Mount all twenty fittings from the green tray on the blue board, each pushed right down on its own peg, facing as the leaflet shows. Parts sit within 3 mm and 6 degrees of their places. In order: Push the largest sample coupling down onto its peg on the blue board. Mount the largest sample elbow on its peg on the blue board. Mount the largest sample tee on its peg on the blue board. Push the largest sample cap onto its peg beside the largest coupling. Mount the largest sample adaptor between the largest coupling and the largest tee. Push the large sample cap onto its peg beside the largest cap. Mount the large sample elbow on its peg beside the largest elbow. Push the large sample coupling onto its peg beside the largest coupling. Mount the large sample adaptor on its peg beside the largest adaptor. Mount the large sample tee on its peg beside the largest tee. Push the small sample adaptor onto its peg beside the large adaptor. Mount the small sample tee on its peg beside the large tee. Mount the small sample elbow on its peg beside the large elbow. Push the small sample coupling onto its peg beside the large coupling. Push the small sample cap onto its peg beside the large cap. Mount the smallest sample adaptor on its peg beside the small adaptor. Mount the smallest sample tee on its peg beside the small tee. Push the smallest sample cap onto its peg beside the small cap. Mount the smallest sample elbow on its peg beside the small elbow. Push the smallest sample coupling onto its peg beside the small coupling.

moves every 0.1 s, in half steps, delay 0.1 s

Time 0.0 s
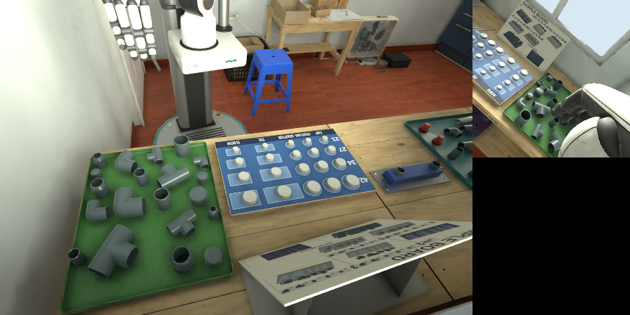C548 R439582433501600501538500407136t521485675i530648677m506649678r482650673l460647646e477490544

hold
Ri499500500m500497500
Ri497500500m500473498r500485502l500497502
Ri494500500m501438479r501441491l502469509
Ri493500499m502423446r502416458l509424494
Rm503445439r503430424l510414454
Rm502477457r501468434l506445436
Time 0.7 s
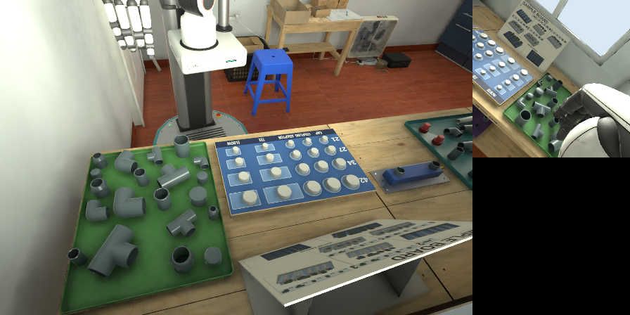C548 R439582433501600501538500407104t521484675i523646677m507573640r484573647l466588650e477490544

Rr501494466l501486451
Rm500498491r501500492l500501478
Ri499501500m500500493r501501497l501502491
R506512489500498500500t500506501i500496500m500500495
R516530475500496500500t500511501i500490500
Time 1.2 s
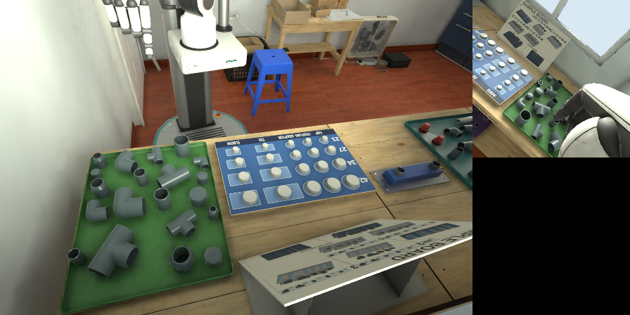C548 R439582433501600501538500407097t521484675i522643678m509561607r486557595l469555587e477490544

R527548458500492500500t500513501i500488500
R533560447500490500500t500513500i500489500
R537568441498490501500t500512500i500488500
R540572437497490499500t500513500i500488500
R540572437496488500500t500513500i500489500
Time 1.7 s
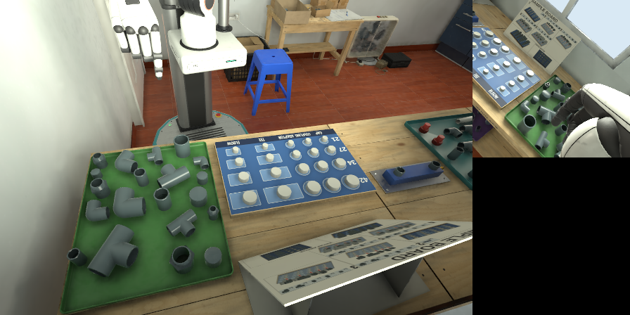C548 R447597420500600502545502411067t522505676i522624678m509562605r486557594l470556585e465487528

R541574435496488500500t500512500i500488500
R542572437496488500500t500511500i500489500
R540572437496490500500t500510500i500495500
R540572437496490500500t500499500i500499500
R540572437496488500500t500504500i500493499m500500498r500500499l500500499
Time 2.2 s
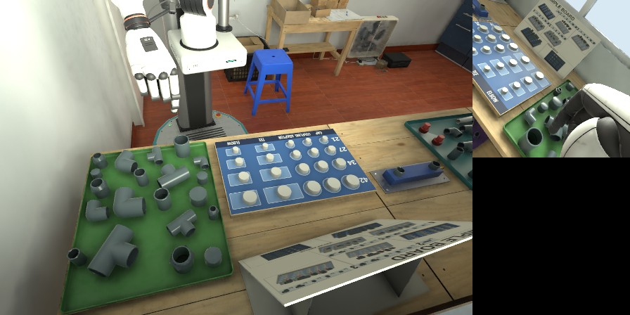C548 R458617402500600502555502416042t522522677i522609678m509562605r486557594l470556585e458491502

R533570447496490500500t500501500i500498500m500501500r500499500l501500500
R522564464496494500500t500504500i500497500m500500501
R514544480t500510499i500493499m500500498r500500498l501500498
R506518493t500502500i500501500m500500501r500500501l500499500
Rm500500501r500500501l500500501
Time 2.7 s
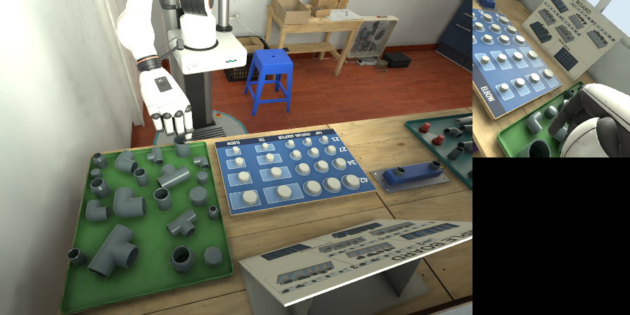C548 R465633392500600502560502420036t522526676i522605678m509562605r486557593l470556584e456497487

Rl500500501
hold
R498498501
R498502501t500499500i500502500
R499520503
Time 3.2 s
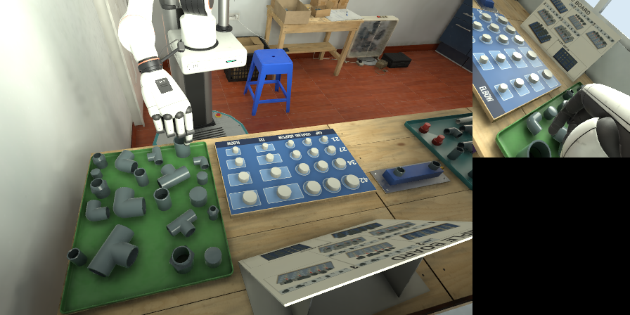C548 R465634392500600500560500420038t522525677i522607678m509562606r486557594l470556585e456497487

R497536503t500501500i499500500
R497536503t500507499i500494499m500500499r500501499l500500499
R499528503t500504500i500498500m500501500r500501500l501500500
R501516502t500505500i500496500m500501500
R501508502t500503501i500497501m500500501
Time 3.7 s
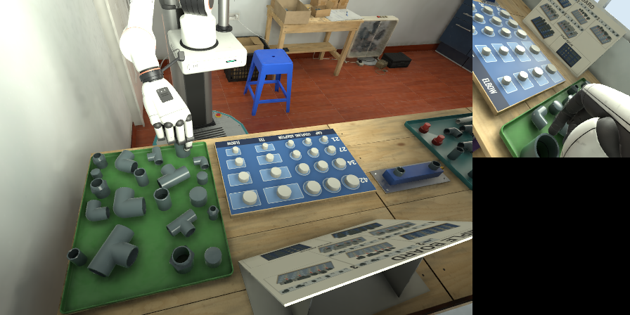C548 R465642392500600501560500420033t522530676i522606678m509562605r486557593l470556584e455500482

Rt500504500
Rt500504500i500495500
Rt500505500i500494500
R501492502t500499500i500498500
R506468500t500505499i500493499m500500498r500500499l500500499
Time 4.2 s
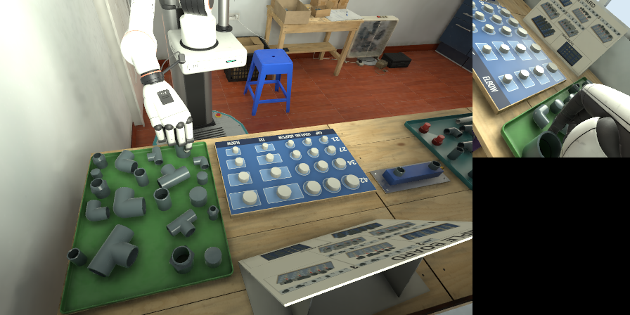C548 R465643392500600500560500420027t521534677i522602679m509562606r486558594l470556585e455500482

R518448497t501512497i501487497m500499495r500500496l500500496
R550448490t502518496i502483496l501500496
R578462481500502500500t501518496m500500495r500500496l501501496
R596478476500504500500t501518496i502482496m500500495r500500496l501501496
R602488476500504500500t501518496r500500496
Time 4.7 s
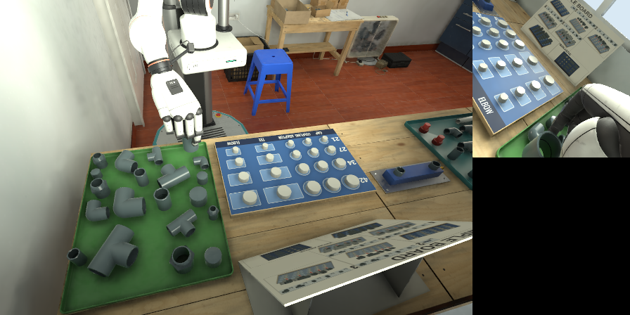C548 R477632388500600500559500419025t522535676i522600678m509561600r486557589l470556580e462497487

R606492474500504500500m500500496r500501496l500501497
R601494474499504498500m500500496r500501496l500501497
R601492474
R603490473497504499500m500500496r499501496l500501497
R606490474
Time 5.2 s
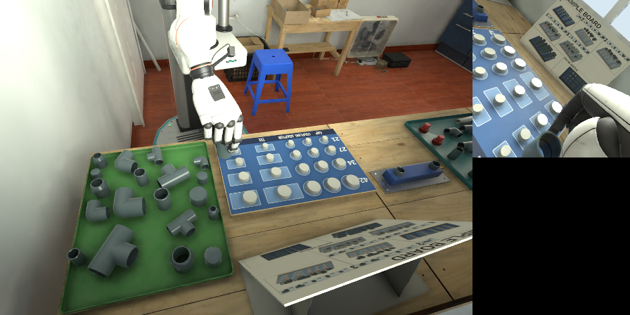C548 R506631381500600501556501417025t521534676i522600678m509561593r486558583l470558575e472499483

R604490475497504499500m500501497r499501497l500501498
R604492475499504498500
R603492473499504498500m500502498r500502499l500501499
R601492474497504499500
R604490475497504499500
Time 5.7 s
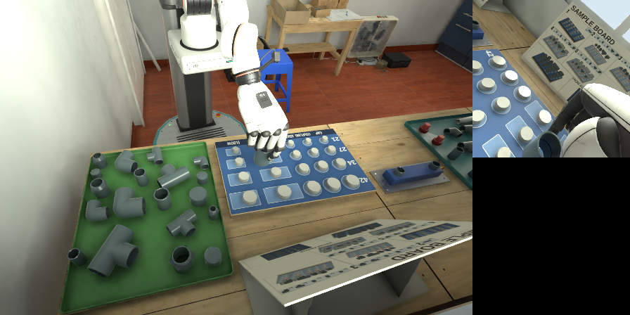C548 R535630374499600502553502415026t521534676i522600678m509563589r486560580l469559572e484505477

R604490475499504498500
R603492473499504498500
R603494473497504499500
R601492474497504497500
R600492475497504497500
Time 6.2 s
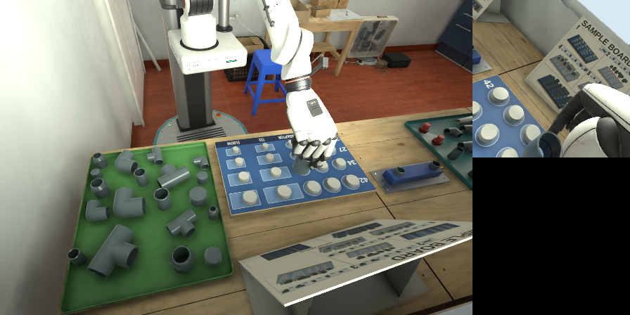C548 R564628366499600502550502413026t521534676i522600678m509564589r486560580l469560572e498516470

R593498475497504499500
R575516482497504499500
R547528488
R521520494
hold
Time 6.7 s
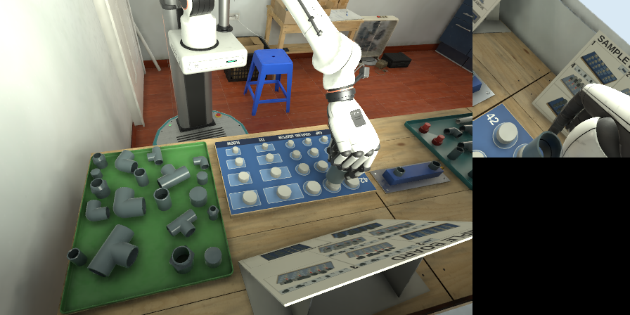C548 R584632361499600501547501412026t521534676i522600678m509564589r486560580l469560572e508528466

hold
R494498500
hold
hold
R496496501
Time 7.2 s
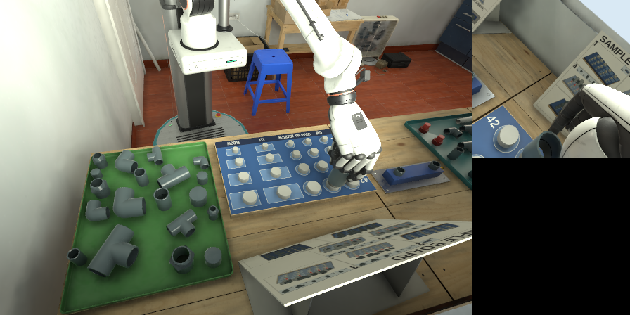C548 R584632361500600500547500412026t521534676i522600678m509564589r486560580l469560572e508528466

R494496502
hold
hold
hold
R496504501501500497500
R496512501503500497500
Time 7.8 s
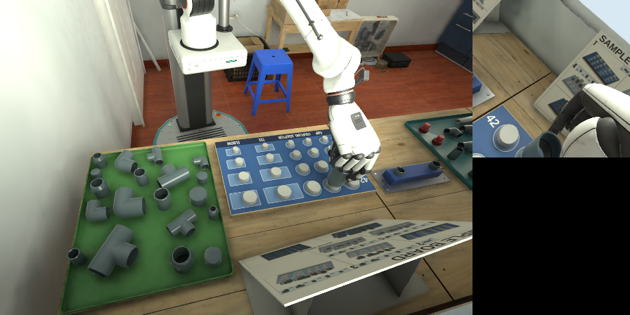C548 R584632361500600500547500412026t521534676i522600678m509564589r486560580l469560572e508527466

R496516501
R497514503
R497516503
R498516501
R498516501
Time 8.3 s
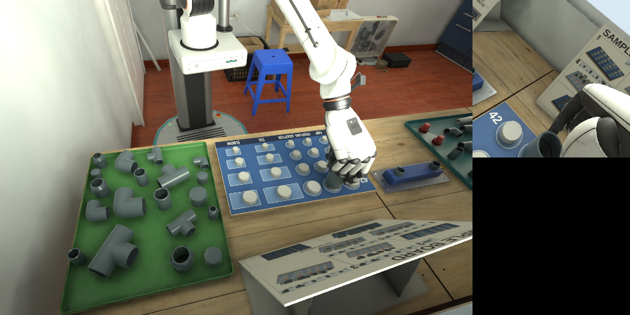C548 R583636361501600502547501412026t521535676i522600678m509564589r486560580l469560572e508529465

R498512501
R499506503
hold
hold
hold
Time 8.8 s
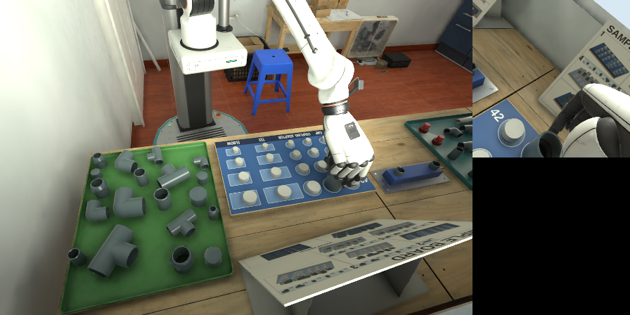C548 R584639361501600502547501412026t521534676i522600678m509564589r486560580l469560572e508530464

R496498501t501509498i501491498
R496496501t500499500i500499500
Ri500501500
Rt500498500i500501500
Rt500498500i500502500
Rt500497500i500502500
Rt500493500i500507500m500499506r500499502l501497503
R498492501i500505500m500499508r500497509l500498504
R496470500m500499508l501497508
R487446499499502498500m500500509r500499505l500500505
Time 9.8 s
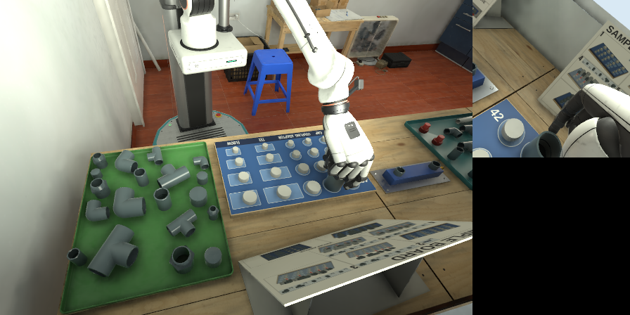C548 R583637361501600502547501412038t521526676i521608678m509562596r486557587l469557577e508529465

R461438493m500500508r500500503l501500503
R434450489500504500500t500498500i500501500m500500506r500500503l500500502
R411468485503506501500m500500503l500500502
R397484484503506501500r500500503l500500502
R392492481500506500500r500500503l501500502
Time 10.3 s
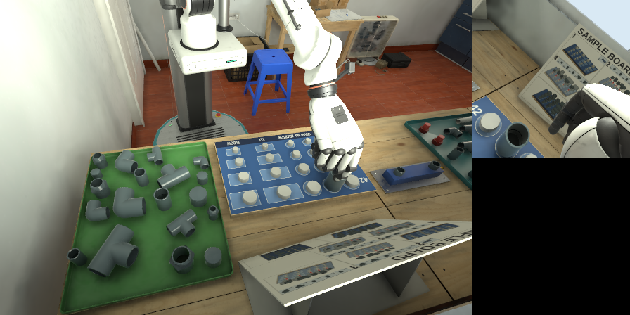C548 R565626358502600501543501410040t521524676i521609678m509562605r486557592l469557582e498519467

R394494481500506500500
R394494481501506502500l501499502
R395494483501506502500
R395494483501506502500
R394496481501506502500
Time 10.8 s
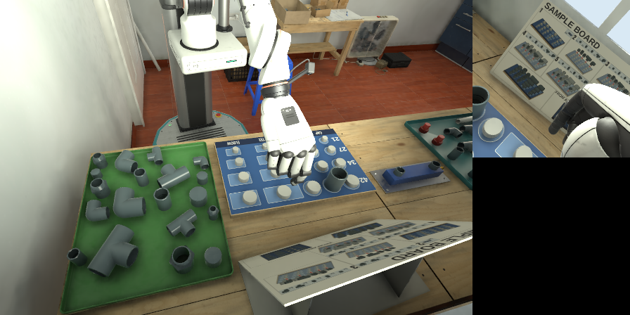C548 R536625352502600501538500408041t521524676i521609678m509562605r486557594l470556584e486513467

R394498481501506502500
R395500483501506502500
R395500483500506500500
R395502483500506500500
R395502483499506503500
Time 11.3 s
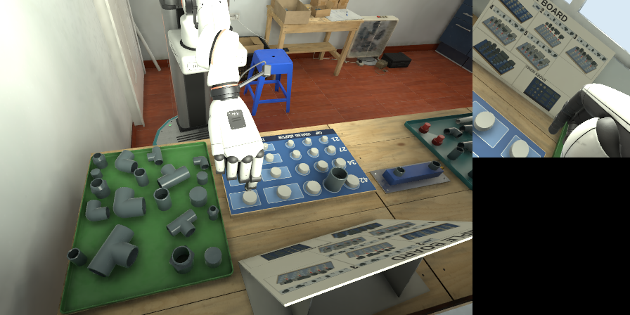C548 R510625347502600501533500406041t521524676i521609678m509562605r486557594l470556584e477512466

R395504483501506502500
R397506484501506502500
R395508483499508503500
R397508484498508501500
R397508484500506500500
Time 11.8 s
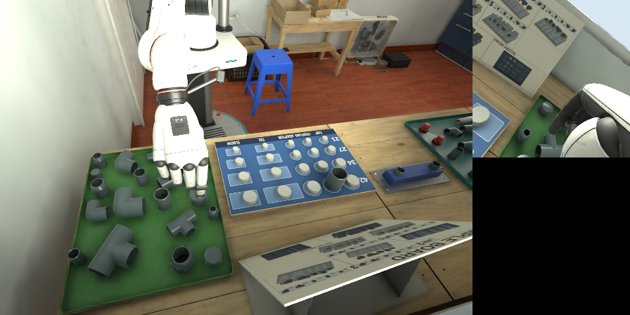C548 R479627341501600501527500404041t521524676i521609678m509562605r486557594l470556584e464514463

R397510482501506502500
R397510482499506503500
R397512484498506501500
R402516484498506501500
R427532489
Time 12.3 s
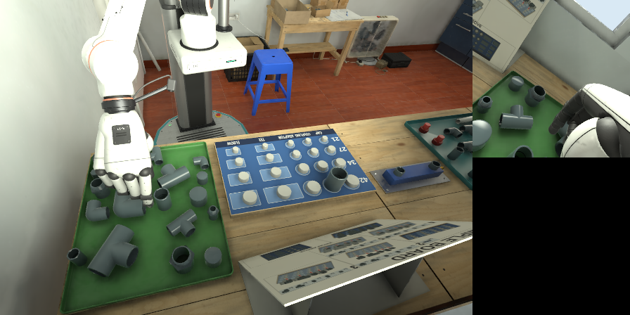C548 R453630336502600501522501403041t521524676i521609678m509562605r486557594l470556584e455519459

R455542494501504502500
R480528499
R496506500
hold
R501498504498500501500
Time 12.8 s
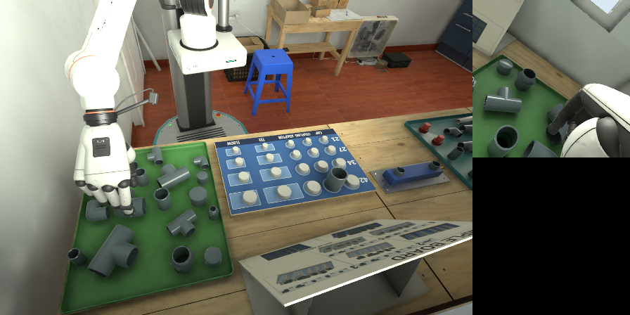C548 R444637335501600501520501402041t521524676i521609678m509562605r486557594l470556584e450525456

hold
R501496502
hold
hold
R503498503
R506496504
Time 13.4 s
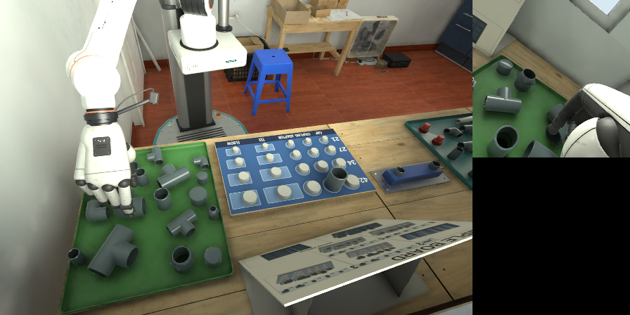C548 R444637335501600501520501402041t521524676i521609678m509562605r486557594l470556584e450524456

R505496502
hold
hold
hold
R499514503t500501500i500499500
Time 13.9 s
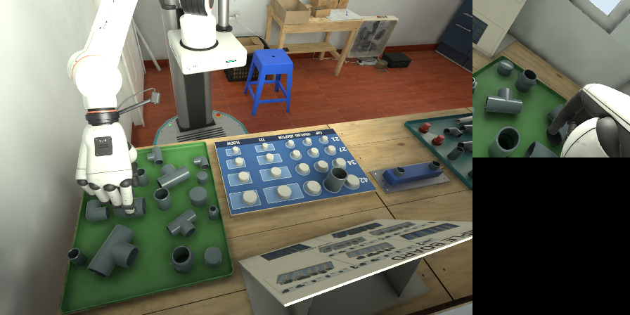C548 R445637335501600501520501402041t521524676i521609678m509562605r486557594l470556584e450524456

R499532503
R501540502
R500532500t500502500i500498500
R501526502t500506499i500494499r500500499
R501520502t500502500i500497500r499500500
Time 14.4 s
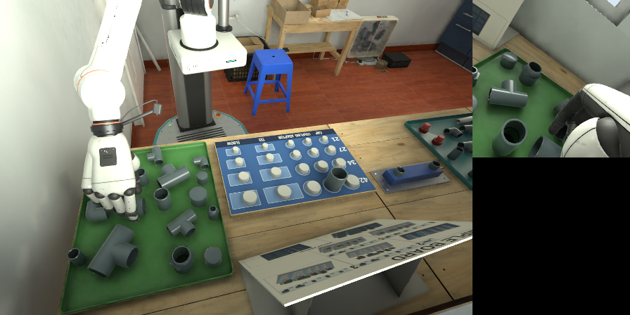C548 R445646335501600501520501402037t522526676i521606678m509562605r486557594l470556584e450528453

R501512502t500504500i500495500
R501506502t500503500i500496500
Rt500504500i500495500
Rt500503500i500495500r501500500
Rt500503501i500495500
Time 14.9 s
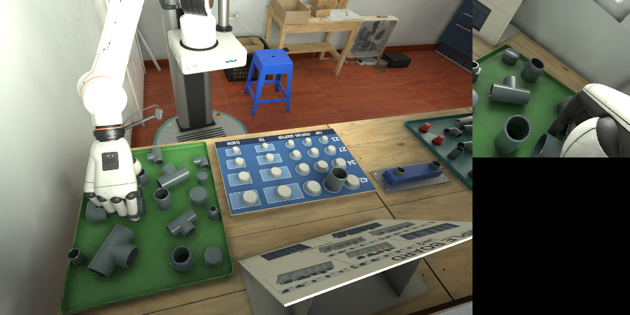C548 R445648335501600501520501402029t521531676i522600678m509562605r486557594l470556584e450529453

Rt500500501i500498499
Rt501509499i501490498m500500498r500500498l500500498
Rt502519495i502482495m500500495r500500496l501500496
Rt502525493i503477494r500500496
R499494503t502524494m500500495r500500496l501501496
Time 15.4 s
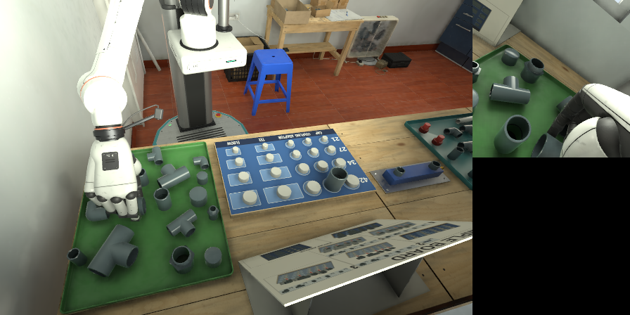C548 R445648335501600501520501402026t522533676i522598678m509562601r486557590l470556581e450529453

R499478503500504500500t502525494i503476494m500500496r500500496l501501496
R497464503500512500500m500500496r500500496
R495472504500522500500m500500496r499501496l500501497
R493488505501528502500m500500496r499501496l500501497
R493498503501530502500m500500496r499501496l500501497
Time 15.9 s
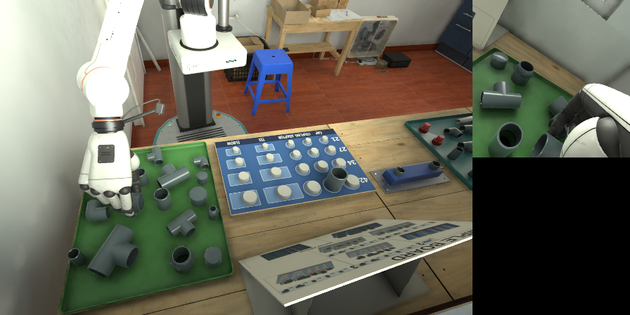C548 R443644335501600501505501400025t522533676i522598678m509562594r486558584l470558576e451525455

R494498502499528503500m500500496r500501496l500501497
R496512501499522503500
R496524501500514500500m500501497r500502498l500501498
R497524503500508500500
R499510503499504503500
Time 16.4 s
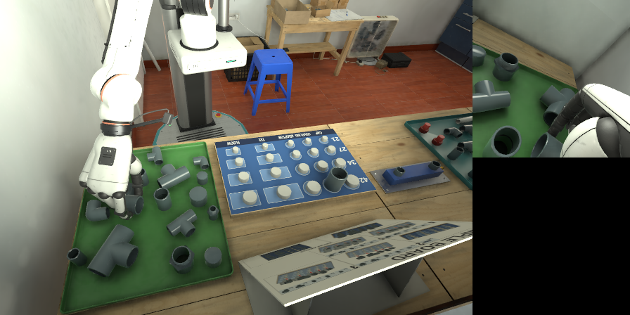C548 R442648335501600501487501401026t522533676i522598678m509563589r486559580l469559572e453526454

R501502502m500501500r499502499
hold
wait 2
R501498504
Rt501519496i502482496
Rt500506499i500494499
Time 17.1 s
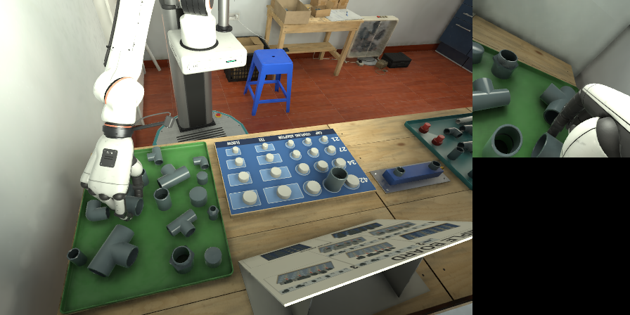C548 R442648335500600500487501401026t522533676i522598678m509564589r485561579l469559572e454526454

Rt500499500i500501500
R501496502t500499500
Rt500498500i500502500
Rt500498500i500502500
Rt500495500i500506500m500499502r500499502l500499502
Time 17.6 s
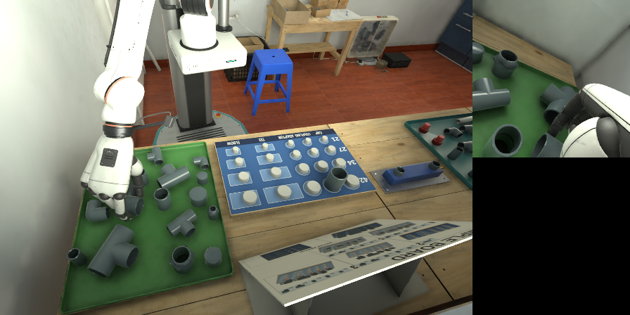C548 R442648335500600501487501401030t521531676i522600678m509564589r485561579l469559572e454526454

Rm500499508
R499494503t500497500m500497511r500497508l501497507
R497472503501500497500m500498510r500498506l501498505
R493450505500500494500m500500508l501498508
R486444508498498488500r500500503
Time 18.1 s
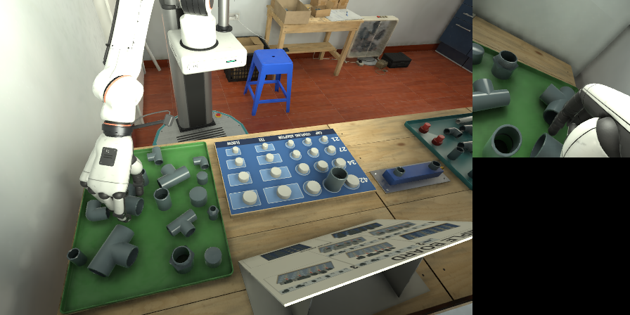C548 R442644335502600501487501401036t521526676i522606678m509561601r486558587l469556578e453523456

R480454514498496479500t500499500i500501500m500501503r500500503l501499505
R473468514498494473500t500494500i500507500r500500503l501500503
R468478517496492467500t500488500i500512500r500500503
R468494517496492467500t500488500i500512500r500500503
R471508513495494470500
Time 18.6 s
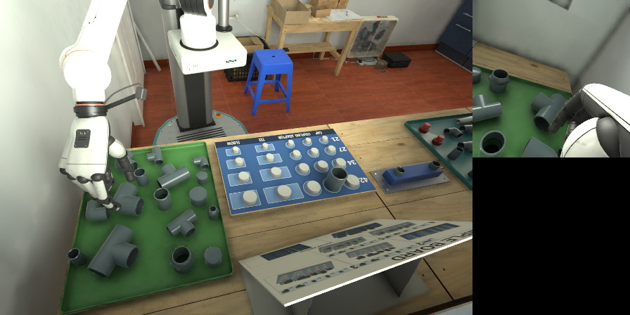C548 R436635339523597499492501400049t521518676i522615678m509562605r486558591l470555585e443522459

R484514508497496480500r500499502
R491506505
hold
hold
hold
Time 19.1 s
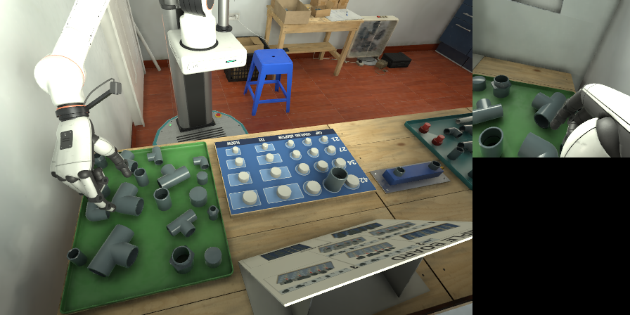C548 R434637340535594498494500400057t521513676i522620678m509562605r486557594l470555585e439525458

hold
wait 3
R500520504t500501500i500499500
R500540506
R502546506500502500500
R501540504t500502500i500498500
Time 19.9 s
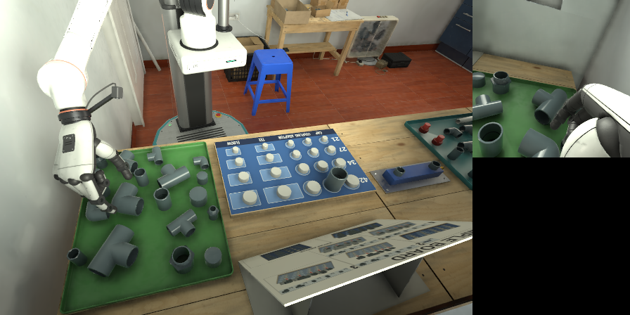C548 R434643340535594498494500400056t521514676i522619678m509562605r486557594l470555585e438528457

R501532504t500505500i500496500r500500499l500500499
R501528504t500503500i499498500r500501500l501500500
R499512498t500505500i500495500r500501500
R500504494t500504500i500495500r500500501
R500496494t500504500i500495500
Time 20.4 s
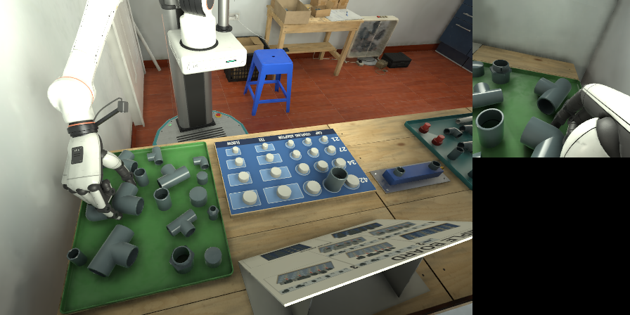C548 R434650340535594498493500400049t521518676i521614678m509562605r486558594l470555585e438532454

Rt500504500i500495500
Rt500504500i500495500
Rt500499500i500499500
Rt500505500i500494499m500500499r500500498l500500499
Rt501512499i501488498m500500495r500500496l500500496
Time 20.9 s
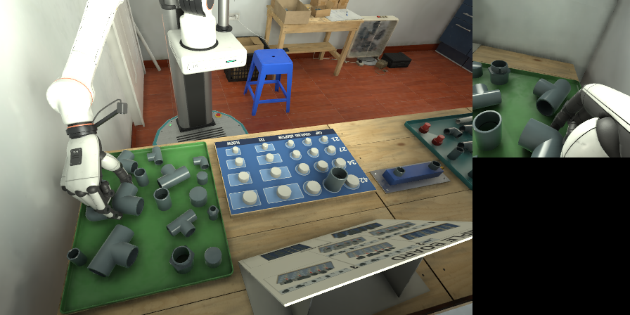C548 R433650339535594498493500400044t521521676i521610678m509562605r486557594l470555585e438532454

Rt501518498i502483497r500500496l501500496
Rm500500495r500500496l501501496
Rt501516498i502481497m500500496r500500496l501501496
Rm500500496r500500496
Rt501514498m500500496r500501496l500501497
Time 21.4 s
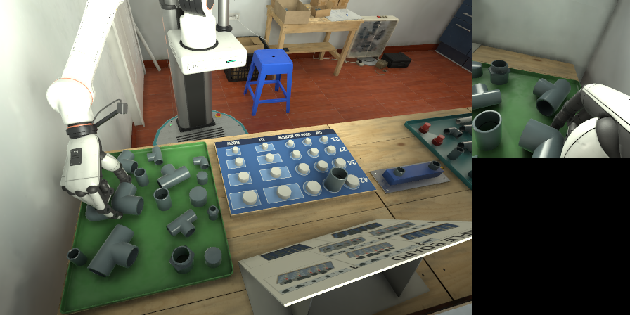C548 R433650339535594498493500400037t521527676i522608678m509562598r486557588l470556579e438532454

R501492502m500500496r500501496l500501497
R501470502m500500496r500501496l500501497
R503440503499498503500m500500496r500501496l500501497
R514414503498494511500
R525410503499490520500m500501497r499502498l500501498
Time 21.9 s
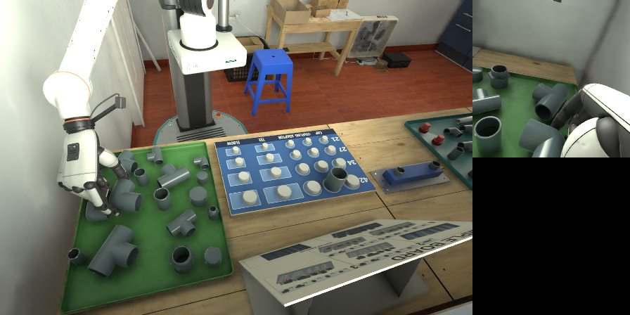C548 R434642339533594497494499400037t521527676i522608678m509562591r486558582l470558574e440525458

R535430502499484526500
R540460504499480530500
R543480505498480533500m500501500r500502499
R543486505495480532500
R543488505495478532500
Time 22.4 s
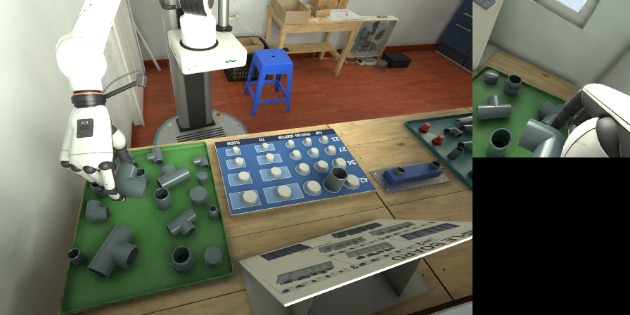C548 R442629340507600498510497401038t521527676i522608678m509564589r486560580l469559572e450516463

R541490506494478530500
R543490507494478530500
R544490509492478529500
R548490507491476527500
R550490509489476528500
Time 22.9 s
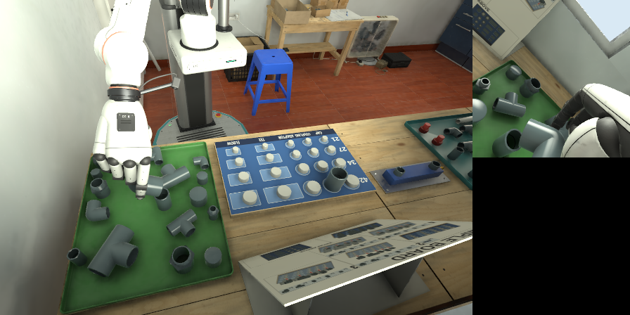C548 R452627341480597490532497405038t521527676i522608678m509564589r486561580l469559572e459511466

R557492510486478525500
R567492513483478524500
R574492514481478522500
R578492513477476519500
R570496514479476519500
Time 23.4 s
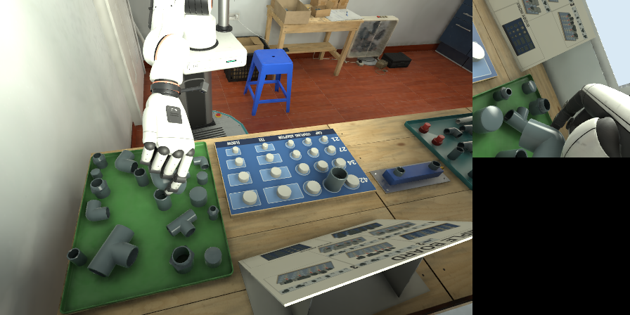C548 R469625342462587468554492416038t521527676i522608678m509564589r486561580l469559572e468506472

R563496512483474517500
R553500510486472518500
R547500510486472518500
R542502510486470518500
R540502510486470518500
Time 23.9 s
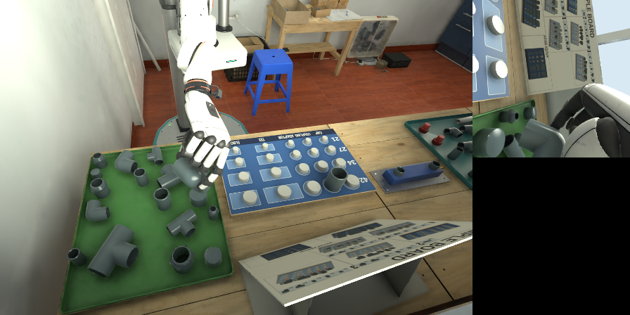C548 R483624343459574447573491432038t521527676i522608678m509564589r486561580l469559572e472505473

R538504509487470516500
R538504509486468514500
R535504508487468511500
R536506510487466511500
R535506508487466511500
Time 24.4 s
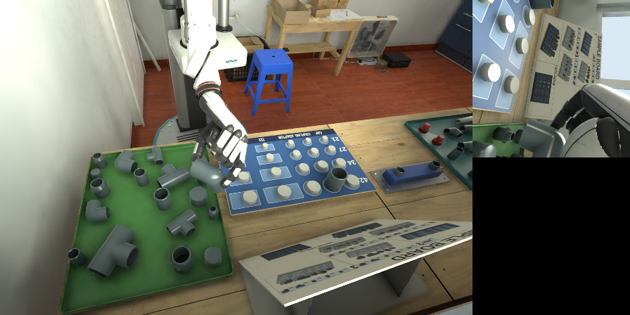C548 R494624345468559426590496457038t521527676i522608678m509564589r486561580l469559572e473506472

R535506508486466509500
R534506506486466508500
R534506506488466507500
R534506504488464507500
R532506505487464505500
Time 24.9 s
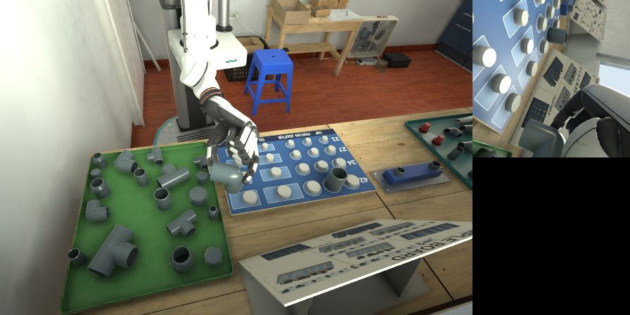C548 R508625346492545411600503492038t521527676i522608678m509564589r486561580l469559572e471510467

R529508504487466505500
R531512503487466505500
R523530500490472502500
R513546499496482500500
R504532500498490501500
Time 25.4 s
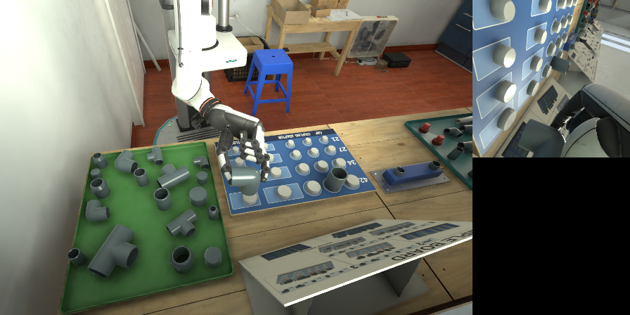C548 R517630347517535408598507521038t521527676i522608678m509564589r486561580l469559572e469519459

R501508502
hold
R498498501
Rt502513499
hold
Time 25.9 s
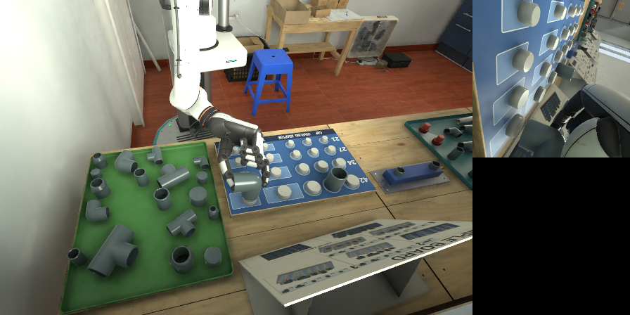C548 R518633347520535408597508524038t522527676i522608678m509564589r486561580l469559572e469520458

R498498501
R497498499
hold
hold
hold
R499498503501498497500
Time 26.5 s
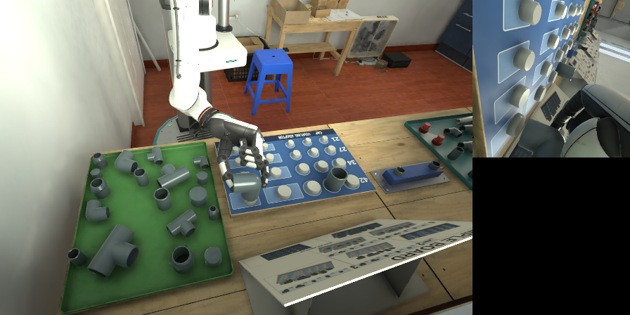C548 R518633346520535408597508524038t522527676i522608678m509564589r486561580l469559572e469520458

R498500501504494494500
R497502499506492493500
R496502500504494494500
R498506501503496497500
R501510502
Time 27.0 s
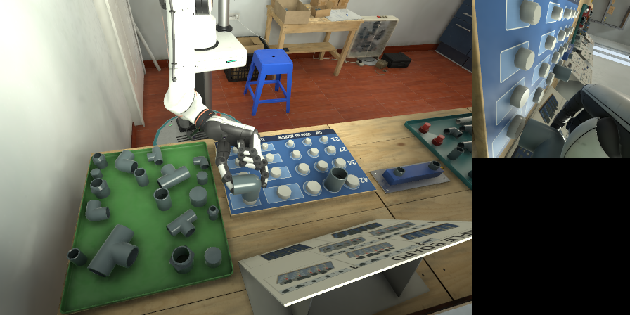C548 R517634346526537411596502529038t522527676i522608678m509564589r486561580l469559572e467523455

R500512500
R499514503
R499514503
R499514503
R499514503
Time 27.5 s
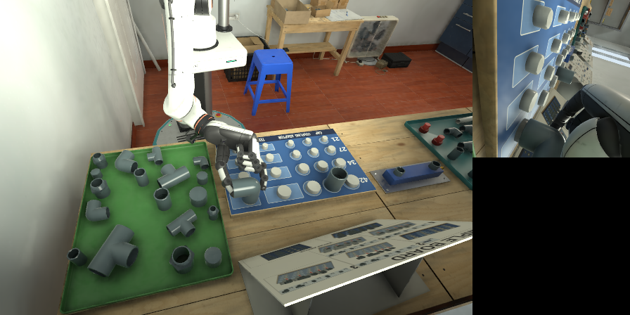C548 R517638346526538411596502529038t522527676i522608678m509564589r486561580l469559572e467525454

R499514503
R501508502t500513499
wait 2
R499500503t501510499i502485498
R499498503t500503500i500495500
Rt500499500i500501500
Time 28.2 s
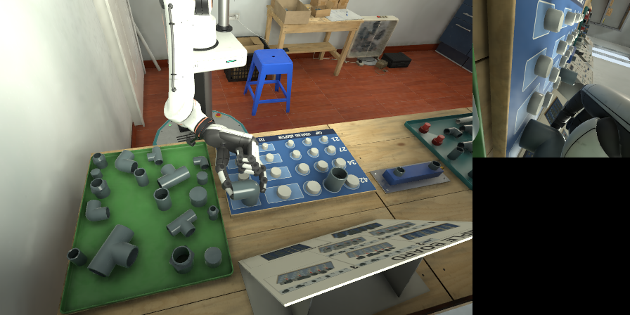C548 R517641346526538411596502529039t521527676i521610678m509564589r486561580l469559572e467527453

R498498501t500498500i500501500
Rt500498500i500501500
Rt500498500i500501500
Rt500494500i500504500m500499502r500499502l500499502
Ri501505500m500499508r500500505l501497504
Rt500495501i501503500m500497511r500498505l501498507
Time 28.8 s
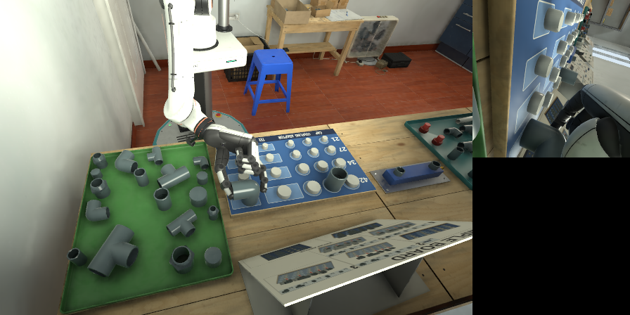C548 R517641346526538411596502529047t521520676i521615678m509563592r486560582l469558574e467527453

Rm500498510r500497509l501499505
Rm500500508l500499503
Rt500498500i500501500r500499507l500500502
R499498503t500497500i500502500r500500503l500500502
Rr500500503l501500502
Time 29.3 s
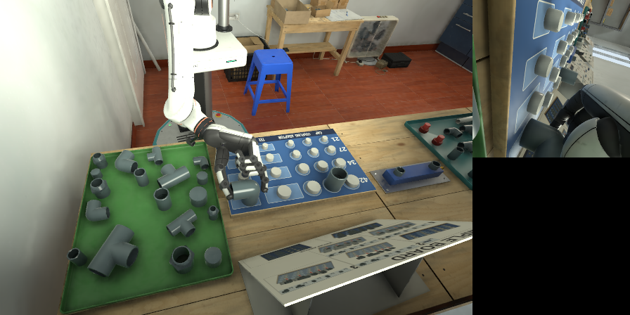C548 R517641346526538411596502529052t521516677i521616678m509562605r486557592l469556581e467527453

R496498501t500496500i500504500m500500501l501500502
Rl500500503
hold
Rt500498500i500502500l500500502
R499498503t500497500i500503500
R496498501
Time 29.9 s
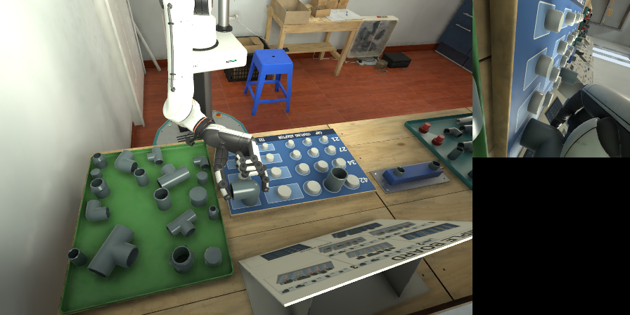C548 R517641346526538411596502529058t521512677i521621678m509562605r486557594l469556584e467527453

hold
R498494501
R499474503
R496448501
R486424497503504501500
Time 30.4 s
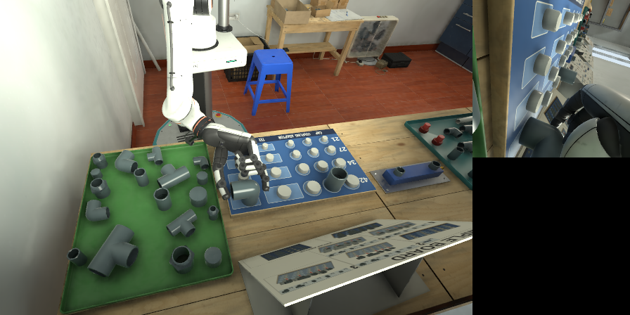C548 R516639346526538411596502529061t521510677i521623678m509562605r486557594l469556585e466525454

R472418489504506500500t500503500i500498500
R450430481508510499500t500509500i500492500
R429452471515516499500t500512500i500488500
R417476468516518498500t500511500i500488500
R412492465515520499500t500503500i500497500m500500499r500500499
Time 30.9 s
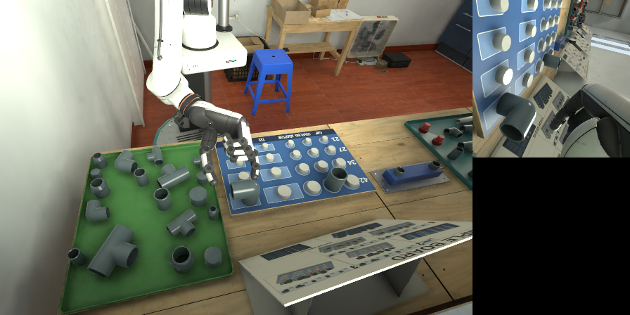C548 R505621342519544412598500521050t521518677i521615678m509562605r486557594l469556585e463515462

R409502464515522501500t500499500i500499500m499500500r499500500
R409502464517522500500i500499500
R409504464517520500500t500506499i500491499m500500499r500500499l501500499
R409508464515520501500t500502500i500498500m500500501r501500500l501499500
R411510463515522501500t500505500i500496500m501500500
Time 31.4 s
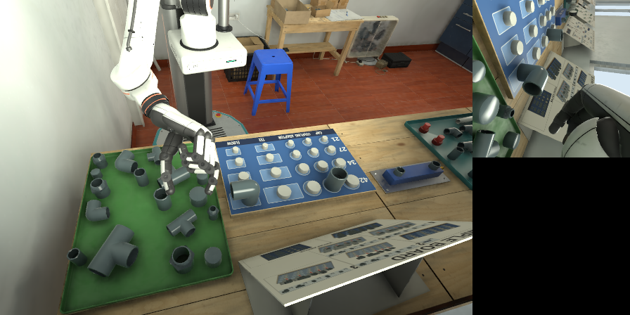C548 R477623331502559419600497501039t521524676i521606678m509562605r486557593l470556584e454518460

R414512465515522499500t500500501i500503500m500500501
R412514465515522499500r499500500
R412518465515520501500t500499500i500502500
R414520465515520501500
R419526467513520501500
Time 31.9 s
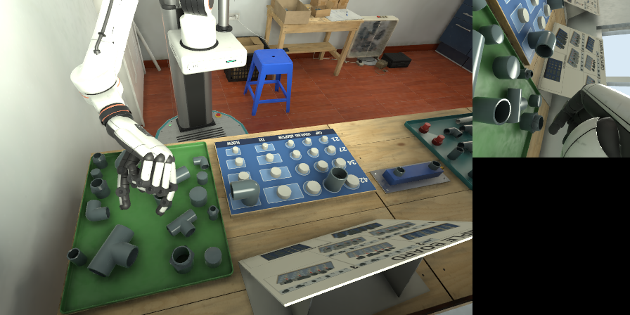C548 R455627322489569429599498483039t521525677i521608678m509562605r486557594l470555585e448525456

R445538478509514501500
R470548488504508500500
R490532497
R500508500
hold
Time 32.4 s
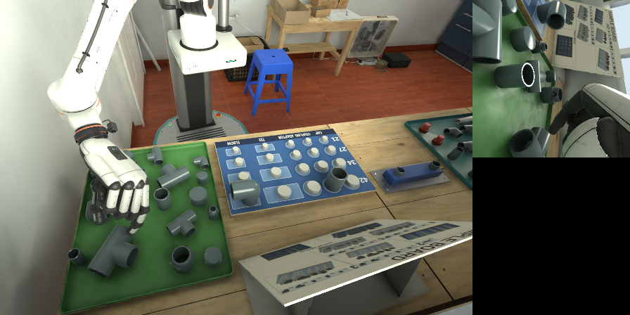C548 R440638316482575436596499473040t521524677i521608678m509562605r486557594l470555585e443536450

hold
hold
hold
R501498504
R504496505
hold
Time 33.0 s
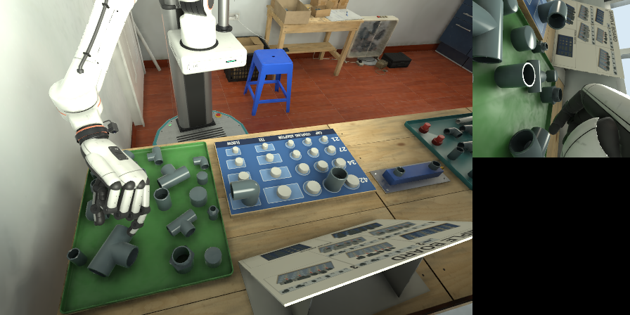C548 R441638317482575436596500473040t521524677i521608678m509562605r486557594l470555585e443536450

hold
hold
R500516500
R500532500
R500538500
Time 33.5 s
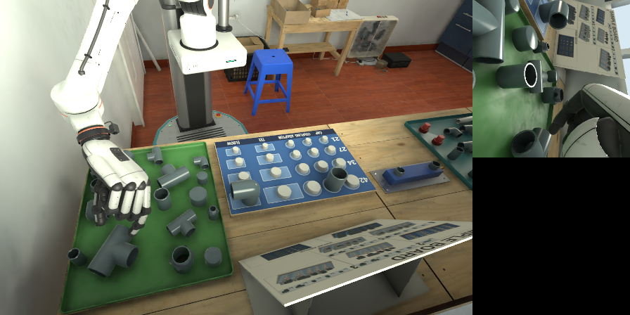C548 R441642316482575436596500472040t521524677i521608678m509562605r486557594l470555585e443538449

R500530500500500500500t500502500i500498500
R501528502t500506499i500496499m500500499r500500499l500501499
R501522504t500503500i500498500m500499500r500501500l500501500
R501512504t500505500i500496500m500500501
R501504502t500504500m500500501r500500501l500500501
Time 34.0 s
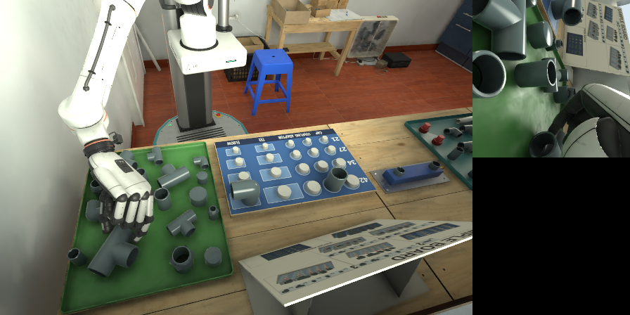C548 R441649316482575437596500472033t521529677i522605678m509561605r486557594l470556584e442542447

Rt500504500i500496500
Rt500504500i500496500
Rt500504500
Rt500499500i499501500
Rt501507499i501492499m500500498r500500498l501500498
Rt502517496i502483496m500499495r500500496l501501496
Rt502525494i503476494r500500496
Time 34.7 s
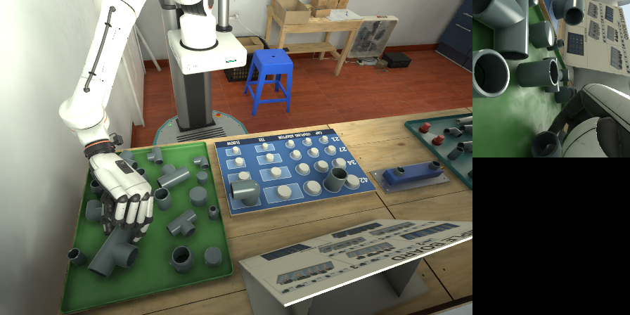C548 R441649316482575436596500472026t521534676i522601678m509562605r486557593l470556584e442543447

R502494506m500500495r500500496l501501496
R508478516500506500500t502524494i503477494m500500495r500500496l501501497
R517464528500512500500r500500496l501501497
R523482532500514500500i502477494m500500496r500501496l500501497
R521514533500512500500m500500496r500501496l500501497
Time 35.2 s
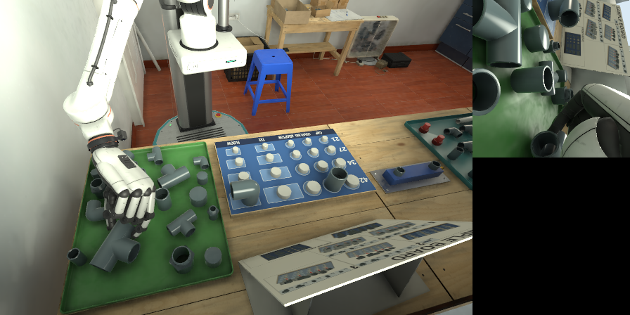C548 R443645320479575437594499467024t521535676i522600678m509561597r486557587l470558578e445534451

R514524525501510502500
R508512516m500501496r500501496l500501497
R504502509500502500500
R501500504m500501497l500501497
Rm500502498r499502498
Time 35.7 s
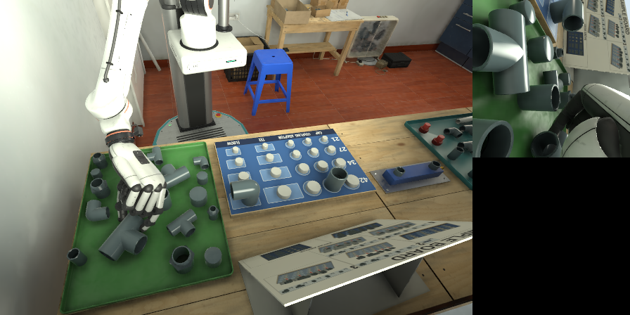C548 R446649325474575439592500461025t521535676i521600677m509562591r486558581l469559574e447532452

R501498502
Rt501518496i503482496
Rt500506499i501494499m500499501r500499501
R501496502t500499500i500501500r501499501l500500501
Rt500499500
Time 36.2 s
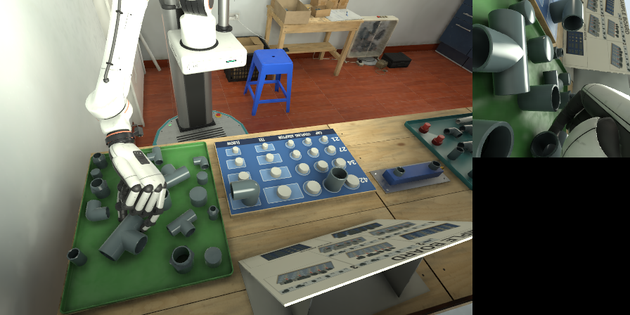C548 R446649325474575439592500461028t521533676i521602678m509563590r487559581l468560573e447532452

R501496502t500498500i500502500
Rt500498500i500502500
Rt500493500i500506500m500499502r500499502l501499501
Rt500493500i500506500m500499508r499500505l500500504
R501492502i500503500m500500509r499499505l500498505
R500470500499502498500i500501500m500500509r499499509l502495506
R500446500500504496500t500499500m500500507r500499507l502496505
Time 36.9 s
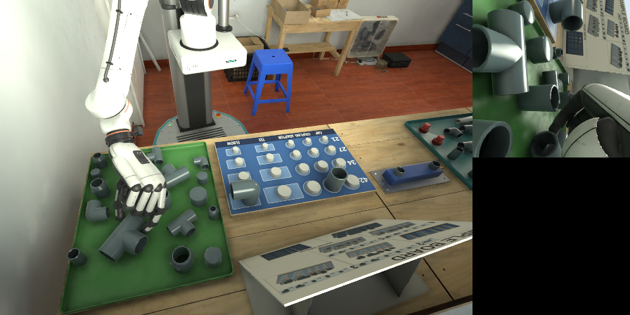C548 R446648325475575439592500461038t521526676i521608678m509562598r486558586l468558578e448530452

R499446498506512487500m500500505r500500506l501498504
R498462494509520479500t500497500i500503500m500500503r500500503
R495478491510524475500t500491500i500508500l500500502
R495486491510524475500t500486500i500513500m500500501l500501502
R495492493510524475500t500483500i500516500
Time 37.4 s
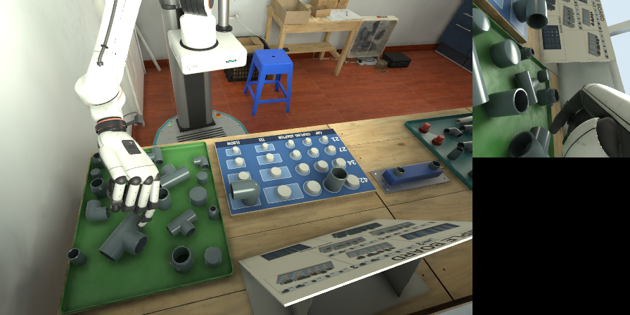C548 R445638323479583449584488446047t521520677i521613678m509562605r486557593l470555583e447528454

R497492493510524475500t500483500i500517500
R497492493510526475500t500484500i500516500
R495492493510526475500
R495494493510524475500
R495492491508524476500
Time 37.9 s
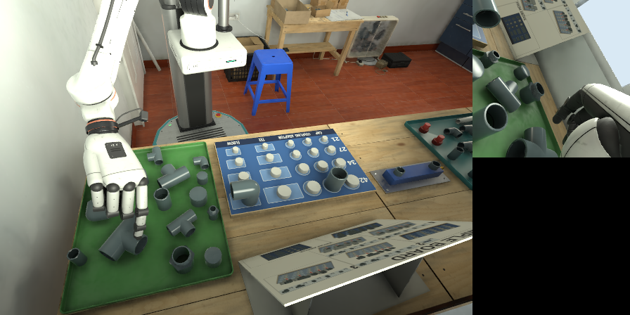C548 R444637321489592462564477426082t521496677i521637678m509562605r486557594l469556584e446530453

R495492493510524475500
R495492493510524475500
R495494493510524475500
R495494493510524475500
R495492493508526476500
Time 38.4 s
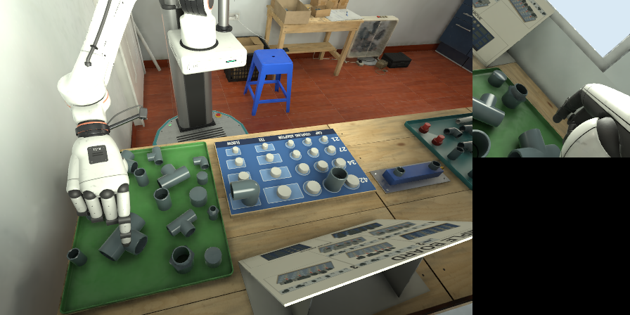C548 R444637319505596473538473412083t521495677i521637678m509562605r486557594l469556584e445532452

R493492494508526476500
R493494494510524475500
R493494494510524475500
R494496496510526475500
R493494494510526475500
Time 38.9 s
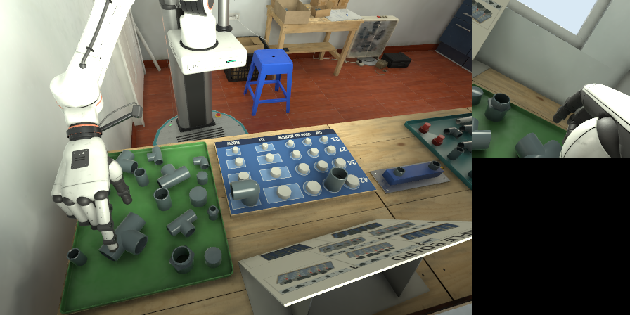C548 R443636318522595479509476403083t521495677i521637678m509562605r486557594l469556584e444534451

R495494493510524475500
R496496495510524475500
R496496495510524475500
R494496496510524475500
R494496496510524477500
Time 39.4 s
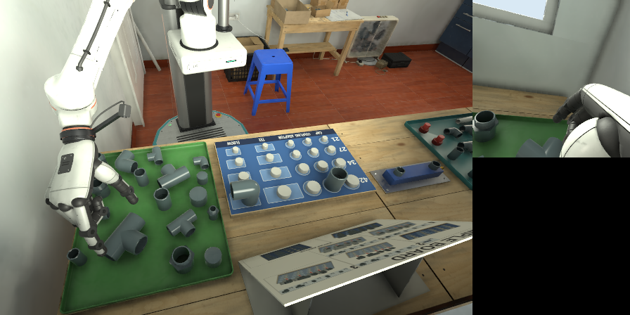C548 R442635316541589481481488403083t521495677i521637678m509562605r486557594l469556584e442537450

R494496496508524477500
R497508497507522480500
R497522499506518483500
R500518500503510490500
hold
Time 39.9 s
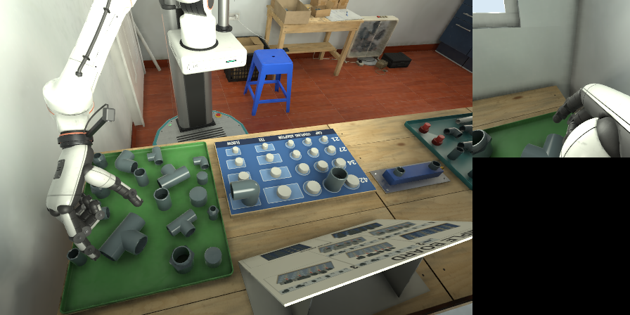C548 R441638314553582479461501408083t521495677i521637678m509562605r486557594l469556584e442540449

hold
hold
R501518504t500501500i500498500
R501538504i500499500
R503548503
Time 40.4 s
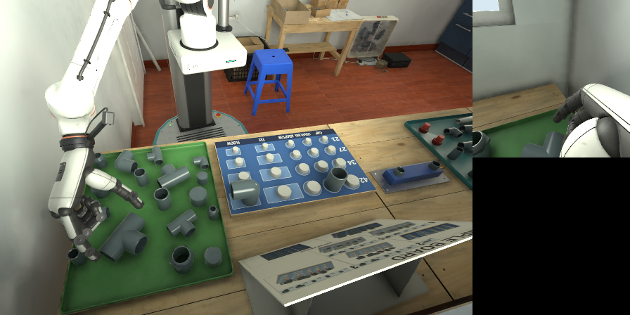C548 R441641314553582478461501408082t521496677i521636678m509562605r486557594l469556584e442542448

R503540503500500500500t500502500i500498500
R501532504t500505501i500494501m500500499
R499526503t500502500i500497500m499500500
R501516502t500504500i500495500m500500501
R501506504m500500501
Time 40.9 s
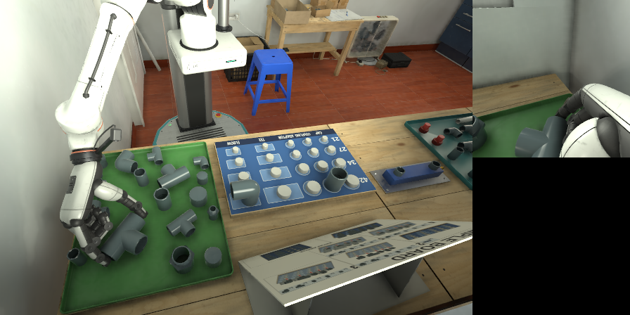C548 R442651314553582479461501408076t521500677i521632678m508562605r486557594l469556584e441547446

R501498502t500504500i500495500
Rt500504500i500495500
Rt500504500i500495500
Rt500504500i500495500
Rt500502500i500497500
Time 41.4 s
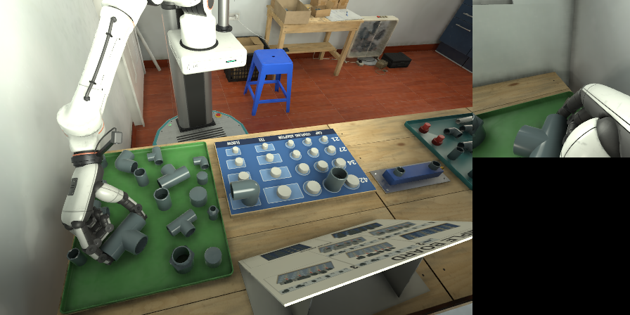C548 R442651314553582478461501408066t521506677i521624678m509562606r486557594l469556584e441547446

Rt500508500i501491500m500500496r500500497l501500498
Rt500515500i501485500m500499495r500500496l501501496
Rt500517500i501484500r500500496
Rt501520499i501481499m500500495r500500496l501501496
Rm500500495r500500496l501501497
Rt501518500r500501496l501501497
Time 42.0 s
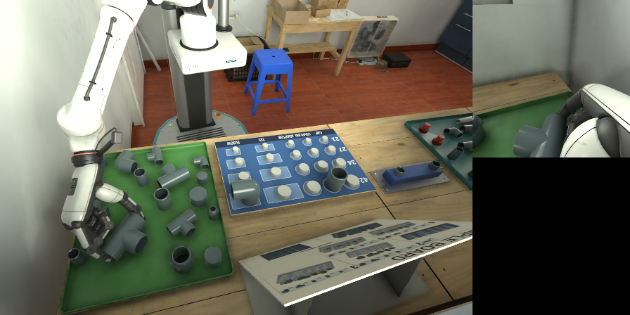C548 R442652314553582478461501408058t521511676i522619677m509561598r486557587l470557579e441547446

R501492502m500500496r500501496l500501497
R501468504m500500496r500501496l500501497
R504442505499498503500
R518428508494492507500m500501496r500501496l500501497
R535430512490486512500
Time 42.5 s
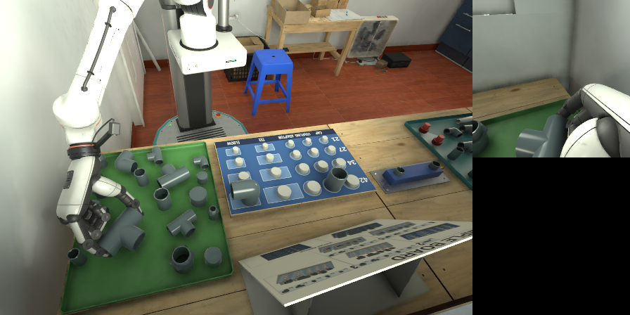C548 R443642315552582478463498407058t521510676i522618677m509561592r486558582l470559574e442540448

R548444518487480518500
R555460522484476521500t502518500m500502498r499502499l500500499
R556472523484474519500
R558472523482474520500
R558472523482474520500
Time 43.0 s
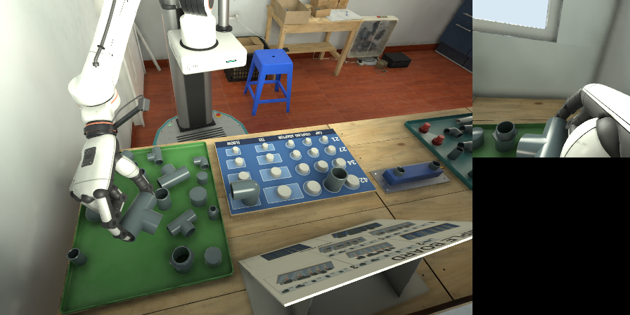C548 R457631320541588475486479403060t522510676i522618677m509564589r486560580l469559572e449528454

R558472523483474522500
R558474523483474522500
R559474525482474520500
R556478523484474519500
R556478523484474519500
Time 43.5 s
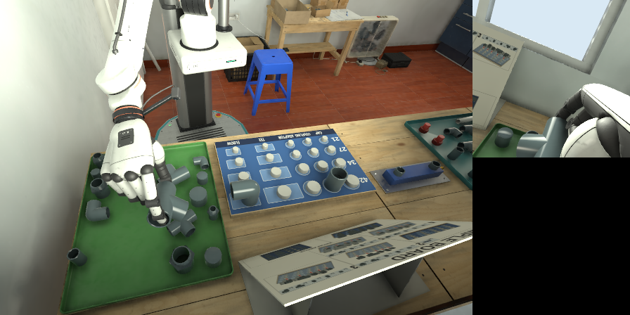C548 R472625325529590468514462408060t522510676i522618677m509564589r486560580l469559572e455520459

R558478523483472522500
R556480523483474522500
R557482525484474519500
R557484525484474519500
R556484523484474519500
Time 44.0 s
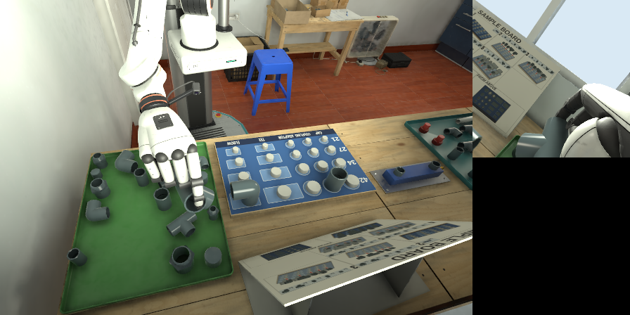C548 R485620330521589459541454421060t522510676i522618677m509564589r486560580l469559572e459515462

R556488523484474519500
R556488523482474520500
R554490524483476522500
R554490524483476522500
R554492524484474519500
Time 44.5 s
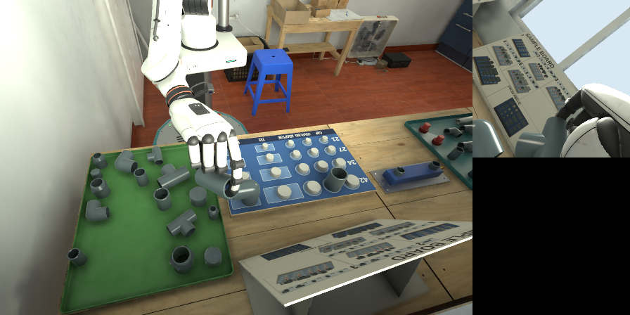C548 R502617336513584447570455445060t522510676i522618677m509564589r486560580l469559572e465511466

R554494524484474519500
R554494522484474519500
R554494524482474520500
R554496524482474520500
R554498524484476519500
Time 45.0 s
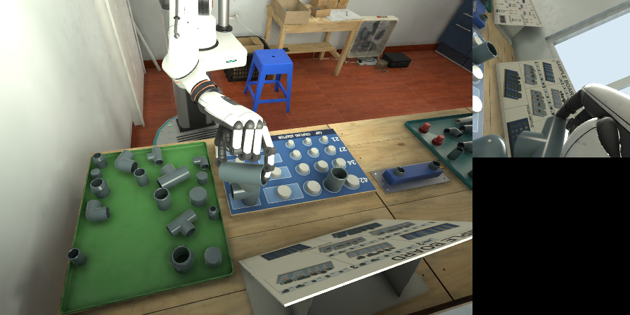C548 R515615341512577438587462469060t522510676i522618677m509564589r486560580l469559572e469510467

R554502522484476521500
R554502524483474522500
R552502523482474520500
R552502523484474519500
R552502523484474521500
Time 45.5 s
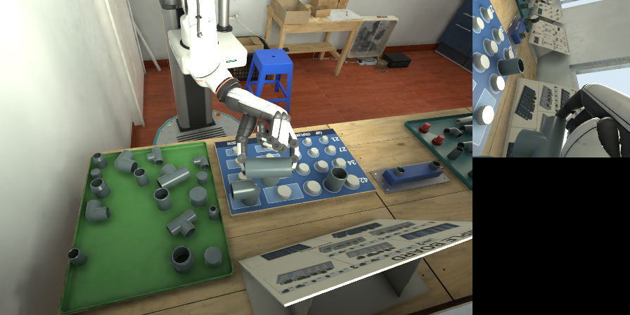C548 R532616347513567427598480499060t522510676i522618677m509564589r486560580l469559572e475509469

R552504523483474522500
R552510523482476520500
R544532520485480516500
R534556517490482512500
R519572510494490507500
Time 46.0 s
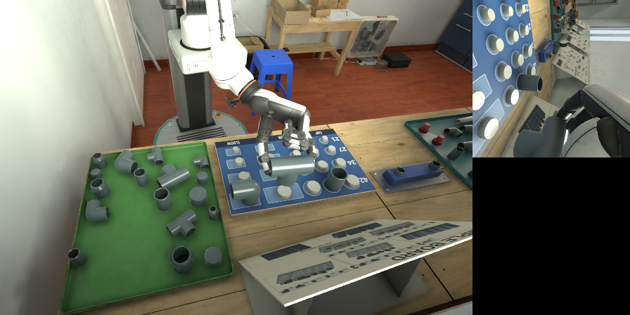C548 R545623352518559421598499521060t522510676i522618677m509564589r486560580l469559572e481512467

R507570506
R497540503
R496510501
hold
hold
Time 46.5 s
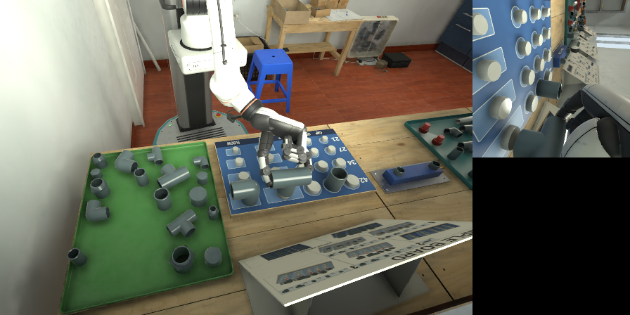C548 R546633352519558421597500523060t523510676i522618677m509564589r486560580l469559572e482517462

hold
hold
R496496501
hold
Rt499518500r500501499
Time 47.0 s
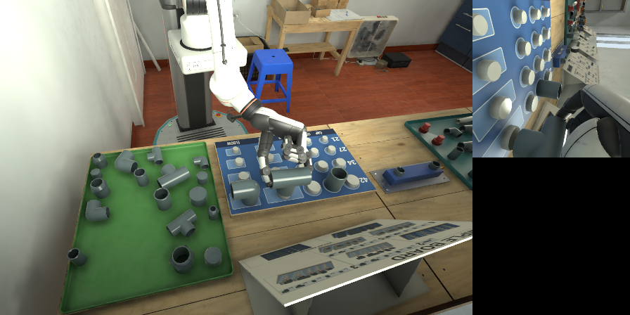C548 R545633352519558421597500523060t523510676i522618677m509564589r486560580l469559572e482517463

hold
hold
R500500504504496499500
R498502507509494496500
R497504503507496497500
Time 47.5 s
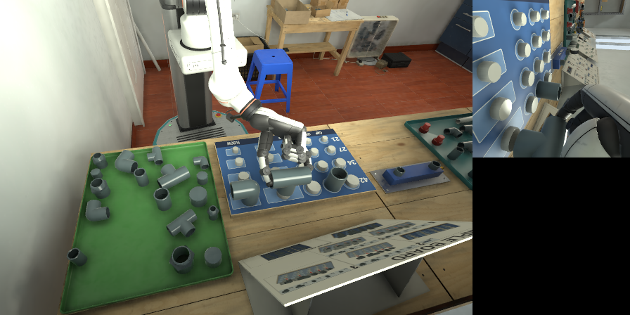C548 R545633353521561423597498525060t522510676i522618677m509564589r486561579l469559572e481517462

R499508503
R499512503
R499514503
R498514501
R500516500
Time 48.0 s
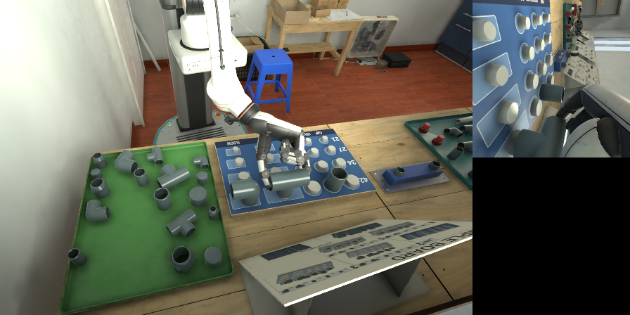C548 R546637353522561424597497526060t522510676i522619677m509564589r486561579l469559572e482520460

R498516501
R499512503
R499504503
hold
Rt502518500
R498502501
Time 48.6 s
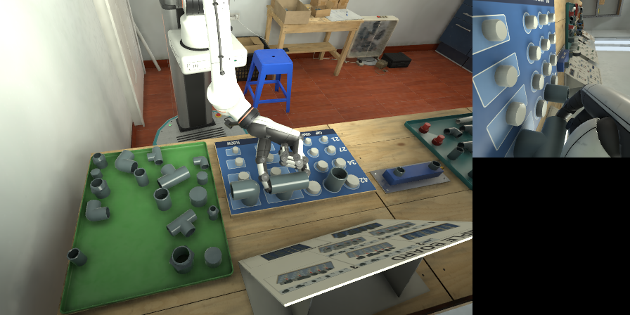C548 R546640353522561424597497525060t521510676i521619677m509564589r486561579l469559572e482521459

Rt502513500i501487500
Rt500504500i500496500
R499500503t499499500i500501500
hold
Rt500499500i500501500
R498498501t500499500i500501500
Rt501495500i501506500m500499503r500499502l500499502
Rt501489501i501513501m500499508
R498498501t501488501i500514501m500497511r500497509l501497507
Rt501495500i500507500m500498510r500498506l501499504
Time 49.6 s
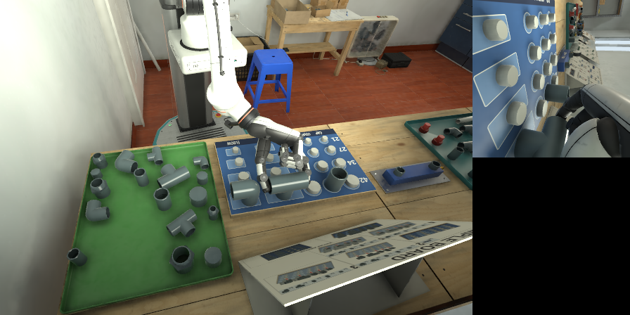C548 R545640353522562424597497526072t521502676i522628677m509563592r486560581l468558574e482521459

R496496501t501501500i499500500m500500508l501498508
R496494501i500498500m500501505r500500503l501499506
R496490501
R498482501r500500503
R498474501m500500501r500500503l501500501
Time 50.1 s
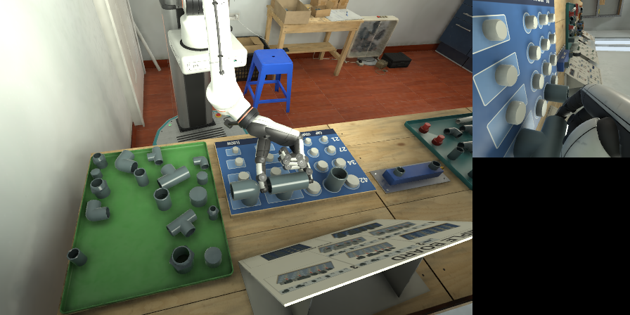C548 R545639353522561424597497526078t522499677i521635678m509562605r486558590l469555584e482520459

R498460501r500500503
R496444501r500500503
R487424499504502500500
R471418498509504501500t500502500i500496500
R447428495513510501500t500508500i500490500
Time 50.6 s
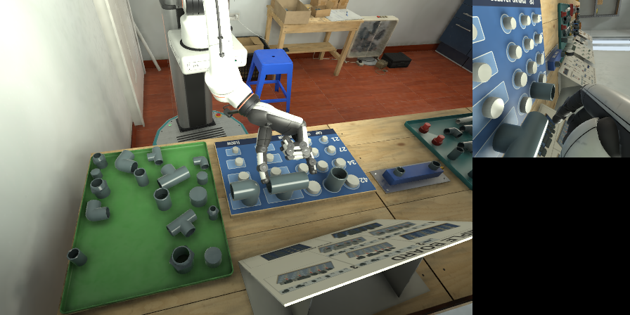C548 R544627353521562425597497525078t522499677i521635678m509562606r486558593l470555584e480514465

R424448493520514503500t500512500i500487500
R410476489525516503500t500511500i500487500
R405496487527518503500t500511500i500487500
R403506486527518503500t500510500i500487500
R401508487527518503500t500510500i500495500
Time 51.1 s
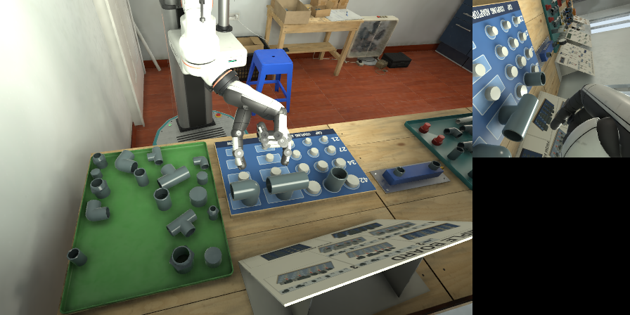C548 R521617351510577438599495510053t522514677i521615678m509562606r486558594l470555584e470508469

R401512489527518504500t500509500i500495500
R403516488527518504500t499500500i500497500m500500499
R405522487527518504500t500504499i501490499m500500497r500500497l500501498
R408530488525518503500t500502500i500499500m500500501r500499500l500500501
R429552493519514504500t500507500i500496500m500499500r500499500l500500499
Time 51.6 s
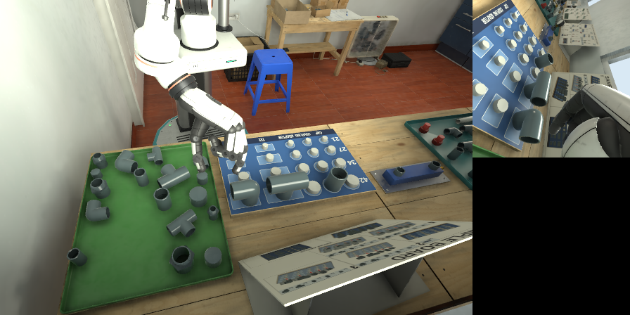C548 R493622348499591459600498493038t522523676i522604677m509562604r486558592l470556583e462514463

R449572496514510503500t499501501i499504501m500500502r500500502l500500501
R473578497
R489568500501502502500t500498500
R499538503
hold
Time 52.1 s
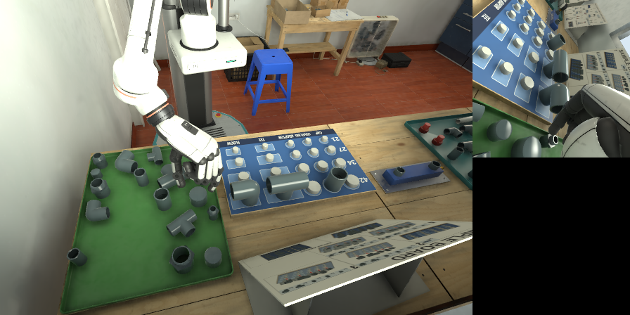C548 R483639347496594468599500487038t521525677i521608678m509562606r486557594l469556584e459523456

hold
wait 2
R501498502
hold
R503498503
hold
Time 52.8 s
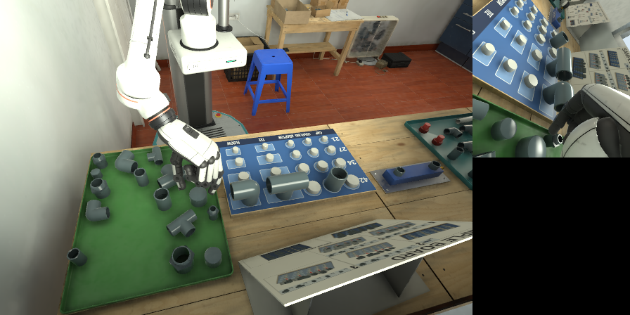C548 R484641347496594467599500487038t521525677i521608678m509562606r486557594l469556584e459523456

R501498502
hold
hold
R500516500t500499500i500501500
R500534500t500502500i500498500
R501538502
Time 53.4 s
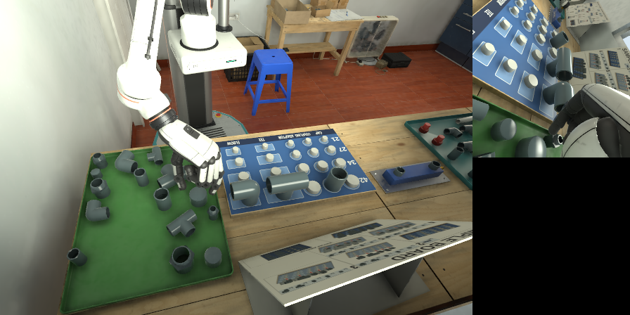C548 R484643347496594467599500487039t521525677i521608678m509562606r486557594l469556584e459525454

R499526503t500504500i500497500
R499516503t500506500i500494500
R501508502i500494500
R501500502t500505500i500494500
Rt500505500i500494500
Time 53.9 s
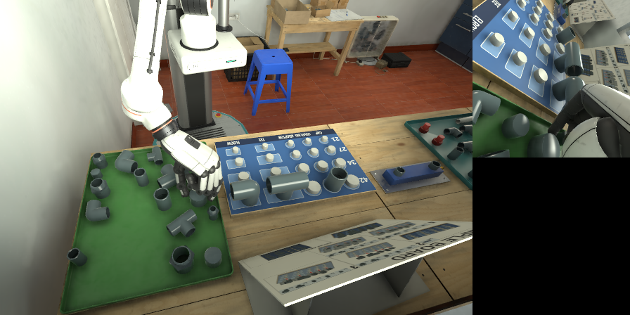C548 R484649347496594467599500487029t521531677i522602678m509562606r486557594l469556584e459527453

Rt500501500i500498500
R501494502t501506498i501492498m500500498r500500498l501500499
R501470502t501513497i501486497m500499495r500500496l501500496
R501442502t501518496i502482496r500500496
R505418502497502499500m500500495r500500496l501501496
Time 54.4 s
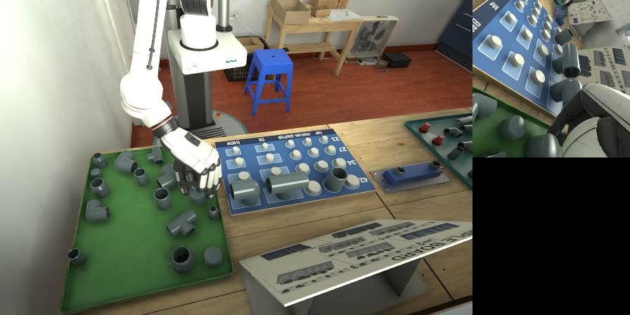C548 R484643347496594467599500487026t521533676i522598678m509561601r486557590l470556581e459524455

R514408503497504497500t501519496i502483496m500500495r500500496l501501496
R538414509493510492500r500500496
R565432514489516489500m500500496r500501496l500501497
R588452518489520487500m500500496r499501496l500501497
R598466520489522487500
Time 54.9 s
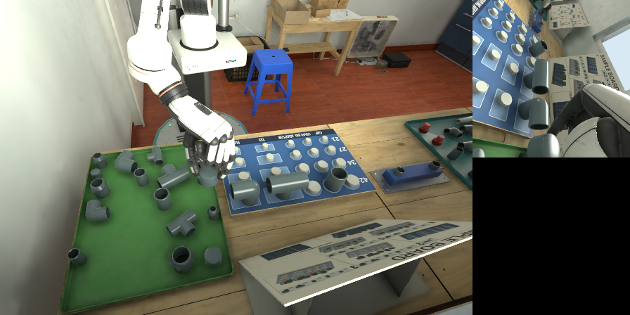C548 R495624348498592461597492477026t521533676i522598678m509561595r486558585l470558577e463513464

R600476520488522492500t502518496m500500496r499501496l500501497
R601480519489522494500
R606482519492522495500m500501497r500502498l500501498
R604484520495520498500
R604486520496516501500m500502499r500502499
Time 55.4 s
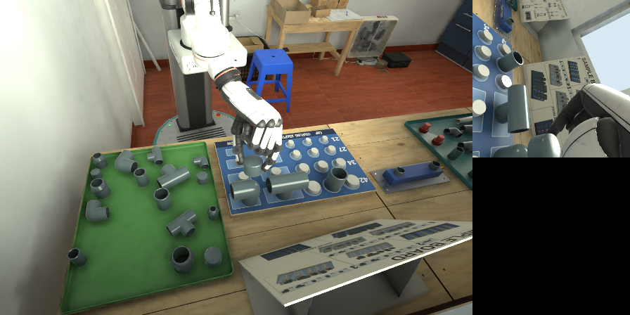C548 R525618353493589454588484456026t521533676i522598678m509562590r486559580l469559573e477504476

R606486519495514504500
R608490519497510508500
R603492518497506510500
R593494514497506510500
R579494510497504508500
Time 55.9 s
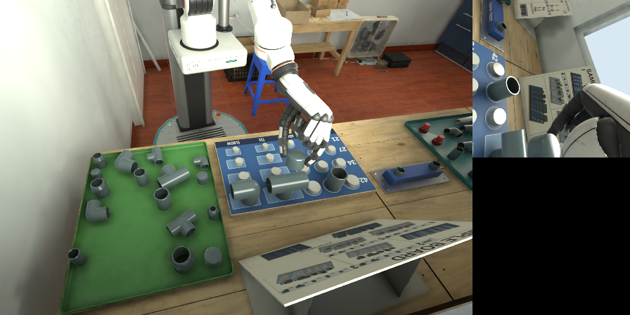C548 R550617358483587453585489448027t521533676i522598678m509563590r486560580l469559573e488505478

R575494510498504507500
R585496510502508506500
R599502513503514503500
R602506514506518500500
R603504512510518494500
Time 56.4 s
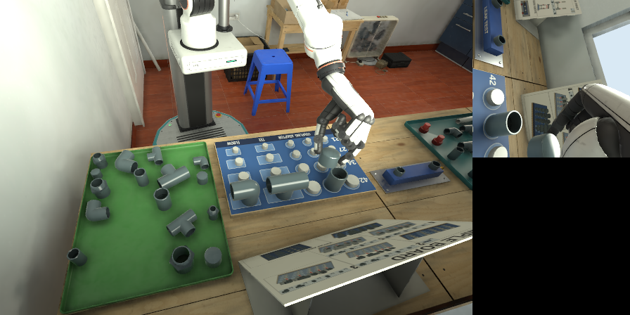C548 R577618362473587459579495438027t521533676i522598678m509563590r486560580l469559573e506514477

R602508510515518490500
R594518511517518489500
R573546511516512492500
R547570506512508493500
R522578500
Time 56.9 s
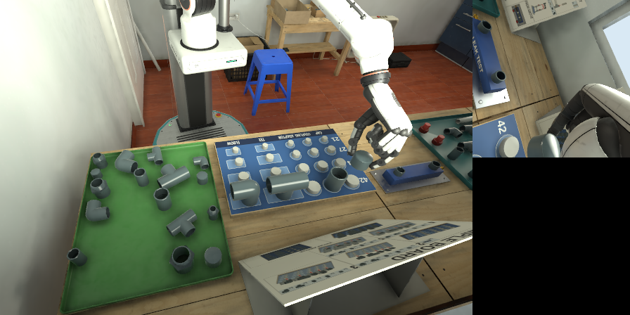C548 R600629366474594477569502427027t521533676i522598678m509563590r486560580l469559573e520534471

R506570498
R497540499499498498500
hold
hold
hold
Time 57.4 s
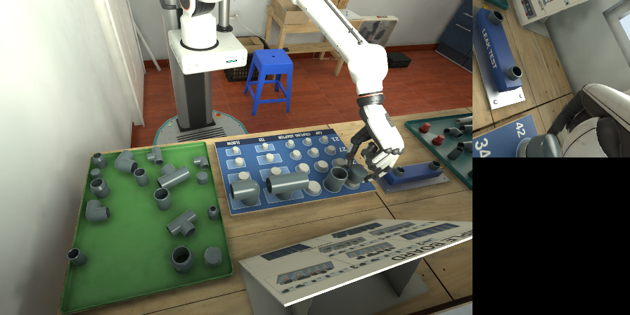C548 R601639366474594478569501427027t521533676i522598678m509563590r486560580l469559573e522539469

hold
hold
R496496500
R494496500
hold
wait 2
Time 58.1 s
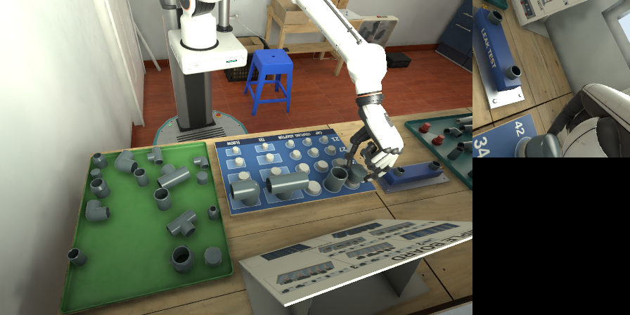C548 R600639366475594478569501427027t521533676i522598678m509563590r486560580l469559573e521538469

R497506499
R497514499502500499500
R497518499
R498514501
R498512501
R498514501
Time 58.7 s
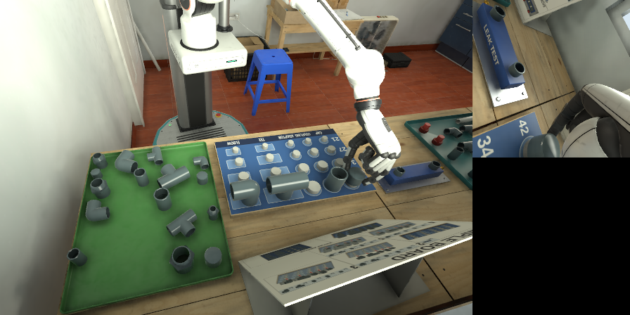C548 R600643365475594479569502427027t521533676i522598678m509563590r486560580l469559573e522541468

R498516501
R498514501
hold
R496502501
hold
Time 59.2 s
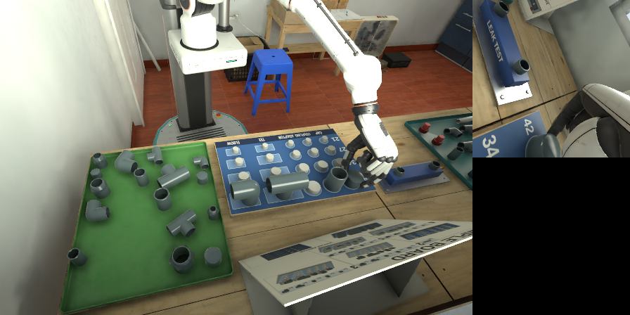C548 R600646365475594478569502427027t521533676i521598678m509563590r486560580l469559573e522542468

hold
R496500501t501509499i501492499
R496498501t500501500i500499500
Rt500499500i500501500
Rt500499500i500501500
Rt500498500i500502500
Rt500497500i500502500
R498496501t500493500i500508500m500499506r500499502l501498503
R498492501t500495500i500507500m500498510r500497509l501497505
R498470501i500504500m500498511l501497508
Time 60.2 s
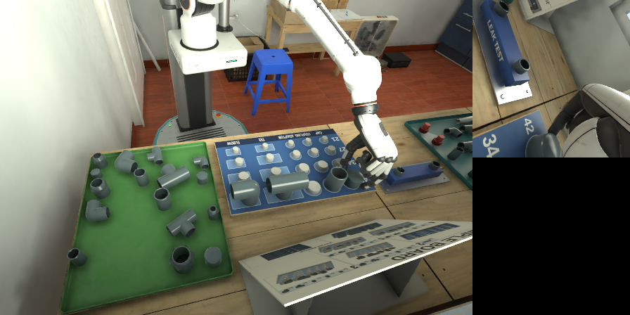C548 R600646365475594478569502427038t521525677i521607678m509562595r486559583l469557575e522542468

R493442498i500501500m500500508r500499504
R480418493500502500500m500500506r500500503l500500504
R465414486t500498500i500502500r500500503l500500503
R442432471500502500500
R420458460500504500500r500500503l501500502
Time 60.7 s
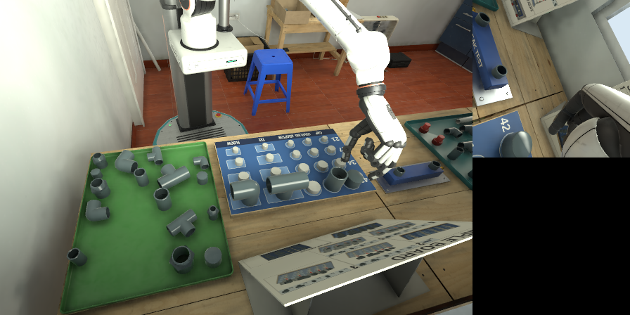C548 R595629363475594478568501427040t521524677i521609678m509561605r486557591l469556583e519534469

R407478454r500500503l501500502
R405488453502504499500
R404492451500506500500
R404494451
R405492453500504500500
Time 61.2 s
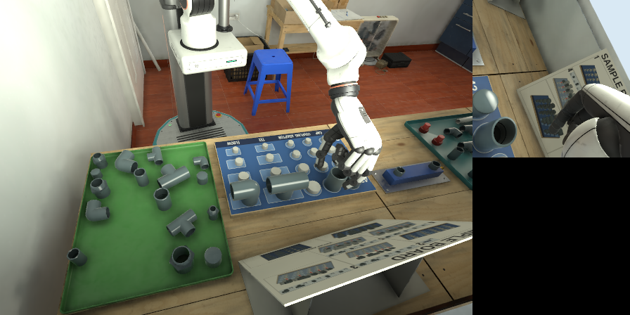C548 R570625349474594479565501424041t521523677i521610678m509561605r486557594l470556585e507527466

R403496454500506500500
R404498451
R404498451498504501500
R404498451498506501500
R407500452
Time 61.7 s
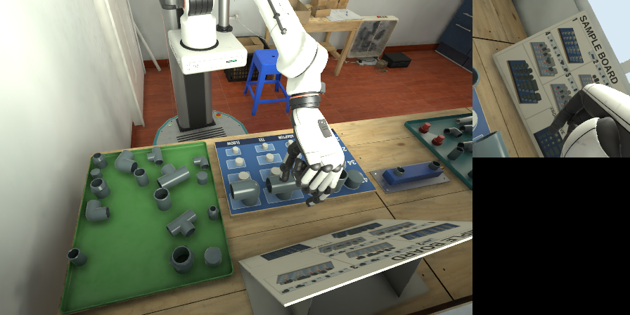C548 R542624334473594480562501421041t521523677i521610678m509561605r486557594l470556585e494526459

R404502451500504500500
R404506451500504500500
R405504453498504501500
R406506455498506501500
R407506454
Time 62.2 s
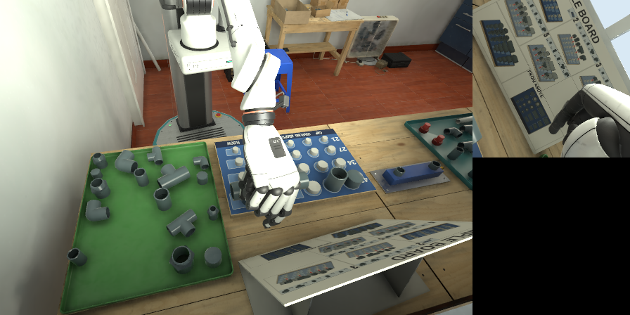C548 R516626321473594481558501419041t521523677i521610678m509561605r486557594l470556585e484531452

R405510453498504501500
R405510453498504501500
R405510453498504501500
R407512452498504501500
R412516455498504501500
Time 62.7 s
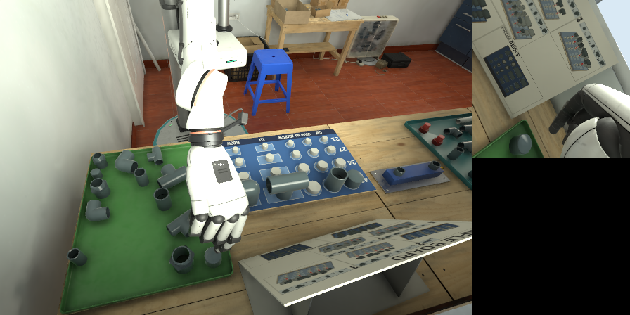C548 R493629308472594482556501417041t521523677i521610678m509561605r486557594l470556585e476540446

R434530467498504501500
R458540480
R482528492498502501500
R495508498
hold
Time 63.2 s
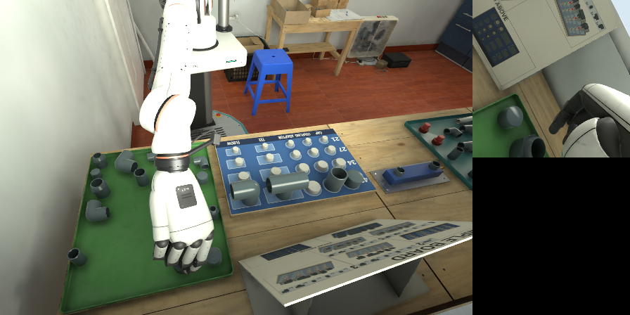C548 R480637302472594483554501416041t521523677i521610678m509561605r486557594l470556585e470556440

hold
hold
hold
R502498506
R504498505
hold
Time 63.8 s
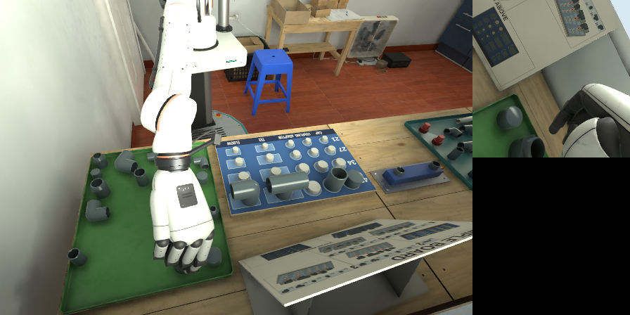C548 R480637302471594482554501416041t521523677i521610678m509561605r486557594l470556585e470555440

hold
hold
R501514504500498500500t500501500i500499500
R501532504
R499538503
R498534501t500501500i500499500
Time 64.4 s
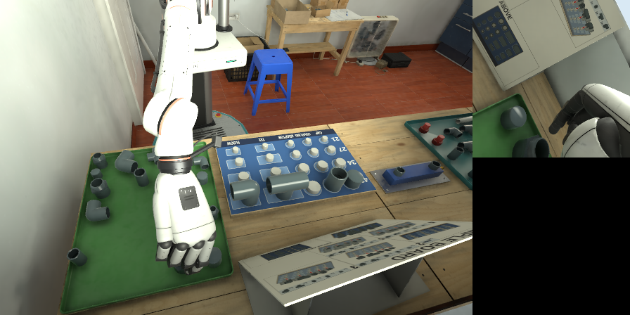C548 R481641302471594482554501416040t521524677i521609678m509561605r486557594l470556585e470558440

R499526503t500505499i500495499r500500499l500500499
R501522502t500503500i500497500r500499500l500499500
R501512502t500505500i500495500
R501506502t500504500i500496500r500500501
Rt500504500i500495500
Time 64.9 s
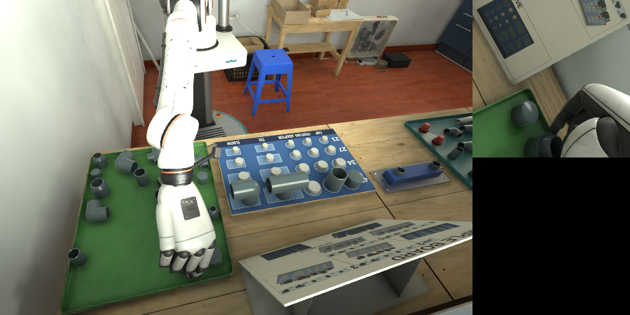C548 R481648302471594482554501416033t521528676i521604678m509561605r486557594l470555585e470561439

Rt500504500i500495500l500501500
Rt500499500i500500501
R500492504t501505499i501494499m500501499r500500498l500501499
R500470504t501512498i501488497m500500496r500500496l501500496
R501442504t501517497i502483496m500500495r500500496l501501496
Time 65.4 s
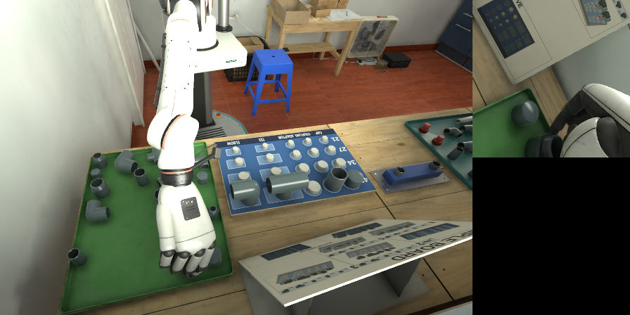C548 R481648302471594482554501416030t521530676i522602679m509561605r486557594l469556585e470561439

R507416508m500500495r500500496l501501496
R518404514500502500500t501518497i502484497m500500495r500500496l501501496
R543412528500510500500m500500496r500500496
R565428541500514500500m500500496r500501496l500501497
R579440549500516500500m500500496r500501496l500501497
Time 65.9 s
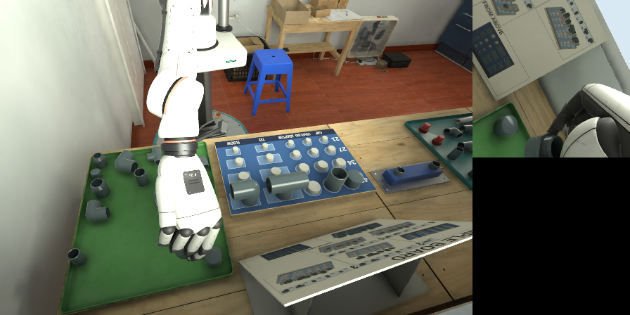C548 R487626306471594483550500414027t521532676i522600678m509562596r486557586l470557578e474541446

R582448552503518501500m500500496r499501496l500501497
R587456554503518501500m500500496r499501496l500501497
R587460554501518502500
R591464557501520502500t502517496m500502498r500502498l500501498
R588468556503520501500
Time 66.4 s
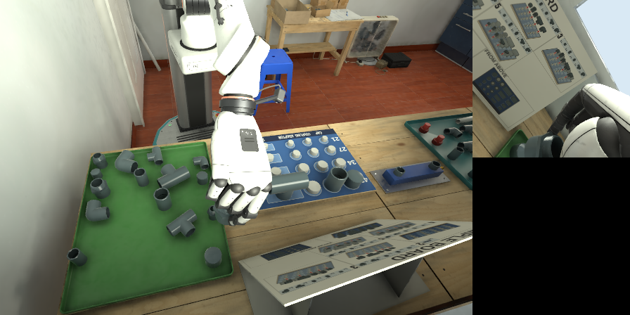C548 R508614319469594487537500407027t521532676i522600678m509562591r486558581l469559574e484529454

R591474557502520499500
R593480559500520500500m500501499r499502499
R593490559501520502500
R593496559503520501500
R591504557503518501500
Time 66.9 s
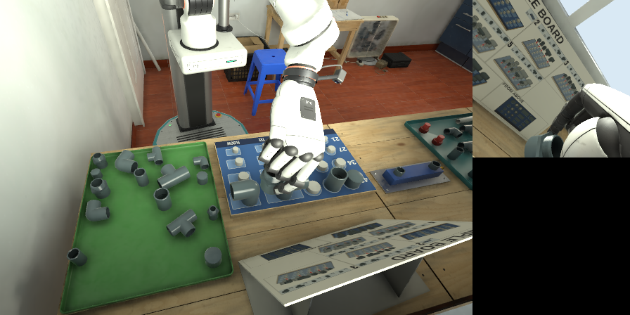C548 R535607336467594494517500401028t521533676i522600678m509564589r485561580l469560573e499525462

R591508559503518501500
R591514557501520502500
R588520556500520500500
R585534553502518499500
R574550549503516501500
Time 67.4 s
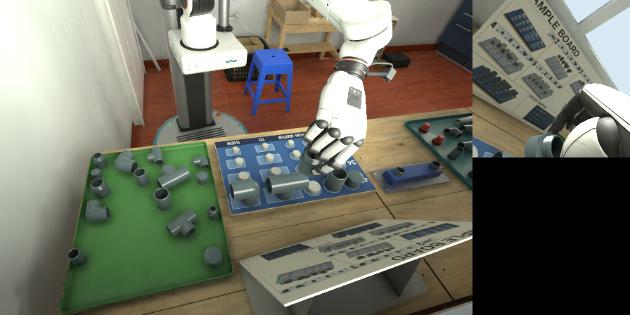C548 R560611352466594500499500400028t521533676i522600678m509564589r485561580l469560573e514535465

R549576533503510501500
R524594517500504500500
R505594507
R499574503
R496540501
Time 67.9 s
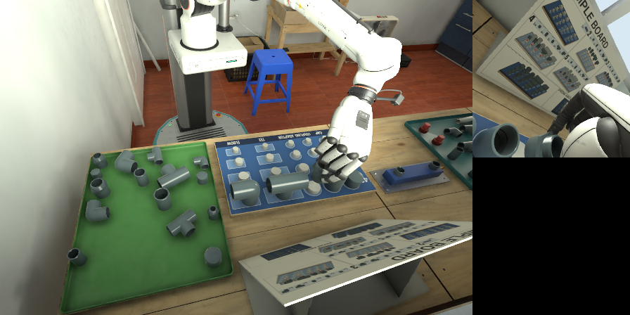C548 R569633358465594503492500400028t521533676i522600678m509564589r485561580l469560573e521547464

R496512501
hold
hold
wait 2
R496496500
hold
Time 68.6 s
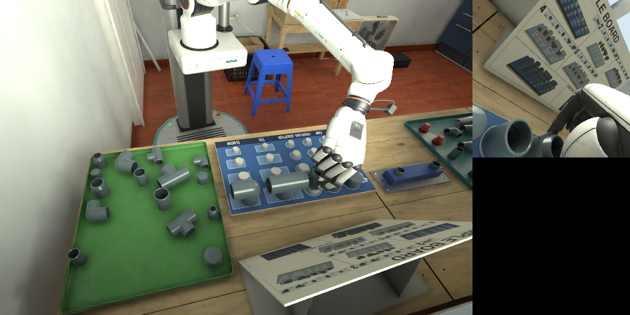C548 R569637358466594503492500400028t521533676i522600678m509564589r485561580l469560573e521547464

hold
R496498501
hold
hold
R499504498503508501500
R499512498505512502500
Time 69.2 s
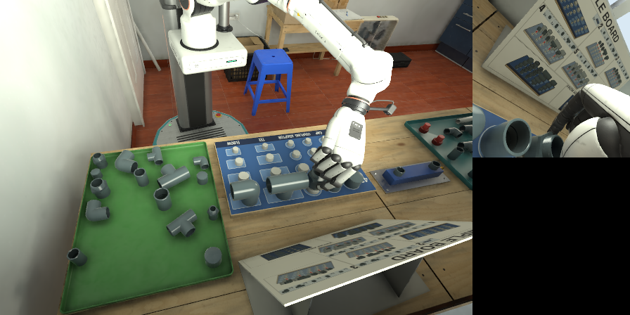C548 R569637357466594504490501401028t521533676i522600678m509564589r485561580l469560573e521550463

R498520501503508503500
R497516503
R497514503
R496514501t503517497
R498516501
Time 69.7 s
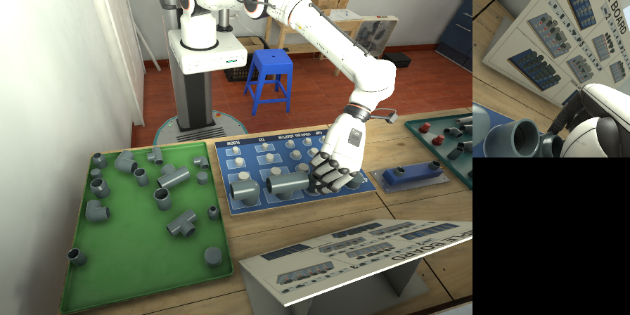C548 R569642358464593507486502401028t521533676i522600678m509564589r485561580l469560573e523557462

R498514501
hold
hold
hold
hold
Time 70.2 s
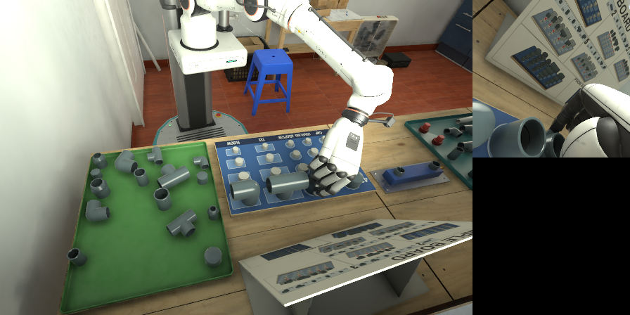C548 R569645357464593507486502401027t523534676i522599678m509564589r485561580l469560573e523558462

R499500503
R499504503
hold
R496500501
hold
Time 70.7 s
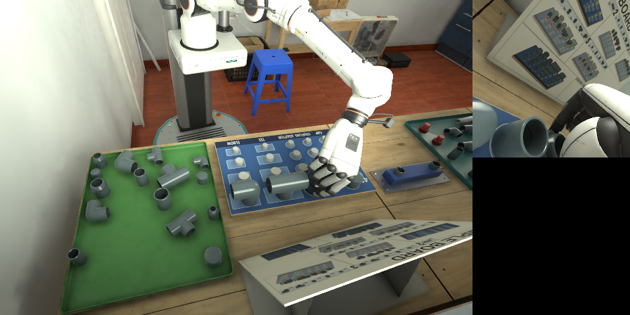C548 R569645358464593507486502401027t523534676i522599678m509564589r485561580l469560573e523559462

Rt500515496
Rt500512498i501488498
Rt500504499i500496499
R496496501t500499500i500501500
Rt500499500
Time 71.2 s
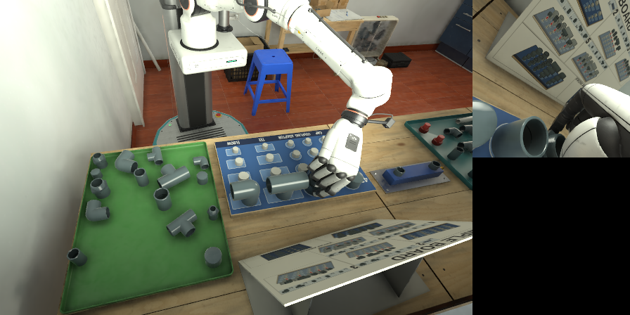C548 R569645358464593507486502401028t523533676i521600678m509564589r485561580l469560573e523559462

Rt500498500i500501500
R498496501t500498500i500502500
Rt500494500i500506500m500499503r500499502l500499502
Rt499492500i500507500m500499508r500500505l500500504
R497494503t499494500m500499508r500498505l501497507
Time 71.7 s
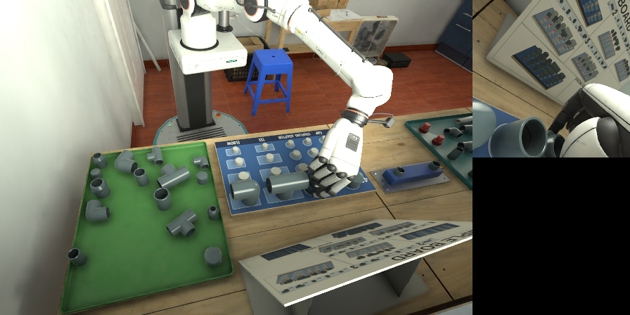C548 R569645357464593507486502401037t522527676i522607678m509563592r485560582l468559574e523559462

R496470501m500500509r501496506l502496506
R493442498m500499508r500497506l501498506
R481418490500502496500m500499507r500498505l501499505
R467414481499504492500t500504500i500497500r500500506
R441432465496506484500t500503500i500498500
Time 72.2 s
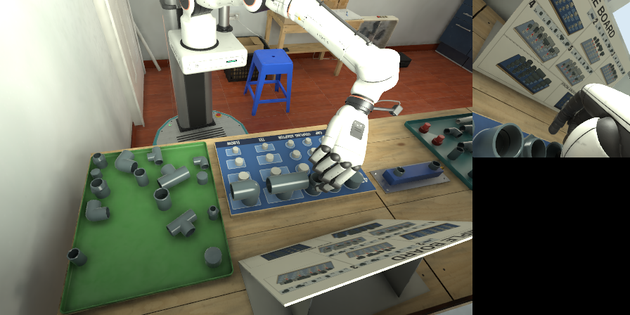C548 R566630355467594507485502401039t522525676i522608678m509562605r486556591l470555584e520549462

R419460450494508479500t500509499i500492499m500500498r500501500l500500499
R407484441493508477500t500501500i500499500m499500501r500501501l500500501
R405494438493510477500t500507499i500493499m500500499r500501499l500500499
R405500438493510475500t500498501i500501501m500500502r500500501l501500501
R405504438491508476500i500501500m500500501
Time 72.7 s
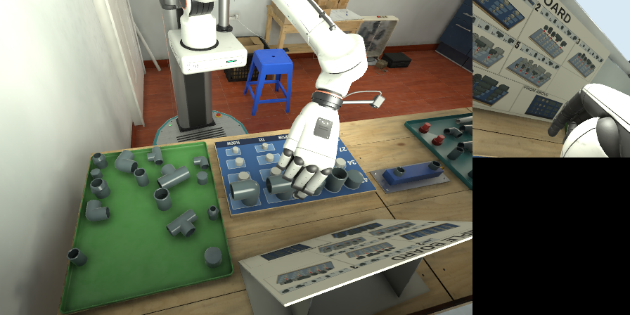C548 R546625341486599504478501402029t522531676i522602678m509562604r486557593l469555584e507536459

R404508440491508476500
R406510440491510476500
R407514441491510476500
R407518441491510476500
R407520441491510476500
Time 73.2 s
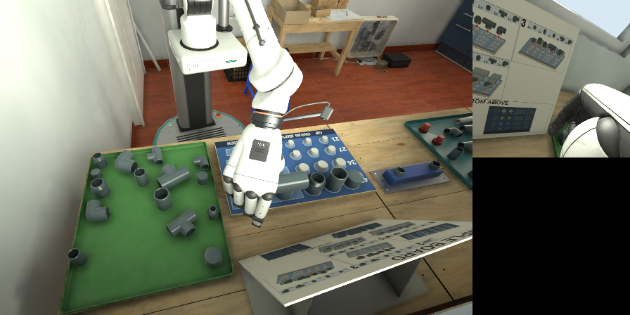C548 R519629322511599496469500405033t522529677i522604678m509562605r486557594l470555584e488534452

R409522441491508478500
R409524441491508478500
R416530444491508478500
R437544460494506483500
R462552478494504490500
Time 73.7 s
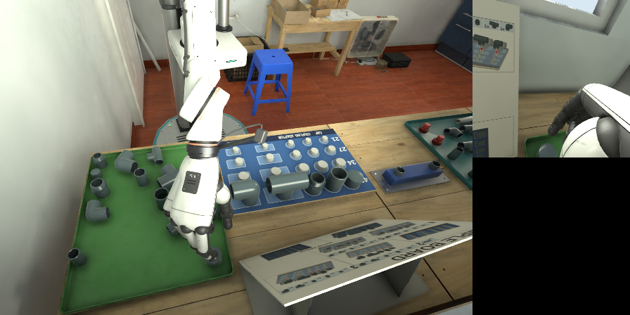C548 R499636307529595490463501407033t522529677i522605678m509562605r486557594l470555584e476542445

R484536491496504495500
R497512499
hold
hold
hold
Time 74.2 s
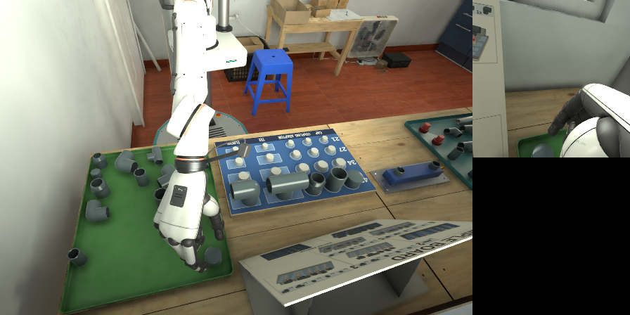C548 R496642305532594488461501408033t522529677i522605678m509562605r486557594l470555584e473548443

hold
R501498504
R503498503
hold
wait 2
R516484515501498504500t500496500i500504500
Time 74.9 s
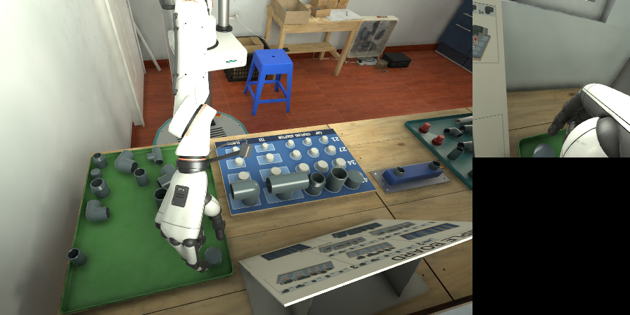C548 R497642305532594488461501408033t522529677i522605678m509562605r486557594l470555584e474548443

R539468528502494510500
R558456540502492516500
R571456550505490519500
R581458555506490521500t500499500
R582460557506490521500
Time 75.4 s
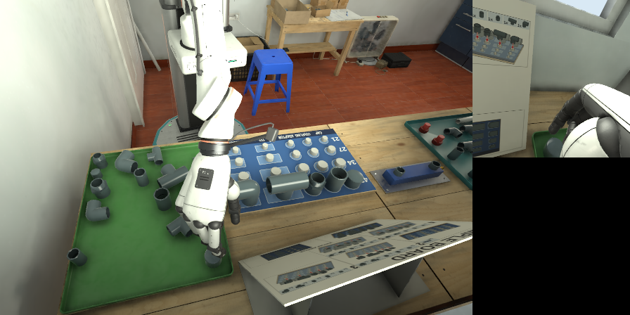C548 R508635313523597491466499406039t522525677i522608678m509562605r486557594l470555584e480538448

R584464558506488521500
R584464558506488521500
R585468560507490523500
R585468560507488523500
R585472560507488523500
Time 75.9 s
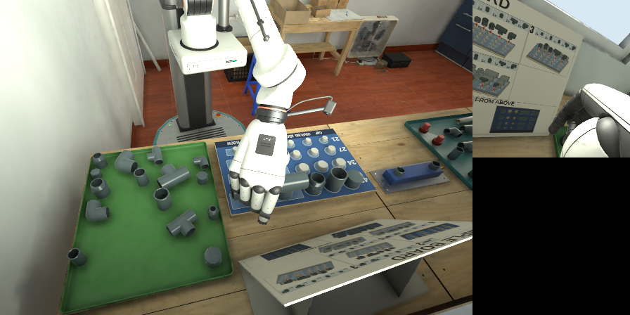C548 R531625330501600497477497403040t522524677i522608678m509562605r486557594l470555584e496529457

R586472561507488523500
R586476563506488521500
R588480563506488521500
R588482563507488523500
R585490560507490523500
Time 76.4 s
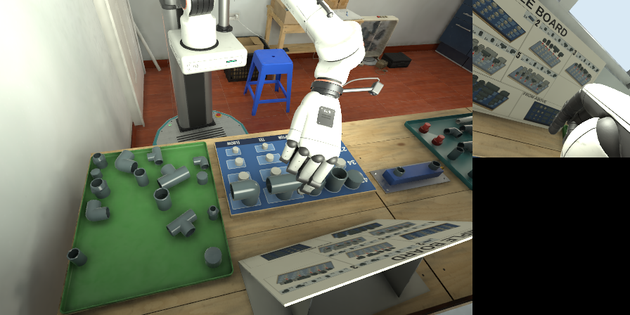C548 R554619347480598500489498401040t522524677i522608678m509562605r486557594l470555584e509531464

R575518555507490519500
R560546545506492517500
R533564526
R513566512501498504500
R500540504
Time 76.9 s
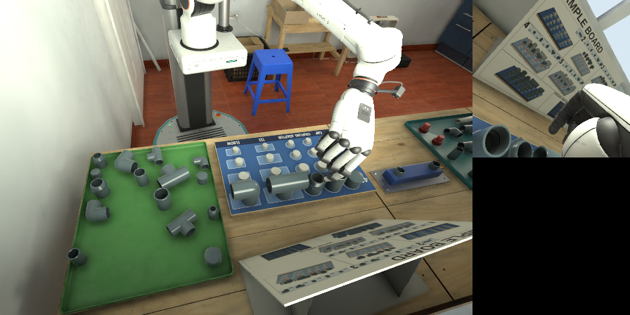C548 R569628358465594502495500400040t522524677i522608678m509562605r486557594l470555584e520543465

hold
hold
hold
hold
hold
R496498500
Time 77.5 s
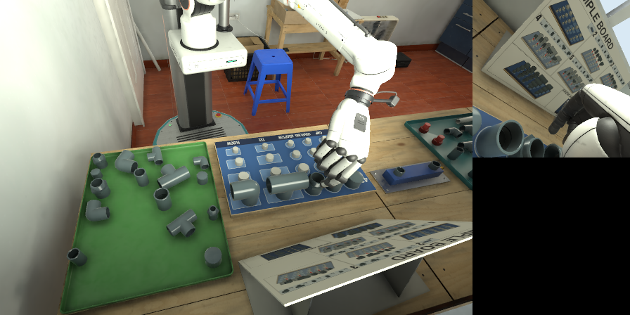C548 R569631358465594502496501400040t522524677i522608678m509562605r486557594l470555584e520544465

R493498498
hold
hold
hold
R499516503t500501500i500499500
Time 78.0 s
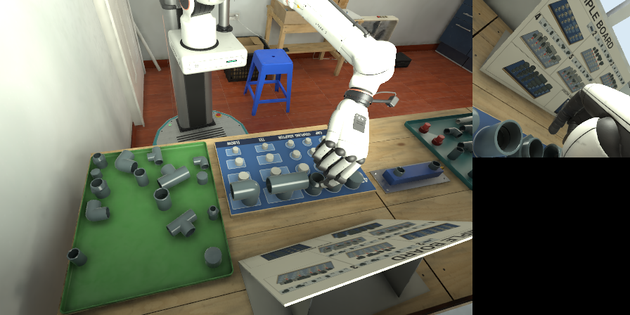C548 R569632358465594502496501400040t522524677i522608678m509562605r486557594l470555584e520543465

R499536503
R499546503
R498536501
R498530501
R498524501
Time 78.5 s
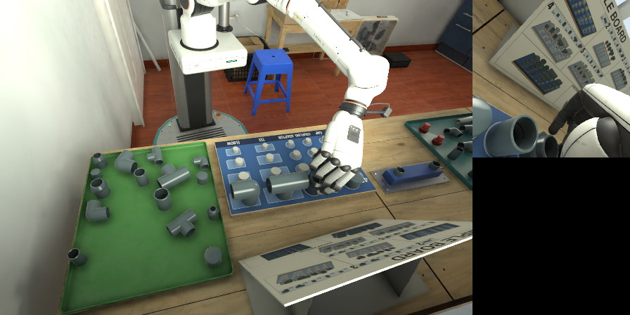C548 R569642358465594502496501400038t522525677i522608678m509562605r486557594l470555584e521548463

R498514501
hold
hold
Rt500503500i500498500
hold
Rt500509499i500493500m500500497r500500498l500501498
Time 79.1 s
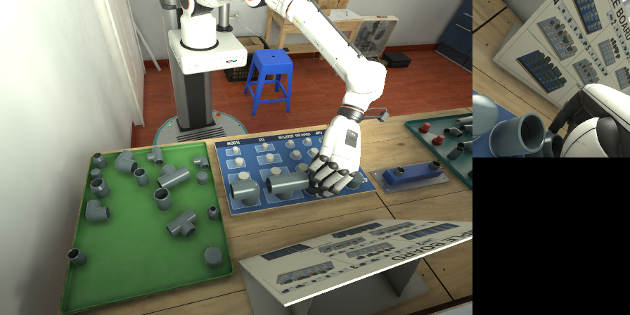C548 R569644358465594502496501400037t522526677i522607678m509562605r486557594l470555584e521549463

Rt500501500i499500500m500500501r499500500l500500501
Rt500506499i500495499m500500499r500500499l500500499
Rt500511498i501490498m500500496r500501496l500501497
Rt501518497i502483497r500500496l501501496
Rt501516497m500500495r500500496l501501496
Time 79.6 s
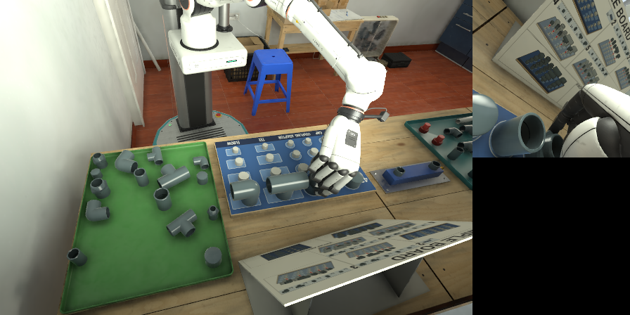C548 R569644358465594502496501400027t522534676i522601677m509562601r486558590l470557581e521549463

Rt501516497i501485497m500500496r500500496l501501497
R498498501500506500500m500500496r500501496l501501497
R497498499500512500500m500500496r500501496l500501497
R497498499500516500500m500500496r500501496l500501497
R496498500500516500500m500500496r499501496l500501497
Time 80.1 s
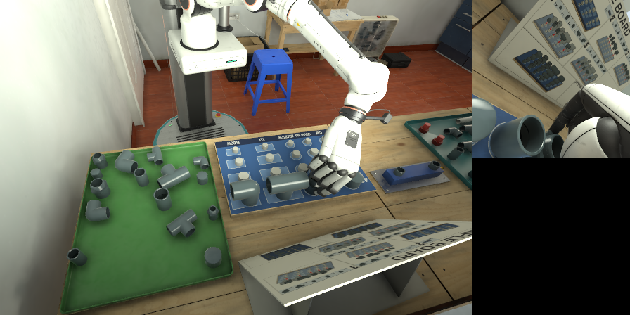C548 R569644358466594505488501401026t521534676i521601677m509562594r486558584l470558576e522554462

R497500499500516500500m500500496r499501496l500501497
R497500499500516500500
R497500499498516501500m500502498r500502498l500501498
R494500502500514500500
R493500505500510500500
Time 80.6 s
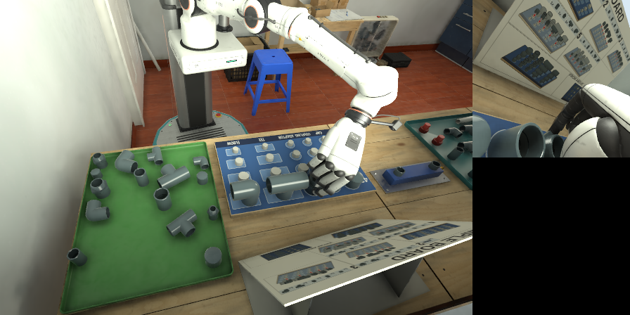C548 R569644357467594510473501404027t520534676i521600677m509563590r486560580l469560572e524571461

hold
hold
hold
Rt501508499i501493499
R496498501t499500500i500499500
Rt500499500i500501500
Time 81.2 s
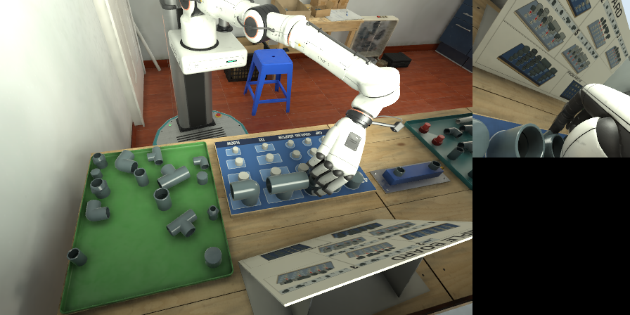C548 R569644358467594510471500404028t521533676i521601677m509564590r486560580l469560572e525575461

Rt500498500i500501500
Rt500498500i500502500
Rt500497500i500502500
Rt500493500i500506500m500499506r500500504l501497503
R497492503i500505500m500498510r500498505l500498504
R497468503i500503500m500498511r500496506l501497508e502494499
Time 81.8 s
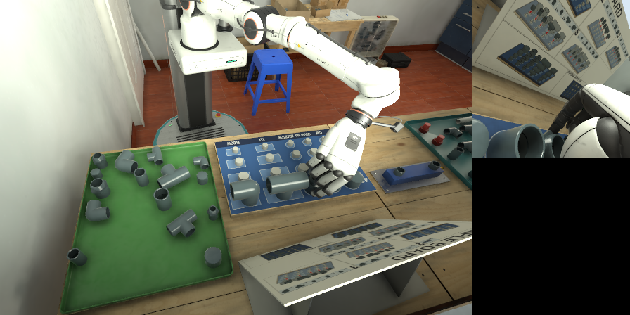C548 R569644358467594510471500404037t521527676i521607677m509563593r486560582l469558574e525575461

R496444500m500500508r500498508l500499505
R486438492499500496500m500500505e492434495
R474444488498500494500m500500503r500500506l501500502
R469448486498500494500t500502500m500500502r500500504l501499505
R458456475496502491500t500501500i500501500
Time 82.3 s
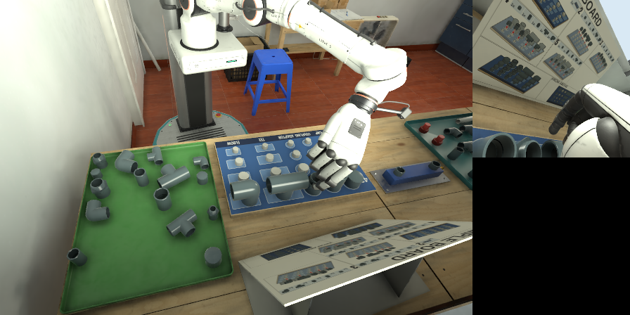C548 R565630355470595509471500404039t521525676i521608677m509562604r486557593l470556582e521557460

R437468458495504482500t501506499i501496500r499500500l500500502
R418474448494504479500t500503500i500497500m500500501r500500501l500500501
R409480441491504478500t500501500i500501500
R408484439491502476500t500506500i500495500m500500499r500500499l501500499
R405490438491502476500t500500501i500500501m499500500r500500499l501500500
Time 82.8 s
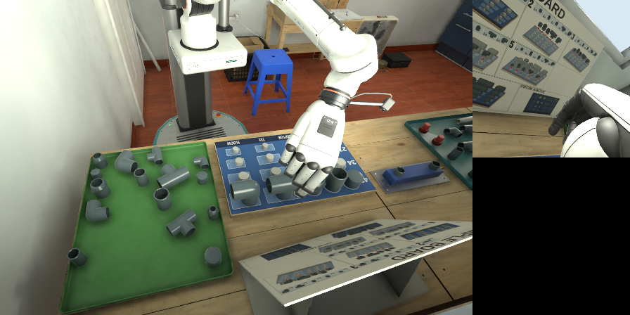C548 R545624340488599505469501405034t521529676i522606678m509562605r486557594l470555585e506538458

R404494438489504476500t500502500i500498500m499500500
R403500437489506476500t500497500m500500501r500500501
R405504438491504476500
R405512438491504476500
R405518438489504476500
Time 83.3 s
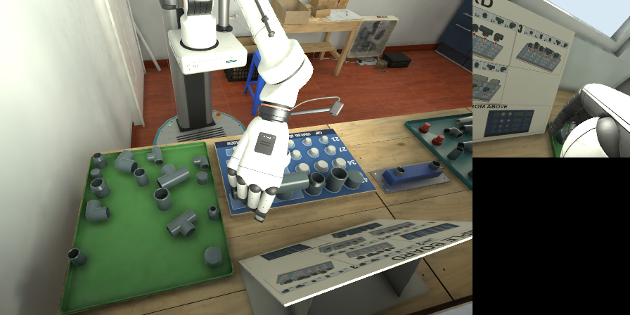C548 R521625323510599497465501406033t521528676i522605678m509562605r486557594l470555585e489534452

R406522440489504476500
R408526439489504476500
R411536442490504478500
R426548451491504482500
R452562469493502488500
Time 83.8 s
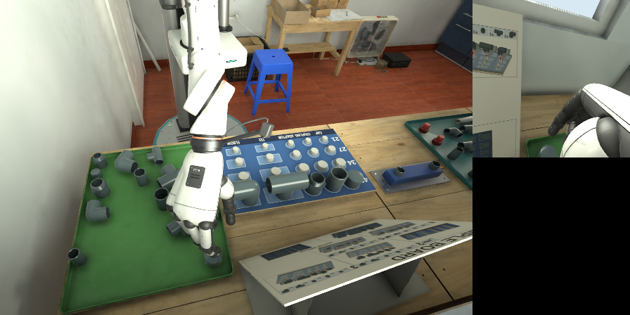C548 R499634306530595489462502407034t521528676i522605678m509562606r486557594l470555585e475544444

R480560486
R495534498497502499500
hold
hold
hold
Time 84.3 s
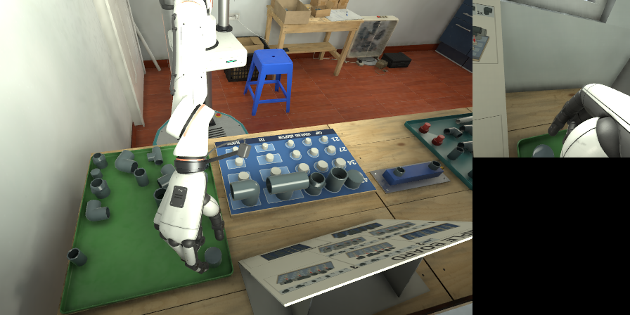C548 R496642304532594488461501408034t521528676i522605678m509562606r486557594l470555585e473548442

hold
hold
R503498503
hold
hold
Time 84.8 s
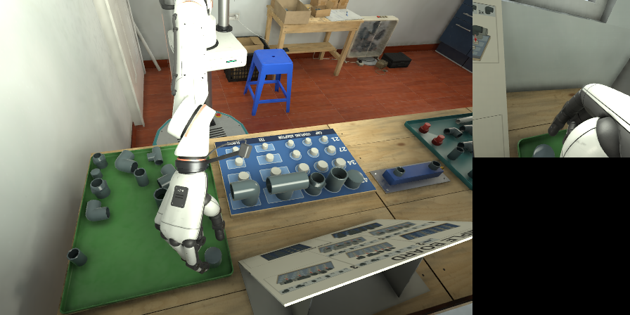C548 R497642305532594488461501408034t521528676i522605678m509562606r486557594l470555585e474548442

hold
Rt500501500i500501500
Rt500506500i500496500m500500499r500500498l500500499
R501506502t500501500i500498500m500501500r500500499l501500500
R501522502t500504500i500496500m500500499l500500499
R499534503t500499500i500501500m500500501r500500501l500500501
R498532501t500502500i500499500
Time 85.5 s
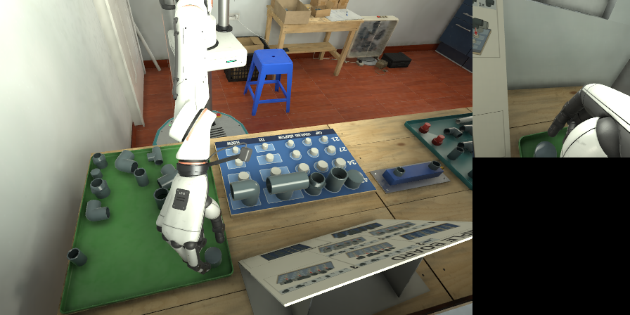C548 R497646305532594488461501408029t521532676i522602678m509562605r486557593l470555584e474550442

R498522501t500506499i500494499m500500498r500501498l500500498
R501512502t500503500i499498500m500501500r499500500l501500500
R501502502t500503500i499497500m500500501r500500501
Rt500502501i500498501r500500501l500500501
Rm500500501
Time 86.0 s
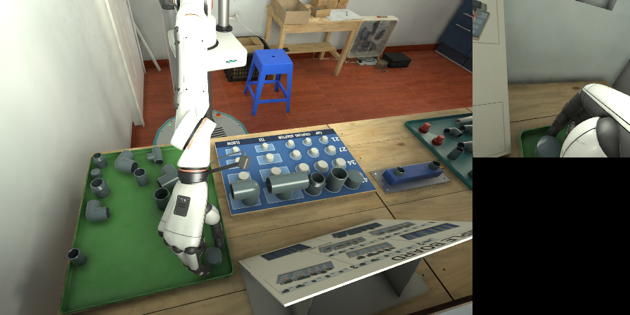C548 R497650304532594488461501408024t521536676i521600678m509562605r486557594l470555585e474553441

Rt500503500i500496500
R499488503t500505500i500495500
R501464504t500503499i500497499
R505436507t501509498i501491498m500500497r500500498l501500498
R516416515t501515496i502485496m500499495r500500496l501501496
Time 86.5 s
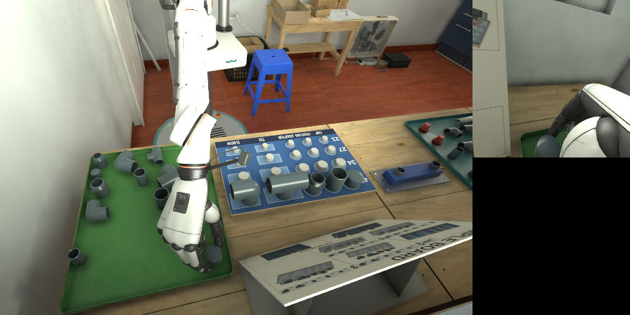C548 R497643305532594487461501408020t522539677i522597678m509562605r486557593l470555584e474548443

R530416527500502500500t501517496i502483496r500500496
R551432543t501517496i502483496m500500495r500500496l501501496
R569454557503502501500m500500495r500500496l501501497
R581472565503504501500r500501496l501501497
R583482567m500500496r500501496l500501497
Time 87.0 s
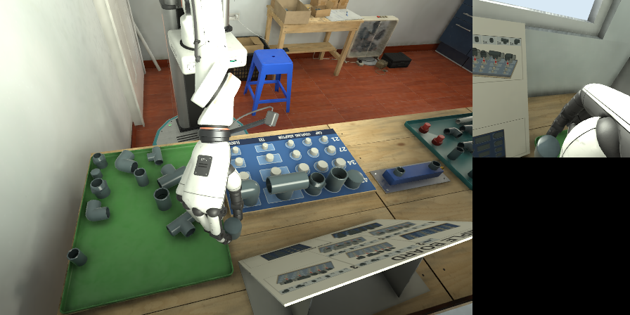C548 R512628317532594486459500409018t522539677i522596678m509561597r486558587l470557578e480530452

R582486569500502500500m500500496r500501496l500501497
R582488569502504499500
R581488567m500501496r499501496l500501497
R581492567503502501500
R581492567503504501500
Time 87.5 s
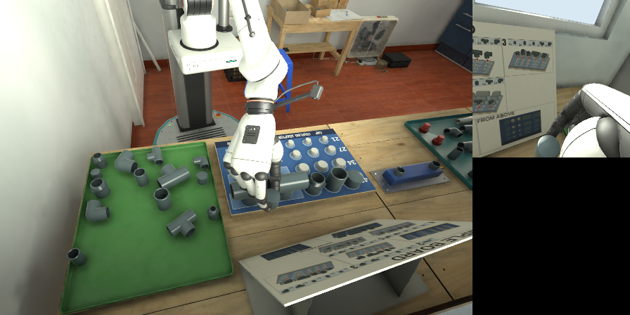C548 R534624335531594485456500410018t522539677i522596678m509562591r486559581l469559573e490519463

R584492568m500502498r500502498l500501499
R581494567500502500500
R582498569502502499500
R581498567502504499500
R581498567
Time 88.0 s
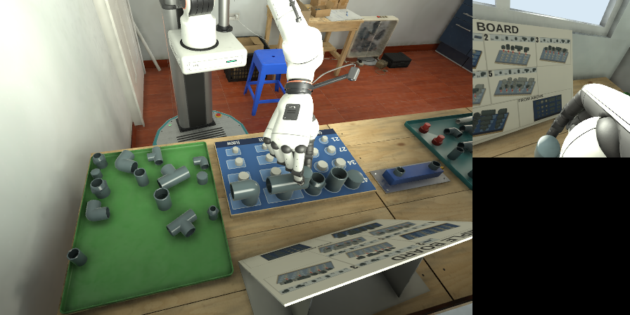C548 R555623351530594484453500412019t522539677i522596678m509564589r486560579l469560572e498515470

R581500567502502499500
R579500566502504499500
R580500568
R580502568500502500500
R580504568500502500500
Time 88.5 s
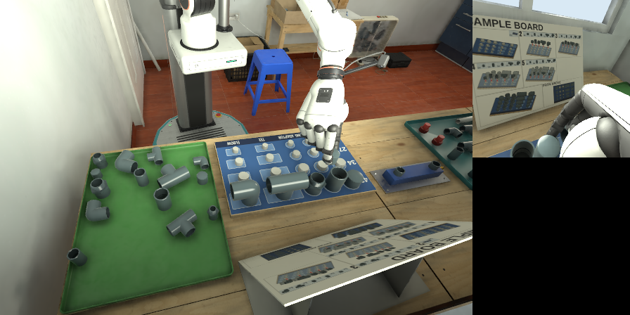C548 R579624371529594483449500414019t522539677i522596678m509564589r486560579l469560572e510515479

R576514563502502499500
R566536554502502499500
R547558540502502499500
R526570522
R507558508
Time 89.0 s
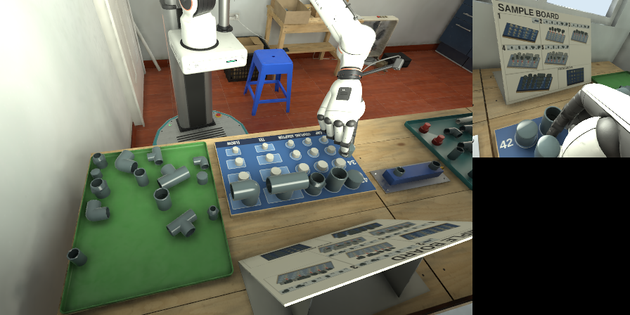C548 R595636384528594482447500415019t522539677i522596678m509564589r486560579l469560572e520523482

R499530503
hold
hold
hold
hold
hold
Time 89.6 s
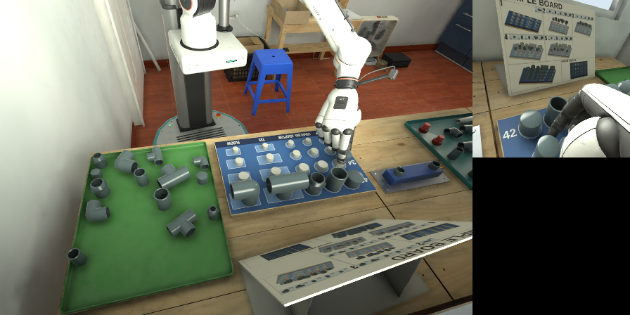C548 R595640384529594483448501415019t522539677i522596678m509564589r486560579l469560572e521525481

R496496500
R494496500
hold
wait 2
R500506500502500499500
R500512500
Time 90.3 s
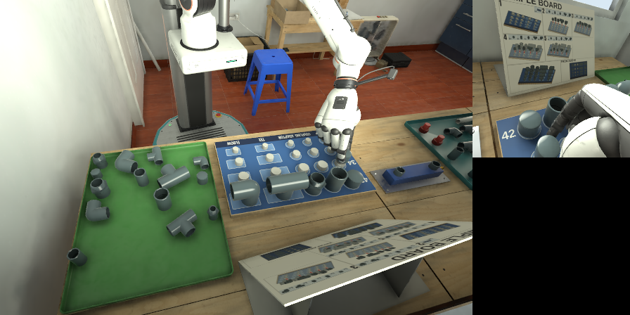C548 R595640384529594483448501415019t522539677i522596678m509564589r486560579l469560572e521525481

R500516500502500499500
R500514500
R498514501
R496514501
R496514501
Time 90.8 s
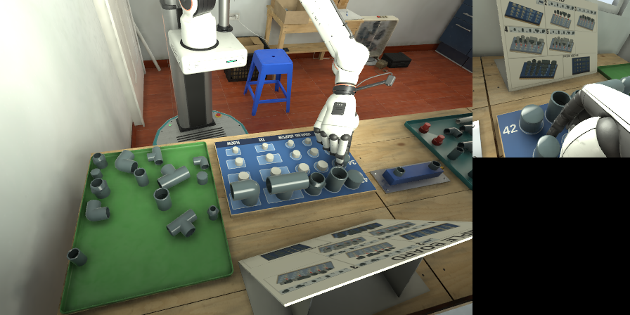C548 R595645384529594484448502415019t522539677i522596678m509564589r486560579l469560572e522527479

R498512501
R498506501
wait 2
R498500501t501509498i501492498
R498498501t499500500i500499500
Rt500499500i500501500
Rt500499500i500502500
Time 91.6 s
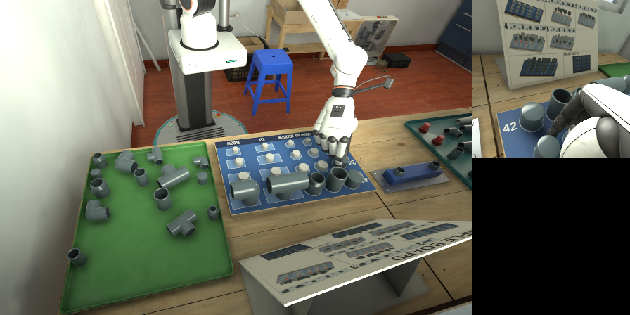C548 R595646384529594484448502415022t521537677i522597678m509564589r486560579l469560572e523528479

R496498501t500498500i500502500
Rt500498500i500503500
Rt500492500i500506500m500498506r500500504l501497503
R498492501t500493500i500504500m500499508r500498505l500498504
R494470500t500495500m500499508r500497510l501497508
R481450501501498502500m500500509l501499504
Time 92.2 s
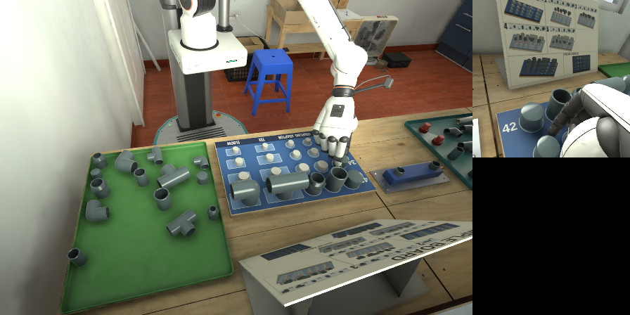C548 R594644384529594484448502415032t521530677i522603678m509563597r486558585l469557577e522526479

R452448497500492504500m500499508r500500505
R423464495498488507500i500501500r500500503l500500502
R407480491501486508500r500500503
R398490492501486508500m499500501r500500503l500500502
R394496491501486508500r500500502l501500502
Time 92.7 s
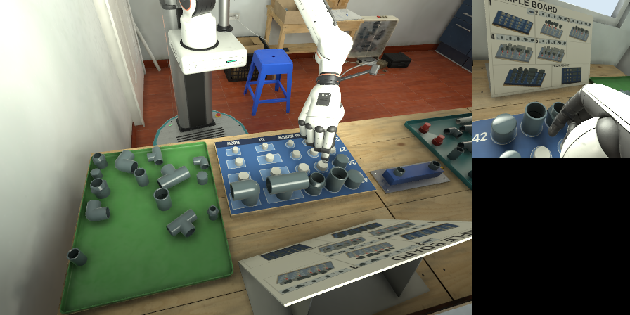C548 R574636382525596487457499410032t521529677i522604678m509562604r486557592l469556581e509513481

R394496491500486506500m500500501l501500502
R396496491502488506500
R396498493502490506500l500499502
R392498492501490504500
R394498491503490501500
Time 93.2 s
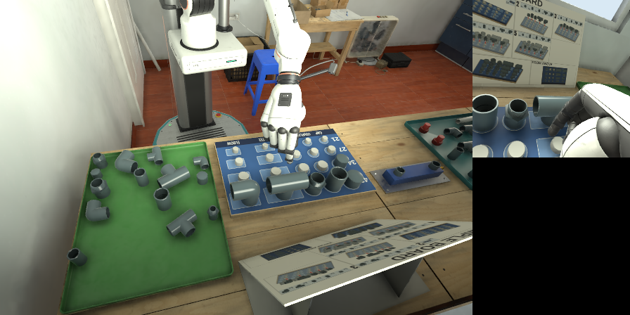C548 R546636380522597491469498405032t521529677i522604678m509561605r486557594l470555584e494505482

R394496491503492501500
R396496491503494501500
R392498492503496501500
R392500492502498499500
R394498491502500495500
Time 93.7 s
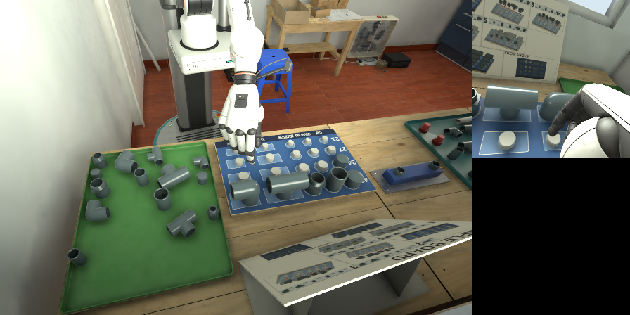C548 R517635377523597495474501403032t521529677i522604678m509561605r486557594l469555585e480500483

R396498493502502493500
R401498493502504495500
R408500495502506495500
R415500496500506494500
R424498497500506494500
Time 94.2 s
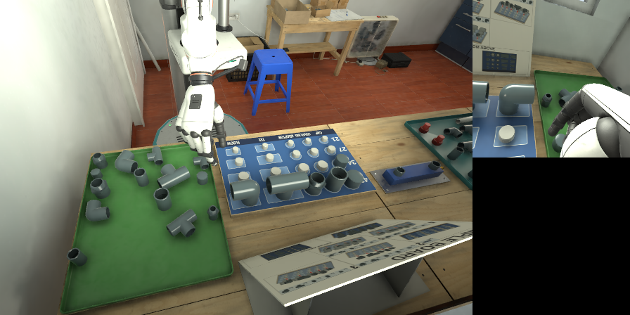C548 R491636375530595496472505404032t521529677i522604678m509561605r486557594l469555585e469499482

R432496496500504496500
R423498495500504496500
R406498495500504494500
R395498495500502494500
R393500494498500494500
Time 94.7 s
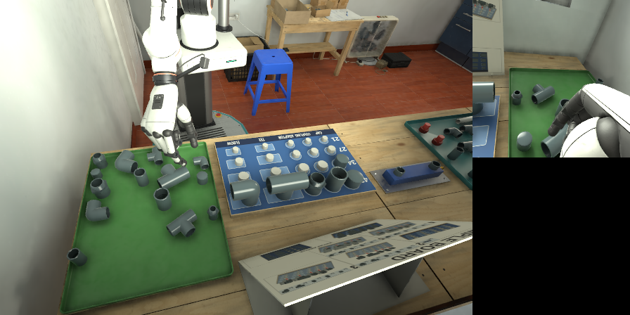C548 R468635373535593495469506405032t521529677i522604678m509561605r486557594l469555585e459500481

R395500493497500497500
R395498493496496500500
R395498495496494500500
R397498494494494500500
R408506495494494502500
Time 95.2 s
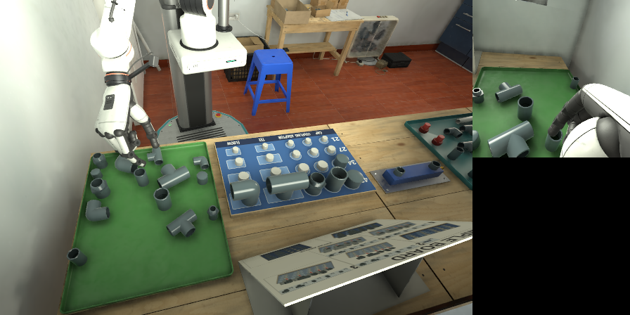C548 R439635371538592493474503404032t521529677i522604678m509561605r486557594l469555585e446504478

R430520497497494503500
R459522499497496503500
R483510500
hold
hold
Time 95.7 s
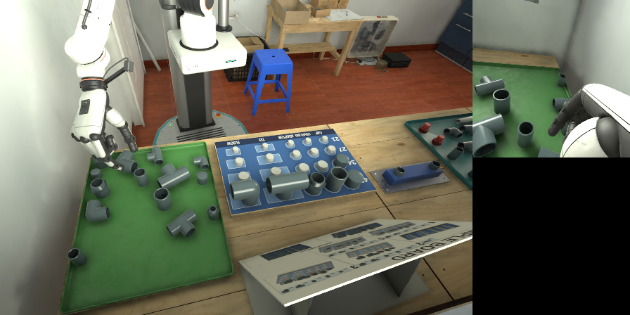C548 R429639370537592492477501403032t521529677i522604678m509561605r486557594l469555585e440508475

hold
hold
hold
R505498502
hold
hold
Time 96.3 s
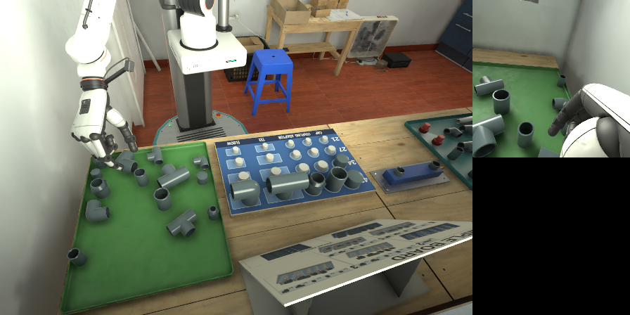C548 R429639370537593492477501403032t521529677i522604678m509561605r486557594l469555585e440508475

hold
R501522502t500503500i500499500
R503542501500498500500t500507499i500494499m500500498r500500498l501500498
R503546503t500501500i499500500m500501500r500499500l501500500
R501534502t500507499i500493499m500500498r500500498l501500498
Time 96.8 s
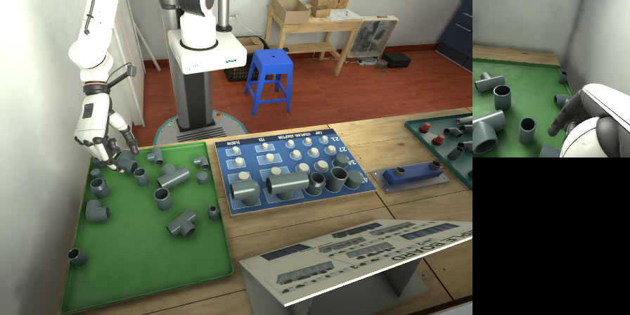C548 R430645370537593492477501403027t521534676i522601677m509561604r486557593l470555584e438511472

R501520502t500500501i500500501m500500501r500500501l500500501
R501508502t500503500i500496500
Rt500503500i500497500
R501500502500500500500t500505500i500495500
R501498502i500496500
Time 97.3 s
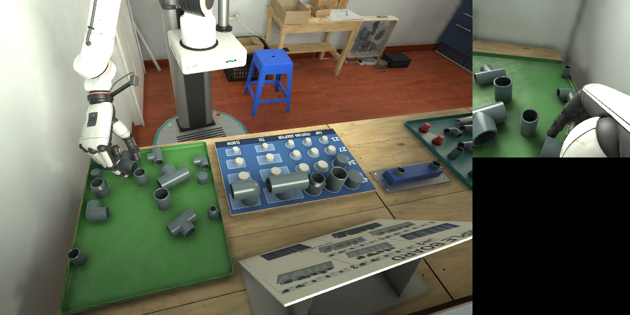C548 R430650370537593492477501403023t521536677i522599678m509561605r486557593l470555584e438513470

Rt500502499
Rt501512497i501489497m500500497r500500497l500501497
Rt502521494i503480494m500500495r500500496l501501496
Rt502523493i503477493r500500496
R501494502t502524493i503477493m500500495r500500496l501501496
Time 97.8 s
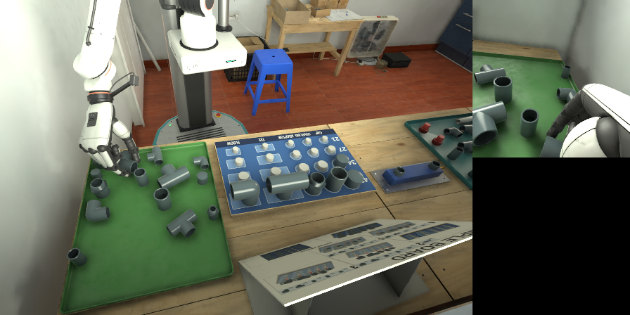C548 R430650370537593492477501403018t522539676i522595677m509562601r486557590l470556581e438513470

R501472502m500500496r500500496
R500444500i503477494m500500496r500500496l501501497
R503420492m500500496r499501496l500501497
R509414479500498500500m500500496r499501496l500501497
R520432452500496500500m500500496r500501496l500501497
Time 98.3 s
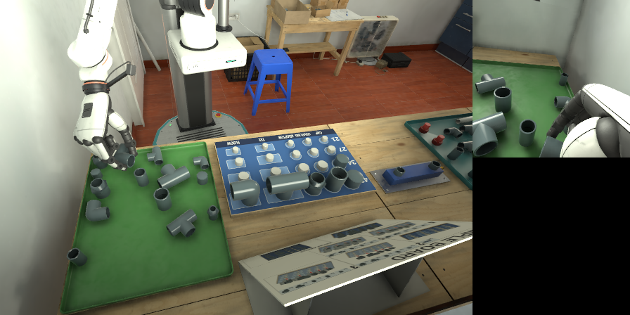C548 R430637369537592492477501403018t521540676i522596678m509562594r486558584l470558576e441507476

R533460423502494499500m500501496r500501497l500501497
R540484408502492499500
R539502406500494500500m500502498r499502498
R539514406497494499500
R538526408496494500500
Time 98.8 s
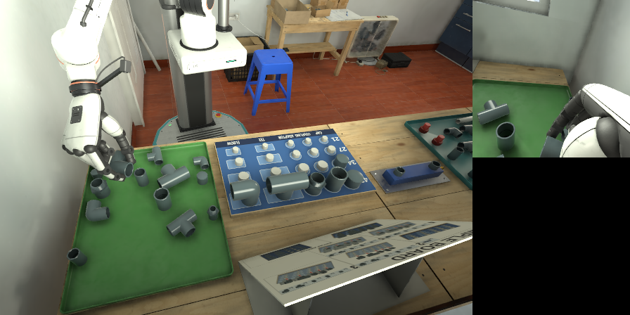C548 R439631347538593496483503401018t521540676i522595678m509563589r486559580l469559573e443517463

R533546423r500502499
R526562441497498499500
R515564466
R506556489
R503538501
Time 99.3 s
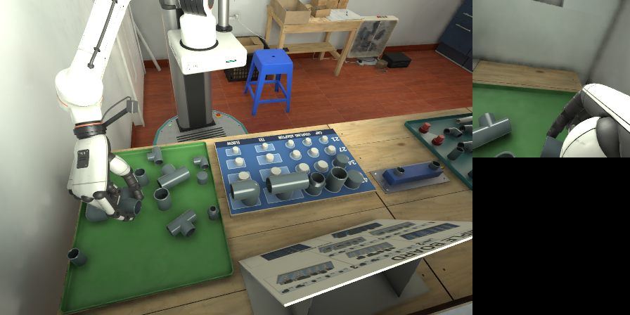C548 R445646331538592498487503401019t521540676i522596678m509564589r486561580l469559573e444534451

R501522502496502501500
hold
R501500502
hold
hold
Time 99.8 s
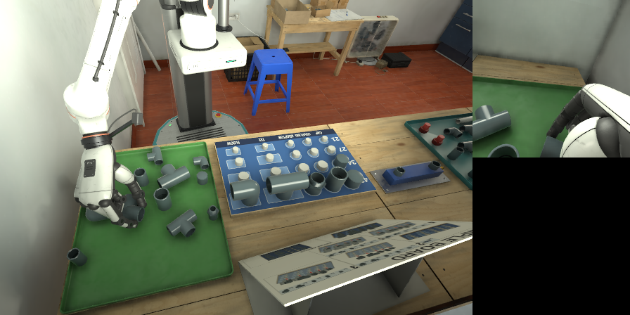C548 R445650331538592496486501401019t521540676i522596678m509564589r486561580l469559573e444535451

Rt501512497i502488497
R501496502t499500500i500499500
Rt500499500i500501500
Rt500499500i500502500
Rt500499500i500502500
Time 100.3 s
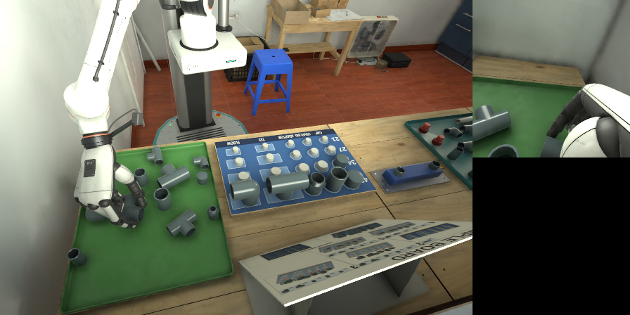C548 R445650330538592496486501401022t521538676i521597678m509564589r486561580l469559573e444535451

Rt500498500i500502500
Rt500492500i500506500m500499506r500497504l500499502
R500492504i500505500m500499508r500496505l501497508
R498470505500498500500m499500508r500498509l500499506
R493444505m499500508r500499506l500499503
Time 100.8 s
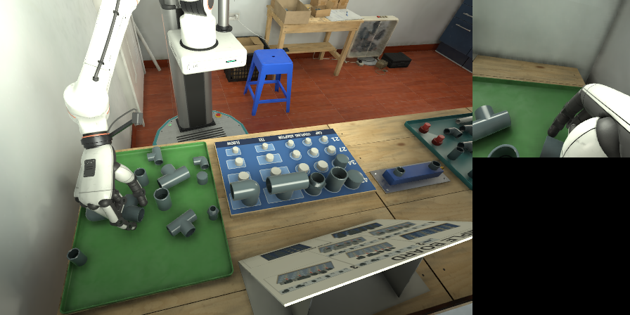C548 R445649331538592496486501401032t521530676i521604678m509563596r486558584l469557577e444533451

R481422512499494503500m500499507l500500502
R471424520500490504500t501497500i500502500m500500503r500500503l501500502
R471472520501490504500t501491500i500508500m500500503r500500503l501500502
R476526516501490504500t500487500i500512500m500500503r500500503l500500502
R488536509m500500502r500500503l500500502
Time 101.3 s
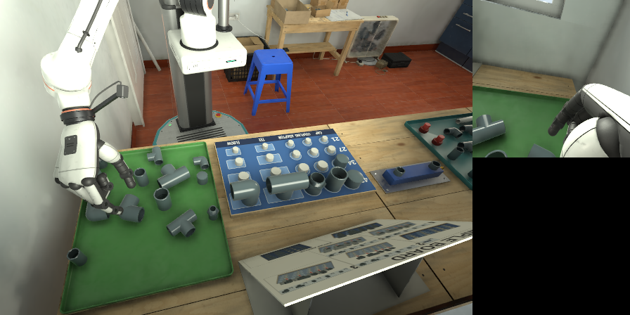C548 R439636334535594498493501400040t522524676i522609678m509562604r486557591l469557581e441529455

Rm500500501l500500502
hold
Rl501499501
Rl501499501
hold
R501508502t500501500i500499500
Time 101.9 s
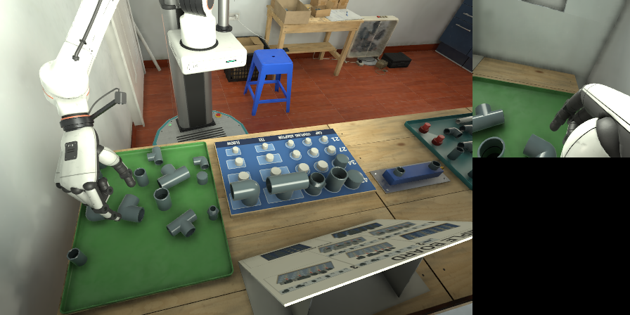C548 R438640335535594499495501400052t521516676i522616678m509562605r486557594l470556584e441530455

R501526502
R501538502
R502536499500502500500
R500530500t500503500i500498500
R501526502t500508500i500493500m500500498r500500498l500500499
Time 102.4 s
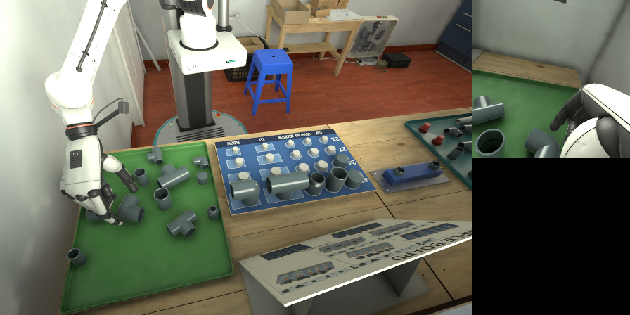C548 R438648334535594499494501400051t521517676i522615678m509562605r486557594l470556584e440534452

R500516500t500505500i500495500m500499500r500499500l500500501
R501504497t500504500i500495500m500500501r500500501
R501500497t500503500i500495500r500500501
R500498500t500504500i500495500
Rt500504500i500495500
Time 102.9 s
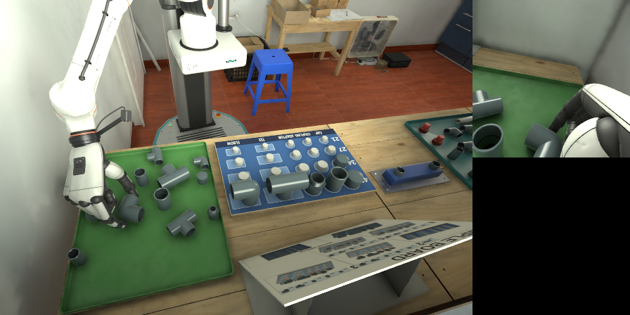C548 R438651333535594499494501400039t521524676i522607678m509562606r486557594l470556585e440537451

R501496502t500504500i500495500
Rt500504500i500495500
Rt500504500i499500500
Ri500497499m500500499l501500499
Rt501508499i501490498m500500496r500500497l501500497
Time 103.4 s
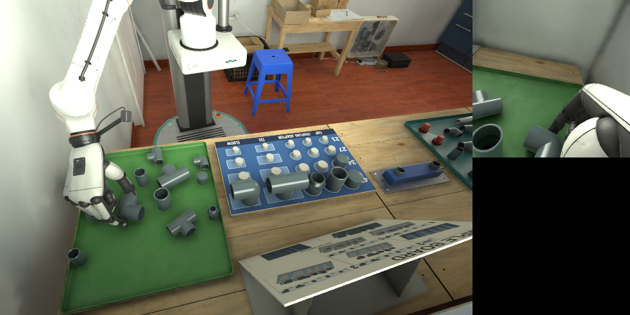C548 R438651333535594499494501400033t521529676i521604678m509562606r486557594l470556585e440536451

Rt501514498i502483497m500499495r500500496l501500496
Rt502515497i502483496m500500495r500500496
R501482502t502516497i502482496m500500495r500500496l501501496
R501454502m500500496r500500496
R506426504497496503500m500500496r500500496l501501497
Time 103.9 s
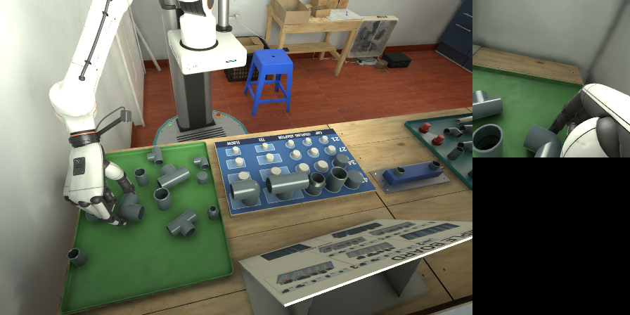C548 R438649333535594498494501400030t521530676i522600678m509562598r486557588l470556580e440534452

R516408509492492507500m500500496r500501496l500501497
R529416515488486513500
R539446519485480516500m500500496r499501496l500501497
R547474523481476518500m500500496r499501496l500501497
R547484523479474519500
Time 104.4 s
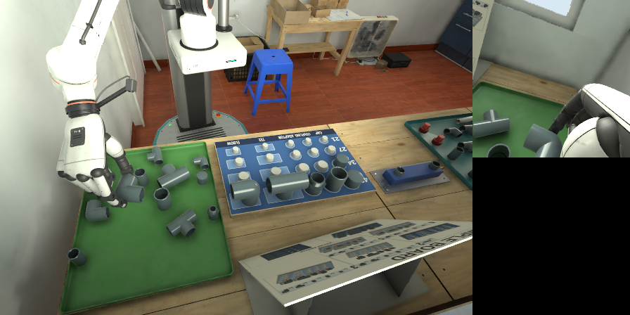C548 R444630336525596491507489401030t521530676i522600678m509562592r486558583l470558575e446519461

R548488524479474519500t502517497m500502498r500502498l500501498
R548490524479476519500
R548490524479476519500
R547490523479474519500m500500499r499502499
R545492523479474519500
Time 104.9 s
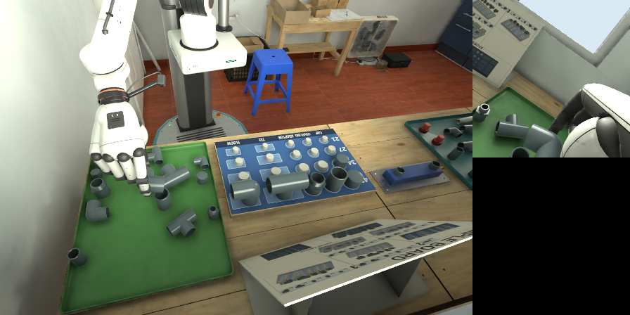C548 R456627341511596476532473409031t521530676i522600678m509564590r486560580l469559573e452512467

R546494525479474519500
R546494525479476519500
R545494523477476519500
R545496523479474519500
R545498523480474521500
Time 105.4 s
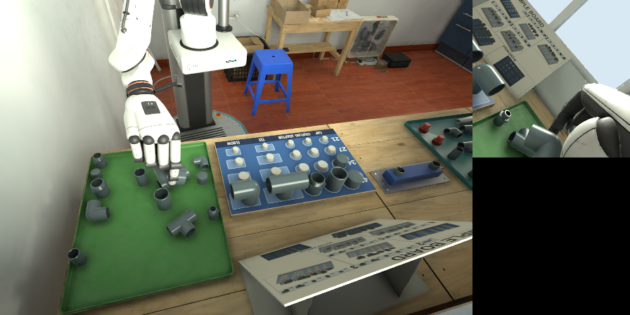C548 R468626346501590457558465427031t521530676i522600678m509564589r485561579l469559572e456507471

R545498523479476519500
R545500523479476519500
R543500524479474519500
R543500524479474519500
R543502522479476519500
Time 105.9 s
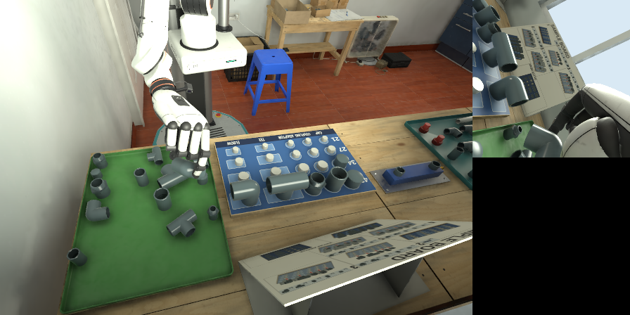C548 R479625351497581441577465448031t521530676i522600678m509564589r485561579l469559572e459506472

R543504522479476519500
R541504523479474519500
R542504525479474519500
R541504523479476519500
R541506523479476519500
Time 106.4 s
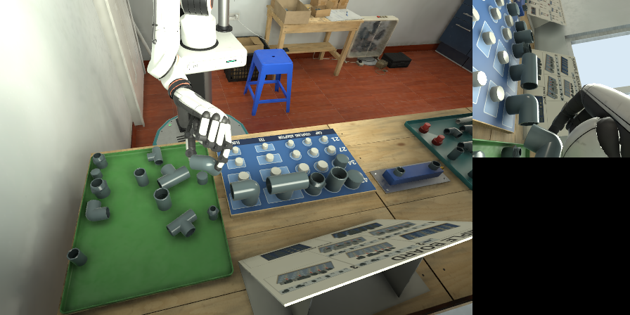C548 R492626356499565424594474477031t521530676i522600678m509564589r485561579l469559572e462506472

R541506523479476519500
R541508523479476519500
R542508520479474519500
R539508519479474519500
R538508522479476519500
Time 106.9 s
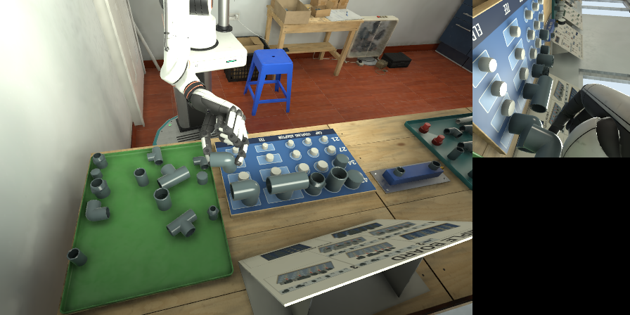C548 R503627361507550414599489501031t521530676i522600678m509564589r485561579l469559572e465507470

R541510523479476519500
R535522519482478515500
R524542512487484511500
R514542508492490507500
R504520505
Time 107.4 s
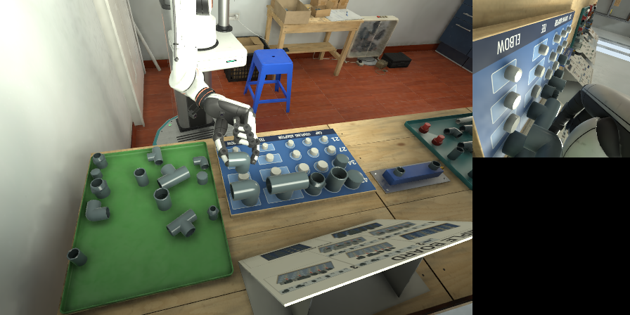C548 R514634365518536408597507522030t521530676i522600678m509564589r485561580l469559572e468513464

hold
hold
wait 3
R498498501
hold
R498498501
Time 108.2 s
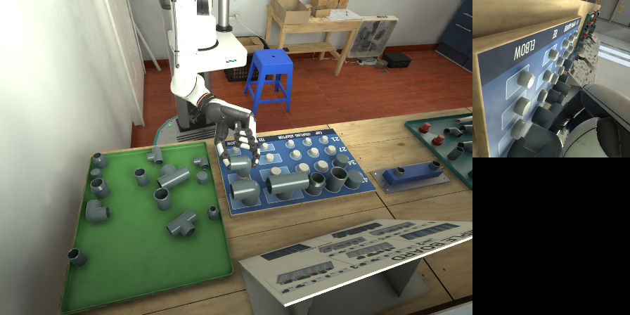C548 R514635365519535408597508523031t521530676i522600678m509564589r485561579l469559572e467513463

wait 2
R499502498500494494500
R499506498500488489500
R499510498502492493500
R498510501
R501512502499498498500
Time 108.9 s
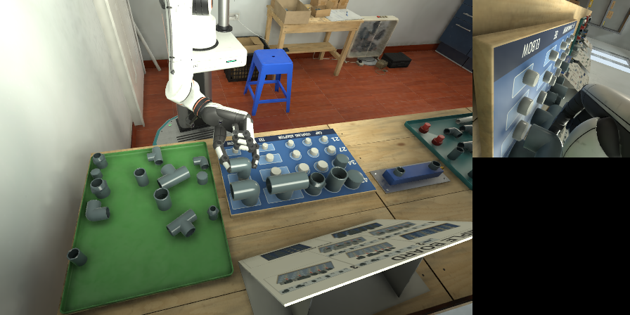C548 R514637365526535410596503528031t521530676i522600678m509564589r485561580l469559572e465517460

R499514503
R499516503500500500500
R501516502
R501516502
R499512503
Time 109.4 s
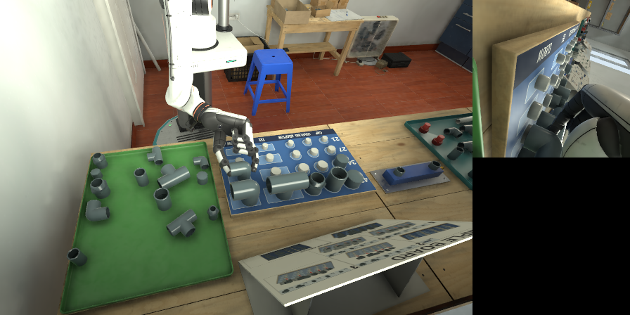C548 R514642365526535410596502529031t521530676i522600678m509564589r485561579l469559572e465521457

R499506503i501484497
hold
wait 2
R501500502t502508499i501491499
R501498502t501500500i500499500
R498498501t500499500i500501500
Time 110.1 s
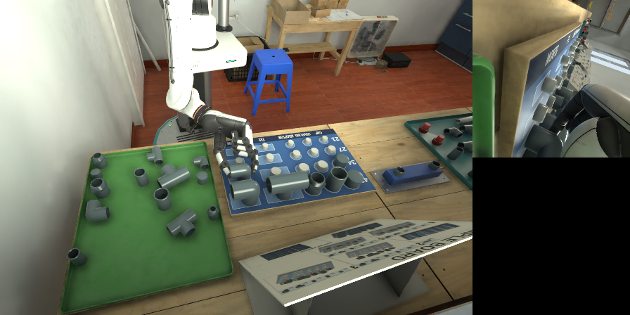C548 R514643365526534410596502529031t520530676i521601678m509564589r485561579l469559572e465521457

Rt500501500i500499500
R496500501t500499500i501500500
R496498501i500499500
R496498501t500493500i500506499m500500502r500499501l500499501
R496498500t501496500i500504499m500499505r500498503l501498503
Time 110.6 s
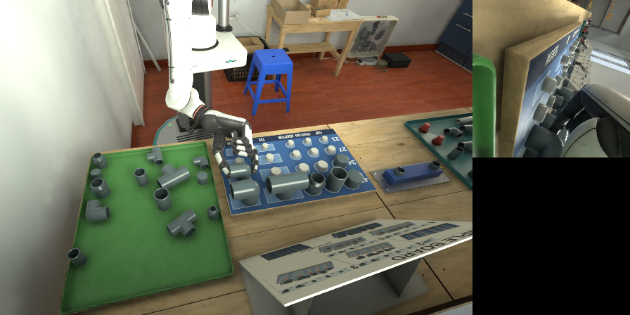C548 R514643365526535410596502529033t520529676i521603678m509564589r485561580l469559572e465521456

Rt501491501i501510500m500499508r501496504l501498505
R496498501t501491501i501510501m500500508r500498508
Rm500500509l501497505
R496494501m500499507r500500504l501498506
R496472500m500499506r500500503l501499506
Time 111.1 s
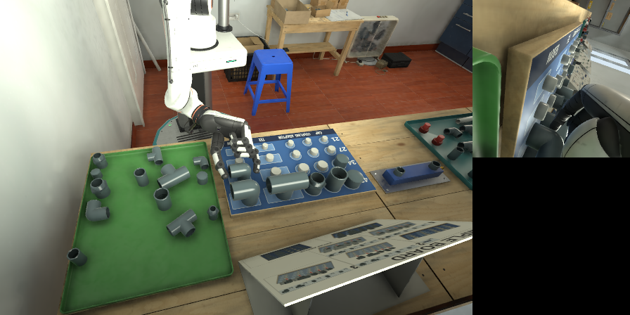C548 R513643365526535410596502529051t521517677i522616678m509563601r486557588l469556579e464521457

R490444497504502500500r500500503
R475424490511502502500r500500503
R459422482520504503500t501504500i500498500r500500503l500500501
R442448473528506506500t501509500i500492500
R432478468534506506500t500512500i500488500
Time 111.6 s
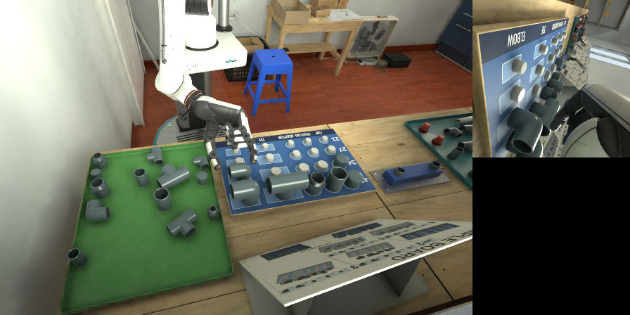C548 R506628362524545414596501527050t521518677i522616678m509562605r486557593l470555584e461510468

R426494464536506505500t500502500i500497500
R424500463537508507500t500508499i500492499m500500497r500500498l501501498
R426502464535508508500t500502500i500497500m500500501r500500501l501500500
R426502464534508506500t500503499i500494499m499500500r499500500
R424502465537508507500t501509498i501489498m500500497r500501497l500500498
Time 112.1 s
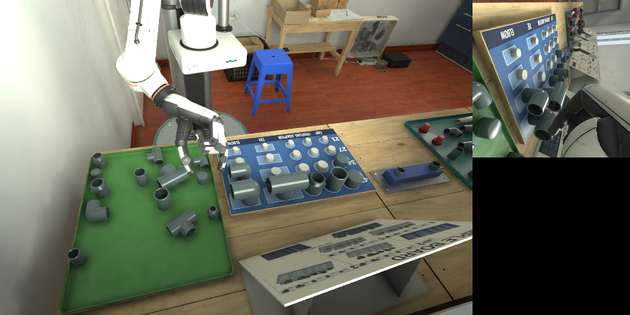C548 R485629353516572433598499522033t522529677i522604678m509562604r486557593l470556584e454514463

R427502466537508507500t499500500i500501500m500500501r500500501l500500501
R426504464535510508500t499498501i499504501l500500501
R429508465534510506500
R440518472530508506500t500498500
R455528479521506505500
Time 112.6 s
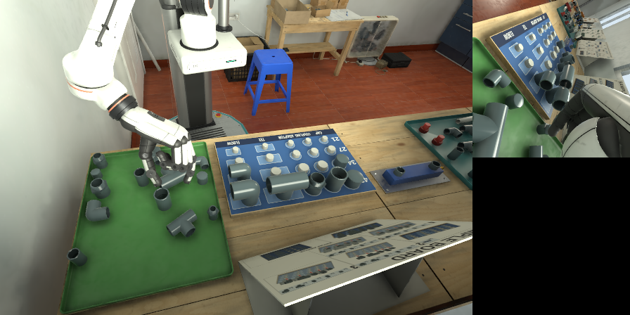C548 R465632344507592461599498514033t521529677i521605678m509561606r486557594l470555585e447532451

R479520489510504505500
hold
R503494501
hold
R501500502t500501500i500498500
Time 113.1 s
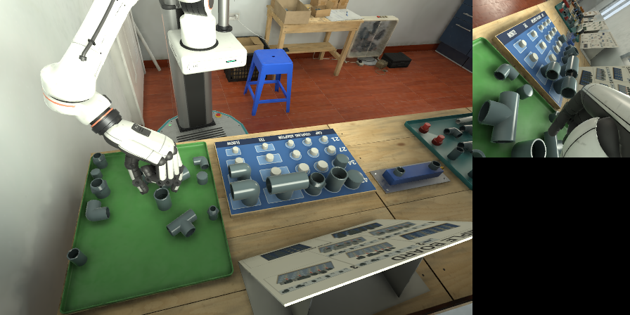C548 R460636342504594468599500513034t521528676i521605678m509561606r486557594l470555585e446537449

R503516501i500499500
R502532499499500498500t500503500i500497500
R502538499i500496499m500500499r500500499
R501530502t501507499i501491498m500500496r500501496l501500497
R501514504498500501500t500503500i500495500m500501500r499500500l501500500
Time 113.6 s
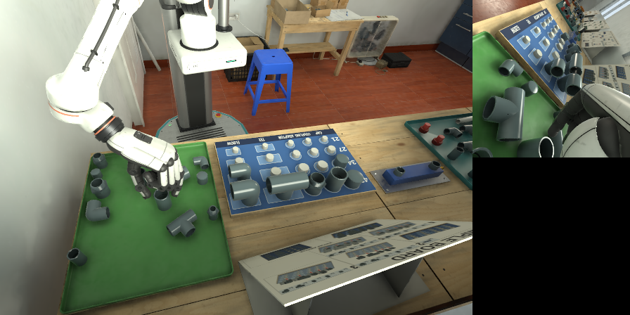C548 R460642342505594467599499513030t521531676i522602678m509561605r486557594l470555585e446541447

R501506504t500503501r500500501
Rt499502501i499499501m500500503
Rt500504500i500496500
Rt500506500i500495500
R501494502i500495500
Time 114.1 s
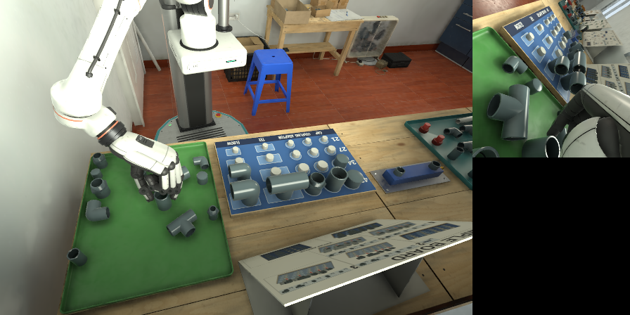C548 R460645342505594467599499513021t521536677i522596678m509561606r486557594l470555585e446541447

R501472502t500506499i500494499m500500499r500500499l500500499
R503446503t501512497i502488497m500500496r500500496l500500496
R518428508498506494500t501517495i502482495m500499495l501500496
R535428514496514489500m500500495r500500496l501501496
R555444522496520484500t501519495i502481495m500500495r500500496l501501496
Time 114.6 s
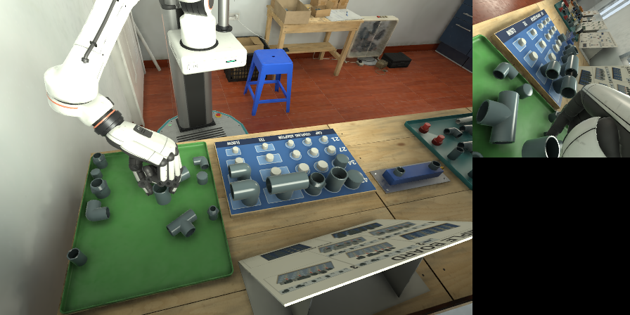C548 R463633342506594465600497509018t521538677i522594678m509561602r486557590l470556581e448531452

R572464526497526482500m500500495r500500496
R584476530499528481500m500500496r500501496l500501497
R589476532497530482500m500500496r499501496l500501497
R594476533497530486500m500500496r499501496l500501497
R594478533498528490500m500500496r499501496l500501497
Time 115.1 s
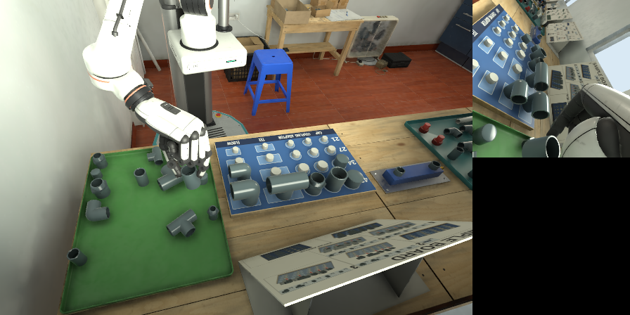C548 R485624349511591461597481483018t521538676i521594678m509561594r486558584l470557576e457513464

R596480534499528492500
R598484533498526494500m500501497r500502498l500501498
R601484534499524496500
R601486534499522498500m500502498r500502499l500501499
R598490533501520502500
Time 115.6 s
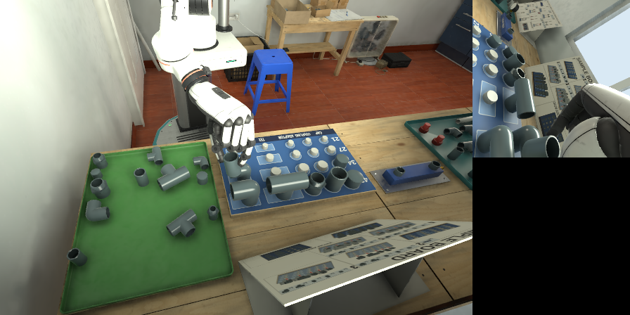C548 R511620358505591458588476458019t521538676i521594678m509562590r486560580l469559573e470503477

R598492533503520501500
R600494532503518503500
R602496532504514505500
R602500532504512509500
R599502530502510512500
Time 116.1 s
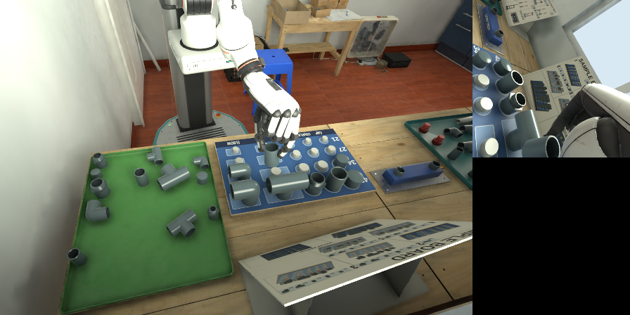C548 R538619367494592462580482443019t521538676i521594678m509564589r486560580l469560572e483501483

R600504532502506512500
R601506530502506512500
R599506529504510509500
R596510527507514506500
R593516524508516503500
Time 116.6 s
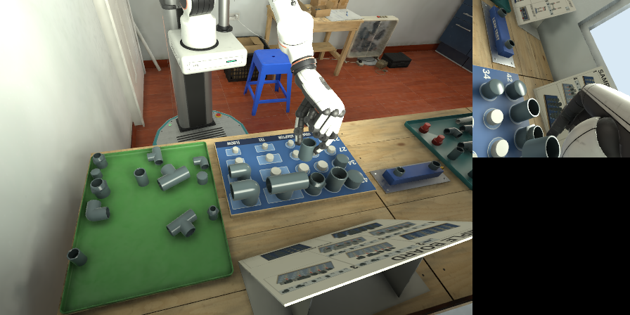C548 R565623376480592468576494435019t521538676i521594678m509564589r486560580l469560572e499506483

R586528523511516502500
R555546515509512501500
R524554508
R503536501501500497500
hold
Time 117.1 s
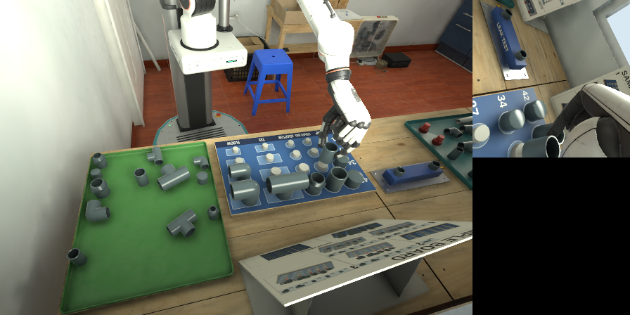C548 R581634380474594477568501427019t521538676i521594678m509564589r486560580l469560572e510516479

R496496500499500498500
hold
R498498501
hold
R498504501
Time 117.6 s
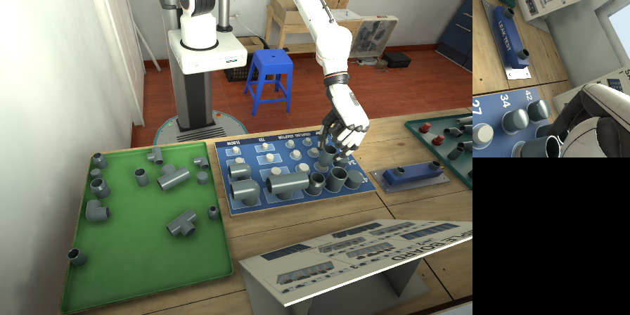C548 R581634380475594477568501427019t521538676i521594678m509564589r486560580l469560572e510516479

R496512501499500498500
R496516500
R496514500
R498514501
R498516501
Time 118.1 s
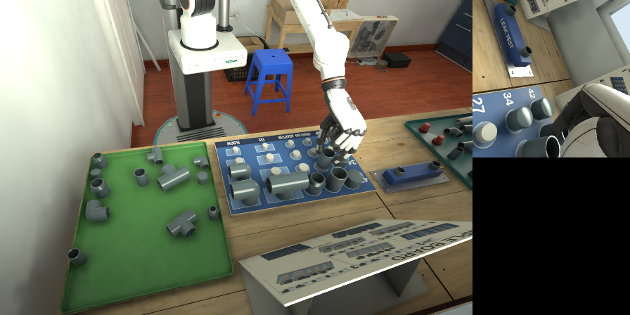C548 R580639380475594477568500427019t521538676i521594678m509564589r486560580l469560572e511517478

R498516501
R498512501
R498506501
hold
hold
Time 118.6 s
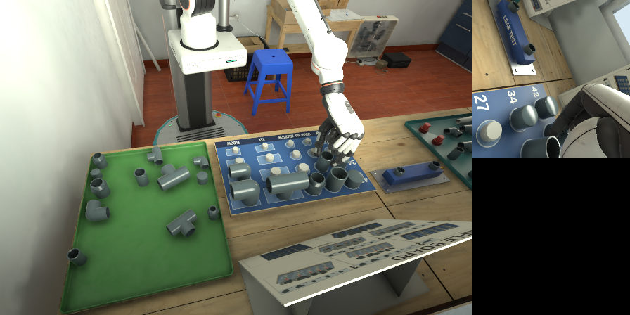C548 R580641380475594477568500427021t520537677i521595678m509564589r486560580l469560572e511518477

R498502501t501510498i501491498
R496498501t500501500i500501500
Rt500499500
Rt500499500i500501500
Rt500498500i500502500
R498498501t500497500i500502500
Rt501492500i501508500m500499506r500500504l501497503
R498492501t501494500i500506500m500499508r500498505l500498504
R494468500t501497500m499499508r500496506l501497508
R487442499499502498500i500501500m499500509r500498508l501500505
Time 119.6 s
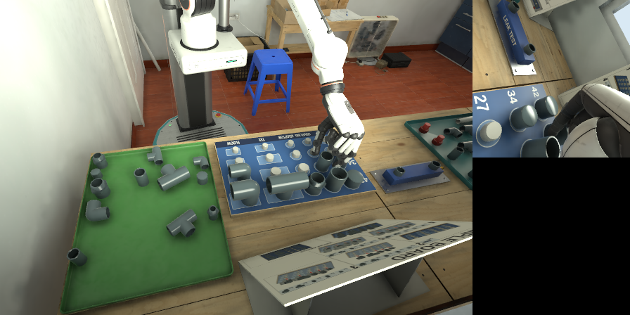C548 R580639380475594477568500427032t521529677i521603678m509562596r486558585l469557577e510517478

R468426495499510496500m500500508l501500503
R443426490500516496500t500499500i500501500m500499505r500501505l501500502
R417452485500524496500t500498500i500501500m500500503r500500503l500500502
R401482482500530496500r500500503l500500502
R391500479500532494500l500500502
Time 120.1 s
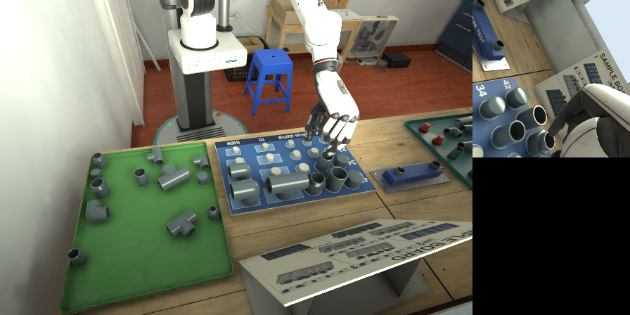C548 R563625377476595481554497416034t521528677i521605678m509562605r486557593l469557582e500507483

R391502478500532494500m500500501
R390506480500532494500l501499502
R391506479500532494500
R391504479500534494500
R391504479500534496500
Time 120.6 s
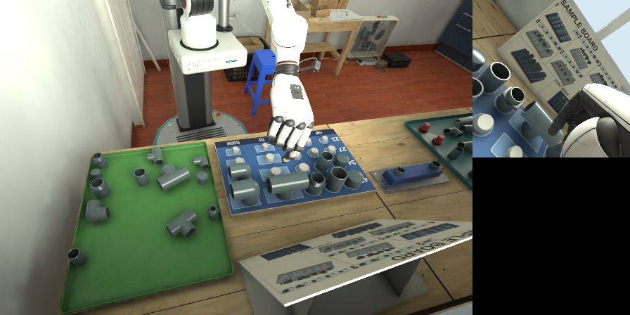C548 R534626371479597487526493404034t521528677i521605678m509562605r486557594l470556584e491503482

R390506480499532496500
R390506480498532494500
R390506480498532494500
R390504480500532496500
R390504480500534496500
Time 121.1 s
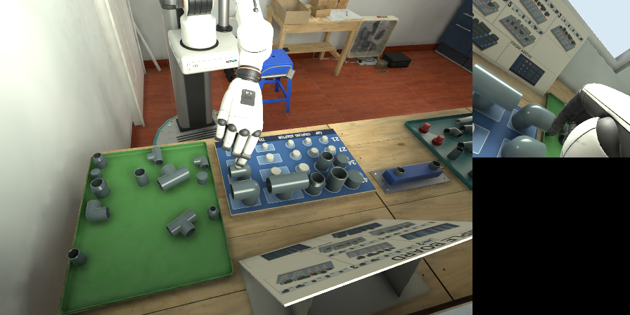C548 R504628366482598493495492400034t521528677i521605678m509562605r486557594l470556584e483502480

R391506479498534494500
R392506481498532494500
R392504481499532496500
R390504480499532496500
R391504479500532494500
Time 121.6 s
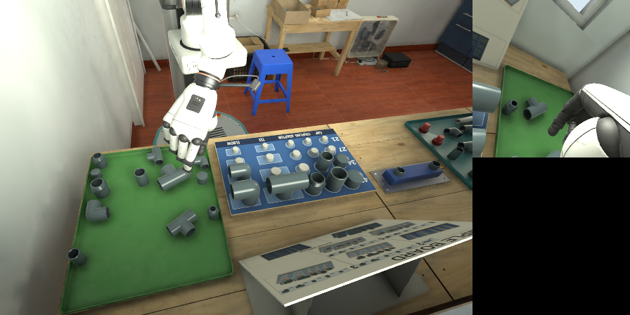C548 R475630360487599497464493407034t521528677i521605678m509562605r486557594l470556584e475504475

R392506481500532494500
R394504481498530494500
R390504480498532494500
R390504482499532496500
R392504481499532496500
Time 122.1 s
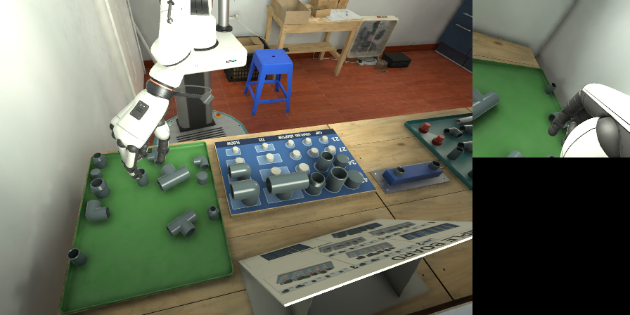C548 R448631355494600500440496420034t521528677i521605678m509562605r486557594l470556584e467507470

R392504481498532494500
R392504481498532494500
R397506482499532496500
R415518485499526496500
R441528491499518498500
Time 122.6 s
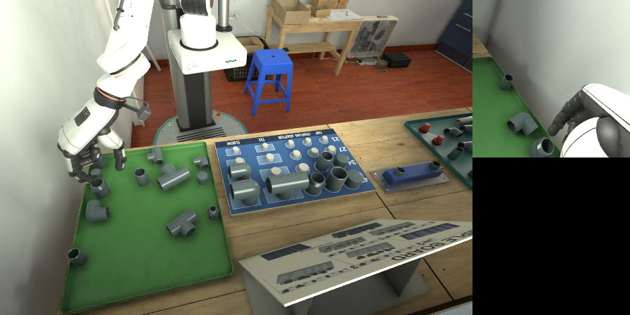C548 R420634349500600501419501442034t521528677i521605678m509562605r486557594l470556584e457515462

R468520495
hold
hold
hold
hold
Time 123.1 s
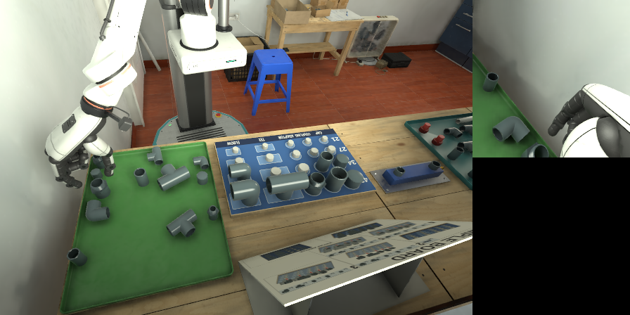C548 R414637348501600501416501446034t521528677i521605678m509562605r486557594l470556584e453520459

hold
hold
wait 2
R503514503500502500500t500501500i500499500
R503530503
R501536504500502500500
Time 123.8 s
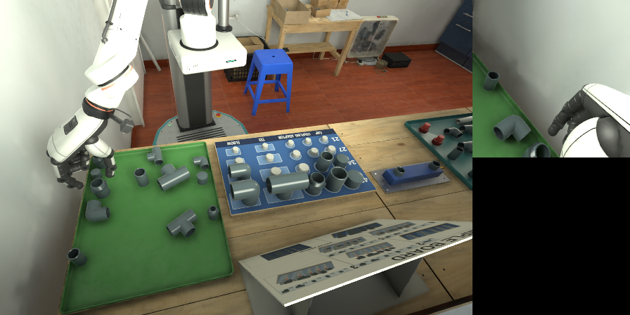C548 R415641348500600501415501447034t521528677i522605678m509562605r486557594l470556584e453522457

R501530504t500502500i500497500
R501526504t500505499i500494499m500500499r500500499
R501520502t500502500i500497500m500500501r500499500
R501512502t500504500i500495500
R501504502i499496500m500500501
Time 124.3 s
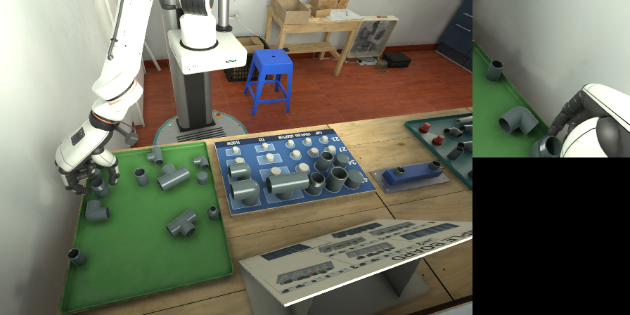C548 R415648349500600501415501447028t521532676i522601678m509561606r486557594l470555584e453525455

Rt500504500i499494500
Rt500504500i500494500r500501500
Rt500504500i500494500
R501492502t500502500i500496499
R503470503t501508498i501491497m500500497r500500497l500500498
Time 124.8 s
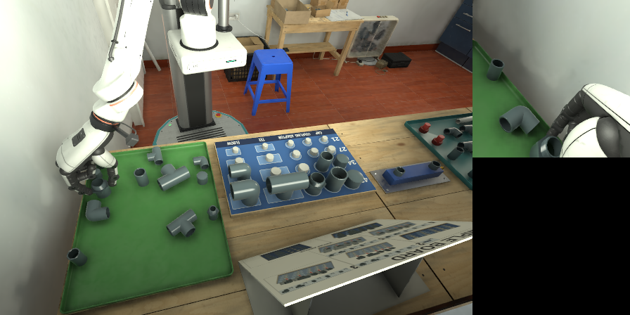C548 R415648349500600501415501447022t521535677i521595679m509561606r486557594l470556585e453525455

R512444504t501515496i502485495m500499495r500500496l501500496
R540434508500494500500t501518496i502483496r500500496
R568442515500490500500t501518496m500500495r500500496l501501496
R590458517500488500500m500500495r500500496l501501496
R603472518500486500500r499500496
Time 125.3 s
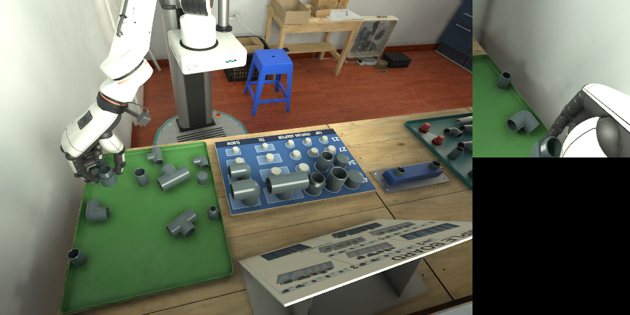C548 R428634351500600500418500442020t521536676i521593678m509561598r486557588l470556579e459515463

R607480521502484499500m500500496r499501496l500501497
R607480521502484499500m500500496r500501496l500501497
R609480521502486499500
R609482521501486497500m500501496r500501496l500501497
R606484519501484497500
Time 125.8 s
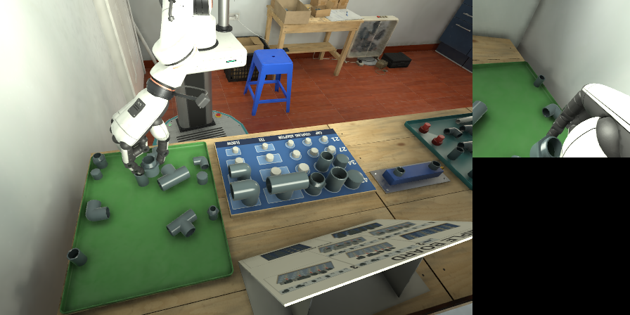C548 R457629356500600500427500431020t521536676i521593678m510561593r486558582l470558574e470508470

R606486519501484497500
R609486521501486497500m500502498r499502499l500501499
R607486521500486500500
R607488521500484500500
R609490521501484497500r500502499
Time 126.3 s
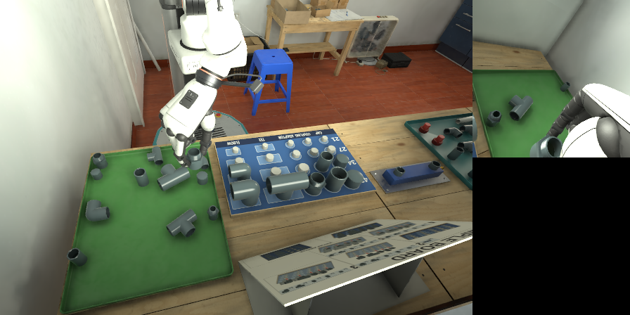C548 R484626361499600500437499423021t521536676i521593678m510564589r486560580l469559572e478505474

R609490521501484497500
R606490519501484497500
R606490519501486497500
R609492521501486497500
R607494521502484499500
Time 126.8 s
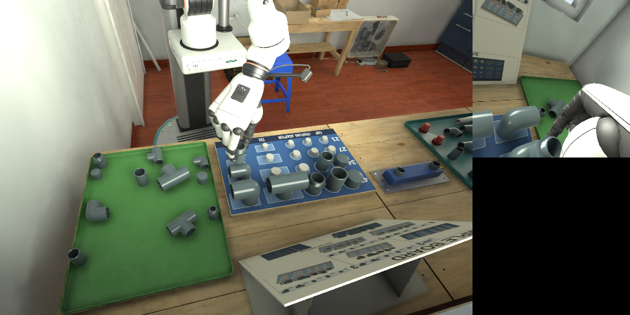C548 R514623366499600500448500415022t521536676i521593678m510564589r486561579l469559572e487505478

R609496521502484499500
R606498519499484498500
R606498519499484498500
R607498521501484497500
R604502520501486497500
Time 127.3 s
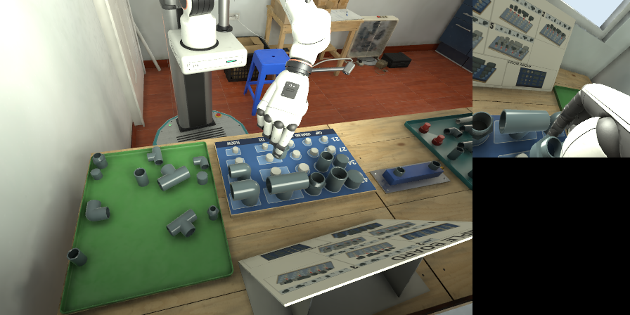C548 R546623372499600501463500407021t521536676i521593678m510564589r486561579l469559572e500510479

R594520517499486498500
R580544514499488498500
R547562510499492498500
R517566504t502518496i503483496
R501542502
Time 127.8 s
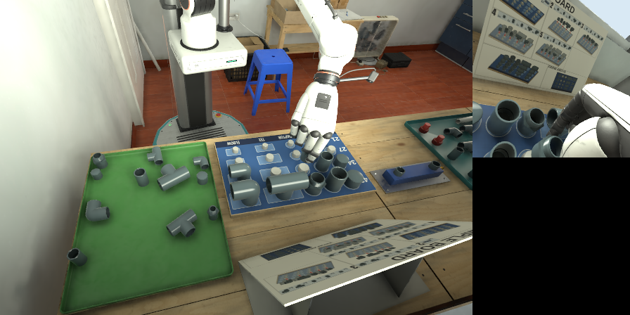C548 R564636376498600501471500404020t521537676i521593678m510564589r486561579l469559572e510519476

hold
hold
hold
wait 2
R496498500
hold
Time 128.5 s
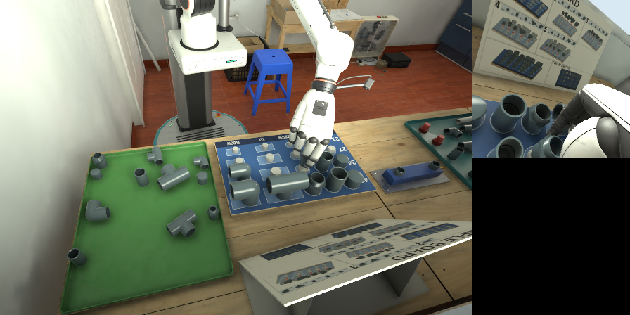C548 R564637376499600500471500404020t521537676i522593678m510564589r486561579l469559572e510519475

R496498500
hold
hold
hold
R501508502499498503500
R503518501498498505500
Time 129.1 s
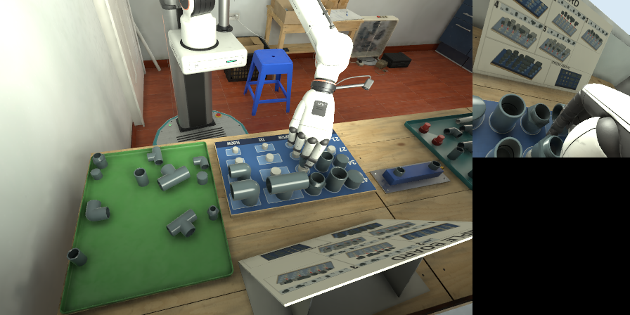C548 R564638375499600500471500404020t521537676i522593678m510564589r486561579l469559572e510519475

R501522502
R501516502
R498514501
R498516501
R496514501
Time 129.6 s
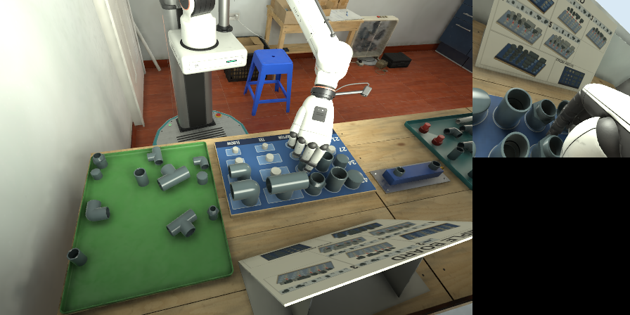C548 R564643375497600499472499404020t521537676i522593678m510564589r486561579l469559572e512523474

R498512501
R498506501
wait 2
R498500501t501509498i501491498
R498498501t501500500i500500501
Rt500499500i500501500
Rt500499500i500501500
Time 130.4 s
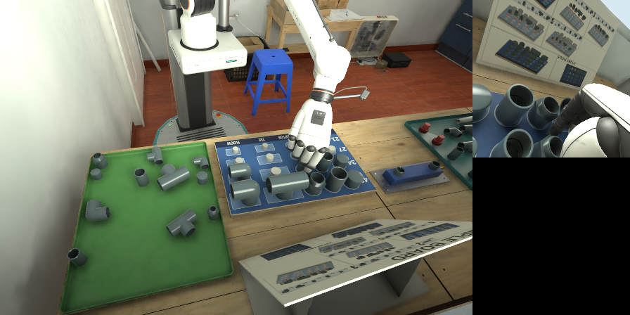C548 R564645375497600499472499404023t521535676i522595679m510564589r486561579l469559572e513523473

Rt500498500i500502499
Rt500498500i500503500
Rt500493500i500508500m500499506r500498505l501498504
R496492501t500496500i500506500m500499508l500498504
R494470502501500502500t500498500m499499508r500497509l501497508
R489446504m499500508r500499506l500499505
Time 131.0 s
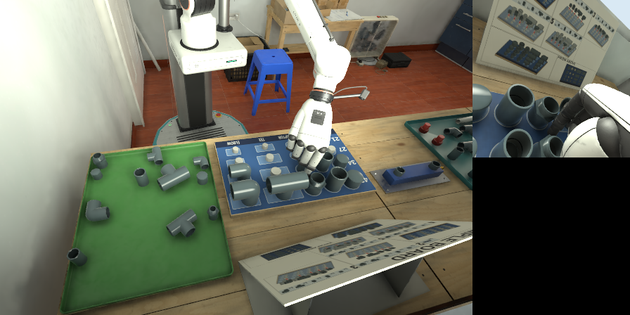C548 R564643376496600500472499404031t521530676i521602678m509563597r486559585l469557577e512522474

R466436511504506505500m499499508r500500505l500500504
R438444517508510510500t501498500i500502500m500499505r500500503l501500502
R417462517511512513500t501492500i500507499m500500503r500500503l501500502
R402480518512516515500t500487500i500512499m500500502r500500503l501500502
R394490515513518517500t500484500i500516500r500499502l500500502
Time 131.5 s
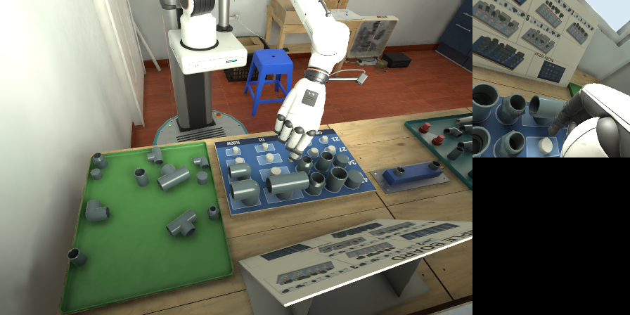C548 R547631380488599507463502407041t522523676i522610678m509562605r486558592l470556582e505513478

R395492510513518517500t500484500i500516500m500500501r500499502
R393494505513518518500l500499501
R392496498512518519500l501499501
R392498492512518519500
R392502488513518518500
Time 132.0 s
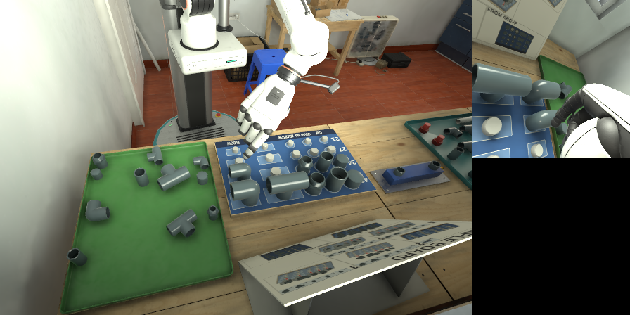C548 R521629381477595519449505414065t522508676i522625678m509562606r486557594l470555584e499512476

R394504481513518518500
R394506474512518519500
R399506470512518519500
R399510466512516519500
R401512459512516519500
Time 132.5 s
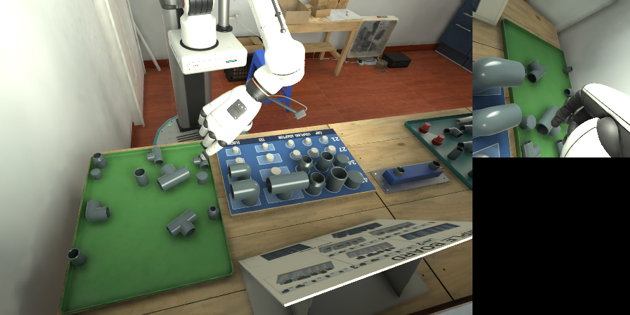C548 R492630375467588534435505425065t522507676i522625678m509562606r486557594l470555585e494518465

R403512454512516519500
R406516450511516517500
R410522451510516515500
R432536462507510512500
R458546475504506509500
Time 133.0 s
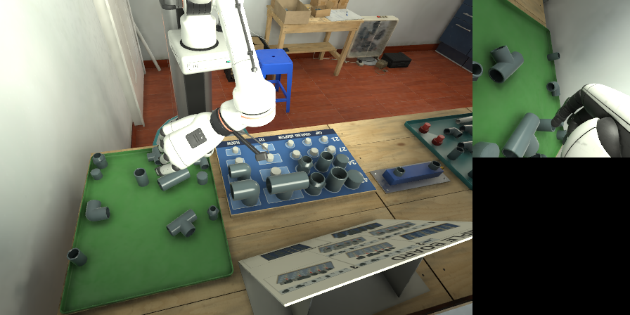C548 R466636362461578550423502436065t522507676i522625678m509562606r486557594l470555585e487543447

R483532489
R495512498
hold
hold
hold
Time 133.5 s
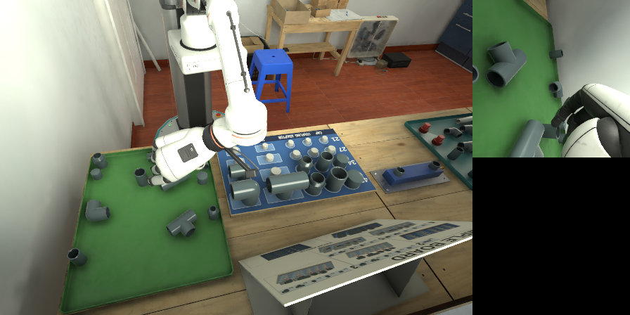C548 R464640360460576551422501437065t522507676i522625678m509562606r486557594l470555585e487549445

hold
R501498502
hold
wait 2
R499516503
R499534503
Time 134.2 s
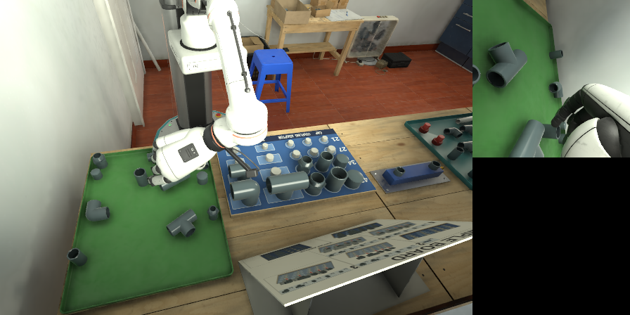C548 R464641360460576550422501437065t522507676i522625678m509562606r486557594l470555585e487549445

R499538503
R501532502500500500500t500502500i500498500
R501528502t500507500i500493500m500500499r500500499l500500499
R501522502t500504500i500496500m500501500r499500500l500500501
R499514503t500505500i500494500m500501500l500500501
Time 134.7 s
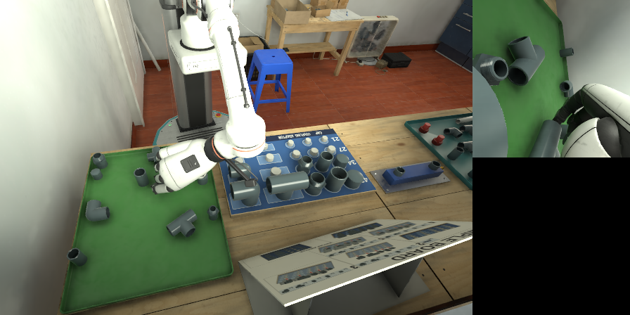C548 R464651361460576551422501437058t522512676i522620678m509562605r486557594l470555584e488555443

R499506503t500505500i500494500m500500501
hold
Rt500505500i500495500m500499500r501500500
Rt500504500i500495500
Rt500504500i500495500
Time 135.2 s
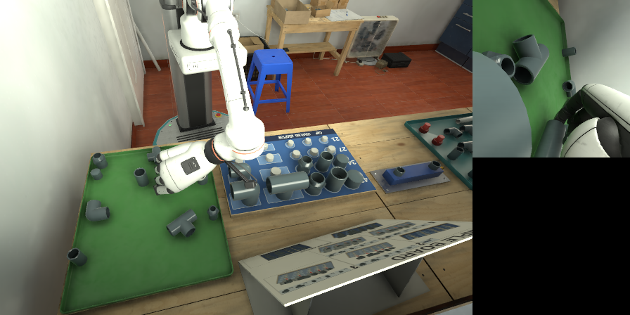C548 R464652361460576551422501437049t522518676i522614678m509562606r486557594l470555585e488555443

Rt500504500i500495500l500500499
Ri500497500m500500499r500500499
Rt500510499i501491499m500500496r500500496l501501497
Rt500517498i501485498m500499495l501501496
Rt500517498i501484498m500500495r500500496
R499494503t501517498i501482498m500500495r500500496l501501496
R501472502501500497500m500500496r499500496
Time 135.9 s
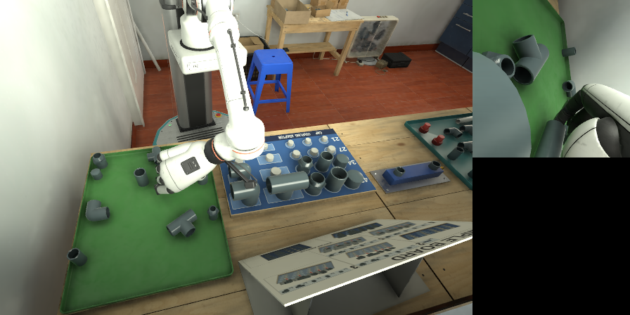C548 R464652361460576551422501437041t521523676i522609677m509561600r486557590l470556581e487555443

R504446505500500494500m500500496r499500496l501501497
R508436510500498483500m500500496r500501496l500501497
R513442517502496471500m501500496r500501496l500500497
R516460520502498467500m501500496r500501496l500501497
R519476521499500464500m500501496r499501497l500501497
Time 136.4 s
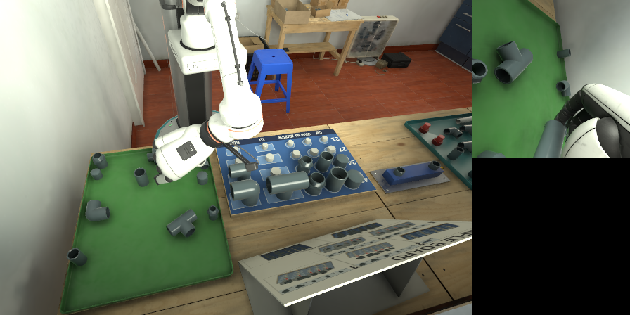C548 R467639363471581551425513436041t522523676i521609677m509561593r486558583l470558575e483538448

R519486521498500462500
R516486520496502463500m500502498r500502498l500501498
R516486520493504464500
R518486519491506465500
R518486519490508463500r499502499
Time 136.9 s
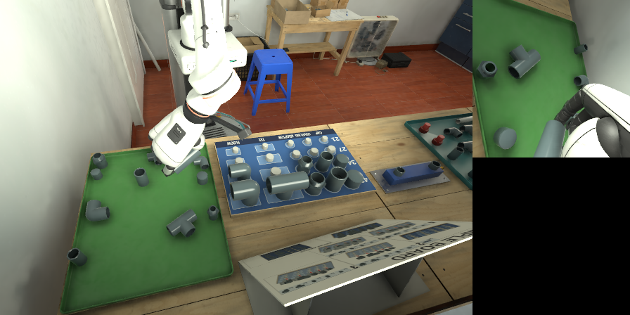C548 R473636368497587549431534436042t522523676i521609677m509563589r486560580l469559572e477525455

R518488519489510466500
R516490520487512466500
R518490519487512466500
R517490517488514468500
R519490516486516469500
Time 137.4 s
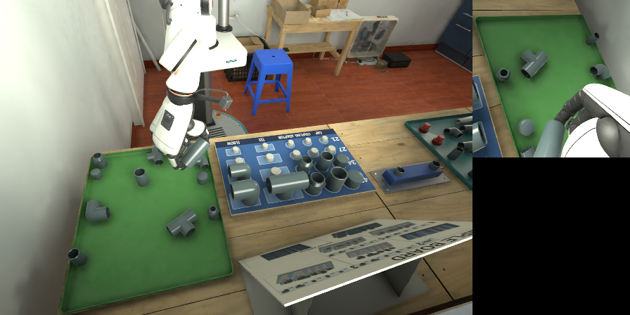C548 R480634372530587539439548437042t522523676i521609677m509564589r485561579l469560572e470513464

R520492518485518472500
R521492520485522472500
R524492519486522473500
R524492519484522476500
R526494518485524478500
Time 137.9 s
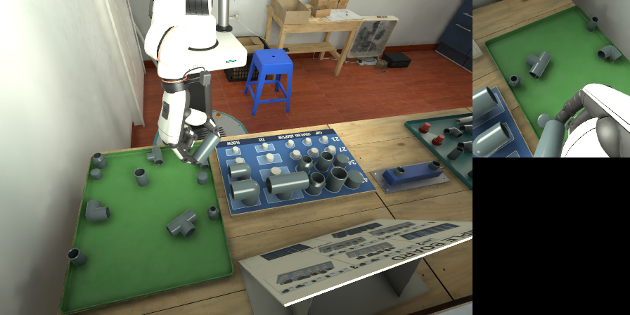C548 R488631375557580519442556440042t522523676i521609677m509564589r485561579l469560572e466505473

R530494516483528479500
R532494518482528481500
R534494517484526485500
R542492516480522493500
R550490513475516501500
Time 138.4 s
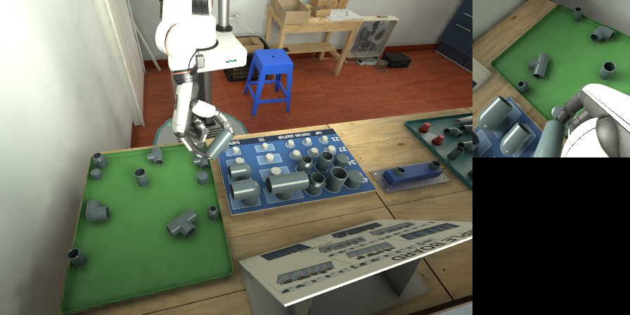C548 R498629378572568488437557446042t522523676i521609677m509564589r485561579l469560572e468498485

R546490513475502512500
R539492507477490519500
R537492503477484519500
R541492501476486520500
R549492500475496518500
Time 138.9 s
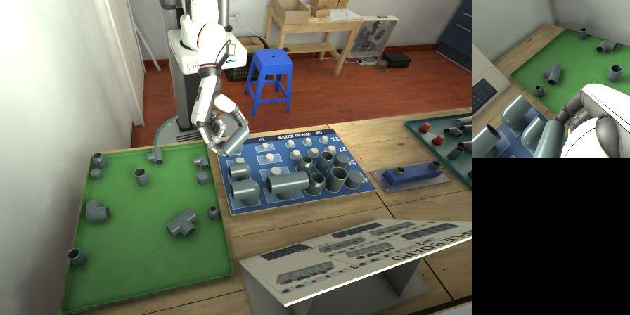C548 R509628379563573474434534433042t522523676i521609677m509564589r485561579l469560572e474496489

R558494499475508512500
R558498501477520507500
R557496497479528502500
R556498496482532503500
R555500492482534505500
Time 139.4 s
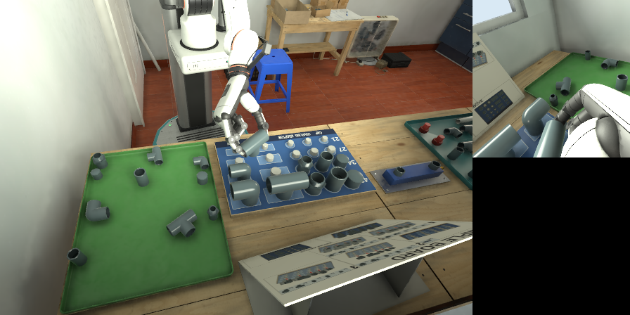C548 R522627377552572453424514437042t522523676i521609677m509564589r485561579l469560572e484498488

R555502492485534506500
R554502490487534505500
R551502487489534504500
R548508486493534503500
R536528488496526501500
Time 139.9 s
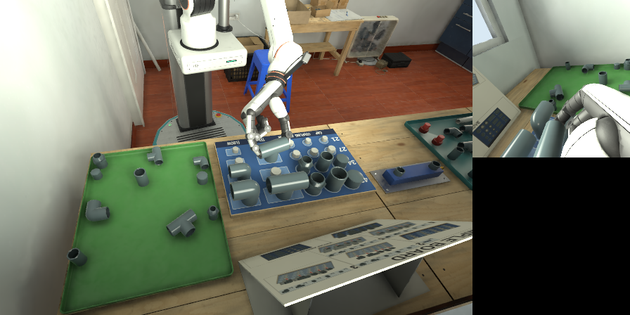C548 R535627373529566431407501463042t522523676i521609677m509564589r485561579l469560572e503508483

R522546491498518501500
R509532496
R502508499
hold
R496498500
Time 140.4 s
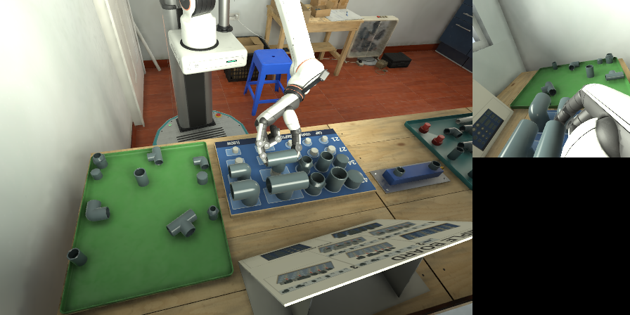C548 R541634371517565426403499477042t522523676i521609677m509564589r485561579l469560572e513519478

R497500499500500500500
R497506499501504502500
R497512499501504504500
R497516499501502504500
R497516499
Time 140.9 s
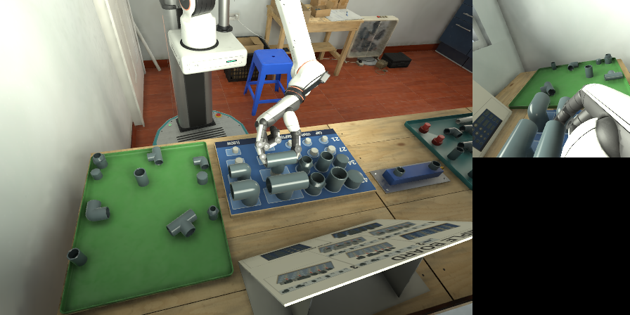C548 R540637371515566426402498479042t522523676i521609677m509564589r485561579l469560572e514521477

R498516501
R496516501
R498514501
R498512501
hold
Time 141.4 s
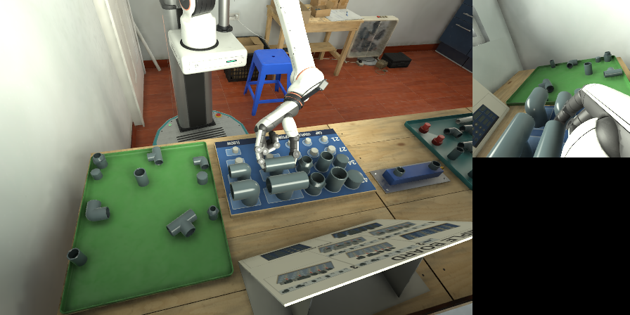C548 R540641371514566426402497479042t521523676i521609677m509564589r485561579l469560572e516524475

R499502503
R498502501
hold
Rt500512499i501487499
R498500501t500504500i500496500
Rt500499500i500501500
R498498501t500499500i500501500
Rt500498500i500501500
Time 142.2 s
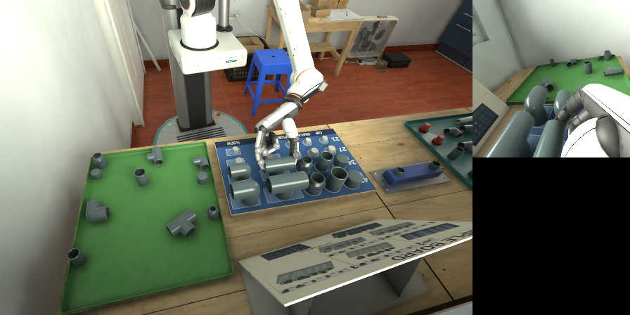C548 R540642371514566426402498479045t522521676i521612677m509564589r485561579l469560572e516524475

Rt500498500i500501500
Rt500495500i500505500m500499502r500499502l500499502
Rt499488500i500512500m500499508
Rt499486500i500514500m500499508r500497508l501497507
Rt500491501i500508501m499500509r500498505l501498504
Rt500497501m499500508r501496506l501498507
Ri500499500m500500507r500497505l501499506
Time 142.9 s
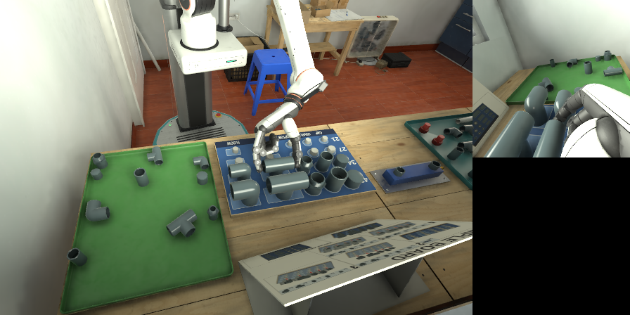C548 R540642371514566426402497479067t521506676i521626678m509562599r486558586l469557578e516524475

R498494501t500501500l501499506
R498472501r500500503l501500503
R496444501r500501502
R493420503502502499500
R484410502502504499500t500503500i500496500r500501502
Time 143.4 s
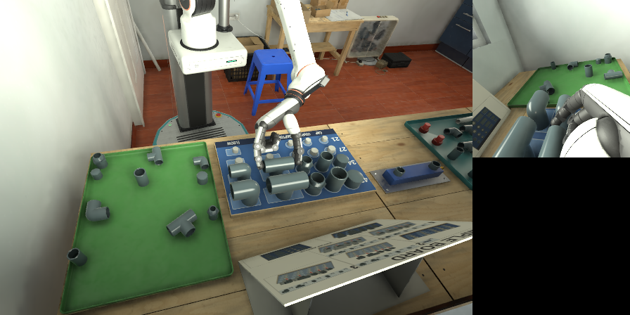C548 R540634371514566426402498479065t521507677i521625678m509562605r486556592l470556584e512518479

R456420502502506499500t500508500i500491500
R426442503502510499500t500512500i500487500r500501501
R408464501502512499500t500512500i500487500
R400480502504514499500t500511500i500488500
R394488504504516500500t500510500i500488500
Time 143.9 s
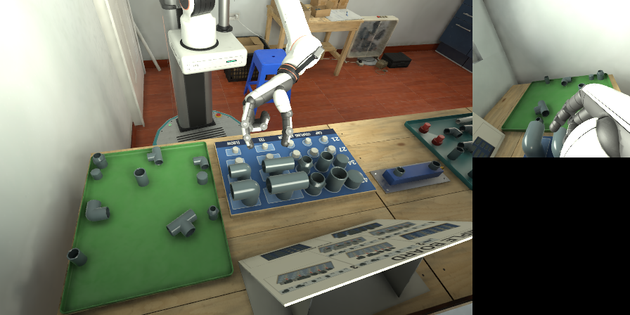C548 R523618371509568427401499486045t521520677i521610678m509562605r486557594l470556584e500506484

R397490505504516500500t500509500i500495500
R397492505504516499500t500508500i500496500
R395494506504516500500t500502499i500495499r500500499
R397498505504514500500t499500500i500498500r499500500
R399500504504516500500t500502500i500498500
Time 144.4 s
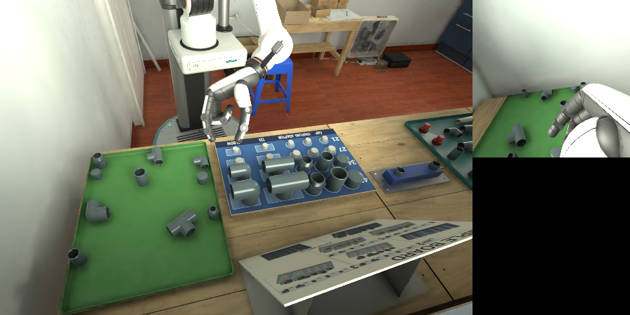C548 R495616373500571430400500500029t521531676i521600677m509562605r486557593l470556584e488501485

R397500505503516501500t501509499i501493499m500500497r500501497l500500498
R397502505504516500500t501501500i500499500m499500501r500501500l500499500
R397504505504516500500t500499500i500502500r500500501l500500501
R397508505504514500500
R397512505504514500500r500500501
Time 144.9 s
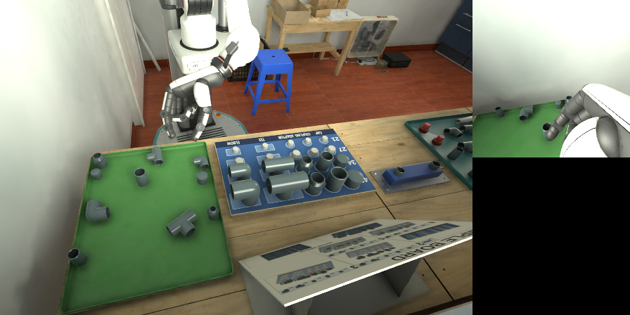C548 R469617373492574433401501512025t522534676i522598678m509562605r486557593l469555584e481499484

R399512504503516501500
R401514504503516501500
R401518506504514500500
R400520506504514500500
R401520504502516499500
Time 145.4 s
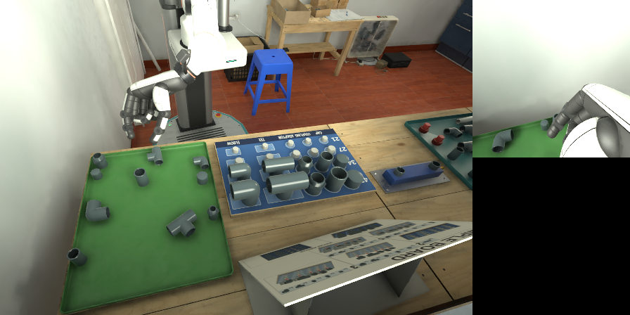C548 R438622375484577438403501526027t521533676i522600678m508562606r486557594l469556585e470501479

R399522504504516500500
R401524506504514500500
R403528505503514501500
R412534504503514501500
R439546502503510501500
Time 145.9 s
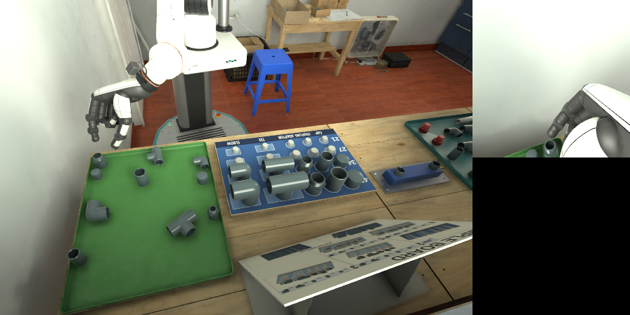C548 R410630376476579443408500539027t521533676i522600678m508562606r486557594l469556585e461506472

R469554503
R491536504
R499512503
hold
R503498501500502500500
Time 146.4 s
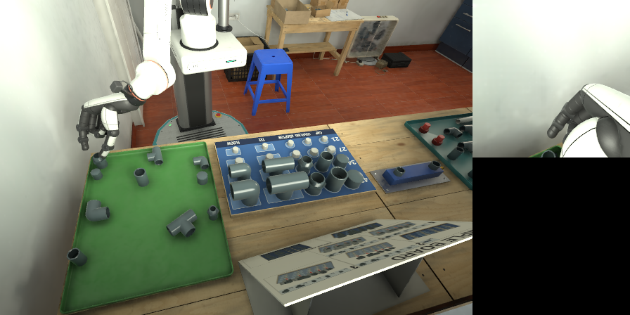C548 R404639376474579445409500541027t521533676i522600678m508562606r486557594l469556585e459511467

hold
hold
R503520501500502500500
R504542500500506500500t500502500i499499500
R503548501m500500499l501500499
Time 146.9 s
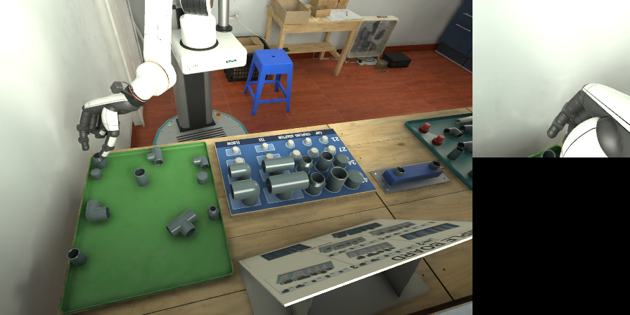C548 R404640376474579445410499543027t521533676i522600678m508562606r486557594l469556585e459512465

R501536502t500507499i500495499m500500496r500500497l501500497
R501520504t500503500i500497500m500499500r501500500l501500500
R501508502t500503501i500497501m500500501r500500501
Rt500501501m500500502
Rt500503500i500496500
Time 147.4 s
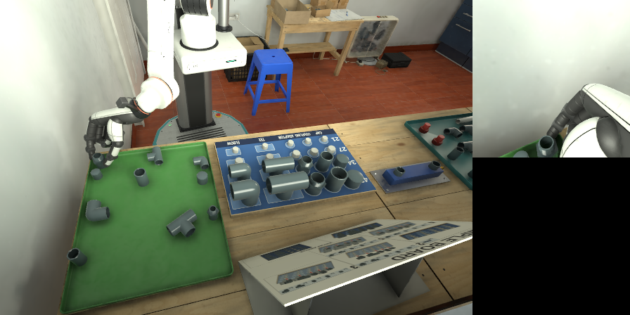C548 R404649376472579446410499544021t522537677i522597678m509562605r486557594l470556585e459517460

Rt500505500i500494500
R501494504t500505500i500494500
R508472503t499500500i500499500
R517450504499498498500t500506498i500493498m500500499r500500498l500500498
R545446506499494498500t501513496i501487496m500500495r500500496l500500496
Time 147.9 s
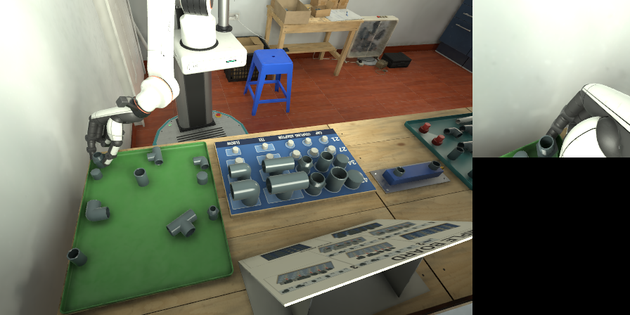C548 R405646376473579445410500544017t521540677i522594679m509562605r486557594l470556585e460514464

R573462511500490500500t502518495i502483495r500500496l501500496
R593476509501488502500m500500495r500500496l501501496
R603488512500488500500i503483495m500500496r500500496l501501496
R606496513500486500500i502483495m500500496r500500496
R603496512500486500500m500500496r500501496l500501497
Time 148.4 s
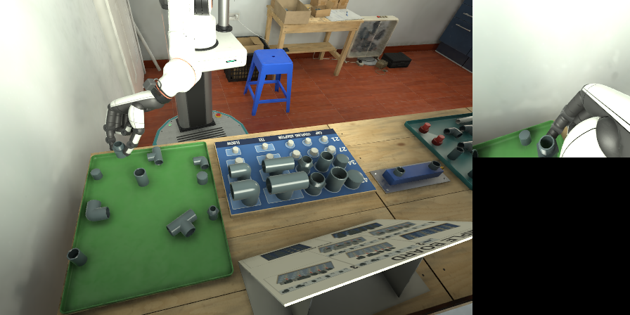C548 R428638379478579443406500535014t521542676i522592678m509562598r486557587l470557579e471507470

R603496512499486498500t502517495m500500496r500501496l500501497
R604496514499486498500m500500496r500501496l500501497
R604496514500486500500m500500496r500501496l500501497
R606496513502484499500m500501496l500501497
R603496512501484497500r499502498l500501498
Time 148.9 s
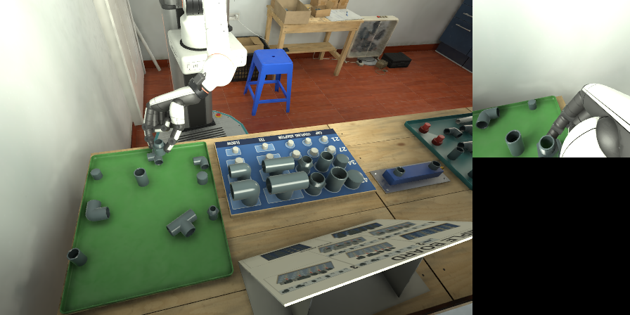C548 R457637382485579441403499523014t521542676i521592678m509562592r486558581l469558574e482506475

R605496511499486498500
R606496513499486498500
R605496511501484497500m500501499r500502499
R603496512501484497500
R603496512500486500500
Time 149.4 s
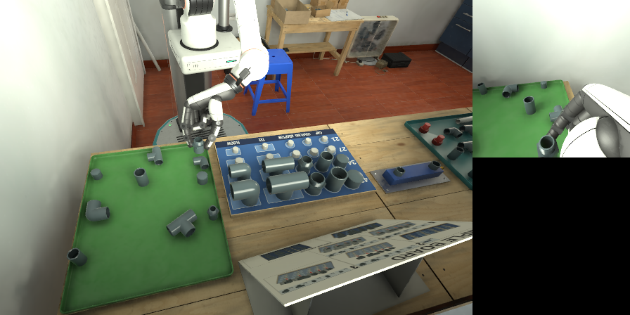C548 R486636385493579439401499510015t521542676i521592678m509564589r486560580l469559572e493506480

R603496512500486500500
R606496513499486498500
R603494512499486498500
R602496510501484497500
R602496510501484497500
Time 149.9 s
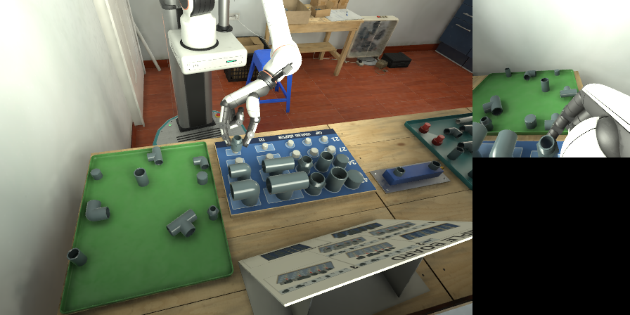C548 R515635388500579439400499498015t521542676i521592678m509564589r486561579l469559572e504509483

R601494513499486498500
R599496513500486500500
R601496513500484500500
R602496510499484498500
R596496510499486498500
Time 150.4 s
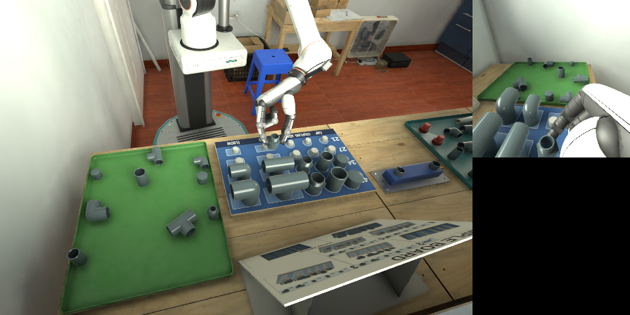C548 R544634391508579440401498484015t521542676i521592678m509564589r486561579l469559572e515514486

R574514508501488497500
R552530506501492497500
R522524502499496498500
R505506502
R496498501499498498500
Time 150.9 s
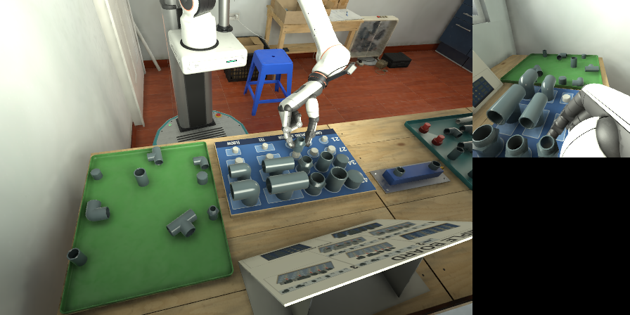C548 R559639393512579440402499478015t521542676i521592678m509564589r486561579l469559572e521520486

hold
hold
R497504499502498495500
R497512497503498492500
R495514498t501517496
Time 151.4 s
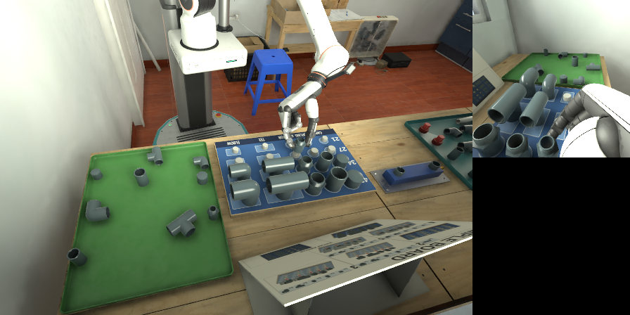C548 R560639393515579441403501477015t521542676i521592678m509564589r486561579l469559572e520519486

R498514501
R498516501
R498516501
R498516501
R498512501
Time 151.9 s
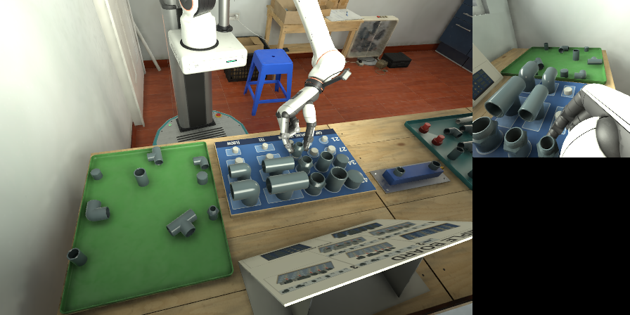C548 R559644392516580442403503477015t521542676i521592678m509564589r486561579l469559572e522522484

R498506501
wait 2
Rt501508498i502491498
R498498501t500499500i500499500
Ri500501500
R498498501t500498500i500501500
Rt500498500i500502500
Rt500497500i500502500
Rt500493500i500507500m500498506r500498505l501498504
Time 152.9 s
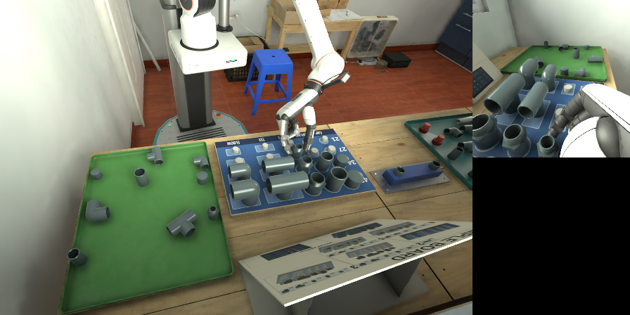C548 R559646392516580442403503477019t521539676i521594678m509564589r486561579l469559572e522522484

R496492501i500505500m500497510l500498504
R496470500m500498512r500497510l501498508
R495442498m500500509l501498506
R483420489502498499500m500501506r500500505l500500504
R468412478503496501500t501498500i500502500r500500503l500500502
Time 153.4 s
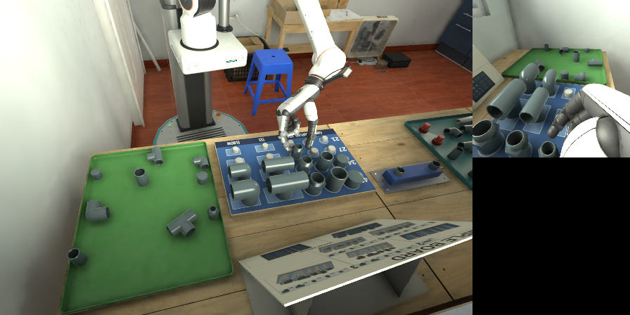C548 R559637392517580442403503476027t521533676i521600678m509561602r486557590l470556581e517516487

R446428459506492504500t501492500i500508500m499500502r500500503l500500503
R427452444506488504500t501487500i500513500
R415474436506486504500t500483500i500516500m500500501
R413482435506484504500t500486500i500513500r500500501
R412488433507484506500
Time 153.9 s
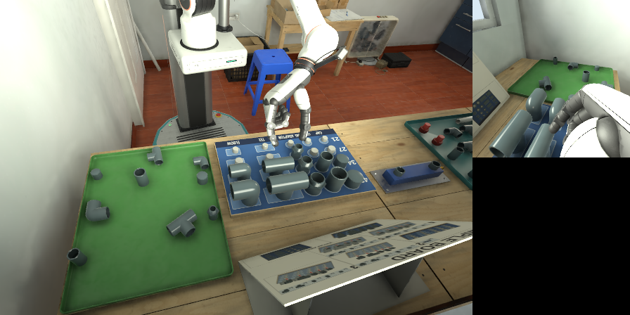C548 R542623378520583449406502466050t522517676i522616678m509562605r486558593l469556584e502507485

R410490434507486506500
R410494434506486504500
R410496434504484505500
R413496435504484505500
R412498433507486506500
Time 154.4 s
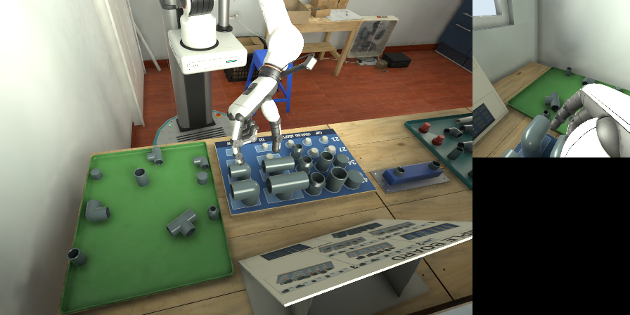C548 R518622360523588458412500452058t522512676i522621678m509562605r486558594l469556584e489505479

R410502434507486506500
R412504433504486505500
R412504433504486505500
R414508432506486504500
R412510433507486506500
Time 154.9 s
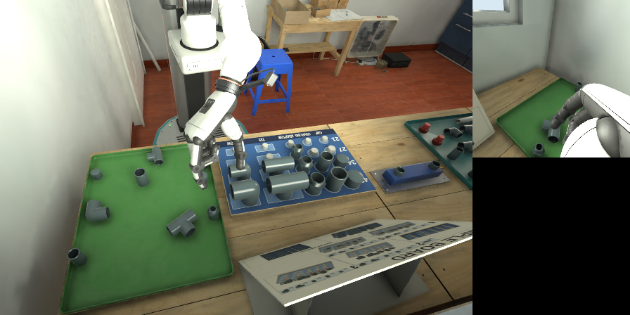C548 R495624342525592469420501440058t522512676i522621678m509562605r486558594l469556584e479510468

R415514436505486507500
R427534442504486505500
R442558454501490504500
R463574471501496502500
R485572489498498501500
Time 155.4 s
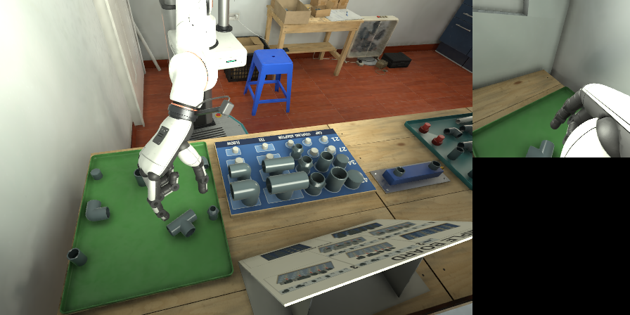C548 R476634327524594477428502430059t522512676i522621678m509562605r486558594l469556584e471522456

R499544498
hold
hold
R501500502
R501504502
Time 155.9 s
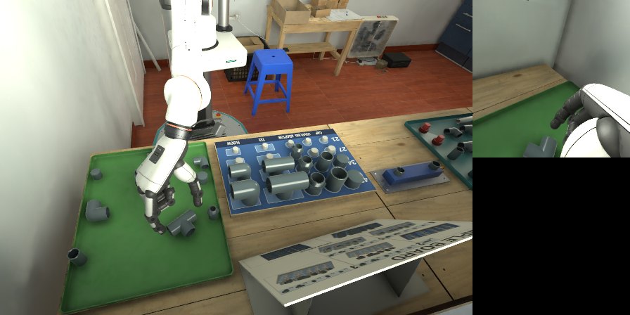C548 R475642326524594477429501430059t522512676i522621678m509562605r486558594l469556584e471525454

R501520502500502500500
R501538502t500503500i500498500
R501544502t500506500l501500500
R501536502t500511500i500493500m500500497r500500497l501500498
R499520503t500505500i500497500m500500501r500499500l501500501
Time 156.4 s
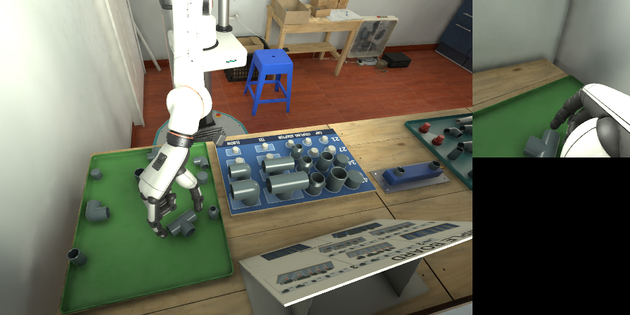C548 R475650326524594477428501430054t522516676i522619678m509562605r486558594l470556584e472530451

R499506503t500504500i500495500m500500501
Rt500503500i500495500
hold
R501500502t500503500i500495500
Rt500504500i500495500
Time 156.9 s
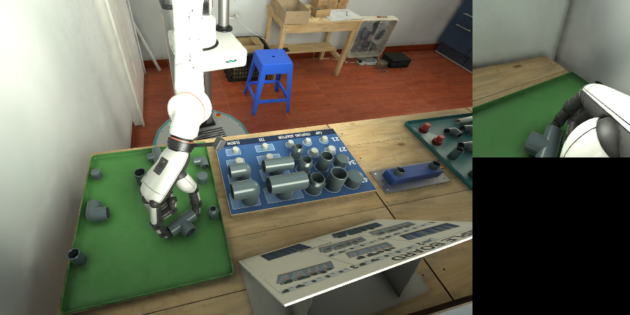C548 R475652326524594476428501430042t522523676i522611678m509562605r486557594l470556585e472530451

Ri500495500
Rt500504500i500494500
Rt500499500i500494500
Rt500503500i500497499l500500499
Rt501510499i501491498m500500497r500501497l500500497
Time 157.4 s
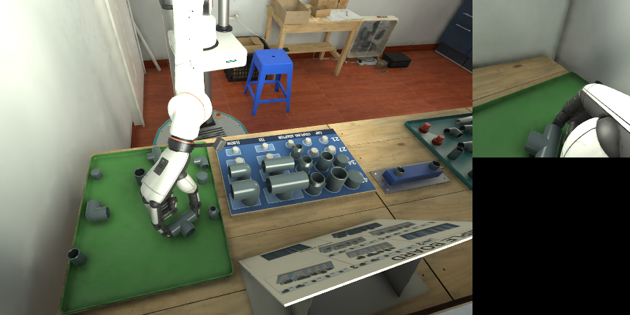C548 R475652326524594476428501430038t521525677i522605678m509562605r486557594l470556585e472530451

R499492503t501518497i501486497m500499495r500500496l500500496
R499470503t501518497i501485497r500500496l501500496
R501444504498498501500t501518497i502483497m500500495r500500496l501501496
R511432511497492508500t500516498m500500495r500500496l501501496
R521434520493486516500r500500496
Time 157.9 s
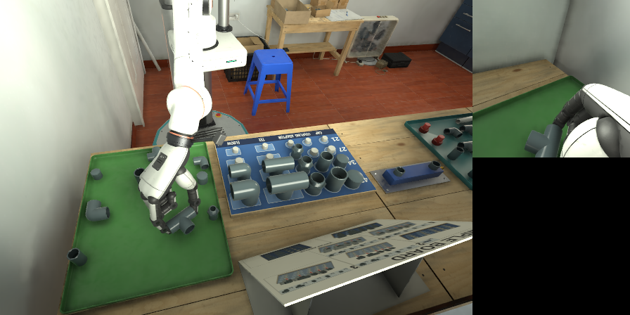C548 R475644327524594476429500429033t522529676i522604678m509562599r486557588l470557579e472524455

R527450526490480519500m500500496r499501496l500501497
R530468529489476521500m500500496r499501496l500501497
R530480529489476521500
R532480528488476520500m500501496r500501497l500501497
R531478531489476521500
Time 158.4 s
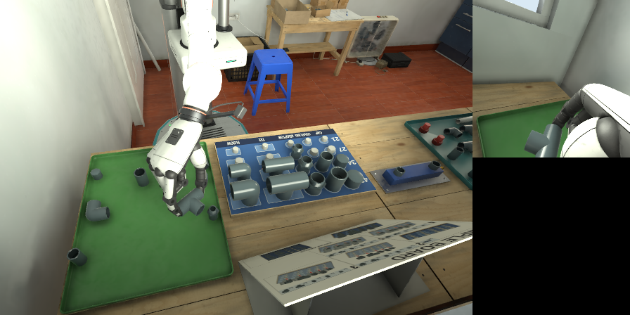C548 R482634333511595470447480418032t522529676i522604678m509561593r486557583l470558575e475515463

R532478533487474522500
R532478533487474522500m500502498r499502499l500501499
R532480533487474522500
R531482531487474522500
R531484531490474523500r500502499
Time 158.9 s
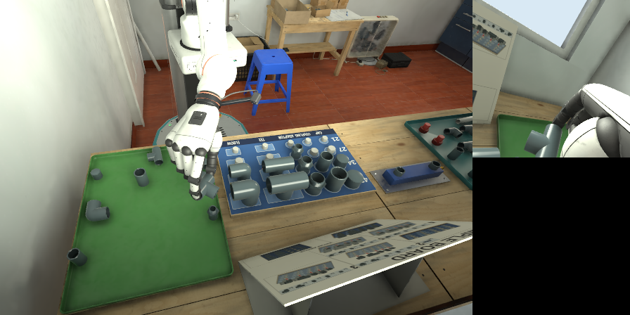C548 R490628341499591459474460412034t522529676i522604678m509564589r485559580l469560572e478509470

R531484531490474523500
R529482532487474522500
R529486532487474522500
R529486532487474522500
R529488532489474521500
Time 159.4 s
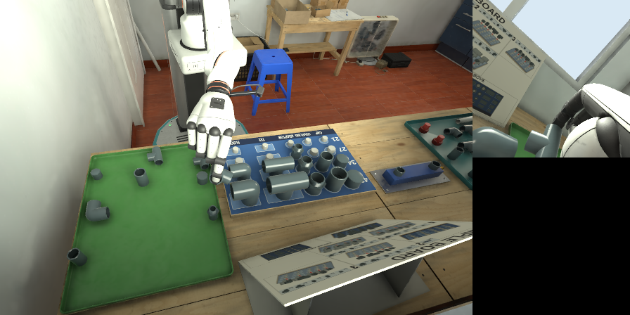C548 R498623349490584447507447415034t522529676i522604678m509564589r486561579l469560572e479505475

R527490532489474521500
R527490530487474522500
R527492530487474522500
R527492530489474521500
R527494532490474523500
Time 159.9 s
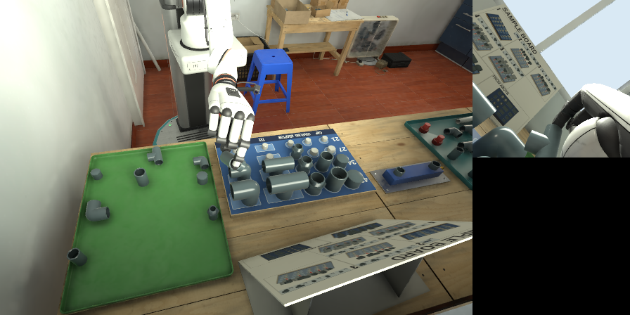C548 R506620357488575435539443428034t522529676i522604678m509564589r486561579l469560572e479503478

R527494530487474522500
R527496530487474522500
R524496529487474522500
R525496531487474522500
R523500532490474523500t502516497
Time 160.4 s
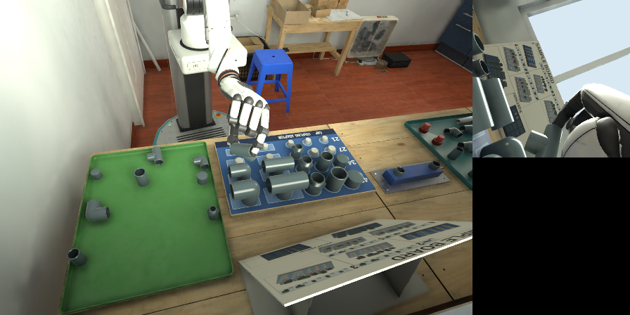C548 R515618365490563423567447448034t522529676i522604678m509564589r486561579l469560572e479502479

R524500529488474524500
R524500529487474522500
R524502529489474521500
R524502529489474521500
R523502527487474522500
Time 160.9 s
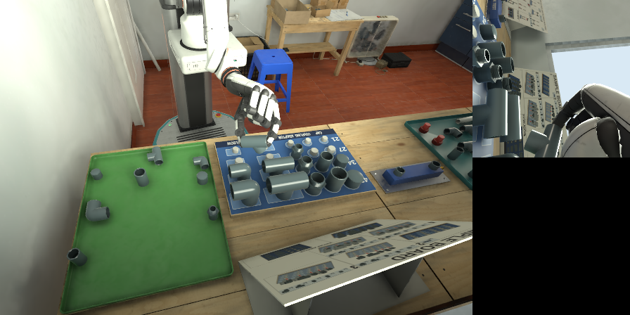C548 R522618372496553415586459470034t523530676i522604678m509564589r486561579l469560572e479502479

R524502529487474522500
R522504530489474521500
R524504529488474524500
R523506527488474524500
R523506527490474523500
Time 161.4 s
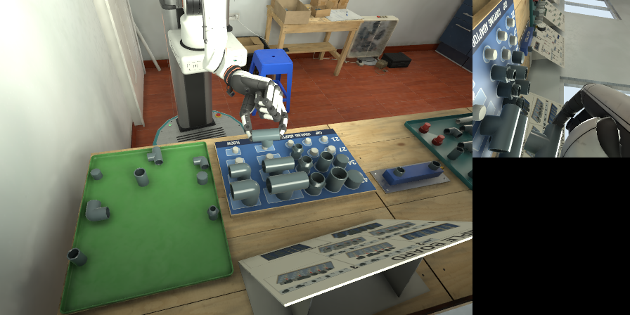C548 R530619380508541409598480500034t523530676i522604678m509564589r486561579l469560572e478501480

R522508528489474521500t500515498
R521526526490476519500
R517552521491480516500
R511568513495488510500
R504574505
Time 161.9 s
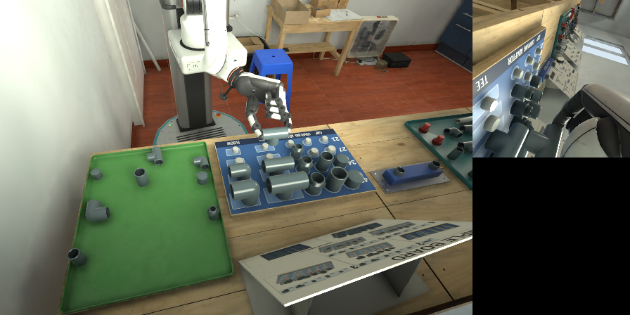C548 R537627387521535409598499522034t523529676i522604678m509564589r486561579l469560572e480506474

R499548503
R496516501
R496498501500500500500
hold
hold
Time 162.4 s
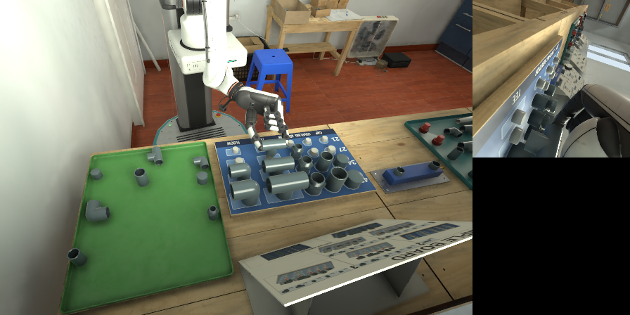C548 R537636387521535409597500523034t523529676i522604678m509564589r486561579l469560572e481511469

R498506501500498500500
R497514499499494498500
R497518497
R497516499
R499516503
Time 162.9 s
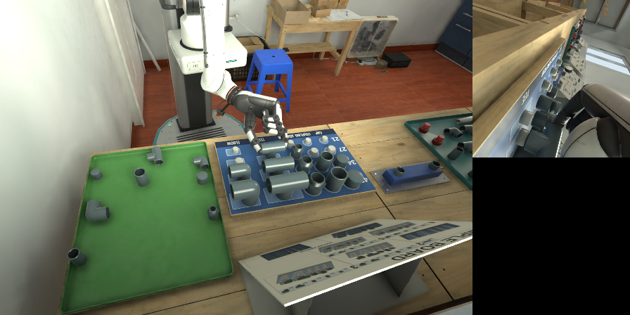C548 R537640386524535409597499525034t523529676i522604678m509564589r486561579l469560572e481514465

R499516503
R498514501
R498514501
R500508500
hold
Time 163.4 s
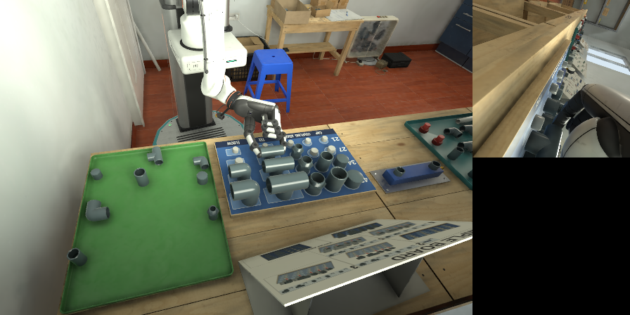C548 R537643387524534409597499525034t521529676i522604678m509564589r486561579l469560572e482517462

hold
R500500500t501513498i502485498
Rt500505499i500494499
R500498500t500499500i500501500
Rt500499500
Rt500498500i500502500
Rt500498500i500503500
Rt500496500i500505500m500500501r500500501l500500501
R501500502t500489500i500512500m500499507r500499502l500500504
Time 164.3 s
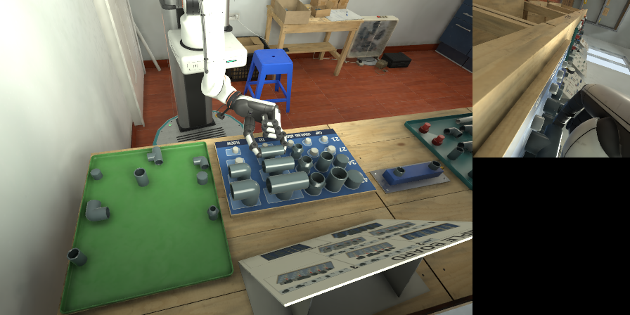C548 R537643387524535409597499525039t521526676i521607678m509564589r486561579l469560572e482517463

Rt501482500i500515500m500499508r500497509l501497507
Rt501487500i500510500m500500508r500498506l501496508
Rt500495500m500500508r500496506l501497506
R499492503m500499507r500498505l500500502
R498470501m500498506l501500503
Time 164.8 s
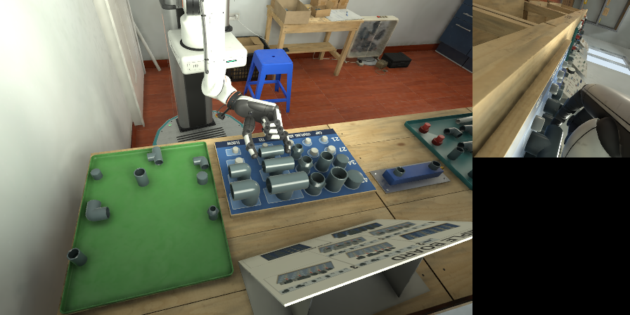C548 R537643387524535409597499525061t522510676i521622678m509563599r486558587l469556581e482517462

R496444500500502500500r500500503
R483422494502508499500r500501502
R469416486504512499500t500505500i500496500r500501502l501500501
R447436473507522495500t500510500i500491500
R428462463509530495500t500514500i500487500
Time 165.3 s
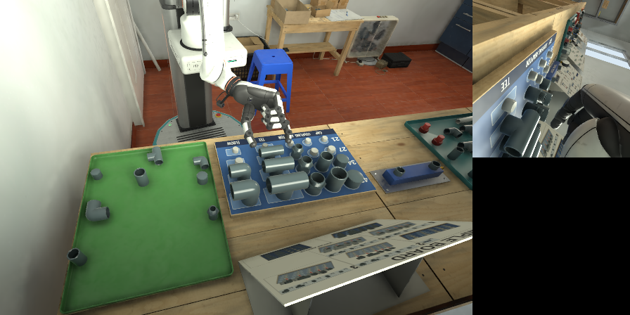C548 R532626384518536409598498518056t521514676i521620678m509561605r486557593l470556584e477503477

R420484458510534494500t500512500i500487500
R417494457510536494500t500510500i500488500
R415498458510536494500t500508500i500496500
R415498458509536495500t500501500i500496500
R417500457509536495500t500502500i500497500
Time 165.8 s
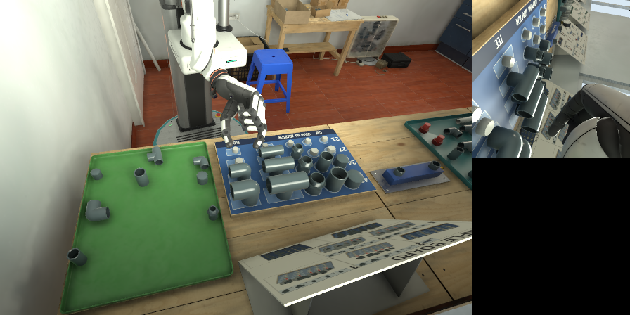C548 R509624372491546411599491486031t521530676i521604678m509561605r486557593l470556584e472501479

R416502455510538494500t500499500i500499500
R416504455511538496500t501506499i501495499m500500498r500500498l500500499
R416504455509536496500t501502500i500499500m500501500r500500501l500499500
R414506456510536494500t500504500i500495500m500500499r500500499l500500499
R414506456510536494500t500499501i499501501m500500502r500500501l500500501
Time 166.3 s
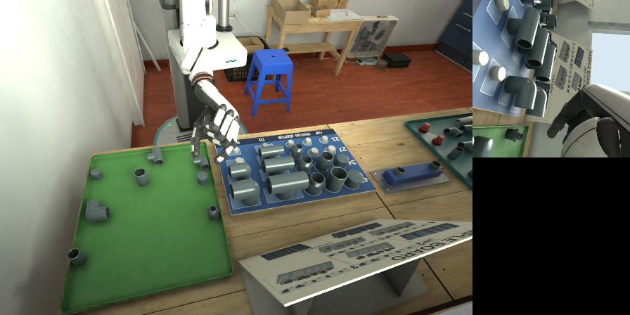C548 R487625361468554422589490456026t522533676i522599677m509562604r486557593l470556584e470502478

R416506455509536496500t500503500i500497500m499500500r500501500l501500500
R416510453509536496500t500499500i500502500m499500501r500500501l500500501
R416512453510536494500t500499500
R413512452510536494500i499502500m500500501
R414512454509536496500
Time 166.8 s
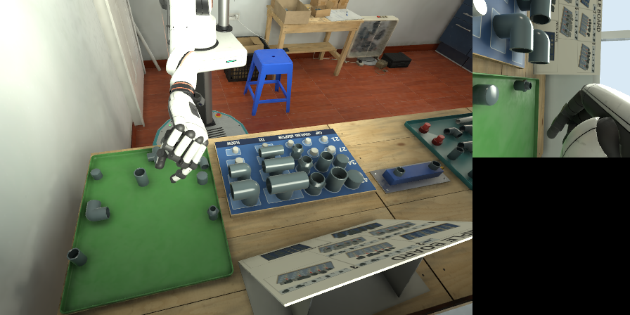C548 R462629349449564443569491428026t522533676i522600678m508562605r486557594l470556585e467505473

R414514454509536496500
R420514458509532496500
R427512461507530497500
R435512465506528498500
R440514467506524498500
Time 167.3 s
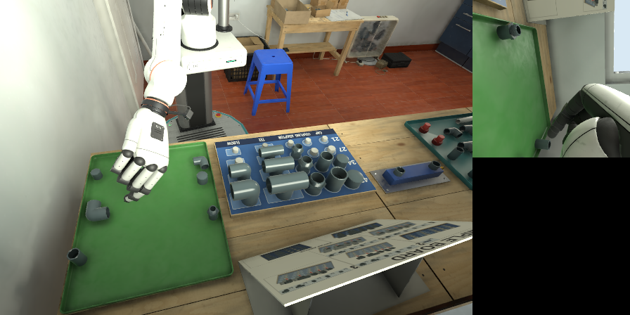C548 R437633337437572470540497408027t521533676i521600678m509561605r486557594l469556585e462516461

R444516470506522498500
R451530474506518498500
R465544481504514499500
R481534490
hold
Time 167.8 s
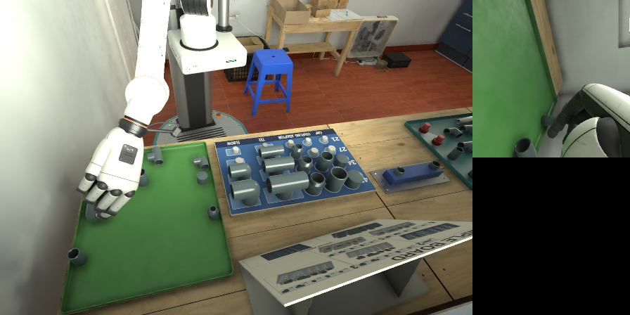C548 R425642331436575485524501403027t521533676i521600678m509561605r486557594l469556585e460526453

hold
R501500504
hold
R501502502
R499518503
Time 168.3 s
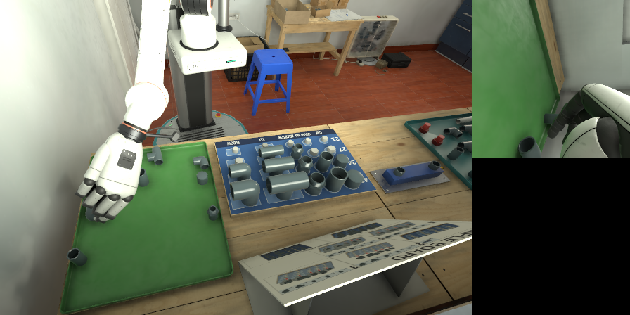C548 R425642331435575485524501403027t521533676i521600678m509561605r486557594l469556585e460526453

R499536503500498500500t500502500i500498500
R499540503t500503500i500497500
R501532502500498500500t500501500i500499500
R501520502t500504500i500495500
R499508503
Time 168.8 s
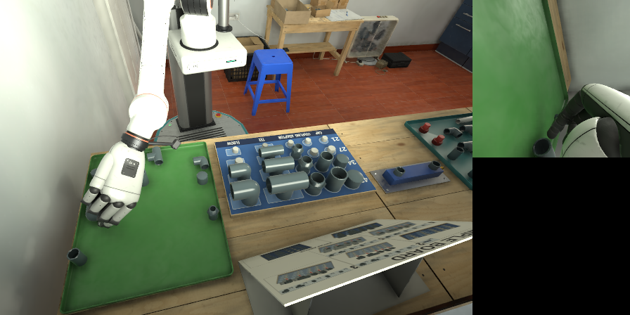C548 R425651331435575484525501403024t522535676i522599678m509561605r486557594l469556585e459531450

Ri500495500
Rt500503500i500495500
Rt500503500i500495500
Ri500495500
Rt499499500i499499499
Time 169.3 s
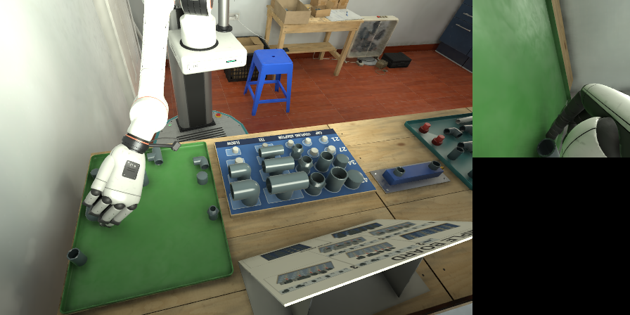C548 R424652331436575484525501403016t522539676i522592678m509561605r486557594l469556585e459531450

Rt500505499i500493498m500500499r500501499l501500499
Rt501512497i502488496m500500496r500500496l501500496
R501496502t502518495i503484495m500499495
R504476505i502485496m500500495r500500496l501501496
R511456506498498501500m500500495r500500496l501501496
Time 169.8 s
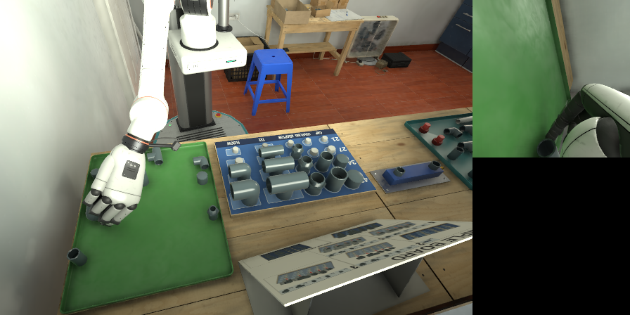C548 R425651331436575484525501403014t522540676i523589677m509561601r486557590l470556581e459530451

R532448518498492501500t501516496m500500495r500500496
R555458530500486500500i502484495m500500496r499501496l500501497
R573472539502482499500m500500496r499501496l500501497
R581484544502482499500m500500496r500501496l500501497
R584492545500480500500m500500496r500501496l500501497
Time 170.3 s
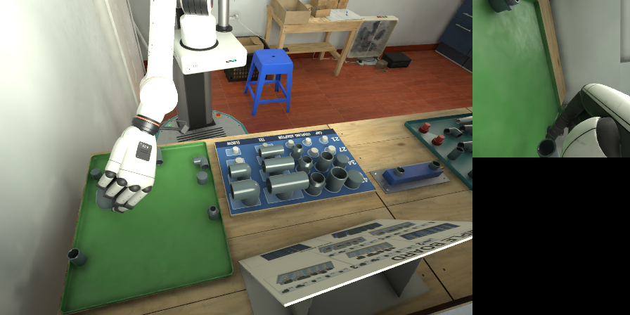C548 R438641337438575476536500407014t522541676i522590678m509562594r486557584l470558576e464518459

R586498546500480500500m500501496l500501497
R584502545502480499500
R584506545502480499500m500502498r499502499
R580516542502480499500
R575528540502482499500
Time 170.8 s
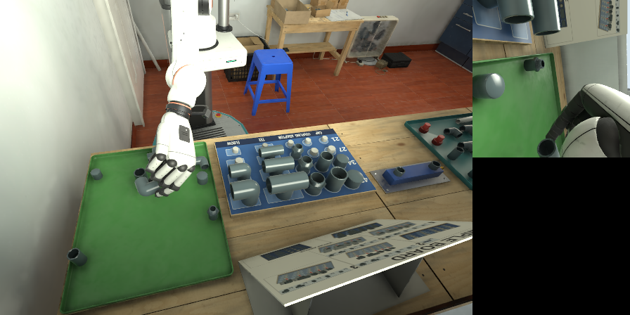C548 R461641349443574464554500416015t522541676i522590678m509563589r486559580l469559573e471511466

R549538526502488499500r500502499
R522544513
R506536504499498498500
R503520503
R501506502
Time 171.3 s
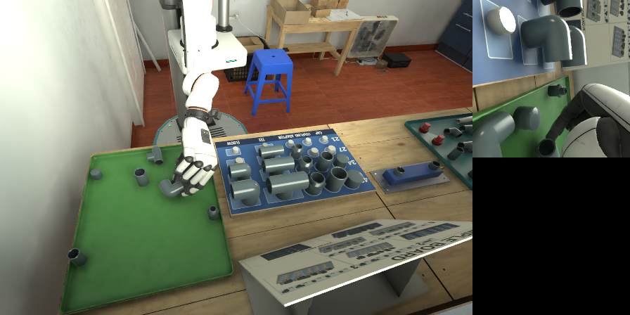C548 R470651353446574460560501420015t522541676i522590678m509564589r486561580l469559572e473515462

R501502502
hold
hold
R499496503t501512497i502488497
Rt500505499i501495499
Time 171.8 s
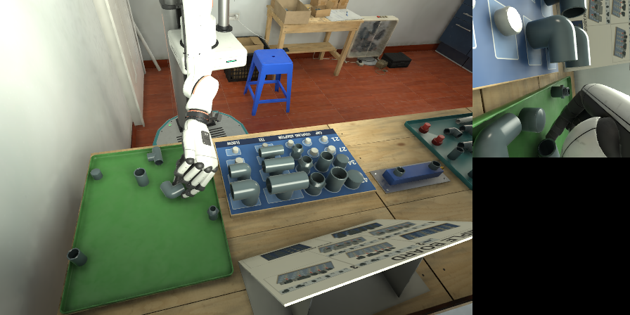C548 R471652353446575460560500420015t522541676i522590678m509564589r486561580l469559572e473515462

R500496500t500499500i500501500
Rt500499500i500501500
Rt500498500i500502500
R499498503t500498500i500502500
Rt500495500i500506500m500499502r500499501l500499501
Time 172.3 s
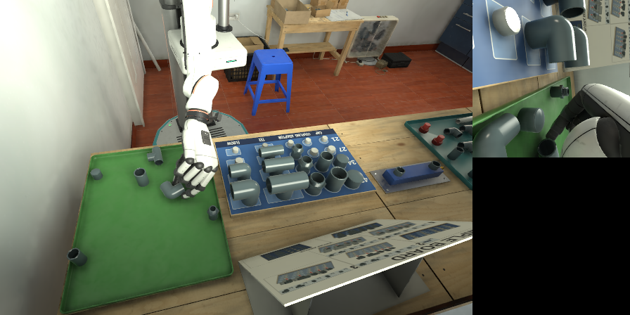C548 R471651353446575460560500420018t522539676i522593678m509564589r486561580l469559572e473515462

R498494501t500494500i500507500m500499507r500496504l500499504
R500470496t500496500m500499508r500497509l500498505
R499444487495500498500m500500509r500500507l500500506
R499424470489502494500m500500508r500500504l501499505
R497422454484502491500t500497501i500503500m500499507r500500503l501500504
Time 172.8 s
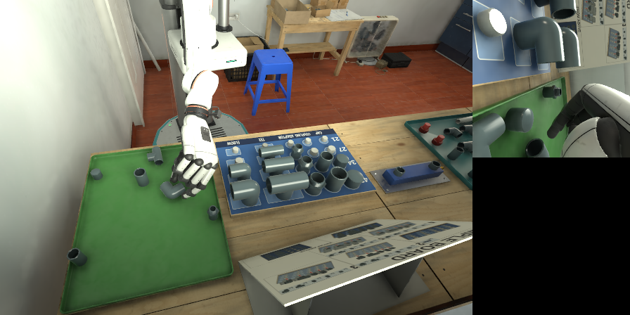C548 R471643351447574458560497420027t521533676i522600678m509562599r486558588l469558579e472511466

R498422434478500487500t500491501i500509500r500500503
R499430425474500482500t500489500i499510500m500500503r500500503l500500502
R505434423473496480500t500492500r500500503l500499502
R511434423471492479500
R513434429471490475500i500501500r500499502l501499501
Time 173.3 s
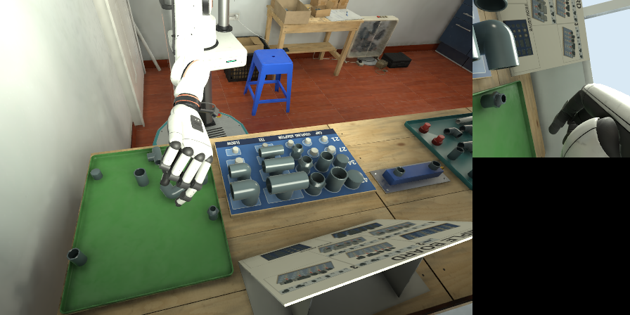C548 R472623330459570442558472424043t521522677i521610678m509562605r486558592l469556583e469512465

R517434433475486473500l501499501
R523438442478482472500
R526442451480480471500
R530448461486476473500
R531454469488474475500
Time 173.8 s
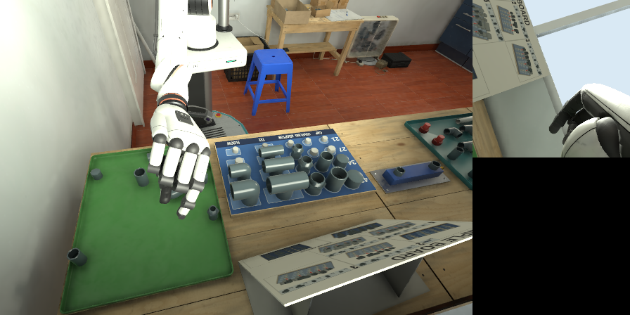C548 R480606312485565425557443440044t521522677i521611678m509562606r486557594l470555584e465517460

R531464482494472472500
R529474493501470474500
R527484503506468476500
R523494510511468479500
R517506517517470483500
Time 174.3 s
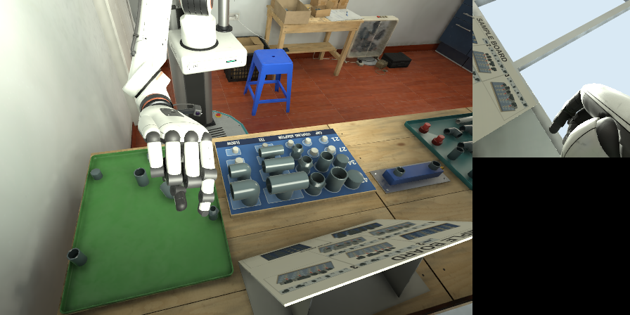C548 R490599309520564426556430455044t521522677i521611678m509562606r486557594l470555584e459523455

R511514524520472486500
R506522532525474488500
R498528535529476491500
R491534538532478494500
R483540539533482496500
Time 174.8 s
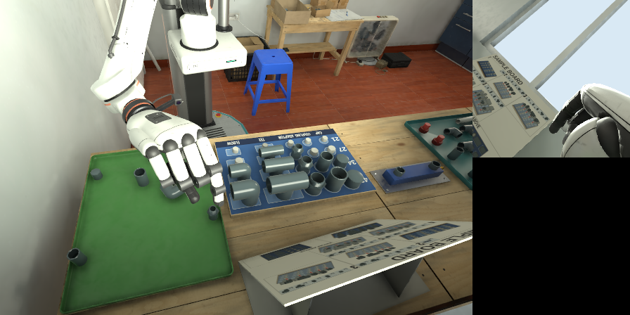C548 R493605317543575450559435453044t521522677i521611678m509562606r486557594l470555584e454530451

R477542541534486500500
R472542543535488502500
R466540541536490503500
R462542540536494505500
R458544542538498509500
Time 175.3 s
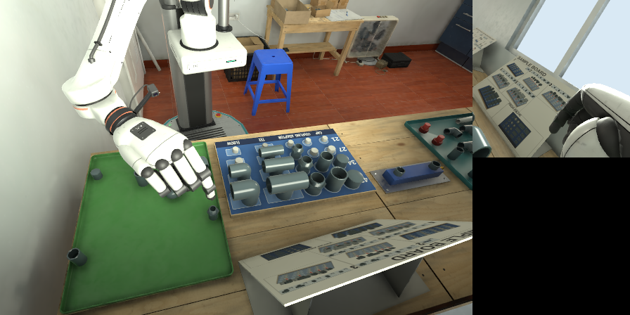C548 R486617330547587483566452442044t521522677i521611678m509562606r486557594l470555584e448536449

R452544542538498509500
R451540540536500510500
R447540540535504514500
R447538540534506515500
R447544540534506515500
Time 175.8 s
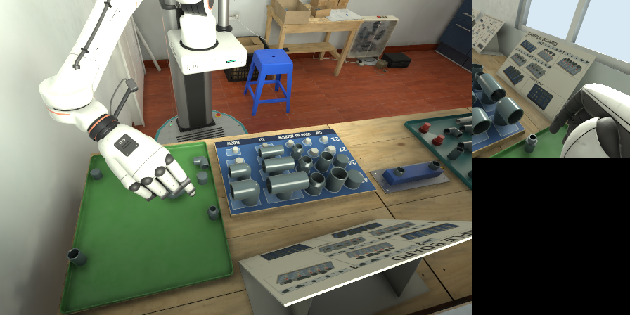C548 R471630342538591514568482429044t521522677i521611678m509562606r486557594l470555584e444542447

R458552531526506512500
R473554523518504508500
R488534513
hold
R501496502501500502500
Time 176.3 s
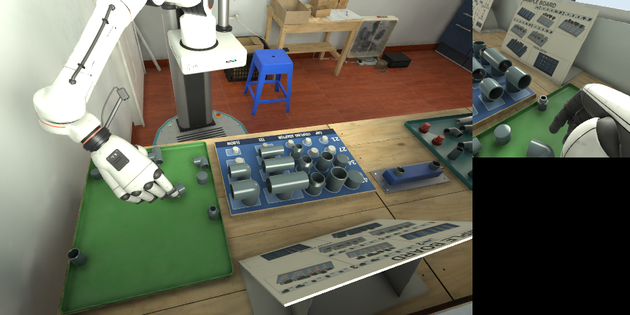C548 R462642349533590529566500425044t521522677i521611678m509562606r486557594l470555584e442548446

R501498504501500502500
hold
hold
hold
hold
R503496501
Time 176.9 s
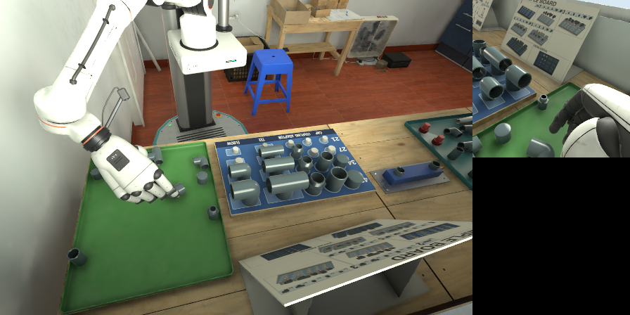C548 R463642349532590529566501425044t521522677i521611678m509562606r486557594l470555584e442548446

hold
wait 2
R503520503500492500500t500501500i500499500
R504540505500488500500t500503500i500497500
R504548505500492500500t500506500i500496500m500500499
R503534501t500503500i500498500m499500500
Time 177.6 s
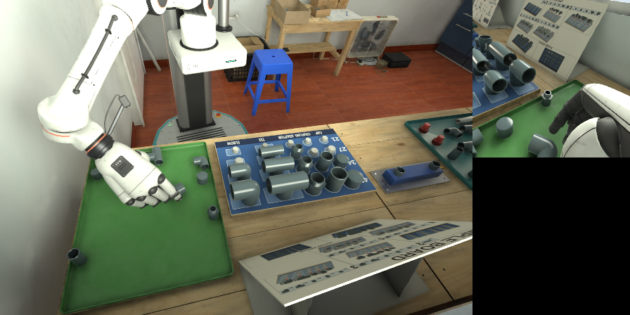C548 R463649350530590531571501429040t521524677i521608678m509562605r486557594l470555584e442555443

R502518499t500505500i500495500
R504504499t500505500i500495500
Rt500505500i500495500
Rt500505500i500495500
Rt500505500i500495500
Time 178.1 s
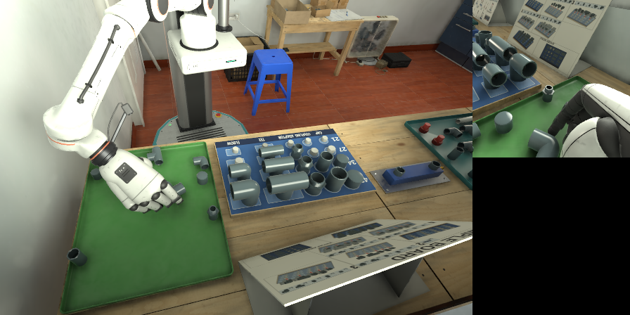C548 R464651349530590531571501429031t522531677i522603678m508562605r486557594l470555584e442557443

Rt500505500i500495500
Rt500505500i500494500
Rt500503499i500496499
Rt501509498i501489498m500500496r500501497l500501497
Rt501516496i502483496r500500496l501501496
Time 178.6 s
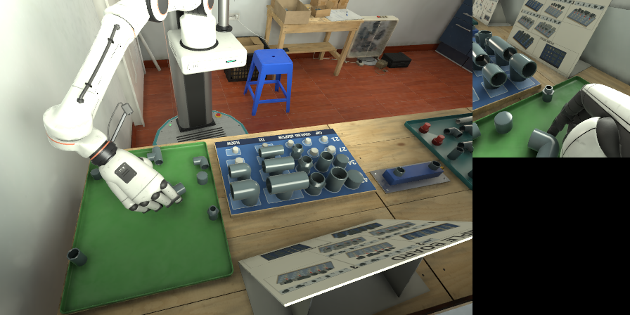C548 R463651349530590531571500429025t521535677i522600678m508562604r486557593l470555584e442557443

Rt501516496i502483496m501500495r500500496
R501492502t501517497i502482496m501500495r500500496l501501496
R501470502498498501500t502514497r500500496
R504446505496498501500m500500496r500500496l500501497
R515436511489494504500i502481495m500500496r500501496l500501497
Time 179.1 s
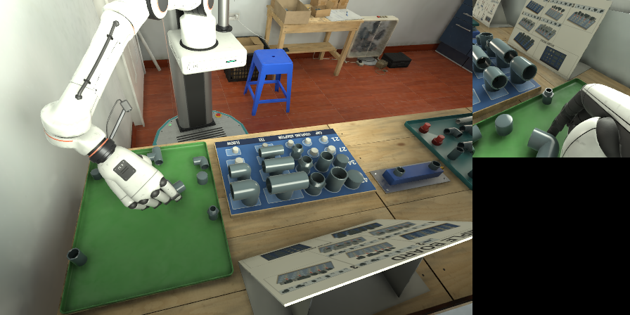C548 R464646349530591530571500430021t521538676i522599678m509562597r486557586l470557578e442552444

R525438520479488506500
R531454525473484508500m500500496r499501496l500501497
R534470528472484511500m500500496r499501496l500501497
R537480529472484511500
R535482529471482509500m500501497r500502498
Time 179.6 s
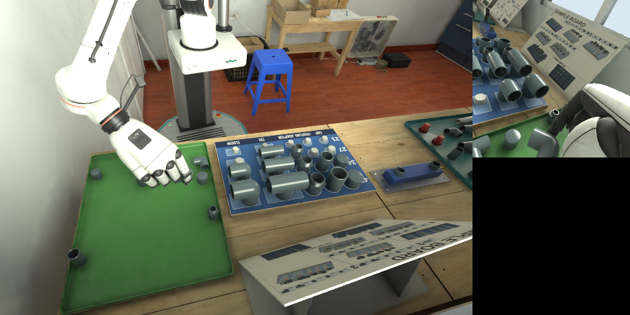C548 R471635354519598510580490441021t521538676i522599678m509562591r486558581l469559573e448529453

R535482529469482510500
R535484529469482510500
R535484529469482510500m500501500r499502499
R535486529471482509500
R535488529471482509500
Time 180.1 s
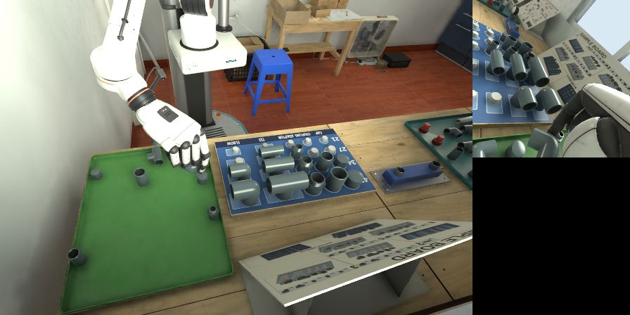C548 R480632360511598483590483460022t521538676i522599678m509564589r485561580l469559573e454514464

R532490528471484509500
R533492530469484510500
R533492530469482510500
R532494528469482510500
R532496528469482510500
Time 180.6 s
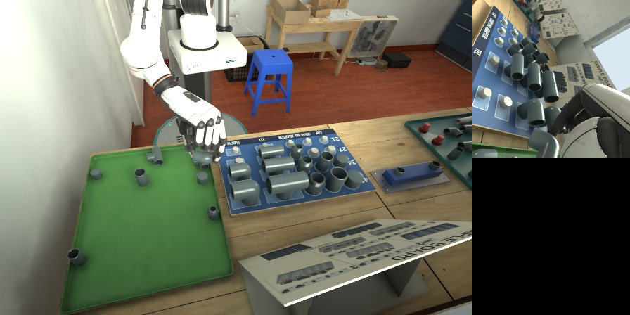C548 R488629366507591459596483477022t521538676i522599678m509564589r485561579l469559573e458506472

R532498528472482511500
R532498528471482509500
R532500528469482510500
R530502527469482510500
R530502529469482510500
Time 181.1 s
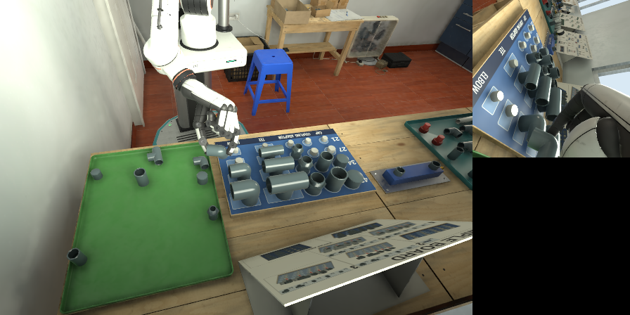C548 R498629373508574434599489499022t521538676i522599678m509564589r485561579l469559573e462501478

R530502527469484510500
R530504527469482510500
R532508526469482510500
R531508525469482510500
R528514523471484509500
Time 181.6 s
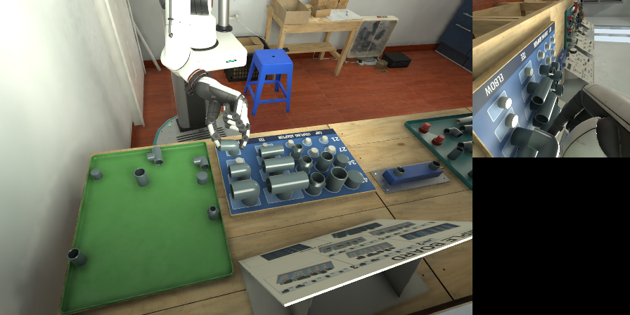C548 R507629379514553416599501517022t521538676i522599678m509564589r485561579l469559573e465502478

R521532520477488507500
R514546514484492504500
R505532507493494503500
R501510502
hold
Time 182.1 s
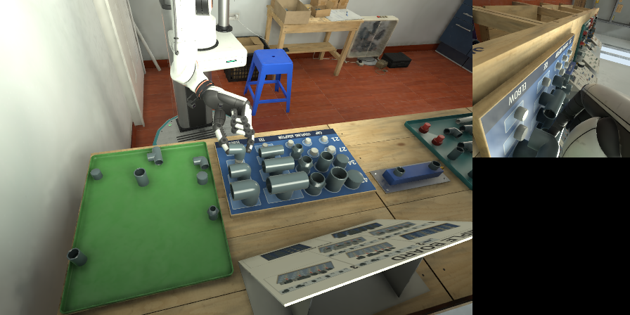C548 R510636381518543411597508523022t521538676i522599678m509564589r485561579l469559573e466507471

hold
hold
hold
R498498501
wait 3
R496502501494496496500
R494506502490492491500
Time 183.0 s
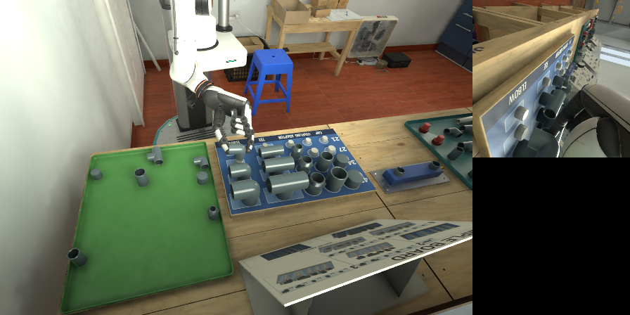C548 R510636381518543412597508523022t521538676i522599678m509564589r485561579l469559573e466507471

R492508501489488489500
R494508500489488489500
R496510500
R500510500
R501512502
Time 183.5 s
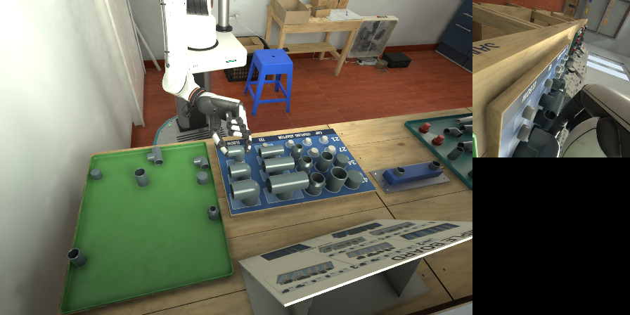C548 R509638381528534410595502531022t521538676i522599678m509564589r485561579l469559573e462514463

R501514502
R501516502
R499516503
R498516501
R498512501
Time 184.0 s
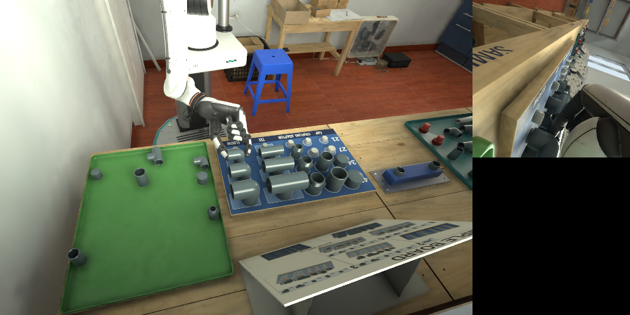C548 R510643381528534410595502531022t522538676i522599678m509564589r485561579l469559573e462518460

R501508502
R499504503500500500500
hold
Rt504513498
Rt503509499i502486497
R501502502t501503499i501495499
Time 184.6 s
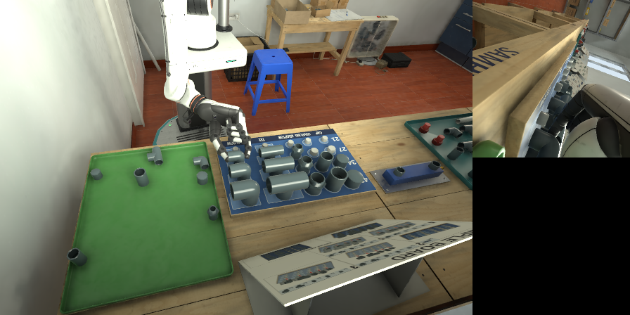C548 R510644381528534410595502531023t520538676i521599678m509564589r485561579l469559573e462518459

R500500500t500499500i500501500l500500501
R498500501t500499500i500501500l500500501
Rt500498500i500502500l501500500
Rt500497500i500502500l501500500
Rt501493501i500505500m500499502r500499502l501499501
Rt502492501i500504500m500499508r500500505l501497504
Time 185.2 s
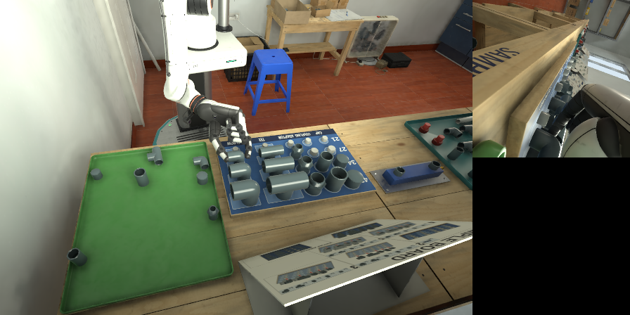C548 R510644381528534410595502531029t519534676i521604678m509564590r485561580l469559573e461518459

Rt502492501i500502500m500497511r500499506l501496505
Rt501496501m500498510r501495506l501498507
Rt500498500i500501500m499500508r501496506
R499498503t500498500i500502500r500499506l501500505
Rr500501505
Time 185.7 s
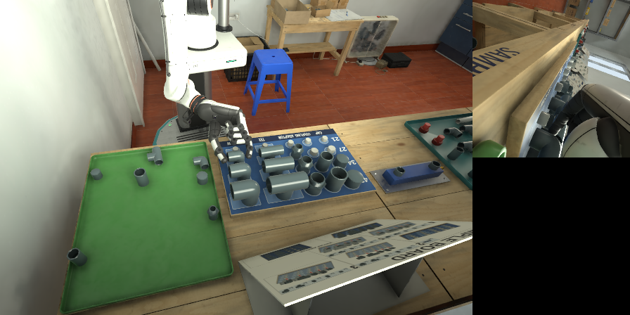C548 R510644381528534410595502531037t521526677i521607678m509562604r486557590l470555582e461518459

Rm500500502r500500503l501500503
Rt500498500i500502500r500500502
R498498501t500497500i500503500l500500501
Rt500497500
R499498503
R499498503
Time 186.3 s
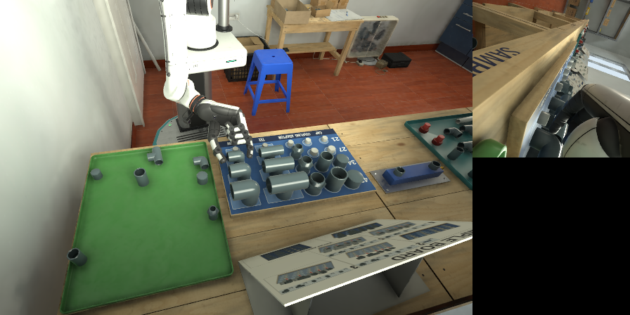C548 R509644381528534410595502531043t521522677i521611678m509561606r486557593l470555585e461518459

hold
R498494501
R496472501
R489446500502502499500
R474428495511504500500
R457424489518506502500t500504500i500497500
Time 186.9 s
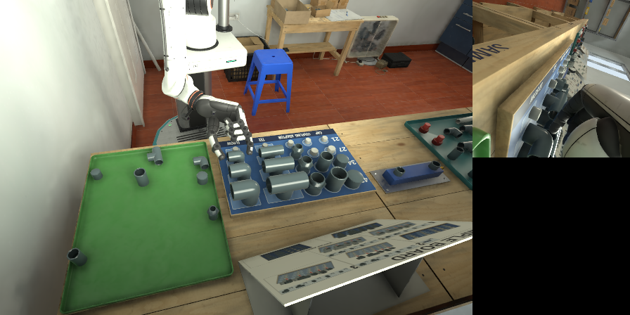C548 R507637381528535411595501530043t521522677i521611678m509562606r486557593l470555585e460510467

R436446479524512501500t500507500i500491500
R422474474529516502500i500489500
R415494473533516502500t500505500i500494500
R415500473533516502500t500504500i500496500
R416502472531516503500t500504500
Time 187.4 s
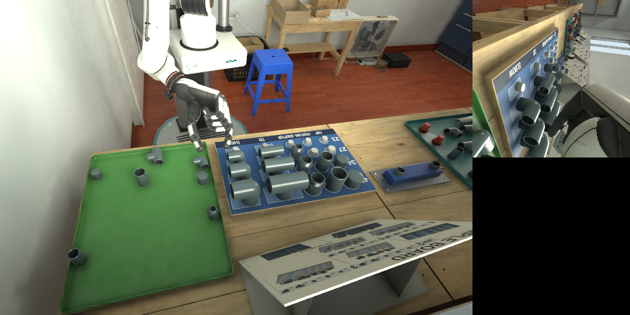C548 R490628375518555419598497520032t521529677i521602678m509561605r486557593l470555585e456504476

R416502472533518502500t500501500i500496500
R416502472533518502500t501507499i501491498m500500497r500500498l501501498
R416502472531516503500t500501500i500498500m500501500r499500500l501500500
R414502471531518503500i500502500r500500501
R416504470533518502500l500500501
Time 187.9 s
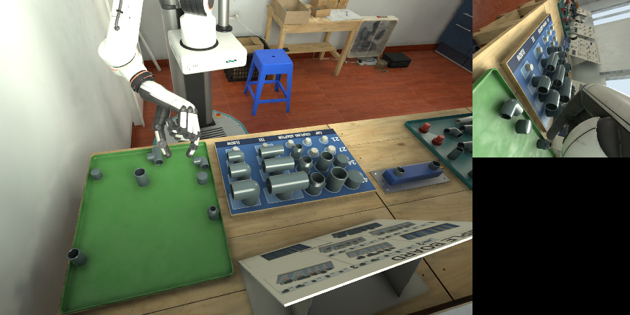C548 R464631368505580440600495503024t522534676i522597678m509562604r486557593l470555584e448507473

R418504471533516502500m500500501
R419508473531516503500
R433518476525514503500
R451528484519512504500
R476520494510506503500
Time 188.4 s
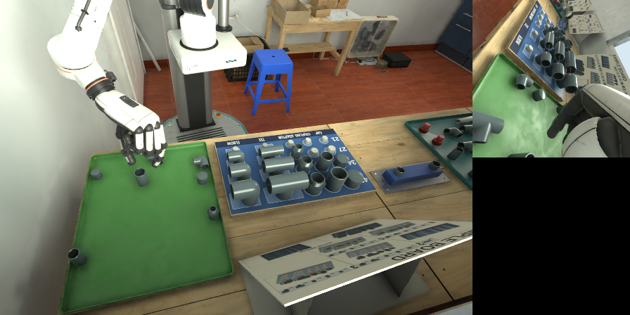C548 R442635361497593464599498488027t521533677i522600678m509562606r486557594l470556585e441518464

hold
R503496503
R503498503
hold
hold
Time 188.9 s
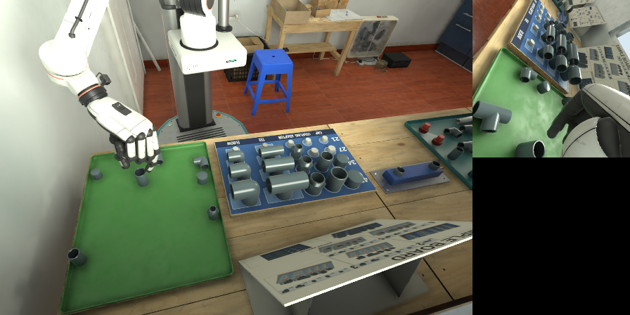C548 R440637361496594467599499486027t521533677i522600678m509562606r486557594l470556585e440519463

R503498503
hold
R503496501
hold
hold
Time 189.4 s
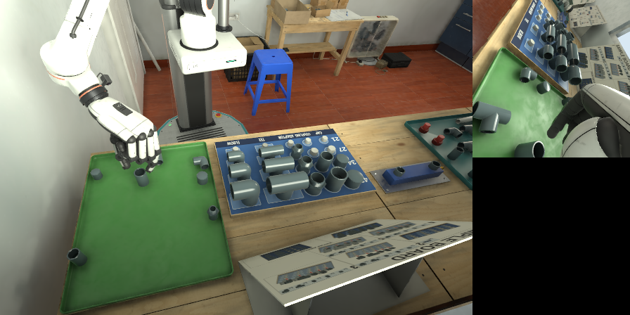C548 R441637361496594467599499486027t521533677i522600678m509562606r486557594l470556585e440519463

hold
R501518502
R501536502t500502500i499498500
R501540502t500505499i500496499m500500499r500500499l500500499
R501526502t500503500i500498500m499500500r499500500l501500500
R501516504t500504500i500496500m500500501
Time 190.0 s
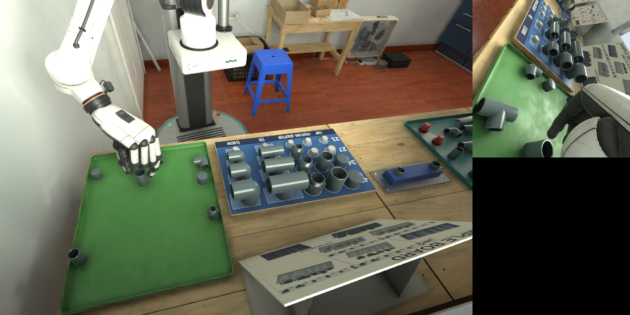C548 R441644361496594467599499486023t522536676i522597678m509562605r486557593l470556584e439522460

R501506502m500500501
Rt500504500i500496500
Rt500504500i500496500
Ri500496500
R501494504t500504500i500495500
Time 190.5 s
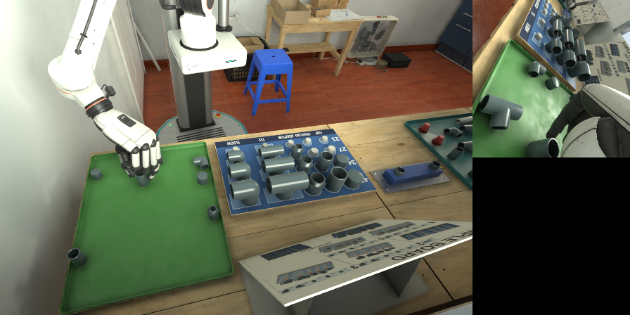C548 R441646361496594467599499486016t522540677i522594678m509562606r485557594l470556585e439523460

R503472503t500503499i500497499m500500499
R508448505t500509497i501491497m500500496r500501497l500500497
R531436509t501516495i502485495m500499495r500500496l501500496
R558440516t501517496i502484496m500500495r500500496
R579454521502498499500t501516496m500500495r500500496l501501496
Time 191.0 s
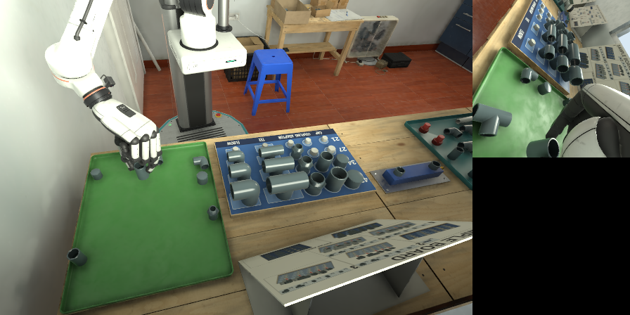C548 R446636362496594467599499486013t522542676i522591678m509561602r486557591l470556582e444515466

R591470525i502485496m500500495r500501496
R598478527500496500500m500500496r500501496l501501497
R598478527m500500496r500501496l500501497
R598480527m500500496r500501496l500501497
R598482527499498498500m500500496r500501496l500501497
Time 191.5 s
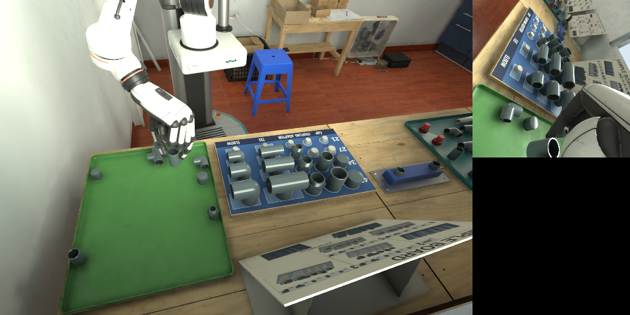C548 R471628368496594467599500488013t522542676i522591678m509562595r486558585l470557577e456506473

R596482527499496498500m500501496r500501496l500501497
R596482527
R598484527m500502498r499502498l500501498
R598486527499496498500
R596486527
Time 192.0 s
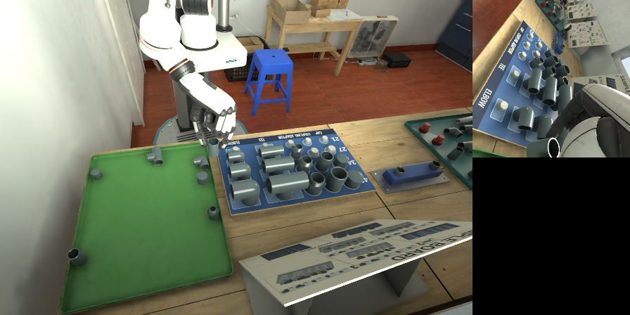C548 R498624375496594467599500490014t522542676i522591678m509563590r486560580l469559573e466501480

R597488529501496497500
R598488527
R598490527
R598490527499498498500
R598492527499496498500
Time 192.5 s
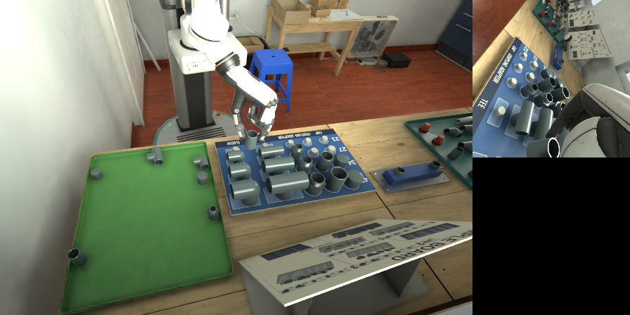C548 R523622382497594467600500492014t522542676i522591678m509564589r485560580l469559572e474499483

R598492527
R598494527499498498500
R598494527499496498500
R598496527
R598498527
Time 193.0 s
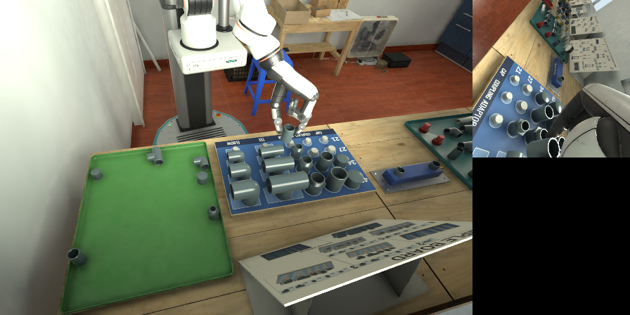C548 R553621389497594467600501495014t522542676i522591678m509564589r485560580l469559572e485500485

R595502526499498498500
R583522522
R567548519499496498500
R539564513
R515562505
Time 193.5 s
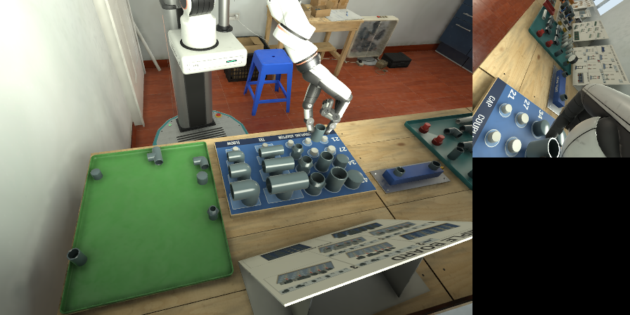C548 R575628396497594467600502497014t522542676i522591678m509564589r485560580l469559572e496506482

R500538500
hold
R496498500
R496498501499500498500
hold
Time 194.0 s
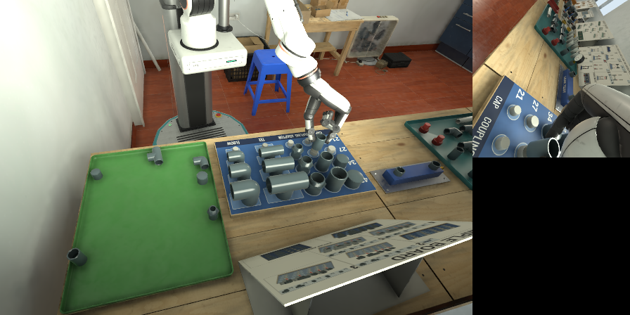C548 R577635396498594467600501497014t522542676i522591678m509564589r485560580l469559572e497508480

R497498499
hold
R496506501499500498500
R494514502499500496500
R496516500
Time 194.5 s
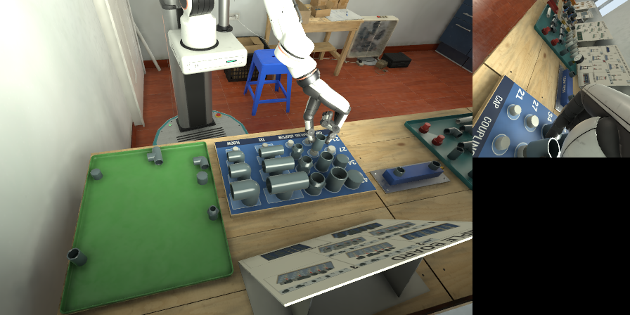C548 R576637396499594467600500497014t522542676i522591678m509564589r485560580l469559572e497508479

R497514499
R498514501
R497516503
R499516503
R499514503t503515496r500501499
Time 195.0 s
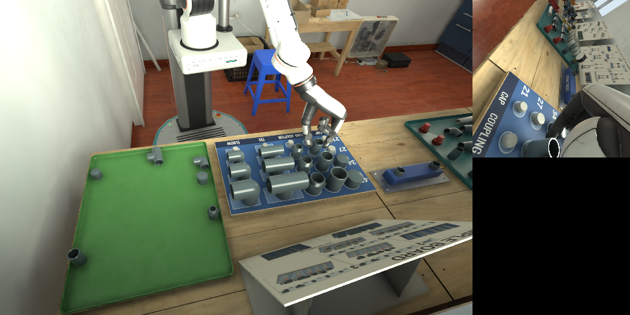C548 R576642396500594466600499497014t521542676i522591678m509564589r485560580l469559572e499510477

R498506501
hold
hold
R498500501t501512497i501489497
R498498501t500504499i500496499
Rt500499500i500501500
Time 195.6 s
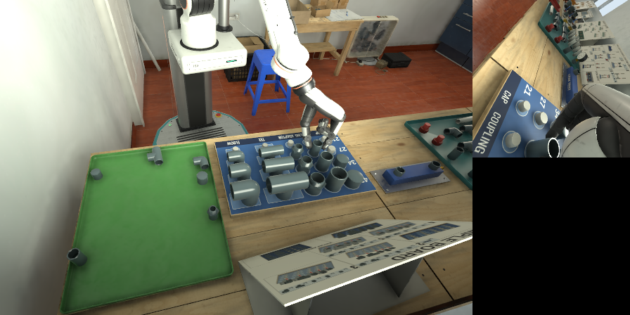C548 R576643396500594466600499497014t522542676i522591678m509564589r486561579l469559572e499511477

Rt500499500i500501500
Rt500498500i500502500
Rt500498500i500502500
Rt500494500i500506500m500499502r500499502l500499502
R498494501m500499508
R498470501m500497511r500497509l501497507
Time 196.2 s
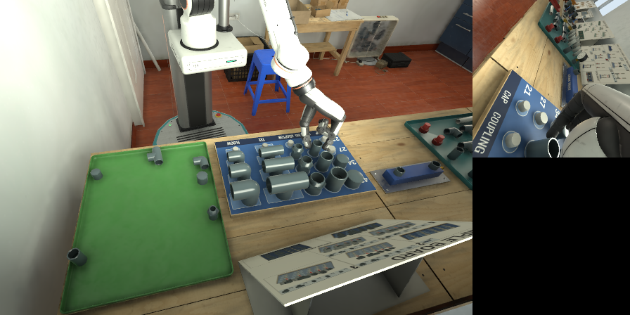C548 R576642396500594466600499497024t522535676i522598678m509563592r486560581l468558574e499511477

R494444500501502497500t500498500m500498510r500498506l501499504
R479426495501506497500m499500507l501498508
R458426486504510499500t500498500i500501500m500500503r500500503l501499506
R432442475507518497500m500501503
R411468468511524496500i499501500r500500503
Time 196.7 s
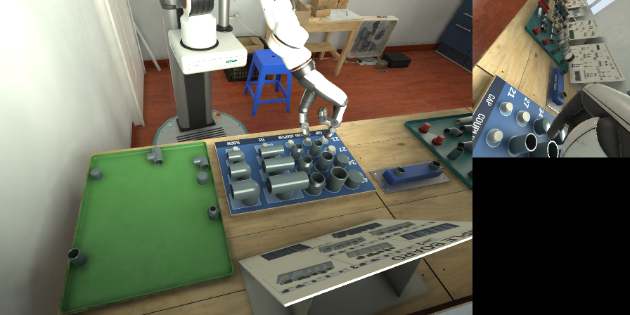C548 R568626393500595469599497489027t521533676i522600678m509561603r486558589l469556583e491503483

R398482464511528496500m500501502r500500503l501500501
R398486464511528496500r500500503
R399490466512528498500r500500503
R397494465510528498500
R398498464509528496500
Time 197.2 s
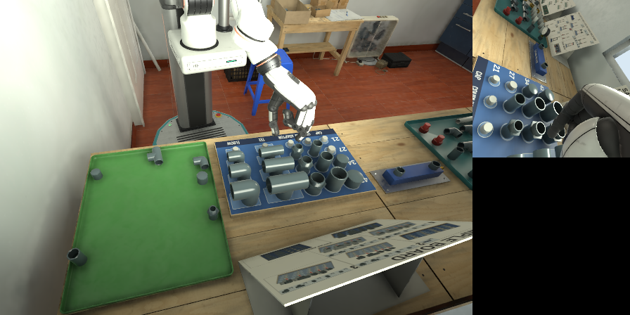C548 R541623383497598480593495463028t522532676i521601678m509562605r486558593l470555584e480500483

R398502464509526496500
R398508464510526498500
R401510465510528498500
R401514465510528498500
R399518466509528496500
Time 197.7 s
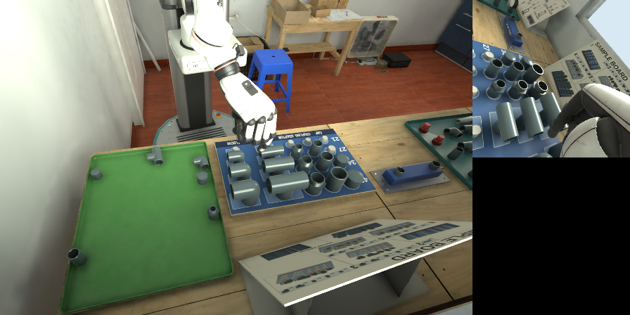C548 R514625374498600490580496440028t522532676i521601678m509562605r486558594l470555584e472501479

R402522467509526496500
R404524466509526496500
R407534469510526498500
R414542471508524499500
R443554481504516500500
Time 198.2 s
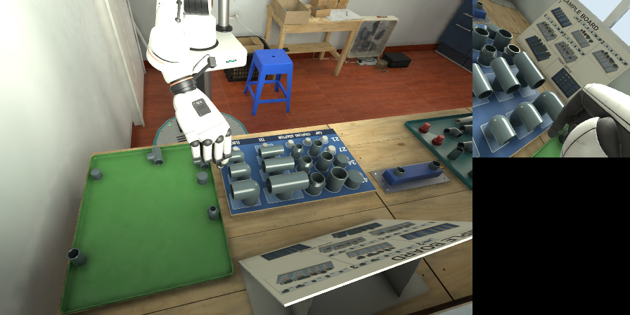C548 R488634365501600501563500422028t522532676i521601678m509562605r486558594l470555584e464507470

R476558492
R494538500498502501500
R499512503
R501498502
hold
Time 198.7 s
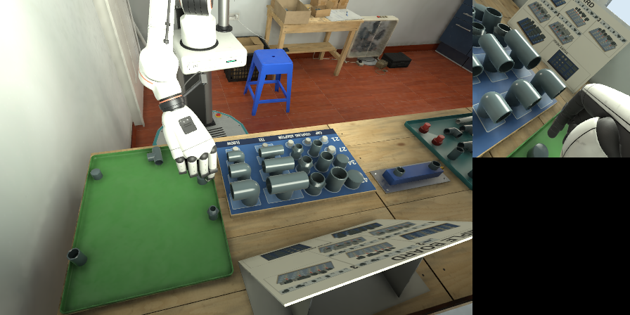C548 R485642364501600501560500420028t522532676i521601678m509562605r486558594l470555584e462511466

R500500500t500501500i500499500
R500516500t500503500i500496500r500500499
R501532502499498503500t500501500i500498500r500499500
R501534502t500502500i500497500
R501526502500500500500t500507499i501493498m500500497r500500497l500500498
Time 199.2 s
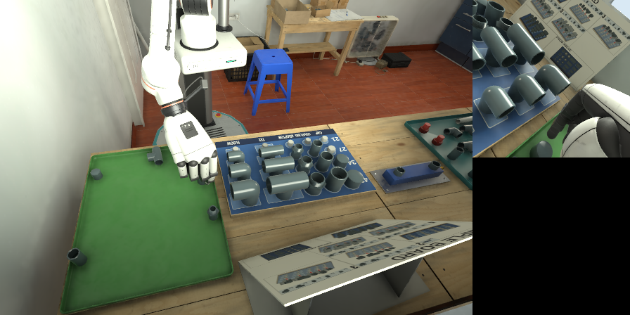C548 R485648364500600501561501421025t522534676i521599678m509562605r486557593l470555584e462514463

R501516502t500503500i500495500m499500501r500500501l500500501
R501506502t500502500r500500501l500500501
Rt499501501i499499501
R499500503i500496500
Rt500503501i500495500
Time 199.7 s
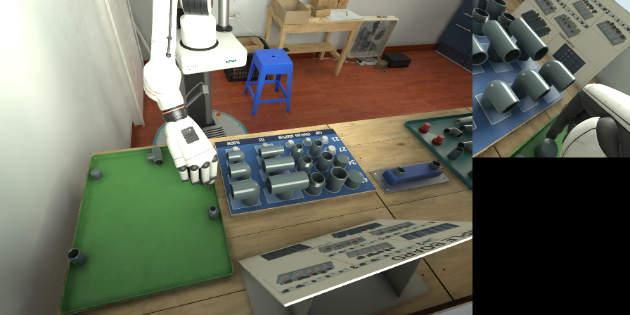C548 R485651364500600501561501420018t521539677i522593678m508562605r486557594l470555585e462515462

R498494501t500505500i500495500
R501472502t501502499i500498499
R505446502t501508498i501492498m500500498r500500498l501500498
R516422507t501514496i502486496m500499495r500500496l501501496
R528414513500496500500t501518495i502483495r500500496
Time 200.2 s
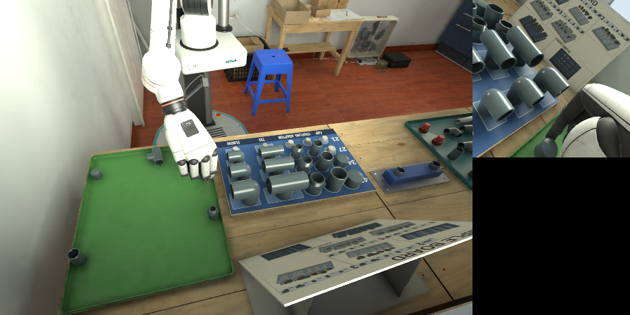C548 R486641364500600501560501420014t522540676i522590678m509562604r486557592l470556583e463510467

R554424518500494500500m500500495r500500496l501501496
R577446526500492500500i502483495m500500495r500500496l501501496
R591468531501490502500r500500496
R596478532500490500500m500500496r500501496l500501497
R598486533502490499500m500500496r500501496l500501497
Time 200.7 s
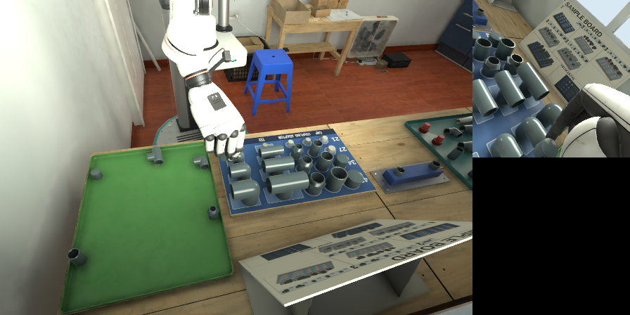C548 R504627370499600500566501425013t521541676i522590678m509561597r486557586l470557578e469504475

R596486534502490499500
R598486533499490498500m500500496r499501496l500501497
R598488533499490498500
R598490533501490497500m500501497r499502498l500501498
R598492533501490497500
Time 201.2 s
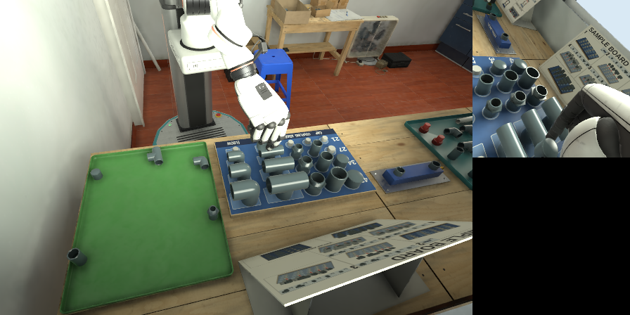C548 R534624380499600501573501432014t521541676i522590678m509562591r486559581l469559573e480502480

R596494532499490498500m500502498r500502499
R596494534499490498500
R596496534500490500500
R596498534499490498500
R598500533501490497500
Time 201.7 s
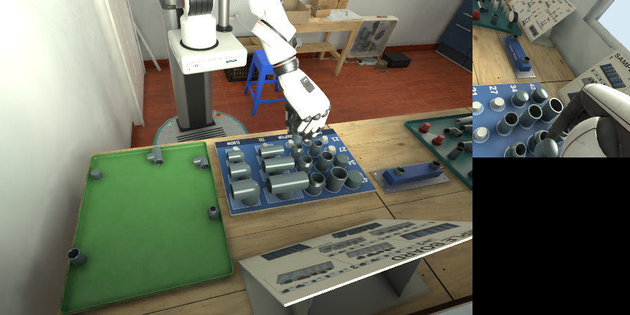C548 R561624389499600501579502439014t521541676i522590678m509564589r486560580l469559573e490504481

R598500531501492497500
R596502532499492498500
R594508533499490498500
R580530529499492498500
R564554522499494498500
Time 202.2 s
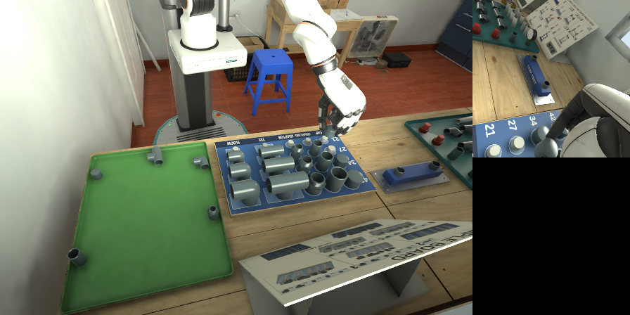C548 R585626396498600501584502445014t521541676i522590678m509564589r486560580l469559573e499508481

R537568514499496498500
R515566505
R499540503
R496512501
hold
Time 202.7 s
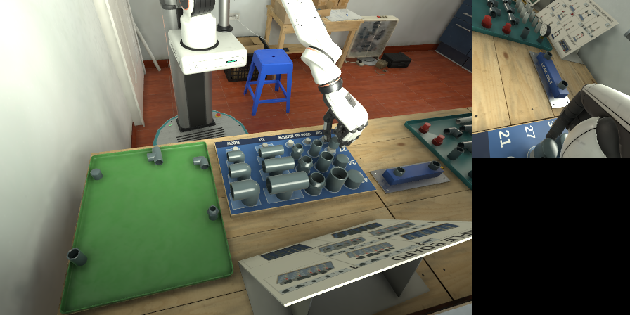C548 R592641399498600501585502447014t521541676i522590678m509564589r486560580l469559573e507516476

R497496499499500498500
hold
hold
hold
Rt500517496r499501499
R496496501
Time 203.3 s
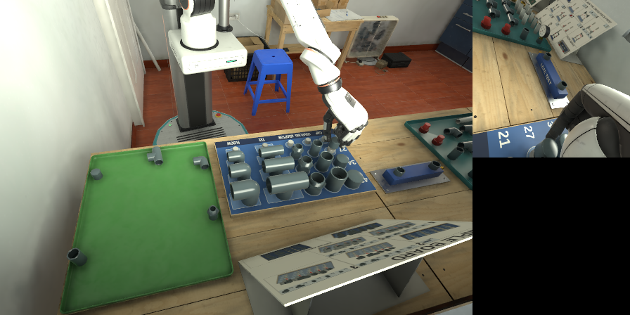C548 R592641399499600501585501447014t521541676i522590678m509564589r486560580l469559573e507516476

R494496500
hold
hold
hold
R499506503502500499500
R501512502504500500500
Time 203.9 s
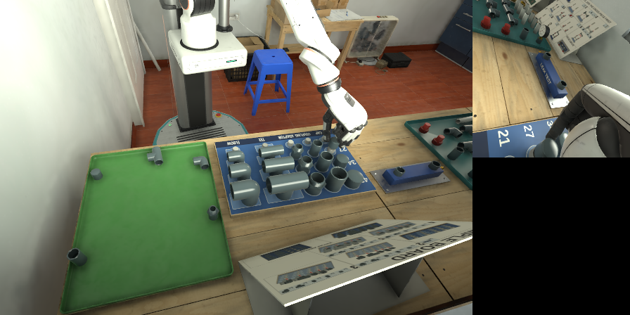C548 R592641399499600501585501447015t520541676i522590678m509564589r485561580l469559573e507516476

R500516500
R498514501502500499500
R496516501
R496514501
R498514501
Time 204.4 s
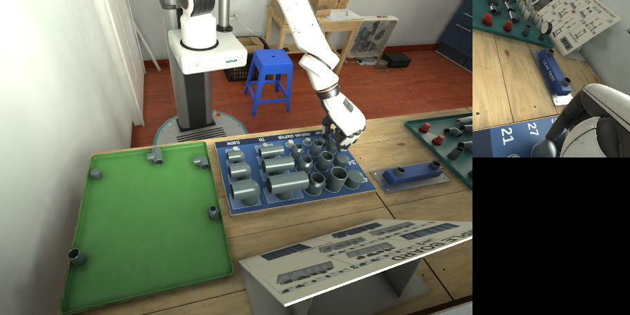C548 R592646399499600503585503447014t520541676i522590678m509564589r485561580l469559573e508519474

R498512501
R498508501
hold
hold
R496498501t502513497i502487497
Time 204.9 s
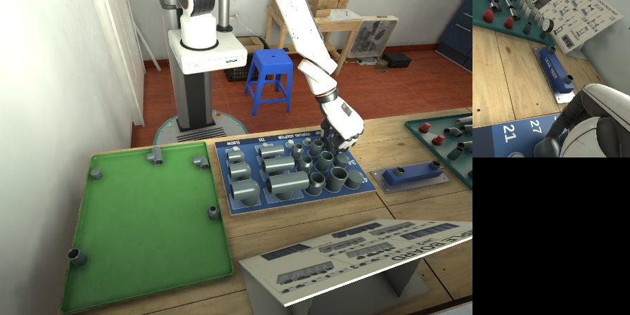C548 R592648399499600503585502447015t520541676i522590678m509564589r485561580l469559573e509520473

R497496503t501504499i501496499
Rt500499500i500501500l500500501
Rt500498500l500500501
R498498501t500498500i500501500l501500500
Rt500498500i500502500l501500500
Rt500495500i500506500m500499502r500499502l501499501
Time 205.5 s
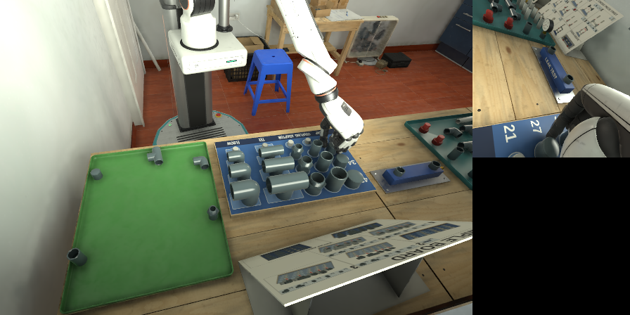C548 R592648399499600503585503447018t520539676i522592678m509564589r485561579l469559573e508520473

R498492501t501494500i500508500m500500503l500499502
R497470499m500498510r501497508l501497505
R493442498t501498500i500502500m500500508r500498506l501498508
R482420492499504498500m500500509r500499504l501498507
R467414481501508497500t501501500m500500508r500499508l501499506
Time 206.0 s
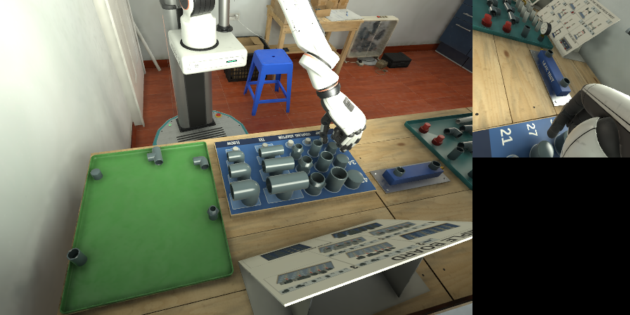C548 R591639399499600503585502447027t521533676i522600678m509563598r486558587l469556580e505514477

R446428465505512496500t501506499i500495499m500499505r500499506
R426450451504518494500t500502500i499498500m500499503r500500505
R412472444506522493500t500505499i500494499m499500500r500501500l501500500
R409482443506522493500t500498500i500501500m500500501r500500501l500500501
R407488441504522494500
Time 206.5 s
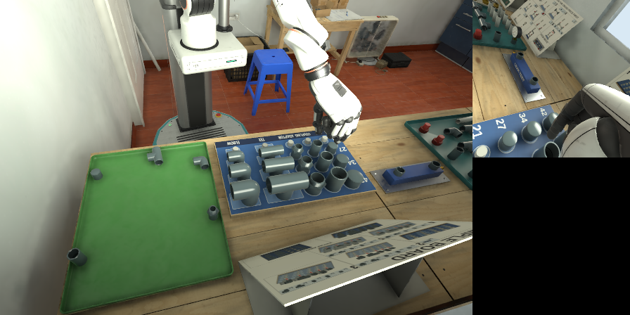C548 R574625387506600506575500434021t521537676i522596678m509561604r486557593l470555584e494508477

R407488441503522492500t500497501
R407490441503522492500l501500500
R408492443504522494500
R408494443504524494500
R407496441504524494500
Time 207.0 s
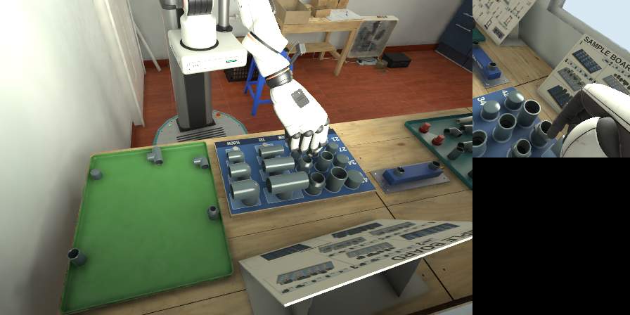C548 R550623370515599508559498420025t521534677i522598678m509562605r486557594l470555585e484508472

R409496443504522494500
R407498441503522492500
R410502444503522492500
R410502444504524494500
R410502444504524494500
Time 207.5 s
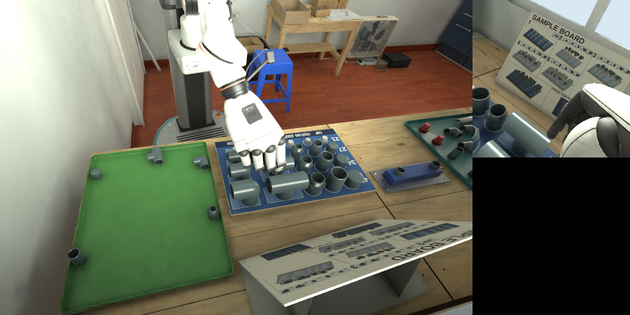C548 R525623354524597509540498409024t521534677i522598678m509562605r486557594l470555585e475512465

R408504443504522494500
R408506443502522493500
R413512446502522493500
R422532453502520495500
R438554462503516497500
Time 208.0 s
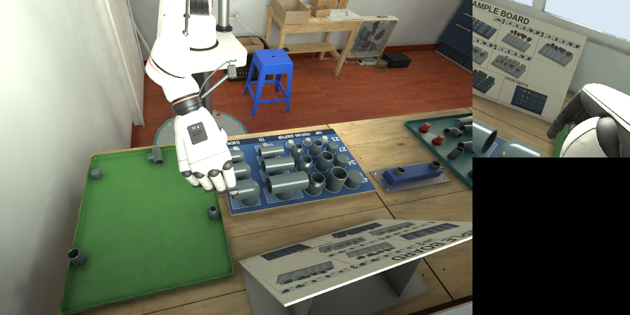C548 R501625338532594507520501402024t521534677i522598678m509562605r486557594l470555585e465521457

R464568478501512497500
R486568492
R500542500
hold
R501498502
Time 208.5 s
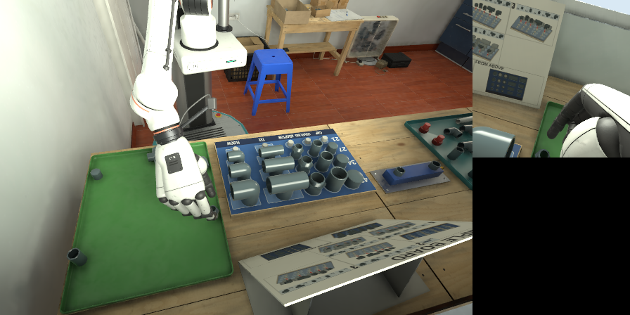C548 R494640333535594507514502401024t521534677i522598678m509562605r486557594l470555585e463529451

hold
hold
R501498504
R501510504t500502500
R501530504498498501500t500508499i500494499m500500498r500501498l500500498
R501544504t500503500i500497500m499500500r500501500l500500499
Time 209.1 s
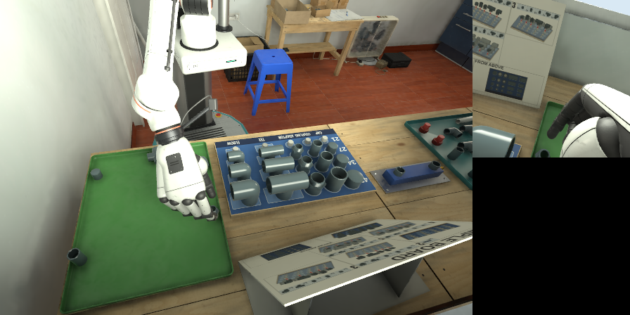C548 R494642334534594506514501401023t521535677i522598678m509562605r486557594l470555585e464530451

R501540502500498500500t500504499i500497499r500500499
R499526503t500500501i499501501r500500501l500500501
R498510501t500503500i499498500
R500502500r500500501
R501500502t500505500i500495500
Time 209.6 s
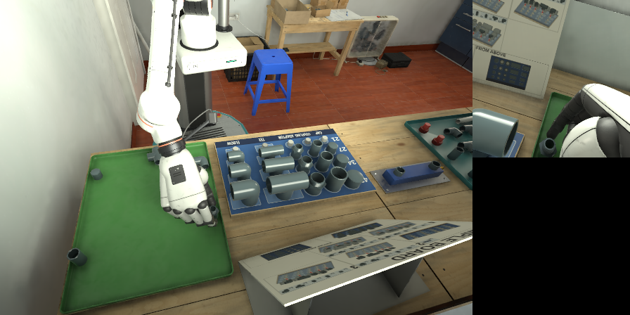C548 R494650334534594506515501401017t522541677i521596678m508561605r486557594l469555585e463534448

hold
Rt500504500i500496500
R500482500t500504500i501495500l501500500
R499454496497500499500t500501500i500499500
R504426494496498500500t500507498i500493498m500500499r500500498l501500498
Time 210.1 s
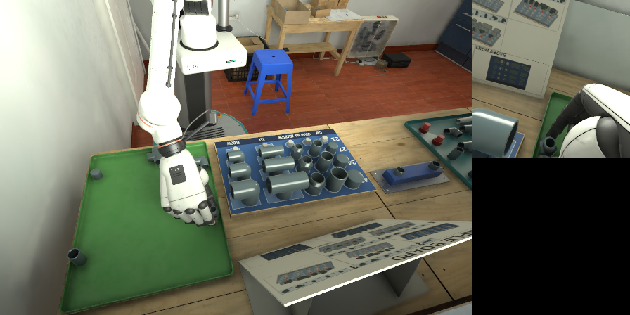C548 R495649334534594506515501401010t522545677i522592678m508561605r486557594l469555585e463533449

R511406496494496500500t501513496i501487496m501500495r500500496l501500496
R532406505494486502500t501517495i502483495r500500496
R558418516493474503500m500500495r500500496l501501496
R577434528495466504500t501516495i502483495m500500495r500500496l501501496
R585442536497462503500t502517495r500500496
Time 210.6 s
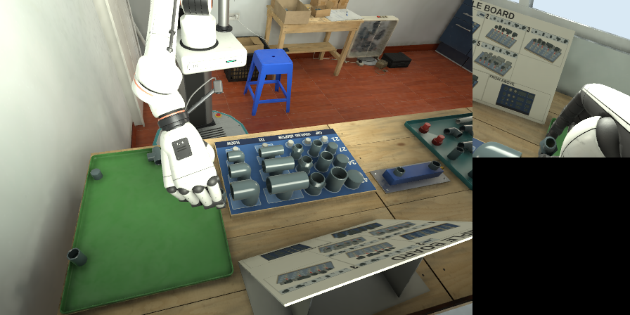C548 R504625334532595505528495404008t521546676i522590678m509562599r486557589l470556580e467522456

R580450542497462503500m500500496r500501496l500501497
R577458545496462501500m500500496r500501496l500501497
R574462549498462501500
R572466554499462503500m500500496r499501496l500501497
R566472556499462503500
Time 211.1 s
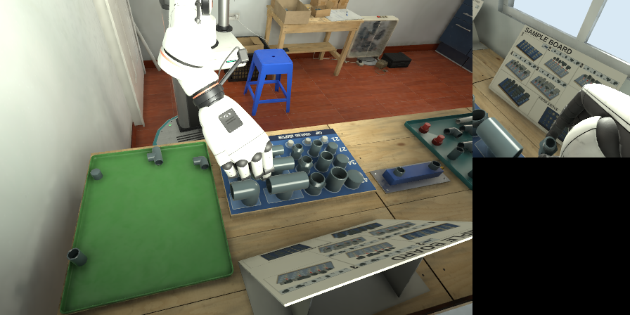C548 R525613346526596512560493421008t521547676i522590678m509562593r486558583l470557575e473518459

R563476557499460503500m500501497r499502498l500501498
R559482559501462502500
R557488560501462502500m500502499r500502499l500501499
R554494563503462501500
R548500565503462501500
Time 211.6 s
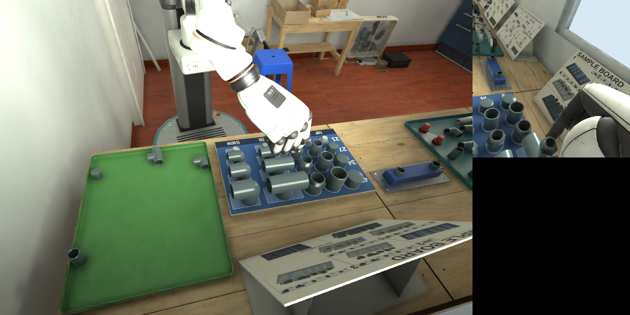C548 R541608362517597517585495447009t521547676i522590678m510563589r486560580l469559572e479517461

R544506565503460503500
R540508566505462502500
R538512565505462502500
R534516566504462500500
R530520566504462500500
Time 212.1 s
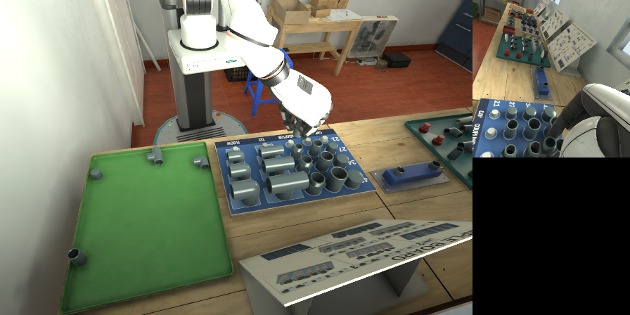C548 R552610380506597523598498481009t521547676i522590678m510564589r486560580l469559572e485519461

R525524565507462502500
R522528564509462501500
R518536564509462501500
R511556558510470503500
R505584541510480503500
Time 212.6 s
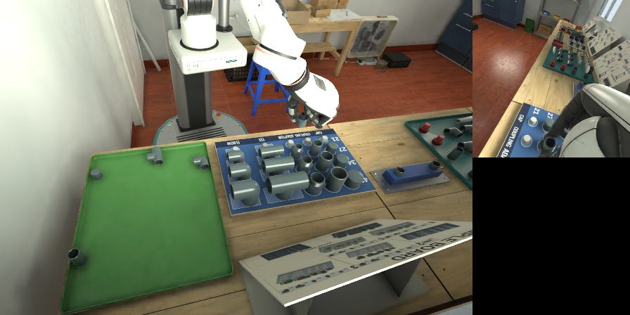C548 R558618398496596528599500517009t521547676i522590678m510564589r486560580l469559572e492524460

R499596526510490503500
R495588515509498501500
R495560508504500500500
R495526504
hold
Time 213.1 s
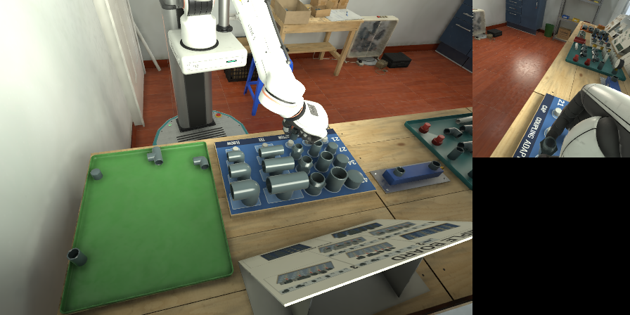C548 R557639404491593535597500523009t521547676i522590678m510564589r486560580l469559572e495534454

hold
hold
R496506501499500503500
R496514501
R496516501499498503500
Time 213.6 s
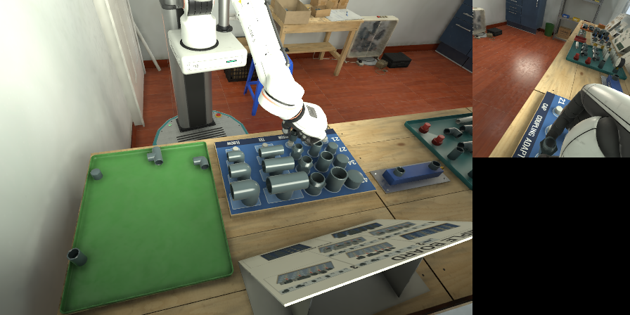C548 R557640404490594534597501523009t521547676i522590678m510564589r486560580l469559572e495534454

R498514501
R498514501
R498516501
R498516501
R499514503
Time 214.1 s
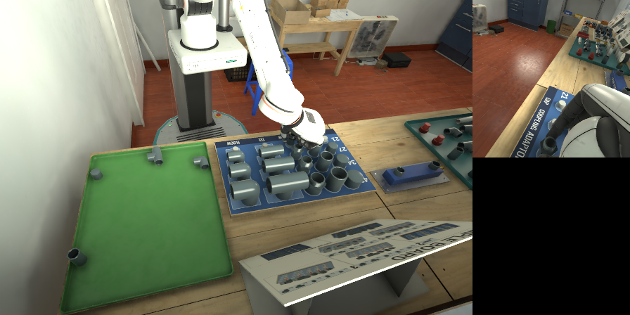C548 R557645404489594534597502524009t522547676i522590678m510564589r486560580l469559572e496537453

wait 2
R498500501t501513496i502488497
Rt500504499i500496499
Rt500499500i500501500
Rt500499500i500501500
R499498503t500498500i500502500
Rt500498500i500502500
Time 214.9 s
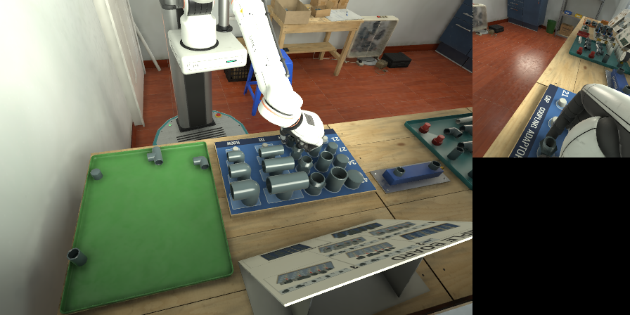C548 R557646404490594533597502524012t522545677i522591678m510564589r486560580l469559572e496537453

Rt500496500i500504500
R498494501t500496500i500502500m500499502r500499501l500499501
R498470501t500495500m500499507r500499502l501498505
R494444500m499499508r500498509l500498504
R477428496497500499500m500499504r500500507l501498508
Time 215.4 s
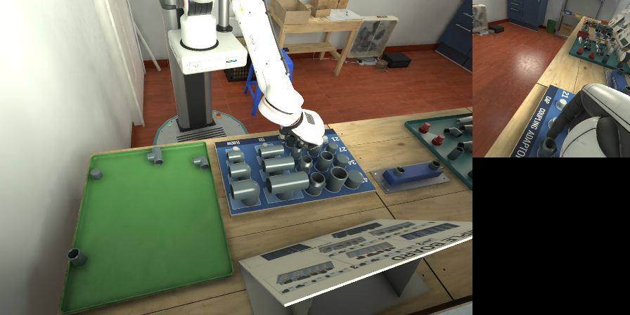C548 R557642404490594533597502524019t522539677i522595678m510563594r486559582l469558575e495534454

R454428492497498497500t500497500i500503500m500497506r500499504l500499505
R426444486495498498500t500497500m500498506r500500503l500500504
R406466483492498497500r500500503l501500502
R394478481492496497500m500500503r500500503l501500502
R393482479493496498500m500501503r500500503l501500502
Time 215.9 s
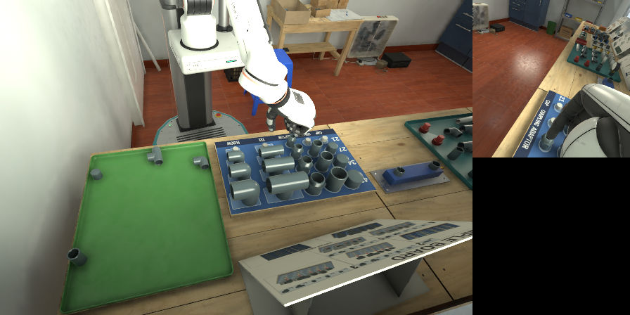C548 R539628399492596527597501525023t521535677i522598678m509560602r486558590l469556582e484522458

R393486479493496498500l500499502
R395488483493496498500r500499502
R394490481491496499500m499501501l501499501
R396496480491496499500r500499501
R393500479493494498500
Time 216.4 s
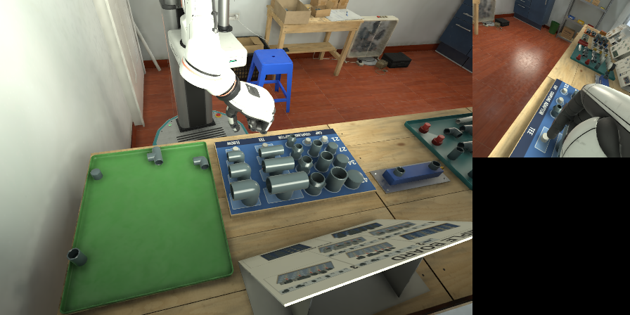C548 R511625393495598519596500528023t521535676i522598678m509561605r486557593l470555585e471518459

R396502480493494498500
R396506480491496499500
R397510482491496499500
R397512482491496499500
R399516481491496499500
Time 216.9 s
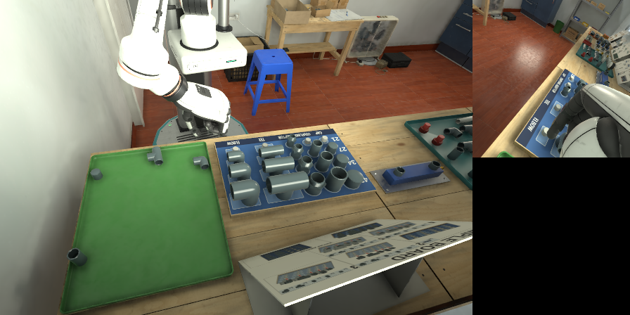C548 R482627387497599511595499532023t521535677i522598678m509561605r486557594l470555585e459520457

R397518482491496499500
R399522481491496499500
R400526480491496499500
R407536482493498498500
R438550489496498500500
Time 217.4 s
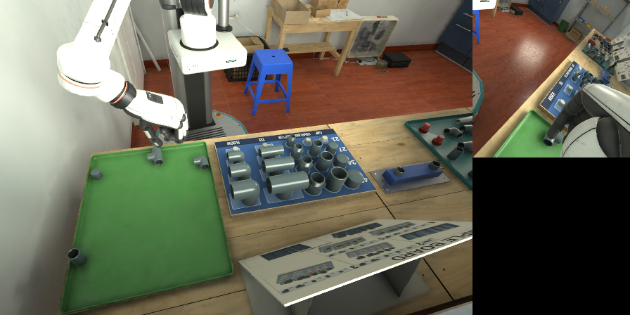C548 R457632381500600504594499535023t521535677i522598678m509561605r486557594l470555585e448527455

R471558496496498501500
R494538500
hold
hold
hold
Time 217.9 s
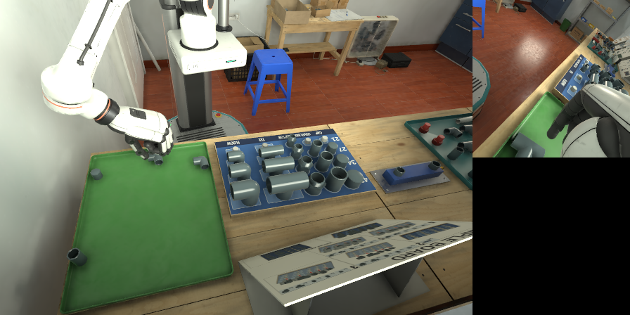C548 R448643379501600501593499536023t521535677i522598678m509561605r486557594l470555585e443534451

hold
hold
R503500503
hold
hold
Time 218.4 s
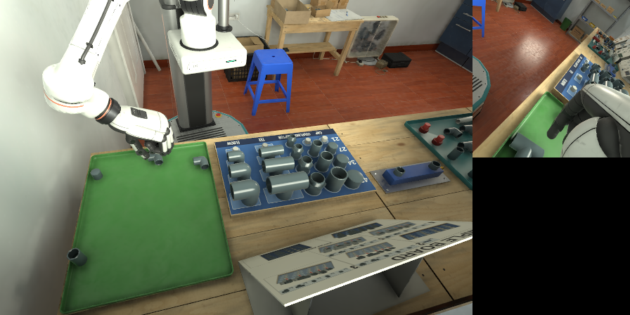C548 R448643379500600501593499536023t521535677i522598678m509561605r486557594l470555585e444534451

hold
R501516502t500502500i500499500
R501534502t500506499i500494499m500500498r500500498l500501498
R501538504t500502500i500497500m500501501r499500500l500501500
R501526502t500504499i500496499m500501500r500500499l500500499
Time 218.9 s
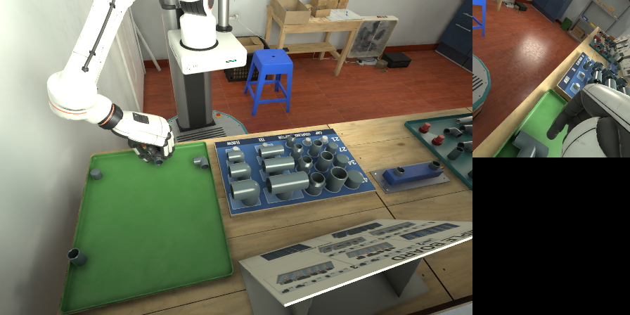C548 R448649379501600501593499536018t522539676i522595677m509561604r486557593l470556584e443537450

R501514502t500499501i499501501m500500502r500500501l500499501
R501506502t500502500i499497500m500500501r500500501
Rt499502501
Rt500504500i500495500
Rt500504500i500496500
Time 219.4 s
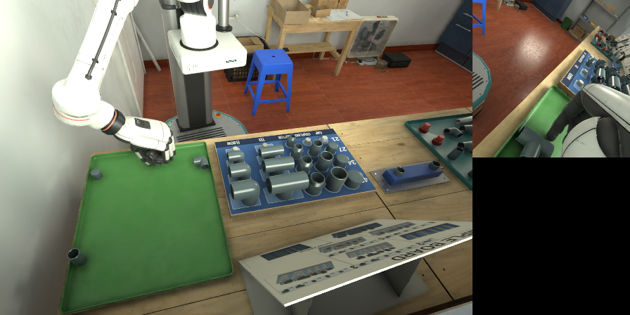C548 R448651379500600501593499536015t521541677i522593678m509561605r486557594l470555585e443538449

Rt500505500i500496500
Ri500495500
Rt500501500i500495500
Rt501505498i501494498m500500499r500500499l501501499
R503494501t501512496i502489496m500500496r500500496l501501497
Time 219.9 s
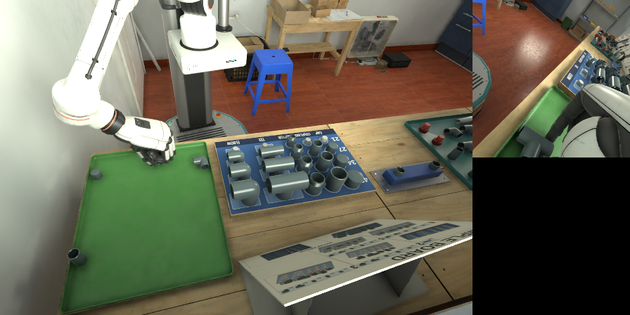C548 R448651379500600501593499536010t521544677i522589679m509562605r486557594l470555585e443537449

R512480493500506500500t502518495i503485495m500499495l501501496
R527464486500512500500i502485495m500500495r500500496l501501496
R549470471498522501500m500500495r500500496l501501496
R565492462500530500500m500500496r500500496
R556514468500524500500m500500496r500501496l500501497
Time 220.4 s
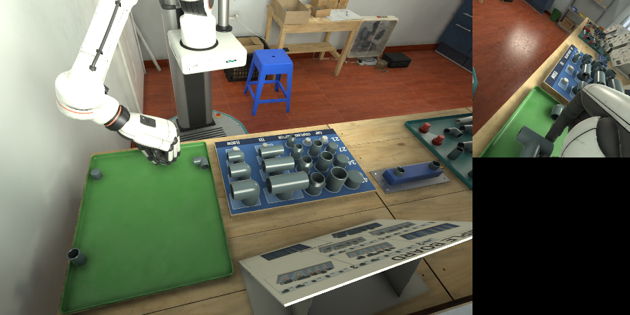C548 R458646373500600502598499521008t522545676i522588677m509562598r486557587l470557578e447535450

R536524477497516499500m500500496r500501496l500501497
R521522488497510499500
R511514496m500500496r500501496l500501497
R506504498497502499500m500500496l500501497
hold
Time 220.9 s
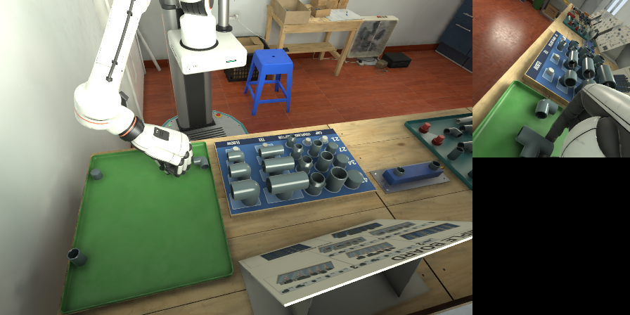C548 R464651369500600501599499513008t522545676i522588677m509562592r486558581l469559574e449537448

Rm500501497r499502498
hold
Rt501513496i502489497m500501499
Rt500504499i500496499m500500501r500499500
R499496503t500499500i500501500m500499501r501499501
Rt500498500i500501500m500499501
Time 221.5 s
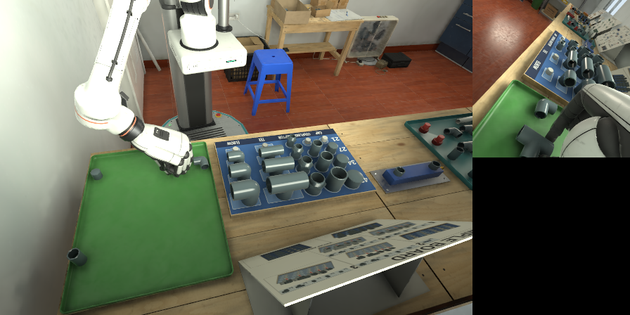C548 R464651369501600501599499512010t522545676i522589678m509563590r486559580l469559573e449537449

Rt500498500i500501500
Rt500498500i500502500
Rt500494500i500506500m500500503r500499502l500499502
Rt500494500i500506500m500497505r499500505l501497504
R501494502t500495500m500499509r499499505l501497508
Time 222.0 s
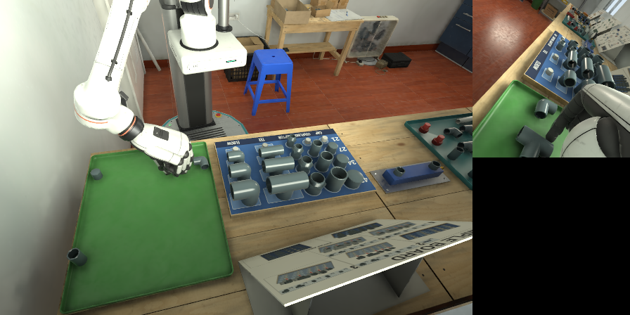C548 R464651369501600501599499512015t521541676i522592678m509562591r487559581l469559573e449537449

R501472502501498502500m500500509r499499509l500499505
R501450502501494502500m500500504l500499503
R503450503503484503500m500500503r500500506l500500502
R502464506507474506500t500497500i499503500m499500503r500500503l501499503
R502482506508468510500t500491500i499509500
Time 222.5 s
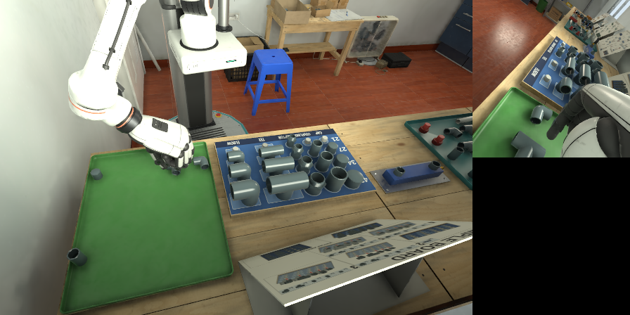C548 R464643369499600501598500518021t521536676i522597678m509560601r486557592l469555581e450534449

R502494506508466510500t500486500i499514500m500501503r500500501l501500503
R503500507508466510500t500485500i500514500m500501502
R505498507508466510500i500509500m500501502
R505498507508466510500
R502500506507466508500
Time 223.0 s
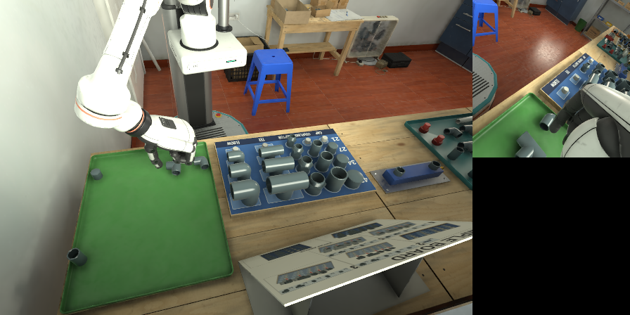C548 R464640371489599506586506551047t521519677i521614678m509562605r486557594l470555584e456546443

R502498506507466508500
R503498507508466510500
R504498509506466510500
R504500509506466510500
R504498509508466510500
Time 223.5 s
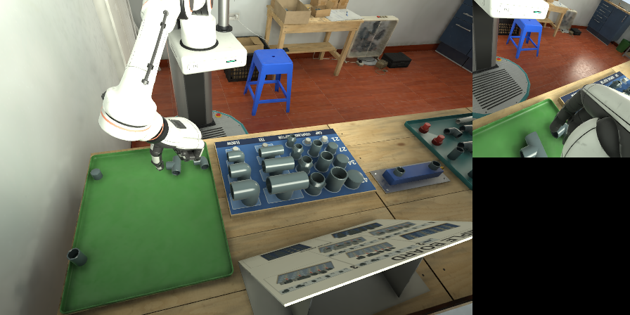C548 R464640372479598507563509577049t521518677i521614678m509562606r486557594l470555584e463555440

R504498509508466510500
R503498507508466510500
R504498509508466510500
R502500512508468510500
R502498510506468510500
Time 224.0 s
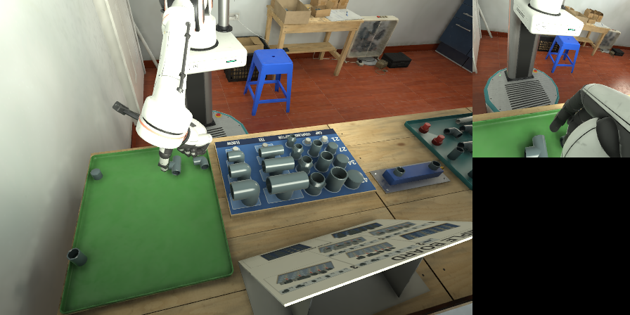C548 R464640373469595505534506594049t521518677i521614678m509562606r486557594l470555584e471561439

R502498510505466509500
R502496510505466509500
R502496510506466510500
R504500509508466510500
R503512507507470508500
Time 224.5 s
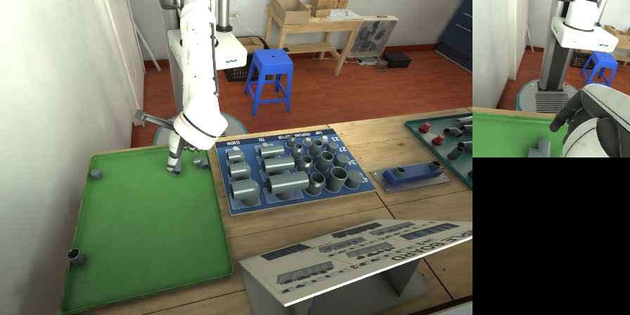C548 R464639375461592499502502600049t521518677i521614678m509562606r486557594l470555584e478555441

R500522506504478505500
R500518506501488504500
hold
hold
hold
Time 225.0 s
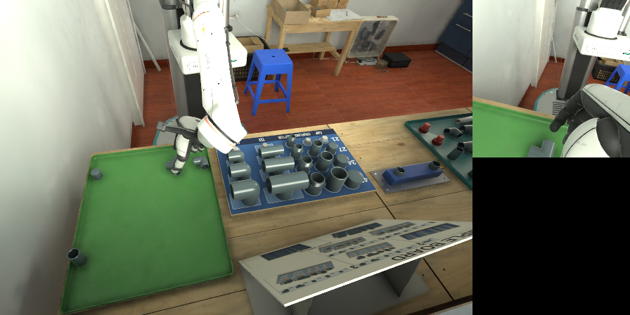C548 R464643376457590496488499599049t521518677i521614678m509562606r486557594l470555584e481554442

R499518503499500498500t500501500i500499500
R499536503t500503500i500497500
R499538503t500507500i500496500m500500499r500500499
R500528500t500503500i500498500m500501500r499500500
R501516502t500505500i500495500m500501500r499500500
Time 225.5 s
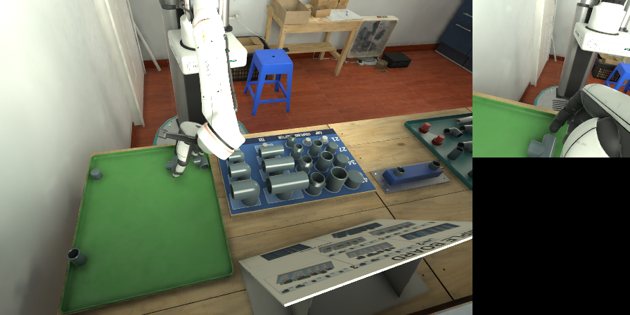C548 R464649376458591496488499599044t521521677i521612678m509562605r486557594l470555584e481557441

R501508502t500504500i500495500m500500501r500500501
Ri500495500
Rt500504500i500495500
Rt500505500i500495500
Ri500495500
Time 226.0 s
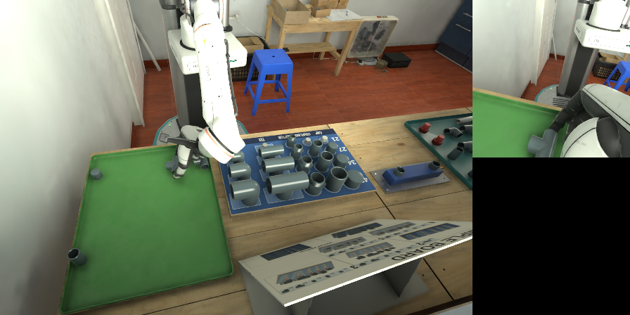C548 R464652376458591495488499599035t522527677i521605678m509562606r486557594l470555585e481558441

Rt500505500i500495500
Rt499500500i500499500
Rt500506499i500494499m500500498r500500498l500500499
Rt500512498i501488498m500499495r500500496l501500496
Rt501518496i502483496r500500496
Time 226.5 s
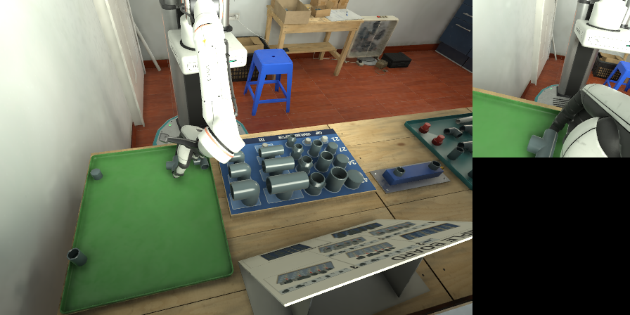C548 R464652376458591495488499599031t522530677i522602678m509562605r486557594l470555585e481558441

R499494503t501516497m500500495r500500496l501501496
R501472504499500498500t501517497i502484497m500500495r500500496l501501496
R506448504497502497500r500500496
R516444509491510488500m500500496r500501496l501501497
R529458515488516481500m500500496r500501496l500501497
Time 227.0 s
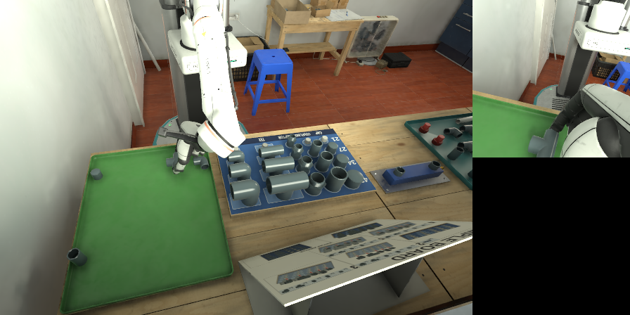C548 R465645376460591494489502599026t522533676i522598677m509561597r486557587l470556578e480549443

R535472519484520476500
R538486520484520474500i501485497m500500496r499501496l500501497
R537490518484520474500
R538492520484520474500m500501497r500501497l500501498
R538492520484520474500m500502498r500502498l500501498
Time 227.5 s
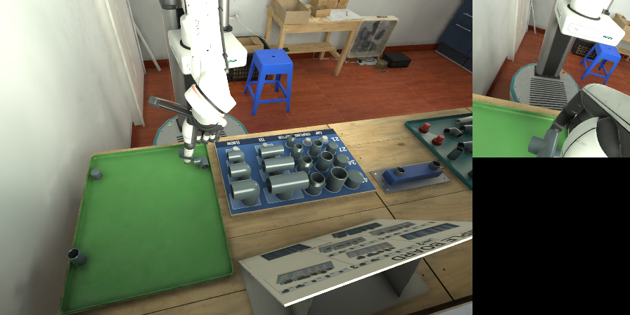C548 R476640380479597485509517598026t522533676i521598677m509561591r486558581l470558574e476530451

R538492520483520472500
R539490519483520472500
R538490522485520472500m500501499r499502499
R540492521485520472500
R538494522484520474500
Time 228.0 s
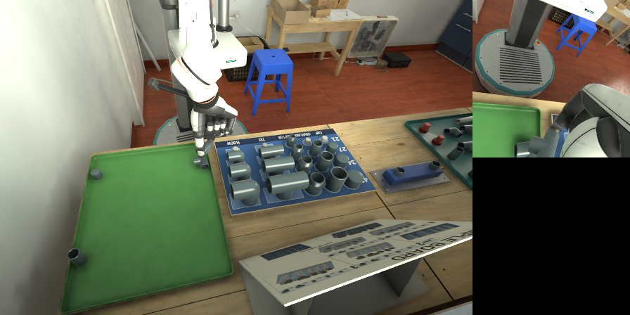C548 R487638384496596473531527591027t522533676i521598677m509564589r486560580l469559572e473518460

R538494520484520474500
R540494521483520472500
R540492521483520472500
R540494521483518472500
R540494521483518472500
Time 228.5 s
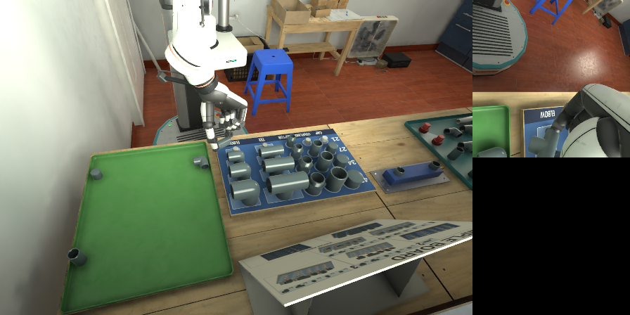C548 R499637388511589457555531577027t522533676i521598677m509564589r485561579l469559572e470506472

R540496521484520474500
R540494521484520474500
R543496522481518473500
R543496522481518473500
R543496522483518472500
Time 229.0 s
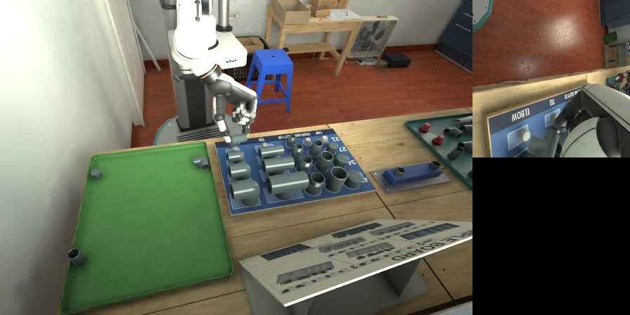C548 R512635393521575438577526558027t522533676i521598677m509564589r485561579l469559572e469499482

R545496521483518472500
R547496521481518473500
R547496521481518473500
R546496519481518473500
R546496519481518473500
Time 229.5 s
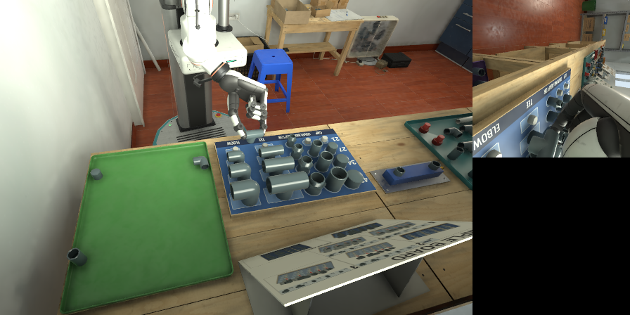C548 R525633397523559423591514538027t522533676i521598677m509564589r485561579l469559572e472498484

R544500520481518473500
R538516515483516477500
R528532511485512484500
R515524505
R503506501496500495500
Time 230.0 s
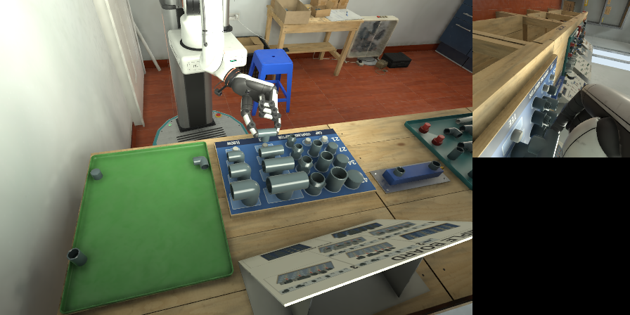C548 R533636401520545413597501523027t522533676i521598677m509564589r485561579l469559572e479504477

hold
hold
hold
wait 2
R498500501
hold
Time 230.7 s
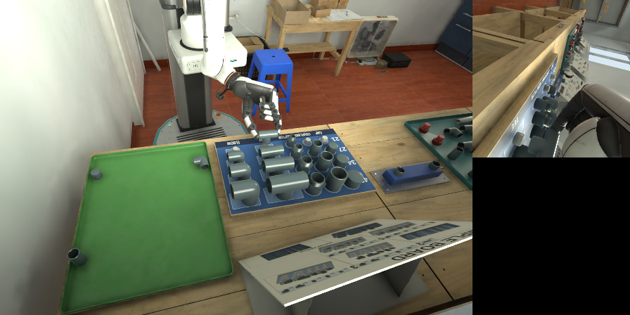C548 R534637401521543412597499523027t522533676i521598677m509564589r485561579l469559572e480505475

hold
hold
R499506498505498502500
R499514496511498502500
R497516497509498501500
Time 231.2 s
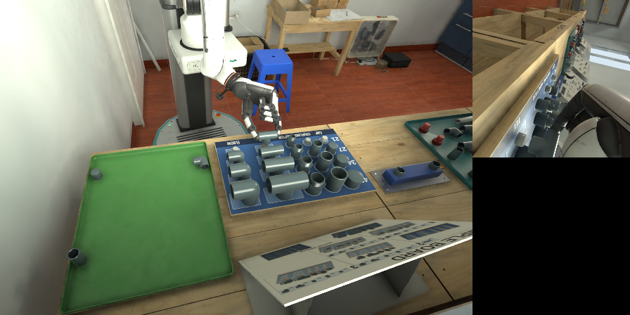C548 R534639400521547414597499524027t522533676i521598677m509564589r485561579l469559572e480506474

R498516501
R499516503
R499516503
R498516501
R498514501
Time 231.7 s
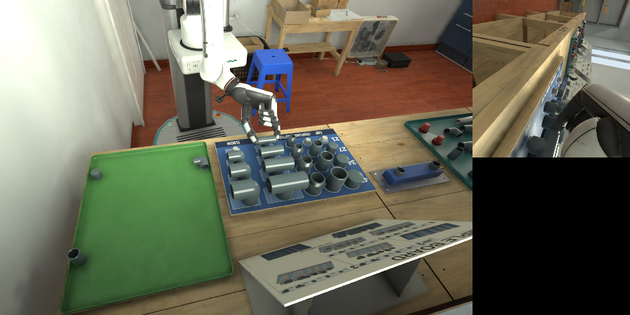C548 R534643400522548415597499524027t522533676i521598677m509564589r485561579l469559572e480508471

hold
R498502501
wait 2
R500500500t501508499i501492499
R500498500t501500500i500499500
Rt500499500i500501500
Rt500499500i500502500
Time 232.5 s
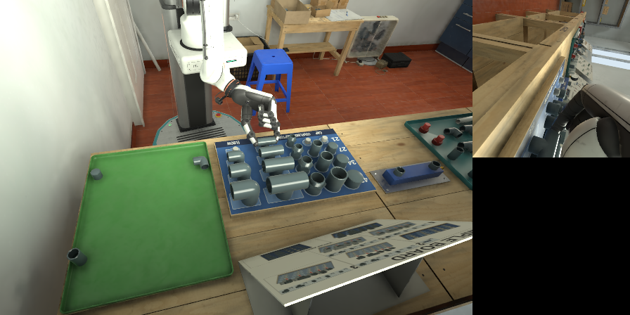C548 R534644400522548415597499524030t521531676i521600678m509564589r485561579l469559572e481509470

Rt500499500i500502500
R498498501t500498500i500502500
Rt500491500i500510500m500498506r500498505l501498505
Rt500485500i500516500m500497510l500498504
Rt500490500i500513500m500498512r500497510l501497508
Ri500505500m500500509l501499504
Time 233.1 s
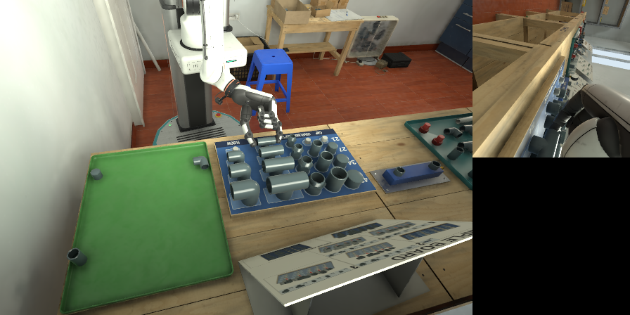C548 R534644400522548415597499524049t521518676i521615678m509561598r486558585l469557577e480509470

Rm500501506r500500505
R499494503m500501504r500500503l501500502
R498472501r500500503
R496444500502502499500m500500501l500500502
R481422496504506499500r500499502l500500503
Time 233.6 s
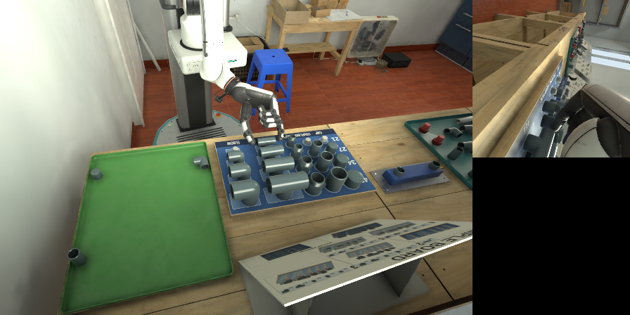C548 R533639400521548415597499524050t521518676i521615678m509562605r486558592l470556582e479505475

R465416492506510498500t500503500i500497500
R440434482509518496500t500509500i500491500r500500501
R420460475512526493500t500512500i500488500
R408480471516530492500t500511500i500488500
R403492471516532492500t500510500i500489500
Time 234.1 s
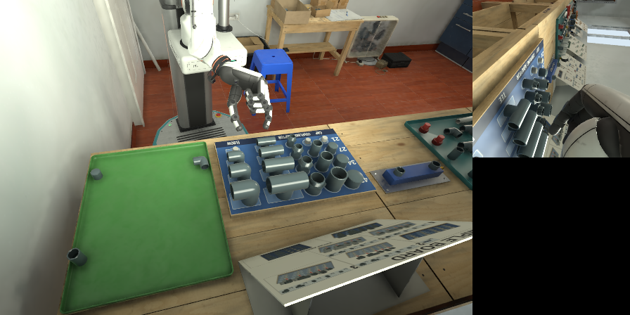C548 R518625396510555417599493508035t521527676i521605678m509562605r486557594l469556584e472496489

R401498470514532492500t500507500i500495500
R401500471515532494500t500503500i500496500
R403500471517532494500t500499500i500499500
R401500470517534494500t501503499i501494499m500500499r500500499
R400500468515534494500t500501500i500498500m500500501r501500500
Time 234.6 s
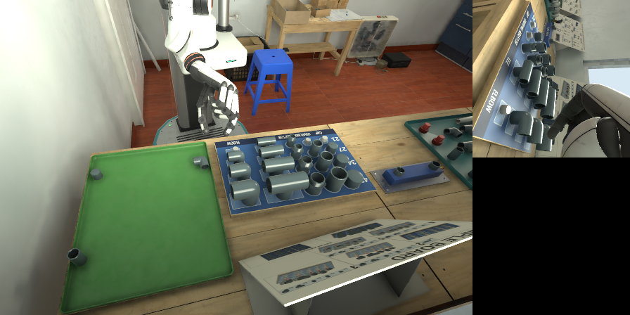C548 R488625387490568428596487474024t521535676i521597678m509562605r486557594l469556584e463494493

R402502469514532492500t501504499i501496499m499500500r500500499
R403504471515532494500t501510498i501491498m500500497r500500496l501500497
R402506469517532494500t500501500i500499500m500500501r499500500l501500500
R400506468517532494500t500504499i500496499m500500499r500500499l501500499
R401508470515532494500t499494502i498506502m500500503r500500503l500500502
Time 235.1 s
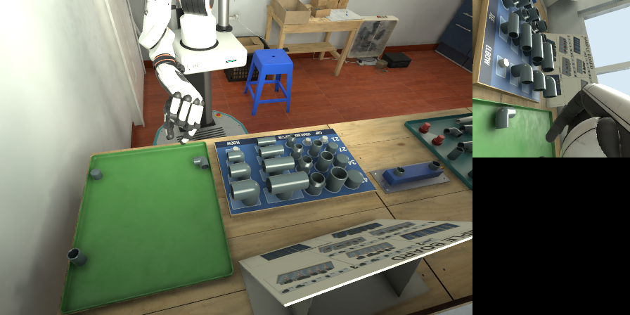C548 R463627380478579442584486448015t522541675i522592677m509561604r486557592l470556583e458495491

R402508469515532494500i499504501
R404512468515530494500
R402512469515530494500
R402512469515532494500
R402512467515532494500
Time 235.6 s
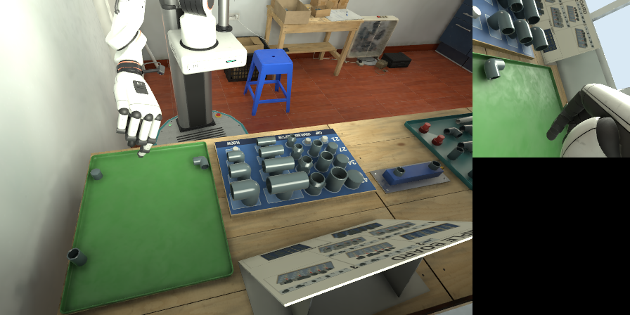C548 R433632371470589465562491422021t521536677i522596678m509561606r486557594l470556584e450500484

R402514469515530494500
R409514470513528495500
R419514473511526496500
R436524478509520496500
R453540484506514498500
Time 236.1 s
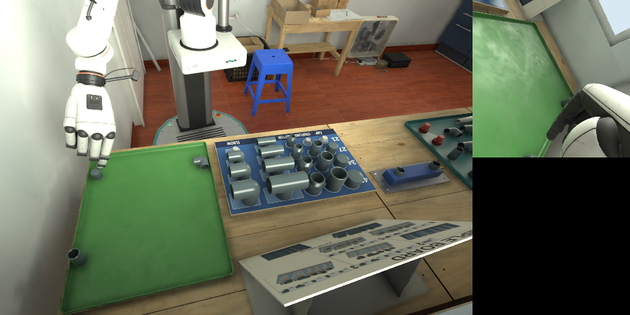C548 R409638365469594485541499409022t521536677i522596678m509561606r486557594l470556584e442508474

R475538490502508499500
R492516497
hold
hold
hold
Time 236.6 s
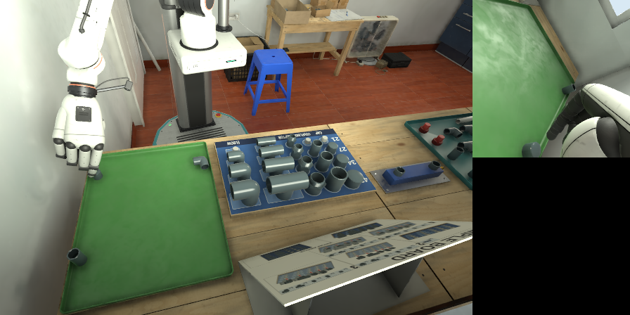C548 R406643363469594487538500407022t521536677i522596678m509561606r486557594l470556584e440511471

hold
hold
R503498503
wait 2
R501500502
R501516504
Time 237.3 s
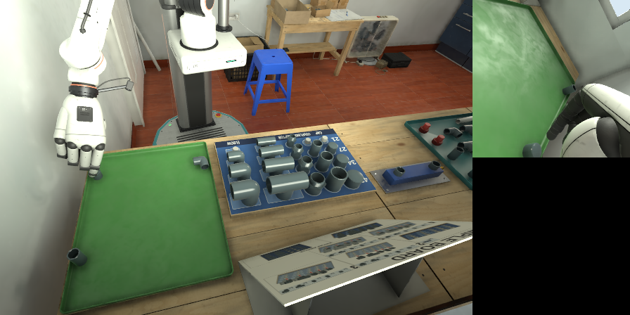C548 R406643363469594487538500407022t521536677i522596678m509561606r486557594l470556584e440511471

R501532504502500499500t501502500
R501536502i500498500
R500528500t500505500
R501516504t500506500i500495500
R501504502t500506500i500495500
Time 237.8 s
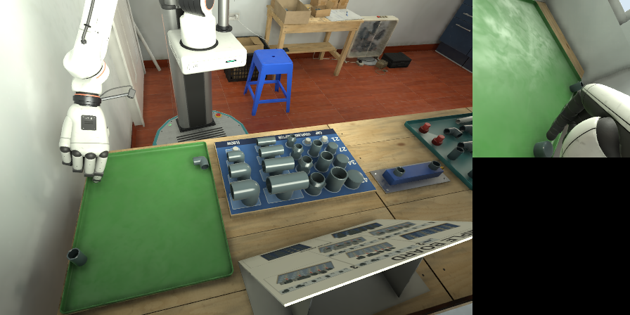C548 R406651364469595488538501407017t522540677i522595678m509561606r486557594l470556584e438515468

R501500502t500505500i500495500
Rt500505500i500495500
Rt499505500i500495500
R501494504t500506498i500494498m500500499r500500499
R503472503t501512496i502488496m500500496r500500496l500500496
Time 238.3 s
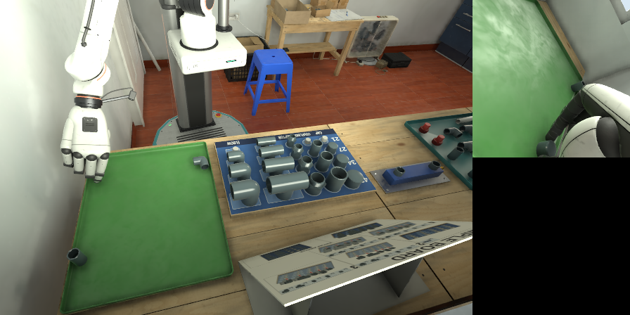C548 R406651364469594488538501407010t521545677i522590679m509561606r486557594l470556584e438515467

R510446505498496501500t502517494i503483494m500499495l501501496
R537438512498488501500m500500495r500500496
R566448522500478500500t502518495i502483495m500500495r500500496l501501497
R587466527503470501500m500500495r500500496l501501497
R601480530502466499500m500500496r500501496l500501497
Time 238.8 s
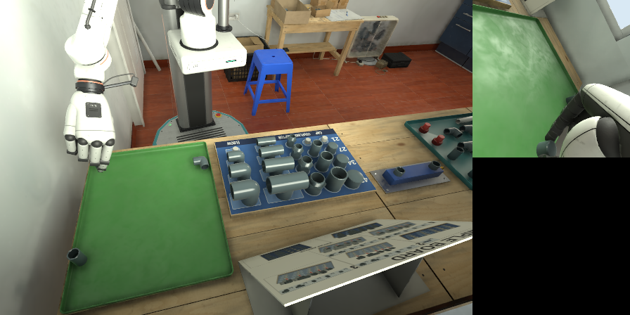C548 R416639366471594483549500413008t521546676i522588678m509562599r486557588l470557579e444506476

R602488532502464499500t502517495m500500496r500501496l500501497
R604488531502464499500m500500496r500501496l500501497
R604490531501464497500m500500496r500501496l500501497
R603490529501464497500m500501496r499501497l500501497
R603490529501464497500
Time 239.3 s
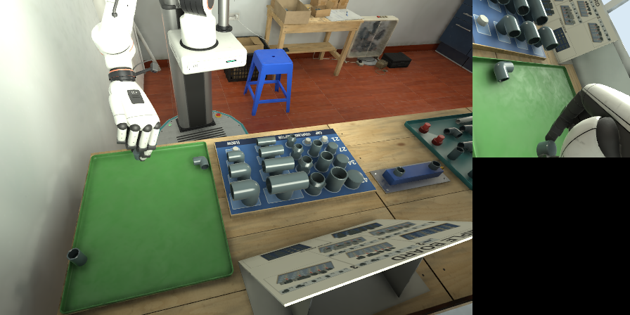C548 R444635374477594475575501433008t521546676i522589678m510562592r486558582l469559574e452501481

R604490531501464497500m500502498r499502498
R604492531501462497500
R601492530502462499500
R601494530502464499500
R601494530501464497500
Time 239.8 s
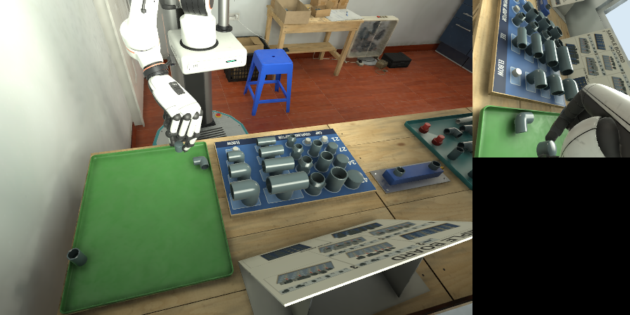C548 R473633381486594469593501462009t521546676i522589678m510564590r485560580l469560573e460498484

R601494528501464497500
R601494528501464497500
R603496529501462497500
R603498529501462497500
R602498527501464497500
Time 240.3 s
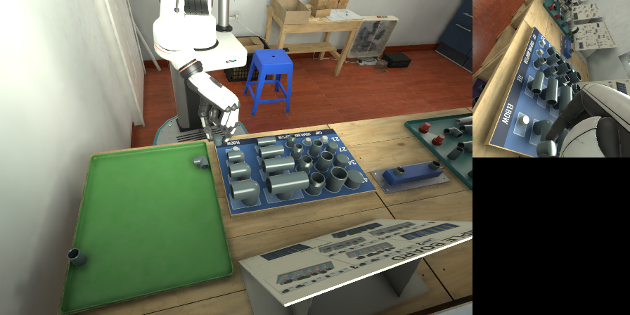C548 R498632388496594467600501492009t521546676i522589678m510564590r485560580l469560573e465498483

R602496527501464497500
R601498528501464497500
R602500527500464496500
R601502528500464496500
R601502528499462498500
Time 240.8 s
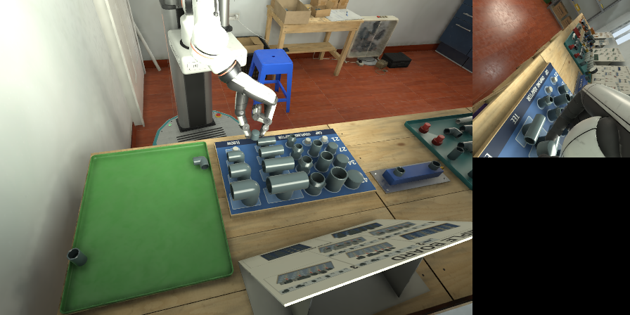C548 R529631396509594468596501529009t521546676i522589678m510564590r485560580l469560573e476502479

R601502528499464498500
R601502528501464497500
R602502527501464497500
R602502525501464497500
R600504526501464497500
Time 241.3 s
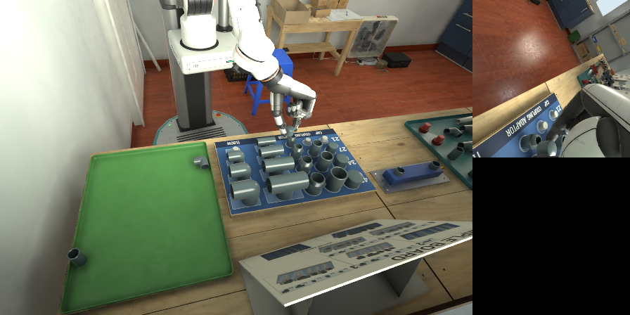C548 R558632404519595473580501560009t521546676i522589678m510564590r485560580l469560573e489509473

R598506527501464497500
R600506526501464497500
R595510524501468497500
R571528518501476497500
R541544512499486498500
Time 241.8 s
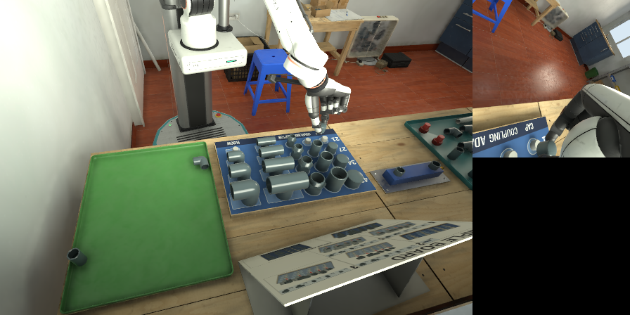C548 R585635411526595482557500582009t521546676i522589678m510564590r485560580l469560573e504523467

R516532507499492496500
R503508501
hold
hold
hold
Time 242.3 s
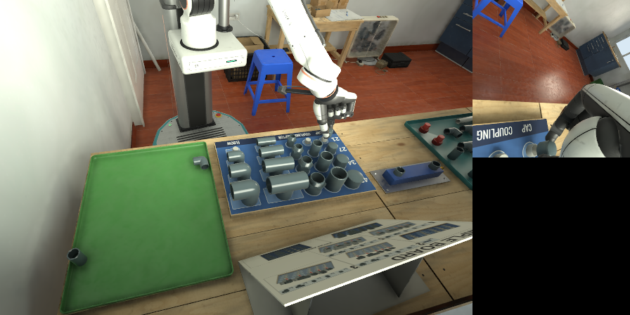C548 R589641412528594483552500585009t521546676i522589678m510564590r485560580l469560573e506526466

hold
R496498501
R494498500
hold
hold
hold
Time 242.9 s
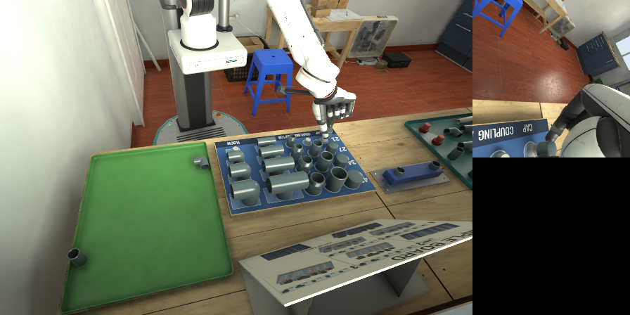C548 R588641412529594483553499585009t521546676i522589678m510564590r485560580l469560573e506526466

R498504501503500503500
R496512501505500507500
R496516501
R499514503
R499514503
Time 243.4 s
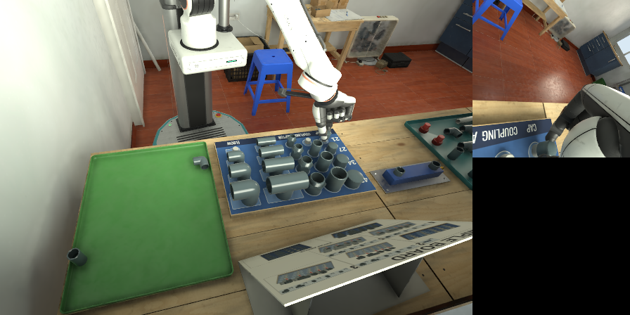C548 R588644412526595485553499585009t521546676i522589678m510564590r485560580l469560573e507529464

R498516501
R498514501
R498512501
R498506501
hold
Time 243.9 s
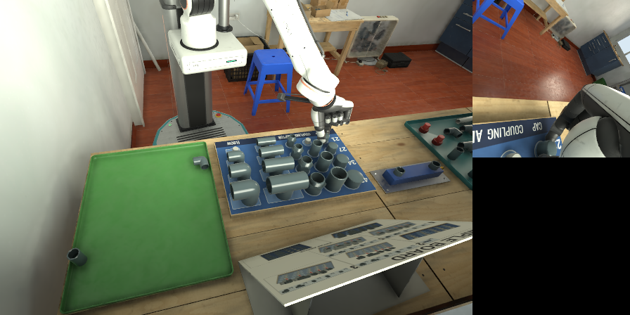C548 R588647412526595485553499585009t522546676i522589678m510564590r485560580l469560573e508530463

hold
R498500501t501509498i501491498
R498498501t500499500i500499500
R498498501i500501500
Rt500499500i500501500
Rt500498500i500502500
Rt500497500i500502500
Rt500492500i500507500m500498504r500499502l501498503
R498492501i500505500m500499505r500498509l500498504
R498470501m499498510l501497508
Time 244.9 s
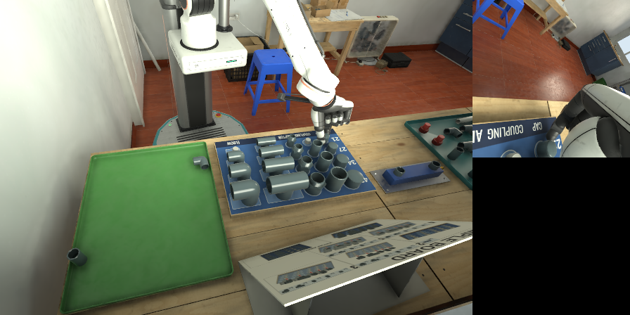C548 R588647412526595485553499585020t521538677i522596678m510562593r486558583l469558575e508530464

R494444500m499499510r500499504l500499505
R476428494501496502500m500497506r500500503l500500504
R456426487500490506500t500498500i500501500m500500503r500500503l500500502
R432444479502484512500t500493500i500507500m500501503r500500503l501500502
R412464472504478516500t500491500i500509500m500501503r500500503l501500502
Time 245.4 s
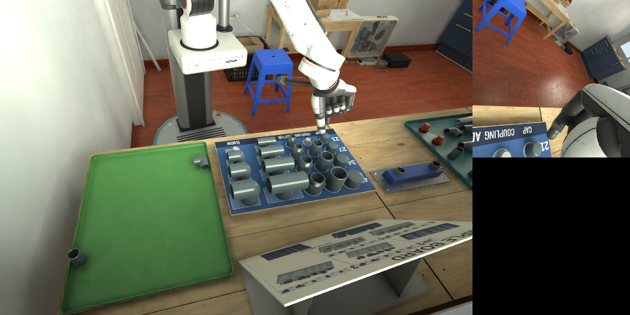C548 R579630409523596487546501589025t521534677i522599678m509561603r486558591l469556582e503523466

R402480469503476518500m500501503r500500503l501500502
R400484468503476518500t500496500
R398486468503474518500r500499501l501499501
R399488470503474518500
R399492470501476519500
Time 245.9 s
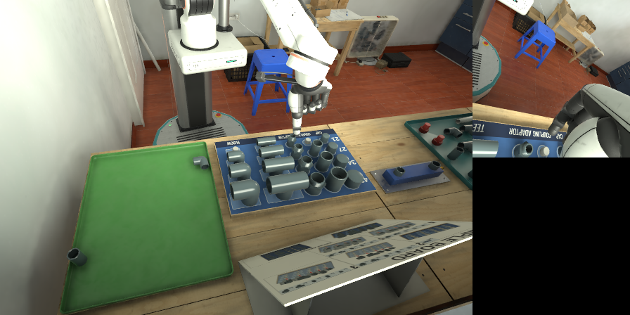C548 R555626402512599492526505596036t521527677i522606678m509562605r486557594l470556584e499526461

R399494470501476519500
R399498470503474518500
R399504470503474520500
R399508470502476521500
R401510471501476519500
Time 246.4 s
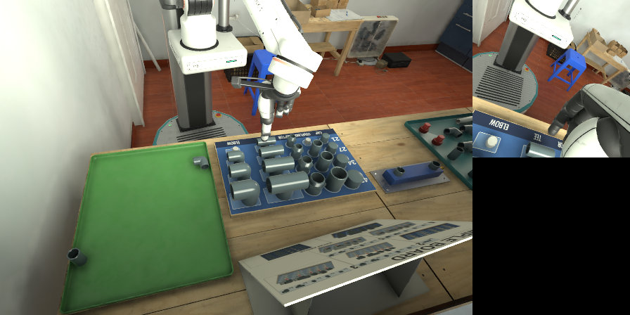C548 R525626392497600495499505600036t521527677i522606678m509562605r486557594l470555584e494532455

R399512472501474519500
R399516472501474519500
R401518471501476519500
R402520473501476519500
R405528474500476517500
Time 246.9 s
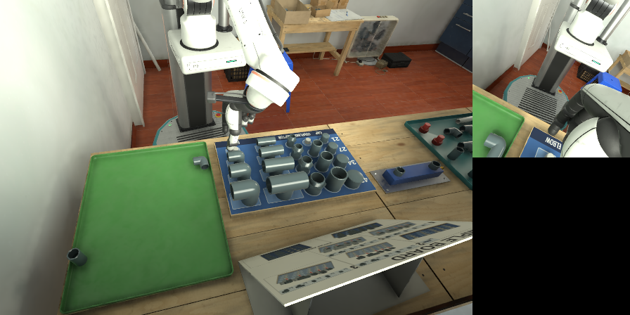C548 R500630385485599495478502597036t521527677i522606678m509562605r486557594l470555584e491536452

R412536476500476517500
R438550483499484513500
R469558493498492507500
R489540500
hold
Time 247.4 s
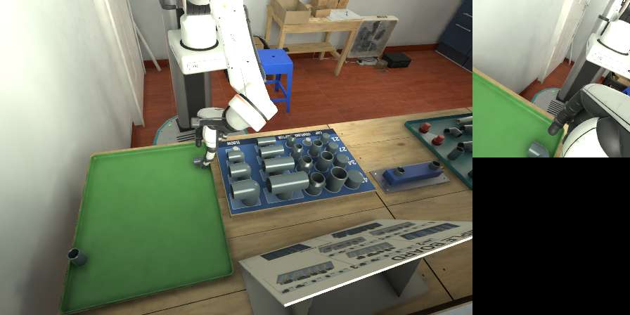C548 R483643380476597493464498593036t521527677i522606678m509562605r486557594l470555584e488542448

hold
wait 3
R501500502
hold
hold
hold
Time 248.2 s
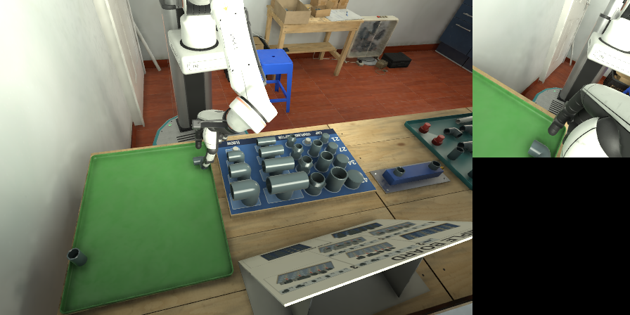C548 R483643380476597492463499593036t521527677i522606678m509562605r486557594l470555584e488542448

R499520503500498500500t500501500i499499500
R499538503500496500500t500503500i499497500
R501542502t500505499i500495499m500500499r500500499
R500530500t500502500i500497500m499500500r500501500
R499516503t500504500i500494500
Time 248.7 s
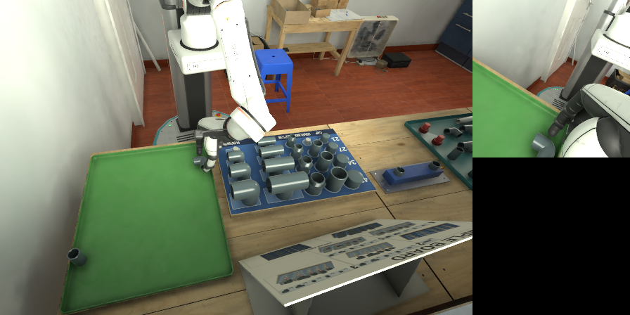C548 R483651380476597492462498592030t521530676i521603678m509562605r486557593l470555584e489546446

R498504505m500500501r500500501
Rt500504500i500494500
Rt500504500i500494500
Rt500504500i500494500
Rt500504500i500494500
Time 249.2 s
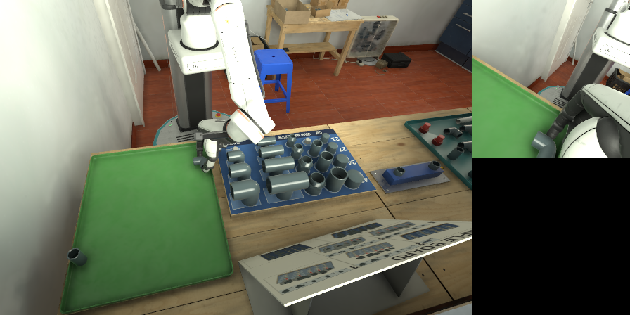C548 R483651381476597491462499592023t521535677i522596678m509561605r486557594l470555584e489545447

Rt500504500i500493500
Ri500495499r500500499
Rt500509498i501489497m500500496r500501496l500500498
Rt501516496i502484495m500499495r500500496l501500496
Rt501518496i502483495r500500496
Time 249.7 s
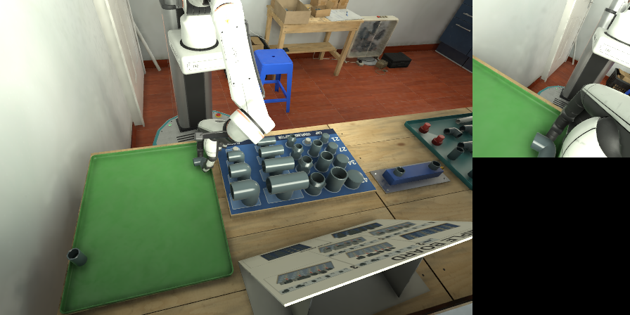C548 R483651381476597492462499592018t521537677i521592678m509562602r486557591l470556582e489545447

R499494503t502519496i503481495m500500495r500500496l501501496
R499470503497500499500m500500495r500500496l501501496
R501446504496504495500r500501496
R505444507492512486500i503481494m500500496r500501496l500501497
R505460509490518478500m500500496r500501496l500501497
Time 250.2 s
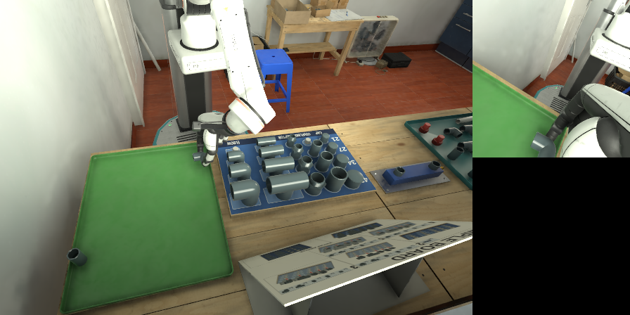C548 R484643381480597489465504594017t521539676i522592679m509561596r486558585l470557577e487537450

R506478510486522475500
R507490512486522473500t501517496m500501496r499501497l500501497
R509492514485522472500
R509490512485522472500
R509492514487522471500t502517496m500502498r500502498l500501499
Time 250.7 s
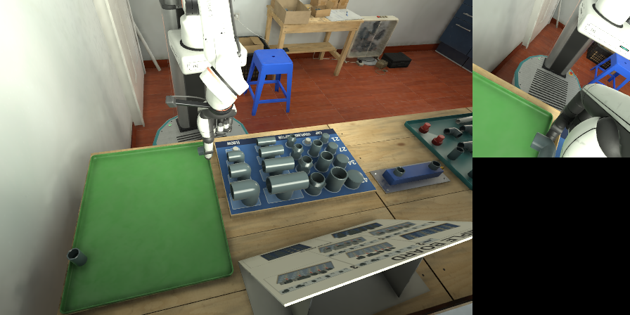C548 R488640383500597477489523597017t521538676i522592678m510562590r486559581l469558573e478522457

R509494514487522471500
R508494514486522473500
R509492514486522473500
R509494514486522473500
R509494514485522472500
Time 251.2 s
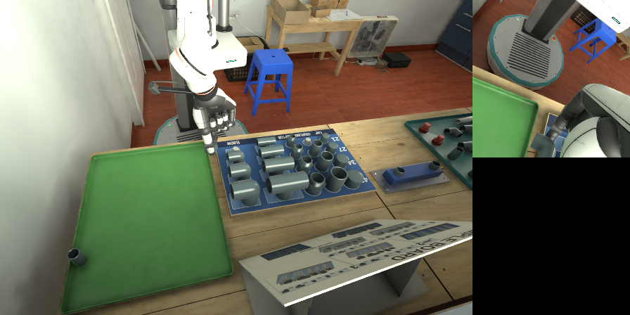C548 R492638386517590461518536592018t521538676i522592678m510564589r486560580l469559572e471511467

R510494515485520472500
R512496515485520472500
R512496515485520472500
R512496515485520472500
R512496515485522472500
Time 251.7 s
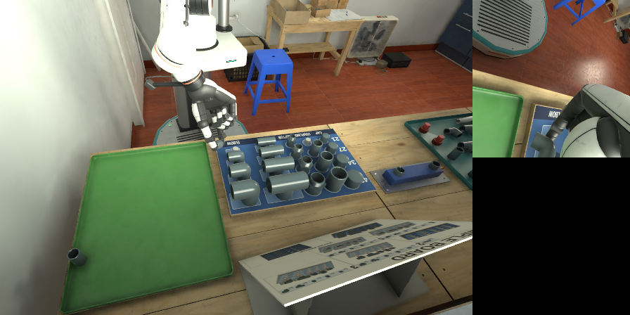C548 R496637388529577443546541579018t521538676i522592678m510564589r486560579l469559572e465503475

R512498515487522473500
R515496516485520472500
R515496516485520472500
R515498516485520472500
R516498513483520472500
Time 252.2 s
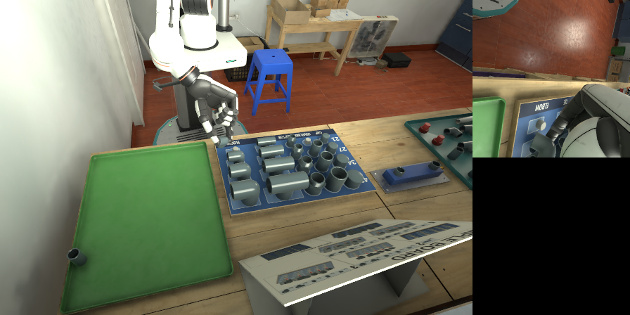C548 R500635391532561427571535561018t521538676i522592678m510564589r486560579l469559572e462500480

R518498513483520472500
R518496514485520472500
R518498514482522470500
R518498513483522472500
R518498513483520472500
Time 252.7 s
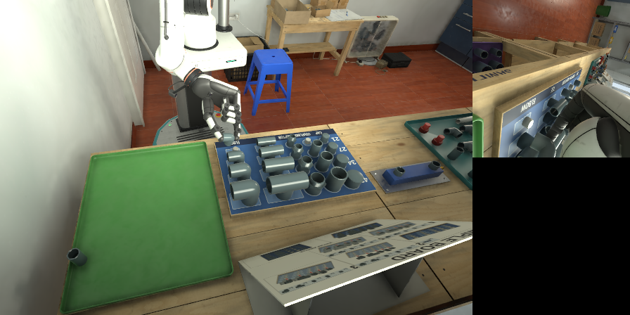C548 R504634393527542413590522538018t521538676i522592678m510564589r486560579l469559572e461502478

R519500510483520472500
R516516509484518476500
R514530508487512482500
R507524506492506490500
hold
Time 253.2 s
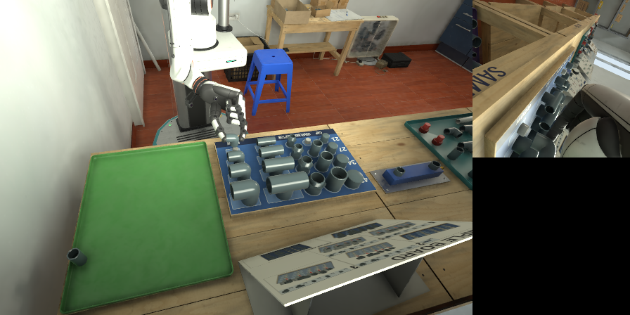C548 R507638394519528406597508522018t521538676i522592678m510564589r486560579l469559572e463511466

R501498502497498499500
R501500502t503517496r499501500
hold
hold
R500500500500496496500
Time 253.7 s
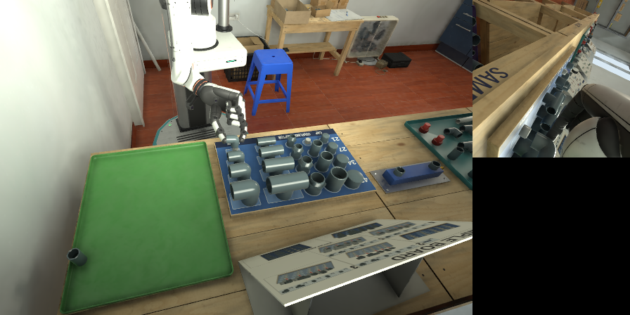C548 R507638394520527406597508523018t522538676i522592678m510564589r485561580l469559572e463511466

R500502500502494493500
R500502500503492492500
R502502499502492493500
R500506500500496496500
R498510501
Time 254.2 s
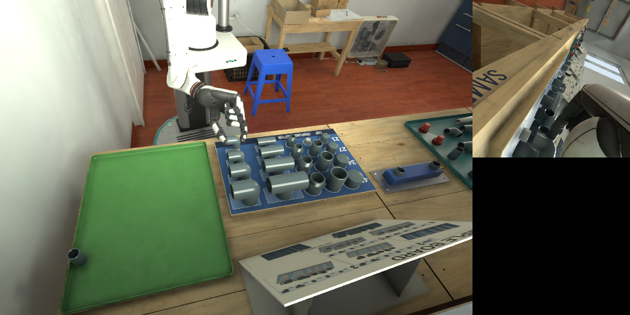C548 R508639394527527408596502529018t522538676i522592678m510564589r485561580l469559572e460514463

R499512503
R501516502
R501516502
R501516502
R501514502
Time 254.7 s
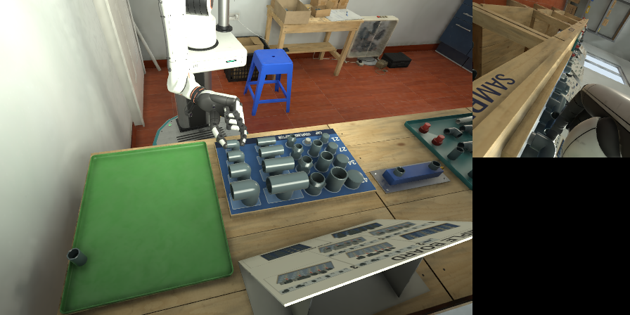C548 R507644394527527408596502529018t522538676i522592678m510564589r485561580l469559572e460519459

R501514502
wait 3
Rt502509498i501491498
R500500500t501500500i500500501
R498498501t500499500i500501500
hold
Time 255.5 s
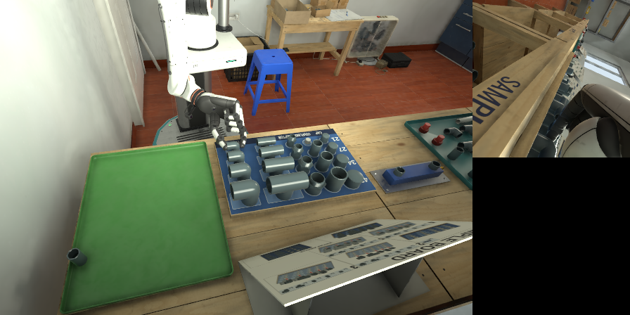C548 R507645395527526407596502529021t520537676i521593679m510564589r485561580l469559572e459520458

R497500499i500500499
Ri500499500
R496500501t500495500i500505500m500500501r500500501l500500501
Rt501488500i501513499m500500503r500498506l500499502
Rt501488500i501514499m500498510r500498505l501497507
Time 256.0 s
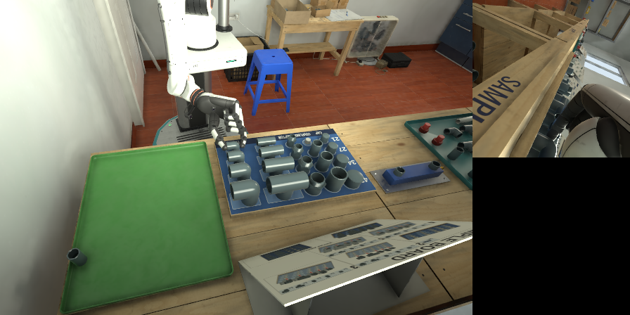C548 R507645394527527408596502529025t520534676i521597679m510564589r485560580l468559573e459520458

Rt501495500i500507499m499500510r500498509l501498504
Rt500501500i499500500m499500509l501498507
Rt500502500i499498500m499499507r500499507l501499506
R498498501r500500503l501499506
R498494501m500500502r500500503l501500503
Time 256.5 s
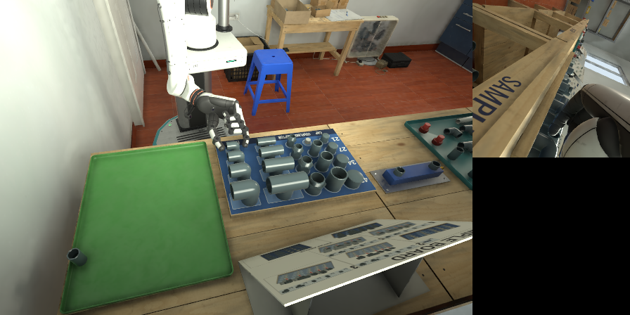C548 R507645394527527408596502529036t521527676i521606678m508562603r486558592l469556583e459520458

R496472500m500500502
R493446494502502499500r500499501
R481428479504506499500
R467426465508510499500t500503500i500498500
R450446447512516498500t500505500i500496500
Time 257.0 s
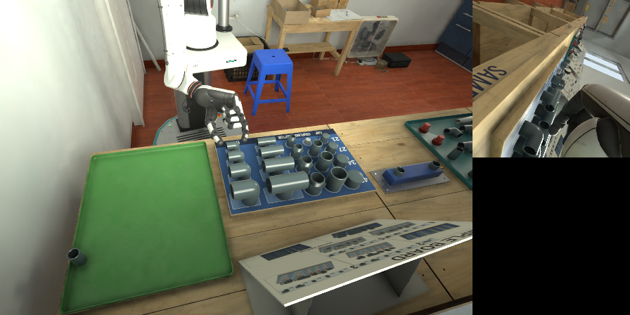C548 R504634391524529407597501526036t521527676i521606678m509561605r486557594l470556584e458508469

R437474432514520497500
R433494425516522496500t500504500i500496500
R430500424516524496500t500504500i500496500
R431502426514524497500i500496500
R430500424514524497500i500496500
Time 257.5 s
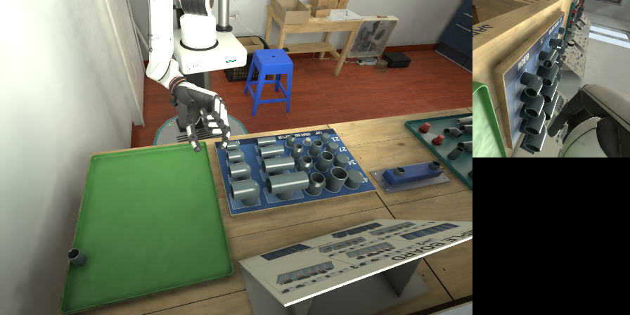C548 R485630371508542409600495506027t521534676i522602678m509561605r486557594l470556584e454508471

R433502427514522497500i500499500
R431502426516522498500t501506499i501494499m500500498r500501498l500500498
R431502426516522498500t501500500i500499500m500501500r500501500l501500500
R432500423514524497500t501506499i500494499m500500498r500500499l500500499
R432500423514524497500t500498501i499501501m500500501r500500501l500500501
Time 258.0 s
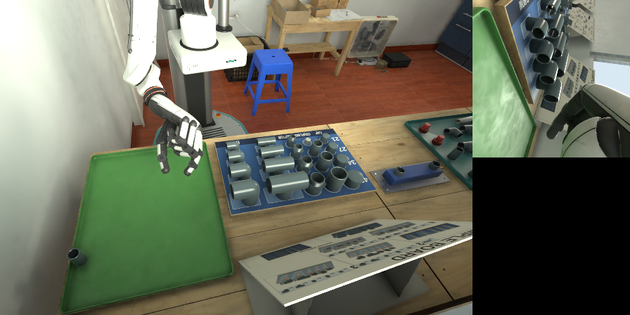C548 R466632350491555417599493485021t522537676i522598678m509562604r486558593l470556584e451512466

R433502425516524498500t500503500i500497500
R430502424516524498500t499496501i499501501r500500501
R433500425514522497500
R433500425514522497500i499501500
R432500423514522497500t500499500
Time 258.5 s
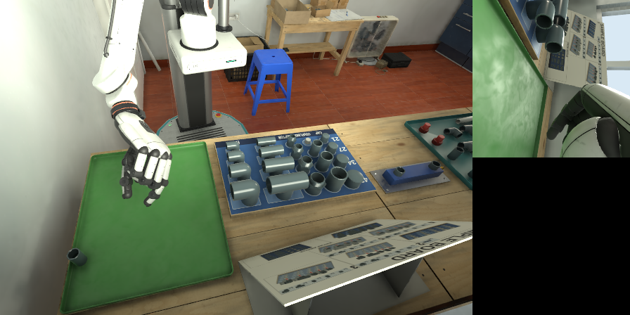C548 R446633329477567430593494463022t521536677i521598679m509561605r486557594l469556584e447522458

R435502426512522498500
R439502429512522498500
R443500436512518498500
R447500439510516498500
R454510447508516499500
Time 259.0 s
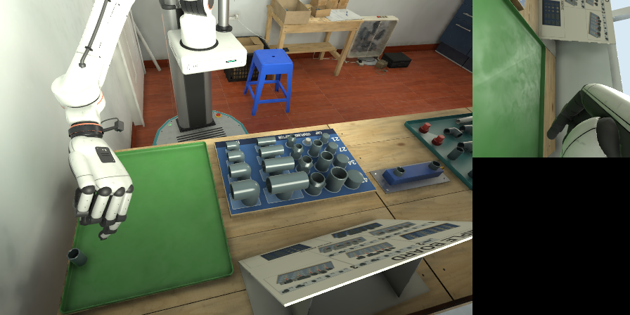C548 R428635310467577446584498446023t521535677i521598678m509561605r486557594l469556584e443539449

R464524456506512500500
R478524470503508501500
R493512488
R504500499498500501500
hold
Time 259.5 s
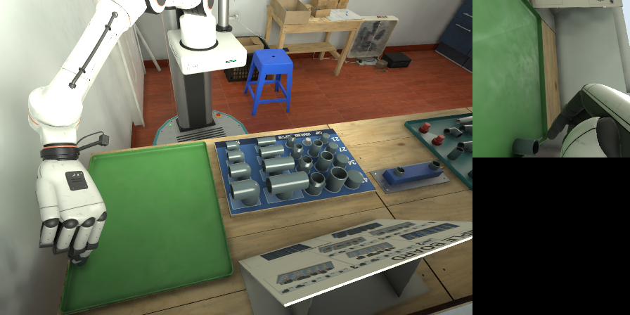C548 R420639302463580452579500439023t521535677i521598678m509561605r486557594l469556584e441552444

hold
R502520506t500501500i500499500
R503538507t500503500i500497500
R502542506t500505499i500495499r500500499
R501530502t500502500i500497500r500499500
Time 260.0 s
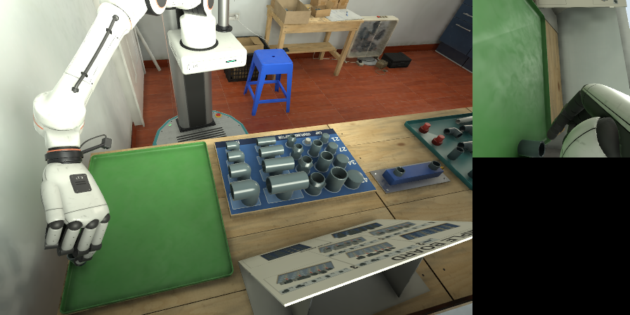C548 R420645302463580452579500439021t521537677i522596678m509561605r486557594l469556584e441555444

R501516502t500504500i500495500r500500501
R501506504r500500501
Rt500504500i500495500
Rt500504500i500495500
R501496502t500504500i500495500
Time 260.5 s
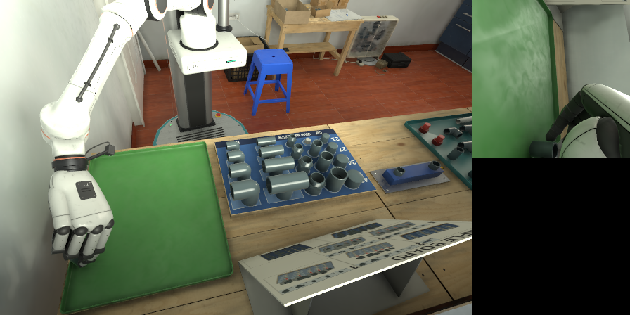C548 R420649302463580452579500439013t522542677i522591678m509561605r486557594l469556584e441556443

R501492502t499504500i500494500
R504470505t500505498i500494498m500500499r500500499l501500499
R510444509500498500500t501512496i502488496m500500496r500500496l501501496
R533434524500494500500t502518494i503483494m500500495
R557444542500490500500i502485495m500500495r500500496l501501496
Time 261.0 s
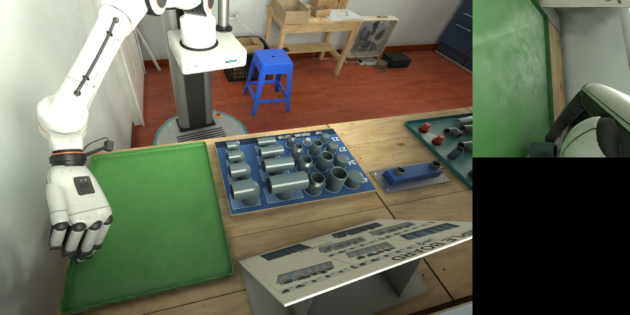C548 R422641303464579451580500440009t521544676i522587678m509562603r486557592l470556582e442547446

R575462557500488500500t502518495i502484495m500500495r500500496l501501497
R582476563502486499500m500500496r500500496l501501497
R587484565503486501500m500500496r500501496l500501497
R587484565503486501500m500500496r500501496l500500497
R589484564502484499500m500500496r500501496l500501497
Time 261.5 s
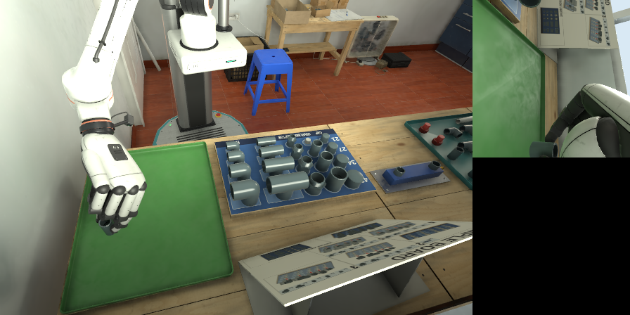C548 R444632319469579447587500450008t521545676i522586678m509562596r486557586l470558577e451525455

R587486565502484499500m500500496r500501496l500501497
R590486566502484499500m500501496l500501497
R588486567502486499500r499502498
R589488564502486499500
R589490564502484499500
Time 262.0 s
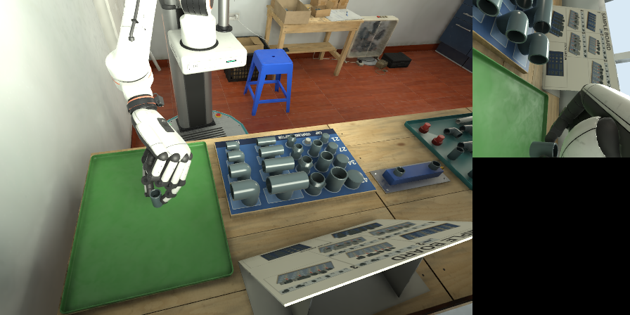C548 R467628336476579443593500462009t521545676i522587678m509563590r486559581l469559573e459512465

R589490564502484499500m500501499r500502498
R587488565502484499500
R586490563502484499500
R589492564502484499500
R589494564502484499500
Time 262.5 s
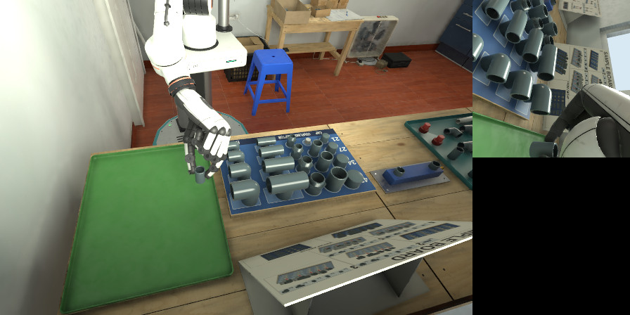C548 R492625353485579440597501476009t521545676i522587678m509564589r486561579l469559572e467503475

R588492563502484499500
R586494563501484497500
R586494563501484497500
R586496561502486499500
R586496561502486499500
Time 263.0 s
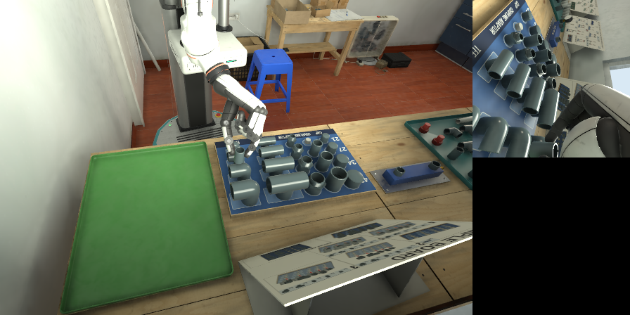C548 R517624370494579439600501490009t521545676i522587678m509564589r486561579l469559572e474499484

R586496563502484499500
R587496565501484497500
R586496563499484498500
R584498562500484500500
R586498563502484499500
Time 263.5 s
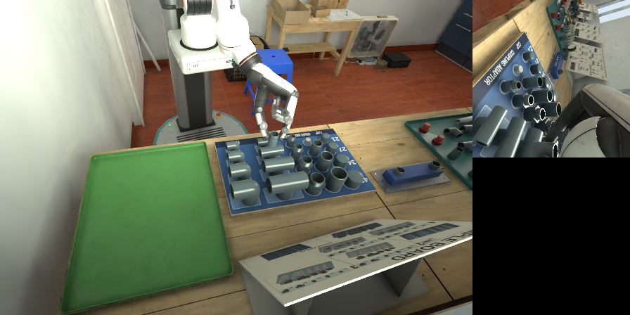C548 R541623387502579439600501504009t521545676i522587678m509564589r486561579l469559572e480496490

R586498563501484497500
R584500562501484497500
R584504562501484497500
R577522556501486497500
R565542546501488497500
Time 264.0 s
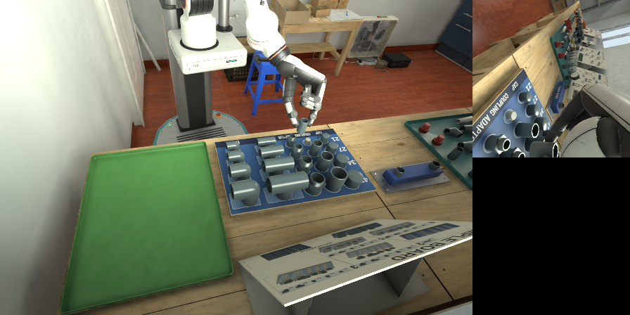C548 R565624404510579440598501518009t521545676i522587678m509564589r486561579l469559572e487497493

R539562530
R513566512499496498500
R501544504
hold
hold
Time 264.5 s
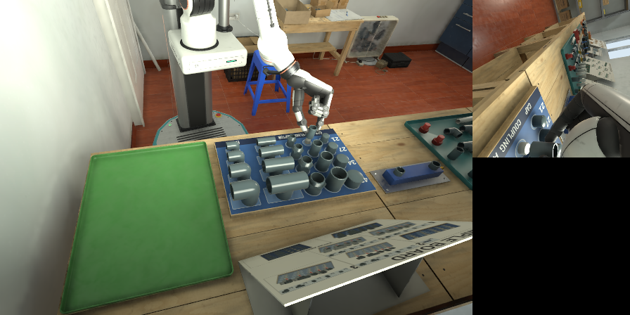C548 R573638410513579440597501523009t521545676i522587678m509564589r486561579l469559572e494502487

hold
hold
hold
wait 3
R496506501501500497500
R496514501502500495500
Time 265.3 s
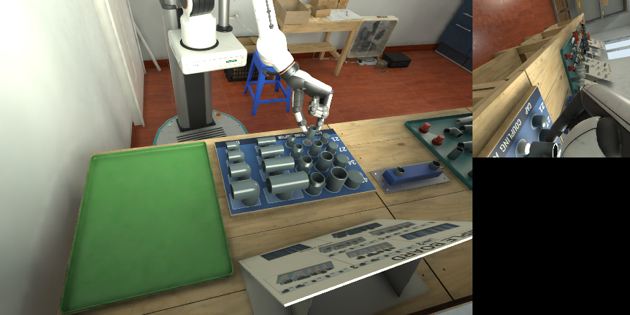C548 R573638410514579441597500523009t521545676i522587678m509564589r486561579l469559572e494502487

R496516501
R496516501
R498514501
R498514501
R499516503
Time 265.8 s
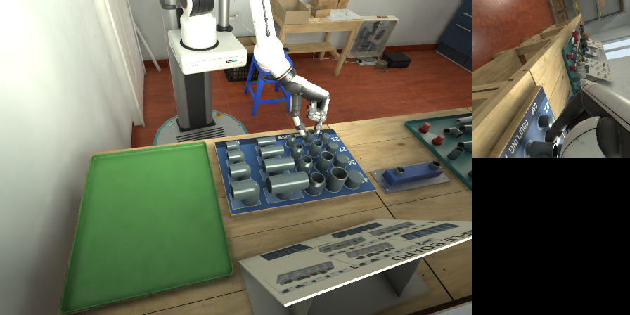C548 R573643410515580441597498523009t521545676i522587678m509564589r486561579l469559572e496504484

R499514503
R498506501
Rt504517495
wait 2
R498502501t501509498i501492498
R498500501t499500500i500499500
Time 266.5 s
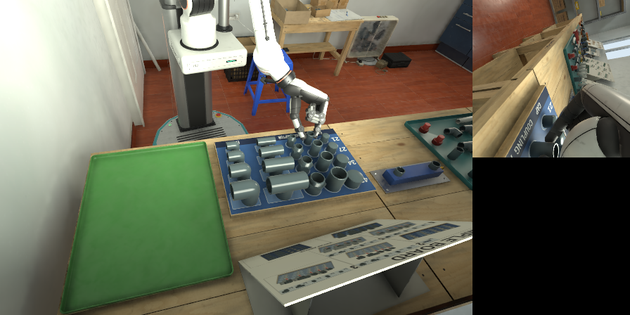C548 R573644410515579441597498523009t521545676i522586678m509564589r486561579l469559572e496505483

Rt500499500i500501500
R498500501t500499500i500502500
Rt501498500i500502500
Rt500498500i499502500
Rt500493500i499507500m500497504r500498505l500498504
R499494503t500495500m500499505l500498505
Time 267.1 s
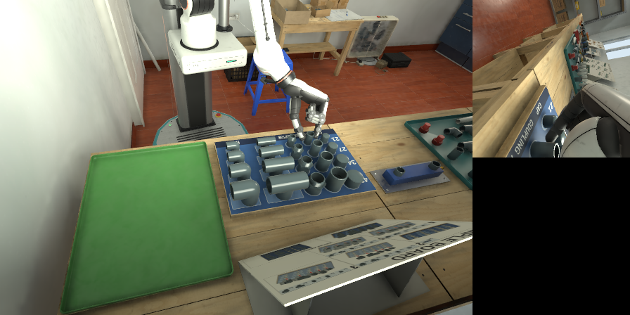C548 R573645410515580441597498523016t521540676i521591678m509563590r486560580l469558573e496505483

R496472506i500505500m500499511r500497510l501498508
R494446511m500501507l501499506
R488428524m500500504r500500505l500500504
R482424541t501498500i500502500m499500503r500500503l500500502
R475428559t501493500i500507500r500500503l500500502
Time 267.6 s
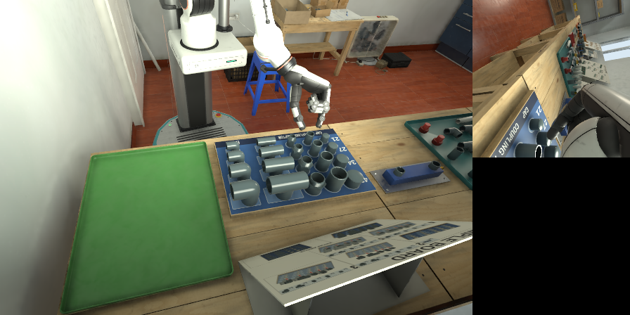C548 R570631415516579441597498523022t521536676i521597678m509562600r486558591l469556582e489497494

R471432571t500493500m500500503l501500502
R468436574m500500503r500499502l501500502
R468436572m500500503l501499501
R471444565m500500503r500500501
R477456552l500499501
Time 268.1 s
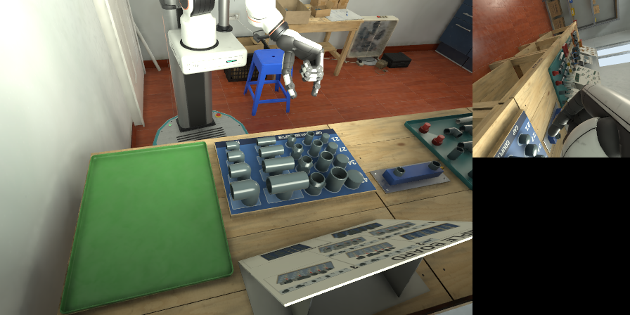C548 R563613434516579441597498523032t521529676i522604678m509562604r486557594l470556584e473488517

R486474531
hold
hold
hold
R498500501500500500500
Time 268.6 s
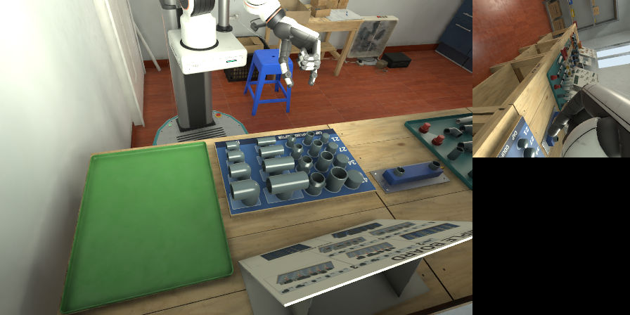C548 R561610438515580441597498523033t521529676i522604678m509562605r486557594l469555585e469487522

hold
hold
hold
hold
hold
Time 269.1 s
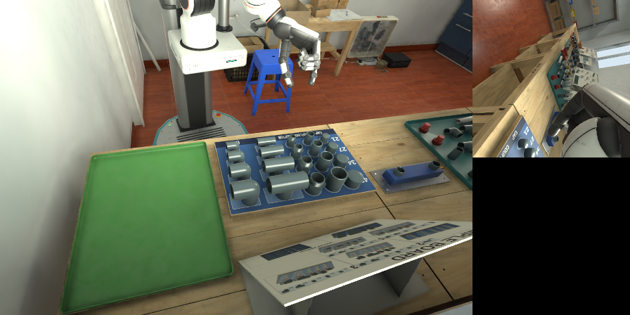C548 R561610438515579441597498523033t521529676i522604678m509562605r486557594l469555585e469487522

hold
hold
hold
hold
hold
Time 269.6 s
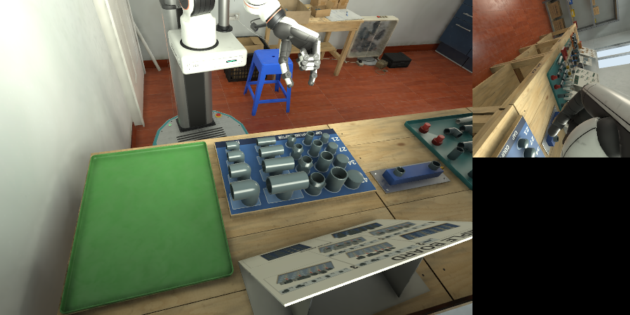C548 R561610438515579441597498523033t521529676i522604678m509562605r486557594l469555585e469487522

done
